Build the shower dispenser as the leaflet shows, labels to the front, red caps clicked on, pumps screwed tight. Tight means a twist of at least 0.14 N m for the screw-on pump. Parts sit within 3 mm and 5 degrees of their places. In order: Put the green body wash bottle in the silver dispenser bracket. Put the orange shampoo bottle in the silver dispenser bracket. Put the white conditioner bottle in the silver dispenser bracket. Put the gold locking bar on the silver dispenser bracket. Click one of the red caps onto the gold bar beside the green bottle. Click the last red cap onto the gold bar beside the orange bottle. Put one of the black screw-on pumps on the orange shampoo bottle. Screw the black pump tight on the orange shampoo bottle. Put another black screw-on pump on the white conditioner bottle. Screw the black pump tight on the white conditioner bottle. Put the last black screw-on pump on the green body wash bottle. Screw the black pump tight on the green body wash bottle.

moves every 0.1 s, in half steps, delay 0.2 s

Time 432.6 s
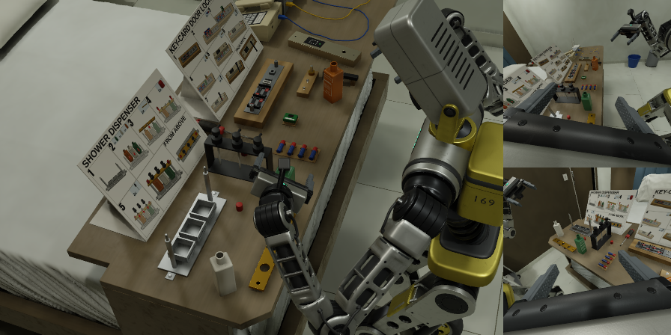C548 R569786598416540463458496591110e656821599 L498770496515533593589537473110e518814419

hold
R500494500 L500494500
R500480500e500482502 L500480500e500482500
R500464500e500464500 L500464500e500464500
R500452500e500454502 L500452500e498452500
R500452500e498454504 L500450500e496452500
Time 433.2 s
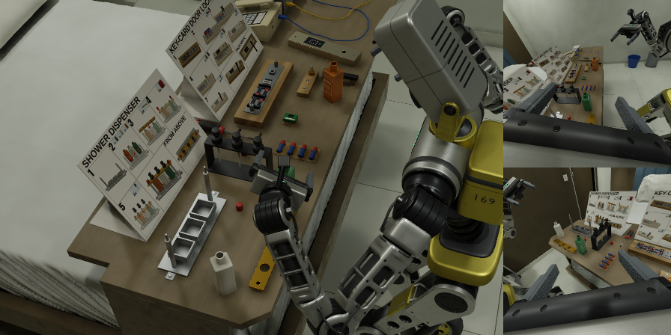C548 R568783598416540463458496591110e656819599 L498767496515533593589536473110e517812419

R500452500e498454504 L500452500e498454500
R500458500e500458498 L500460500e502458500
R500470500e503466488 L500472500e508468499
L500488500
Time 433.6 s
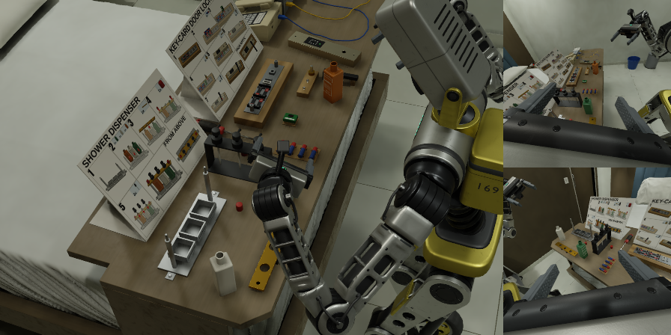C548 R569773598416540463458496591110e655809600 L498757496515533593589536473110e517802419

L500498500
hold
hold
hold
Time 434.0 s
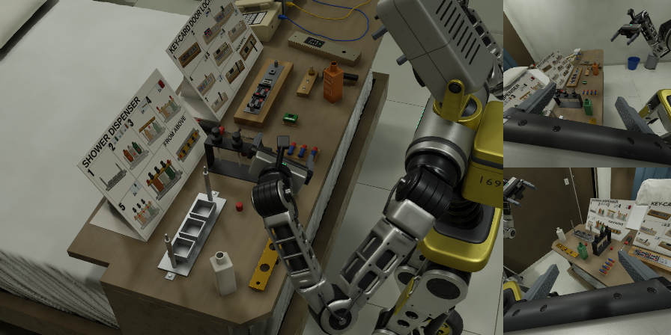C548 R569771598416540463458496591110e656805598 L498754496515533593589536473110e518798419

hold
B500500504
B500500511
B500500520
B500500527
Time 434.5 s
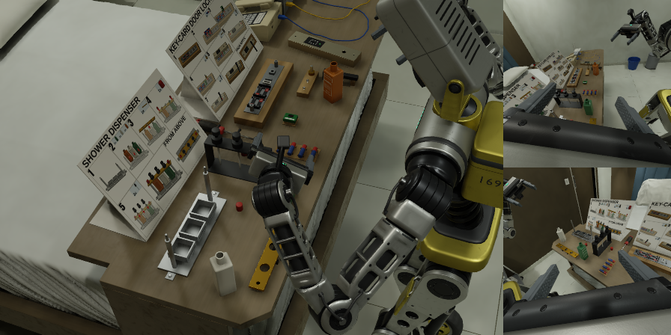C548 R568770598416540462457496590110e655805599 L498754495514533593589536473110e518798419

L500500498 B500500534
B500500541
B500500548
R498500498 B500500554
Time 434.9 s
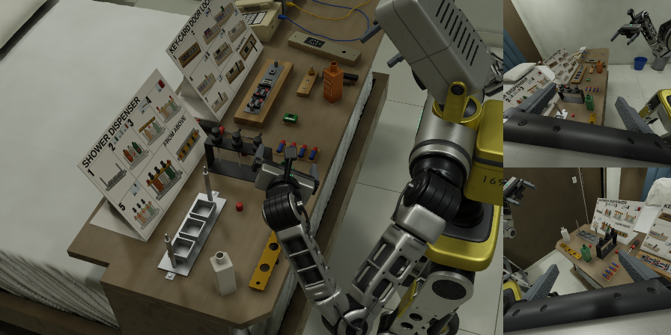C548 R560770594420540455450496586110e648805603 L499754486506533594591537481110e525798413

B500500560
B500500565
B500500570
B500500574
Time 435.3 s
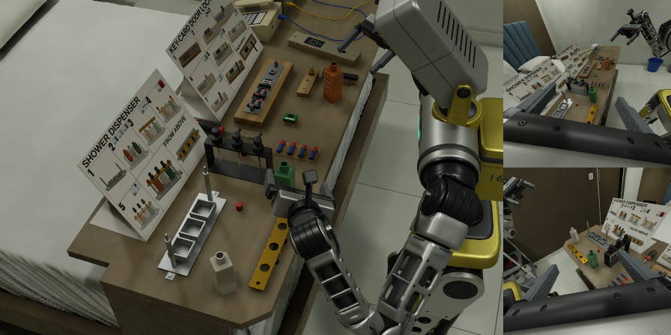C548 R545770586429540442436496577110e632805609 L504754469490533594593536497110e540798402

B500500578
L502500498 B500500580
B500500582
B500500584
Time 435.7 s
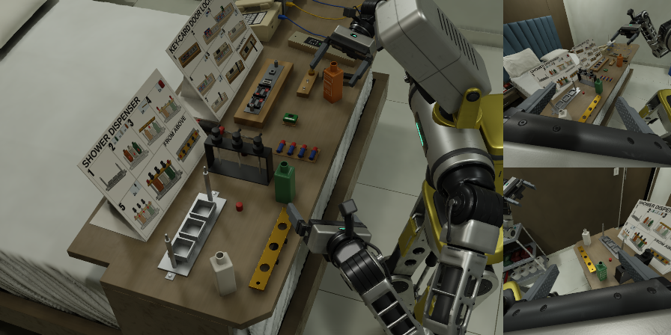C548 R528770571443540428420496560110e608805613 L514754448470533589591536518110e564798391

B500500585
B500500585
B500500584
B500500583
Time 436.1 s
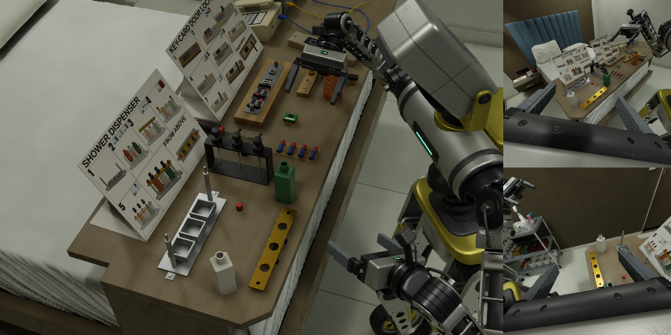C548 R514770551463540416408496538110e581805611 L531754428448533579584536540110e593798385

B500500580
B500500577
B500500574
B500500570
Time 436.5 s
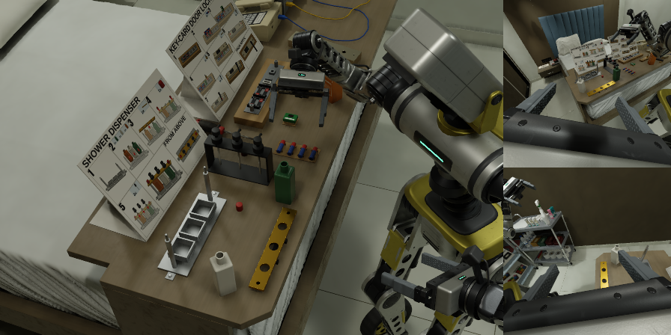C548 R505770528485540410401496515110e555805603 L552754413431533564572537559110e623798387

L498500500 B500500566
B500500560
B500500554
B500500548
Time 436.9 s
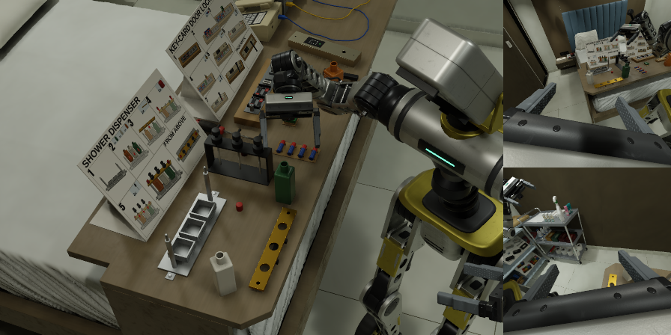C548 R502770508503540408400496494110e535805591 L571754404419533548558537573110e647798394

B500500542
R500500502 B500500535
L498500502 B500500527
B500500519
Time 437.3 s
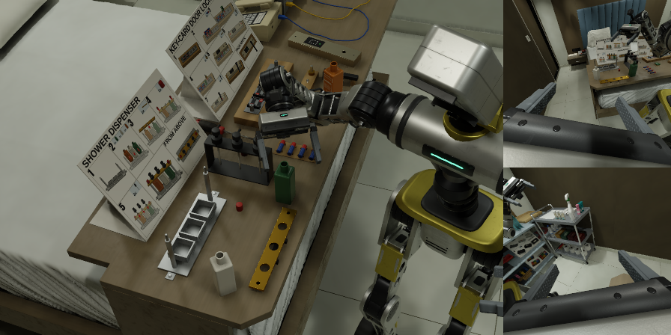C548 R502770494516540410402496481110e523805580 L585754401413533537548537580110e662798402

B500500512
R498500502 L498500500 B501500505
B508500500
B520500499
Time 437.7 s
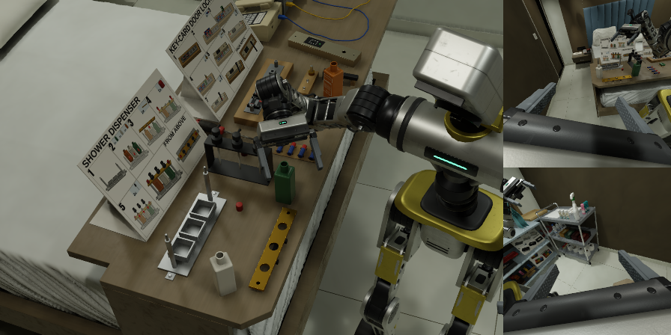C548 R503770489521540411403496476110e518805575 L590754401411533532544537582110e669798406

B534500500
R497502494 B546500500
B555500500
B560500500
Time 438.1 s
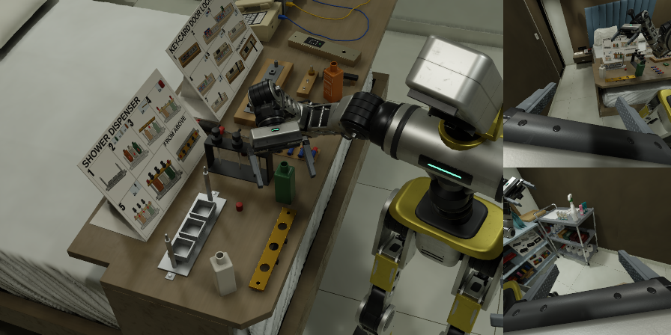C548 R497770482520540411403496476110e514805569 L584754393411533532544537582110e664798399

B563500500
B563500500
B559500500
B552500500
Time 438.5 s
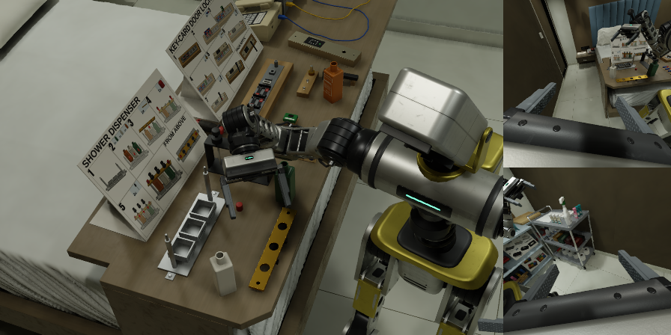C548 R482770460520540411403496476110e499805549 L569754371411533532544536582110e649798379

B543500500
B531500500
B518500500
B506500498
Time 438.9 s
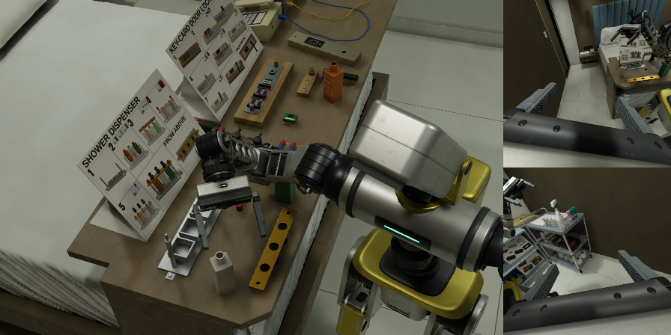C548 R469771443521540411403496476110e486805530 L556754354412533533544536582110e636798360

B500500494
B499500487
B500500479
B500500471
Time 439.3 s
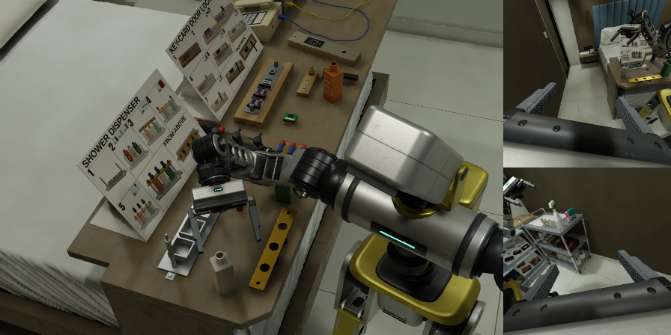C548 R467770442519540410403496477110e484805527 L553754352412533533545537582110e632798356

R500500502 B500500463
B500500456
L498500500 B501500449
B501500443
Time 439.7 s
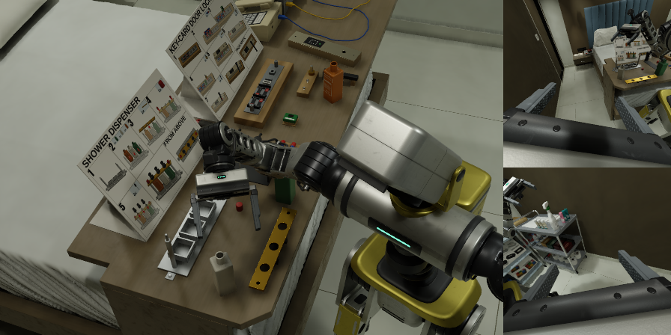C548 R467770452511540409401496486110e490805534 L544754354415533542552537577110e624798351

B500500438
B500500433
R500500502 B500500428
B500500424
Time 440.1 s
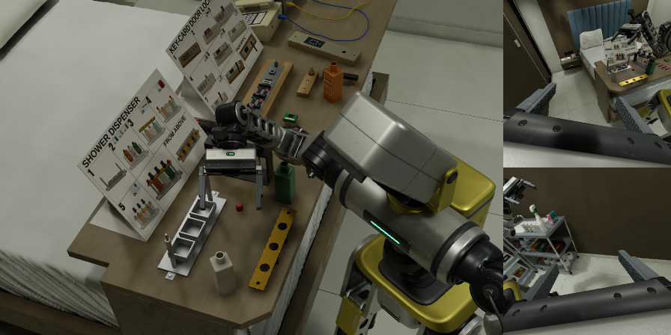C548 R467770469495540408400496504110e504805545 L526754359424533556565536567110e606798343

L498500500 B500500421
B500500418
B500500417
B500500416
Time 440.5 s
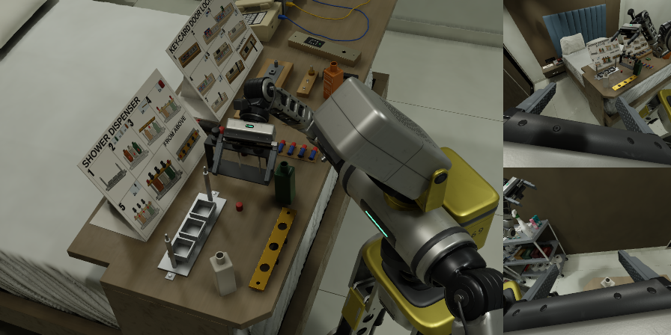C548 R473770491474540412404496526110e526805556 L505754371439533572578536550110e580798337

B500500416
B500500416
B500500417
B500500419
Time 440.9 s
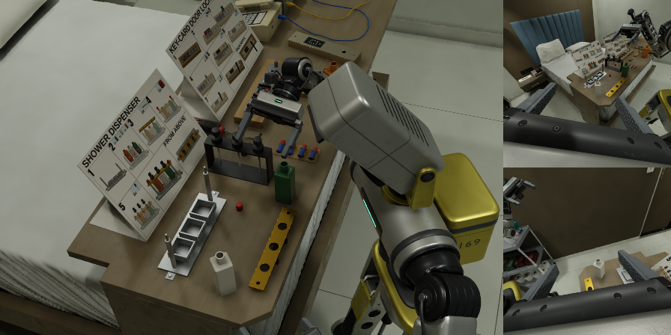C548 R485770513453540421413496550110e552805563 L486754389459533585589536529110e550798337

B500500423
B500500426
B500500430
B500500435
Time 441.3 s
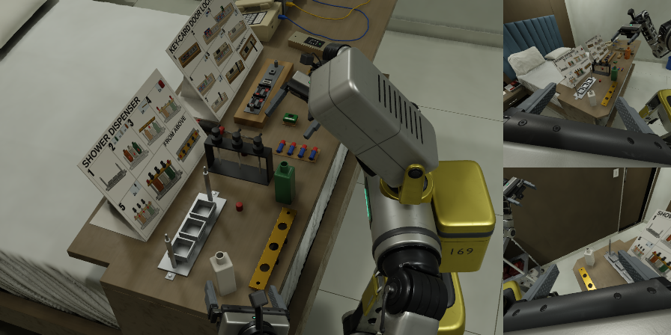C548 R499770529437540433426496567110e579805563 L474754407477533591593536510110e522798344

B500500441
B500500447
L500500498 B500500454
B500500460
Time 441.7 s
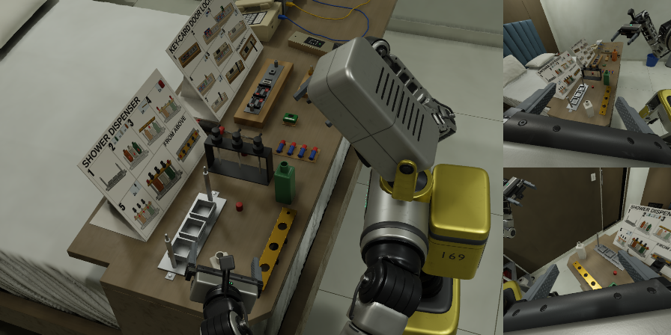C548 R517770541424540448442496581110e600805559 L466754428497533594593536490110e501798355

B500500467
R498500498 B500500475
L502500498 B500500483
B500500491
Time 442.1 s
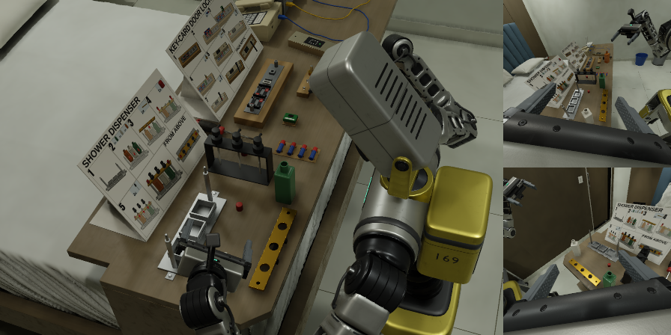C548 R527770546419540457451496587110e612805554 L463754439508533594591536479110e490798364

hold
hold
hold
hold
R498500498
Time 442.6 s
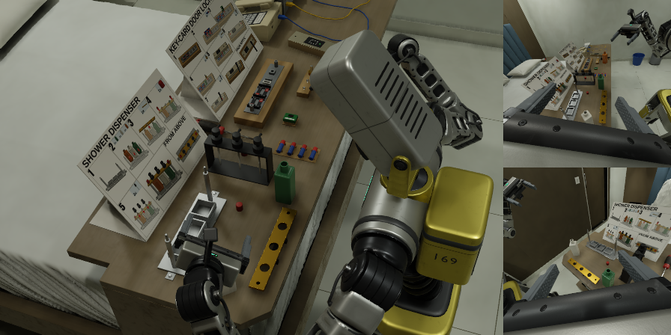C548 R528770547418540459453496588110e615805552 L463754441510533594590536477110e487798366

R494500497500498500500
R488500495498496500500e489500509
R483500493498494500500e483502514
R479500490498494500500e481500518
R475500488498492500500e480498520
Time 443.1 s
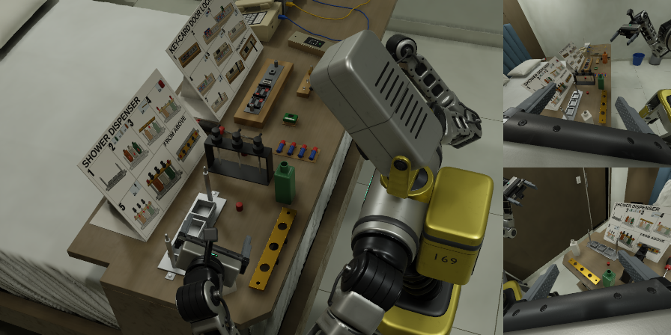C548 R527770546419540457452496588110e614805553 L463754441510533594590536477110e487798366

R471500484498490498500e474498524
R466502483498490498500e470496525
R464504479498490498500e470494527
R462504475498490496500e468490529
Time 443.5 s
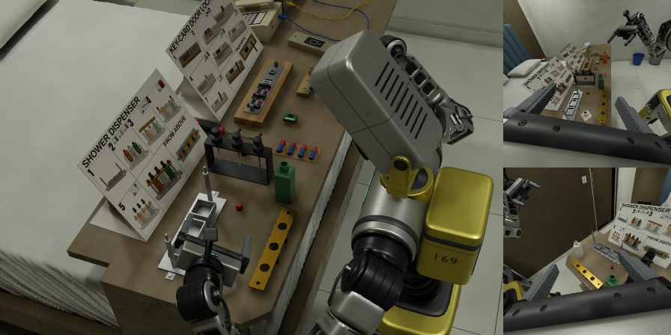C548 R522771544422540452447498585110e610804558 L463754441510533594590537477110e487798366

R462506473499488494500e465488531
R460510473501488494500e465484531
R459512471501490492500e465482533
R461516471503490492500e465478533
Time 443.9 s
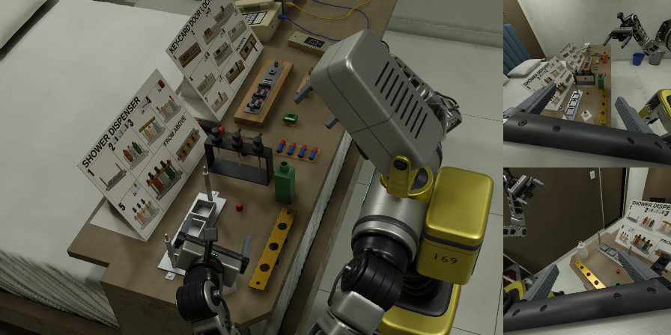C548 R514772539427541445440501580110e603802564 L463754441510533594590536477110e487798366

R463520471505490490500e467474531
R466524473507492487500e469470531
R468528477509494487500e470466529
R470532481509496487500
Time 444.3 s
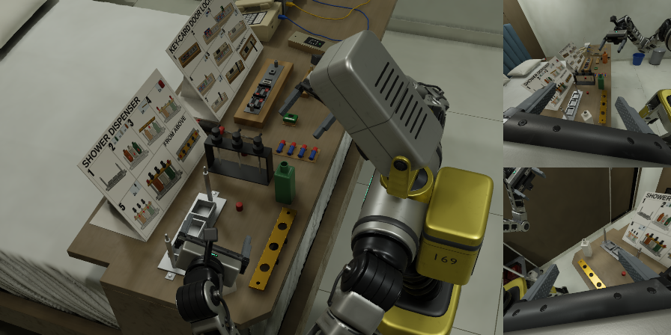C548 R505775532435547441434503575110e595797571 L463754441510533594590536477110e487798366

R473536486511498487500
R477542492513500485500e480458524
R482544498513502485500e486454523
R484546505513504485500e488456519
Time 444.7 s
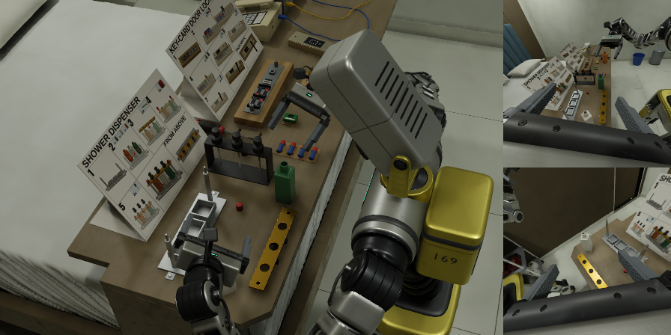C548 R499782528442558442432505573110e589790577 L463754441510533594590536477110e487798366

R489548513513506485500e491458515
R492548521513508485500e499456514
R498548526513510485500e503456512
R501546532513510487500e507458509
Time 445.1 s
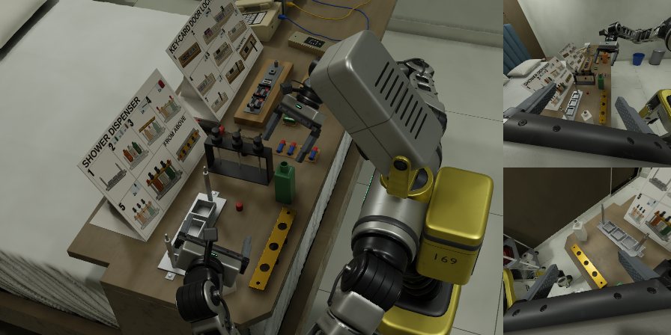C548 R495792529448569450434505575110e586780581 L463754441510533594590536477110e487798366

R503546536513512487500e509464507
R507544538513512487500e508468505
R511540539511512489500e514470503
R512536541511512491500e512472501
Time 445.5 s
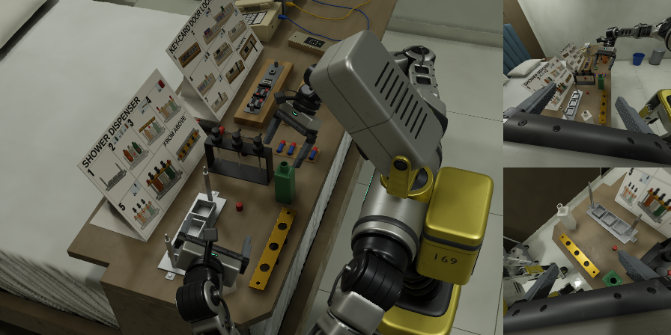C548 R495802536453579461441505580110e587772583 L463754441510533594590537477110e487798366

R513532539509512491500e514476501
R513530537507512491500e514478501
R515528533507512493500
R515522531505510494500
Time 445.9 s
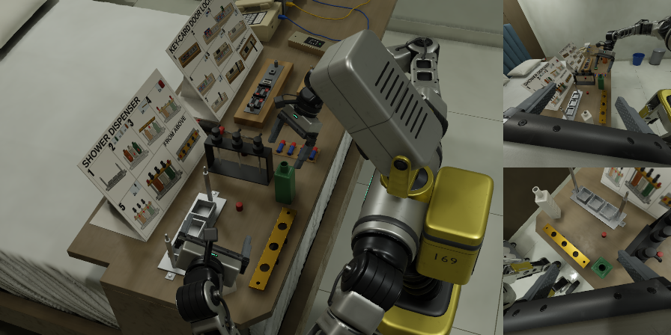C548 R498810544456585471448502586110e590766584 L463754441510533594590536477110e487798366

R514520525503508494500
R512516521504506496500
R510512517504506498500
R507508511
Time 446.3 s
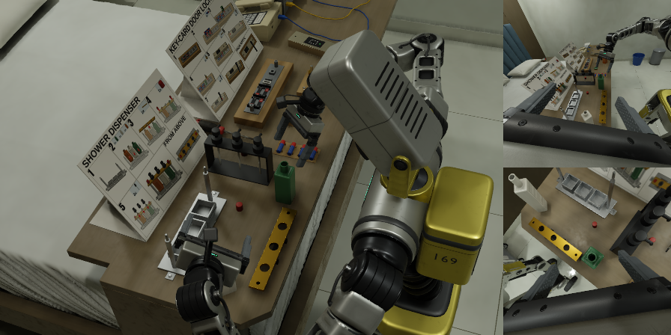C548 R501816551458588478455501589110e593763583 L463754441510533594590537477110e487798366

R503504506502502498500
hold
R500500500
hold
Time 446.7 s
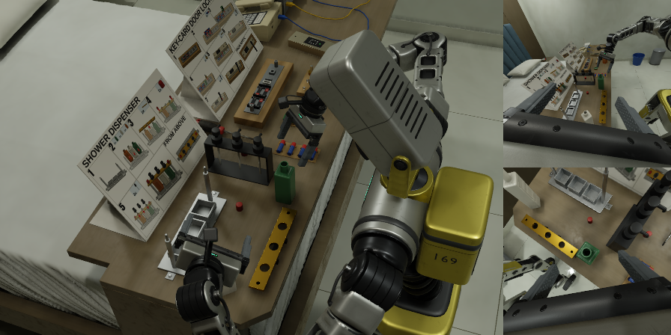C548 R502818553459589481458500591110e594762583 L463754441510533594590537477110e487798366

hold
R500500502500500500460
R500500502500500502460
R500500500500500502460
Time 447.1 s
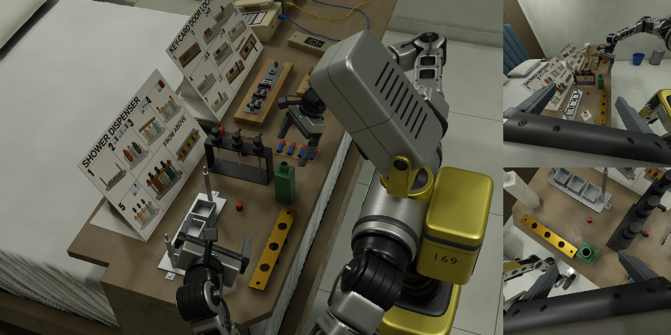C548 R502818553459589481458500591110e594762583 L463754441510533594590536477110e487798366

hold
hold
hold
hold
R492518495
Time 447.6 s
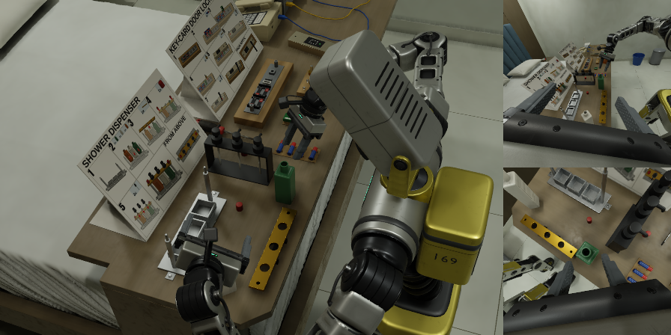C548 R502818553458589481458499591052e594762583 L463754441510533594590536477110e487798366

R483538489500500500488
R479550486
R479550488500500498497
R481540492
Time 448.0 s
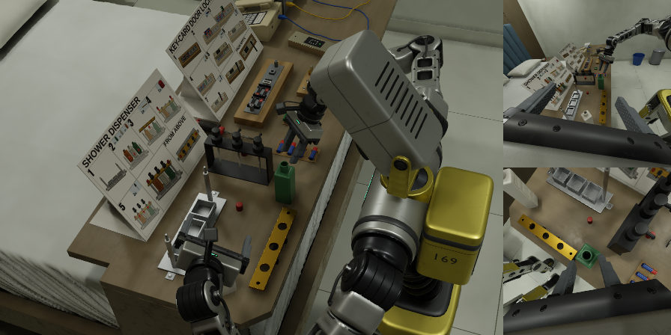C548 R500823552458589481458500591040e592765583 L463754441510533594590536477110e487798366

R486530495
R494516497
hold
hold
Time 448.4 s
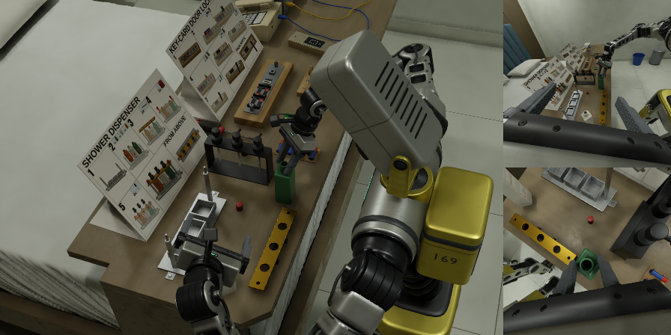C548 R497831550459589481458500591038e587771584 L463754441510533594590536477110e487798366

hold
R500500500500500502462
hold
hold
hold
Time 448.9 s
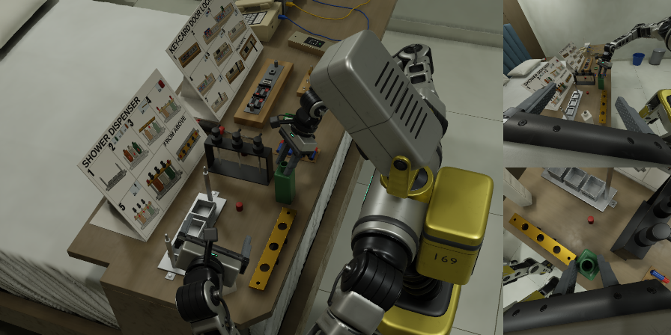C548 R496831550459589481458500591023e587771583 L463754441510533594590536477110e487798366

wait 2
R500478500
R500452500
R496426500500502500500
R492420495500506500500
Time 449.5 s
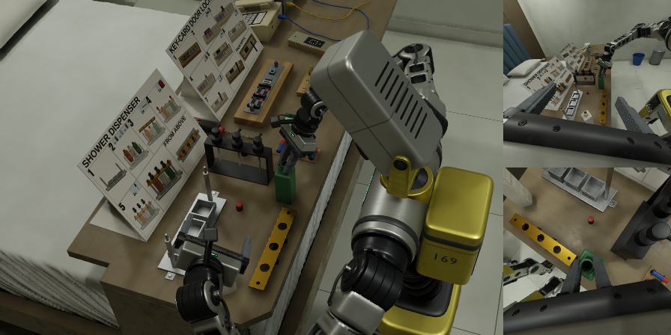C548 R497830550459589481458500591022e587771584 L463754441510533594590536477110e487798366

R458444478500530500500
R422476457500558500500
R403492444498572502500
R399496447498576502500
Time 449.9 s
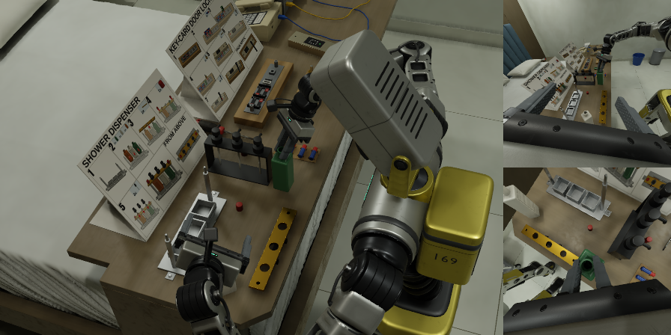C548 R493815548458589485467500594022e583771584 L464754441510533594590537477110e487798366

R400496457500578502500
R399498469500576502500
R395500489500576502500
R392504507500576500500e385484430
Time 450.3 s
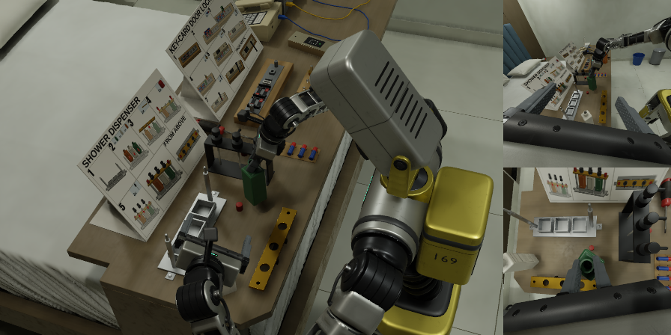C548 R472815538456589510521500598022e550784576 L463754441510533594590536477110e487798366

R395512515500574500500e398466431
R403518516500568502500e410458430
R425518513500552502500e432470436
R447512511502538502500e453480446
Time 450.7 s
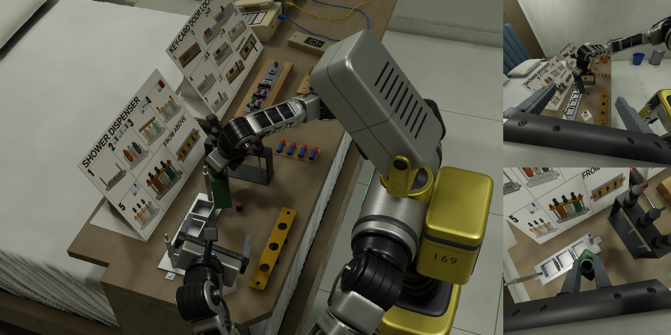C548 R450816538468589531569500572022e525782560 L463754441510533594590536477110e487798366

R472508506500520502500
hold
R500500504500500500500
hold
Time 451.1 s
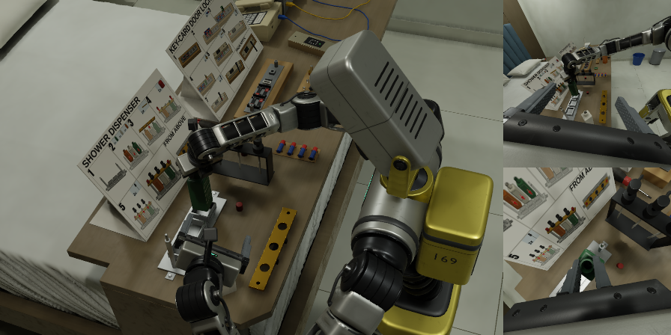C548 R438819539478589540587500548022e514778549 L463754441510533594590536477110e487798366

hold
hold
hold
R500508500
R498520500
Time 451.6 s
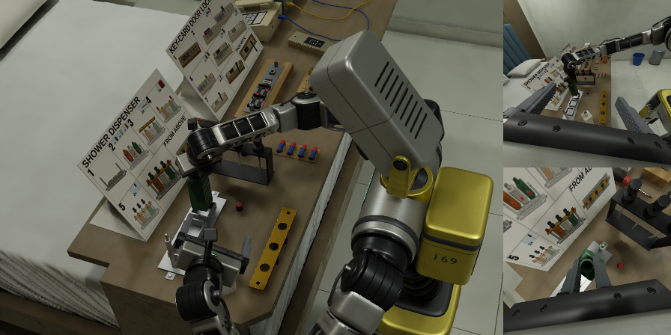C548 R438819540478589540587500548022e514778549 L463754441510533594590536477110e487798366

R500528500
R500530498
R500530500
R500536498
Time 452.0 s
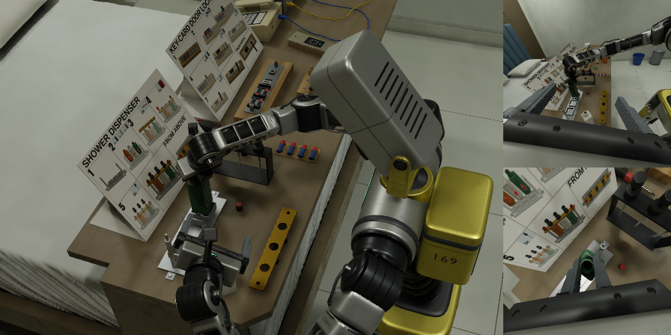C548 R437824540478589540588500548022e514779549 L463754441510533594590536477110e487798366

R500538500
R500538500
hold
hold
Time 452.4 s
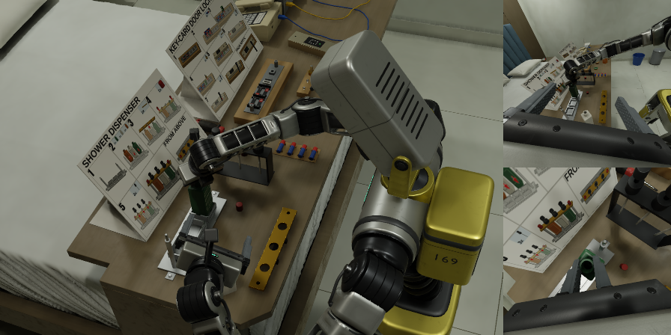C548 R437829540478589540588500548023e515781548 L463755441510533594590536477110e487798366

hold
hold
R500498500500498500522
hold
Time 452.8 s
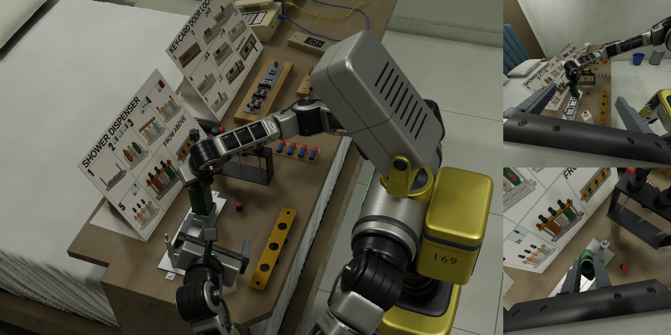C548 R437829540478589540588500548023e515782548 L463754441510533594590536477110e487798366

hold
hold
R503490494
R509468485
R521450488500502500500
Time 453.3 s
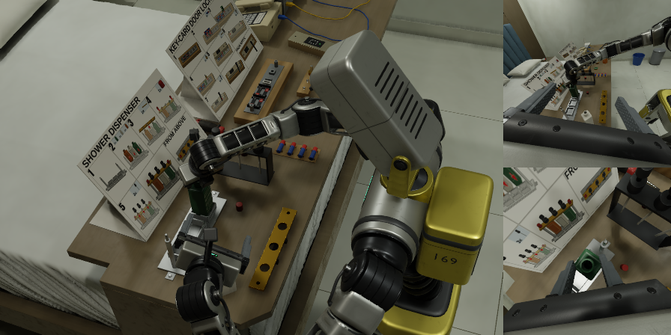C548 R437829540478589540587500549045e515782548 L463754441510533594590536477110e487798366

R539446507502508500500e513468535
R558460539502514500500
R573480574502520500500e550474572
R583498595502522498504e567484576
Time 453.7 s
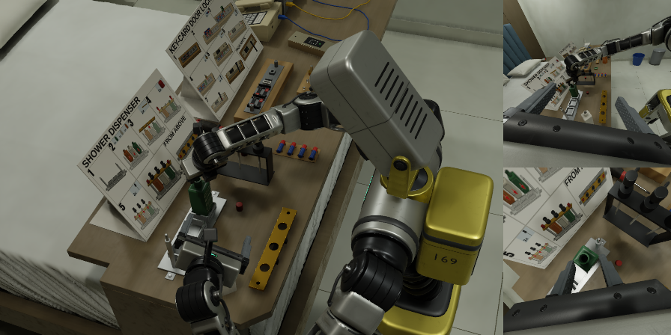C548 R442820539478589541588500547045e516778552 L463754441510533594590536477110e487798366

R585502603502524498500e576494572
R587504603502524500500e580498563
R587504603502524500500
R585502603502524498500
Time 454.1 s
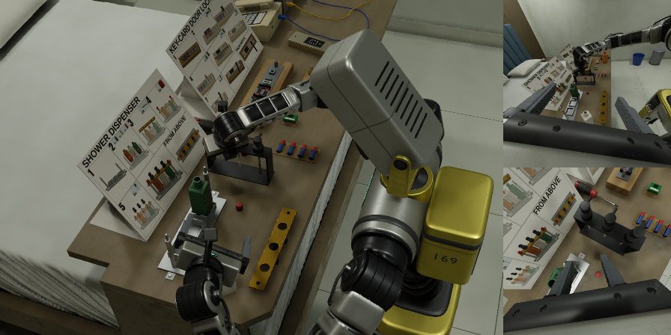C548 R458817557485588545594500533049e529774567 L463754441510533594590536477110e487798366

R585502601502524498500
R585502599502524500500
R585500601504524500500
R585502601504524500500
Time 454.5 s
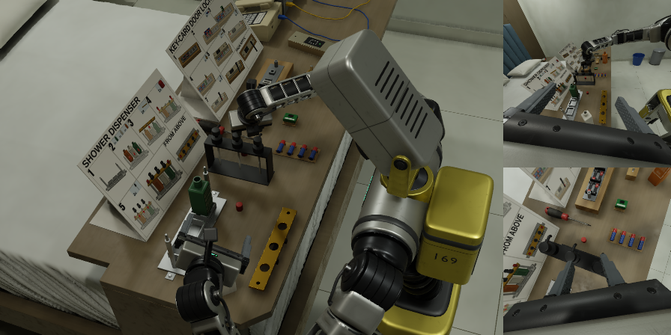C548 R477818579493587548599499516049e547773578 L463754441510533594590536477110e487798366

R585502601502524500500
R585502599502524500504
R585500599502524500500
R585500599504522500500
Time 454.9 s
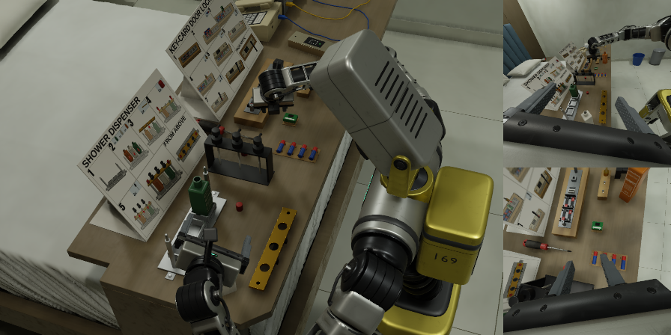C548 R495818600502586550600499498049e565771584 L463754441510533594590536477110e487798366

R585500599504522500500
R585502599502524500500
R585502599502524500500
R583500597504522500500
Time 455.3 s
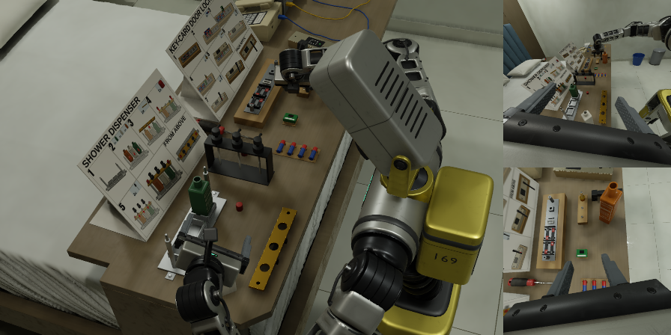C548 R513818622510585551598499481053e578767585 L463754441510533594590536477110e487798366

R578500592504522500500
R567500578502518500500
R551502560502514500500
R533500537502510500500
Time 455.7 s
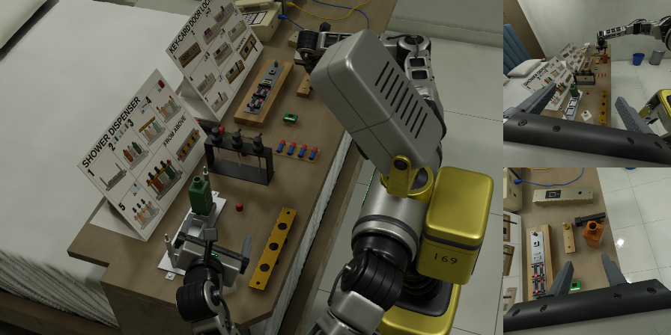C548 R531818643519584550593500464053e585765585 L463754441510533594590537477110e487798366

R513500515
hold
hold
R500500500
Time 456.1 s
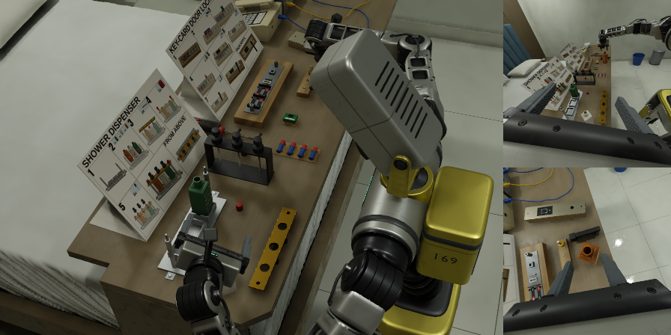C548 R538818652523584549590500457053e585765585 L463754441510533594590536477110e487798366

hold
hold
R505516512
R512536521500500500488
R514548527
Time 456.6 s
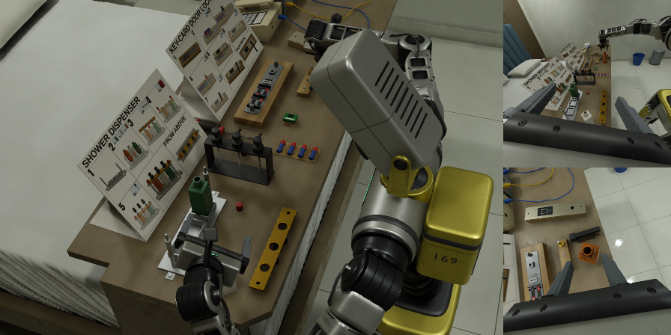C548 R538819652523584549591500458053e585765585 L463754441510533594590536477110e487798366

R512548527500498500488
R510538523
R507528515
R505514508e496500500
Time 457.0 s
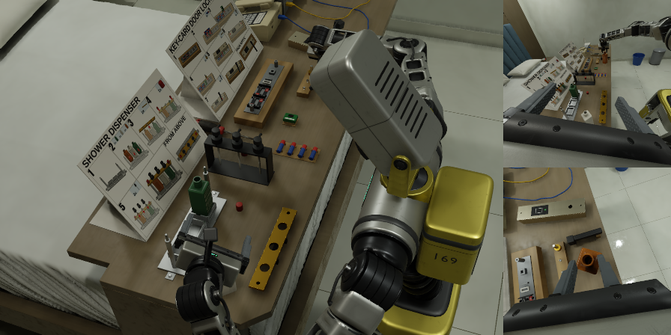C548 R541828658523584549591500458039e583768585 L463754441510533594590536477110e487798366

Re498494502
hold
R500500500
R500500500500502500462
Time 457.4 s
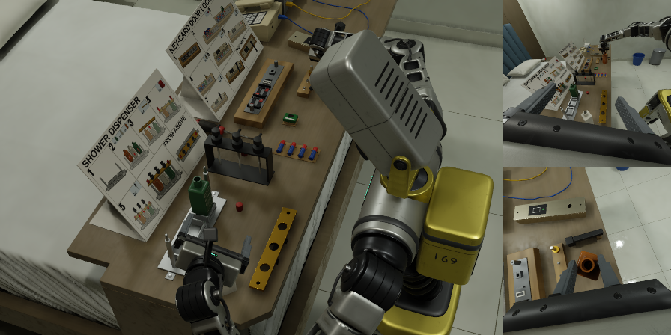C548 R542831659523584549591500458039e581768585 L463754441510533594590537477110e487798366

hold
R500500500500500500500
hold
hold
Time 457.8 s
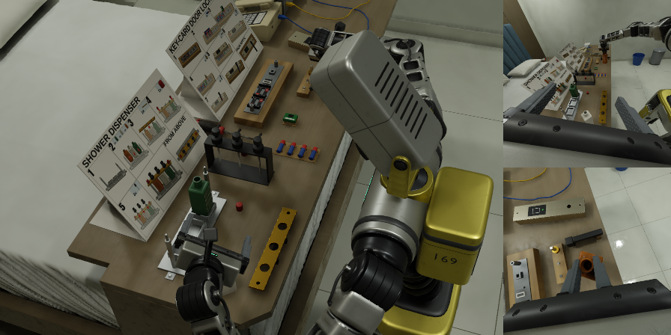C548 R542831659523584549591500458022e581768585 L463754441510533594590537477110e487798366

hold
R500476500
R498450498
R494426495500496500500
R484416481500492500500
R462426453502480502500
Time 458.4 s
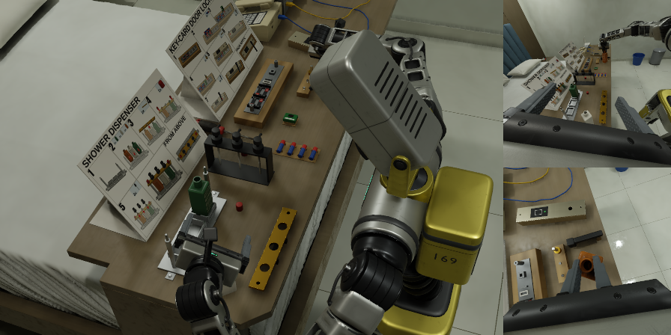C548 R542826659523584549591500458023e582767585 L463754442510533594590536477110e487798366

R437444425502468502500
R426456410500462500500
R422458406500462500500
R422460406500462500500
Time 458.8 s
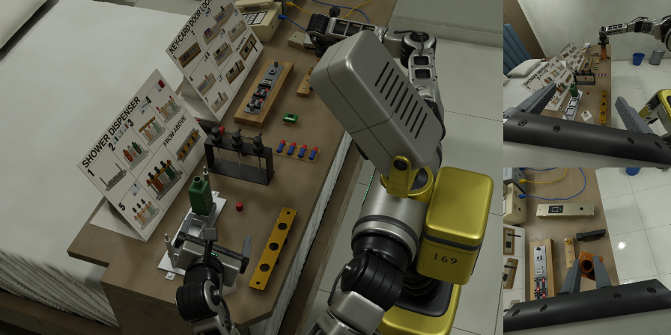C548 R534812650515584552596500471023e588762584 L463754441510533594590536477110e487798366

R422460406500460500500
R421460404500460500500
R419458405500460500500
R419460405498460500500
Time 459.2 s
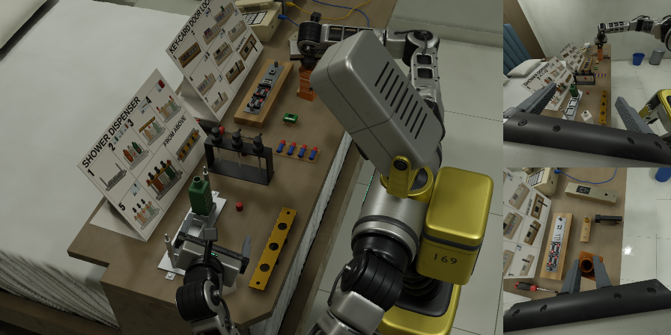C548 R518803630500584555600500499023e588761584 L463754441510533594590536477110e487798366

R421460404498460500500e458498506
R423460402500462500500
R421460402502462502500
R421466402500460502500
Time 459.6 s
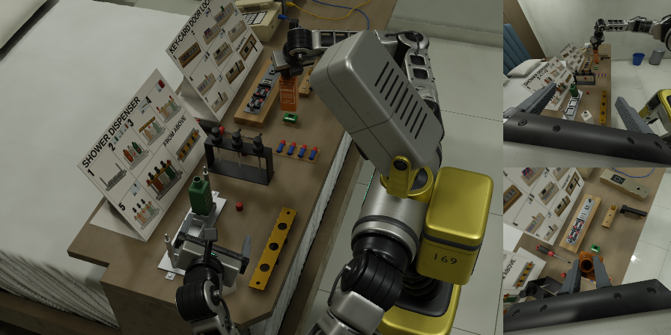C548 R502795609485584552596500529023e581762585 L463754441510533594590536477110e487798366

R421472402500460500500
R421482398500460500500
R421492396500458500500
R421500396500458500500e426500482
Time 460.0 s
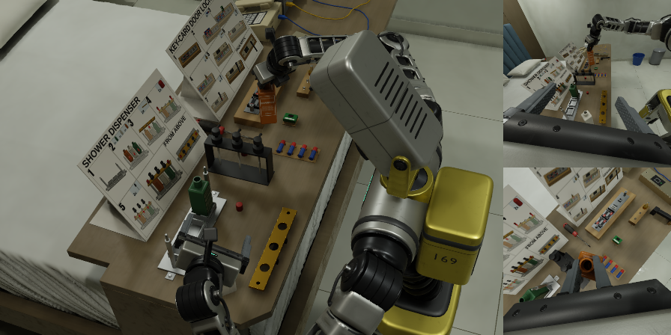C548 R485787588470584546584500555023e567762585 L463754441510533594590536477110e487798366

R421502396500460502500
R421500396500460502500
R423502396500458500500
R423500396500458500500
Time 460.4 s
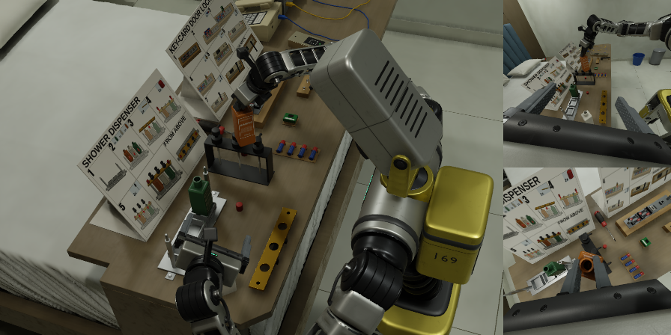C548 R468787566458584535563500577023e550763581 L463754441510533594590536477110e487797366

R423502396500458500500
R423502396500458502500
R425506396498460502500
R429524400500462500500
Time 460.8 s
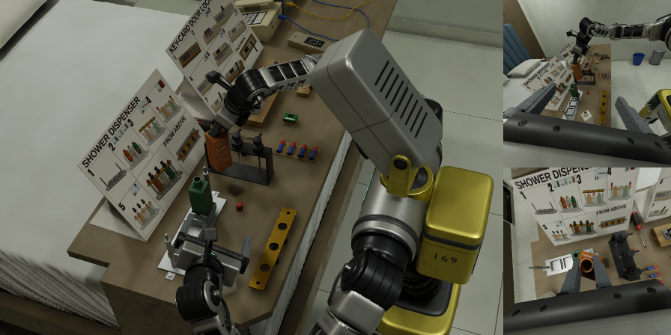C548 R451788544450584520537499593023e534764573 L463754441510533594590536477110e487798366

R434548407500464500500
R443574423500468502500
R452590434500474502500
R459594441500478500500
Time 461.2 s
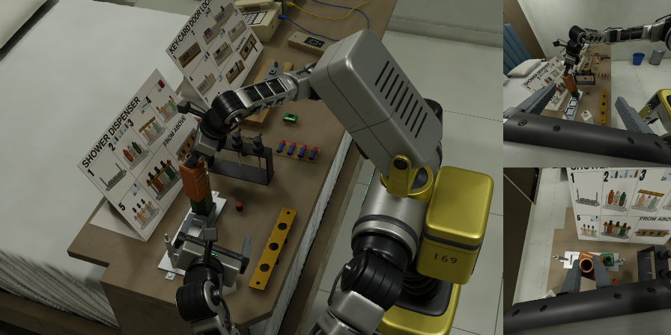C548 R436793522446584505509500600023e521766561 L463754441510533594590536477110e487798366

R463588447500478500500
R472570460500482500500
R482550473500490500500
R491524487498496500500
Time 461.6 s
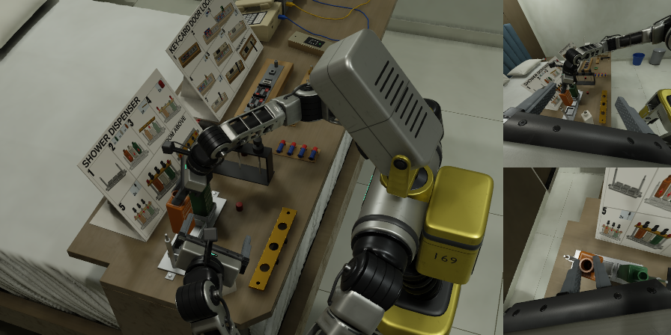C548 R426812509446584495490500600023e515775552 L463754441510533594590536477110e487798366

R498508496
hold
hold
hold
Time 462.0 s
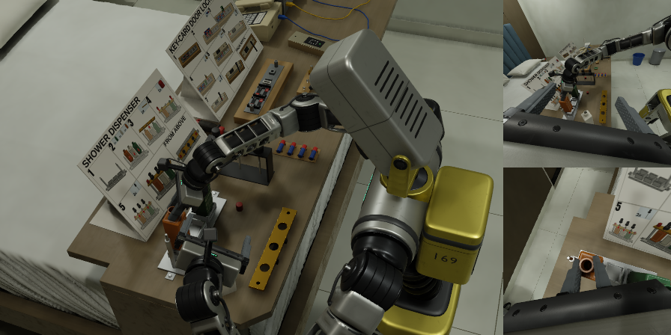C548 R424819505446584492486500599023e514778548 L463754441510533594590536477110e487798366

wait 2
R500510502
R502522504502500502500
R502528504
R500528502
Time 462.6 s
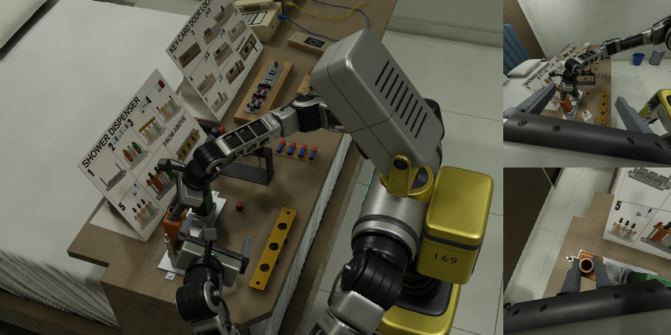C548 R424821505446584492486500599023e514778548 L463754441510533594590536477110e487798366

R500528500
R500532502
R500518502
hold
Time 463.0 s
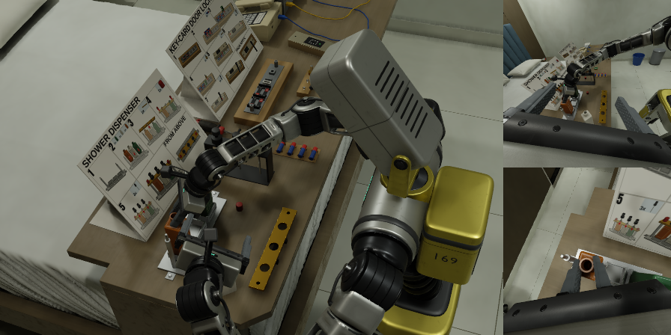C548 R424827505445583492486500599023e515781548 L463754441510533594590536477110e487798366

hold
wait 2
R500500502502498498522
hold
hold
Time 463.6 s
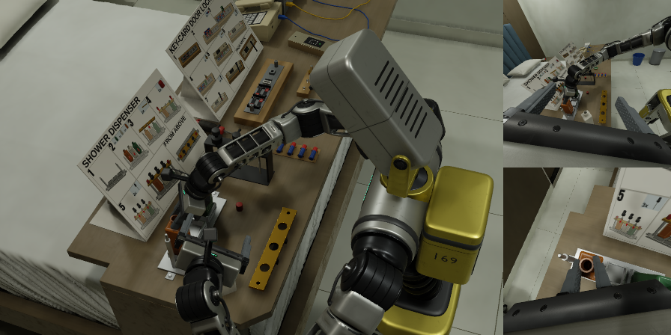C548 R424829505446584492486500599022e515782547 L463754441510533594590536477110e487798366

hold
R508492499
R518474500
R526454504
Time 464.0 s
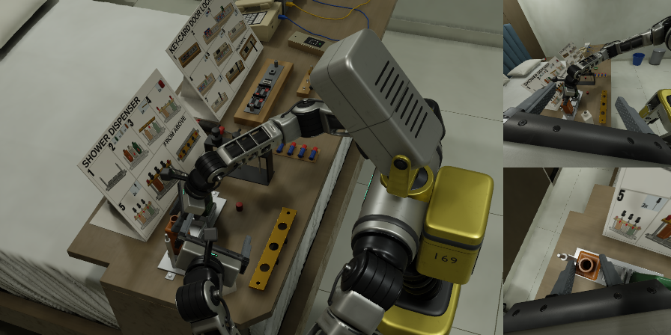C548 R424829506446584492485499599044e515782547 L463754441510533594590536477110e487798366

R533440505
R528438504
R514444503
R504464500
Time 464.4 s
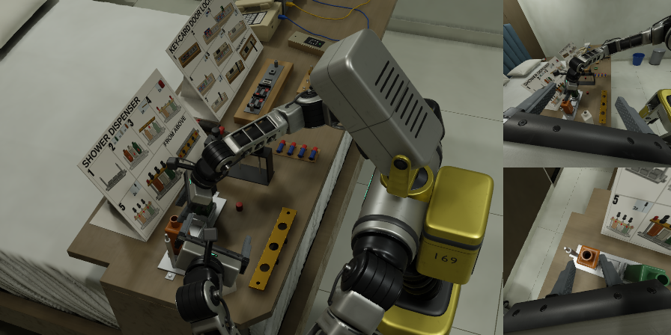C548 R430818506446584492485499599044e517779552 L463754441510533594590536477110e487798366

R500482500
R500496498500500500500
R500500500
hold
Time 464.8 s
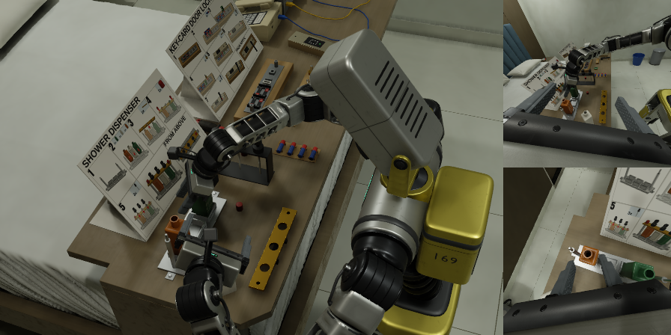C548 R431812506446584492485499599044e517775554 L463754441510533594590536477110e487798366

B500500504
B500500516
B500500534
R500500496 L500500496 B500500550
R499500494 B500500561
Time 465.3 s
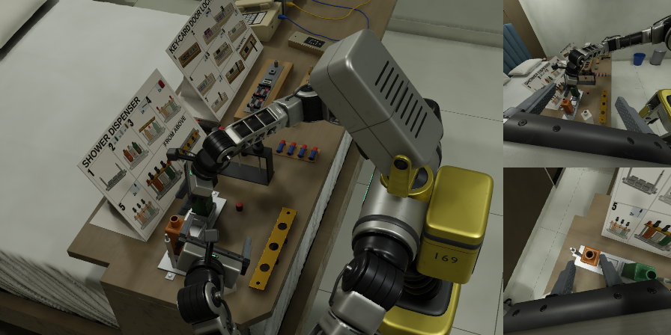C548 R430812504446584491483499599044e515775553 L464754440508533594591536479110e489798365

B500500566
B500500566
B500500560
B500500548
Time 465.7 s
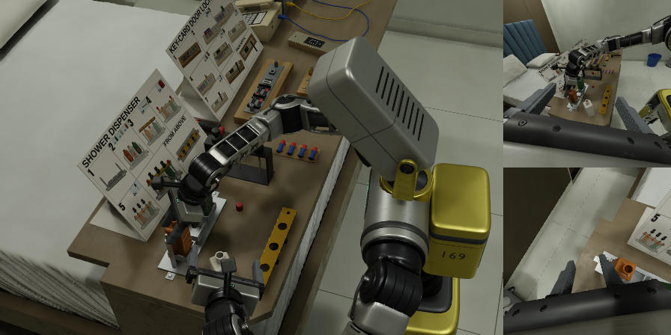C548 R424812480449584482467499594044e499775543 L468754422492533594593536495110e505798353

B500500532
B500500514
R500500504 L498500504
hold
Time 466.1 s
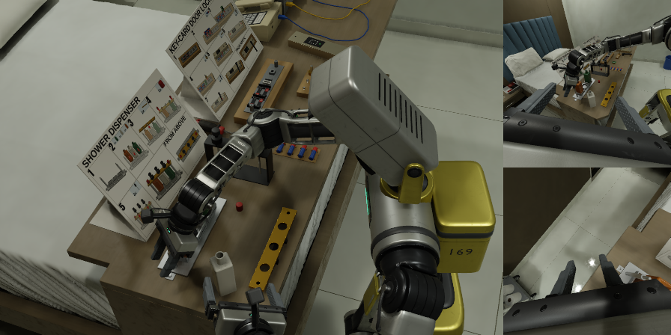C548 R422812458452584475453499588044e487775532 L474754408479533592593537508110e521798345

R500500502
hold
hold
hold
R517502511502492500500
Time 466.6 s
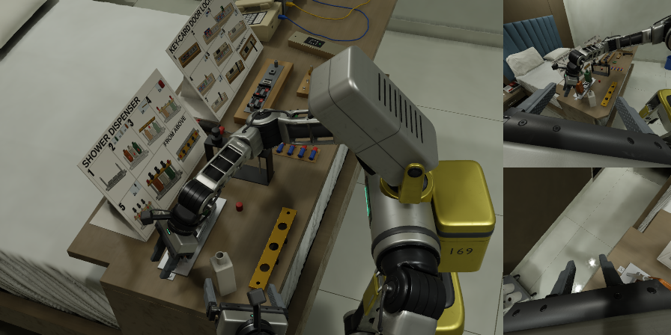C548 R422812458452584475453499588044e487775532 L474754408478533592593536509110e521798345

R536506523502480498503
R557512537502470496500
R572514548504462496500
R585514555505456494500
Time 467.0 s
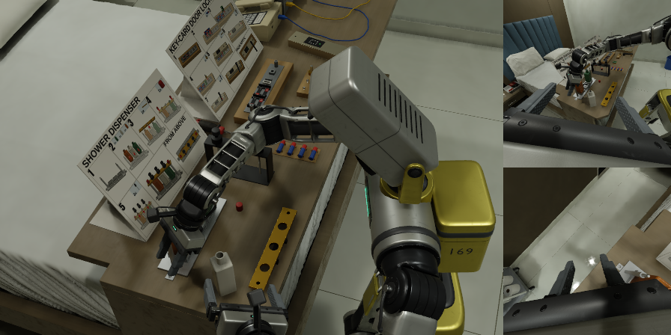C548 R425812461454584473447499585048e488776536 L474754408478533592593536509110e521798345

R591516558505452494504
R589516556505454494500
R581514551505458494500
R564510541503466494500
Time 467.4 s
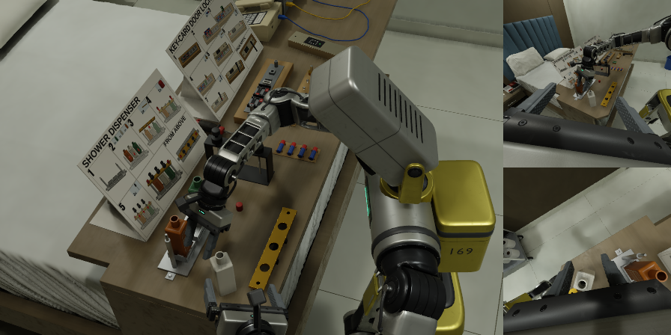C548 R445816474469587462421498561051e498777553 L474754408478533592593536509110e521798345

R545508528502476496500
R523504516502488498500
hold
R500500500
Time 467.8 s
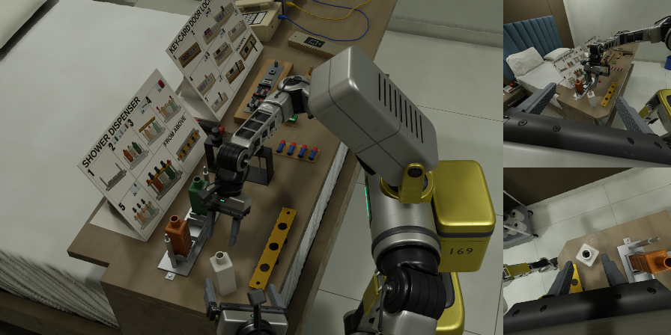C548 R457818481480589459410500543051e507776564 L474754408478533592593536509110e521798345

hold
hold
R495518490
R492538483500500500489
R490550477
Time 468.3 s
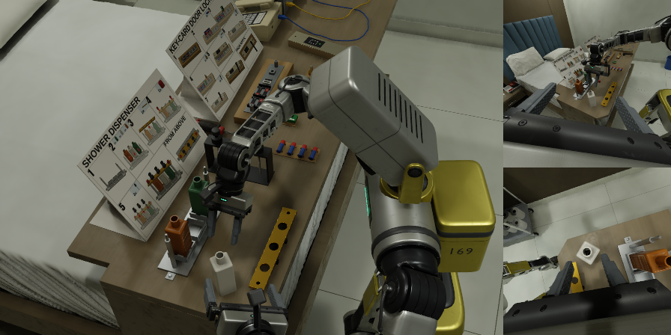C548 R457818482481589459409500542051e507776564 L474754408478533592593536509110e521798345

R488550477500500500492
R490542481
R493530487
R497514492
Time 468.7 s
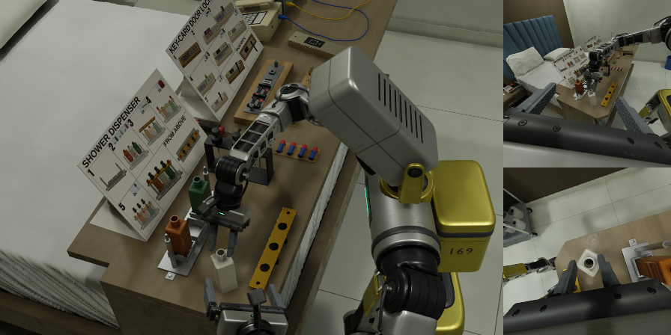C548 R455827477481589459409500542038e505781560 L474754408478533592593536509110e521798345

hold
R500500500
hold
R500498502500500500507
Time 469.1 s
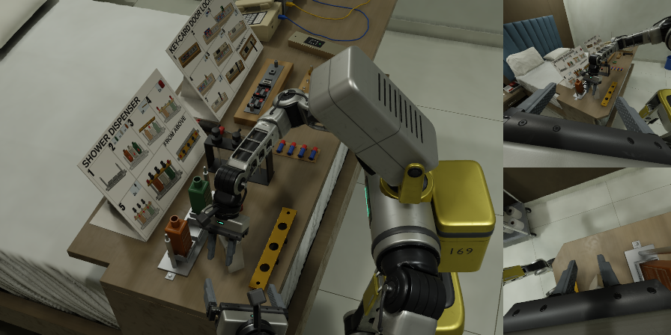C548 R455831475481589459409500542038e504783558 L474754408478533592593537509110e521797345

R505482510
R510462521500500500509
R518450545500502500500
R524450566500506500500
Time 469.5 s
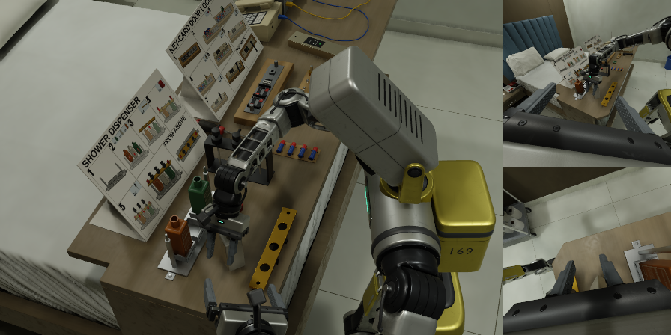C548 R455830476481589459409500542045e505782559 L474754408478533592593536509110e521798345

R527464584500508500500
R528476588500510500500
R524486572500508498500
R518492551500506498500
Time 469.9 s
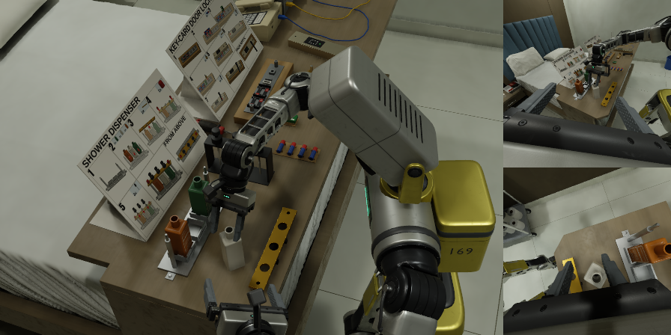C548 R459820489479589460411499546052e513776569 L474754408478533592593536509110e521798345

R508496527
hold
R500500500500500500500
hold
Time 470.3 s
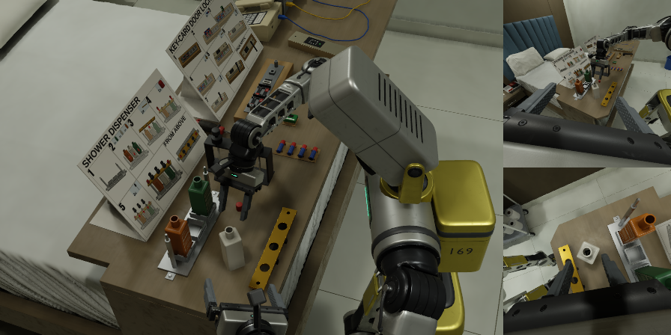C548 R463818501477589461413500550052e523772576 L474754408478533592593536509110e521798345

hold
hold
R495518490500500500503
R490538481500500500488e483514487
R486550475e479518484
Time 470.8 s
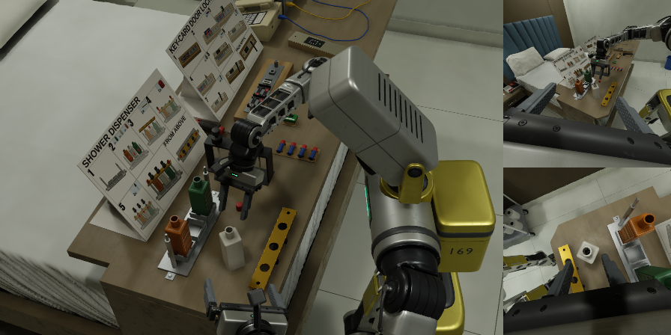C548 R463818501477589461413500550052e523772576 L474754408478533592593537509110e521798345

R486550475500500500497
R490542481
R493530487
R495516494
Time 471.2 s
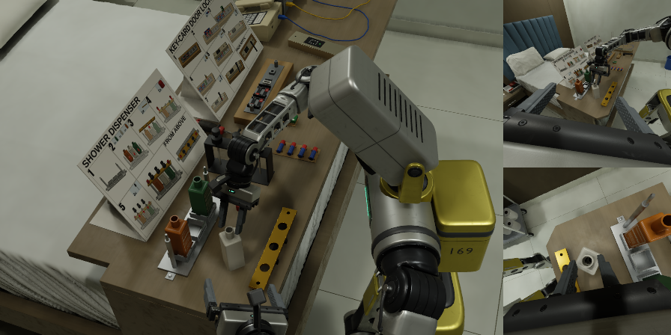C548 R461828496478589461413500550038e519776573 L474754408478533592593536509110e521797345

hold
R500500500
hold
R500500500500500500462
hold
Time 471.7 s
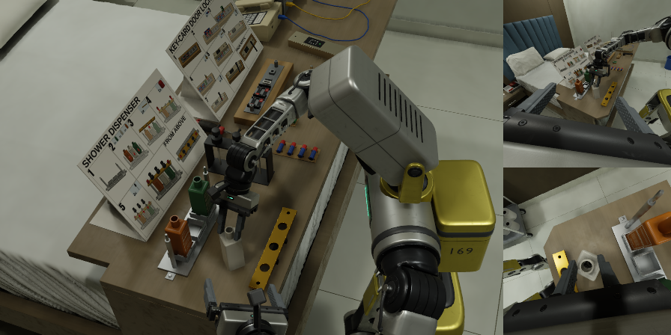C548 R460831495478589461413500550038e518778571 L474754408478533592593536509110e521797345

hold
hold
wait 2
R500476500
R500452500
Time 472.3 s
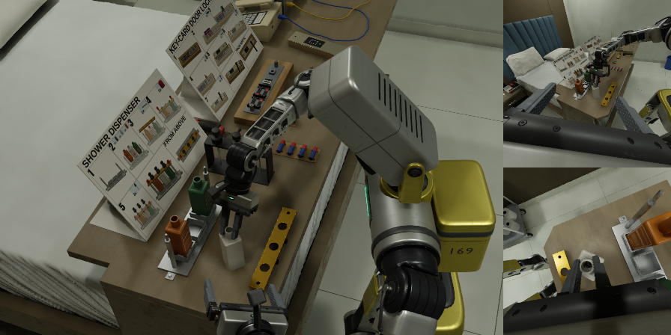C548 R460831495478589460413500550022e518778571 L474754408478533592593536509110e521797345

R498428500500502502500
R498422504500508500500
R490442523498532500500
R481474540498558500500
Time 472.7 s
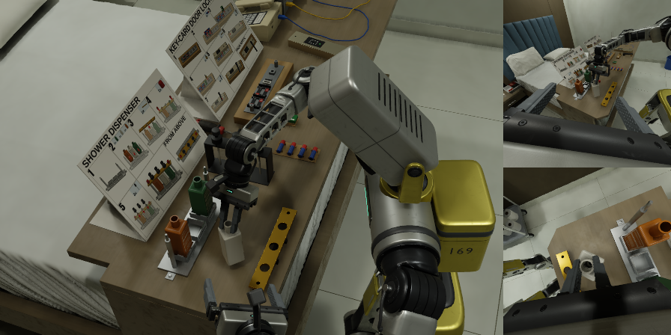C548 R460823495477589461414500550022e517775572 L474754408478533592593536509110e521797345

R478494550500572500500
R476498552500576500500
R478498552500576500500
R480498552500574500500e496498498
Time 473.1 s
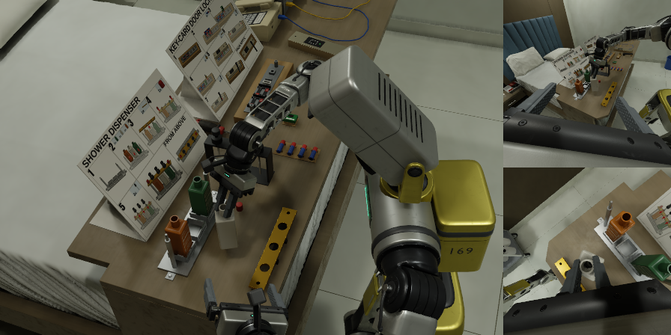C548 R457815502465589471437500578022e520772574 L474754408478533592593536509110e521797345

R480498550500574500500e487500493
R478498548500574500500e479500488
R471498539500576500500
R466500529500576500500
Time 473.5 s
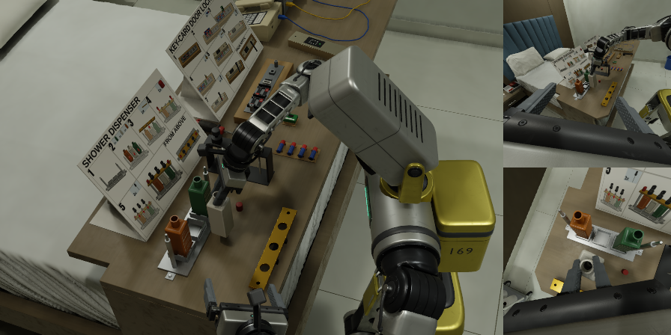C548 R452815513455589494487500599022e519772574 L474754408478533592593537509110e521798345

R462500519500574500500
R459502514500574502500
R459508512500574502500
R459512512498574500500
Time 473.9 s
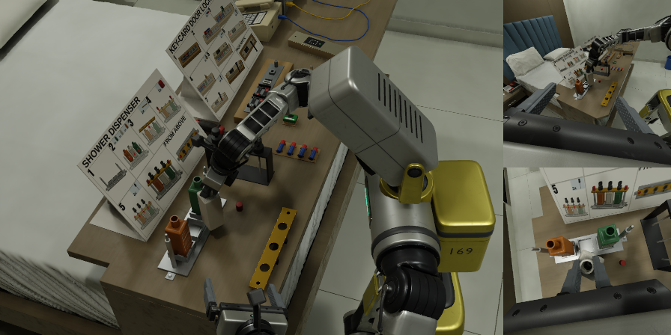C548 R445816520459589519542500591022e510775567 L474754408478533592593536509110e521798345

R461514509498572500500e451498442
R464512507500568500500e453486444
R470510507502556502500e462480453
R478506504500540502500e473482466
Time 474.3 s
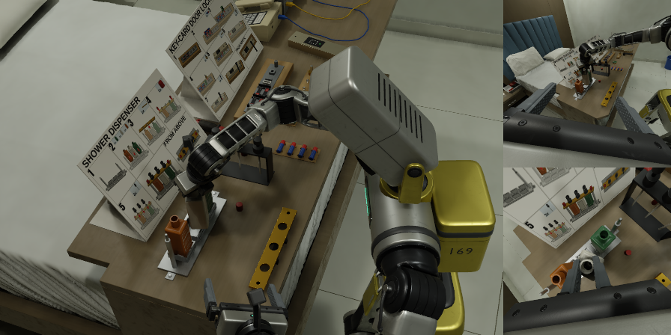C548 R436818522475590537583500556022e498777554 L474754408478533592593536509110e521797345

R490502501500520500500e486490481
R498500500500506500500e495494494
hold
hold
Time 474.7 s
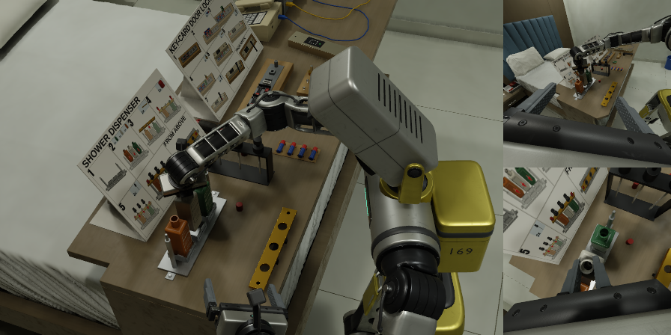C548 R431820523488589544596500527022e492773546 L474754408478533592593536509110e521798345

hold
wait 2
R500508500
R500520500500502500500
R502528500
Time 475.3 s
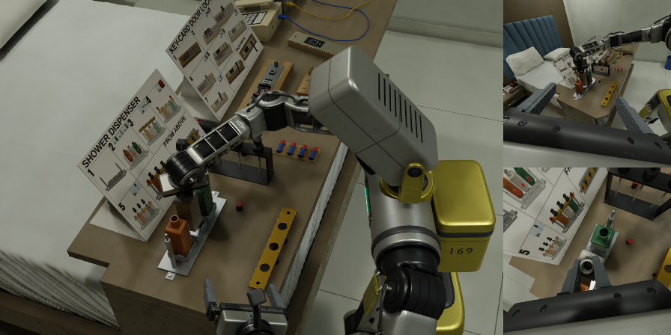C548 R431820524488589544596500527022e492773546 L474754408478533592593536509110e521798345

R502528500
R500528500
R500526498
hold
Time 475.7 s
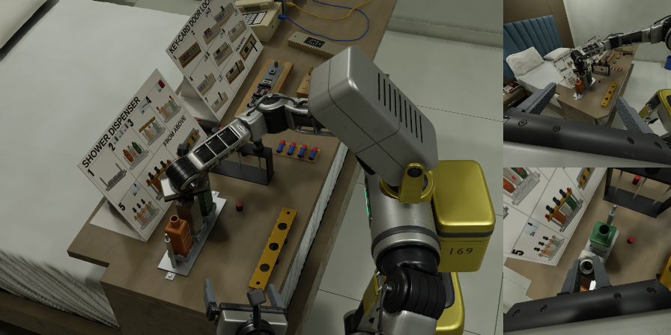C548 R431826524488589544596500526022e493775546 L474754408478533592593536509110e521798345

R500504498
R500498500
hold
hold
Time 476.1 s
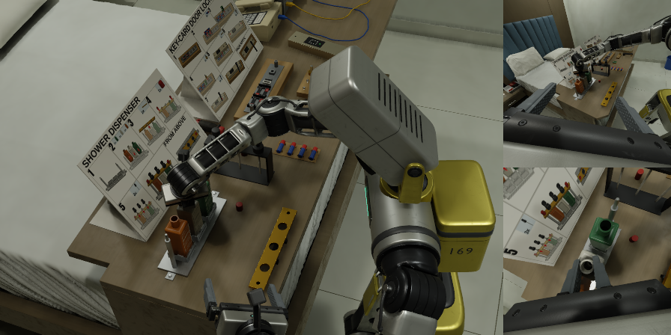C548 R431829524488589544596500526022e493777545 L474754408478533592593536509110e521797345

R500500500500500500522
hold
hold
hold
R500496498
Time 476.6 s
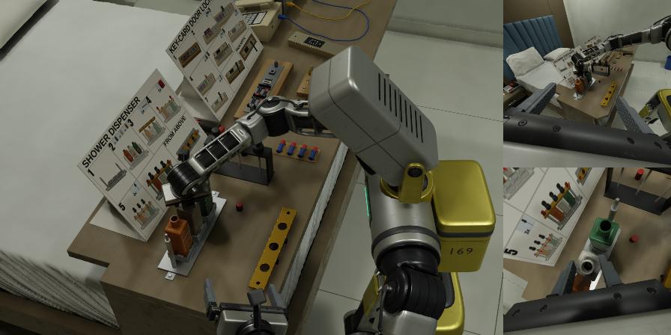C548 R431829524488589544596500526044e493777545 L474754408478533592593537509110e521797345

R503480490
R506462479498498500500
R517452470496484498505
R529456465496466496500
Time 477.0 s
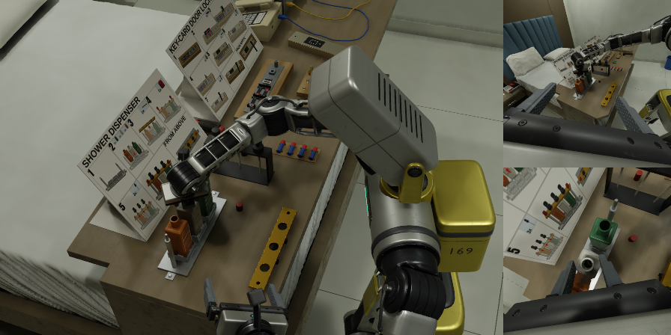C548 R431826522488589544596500527044e493776545 L474754408478533592593536509110e521798345

R547484468491438493500
R560516473487414489503
R570534476487404485500
R572538474490400483503
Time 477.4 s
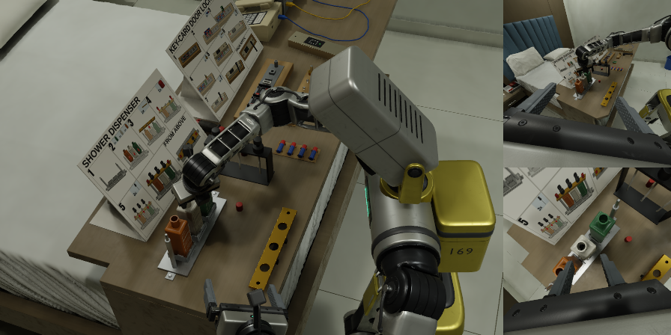C548 R439820515478592533582499557052e495774551 L474754408478533592593536509110e521798345

R574538471492400483500
R576538473494400482504
R578538477498400480500
R578536477504400482503
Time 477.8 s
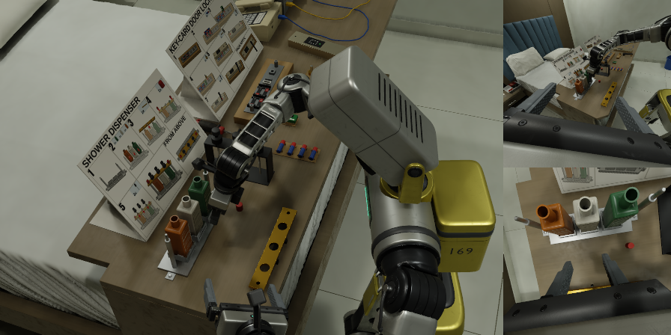C548 R455828510474596508522498598059e507775564 L474754408478533592593536509110e521798345

R578536479508400481500e515496513
R579536481511402483503e504496504
R575534483511404483500
R571532484511410485500
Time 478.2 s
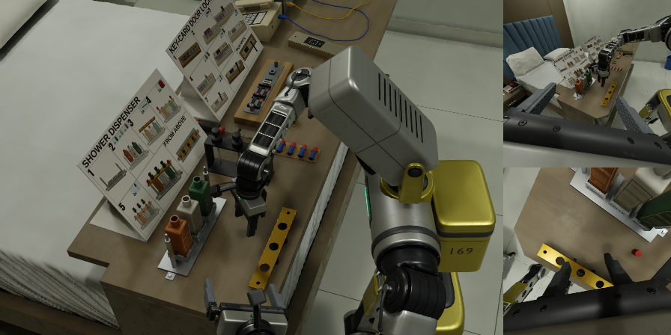C548 R472836505487599497450496587065e513775569 L474754408478533592593536509110e521798345

R557526487507428487500
R540518493505448490500
R522508496503472494500
R506502497502490498504
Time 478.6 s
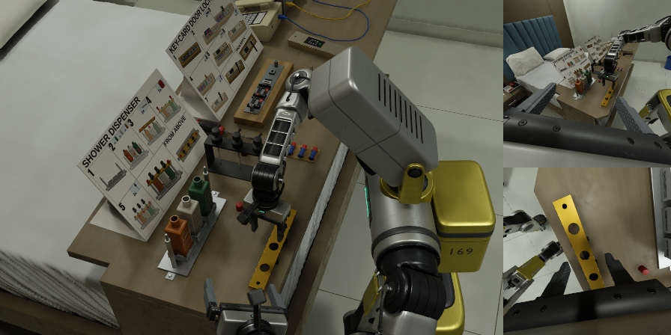C548 R484842502497600498412498548065e513776569 L474754408478533592593536509110e521798345

R500500500
R498500500500502500497
hold
R500500500
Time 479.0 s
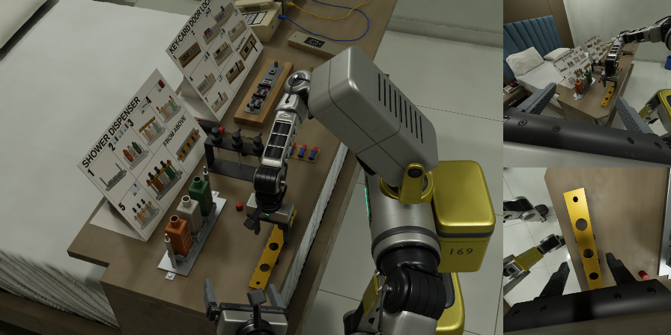C548 R487843502500600500407500536069e512776568 L474754408478533592593536509110e521798345

hold
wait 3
R500516504
R503534506500500500495
R503548506
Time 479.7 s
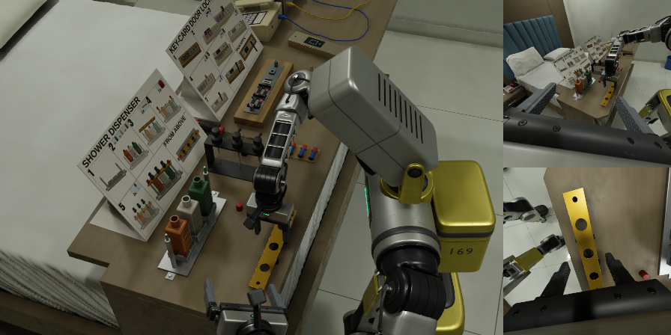C548 R487843502500600500407500536066e512777568 L474754408478533592593536509110e521798345

R502554504500500500495
R500550502
R500544500
R500534500
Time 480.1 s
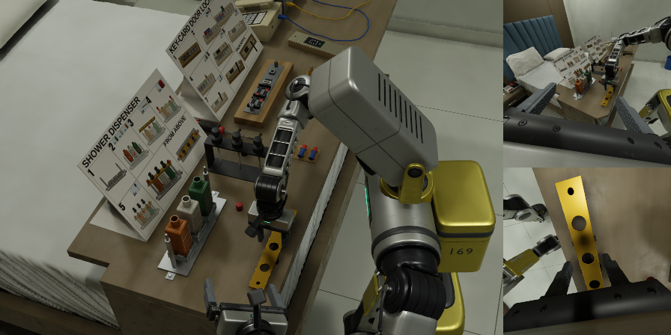C548 R488853503500600500407500536056e513780568 L474754408478533592593536509110e521798345

R500526500
R500514500
R500504500500500500503
R500500500
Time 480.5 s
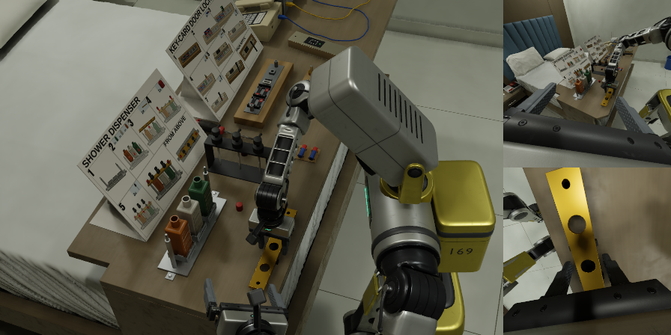C548 R488860503500600500407500536056e514784566 L474754408478533592593536509110e521798345

R500500500500500500495
hold
hold
R500500500500500500460
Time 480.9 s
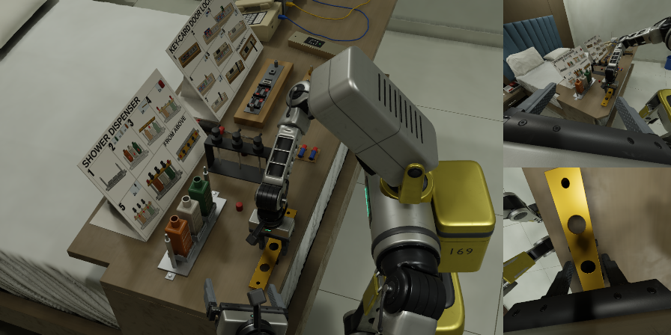C548 R488860503500600500407500536054e514784566 L474754408478533592593536509110e521798345

R500500500500500500460
R500500500500500500490
R500500500500500500490
R500500500500500500490
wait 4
R500476500
R498450500
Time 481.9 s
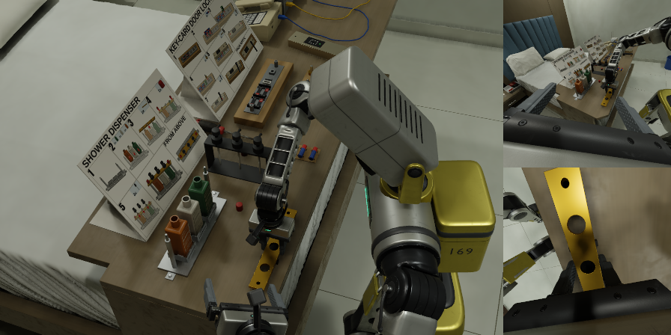C548 R487860503500600500407500536042e514784566 L474754408478533592593536509110e521798345

R480428506e493462511
R461420513e489456507
R432422522
R408432528
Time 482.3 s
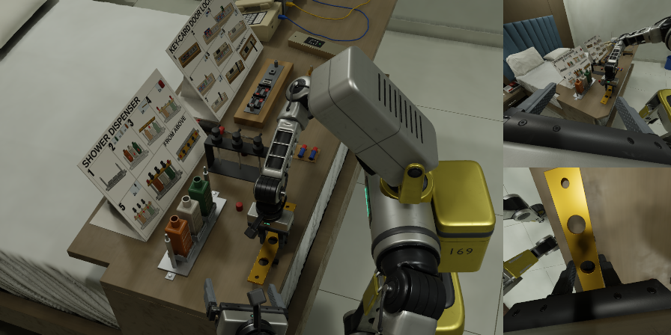C548 R486851503500600500407500536042e513780568 L474754408478533592593537509110e521798345

R398438531
R396438531
R396438531
R398438533
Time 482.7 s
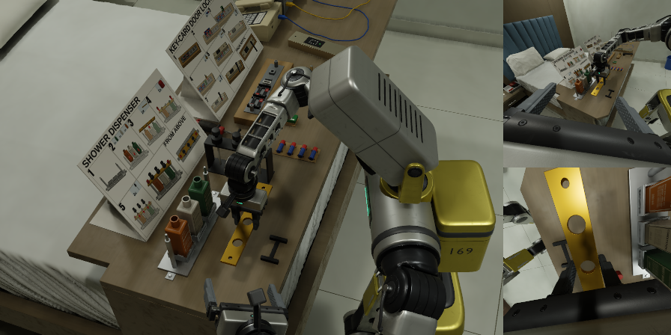C548 R468837509501600500407501536042e509772567 L474754408478533592593536509110e521798345

R396442533
R398450531
R410470528
R428490522
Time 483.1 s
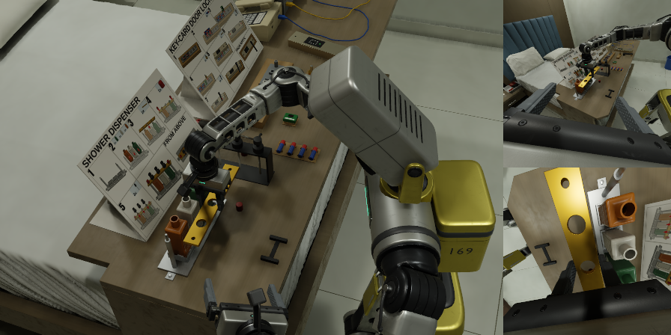C548 R446824516501600500407501536042e502767561 L474754408478533592593536509110e521798345

R457514514
R484528505
R498524500
R502508500
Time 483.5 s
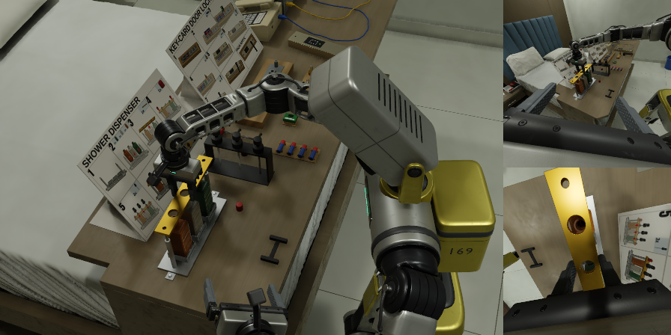C548 R431821520501600499407501536042e495765553 L473754408478533592593536509110e521797345

hold
hold
hold
R500500502
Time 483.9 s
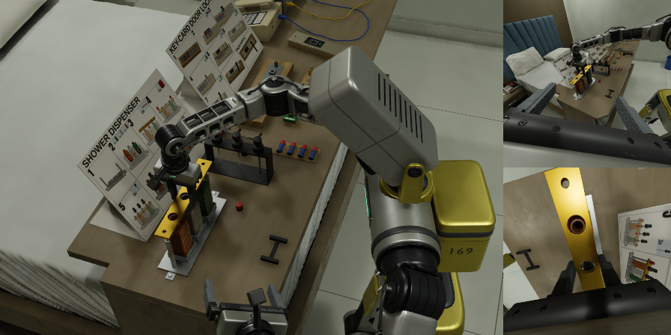C548 R431824520500600500407500536042e495766553 L474754408478533592593536509110e521797345

R500502504
R502504504
R502506502
R500506500
R500506498
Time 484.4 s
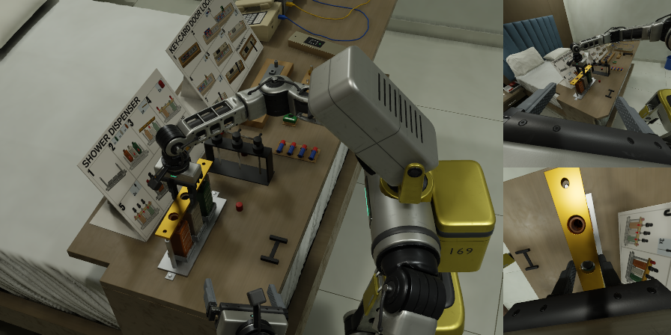C548 R431825521500600500407500536042e495767553 L474754408478533592593536509110e521798345

R500506498
R500508500
R500510500
R500510500
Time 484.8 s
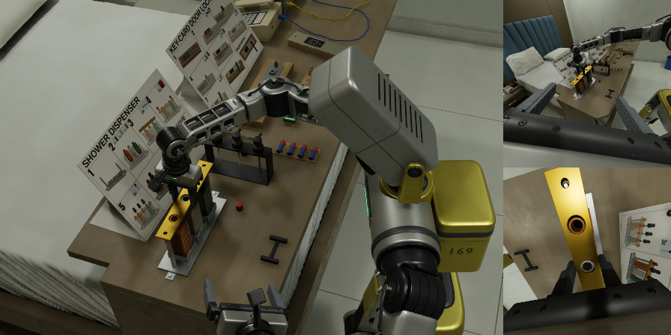C548 R431826521500600500407500536042e495767553 L474754408478533592593536509110e521798345

R500510500
R500510500
R500510500
R500508500
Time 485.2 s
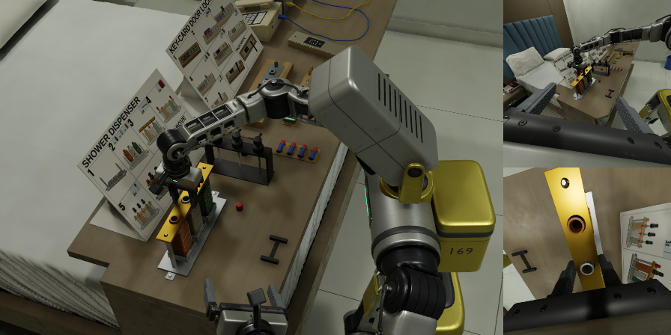C548 R431829521500600500407500536042e495768553 L474754408478533592593536509110e521798345

R500508500
R500508500
hold
R500502500
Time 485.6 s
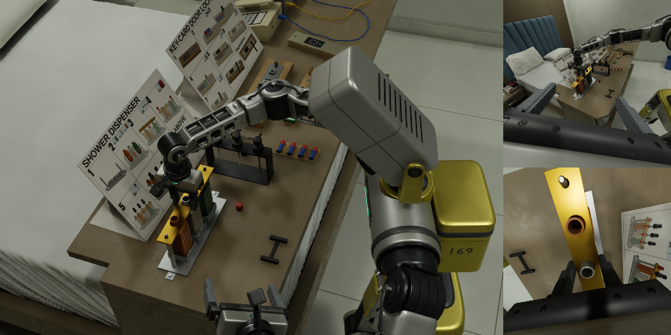C548 R431831521500600500407500536042e495769552 L474754408478533592593536509110e521798345

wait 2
R500504500500498500514
hold
R502504500
hold
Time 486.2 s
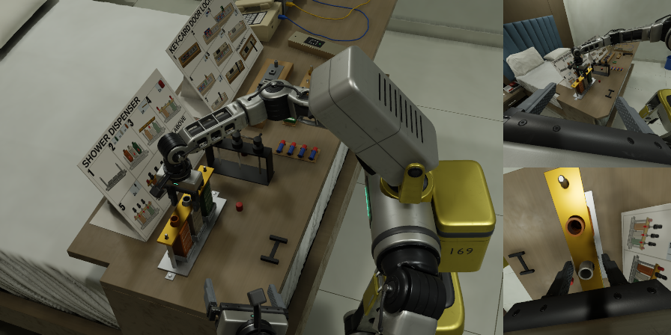C548 R431831521500600500407500536056e495770552 L474754408478533592593537509110e521798345

R502492500
R502470500
R503444506498502500500
R507428513496504502500
R521440538494512505503
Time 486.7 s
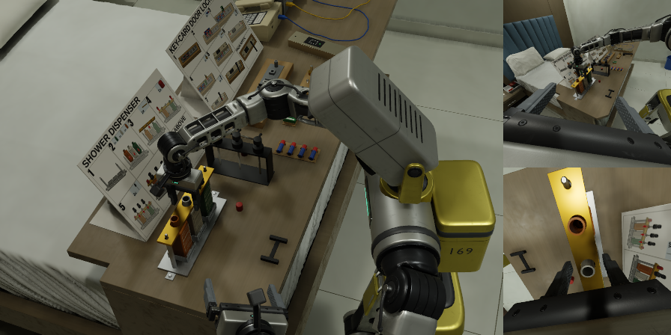C548 R431829521500600500407500536056e495769553 L474754408478533592593536509110e521798345

R540472571491522509500
R553498596487530511494
R557504603483532512500
R559504601483532514500
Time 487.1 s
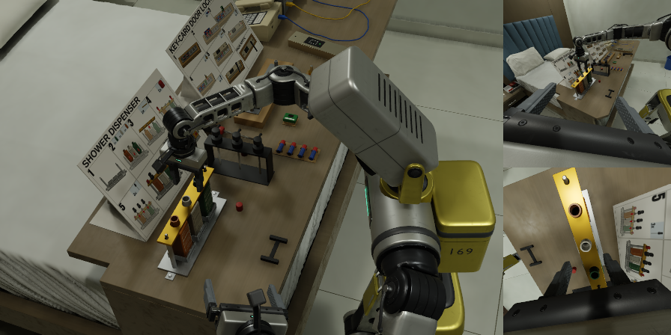C548 R436817529496600496410498544059e503764562 L474754408478533592593536509110e521798345

R559504601485532513500
R557504601485532511496
R557504603485532511500
R557504603485532513500
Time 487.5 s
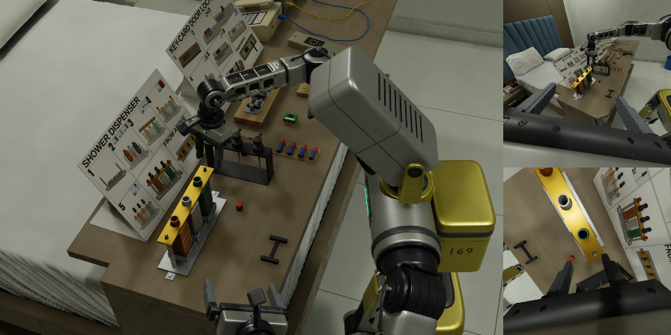C548 R448818551484598487424496564053e526764579 L474754408478533592593536509110e521798345

R557502601485530513500
R557506603485530513497
R555512604485532515500
R550534594489528513500
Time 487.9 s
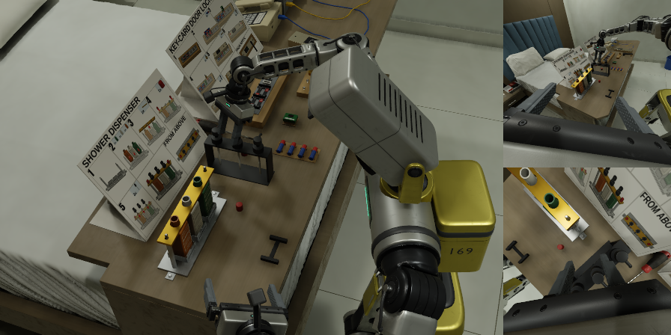C548 R460819573471594481441498581049e547760585 L474754408478533592593536509110e521798345

R541564575493522511500
R529590554497516508500
R519600538499512506500
R514590525498508504503
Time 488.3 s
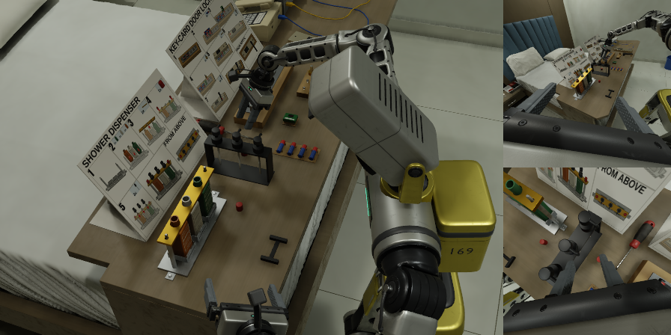C548 R470826593458589480459501591046e559756585 L474754408478533592593537509110e521798345

R510570517500506504500
R505542512500504502495
R502518504
hold
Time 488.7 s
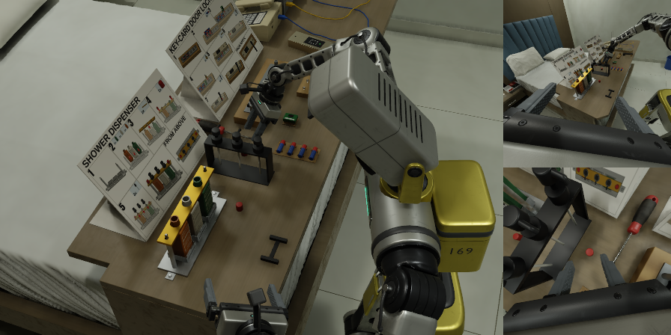C548 R474845599453587482465500594049e556759586 L474754408478533592593536509110e521798345

hold
hold
hold
R494514497
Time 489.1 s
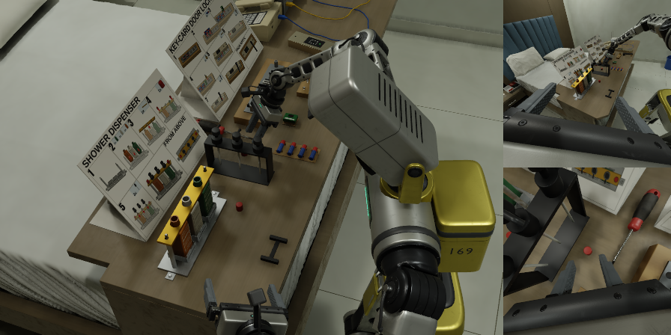C548 R474847600453587483466500594044e555760585 L474754408478533592593536509110e521798345

R486530495500500500496
R479542492
R475546492500500500496
R477542492
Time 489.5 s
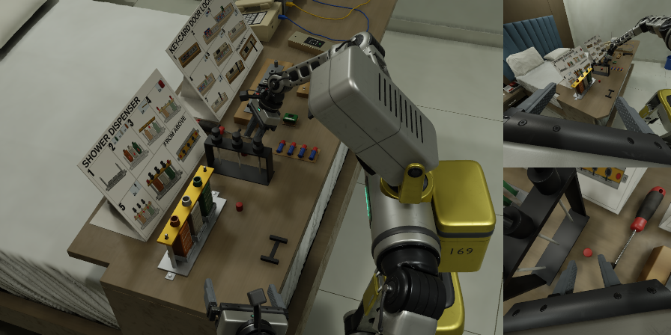C548 R473850599453587482466501594040e553762585 L474754408478533592593537509110e521798345

R479538494
R484530495
R488522495
R494512497
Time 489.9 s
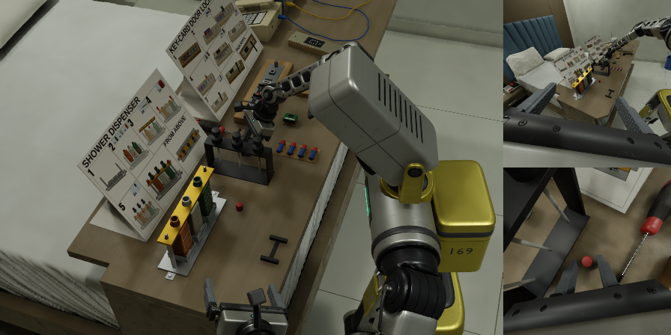C548 R467860597453587482466501594036e546768584 L474754408478533592593536509110e521798345

R498504500502500500503
hold
R498502500500500500495
hold
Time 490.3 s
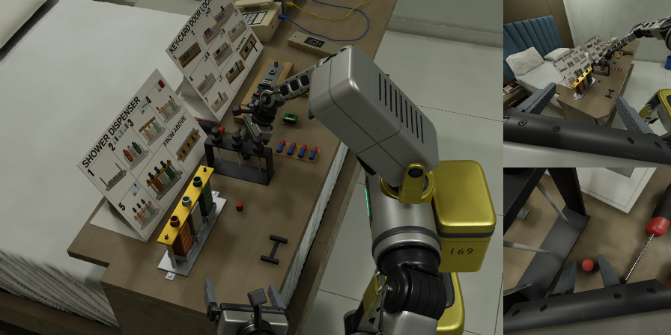C548 R466862597453587483466500594039e544770583 L474754408478533592593537509110e521797345

hold
R500502500500500500466
hold
hold
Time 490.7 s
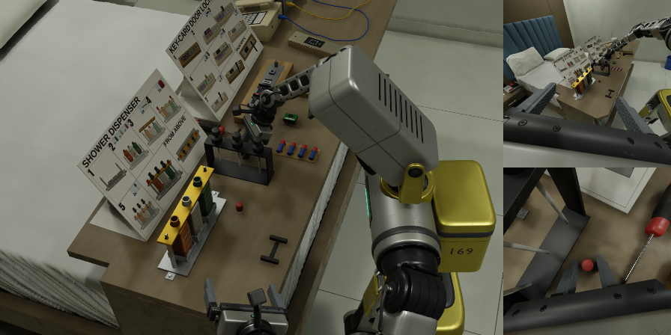C548 R466862597453587483466500594021e544770583 L474754408478533592593536509110e521798345

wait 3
R500480500
R500454500
R498426502
R500412498
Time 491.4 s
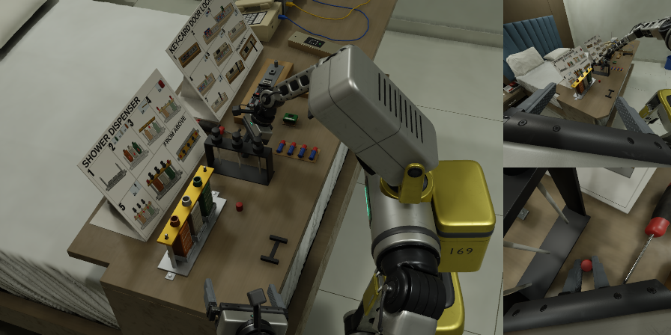C548 R466861597453587483466500594019e544769584 L474754408478533592593536509110e521798345

R498396496
R497386494
R495382492498498500500
R493384487
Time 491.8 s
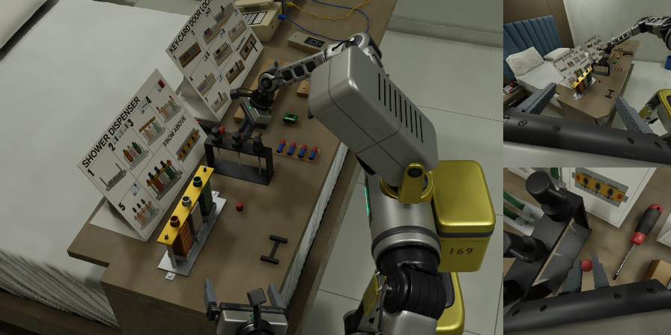C548 R466842597453587483466500594019e552761585 L474754408478533592593536509110e521798345

R483400463500494500500
R470420436500492500500
R458454409500488500500
R451486396500486500500
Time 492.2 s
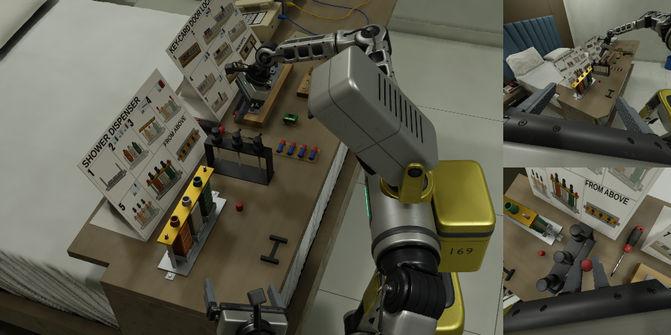C548 R464818593453587482464500593019e558756586 L474754408478533592593537509110e521798345

R448506390500486500500
R450512392500486500500
R455520400500488502500
R462524415498490502500e449516492
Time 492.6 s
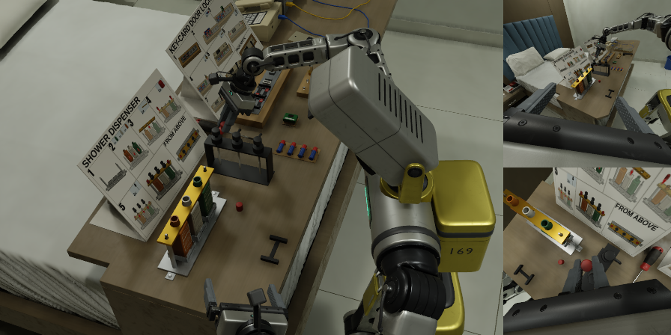C548 R455813572456587478456500590019e551759585 L474754408478533592593536509110e521798345

R477532444498492500500
R488530475
R497522492
hold
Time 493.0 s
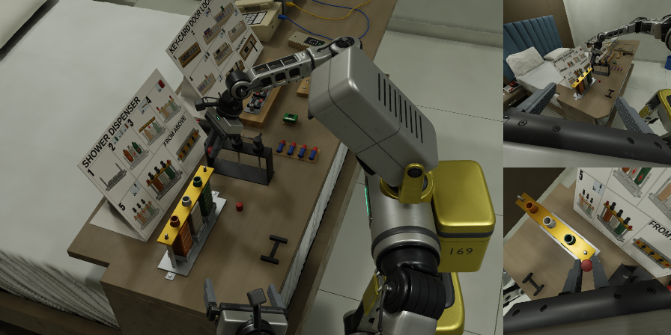C548 R447818554457586474449500586019e540763584 L474754408478533592593536509110e521798345

hold
R500500500
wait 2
R487504491
R475508484502500500500
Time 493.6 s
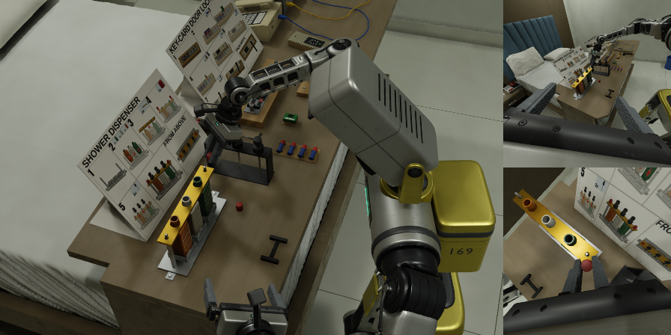C548 R446821553457586474448500586019e539764583 L474754408478533592593537509110e521798345

R475514486
R483518491
R492522497
R498522498
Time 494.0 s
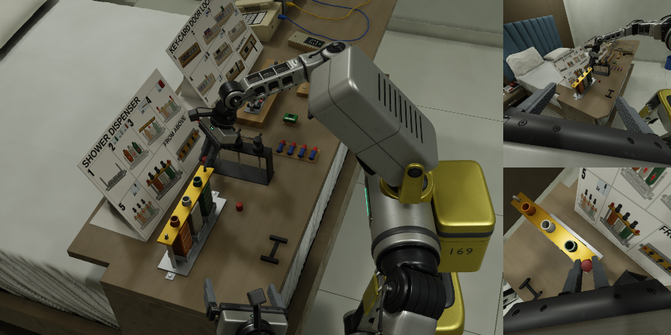C548 R443822550457587475448500586019e535765582 L473754408478533592593536509110e521798345

R500520500
R500518500
R500518500
R500520500
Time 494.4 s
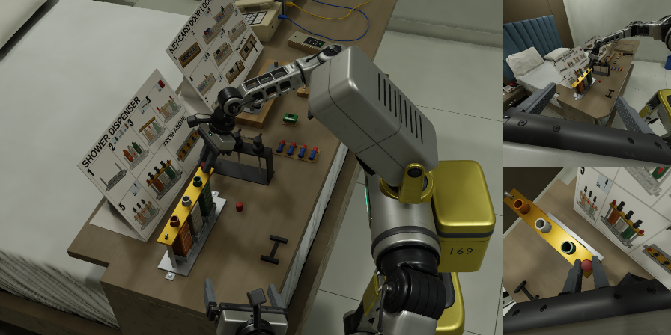C548 R442827550457587475448500586019e534767581 L474754408478533592593536509110e521798345

R502522500
R500518500
R500512500
R500506500
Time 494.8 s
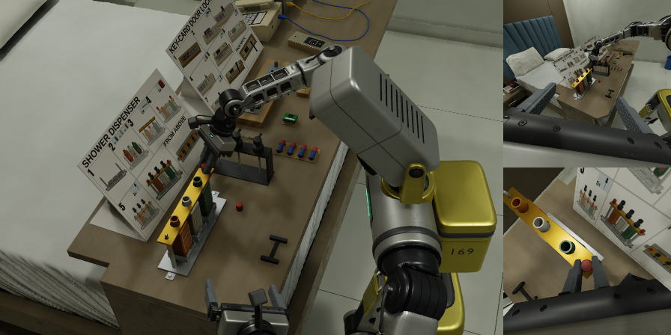C548 R442828550456586474448499586019e534767581 L474754408478533592593537509110e521798345

R500500500
R500496500
hold
hold
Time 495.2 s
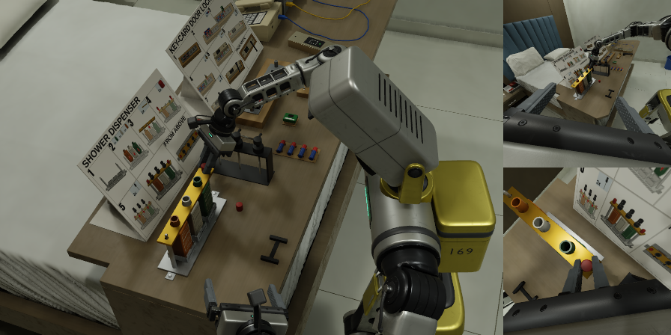C548 R442828550457587474448500586019e534767581 L474754408478533592593537509110e521798345

hold
R500496500500500500519
hold
hold
hold
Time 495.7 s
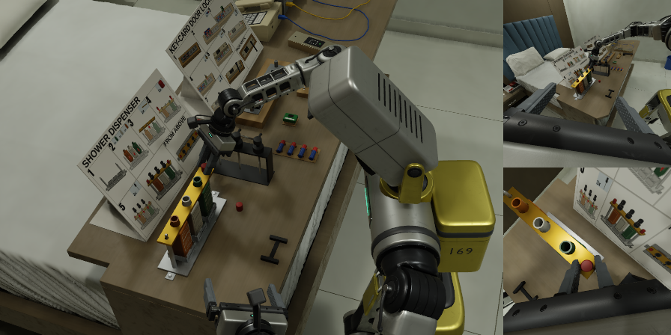C548 R441827550457587474448500586038e534767581 L474754408478533592593536509110e521798345

R506488503
R517468509
R535466509500510500500
R554486499500526498505
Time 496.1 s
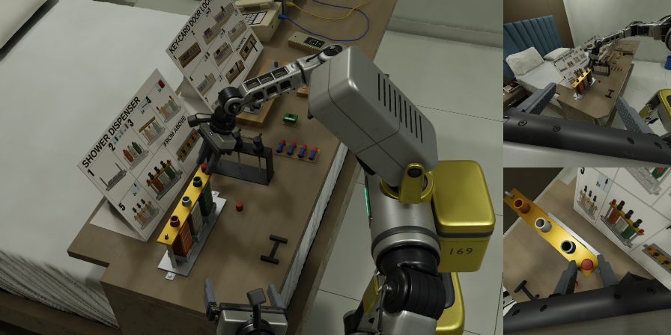C548 R442825550457587474448500586038e534767582 L473754408478533592593536509110e521798345

R565520484502544496504
R568556472502554496500
R567580466500558496500
R565588464500558496500
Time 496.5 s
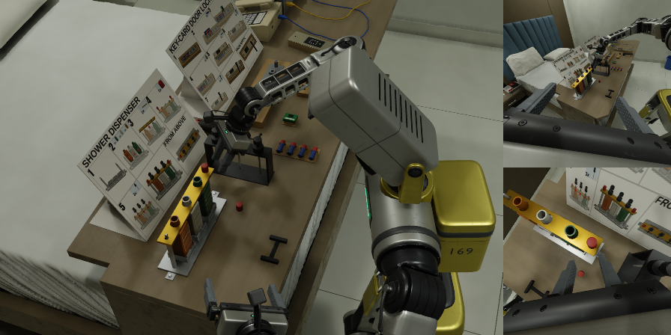C548 R454825549454588486469499595042e543763584 L474754408478533592593537509110e521798345

R558582469500554496500
R544562474498542498500
R531540483500528498505
R515520493500514500500
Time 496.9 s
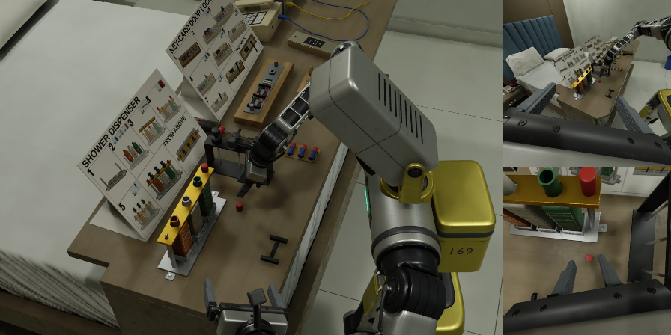C548 R467843542454589504509500600042e544767584 L474754408478533592593536509110e521798345

hold
hold
hold
hold
R492516505500500498500
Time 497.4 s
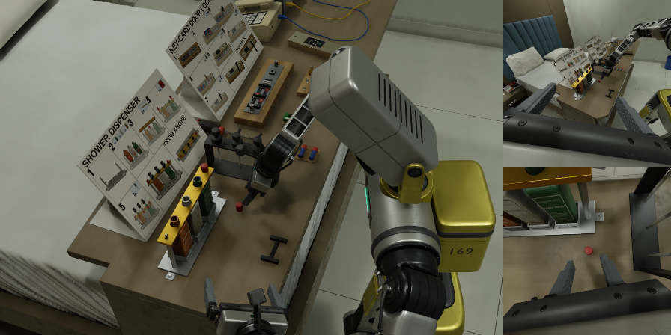C548 R470846540455589508518500598047e542770583 L474754408478533592593537509110e521798345

R485532507500500498494
R481542508e477514492
R478546506500500500494
R478544506
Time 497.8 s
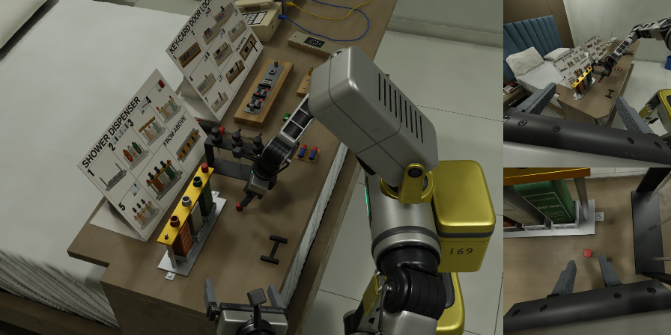C548 R468851541456589508518500598041e540772582 L474754408478533592593536509110e521798345

R482540504
R484530501
R488522501
R494512503
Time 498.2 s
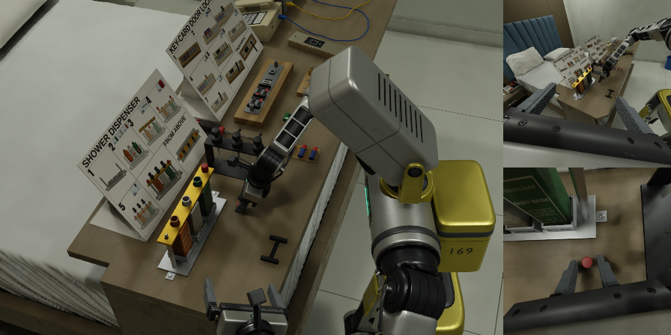C548 R464860543456589508518500598036e536776580 L474754408478533592593536509110e521797345

R498504500500500500503
hold
R500502500500500500495
hold
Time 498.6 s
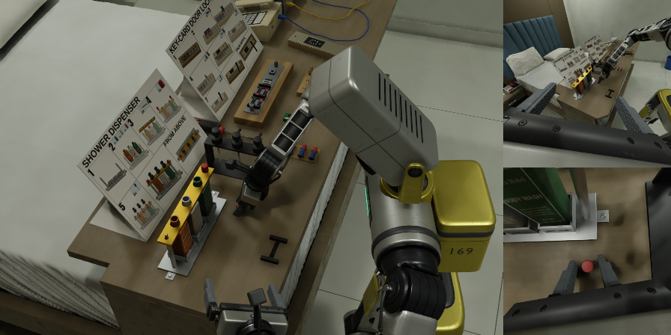C548 R463862543456589508518500598039e534778579 L474754408478533592593537509110e521797345

hold
hold
R500502502500500500466
hold
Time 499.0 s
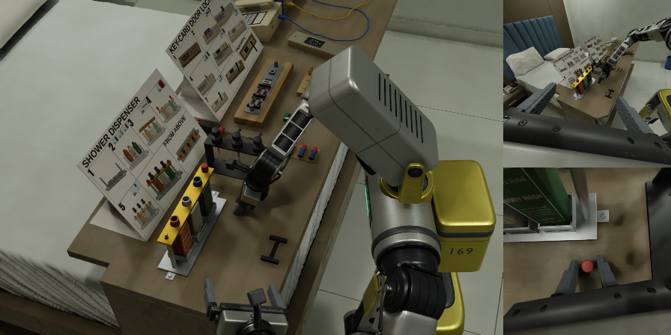C548 R463862542456589508518500598034e534778579 L474754408478533592593537509110e521798345

hold
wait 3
R500478500
R498452500
R491426493500496500500
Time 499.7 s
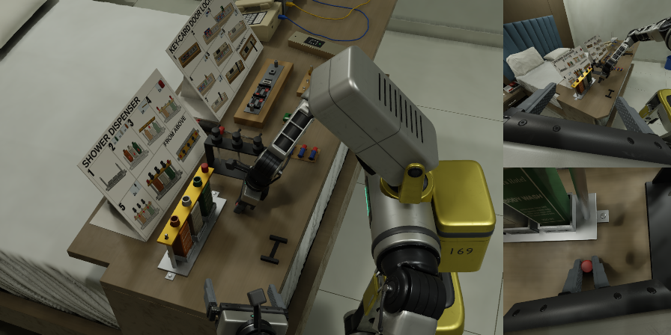C548 R463862543455589508518500598019e534778579 L474754408478533592593536509110e521798345

R486416483500492500500
R466412461500482500500
R448418438500474500500
R439420425500468500500e440490481
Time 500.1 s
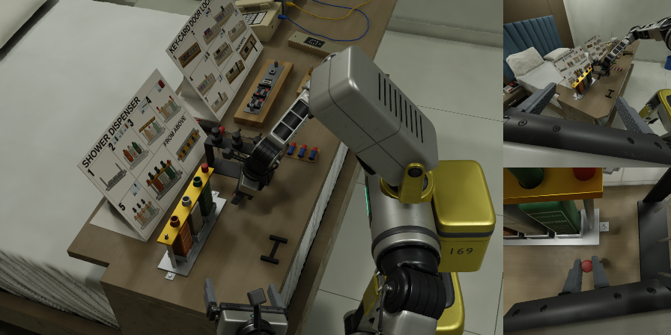C548 R461848541455589507515500599019e536773581 L474754408478533592593536509110e521798345

R437422423500466500500e434488476
R435426421500466500500
R433436418500464500500
R428452412500462500500
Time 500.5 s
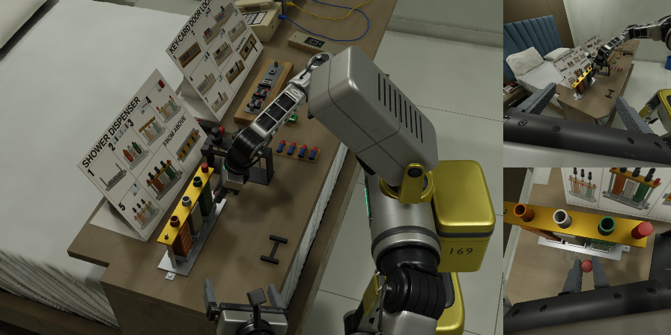C548 R449831526455589497493500600019e525770577 L474754408478533592593536509110e521798345

R426466408500460500500
R428478412500460500500
R437486423500466502500
R457504449498478502500
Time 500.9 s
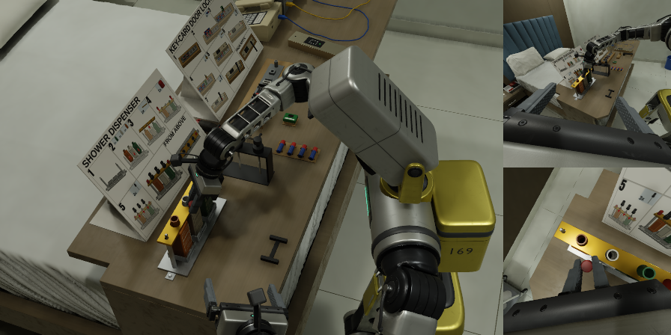C548 R436821510457589486469500595019e508770567 L474754408478533592593537509110e521797345

R480520474498488502500
R493520493
hold
hold
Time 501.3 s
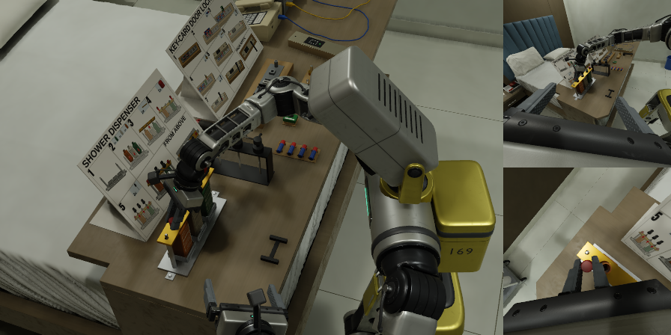C548 R425819496461589477450500586019e499771557 L474754408478533592593536509110e521797345

hold
hold
R485504493502500498500
R473508488
R475512486
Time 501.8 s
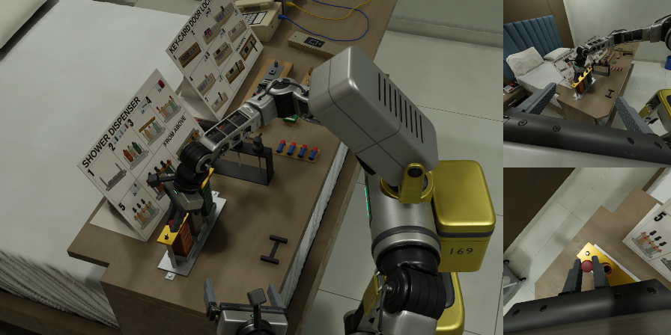C548 R424821496461589476449500586019e499772557 L474754408478533592593536509110e521797345

R483518491
R492522497
R498522500
R500520500
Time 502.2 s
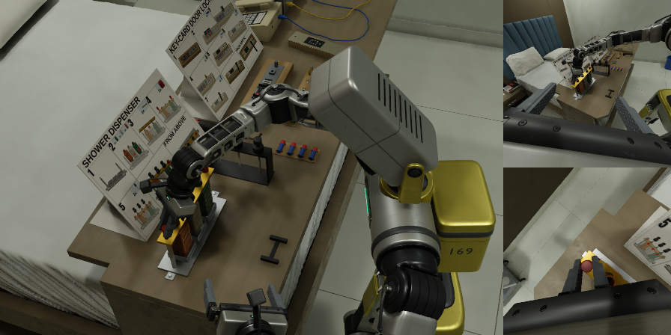C548 R420824493462590477449500586019e496773552 L474754408478533592593536509110e521797345

R500520500
R500518500
R502520502
R502522502
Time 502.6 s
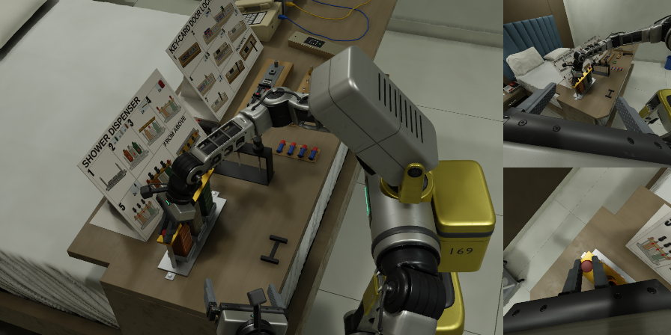C548 R419828493461589477449500586019e496775551 L474754408478533592593537509110e521797345

R500520502
R500514502
R500506502
R500500502
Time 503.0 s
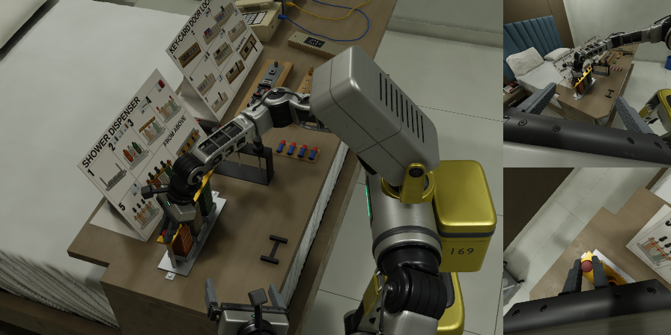C548 R419828493461589477449500586019e496775551 L474754408478533592593537509110e521798345

R500496502
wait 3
R500500500500500500500
hold
hold
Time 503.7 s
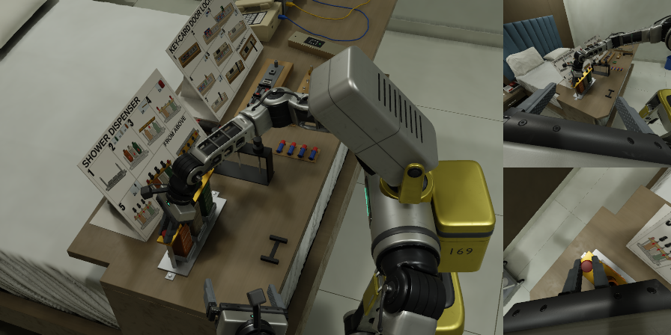C548 R419828493461589477448500586019e496775551 L474754408478533592593536509110e521797345

hold
R500500500500500500519
hold
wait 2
R504492502
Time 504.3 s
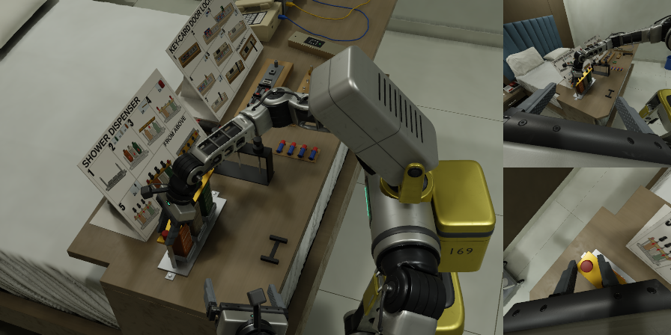C548 R419828493461589477448500586038e496775551 L474754408478533592593536509110e521797345

R513470509
R522452522500506498500
R530448548497520494505
R534460573495536488500
R535482601495556484500
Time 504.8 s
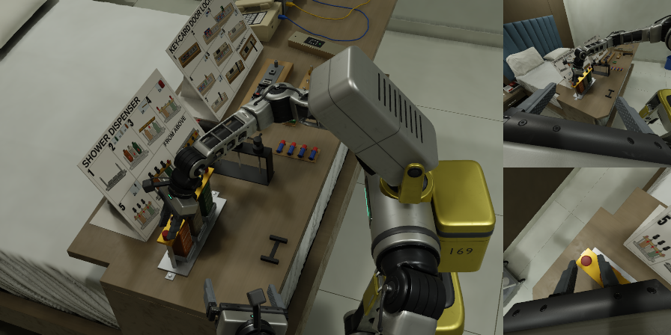C548 R422822495461589477450500587038e498773555 L474754408478533592593536509110e521797345

R534500619492570481500
R535506625492576479500
R535506625492576479505
R535506625492576479500
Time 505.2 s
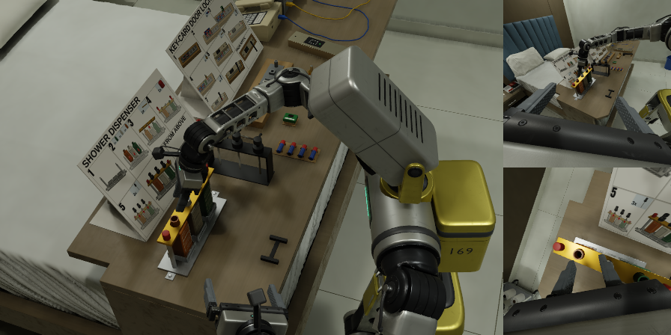C548 R429817515464592488486508599043e506769565 L474754408478533592593536509110e521798345

R537504625492576481500
R539504623492576481500
R537506621492574479505
R537506621492574479500
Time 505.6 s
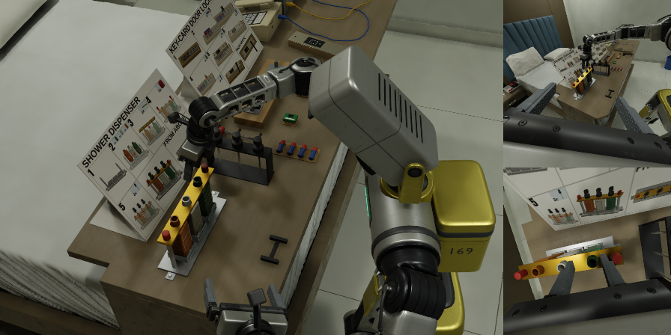C548 R436818542475597500543512590048e515768573 L474754408478533592593536509110e521798345

R536504617492574481500e515486511
R536502611492570483500
R530502596495560484503
R522504568495544488500
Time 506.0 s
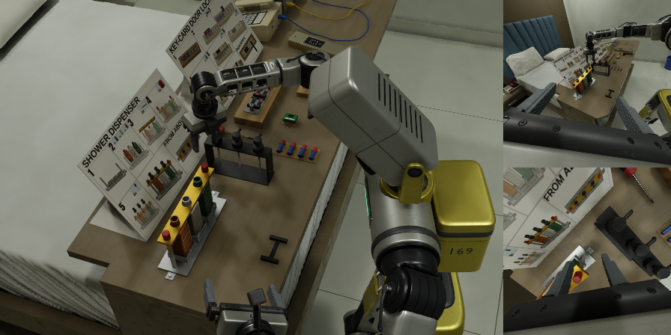C548 R444819568491600503585506552053e521766576 L474754408478533592593536509110e521798345

R512504541495528494500
R506502520
hold
R500500500502500500500
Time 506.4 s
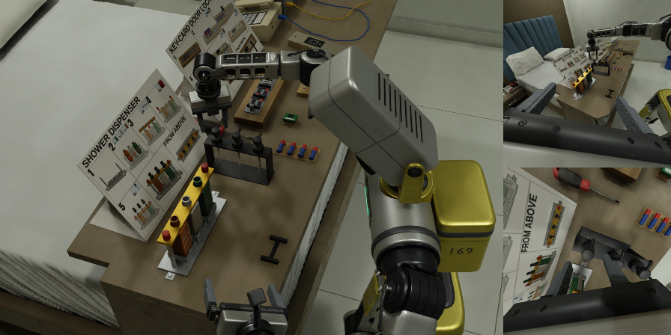C548 R449820584500600500598500520056e521765576 L474754408478533592593536509110e521798345

hold
hold
hold
R500522500
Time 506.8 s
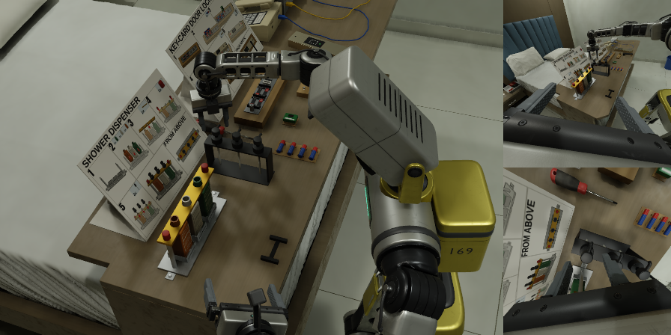C548 R450820585500600500598500518056e521765576 L474754408478533592593536509110e521797345

R500542500500500500491
R500554500
R500554500500500500488
R500546500
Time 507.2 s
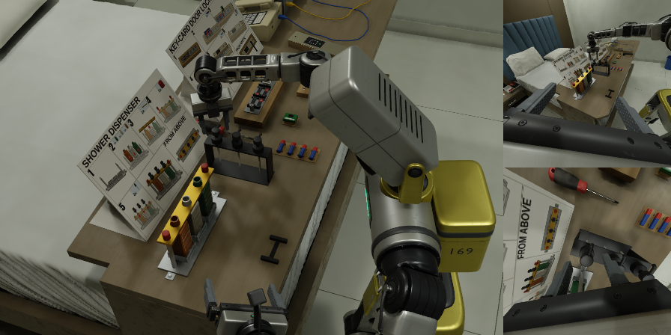C548 R450824585500600500598500518056e521767576 L474754408478533592593537509110e521798345

R500534500
R500518500
hold
hold
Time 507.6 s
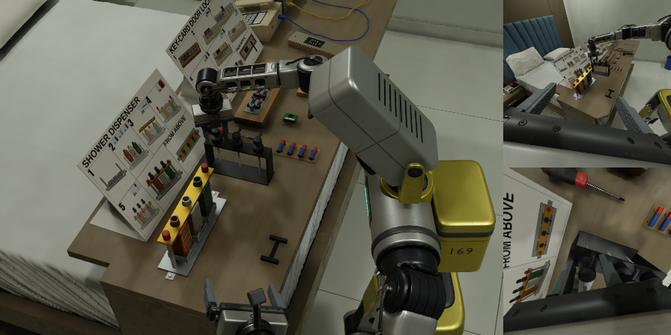C548 R449834585501600500598499518044e520770575 L474754408478533592593536509110e521797345

hold
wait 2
R500502500500500500460
R500502500500500500460
R502502500500500500469
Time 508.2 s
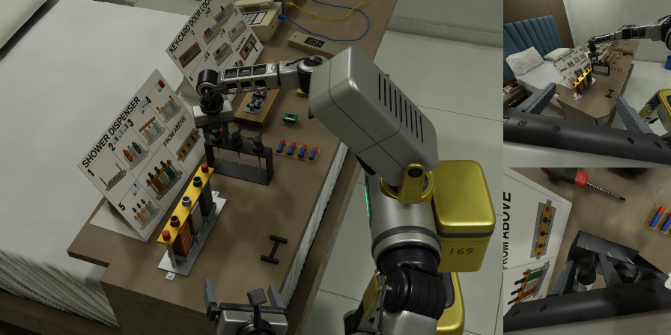C548 R450835585500600500598500518044e520770575 L474754408478533592593537509110e521798345

hold
hold
hold
hold
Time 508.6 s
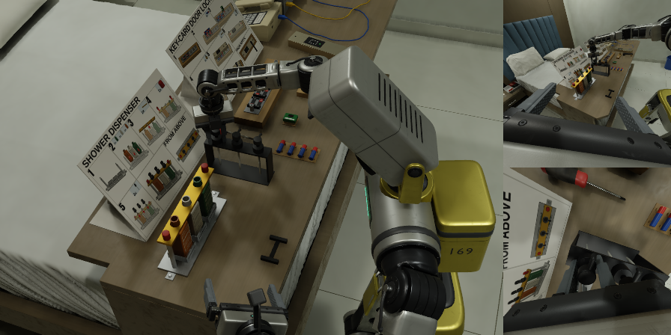C548 R450835585500600500598500518031e520770575 L474754408478533592593536509110e521798345

hold
R500478500
R500450500
R498426500
R498416500
R498410502
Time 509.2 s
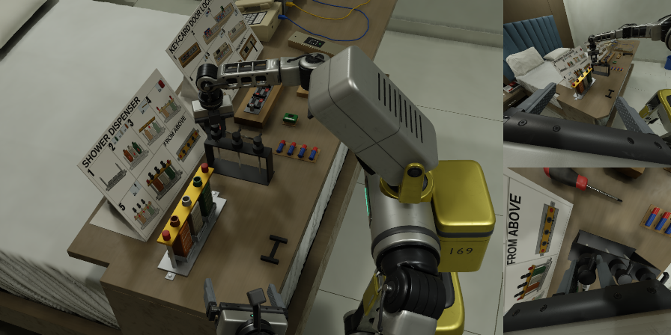C548 R450828585500600500598500519031e521768576 L474754408478533592593536509110e521798345

R500410498500496498500
R497422484500474498500
R489438469500448500500
R484456455500422500500
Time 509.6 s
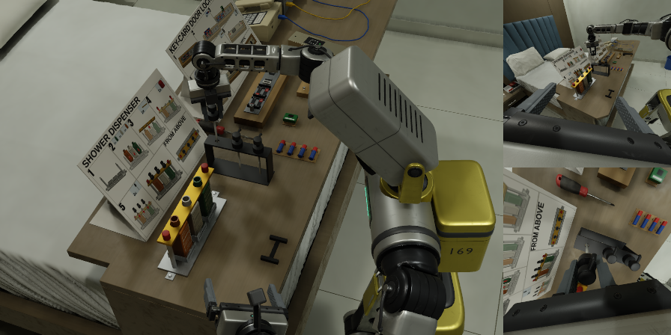C548 R449811585500600500598500519031e521763576 L474754408478533592593537509110e521798345

R483470443500404500500
R481478437500394500500
R481478437500394500500
R481476437498394500500
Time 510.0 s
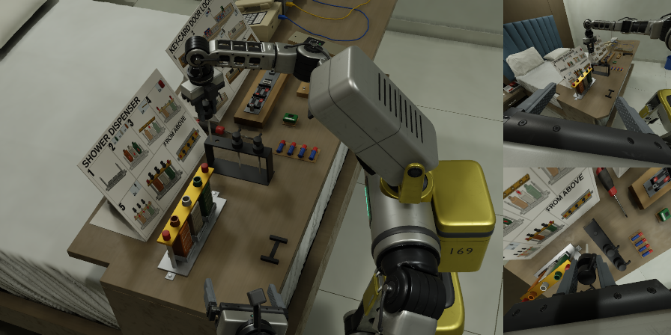C548 R447801576500600500575500567031e517760575 L474754408478533592593536509110e521797345

R481478439498394500500
R481480439500394500500
R481484437500394500500e472486478 Le500500500
R481492437500392500500
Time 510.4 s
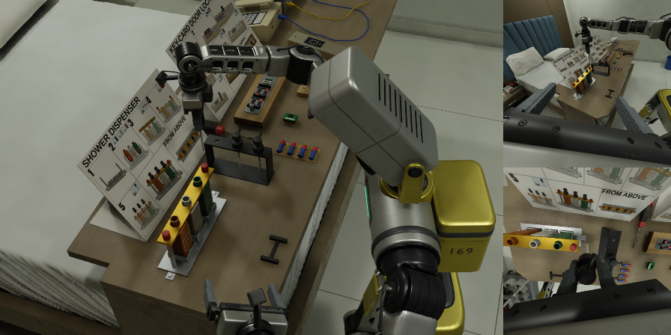C548 R442795561500600500496500600031e512758571 L474754408478533592593536509110e521797345

R481498439500392500500
R481502437498394500500
R481502437498394500500
R481502439500394500500
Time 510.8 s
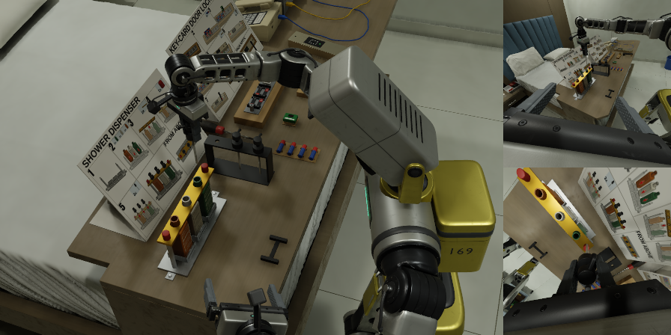C548 R438794547500600500425500567031e506756566 L474754408478533592593536509110e521798345

R481502439500394500500
R481502437500394500500
R481502437500392500500
R481500439500392500500
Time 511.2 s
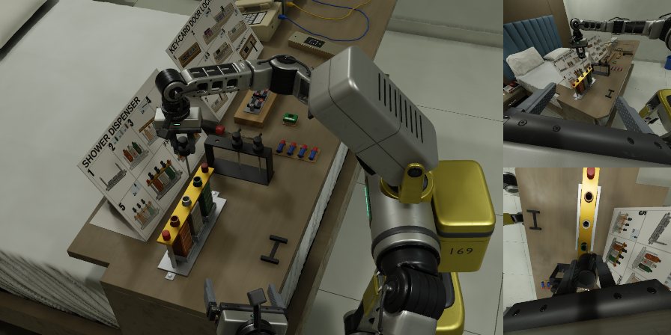C548 R434794534500600500400500495031e500756560 L474754408478533592593536509110e521797345

R481502439498394500500
R481502439498394500500
R481502439500394500500
R481502439500396500500
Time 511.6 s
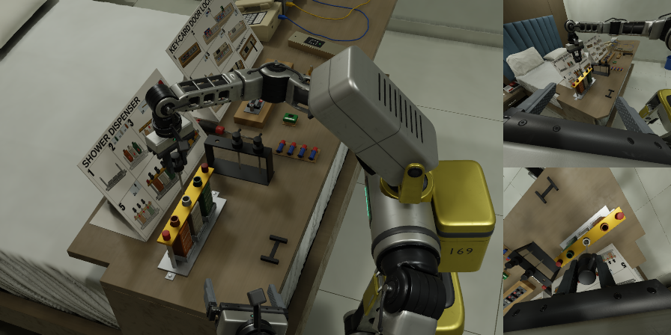C548 R430795521501600500434500425031e494755552 L474754408478533592593536509110e521797345

R483502443500402500500
R486504455500420502500
R491506469500442502500
R494506482500470500500
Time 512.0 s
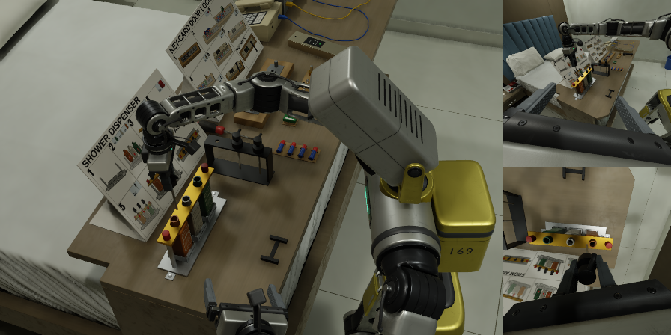C548 R426795508501600500501500400031e488754542 L474754408478533592593536509110e521797345

R497502494500490500500
hold
hold
hold
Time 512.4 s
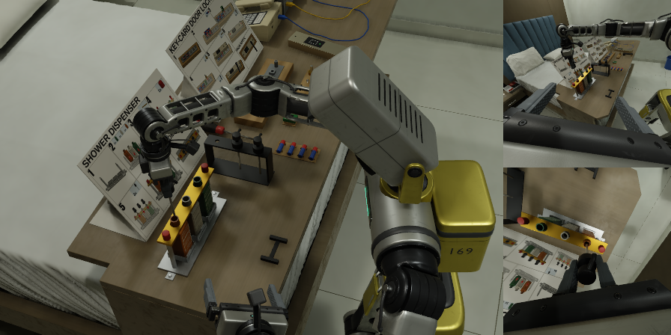C548 R425796505501600500521500402031e487754539 L474754408478533592593536509110e521797345

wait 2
R498518502
R496540502
R498566502500500498500
R500580502
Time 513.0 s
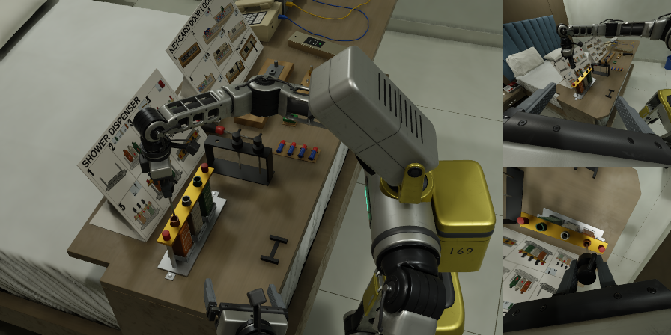C548 R425797505500600500521500402031e487755539 L474754408478533592593537509110e521797345

R500588502
R500584500
R500568500
R500548500
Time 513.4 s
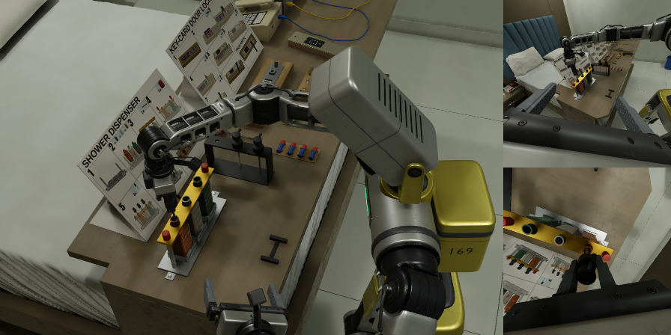C548 R425813506501600500521500402031e487762540 L474754408478533592593536509110e521798345

R500532500
R500524500
R500514500
R500506500500504500500
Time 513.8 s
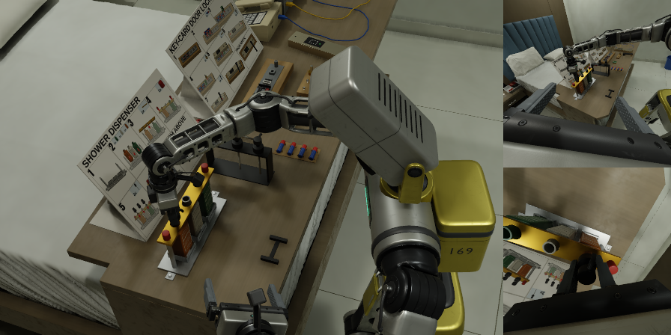C548 R425825506501600500521500402031e488768539 L474754408478533592593536509110e521797345

R500506500500528500500
R500506500500556500500
R500506500500584500500
R500506500500604500500
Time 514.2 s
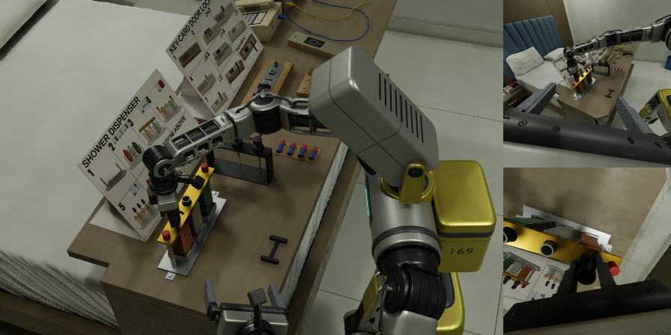C548 R425826506501600500513500401031e488768539 L474754408478533592593537509110e521797345

R502506500500612500500
R502506500500614500500
R500506498502614500500
R500506498502616500500
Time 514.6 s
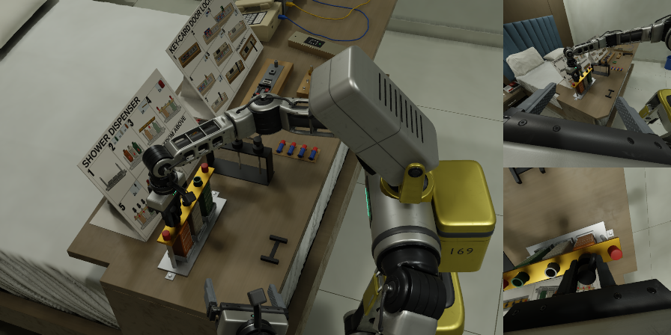C548 R425826506501600500446500416031e488769539 L474754408478533592593537509110e521798345

R500506498500616500500
R500506500500614500500
R500506498500614500500
R500506498502614500500
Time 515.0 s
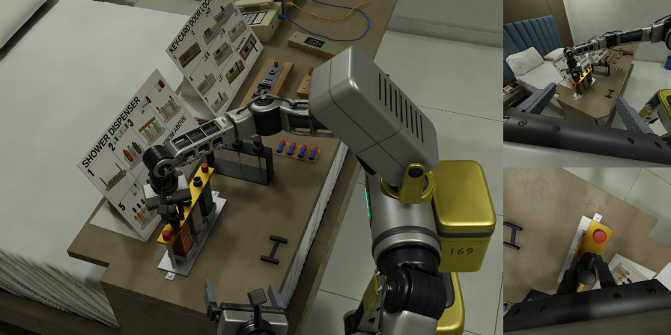C548 R425826506501600500401501484031e488770539 L474754408478533592593537509110e521798345

R498506498502614500500
R498506500500616500500
R498506500500616500500
R498506500502614500500
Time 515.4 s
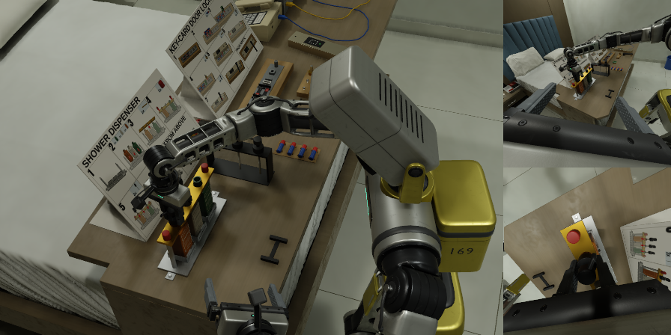C548 R425826506501600500421501562031e488771539 L474754408478533592593537509110e521798345

R498506500502614500500
R498506500502616500500
R498506500502616500500
R498506500502614500500
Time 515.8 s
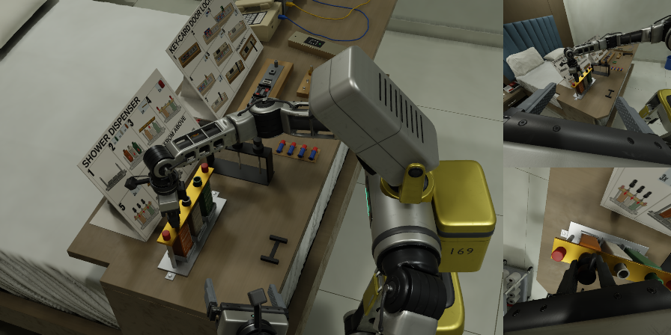C548 R425826506501600500493501600031e488772539 L474754408478533592593537509110e521798345

R498506502502614500500
R498506502502616500500
R498506502502616500500e501516494
R500506502502614500500
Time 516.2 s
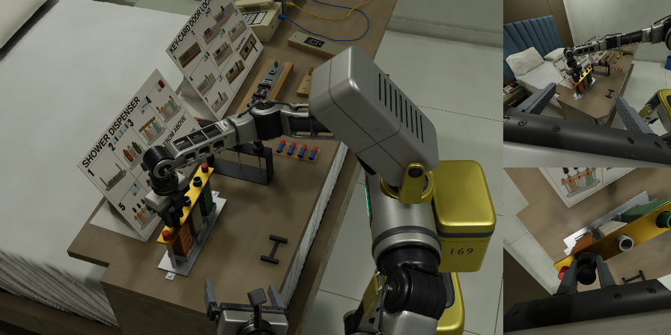C548 R425826505501600500569500572031e488773538 L474754408478533592593537509110e521798345

R500506504500614500500
R500506504500616500500
R500506504502616500500
R500506502502608500500
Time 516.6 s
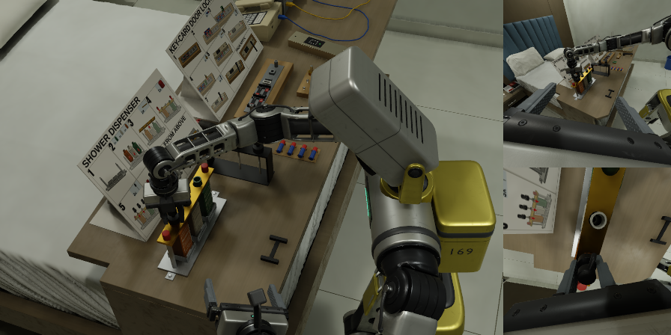C548 R425826505500600500600500498031e489776537 L474754408478533592593537509110e521798345

R500506502500574498500
R500506504500534498514
R500506504500512498513
hold
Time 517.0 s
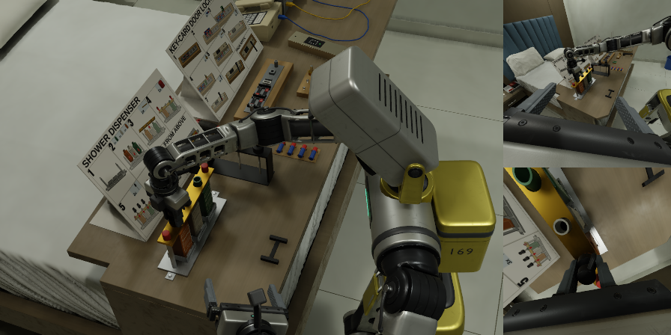C548 R425827505500600500574500432031e489778536 L474754408478533592593537509110e521798345

hold
hold
hold
hold
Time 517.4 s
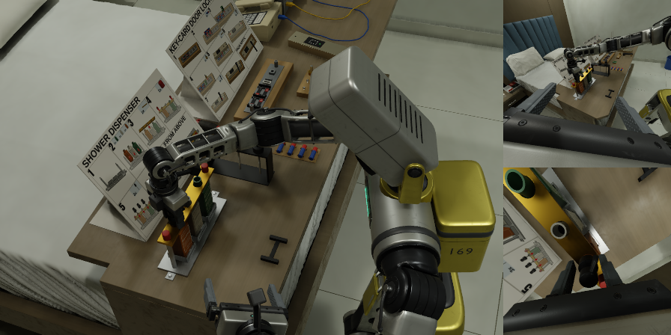C548 R425827506501600500570499429044e489778536 L474754408478533592593536509110e521798345

R500474500500490502500
R500448500500478502500
R500436500500466500500
R502442498500452498500
R500464498500424500500
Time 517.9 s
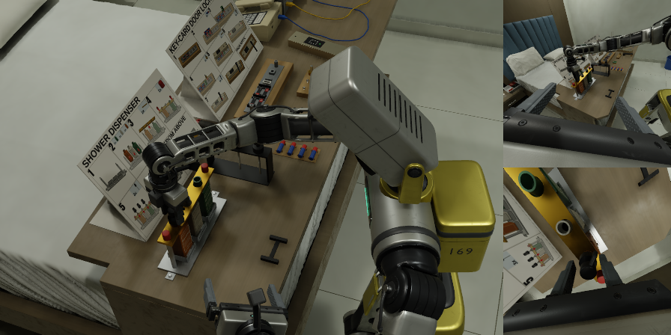C548 R425822506500600500575500434044e489776537 L474754408478533592593536509110e521798345

R500488500500400500500
R500500502500388500500
R500502502498386500500
R500500500498384500500
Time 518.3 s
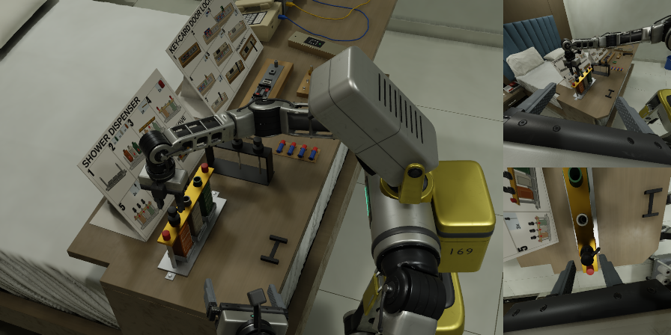C548 R425814505501600500598499482044e488771538 L474754408478533592593537509110e521798345

R500500500500384500500
R498500500500384500500
R500500500500386500500
R500500500500386500500
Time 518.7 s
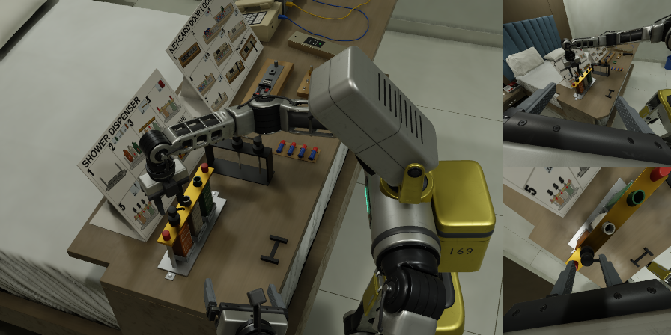C548 R425814506501600500579500562044e488769539 L474754408478533592593536509110e521798345

R500500500500384500500
R500500500498384500500
R500500500498384500500
R500500500500386500500
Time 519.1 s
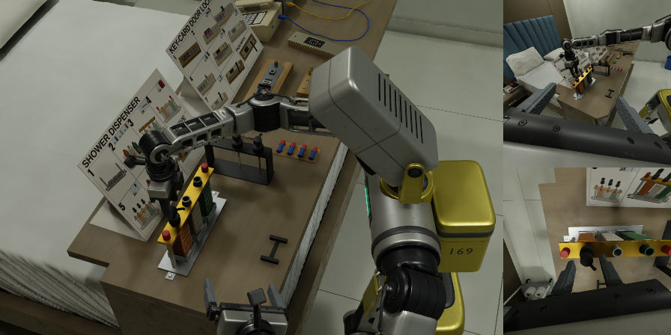C548 R425814506501600501506499600044e488767539 L474754408478533592593536509110e521798345

R500500500500386500500
R500500500500384498500
R500500500498384498500
R500500500498386500500
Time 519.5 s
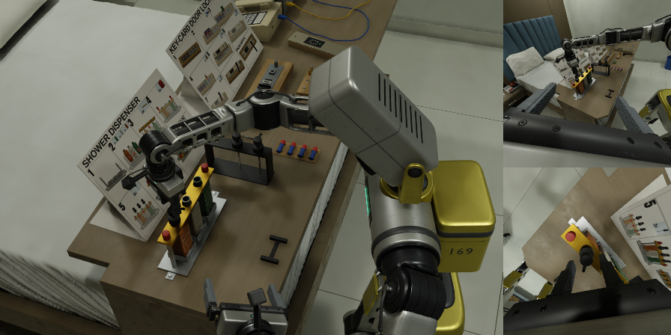C548 R425814506500600500437500577044e488766540 L474754408478533592593536509110e521798345

R500500500498386500500
R500500500500384500500
R500500500500384500500
R500500500500384500500
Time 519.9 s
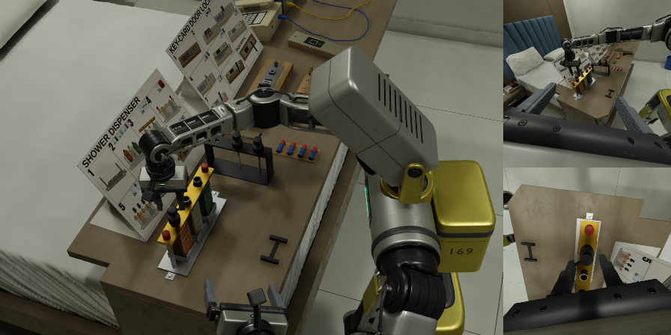C548 R425814506501600500400501493044e487764540 L474754408478533592593536509110e521798345

R500504500498386500500
R500524500498388500500
R500548500500394500500
R500556500500414500500
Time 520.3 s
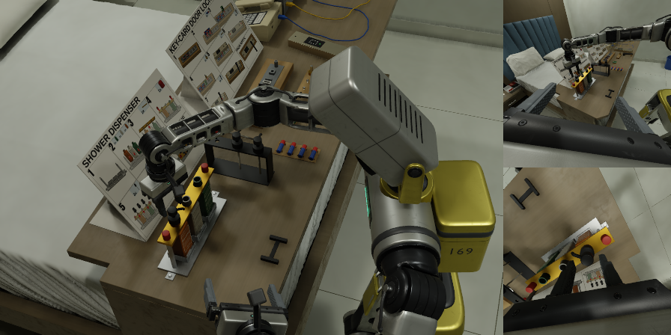C548 R425814506501600500440500420044e487763540 L474754408478533592593536509110e521798345

R500550500500438500500
R500532500500466500500
R500514500500488500460
R498504500500498500460
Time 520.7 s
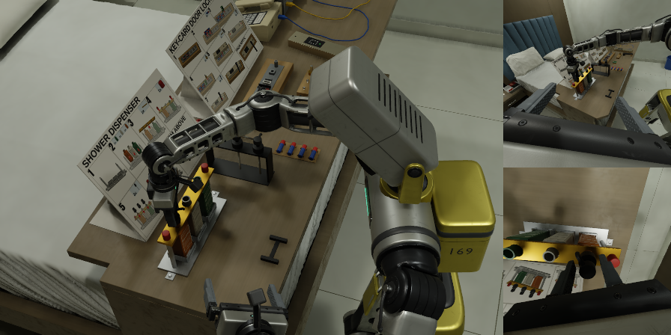C548 R425825506501600500499500400044e488767540 L474754408478533592593536509110e521798345

R500502500500500500469
hold
hold
hold
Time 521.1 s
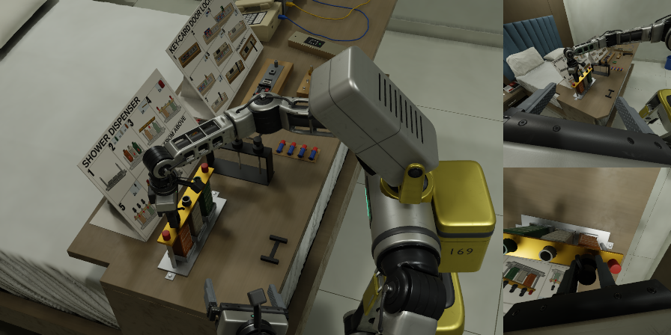C548 R425826506501600500505500400031e488768539 L474754408478533592593537509110e521798345

R500502502500530500500
R500502502500562500500
R500502500500590500500
R500502500500608500500
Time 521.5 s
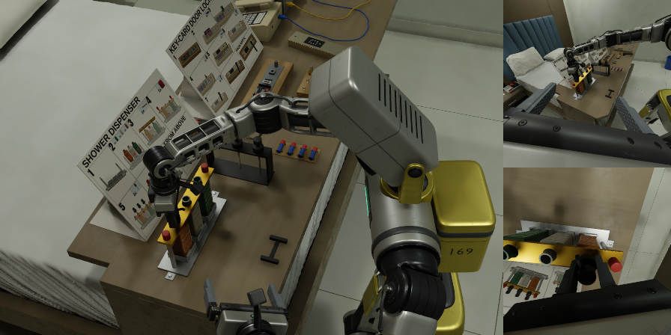C548 R425826506501600500490500400031e488768539 L474754408478533592593536509110e521798345

R500502500502618500500e502514496
R500502500502618500500
R500502500500618500500
R500502502502618500500
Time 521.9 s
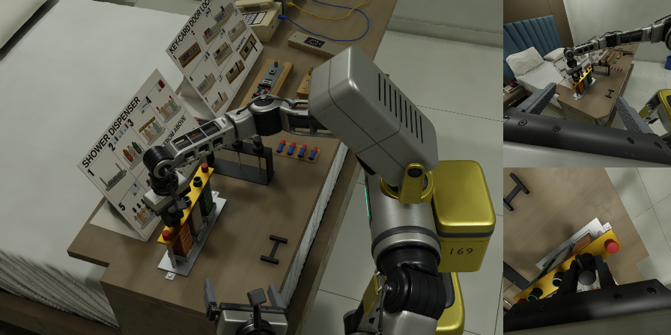C548 R425827506501600500422501437031e488770539 L474754408478533592593536509110e521797345

R498502500502620500500
R498502500502620500500
R500502500502618500500
R500502500502618500500
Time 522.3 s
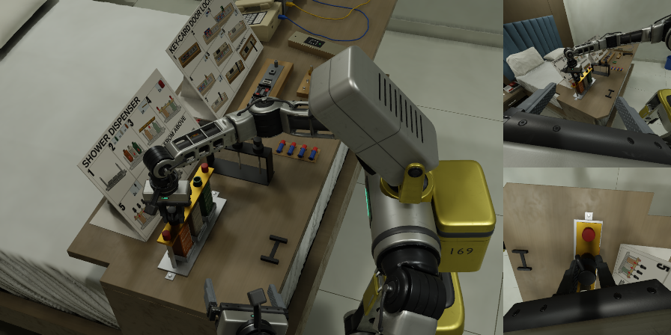C548 R425827506501600500402501519031e488771539 L474754408478533592593537509110e521797345

R500502502502618500500
R500502502502620500500
R500502502502620500500
R498502500502618500500
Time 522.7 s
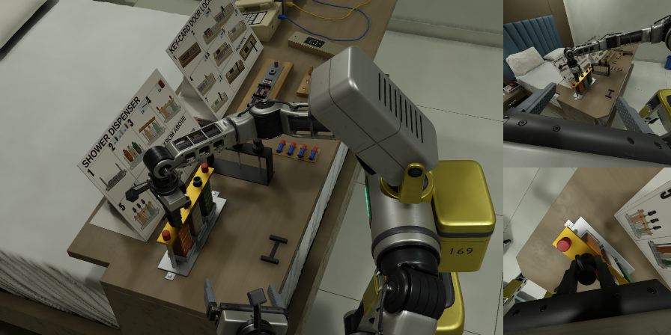C548 R425827506501600500442501582031e488773539 L474754408478533592593536509110e521798345

R498502500502618498500
R500502500502618500500
R500502502502620500500
R500502502502620500500
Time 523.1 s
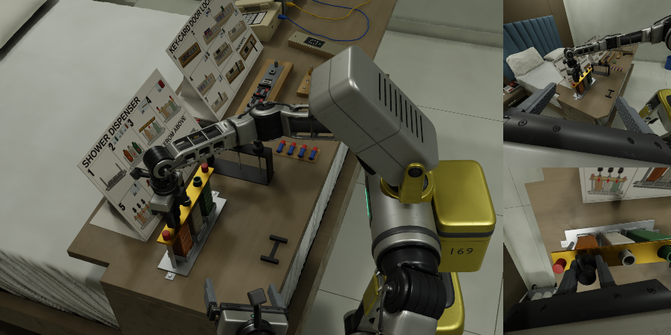C548 R425827506501600499536500593031e489774538 L474754408478533592593537509110e521797345

R500502502502618498500
R500502502502618498500
R500502502502620500500
R500502500502620500500e501516492
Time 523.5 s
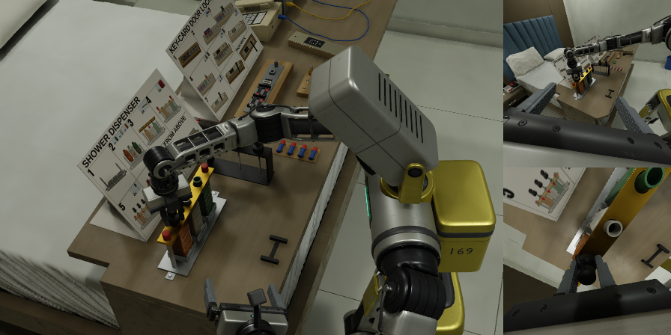C548 R425827506501600500595500532031e489776538 L474754408478533592593536509110e521797345

R500502500502618500500
R500502502502610500500
R500502502500574500500
R500502502500534500515
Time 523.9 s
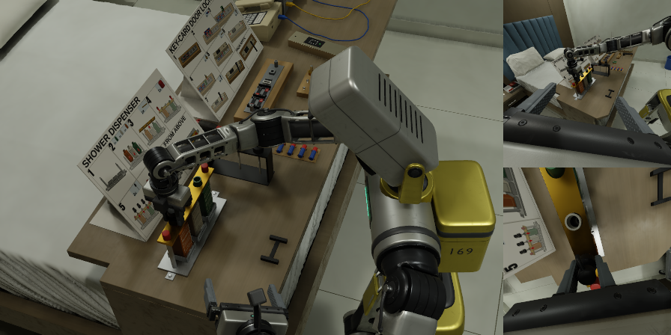C548 R425827505500600500586500448031e489778536 L474754408478533592593537509110e521798345

R500502502500512500513
hold
R500498498
hold
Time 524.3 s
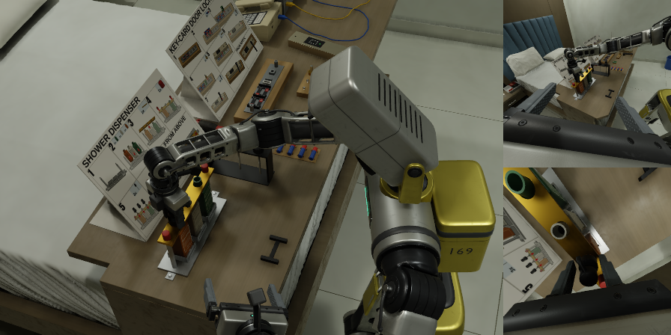C548 R425827506501600500570500428044e489780536 L474754408478533592593536509110e521798345

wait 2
R500476500500474500500
R500452500500446500500
R500440500500416500500
R500446500500392498500
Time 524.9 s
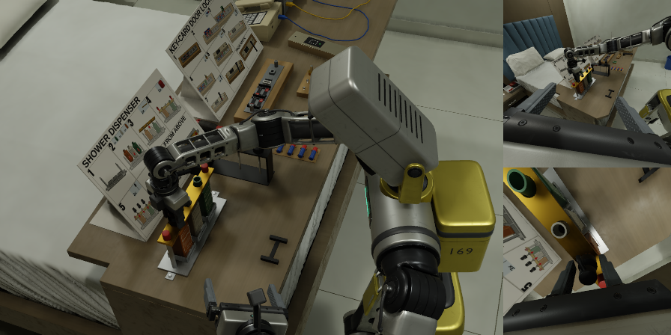C548 R425826506500600500575500433044e489779536 L474754408478533592593536509110e521798345

R500466500500382498500
R500488498498382500500
R500500500498384500500
R500500500500384500500
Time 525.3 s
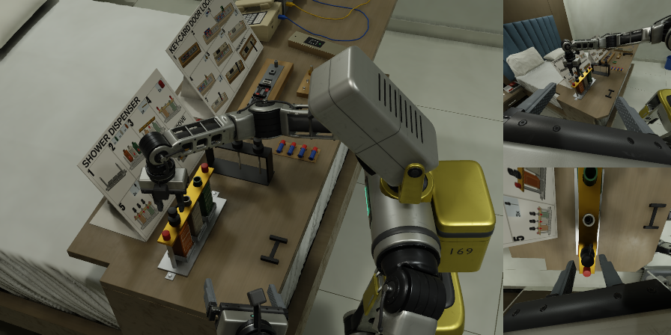C548 R425815506501600500600499500044e488772537 L474754408478533592593537509110e521798345

R500500500500384500500
R500500500500384500500
R500500502498384500500
R500500500498382500500
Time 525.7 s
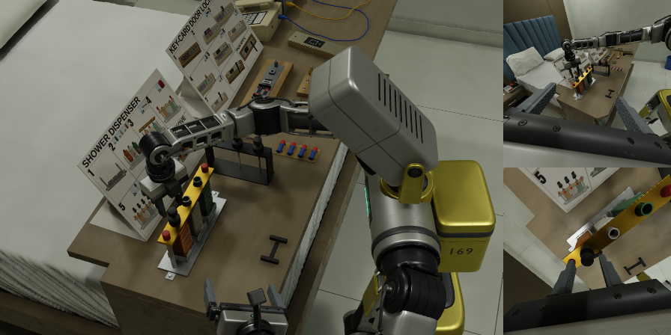C548 R425815506501600500565499576044e488770538 L474754408478533592593536509110e521798345

R500500500500382500500
R500504500500382500500
R500524500498382500500
R500546500498386500500
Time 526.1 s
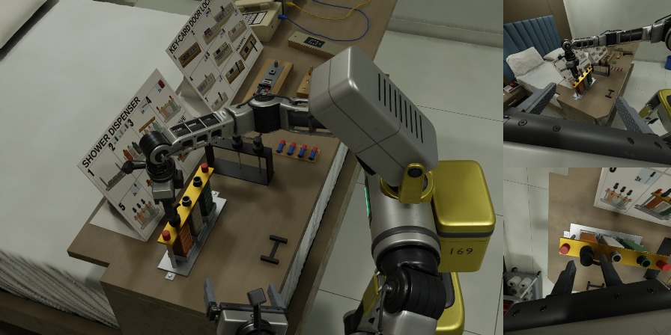C548 R425815506501600500485500599044e488768539 L474754408478533592593536509110e521798345

R500556500500404500500
R500550500500430500500
R500532498500462500500
R500516500500488500460
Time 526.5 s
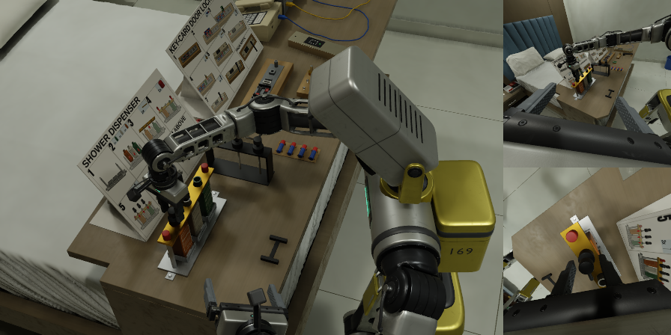C548 R425823506501600500418500558044e488770539 L474754408478533592593536509110e521798345

R500504500500498500460
R500500500500500500462
hold
R500500500500506500500
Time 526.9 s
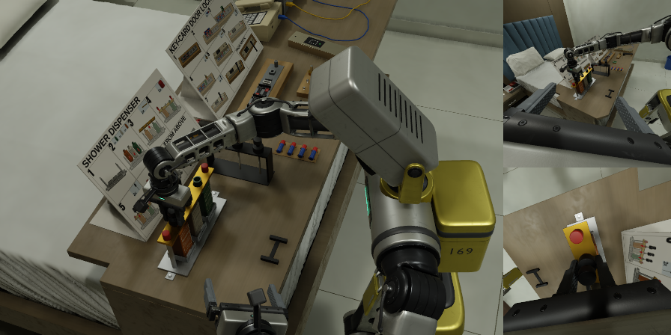C548 R425827506501600500410501543031e488772539 L474754408478533592593537509110e521798345

R500500500500528500500
R500500500500554500500
R500500500500580500500
R500500500500598500500e502510498
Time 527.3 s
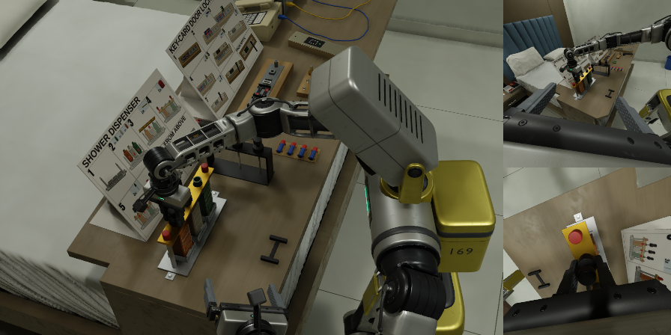C548 R425827506501600500413500550031e488772539 L474754408478533592593536509110e521798345

R498500500500608500500
R498500500500610500500
R500500500502608500500
R500500500502608500500
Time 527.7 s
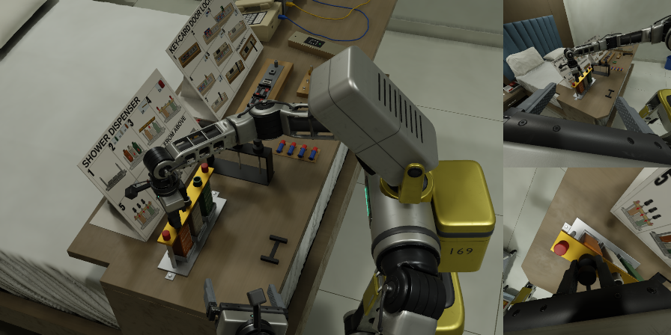C548 R425827506501600500455500589031e488773538 L474754408478533592593536509110e521797345

R500500502502608500500
R500500502502610500500
R500500502502610500500
R500500500502608500500
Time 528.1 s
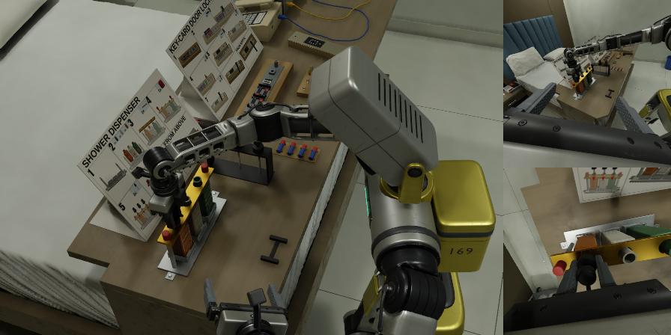C548 R425827505501600500542500591031e489775538 L474754408478533592593536509110e521798345

R500500502502608500500e501514494
R500500502502608500500
R500500502502610500500
R500500500502610500500
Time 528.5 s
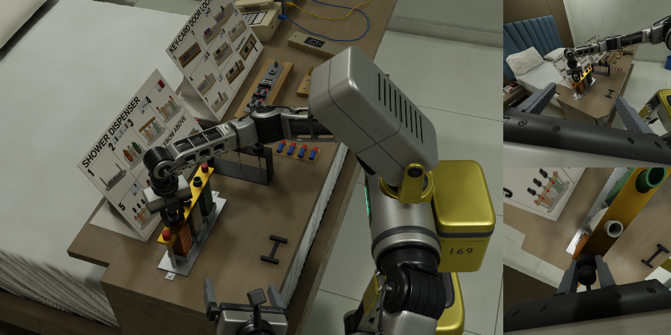C548 R425827506501600499594499533031e489777537 L474754408478533592593536509110e521797345

R500500500502608500500
R500500502502602500500
R500500502502570498500
R500500502502532498514
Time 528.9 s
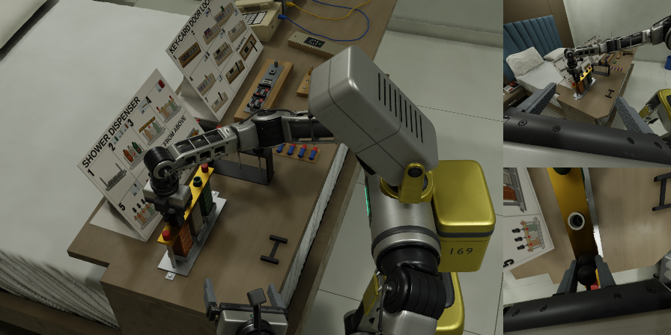C548 R425828505500600500589499455031e489779536 L474754408478533592593536509110e521797345

hold
R500500500500502500500
hold
hold
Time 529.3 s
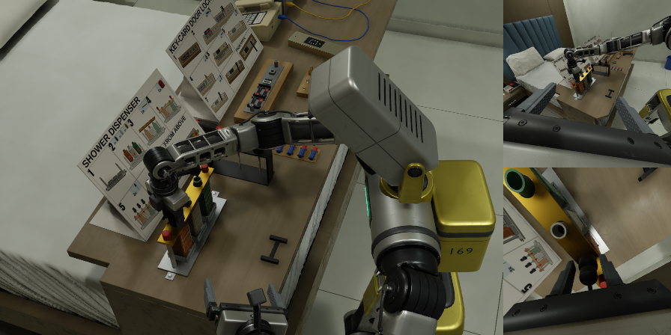C548 R425828506501600500570499429045e489780536 L474754408478533592593536509110e521797345

hold
R502476500500474500500
R500452500500446500500
R500440500500416500500
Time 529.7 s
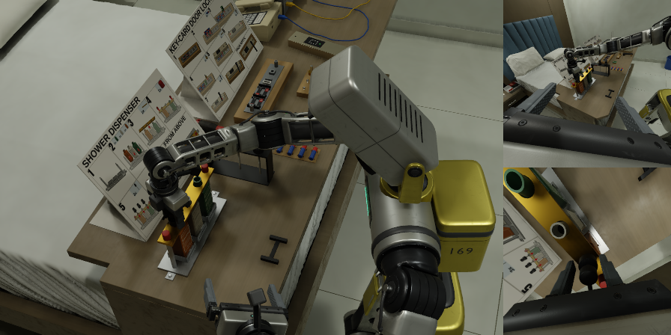C548 R425828506501600500570499428045e489780535 L474754408478533592593536509110e521797345

R500446500500394500500
R500466500500384500500
R500488500500382500500
R500500500498384500500
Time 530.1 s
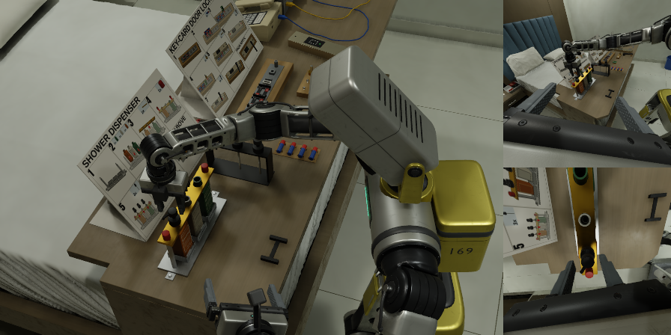C548 R425816506500600500599500488045e488773537 L474754408478533592593536509110e521797345

R500500500498384498500
R500500500500384500500
R500500498500384500500
R500500500500384500500
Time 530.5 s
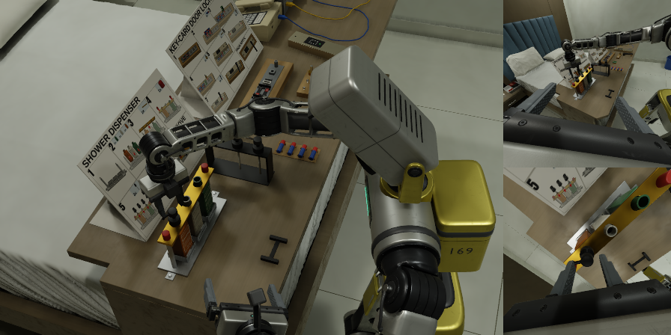C548 R425815506501600500573499568045e488770538 L474754408478533592593536509110e521797345

R500500500498384500500
R500500502498384500500
R500500500498384500500
R500500500500384500500
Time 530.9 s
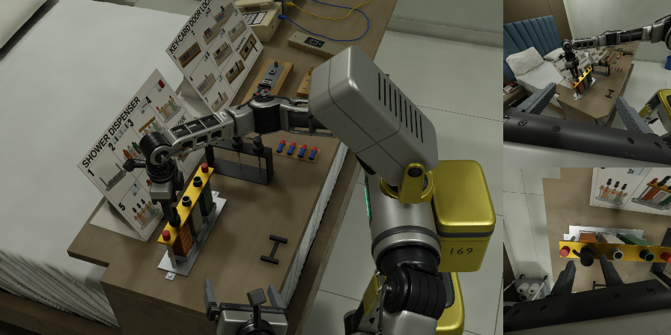C548 R425815506501600500497500600045e488769539 L474754408478533592593536509110e521797345

R500500500500384500500
R500500500498384500500e498500500
R498498500498384500500
R500500500500384500500
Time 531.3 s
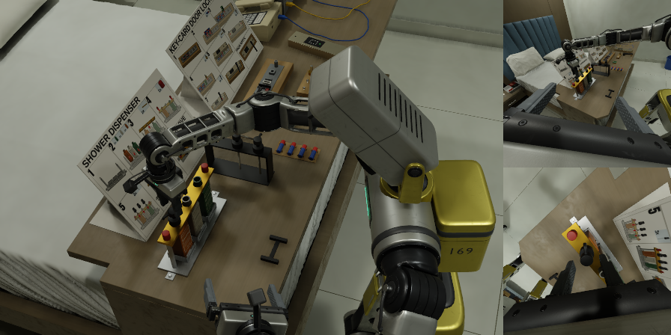C548 R425815506501600500422500563045e488767539 L474754408478533592593537509110e521797345

R500500500500382500500
R500502500500382500500
R500500500498384500500
R500498500500384500500
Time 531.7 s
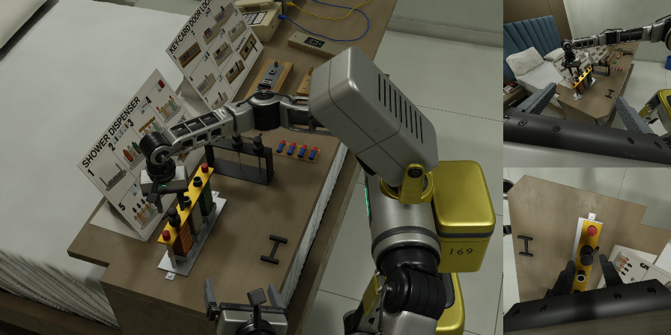C548 R425815506501600500402501482045e488766539 L474754408478533592593537509110e521798345

R500498500500384500500
R500500500500384498500
R500506502500388498500
R500526500500402500500
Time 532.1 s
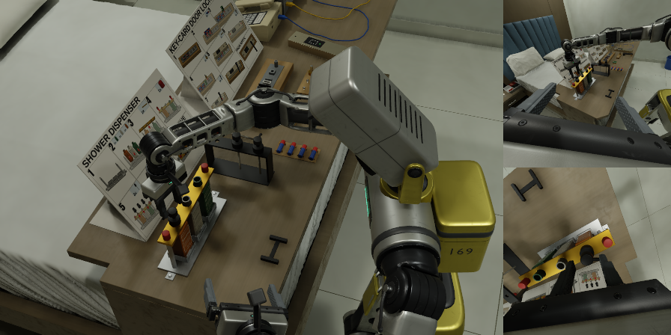C548 R425815506500600500449500414045e488765540 L474754408478533592593537509110e521798345

R500546500498420500500
R500556500500440500500
R500550500500458500500
R500532500500476500500
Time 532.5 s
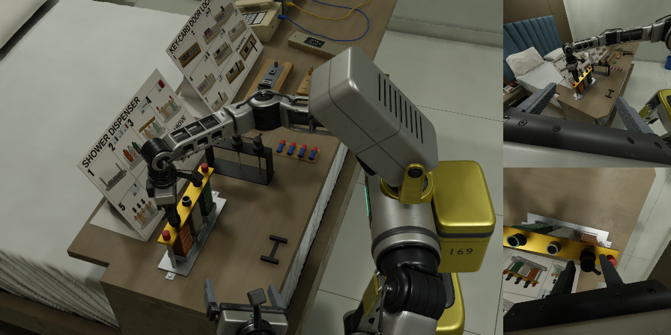C548 R425822506501600500514500401045e488766540 L474754408478533592593536509110e521798345

R500514500500492500460
R500504500500500500460
R500502500500500500461
hold
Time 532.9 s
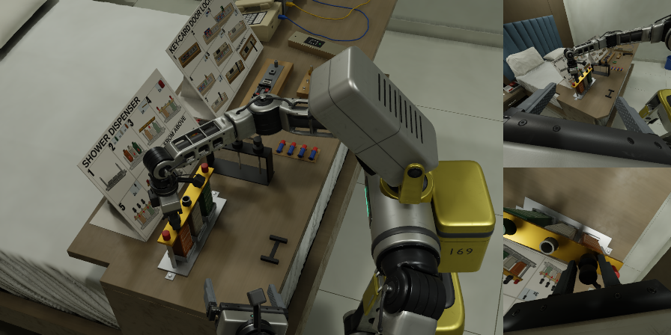C548 R425827506501600500529500404031e488769539 L474754408478533592593536509110e521798345

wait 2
R500502500500528500500
R500502500500560500500
R500502500500586500500
R500502500500602500500
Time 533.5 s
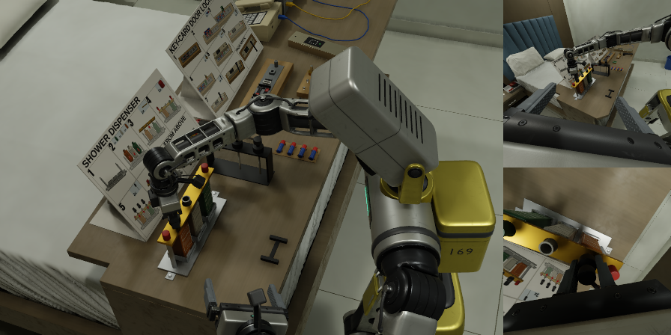C548 R425827506501600500521500402031e488769539 L474754408478533592593537509110e521798345

R500502500500612500500
R500502500500614500500
R500502500502612500500
R500502500502612500500e502514496
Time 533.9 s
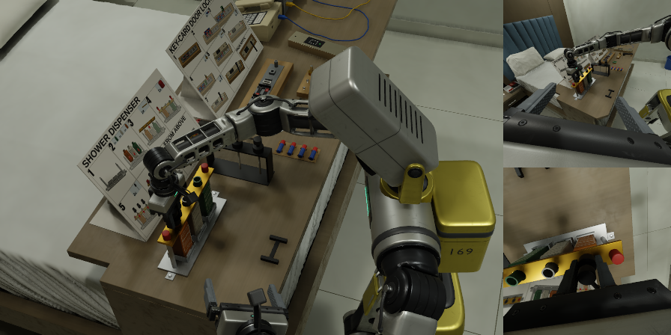C548 R425828506501600500452500412031e488770539 L474754408478533592593537509110e521798345

R500502500502614500500
R500502500502614500500
R498502502502614500500
R498502502502614500500
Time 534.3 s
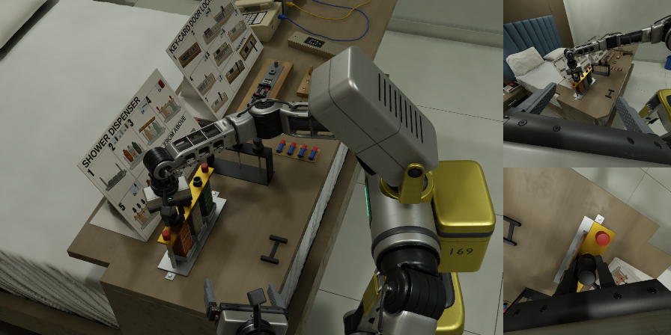C548 R425828506501600500403501476031e488772538 L474754408478533592593536509110e521797345

R500502502502612500500
R500502500502612502500
R500502500502614500500
R498502500502614500500
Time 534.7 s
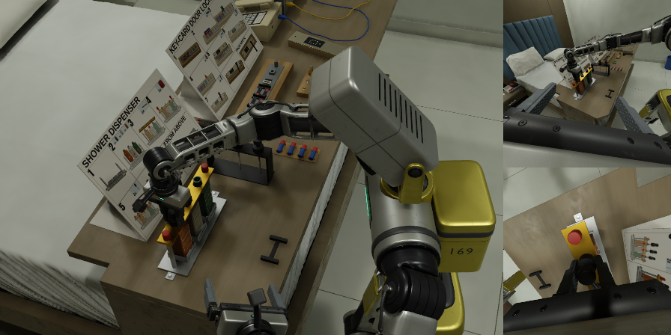C548 R425828506501600500417501556031e488774538 L474754408478533592593537509110e521798345

R498502500502614500500
R500502502502614500500
R500502502502612500500
R500502502502610500500
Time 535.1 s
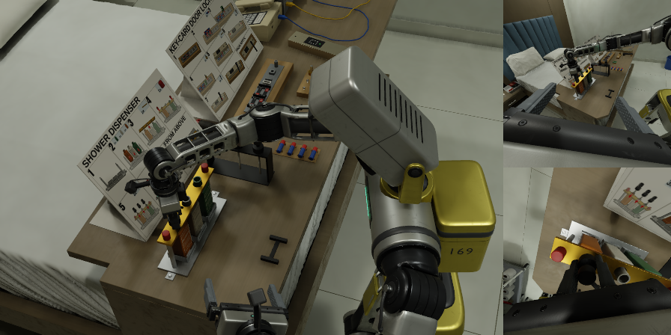C548 R425828505501600499486501599031e489775538 L474754408478533592593537509110e521798345

R500502502502594498500
R500502502502576498500
R500502502502560498500
R500502502502546500500
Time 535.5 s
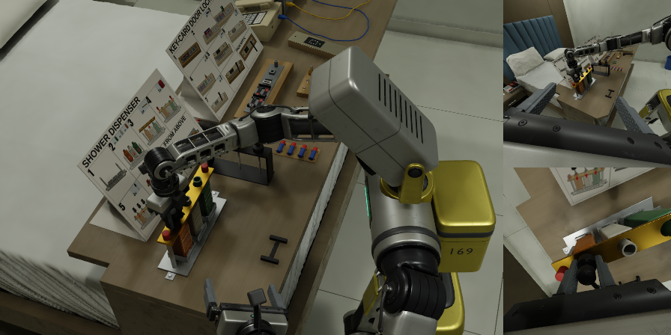C548 R425828505500600499559500581031e489777538 L474754408478533592593537509110e521798345

R500500502502536500500
R500500500502528500500
R500500500500518498500
hold
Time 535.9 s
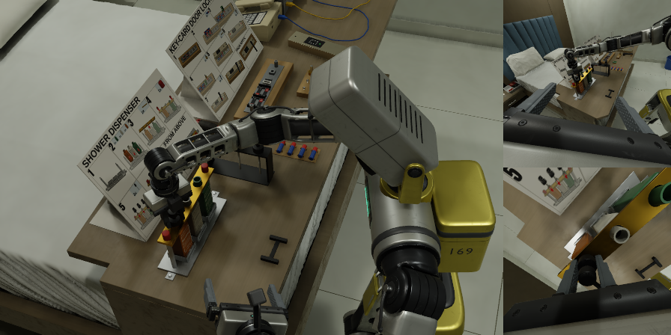C548 R425828506500600500582500557031e489777537 L474754408478533592593536509110e521798345

R500500500500504500500
hold
hold
R500500500500502500514
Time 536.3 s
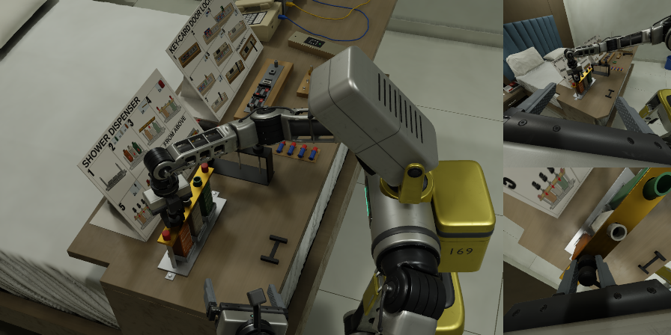C548 R425828506501600500586499551031e489777537 L474754408478533592593536509110e521798345

R500500500500502500513
hold
hold
R500496500
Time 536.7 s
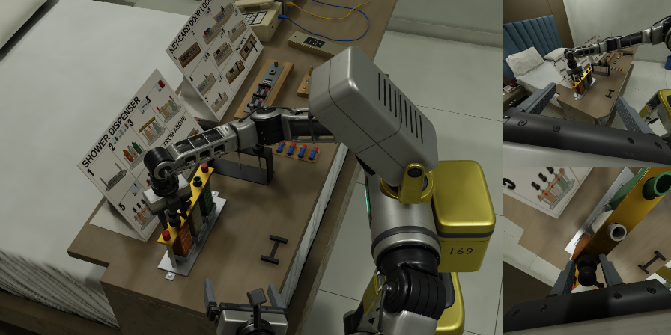C548 R425828506501600500586499550045e489777537 L474754408478533592593536509110e521798345

R500478500
R500454500e496488500
R503434508500502500500
R512428519500504500505
R529450556500510500500
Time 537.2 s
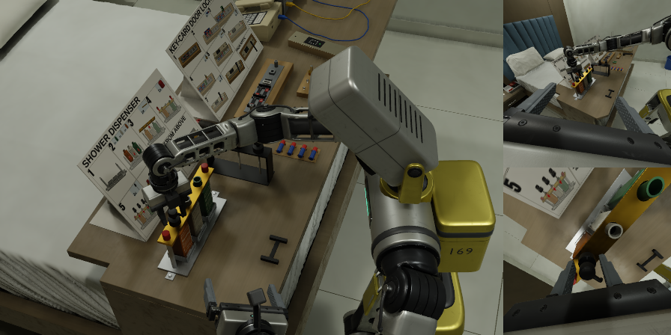C548 R425823506501600500587499550044e489776537 L474754408478533592593537509110e521798345

R548484588500516500500
R557506605500520500500
R560512607500520498500
R559512605500520498500
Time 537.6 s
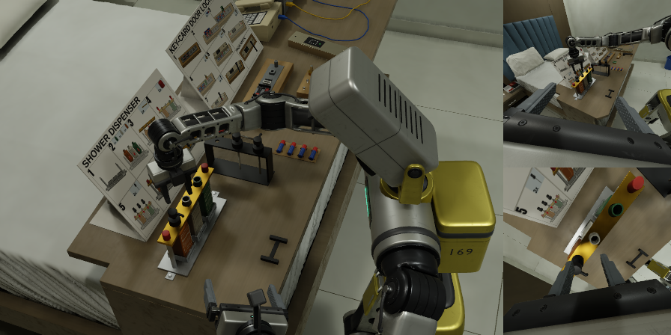C548 R431813517500600500590500544049e493774548 L474754408478533592593536509110e521798345

R559512605500520500503
R560512607500520500500
R560512607500520498503
R559512605500520498500
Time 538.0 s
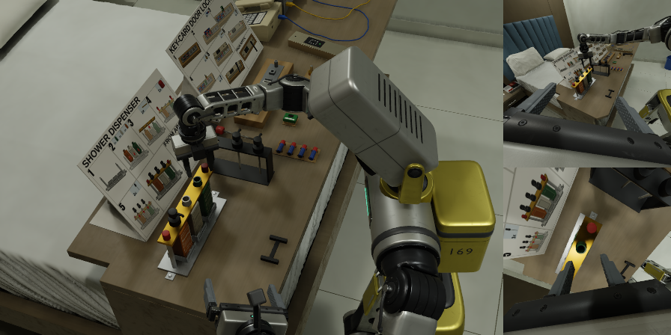C548 R443815539500600500595500530051e509775566 L474754408478533592593536509110e521798345

R557512603500520500500
R555512600500518500500
R550510590500516500500
R538510569500514500500
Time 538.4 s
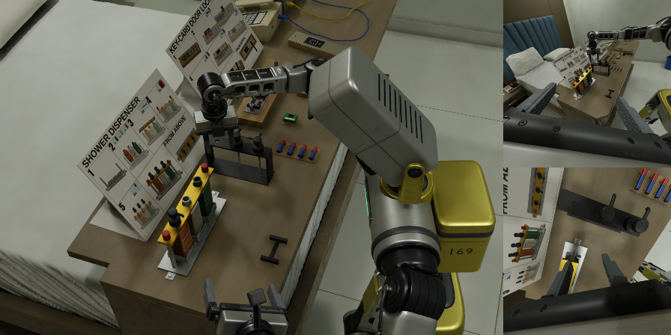C548 R456818562500600500599500515054e525773577 L474754408478533592593536509110e521798345

R526508546502510500505
R512504523
R503500508500502500497
hold
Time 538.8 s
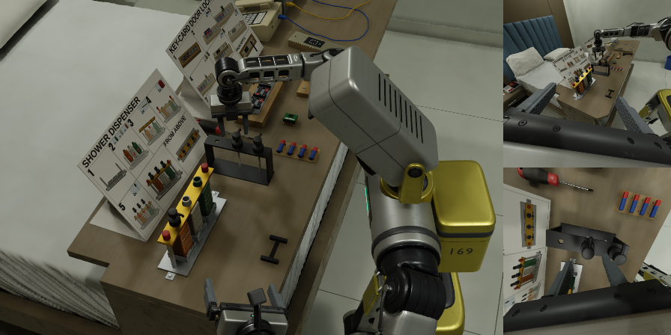C548 R464820578500600500600500505059e536769582 L474754408478533592593536509110e521798345

R500500500
hold
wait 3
R500520500
R500542500500498500490
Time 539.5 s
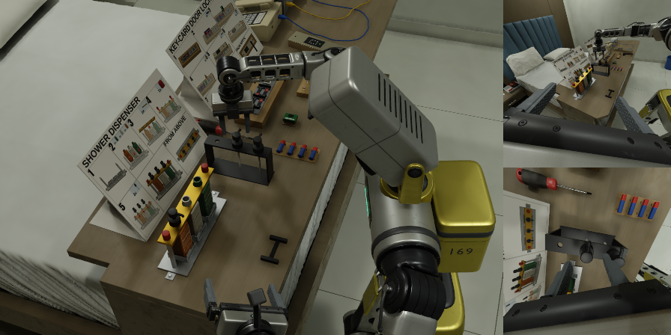C548 R465820579500600500600500504056e536769582 L474754408478533592593536509110e521798345

R500554500
R500554500
R502546498
R500534500
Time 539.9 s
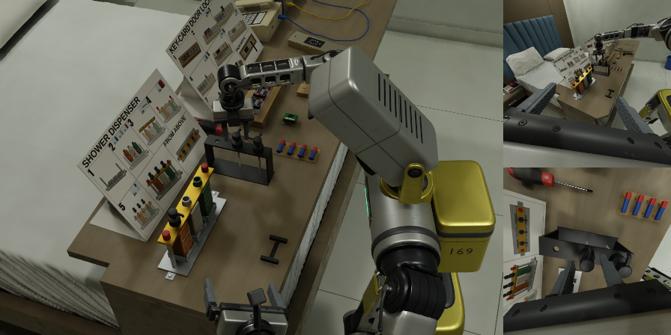C548 R465829579500600500600500505046e536771582 L474754408478533592593536509110e521798345

R500518500
R500506500500500500503
hold
R500502500500500500495
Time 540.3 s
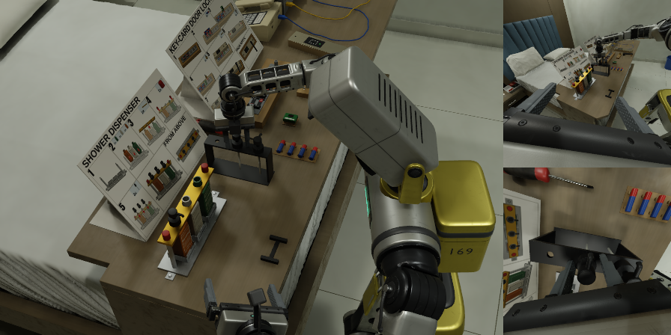C548 R465835579500600500600500505046e536773581 L474754408478533592593537509110e521798345

hold
hold
hold
R502502500500500500460
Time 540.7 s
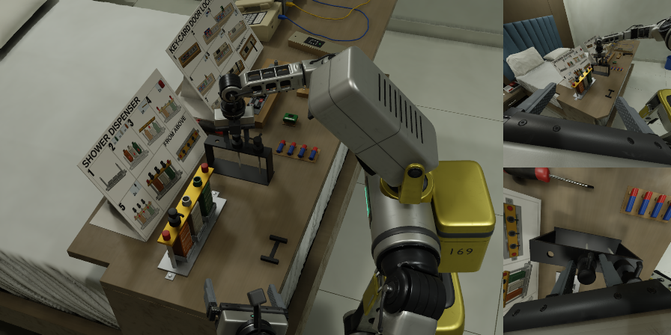C548 R465835578500600500600500505044e536773581 L474754408478533592593536509110e521798345

R502502500500500500460
R500502500500500498490
R500502500500500498490
R500502500500500500490
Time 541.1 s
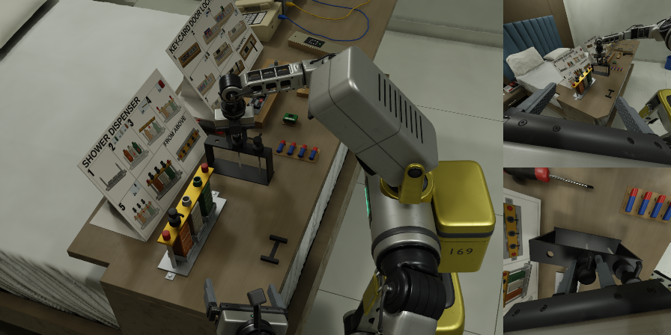C548 R465835578500600500600500505031e536773581 L474754408478533592593536509110e521798345

hold
hold
R500478500
R500450500
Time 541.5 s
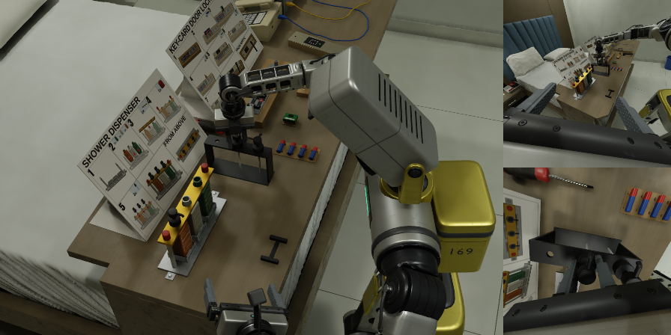C548 R465834578500600500600500505031e536773581 L474754408478533592593537509110e521798345

R498424502
R500414500
R500410500
R500412498500496500500
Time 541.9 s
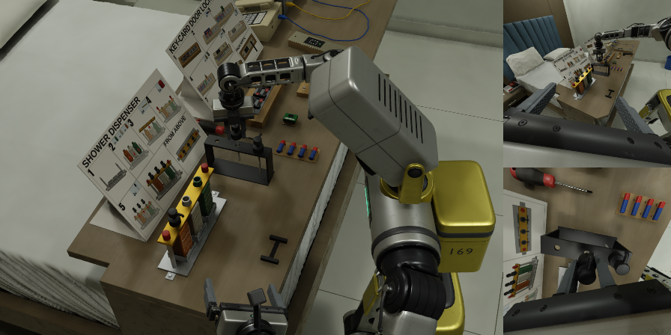C548 R465823579500600500600500505031e536771582 L474754408478533592593536509110e521798345

R493424489500476500500
R486440479500448500500
R479462468500422498500
R474476460500404500500
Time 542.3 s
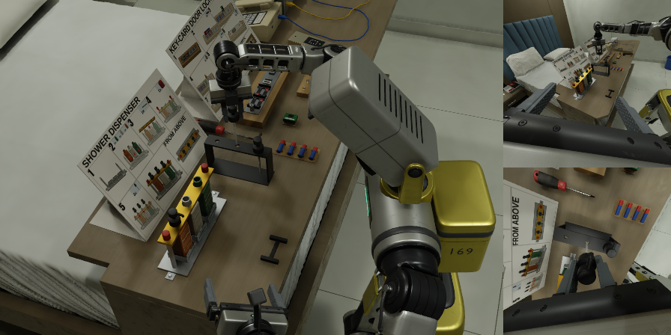C548 R464806577500600500598500518031e534767582 L474754408478533592593537509110e521798345

R474482456500394500500
R474484456500392500500
R474484456500394500500e465484487
R472482456500394500500e467478487
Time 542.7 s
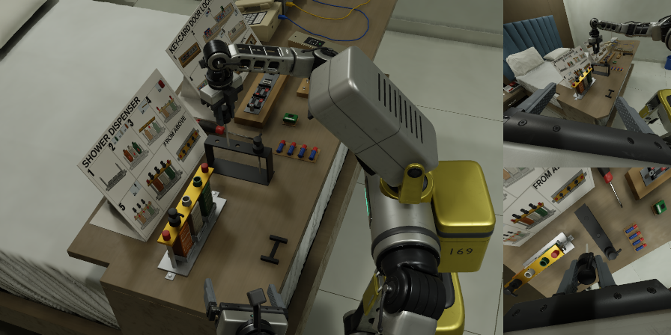C548 R459800569500600500563500578031e527767579 L474754408478533592593536509110e521798345

R474482456498394500500e473476488
R474484456498394500500e469482485
R474484456500394502500e469478485
R472484456500392502500e468478483
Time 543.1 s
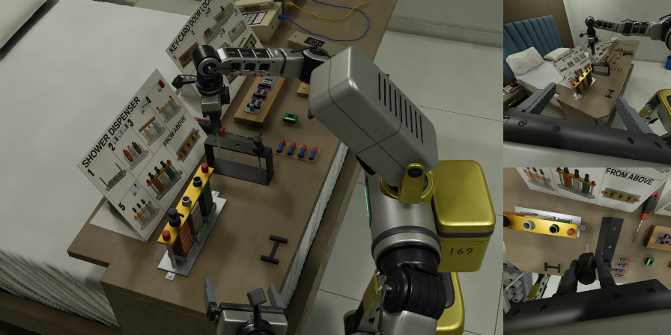C548 R453797559501600500489500599031e520764576 L474754408478533592593536509110e521797345

R474488456498392500500
R474494456498394500500
R474500456500394500500
R474502456500394500500e470484479
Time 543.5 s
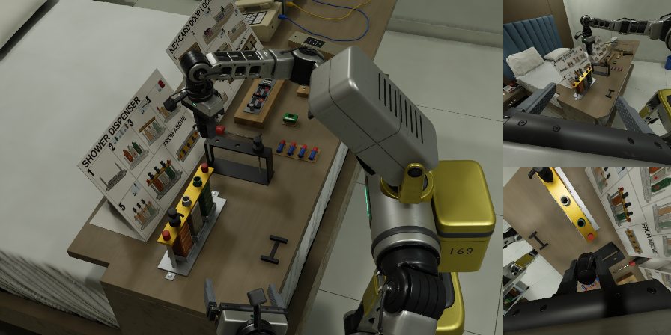C548 R447794550500600500422500562031e513760572 L474754408478533592593536509110e521797345

R474502456500392500500e472482478
R474502456500392502500
R474502456500392502500
R472502458500394500500
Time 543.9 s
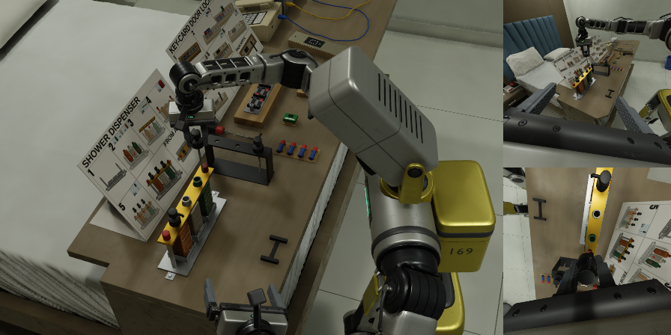C548 R442794540500600500401500488031e507757567 L474754408478533592593537509110e521798345

R472502456500394500500
R474504456500394500500
R476504458500396500500
R476504460500402500500
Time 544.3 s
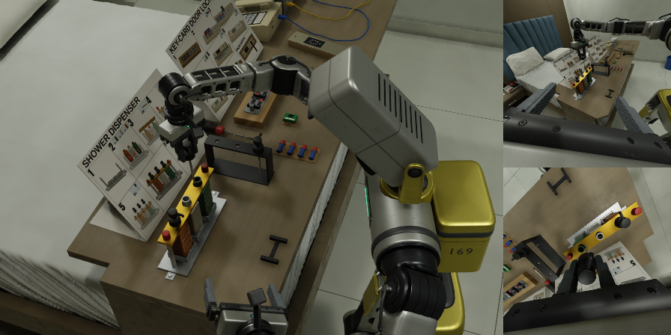C548 R436795531500600500439500421031e500757561 L474754408478533592593536509110e521798345

R481504468500420500500
R486506477500442500500
R493504489498470500500
R498502496498490500500
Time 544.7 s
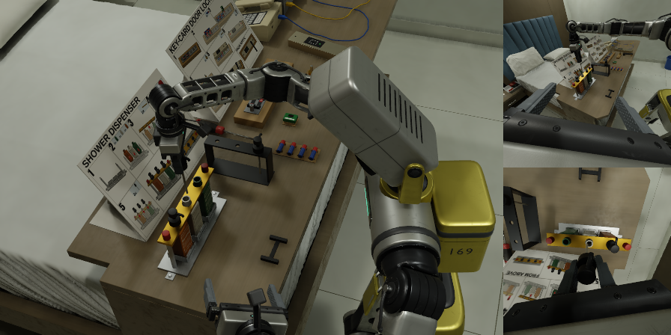C548 R432796523501600500499500400031e495756554 L474754408478533592593536509110e521798345

hold
hold
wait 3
R500518500
R500540500
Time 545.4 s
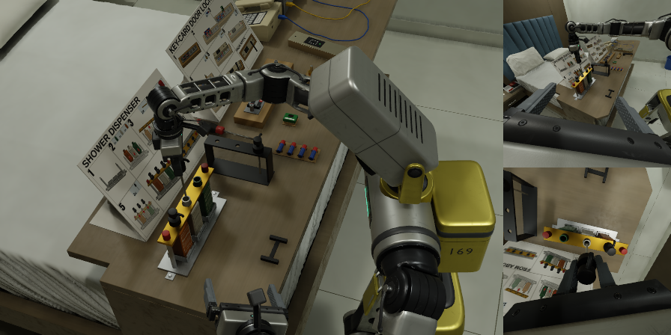C548 R431796522501600499508499400031e494756553 L474754408478533592593536509110e521798345

R500564502502498500500
R500580500
R500588500500500500500
R500584500
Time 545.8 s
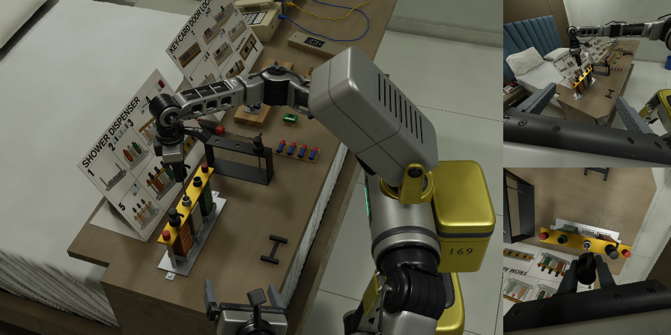C548 R431804522501600500508500400031e495760553 L474754408478533592593536509110e521798345

R500566500
R500548500
R498532500
R500524500
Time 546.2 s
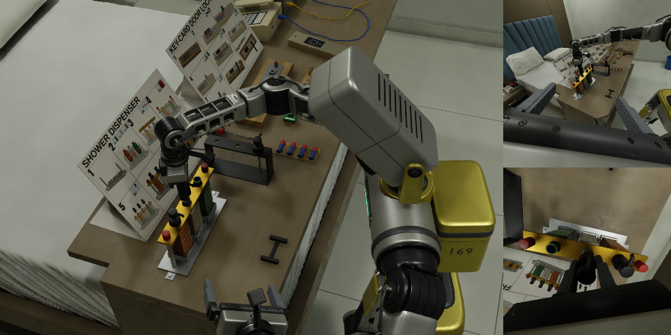C548 R431821522501600500508500400031e495767553 L474754408478533592593536509110e521798345

R500514500
R500506500500504500500
R500504498500530500500
R500504498500560500500
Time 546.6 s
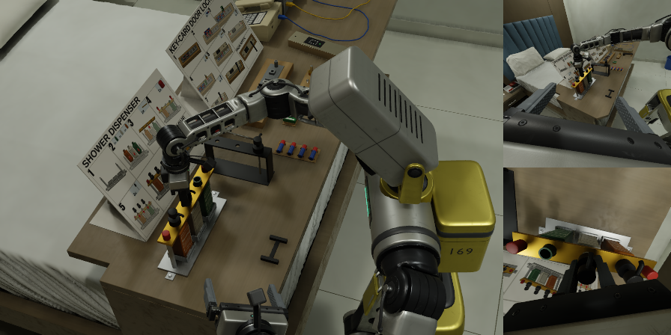C548 R431826522501600500508500400031e496769553 L474754408478533592593536509110e521798345

R500504498500590500500
R500504498500610500500
R500504498498620500500
R500504498498622500500
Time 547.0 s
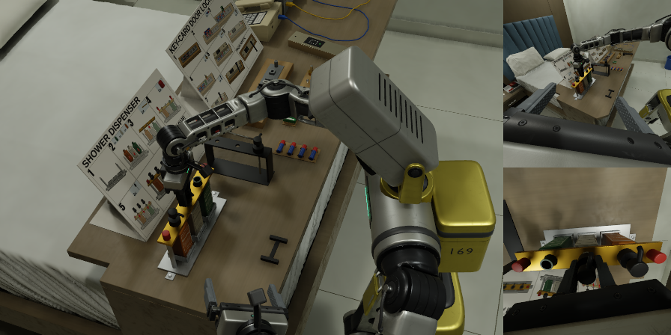C548 R431826522501600500469501405031e496770553 L474754408478533592593537509110e521798345

R500504498500622500500
R500504498500622500500
R500504498500622500500
R498504498500622500500
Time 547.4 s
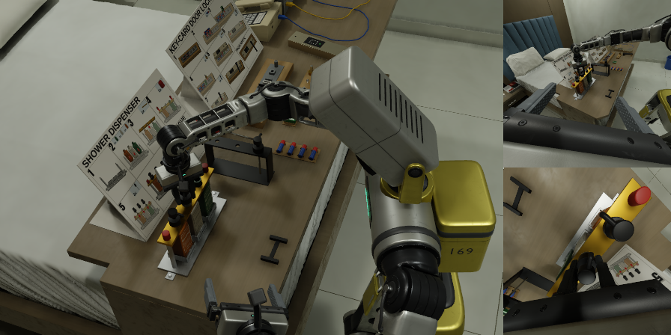C548 R431826522501600500411501454031e496771553 L474754408478533592593537509110e521798345

R498504498500622502500
R498504498500622502500
R496504498500622500500
R496504498500622502500
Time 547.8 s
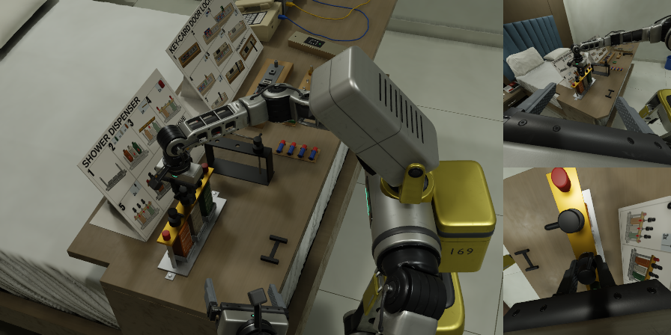C548 R432826522501600500413500549031e496773553 L474754408478533592593537509110e521798345

R496504498500622502500
R496504500500622500500
R494504501500622502500
R496504500500622502500
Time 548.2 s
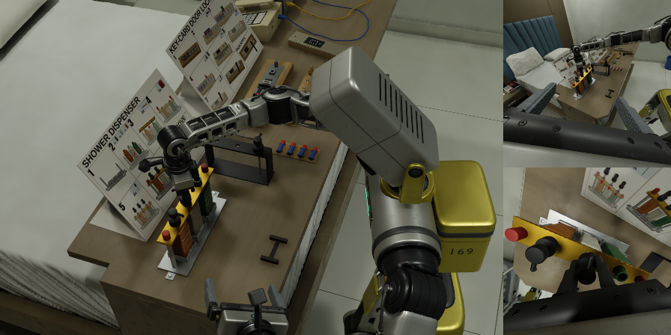C548 R432826522501600500483500599031e496774552 L474754408478533592593537509110e521798345

R496504500502622500500
R496504500500622500500
R498504502500622502500
R498504502500622500500
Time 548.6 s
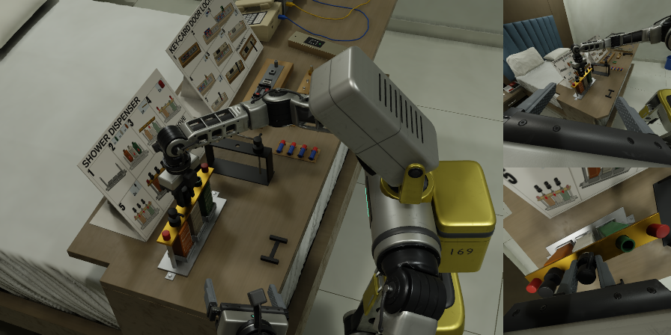C548 R431826522501600500566499575031e496776551 L474754408478533592593537509110e521798345

R498504502500622500500
R498504502500622500500
R500504502500622500500
R500504502500614500500
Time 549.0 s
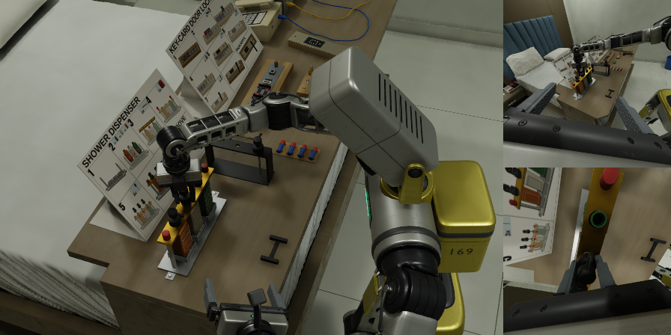C548 R431826522501600500600499507031e496778550 L474754408478533592593537509110e521798345

R500504502500578500500
R500504502500536500514
R500504502500512500500
hold
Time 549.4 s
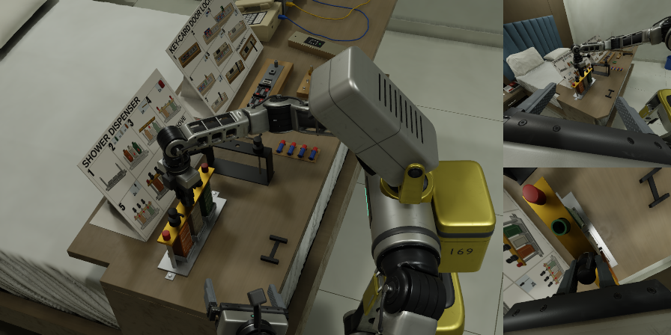C548 R431827522500600500570500429031e497780550 L474754408478533592593537509110e521798345

hold
hold
hold
R500474500500486500500
R500448500500468500500
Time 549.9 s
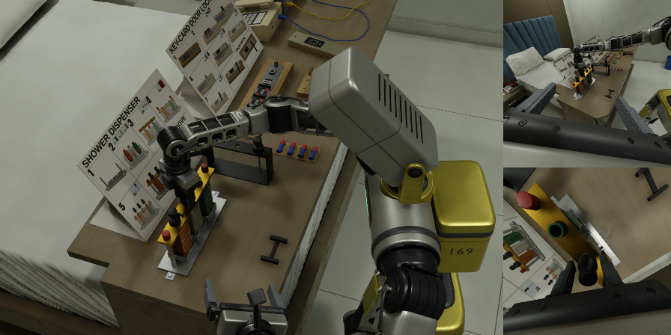C548 R431827522500600500566500425045e497781550 L474754408478533592593536509110e521798345

R500436500500448500500
R500442500500432500500
R500464500500412500500
R500488500500394500500
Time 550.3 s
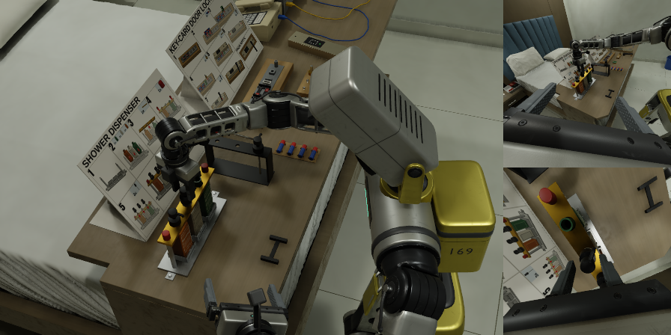C548 R431818522500600500581500441045e496776550 L474754408478533592593537509110e521798345

R500500500500386500500
R500500500498386500500
R500500500500386500500
R500500500500384500500
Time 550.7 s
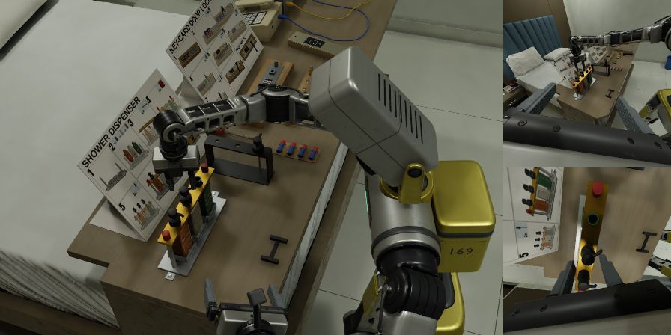C548 R431814522500600500599500511045e495772551 L474754408478533592593536509110e521798345

R500500500500384500500
R500500500500384500500
R500500500498384500500
R500500500498386500500
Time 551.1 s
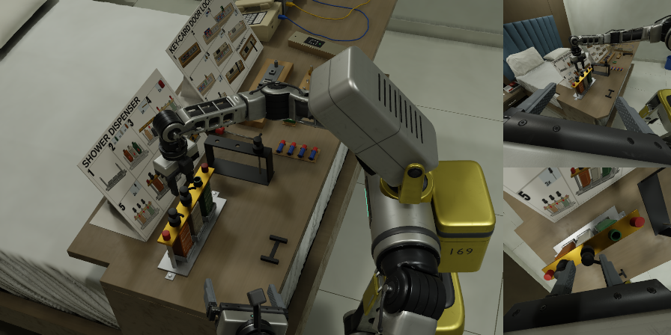C548 R431814522501600500558500582045e495770552 L474754408478533592593536509110e521798345

R500500500500386500500
R500500500500384500500
R498500500498384500500
R498500502498386500500
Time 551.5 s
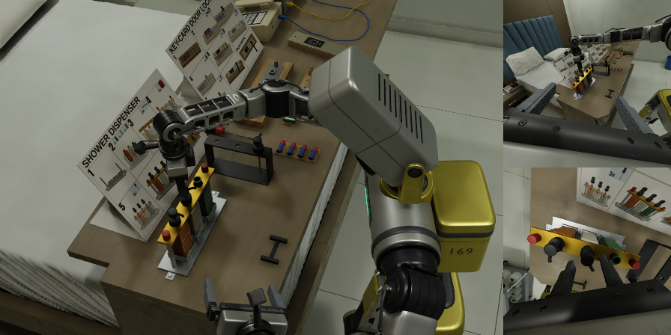C548 R431814522501600500477500597045e495769553 L474754408478533592593536509110e521798345

R500500502500386500500
R500500500500384502500
R500500498500384500500
R500500500500386500500
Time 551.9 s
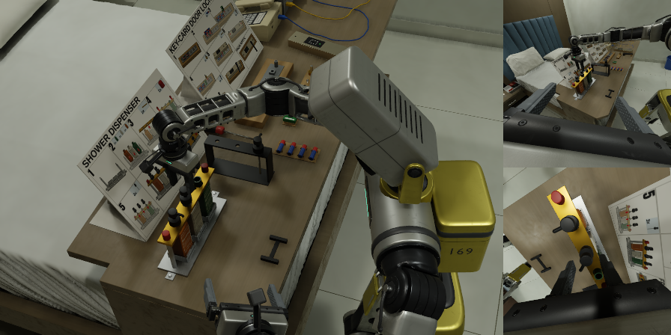C548 R431814522501600500412501547045e495767553 L474754408478533592593536509110e521798345

R500500500498386500500
R500500500498384500500
R500500500500384500500
R500504500500386500500
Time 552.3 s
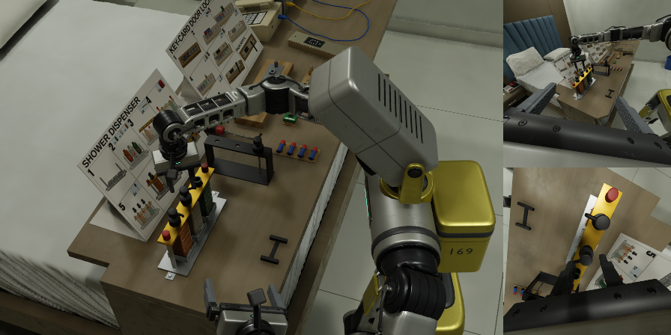C548 R431814522500600500406500465045e495766553 L474754408478533592593536509110e521798345

R500526500500388500500
R500548500500392500500
R500556500500412500500
R500548500500436500500
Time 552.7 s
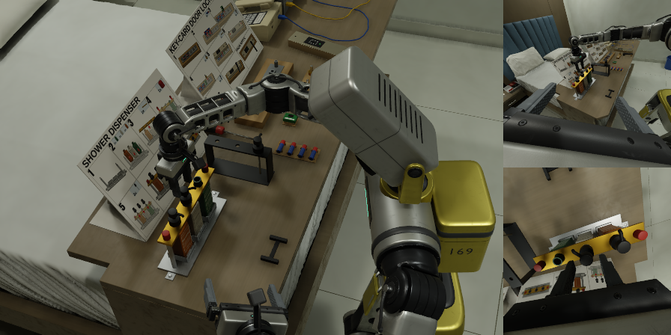C548 R431815522500600500455500411045e495766554 L474754408478533592593536509110e521798345

R500532500500466500500
R500514500500488500460
R500504500500498500460
R500502500500500500460
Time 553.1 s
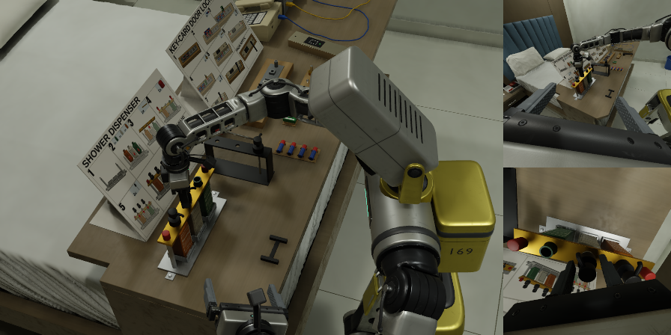C548 R431826522501600500513500401045e496769553 L474754408478533592593536509110e521798345

R500502500500502500490
R500500500500502500490
R500500500500500500490
hold
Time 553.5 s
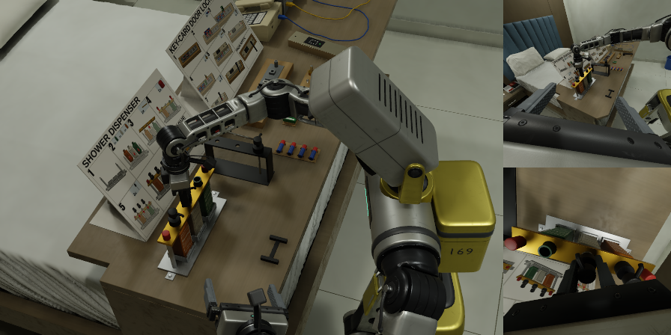C548 R431826522501600500513500401031e496769553 L474754408478533592593537509110e521798345

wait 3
R500502500500528500500
R500502500500558500500
R500502500500586500500
R500502500500602500500
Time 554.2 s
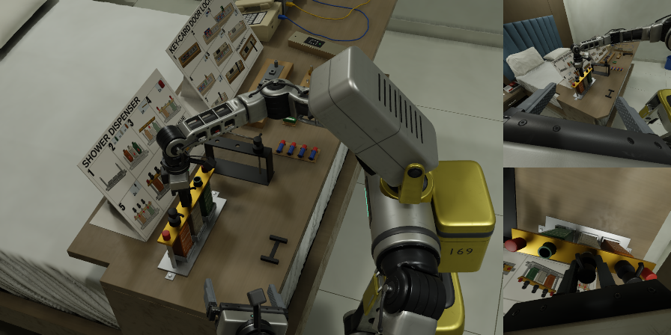C548 R431826522501600500506500400031e496770553 L474754408478533592593536509110e521798345

R500502500500610500500
R500502498500612500500
R500502498500612500500
R500502498500612500500
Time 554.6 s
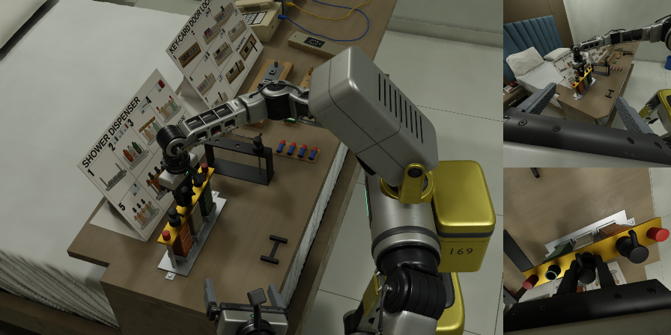C548 R431826522501600500439500420031e496770553 L474754408478533592593537509110e521798345

R500502498500614500500
R500502498500614500500
R498502498500612500500
R498502498500612500500e502514496
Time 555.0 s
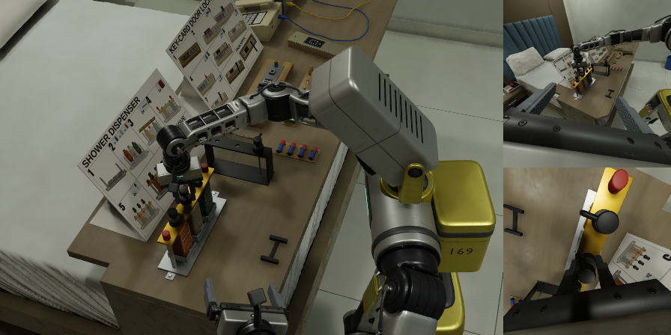C548 R431826522501600500400501491031e496772553 L474754408478533592593537509110e521798345

R498502498500612500500
R498502498500612500500
R496502498500614500500
R496502498500614500500
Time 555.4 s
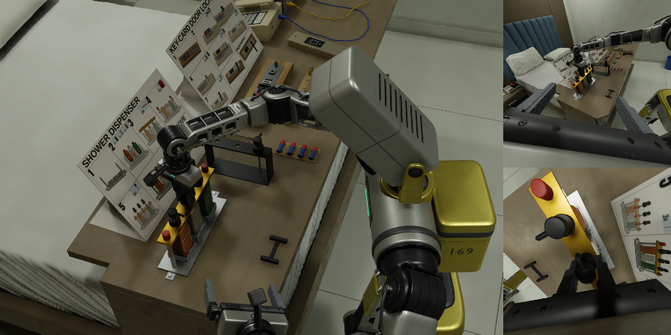C548 R432826522501600500426500567031e496774552 L474754408478533592593537509110e521797345

R496502498500612500500
R496502500500612500500
R496502500500614500500
R496502500500614500500
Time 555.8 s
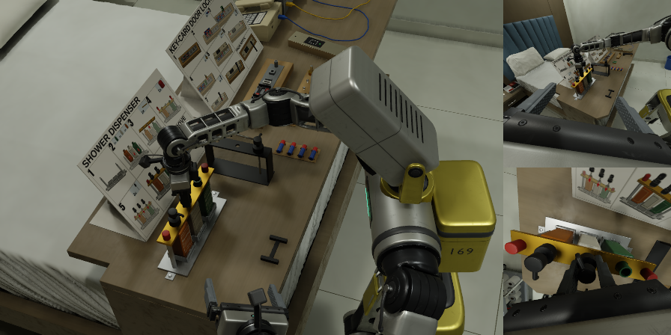C548 R432826522501600500500500600031e496776552 L474754408478533592593537509110e521798345

R496502500502612502500
R498502500502612502500
R498502502500614500500
R498502502500614500500
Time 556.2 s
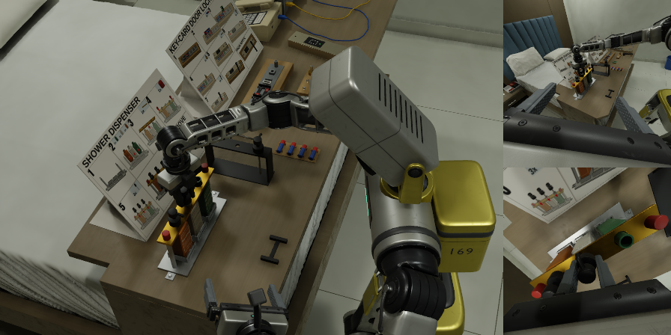C548 R431827522501600500574499567031e496777551 L474754408478533592593537509110e521798345

R498502502500612500500
R498502502500612500500
R500502502500614500500
R500502502500606500500e501518492
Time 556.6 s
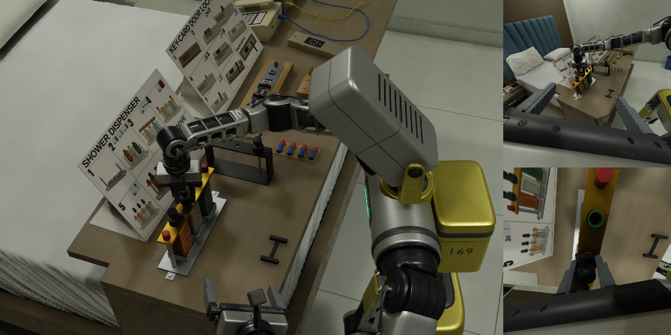C548 R431827522501600500600499491031e496779550 L474754408478533592593536509110e521798345

R500502502500570500500
R500502500500532500514
R500502500500510500500
hold
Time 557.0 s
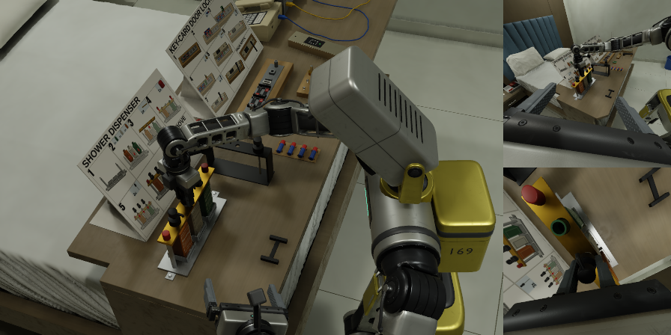C548 R431827522500600500570499428031e497782549 L474754408478533592593536509110e521797345

R500500500500500500500
hold
hold
R500476500500476500500
R500450500500446500500
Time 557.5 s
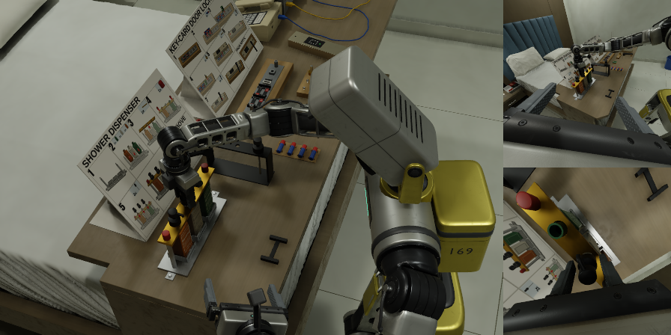C548 R431827522500600500566500425045e497783549 L474754408478533592593536509110e521797345

R500438500500416500500
R500446500500394500500
R500466500498384500500
R500488500498382500500
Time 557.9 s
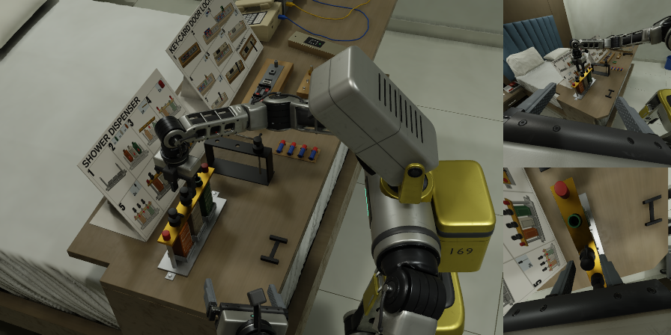C548 R431817522500600500593500462045e496778550 L474754408478533592593537509110e521797345

R500500500500382500500
R500500500500384500500
R498500500500384500500
R498500500500382500500
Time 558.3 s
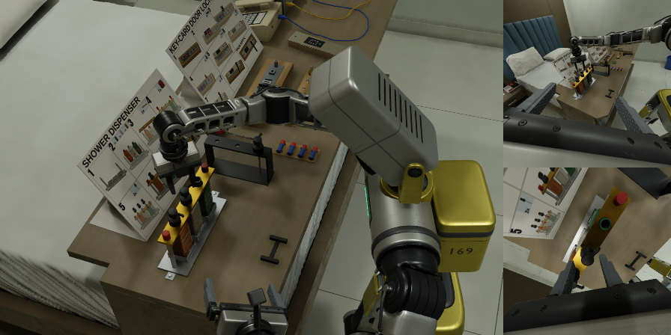C548 R431815522501600500588499547045e495774551 L474754408478533592593536509110e521798345

R500500500498382500500
R500500500498384500500
R500500500498384502500
R500504500500382502500
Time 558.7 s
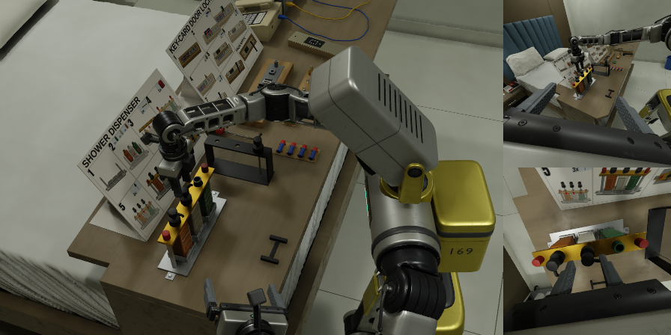C548 R431814522501600500522500597045e495771552 L474754408478533592593536509110e521798345

R500526500500382500500
R500548500500384500500
R500556500500404500500
R500548502500430500500
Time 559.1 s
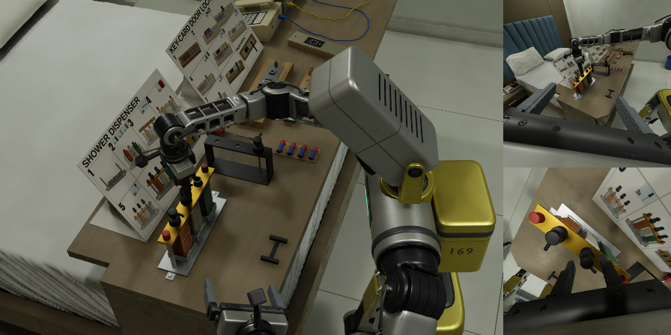C548 R431816522500600500449500586045e495770552 L474754408478533592593537509110e521797345

R500532500500462500500
R500514500498488500460
R500504500500500500460
R500500500500502500460
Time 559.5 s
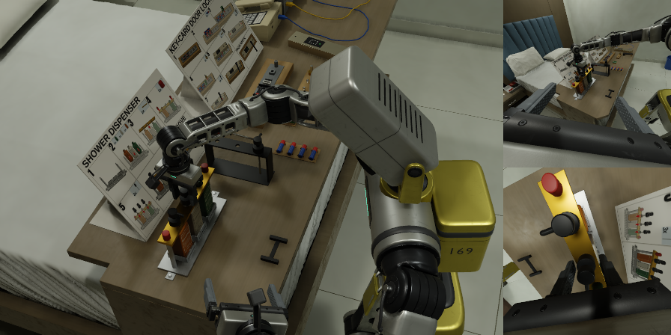C548 R431827522501600500412500547045e496773552 L474754408478533592593536509110e521797345

R500500500500500500490
R500500500500504500490
R500500500500526500490
R500500500500554500500
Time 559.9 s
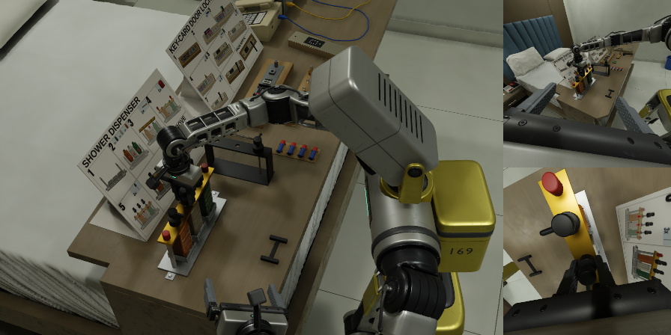C548 R431827522501600500412501548031e496774552 L474754408478533592593536509110e521797345

R500502500500582500500
R500502500500600500500
R500502500500606500500
R500502500500608500500
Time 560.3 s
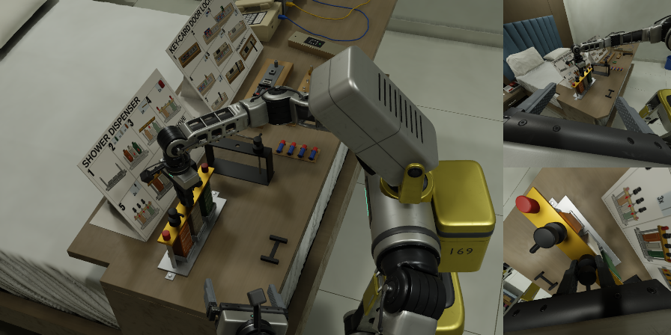C548 R431827522500600500442500582031e496774552 L474754408478533592593536509110e521797345

R500502500500608500500
R500502500500608498500
R500502498500610498500e499514492
R500502498500610500500
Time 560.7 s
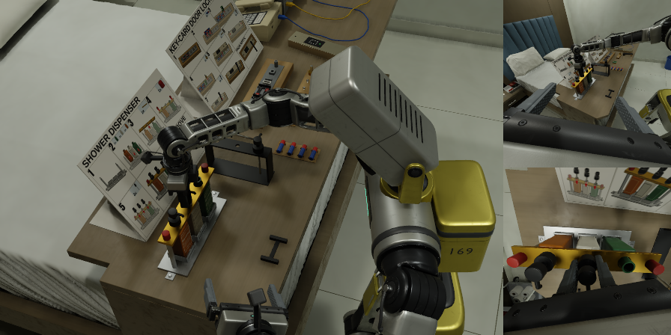C548 R431827522500600500518500598031e497776552 L474754408478533592593537509110e521797345

R500502498500608500500
R500502498500608500500
R498502498500608500500
R498502498498608500500
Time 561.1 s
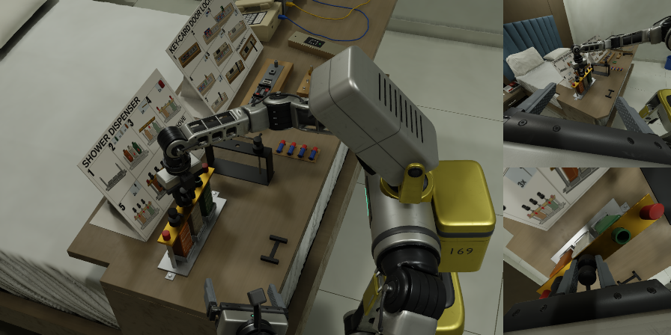C548 R431827522500600500583499555031e497778551 L474754408478533592593537509110e521798345

R498502498498610500500
R498502498500610500500
R498502498500608500500
R498502498500602502500
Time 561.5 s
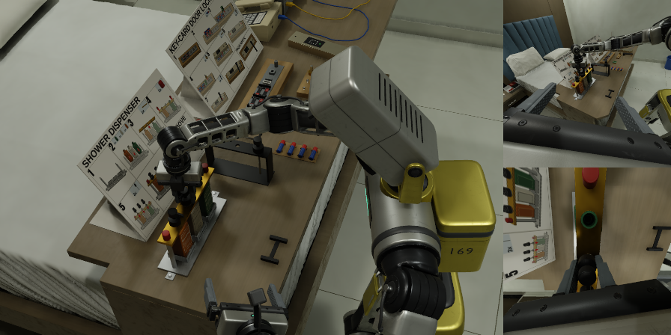C548 R431827522501600500598499478031e497780550 L474754408478533592593537509110e521798345

R498502498500568502500
R498502498498532500514
hold
R498500500500502502500
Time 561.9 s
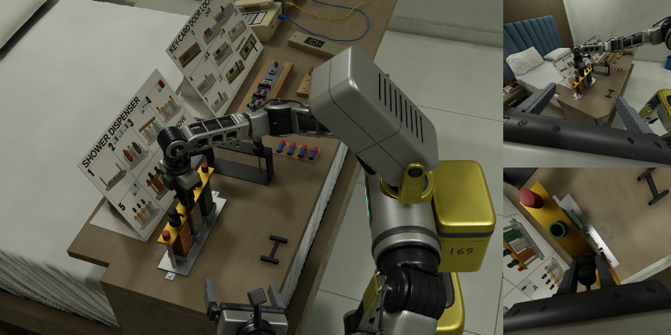C548 R431827522501600500568500427032e497782549 L474754408478533592593537509110e521797345

hold
hold
hold
R500476500500476500500
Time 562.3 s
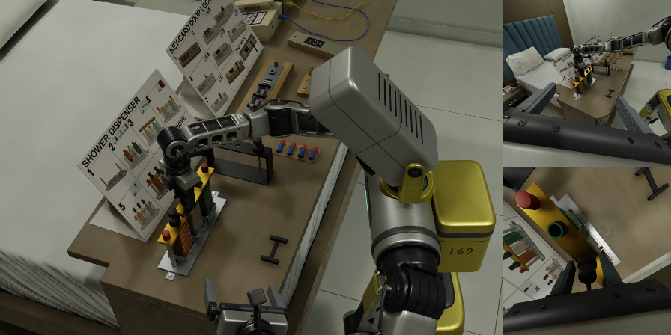C548 R431827522500600500566500425045e497783549 L474754408478533592593536509110e521798345

R500452500500446500500
R500440500500416500500
R500446500500394500500
R500466500500384500500
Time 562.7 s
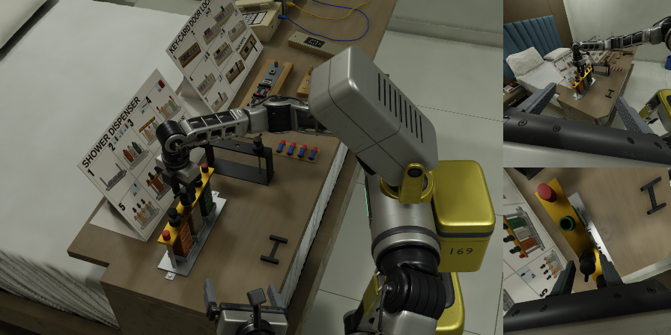C548 R431821522500600500584500445045e496780549 L474754408478533592593537509110e521797345

R500488500500382500500
R500500500500384500500
R500500500498384500500e500496502
R500500500500384500500
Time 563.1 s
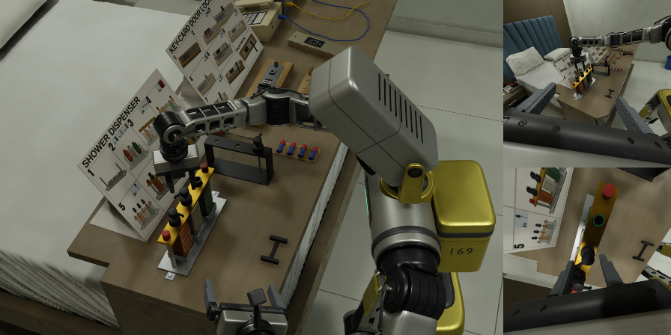C548 R431815522500600500596500526045e495774551 L474754408478533592593536509110e521798345

R500500500500384500500
R500500500500384500500
R500500502500384500500
R500500500500384500500
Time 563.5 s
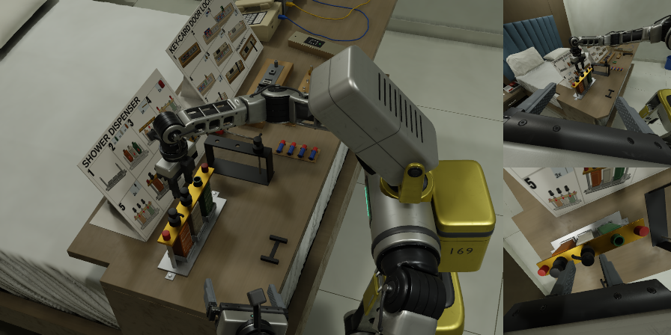C548 R431815522501600500544500590045e495773551 L474754408478533592593536509110e521797345

R500498500498384500500
R500500500498384500500
R500500500500384500500
R500500500500384500500
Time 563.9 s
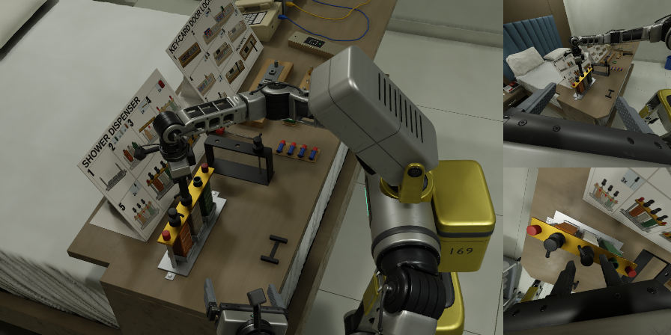C548 R431815522501600500460500592045e495771552 L474754408478533592593536509110e521797345

R500500500498384500500
R500500500498384500500
R500500500500384500500
R500500500500384500500
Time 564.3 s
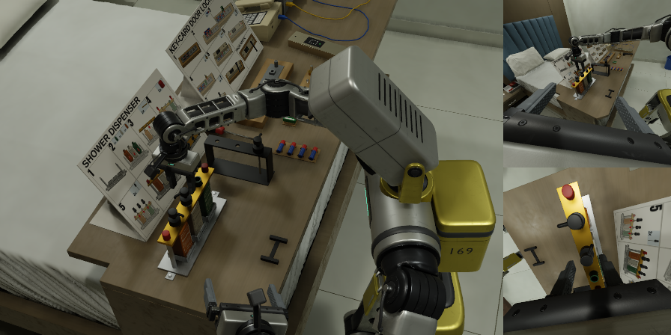C548 R431815522501600500405501530045e495769553 L474754408478533592593536509110e521797345

R500500500500384500500
R500500500498384500500
R500500500498384500500
R500500500500384500500
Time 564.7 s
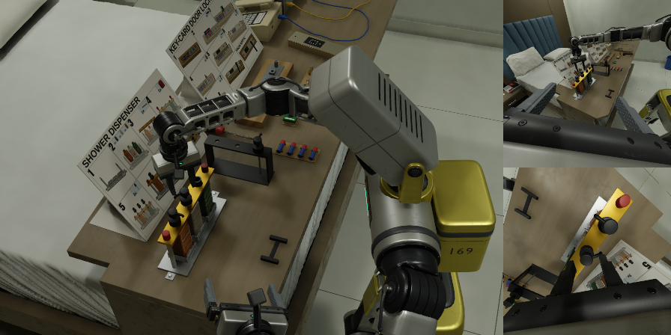C548 R431815522501600500415501448045e495767553 L474754408478533592593536509110e521797345

R500504500500388500500
R500524500500404500500
R498546500500422500500
R500558500500444500500
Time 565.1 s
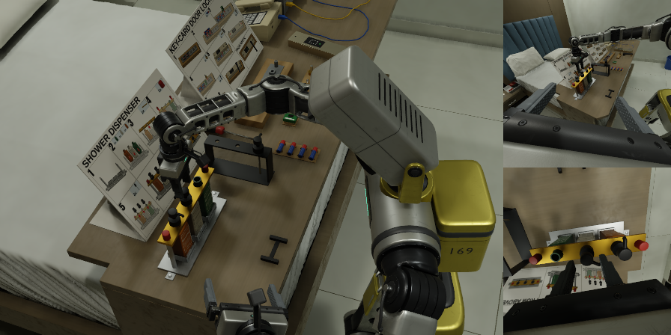C548 R431816522501600500481500402045e495766553 L474754408478533592593536509110e521797345

R500552500500460500500
R500532500500478500500
R500514500500494500460
R500502500500500502460
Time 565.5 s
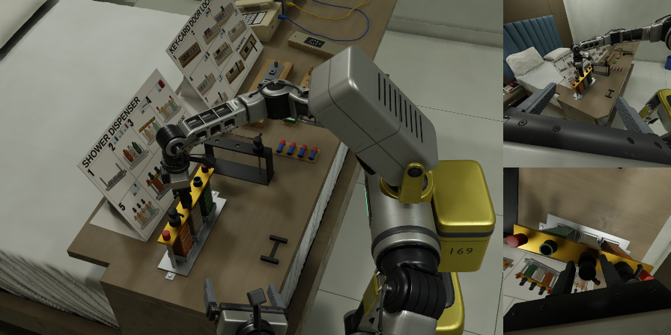C548 R431827522501600500519500402045e496770553 L474754408478533592593536509110e521797345

R500500500500500500461
hold
hold
hold
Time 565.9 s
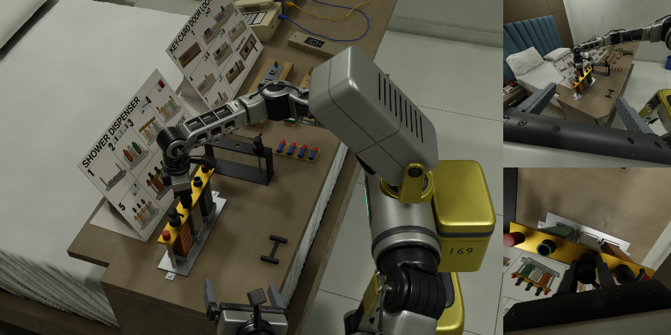C548 R431827522501600500520500402031e496771553 L474754408478533592593537509110e521797345

R500500500500528500500
R500500500500558500500
R500500500500584500500
R500500500500602500500
R500500500500610500500
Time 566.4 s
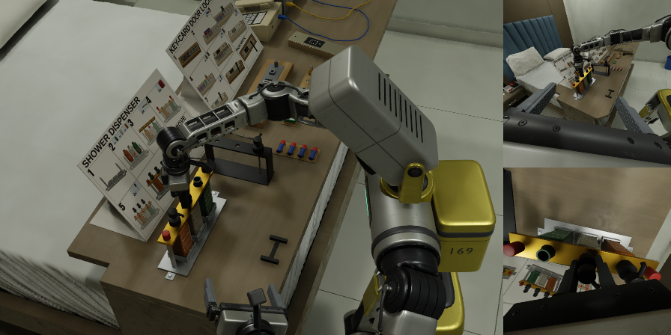C548 R431827522501600500500500400031e496771553 L474754408478533592593536509110e521797345

R500500500500612500500
R500500498500612500500
R500500498500610500500e502514498
R500500498500610500500
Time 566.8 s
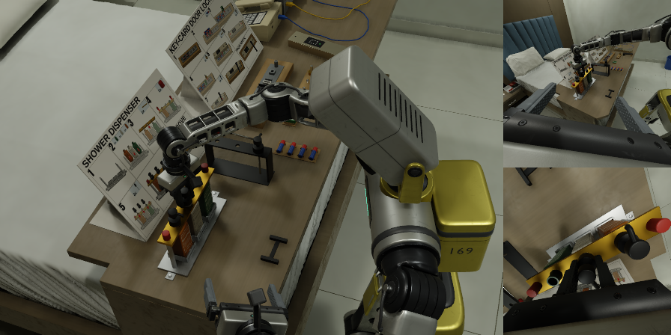C548 R431828522501600500430500429031e496772553 L474754408478533592593536509110e521797345

R500500498500612500500
R500500498500612500500
R498500498500612500500
R498500498500612500500
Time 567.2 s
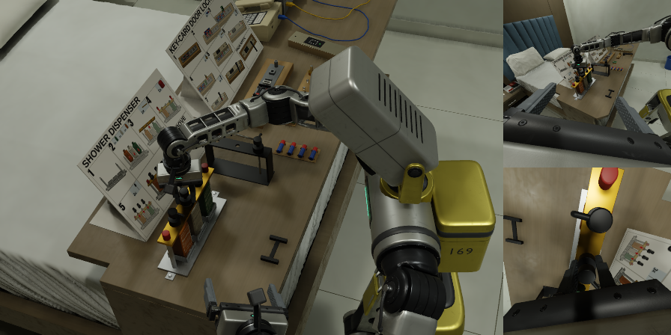C548 R431828522501600500400501503031e496774552 L474754408478533592593537509110e521798345

R498500498500612500500
R498500498500610500500
R496500498500610500500
R496502498500612500500
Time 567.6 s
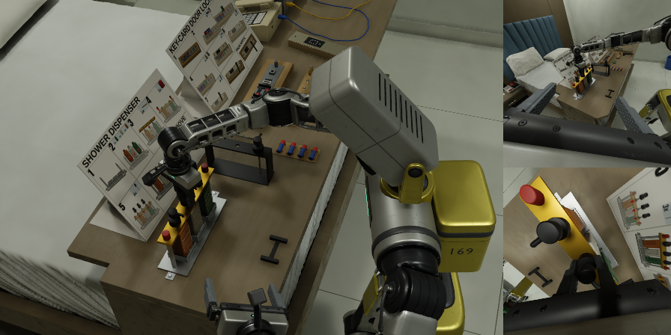C548 R432828522501600500434500575031e497776552 L474754408478533592593537509110e521798345

R496502500500612500500
R496502500500612500500
R496502500500610500500
R496502500500594500500
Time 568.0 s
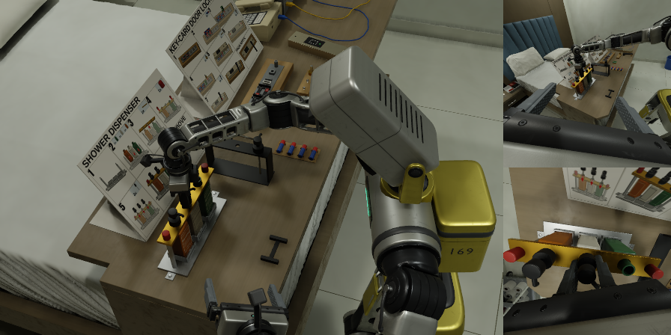C548 R432828522501600500510500599031e497778551 L474754408478533592593537509110e521798345

R498502500500576500500
R498502500500558502500
R498502500500546502500
R498500500500536500500
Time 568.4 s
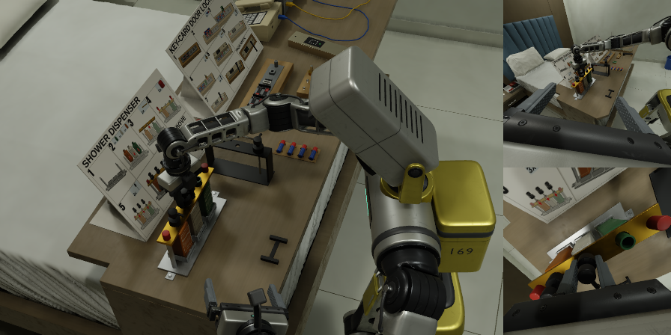C548 R431828522501600500571499571031e497779550 L474754408478533592593537509110e521798345

R498500500500528500500
R498500500500518500500
hold
R500500498
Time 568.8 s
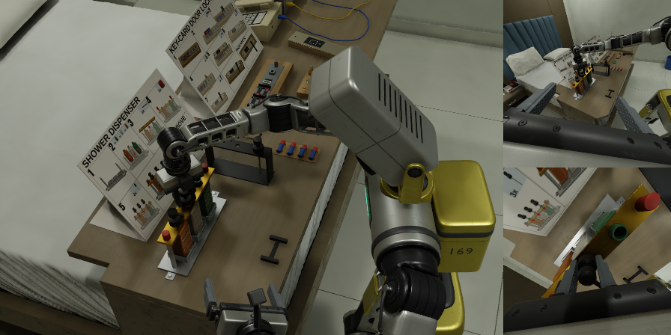C548 R431828522501600500585499553032e497780550 L474754408478533592593536509110e521798345

hold
hold
R500500498498502500514
R500500498498502500513
hold
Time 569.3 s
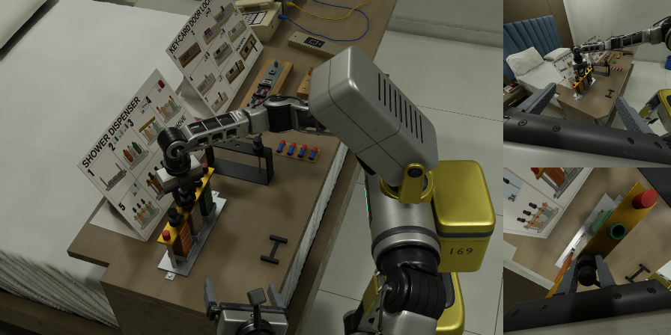C548 R431828522501600500587499549031e497780550 L474754408478533592593536509110e521798345

hold
R500488500
R500466500e496494498
R502442504500504500500
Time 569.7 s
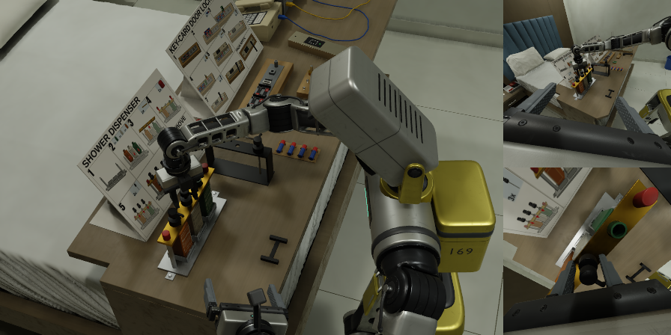C548 R431828522500600500588500548044e497780550 L474754408478533592593536509110e521798345

R509428511500510500500
R529438534502526500503e520466540
R558468561502550500500e550474572
R579498581500568500503e578494586
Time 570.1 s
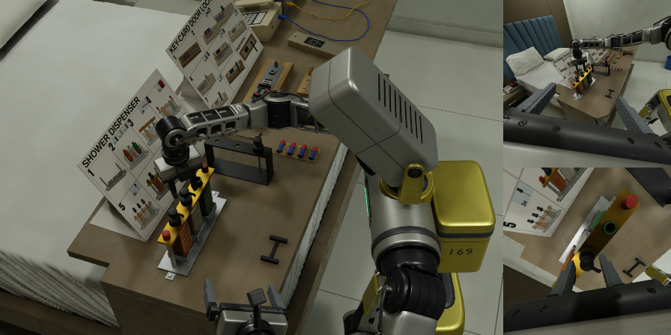C548 R432817523500600499589500545044e496777551 L474754408478533592593536509110e521798345

R586512587498574498500e589504581
R586516587498576498500
R586518587500576498500
R586516589500576498505
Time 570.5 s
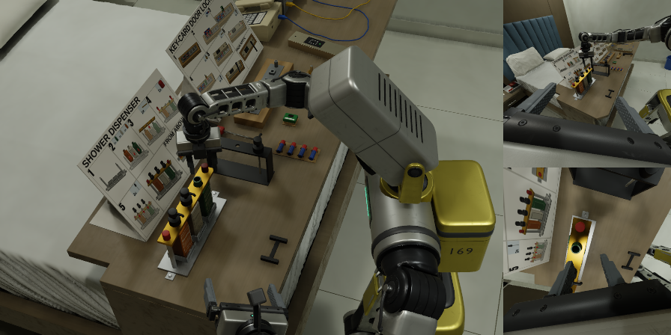C548 R447814538500600500600500502049e510774568 L474754408478533592593536509110e521798345

R586516589500574500500
R582514585500572500500
R577514578500568498500
R564512565500556498500
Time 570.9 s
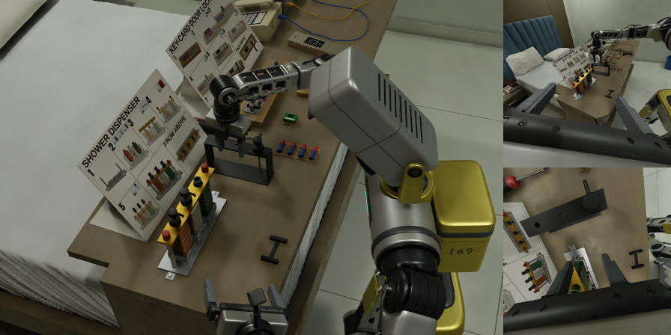C548 R465817557500600500586500449054e532771580 L474754408478533592593536509110e521798345

R546510546500540498500
R527506528500524500505
R511502511
hold
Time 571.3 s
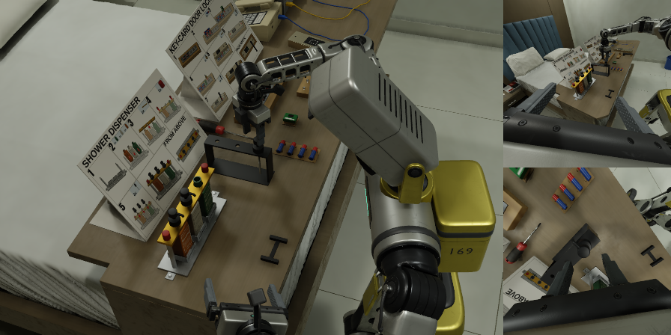C548 R478820571500600500558500418054e549762585 L474754408478533592593537509110e521798345

R500500500
hold
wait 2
R498520502500500500497
R496542502500500500488
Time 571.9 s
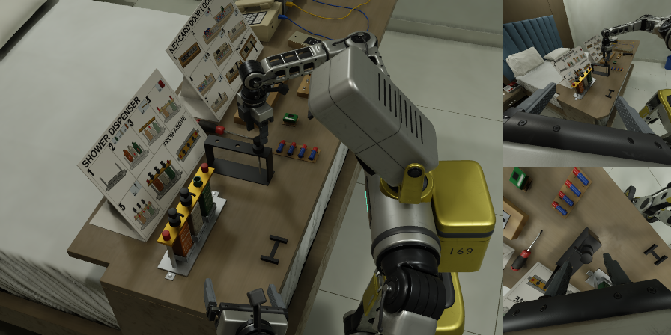C548 R480820573500600500554500416059e551761585 L474754408478533592593536509110e521798345

R498556502
R500554502
R500544500
R500534500
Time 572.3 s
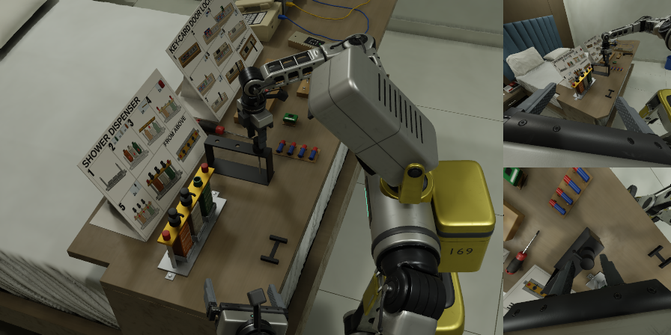C548 R479827573500600500554500416047e549762585 L474754408478533592593536509110e521798345

R500518500
R502504500500500500503
R500500500
R500500500500500500494
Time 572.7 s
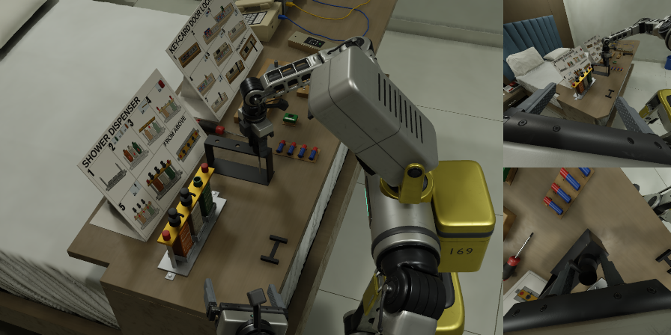C548 R479834573500600500554500416047e549764585 L474754408478533592593536509110e521798345

hold
hold
R500500500500500500460
R500500500500500500460
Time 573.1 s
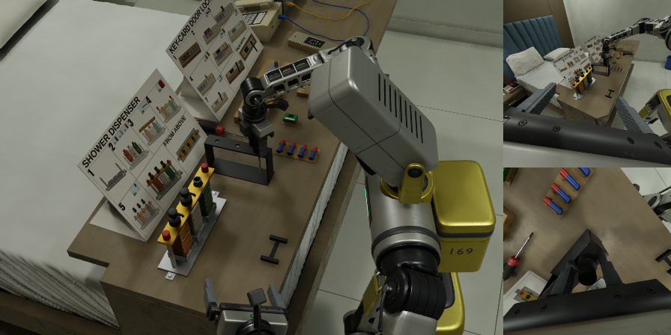C548 R479834573500600500554500416044e549764585 L474754408478533592593536509110e521798345

R500500500500500500490
R500500500500500500490
R500500500500500500490
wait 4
R500476500
R500450500
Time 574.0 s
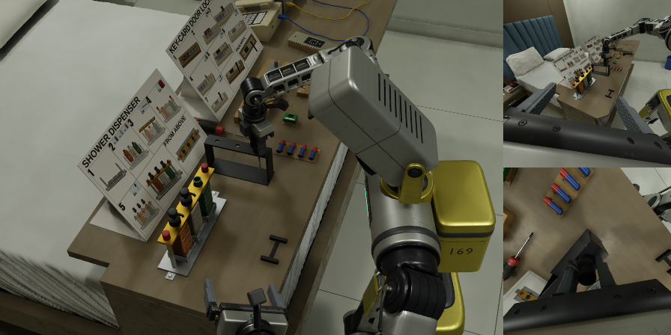C548 R479834573500600500554500416031e549764585 L474754408478533592593536509110e521798345

R500426500
R500416500
R500412500
R498414498500496498500
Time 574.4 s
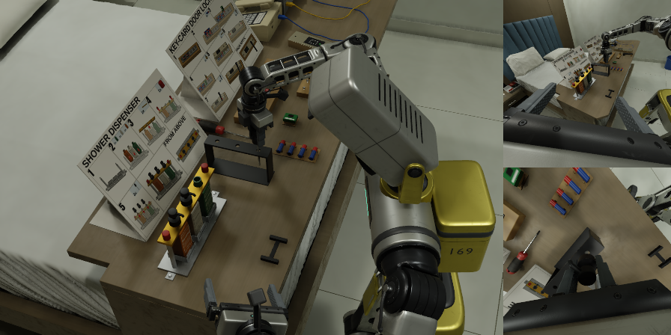C548 R479823573500600500554500416031e550762585 L474754408478533592593536509110e521798345

R491426493500474498500
R483444487500448500500
R476466480500422500500
R470482477500404500500
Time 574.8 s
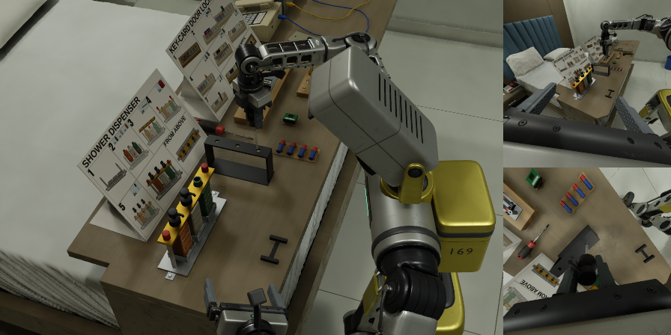C548 R478806572500600500565500424031e549761585 L474754408478533592593537509110e521798345

R466488475500396500500e457514492
R468490473500394500500
R468490473500394500500
R468490475500394502500
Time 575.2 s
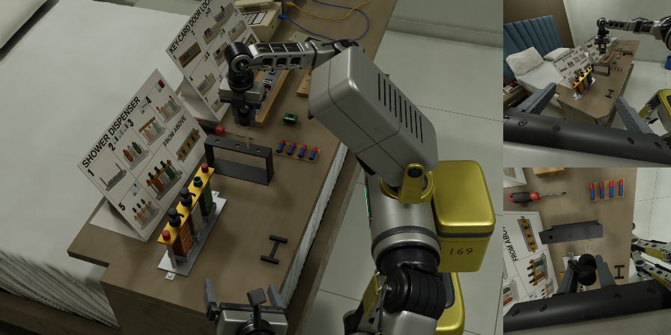C548 R472801567501600500599499484031e540764584 L474754408478533592593536509110e521798345

R468490475500392502500
R468490473500392500500
R468490473500394500500e459492486
R468488473500394500500e465488487
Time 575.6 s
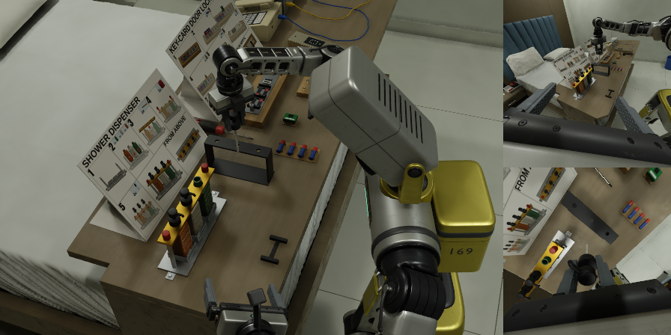C548 R465799561500600500581500559031e532767581 L474754408478533592593537509110e521798345

R470488475500394502500e465480487
R468490475500394502500e465486485
R468490473500392500500e467482485
R468490473500392500500e466484483
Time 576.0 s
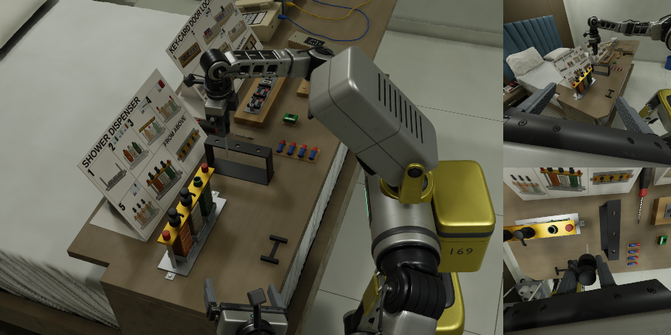C548 R458797556500600500516500599031e524765578 L474754408478533592593536509110e521797345

R468488475500394500500e468484483
R470490475500394500500e468478483
R468492473498392500500e472482482
R468494473498392500500
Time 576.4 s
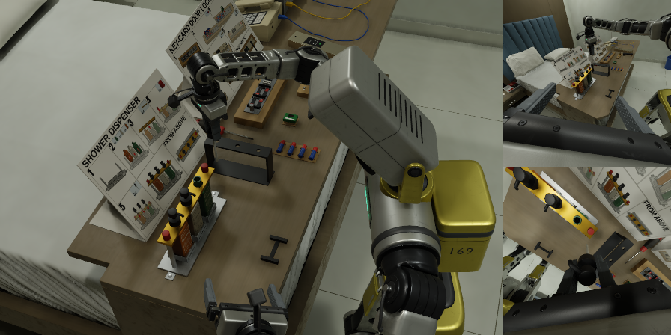C548 R451795550500600500441500581031e516761574 L474754408478533592593537509110e521797345

R468498473500394500500
R468500475500394502500
R468504475500396502500
R472508476500402500500
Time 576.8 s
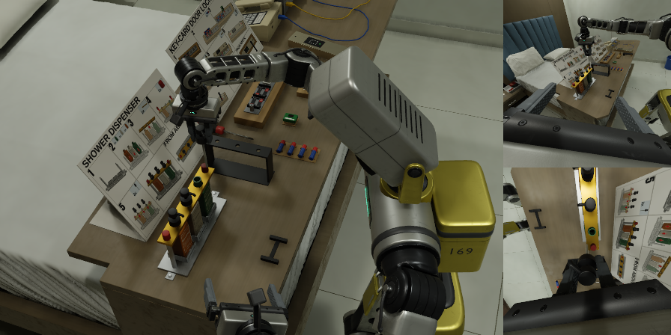C548 R444794544501600500401501515031e509759569 L474754408478533592593537509110e521797345

R476510480500420500500
R483508485500440500500
R491506493500468500500
hold
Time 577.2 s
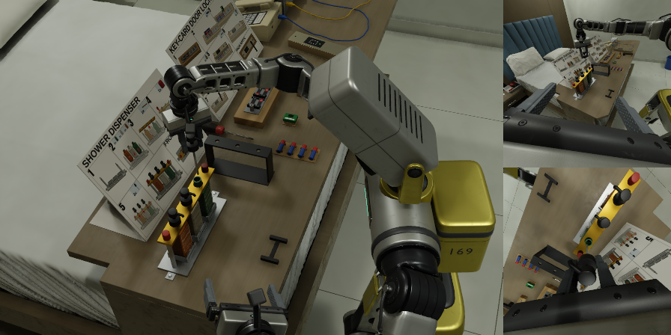C548 R439796539500600500413500452031e504758564 L474754408478533592593536509110e521798345

R500500500500498500500
hold
hold
hold
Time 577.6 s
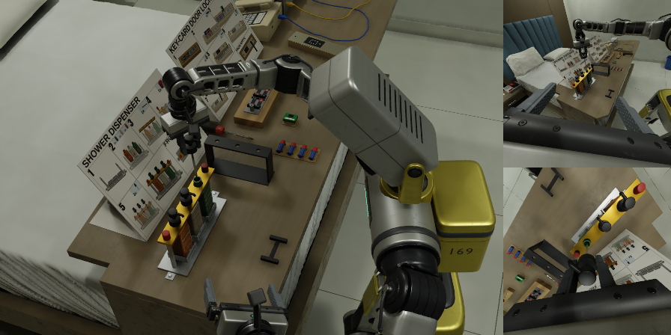C548 R438796539500600500418500443031e503758563 L474754408478533592593536509110e521798345

hold
R500518502
R502540504500502500500
R502566504
R500580500
R500588498
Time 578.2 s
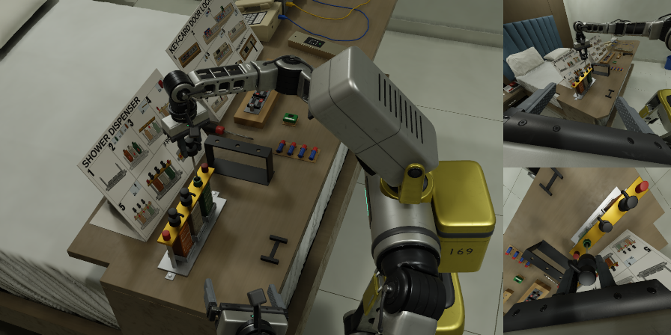C548 R438800539501600500417501444031e504760564 L474754408478533592593536509110e521798345

R500584500
R500566500
R500548500
R500532500
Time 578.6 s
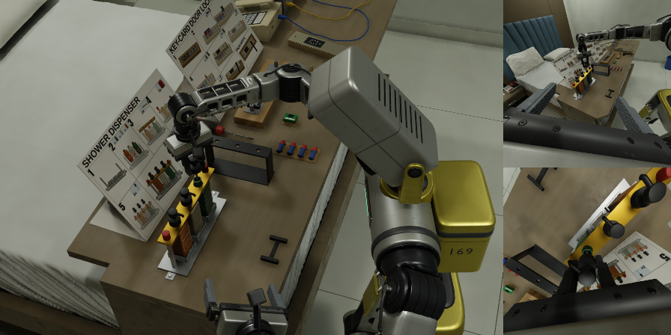C548 R438818539501600500417501444031e505767564 L474754408478533592593536509110e521798345

R500524500
R500514500
R500506500500504500500
R500504500500528500500
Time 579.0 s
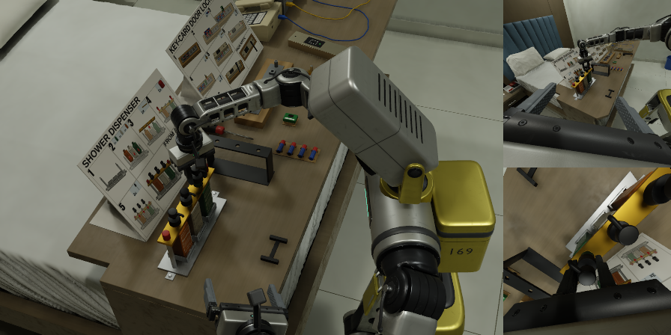C548 R438826539500600500417500444031e505770564 L474754408478533592593536509110e521798345

R500504500500558500500
R500504500500588500500
R500504500500610500500
R500504500500618500500
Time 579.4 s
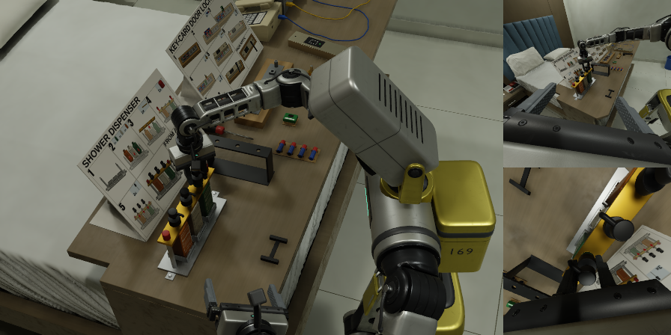C548 R438826539500600500407500462031e505771564 L474754408478533592593537509110e521798345

R500504500500620500500
R500504500500620500500
R500504500500620500500
R500504500500620500500
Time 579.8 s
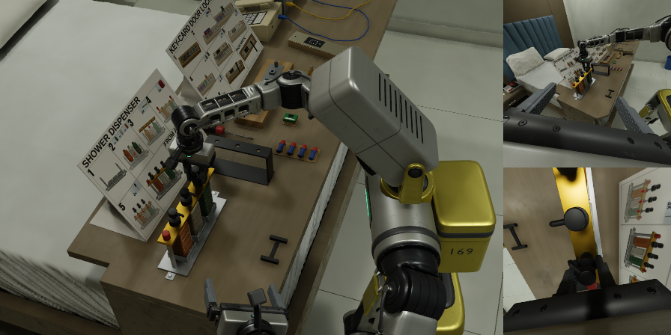C548 R438826539500600500409500542031e506772564 L474754408478533592593537509110e521798345

R500504500500620500500
R498504500500620500500
R498504500500620500500
R500504500500620500500
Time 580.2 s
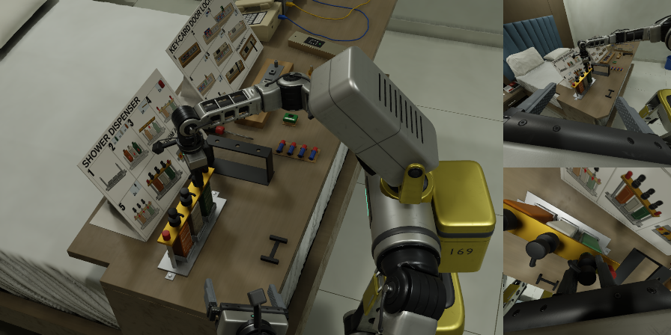C548 R438826539500600500474500597031e506773564 L474754408478533592593537509110e521798345

R500504500500620500500
R500504502500620500500
R500504502500620500500
R500504502500620500500e500502500
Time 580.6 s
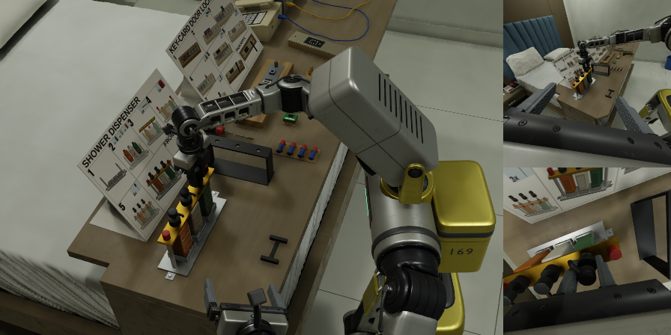C548 R438826539500600500558500582031e506775563 L474754408478533592593537509110e521798345

R500504502500620498500
R500504502500620498500
R500504502502620500500
R500504502502620500500
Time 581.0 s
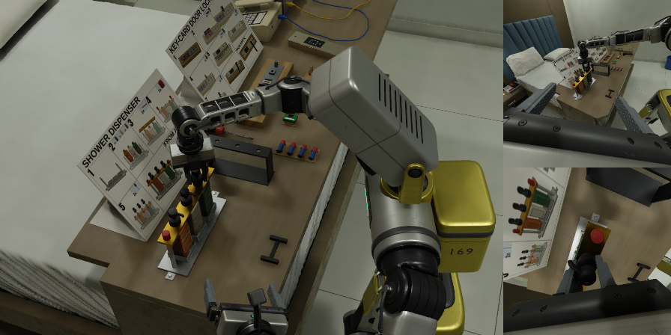C548 R438826539500600500600500508031e506776563 L474754408478533592593537509110e521798345

R502504502500614498500
R502504502500576498500
R502504500500536498515
R502504500500512498513
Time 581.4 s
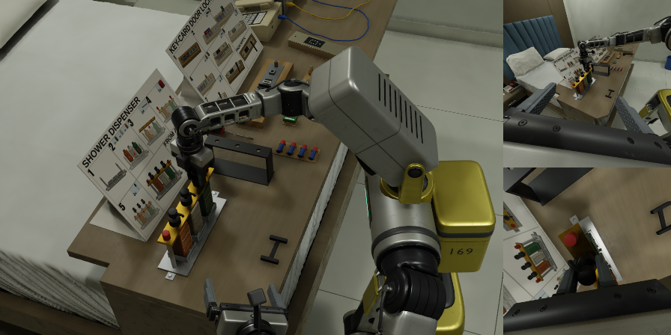C548 R438826539500600500572500430031e506778562 L474754408478533592593536509110e521798345

hold
hold
hold
hold
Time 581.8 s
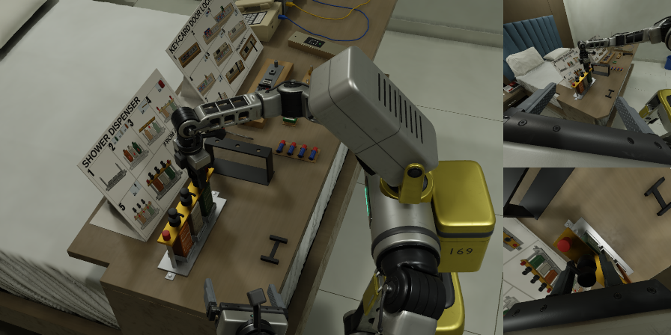C548 R438827539501600500560500420044e506779562 L474754408478533592593536509110e521798345

R500474500500476500500
R500448500500446500500
R500436500500416502500
R500442500500394500500
R500464500500386500500
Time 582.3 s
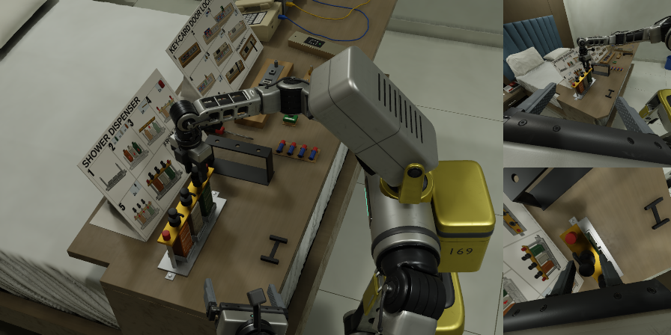C548 R438820539501600500579500438044e505776562 L474754408478533592593537509110e521797345

R498488500500386500500
R500500500500386500500
R500500500500386500500
R500500500500386500500
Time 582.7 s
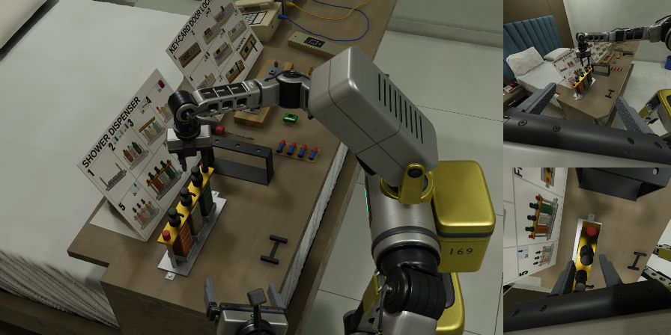C548 R438814539500600500599500516044e505771563 L474754408478533592593536509110e521798345

R500500500500388500500
R500500502500388500500
R500500502500386500500
R500500500500386500500
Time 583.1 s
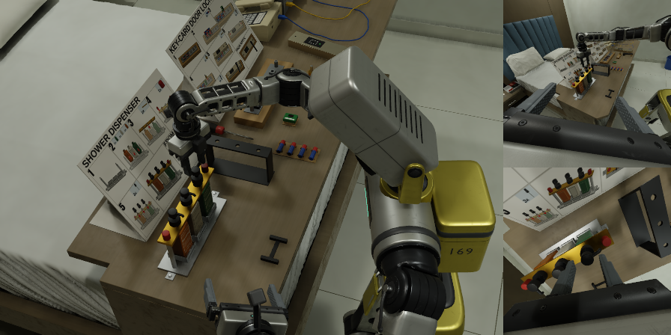C548 R438814539500600500554500584044e505770564 L474754408478533592593536509110e521798345

R500500500500388500500
R500500500500388498500
R500500500500386498500
R500500498498386500500
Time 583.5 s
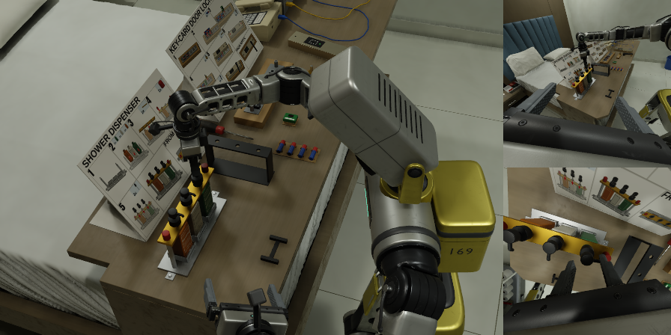C548 R438814539500600501474500597044e505769564 L474754408478533592593536509110e521798345

R500504500498386500500
R500524500500384500500
R500548500500386500500
R500558500500404500500
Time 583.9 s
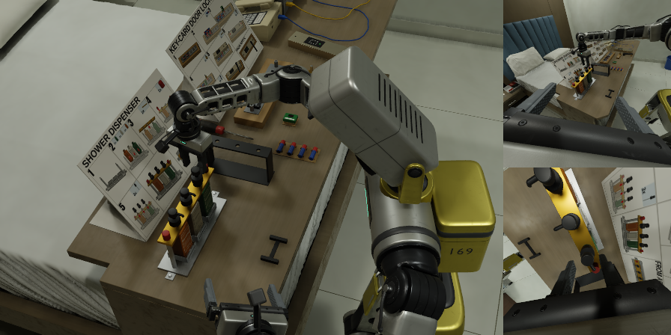C548 R438814539500600500411500545044e505768564 L474754408478533592593537509110e521798345

R500550500500430500500
R500532500500462500500
R500514500500488500460
R500504500500498500460
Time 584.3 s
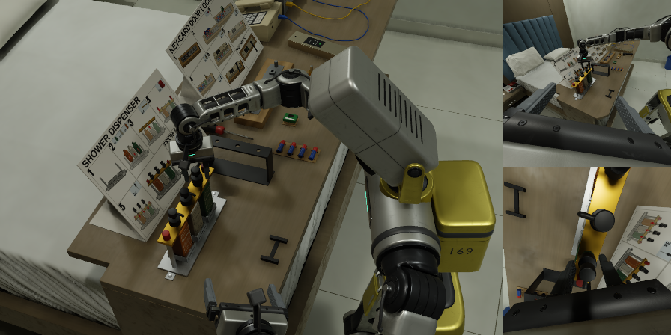C548 R438825539501600500401501484044e505771564 L474754408478533592593536509110e521798345

R500500500500500500469
hold
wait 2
R500500500500530500500
R500500500500562500500
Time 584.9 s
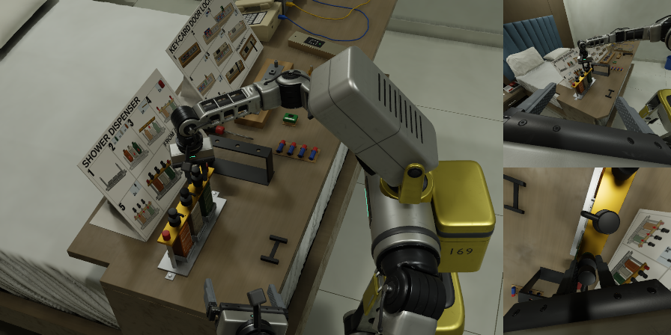C548 R438826539501600500402501481031e505771564 L474754408478533592593536509110e521798345

R500502500500590500500
R500502500500608500500
R500502500500618500500
R500502500500620500500
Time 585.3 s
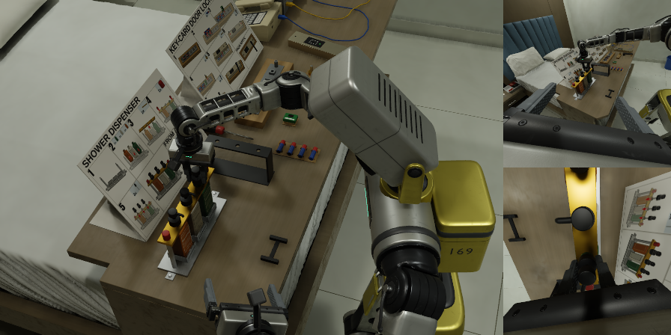C548 R438826539501600500405501531031e505772564 L474754408478533592593536509110e521798345

R500502500502620500500
R500502500502618500500
R500502500502618500500
R502502500502620500500
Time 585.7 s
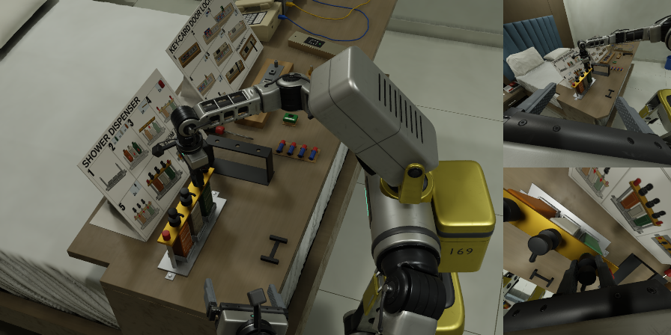C548 R438826539501600500463500593031e505773563 L474754408478533592593537509110e521798345

R502502500502620500500
R500502502500620500500
R500502502500620500500
R500502500502618498500
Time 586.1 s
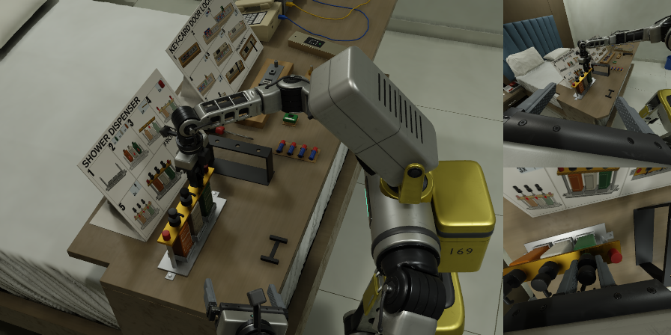C548 R438826539500600500548500588031e506775563 L474754408478533592593536509110e521798345

R500502500502618498500
R502502500502620498500
R502502500500620498500
R502502500500620498500
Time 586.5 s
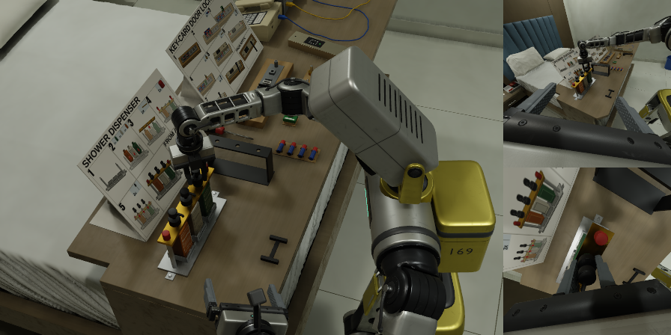C548 R438826539500600500598500519031e506777563 L474754408478533592593536509110e521798345

R500502500500620498500
R500502500500612498500
R500502500500574498500
R502500500500534498514
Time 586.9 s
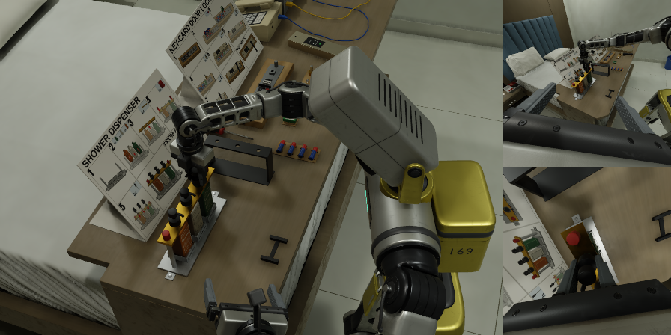C548 R438827539500600500577500437031e506779562 L474754408478533592593537509110e521798345

hold
R500500500
hold
R500500500500500500500
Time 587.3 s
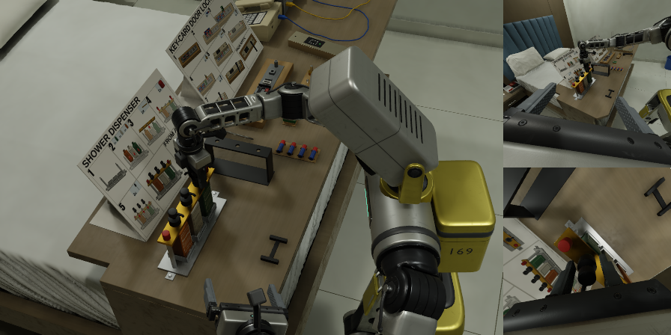C548 R438827539500600500559500420045e506780561 L474754408478533592593536509110e521798345

R500500500
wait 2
R500476500500486500500
R500452500500470500500
R500440500500454500500
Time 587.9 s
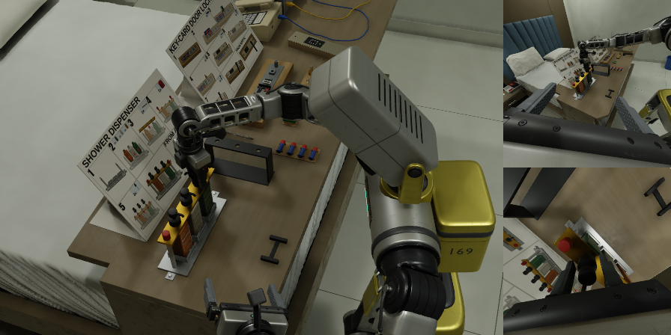C548 R438826539501600500560500420045e506780561 L474754408478533592593536509110e521798345

R500446500500438500500
R500466500500414500500
R500488500500394500500
R500498500500384500500
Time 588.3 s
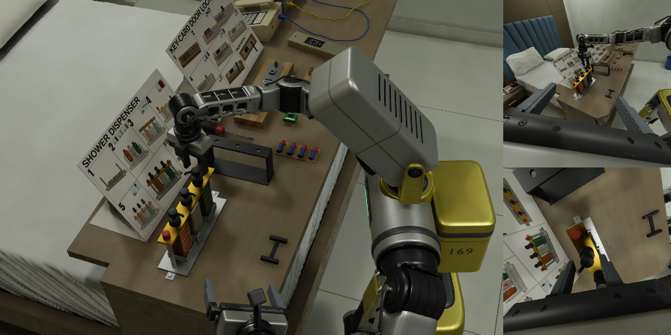C548 R438815539500600500586500450045e505775562 L474754408478533592593536509110e521798345

R500500500498382500500
R500500500500380498500
R498500500500380500500
R500500498500382500500
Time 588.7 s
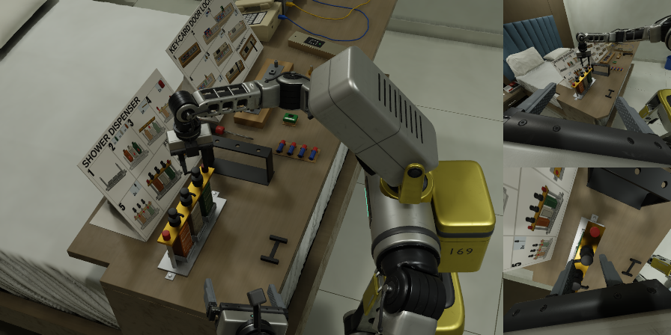C548 R438814539500600500595500532045e505773563 L474754408478533592593536509110e521798345

R500500500500382500500
R500500502500380500500
R500500502498380500500
R500500500498382500500
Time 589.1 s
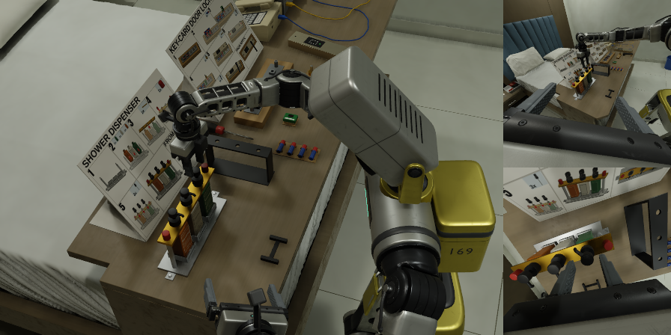C548 R438814539501600501536499593045e504771563 L474754408478533592593536509110e521798345

R500500500500382500500
R500500500500380500500
R500500500500380500500
R500500500500382500500
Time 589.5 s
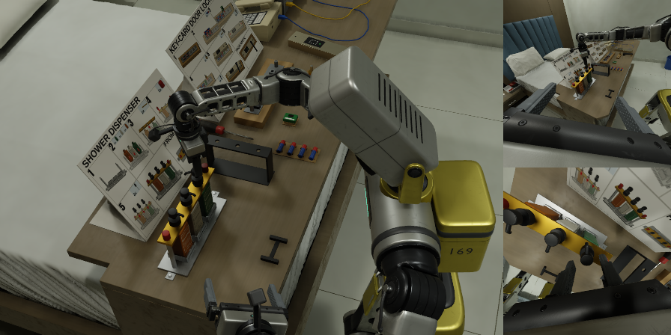C548 R438814539501600500461500592045e505769564 L474754408478533592593536509110e521798345

R500500500500382500500
R500500500500380500500
R500500500498380500500
R500500500498382500500
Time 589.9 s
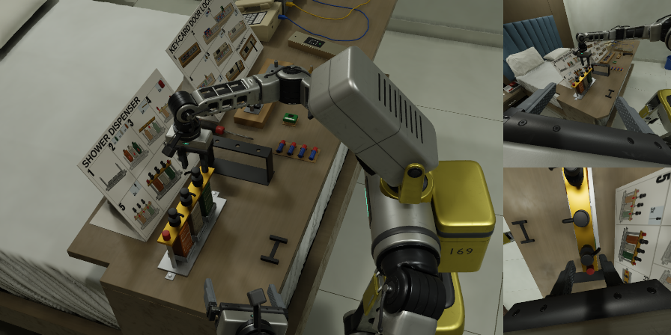C548 R438814539500600501402500518045e505768564 L474754408478533592593536509110e521798345

R500500500500382500500
R500500500500380500500
R500504500500380500500
R500526500500380500500
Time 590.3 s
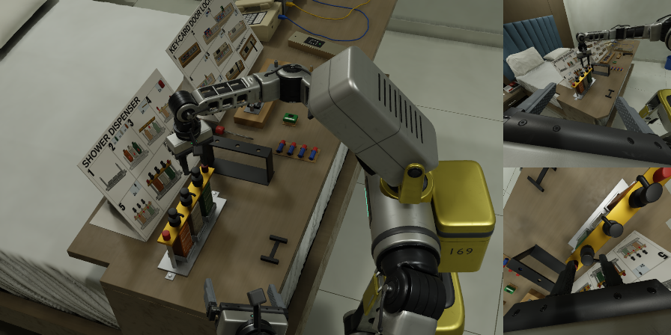C548 R438814539500600500423500436045e505767565 L474754408478533592593536509110e521798345

R500548500500384500500
R500556500500404500500
R500550500500430500500
R500532500500462500500
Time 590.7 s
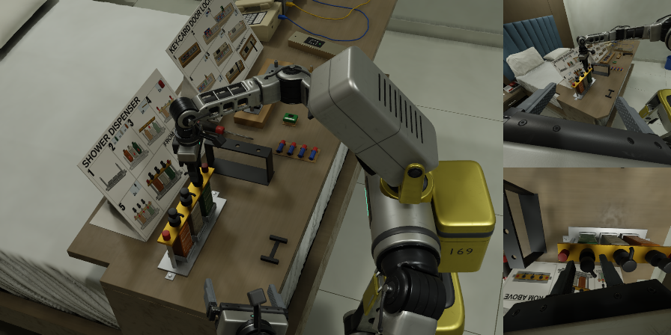C548 R438821539500600500498500400045e505768565 L474754408478533592593536509110e521798345

R500514500500488500460
R500502500500500500460
R500500500502502500469
hold
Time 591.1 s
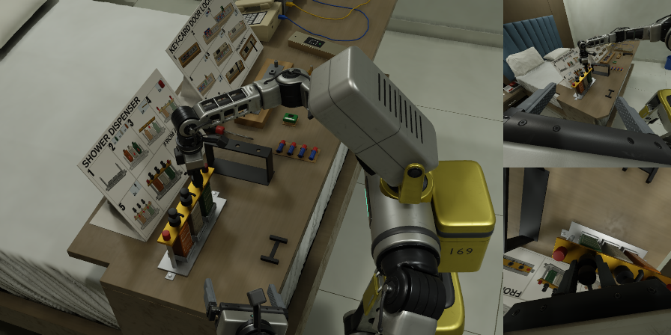C548 R438827539500600500522500402031e505770564 L474754408478533592593536509110e521798345

R500500500500500500500
hold
hold
R500500500500528500500
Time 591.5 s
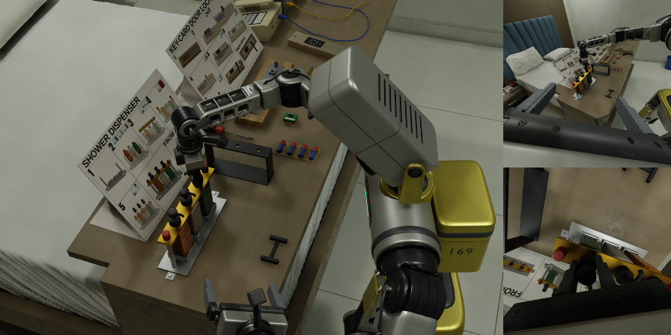C548 R438827539500600500522500402031e505770564 L474754408478533592593536509110e521798345

R500500500500560500500
R500500500500588500500
R500502500500606500500
R500502500502614500500
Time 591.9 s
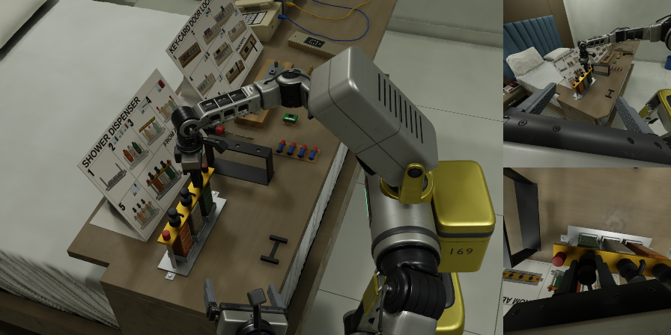C548 R438827539500600500493500400031e505771564 L474754408478533592593536509110e521798345

R500502500502616500500
R500502502500616500500
R500502502500616500500
R500502502500616500500
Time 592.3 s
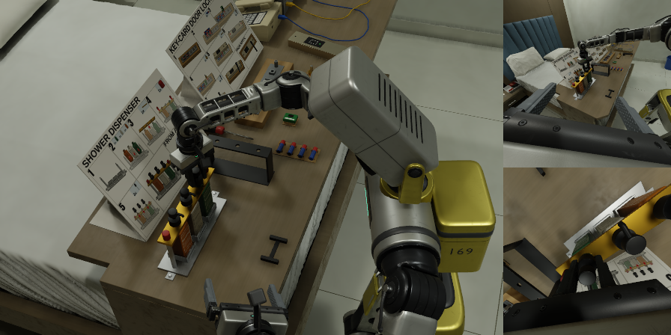C548 R438827539500600500421500439031e506772564 L474754408478533592593537509110e521798345

R500502500502616500500
R500502500502616498500
R500502502500616498500
R502502502500616500500
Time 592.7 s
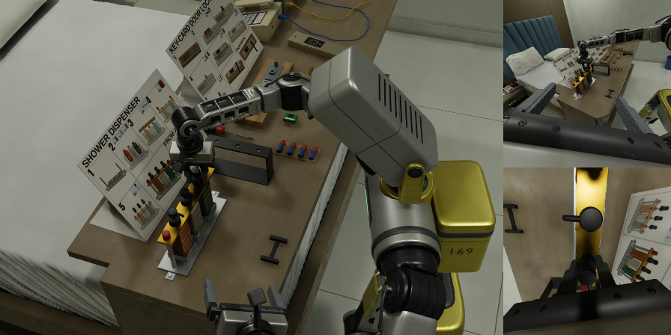C548 R438827539500600500402500519031e506773564 L474754408478533592593536509110e521798345

R502502500502618500500
R500502500500618498500
R500502502500616498500
R502502500500616500500
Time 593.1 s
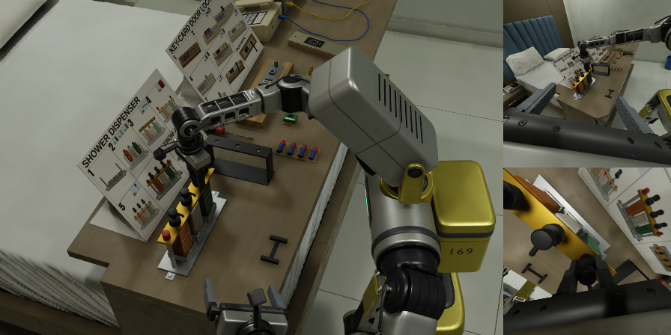C548 R438827539500600500451500587031e506775563 L474754408478533592593536509110e521798345

R502502500500616500500
R500502500500616498500
R500502500500616498500
R502502500500616500500
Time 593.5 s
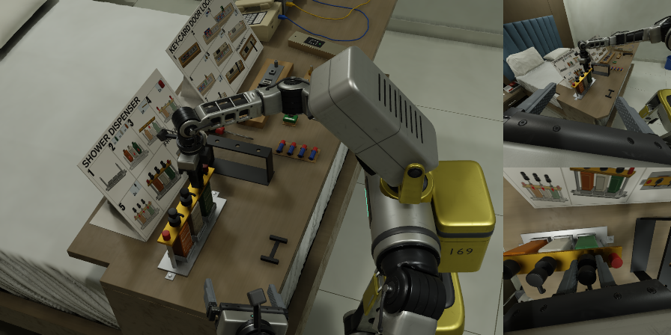C548 R438827539500600500533500594031e506777563 L474754408478533592593536509110e521798345

R502502500500616500500
R500502500500616498500
R500502500500616498500
R500502500500616500500
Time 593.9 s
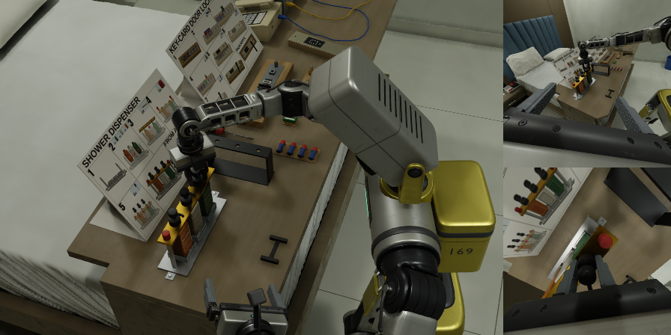C548 R438827539500600500589500546031e506778562 L474754408478533592593536509110e521798345

R500502500500616500500
R500502500500616500500e500504498
R500502500500610500500
R500502500500574500500
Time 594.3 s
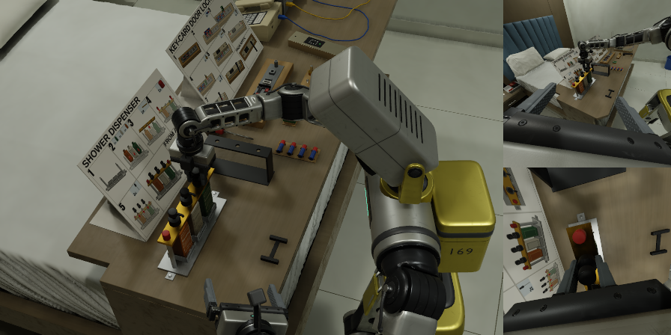C548 R438827539500600500593500464031e506781561 L474754408478533592593536509110e521798345

R500500500500534500515
R500500500500510500513
hold
R500500500
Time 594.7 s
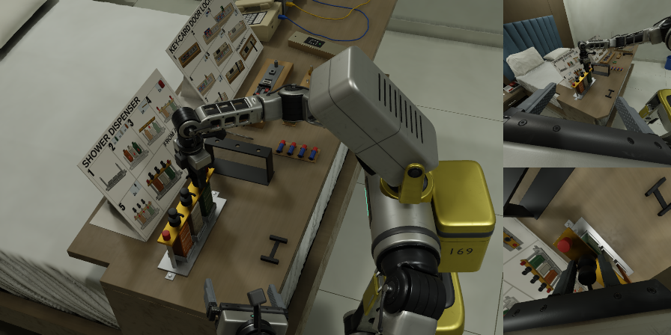C548 R438827539500600500560500420040e506781561 L474754408478533592593537509110e521798345

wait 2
R500476500500476500500
R500450500500446500500
R498438500500416500500
R500446500500392500500
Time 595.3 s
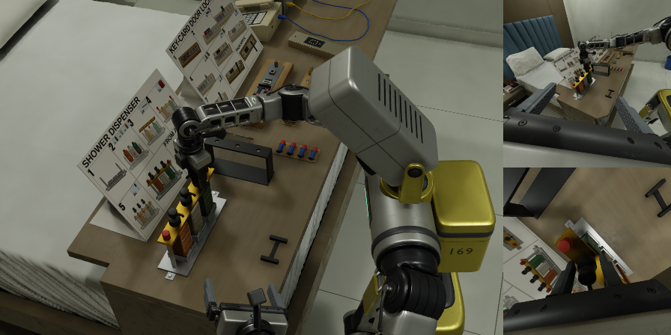C548 R438826539500600500564500423044e506781561 L474754408478533592593536509110e521798345

R500468500500382500500
R500488500500382500500
R500498500500382500500
R500500500500382500500
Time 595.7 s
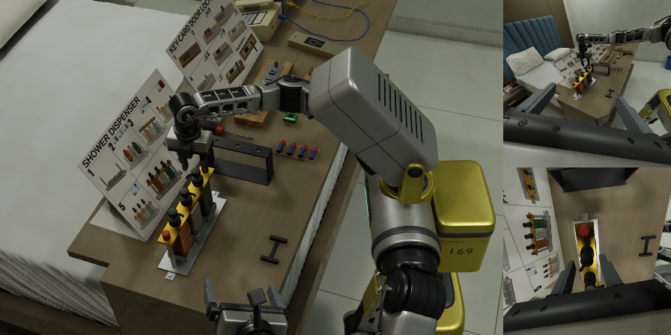C548 R438815539500600500597500475044e505774562 L474754408478533592593536509110e521797345

R500502500500380500500
R500500500500380500500
R500500500500382500500
R500500500500382500500
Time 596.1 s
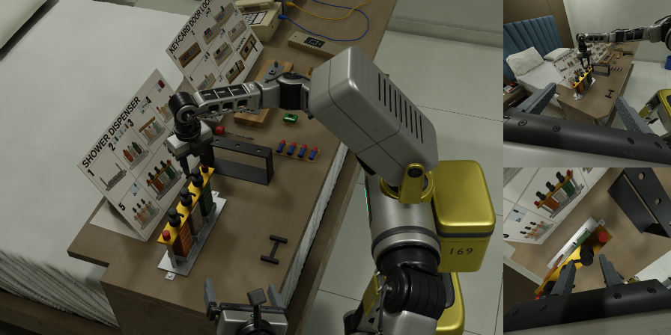C548 R438815539500600500574500567044e505772563 L474754408478533592593536509110e521798345

R500500500500382500500
R500500500500382500500
R500500500500380500500
R500500500500380500500
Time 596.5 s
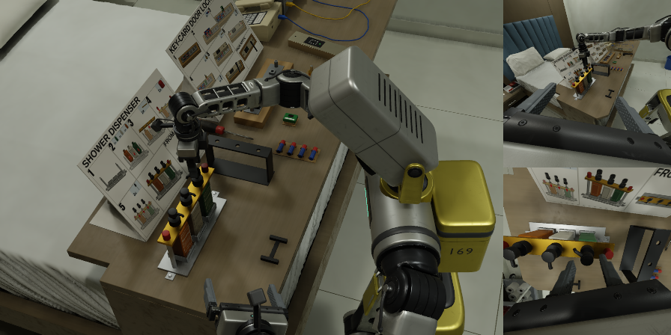C548 R438815539500600500496500600044e505771564 L474754408478533592593536509110e521798345

R498500500500382500500
R500500500500382498500
R500500500500382498500
R500500500498382500500
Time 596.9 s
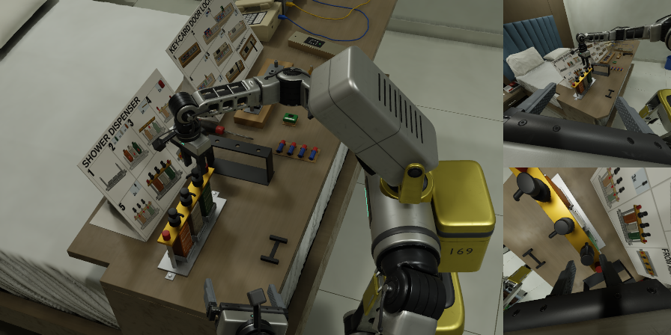C548 R438815539500600501421500561044e505769564 L474754408478533592593536509110e521798345

R500500500498380500500
R500500500500380500500
R500500500500382500500
R500500500500382500500
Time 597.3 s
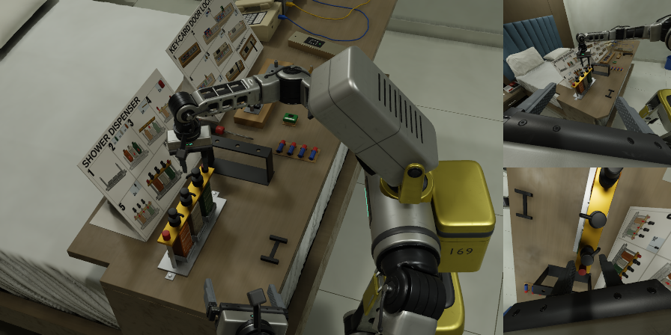C548 R438815539500600500402500478044e505768564 L474754408478533592593536509110e521798345

R500498500500382500500
R500504500500384500500
R500526500500402500500
R500548502500422500500
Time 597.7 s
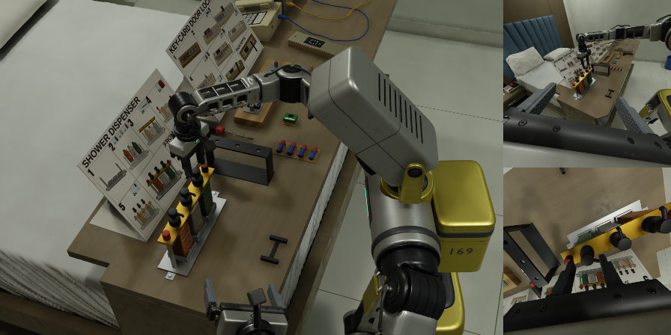C548 R438815539500600500454500411044e505767565 L474754408478533592593536509110e521798345

R500556502500444498500
R500550500500462500500
R500532498500480500500
R500514500500492500460
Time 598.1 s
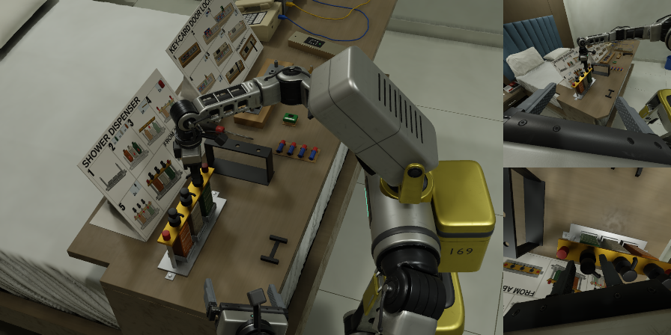C548 R438823539501600500512500401044e505769564 L474754408478533592593536509110e521798345

R500504500500498500460
R500502500500500500469
hold
hold
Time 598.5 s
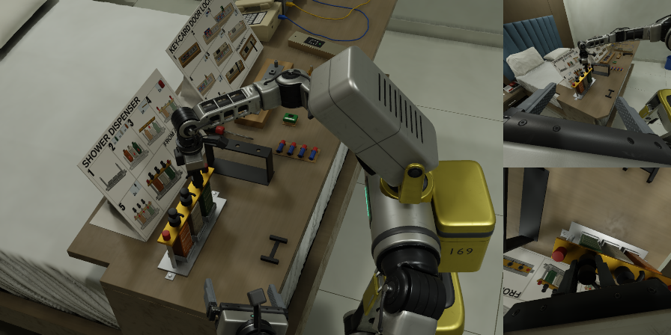C548 R438827539501600500522500402031e505771564 L474754408478533592593537509110e521797345

hold
R500502500500528500500
R500502500500560500500
R500502500500586500500
R500502500500602500500
R500502500500610500500
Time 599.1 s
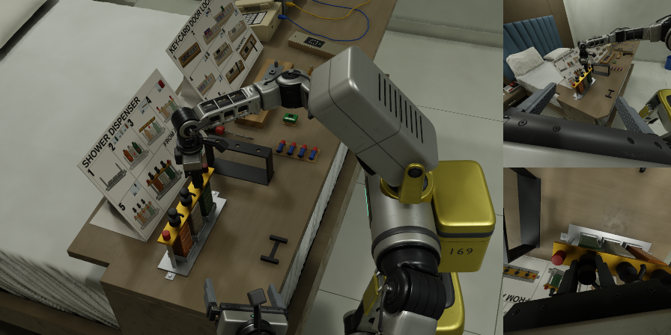C548 R438827539501600500501500400031e505771564 L474754408478533592593536509110e521798345

R500502500500612500500
R500502500500612500500
R500502502500612500500
R500502502500612500500
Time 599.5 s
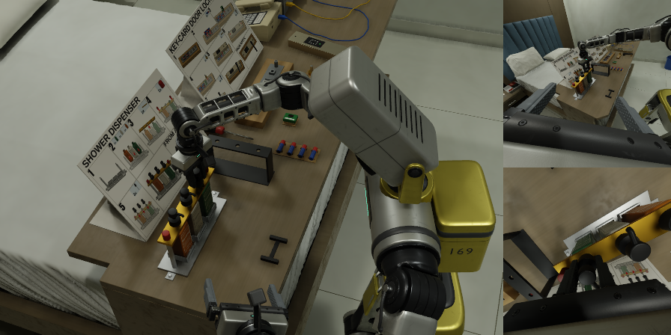C548 R438827539501600500438500421031e505772564 L474754408478533592593536509110e521798345

R500502500502612500500
R500502500502612500500
R500502502500612500500
R500502502500612500500
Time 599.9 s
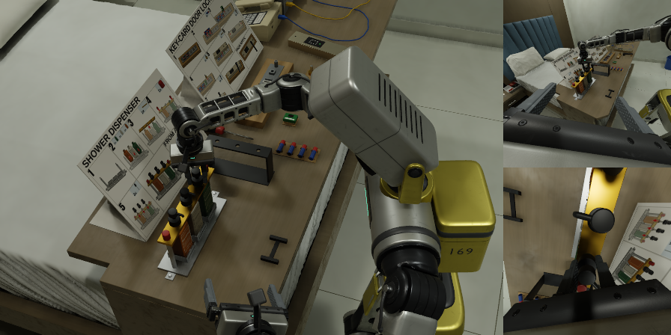C548 R438827539500600500400500502031e506774563 L474754408478533592593537509110e521798345

R500502500502612500500
R500502500502612500500
R500502502500612500500
R500502502500612500500
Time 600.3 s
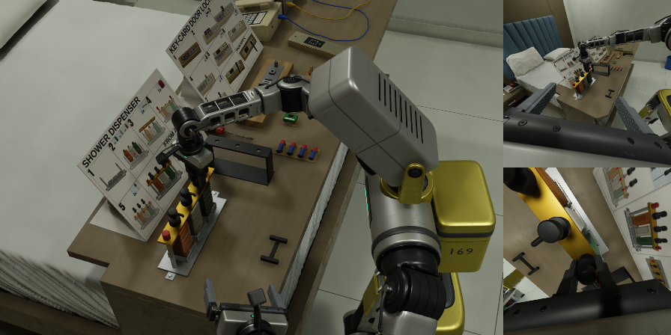C548 R438828539500600500434500575031e506775563 L474754408478533592593537509110e521798345

R500502500502612498500
R500502500502612498500
R500502500500610500500
R502502500500594500500
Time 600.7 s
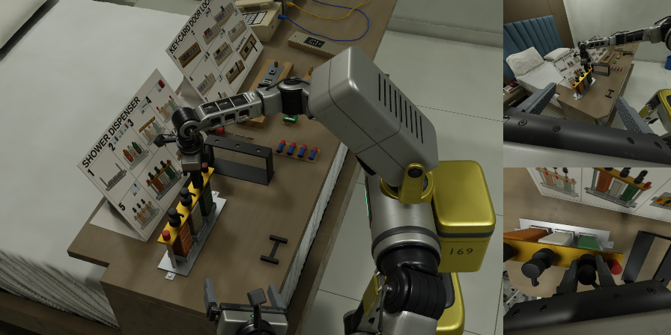C548 R438828539500600500510500599031e506777563 L474754408478533592593537509110e521797345

R502502502502576498500
R500502502502558498500
R502502502500546498500
R500502502500536500500
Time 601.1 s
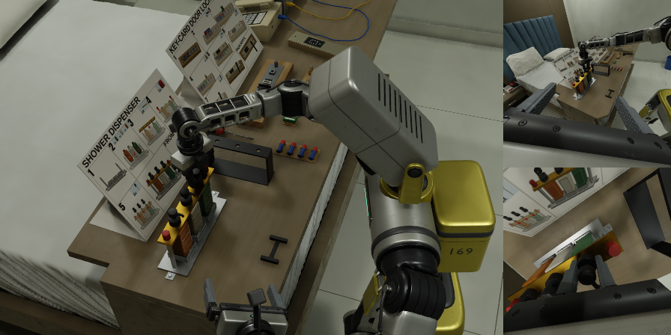C548 R438828539500600500571500570031e506778562 L474754408478533592593536509110e521797345

R500502502500528500500
R500502502500518500500
hold
hold
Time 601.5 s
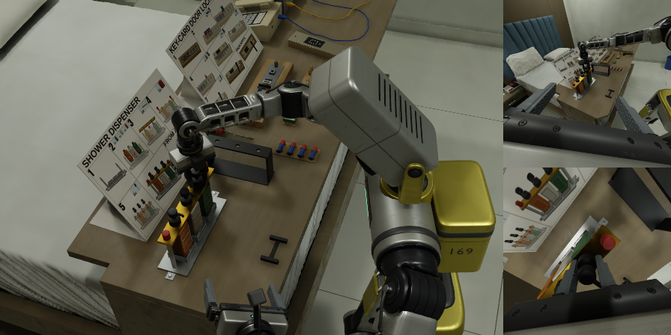C548 R438828539500600500586500551031e506779562 L474754408478533592593536509110e521797345

hold
hold
R500502502502504500515
R500502502502504500513
R500500500500502500500
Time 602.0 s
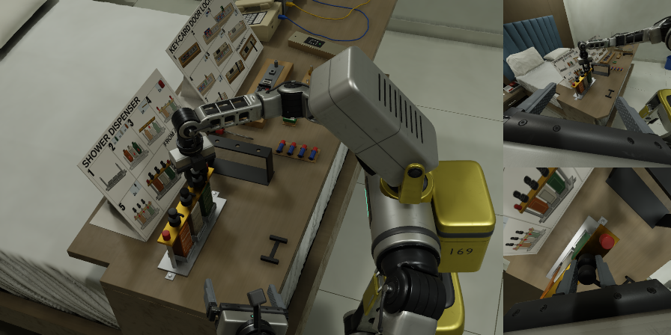C548 R438828539500600500587500549034e506779562 L474754408478533592593536509110e521798345

hold
R500488498
R500468500
R500446500500498502500
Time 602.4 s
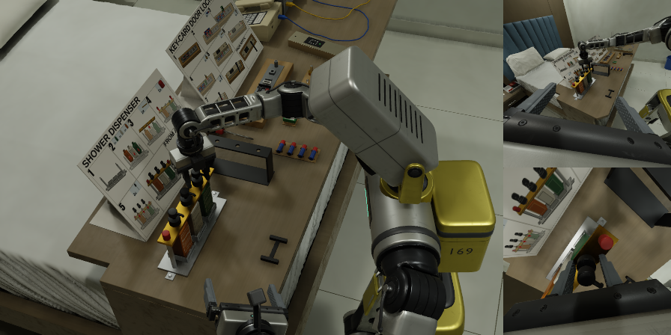C548 R438828539501600500588499547044e506779562 L474754408478533592593536509110e521798345

R502430500500496502500
R512418497507478511500
R527412492516450527500
R541410488523430536500
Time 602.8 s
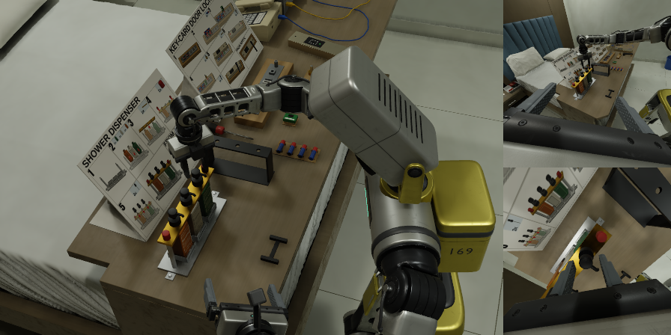C548 R439816539499600501587501550044e505775563 L474754408478533592593536509110e521797345

R547410488526420540500
R545414486526420540500
R543418484525424538500
R537430483521436532500
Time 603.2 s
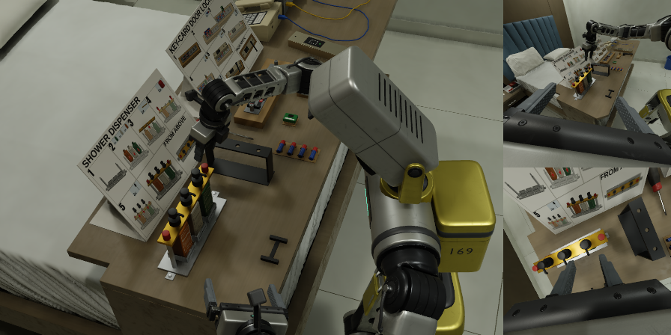C548 R447796537469594509549508587044e516769573 L474754408478533592593536509110e521798345

R529446485516452525500
R517468490509470515500
R506486495503486506500
hold
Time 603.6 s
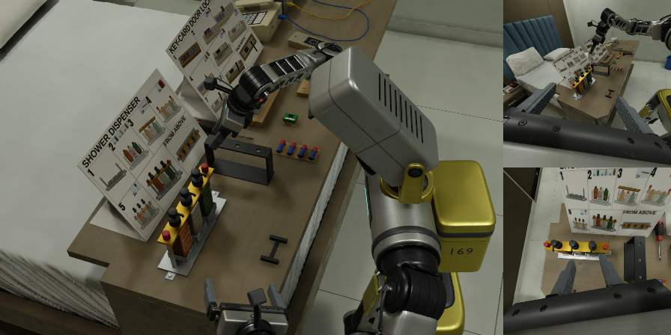C548 R455783534446584504508500600044e529764580 L474754408478533592593536509110e521798345

R498500502500500500500
hold
hold
hold
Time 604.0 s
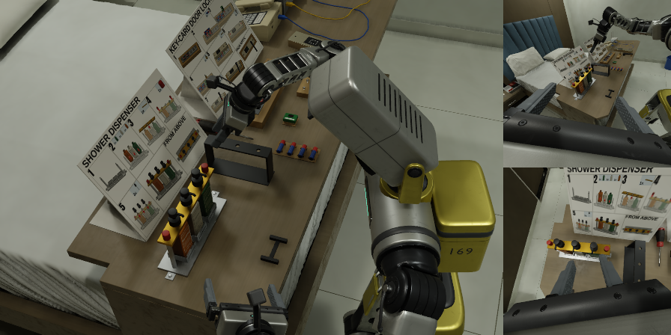C548 R455782534444583503504500600044e531763581 L474754408478533592593536509110e521798345

hold
hold
hold
hold
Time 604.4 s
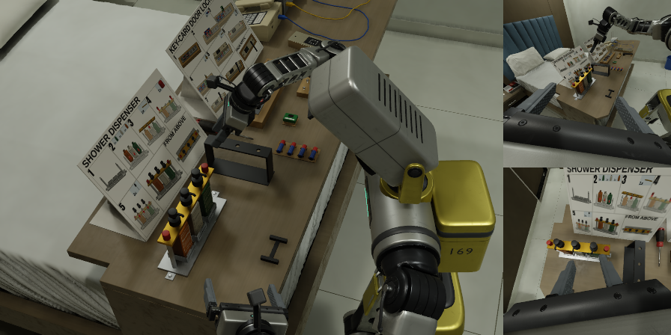C548 R455782534444583503504500600044e531763581 L474754408478533592593536509110e521797345

hold
hold
hold
hold
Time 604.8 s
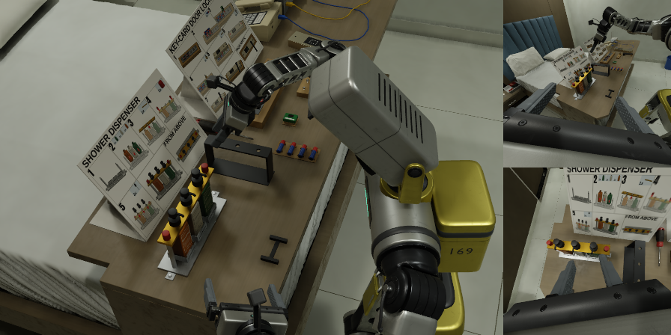C548 R455782534444583503504500600044e531763581 L474754408478533592593536509110e521797345

done
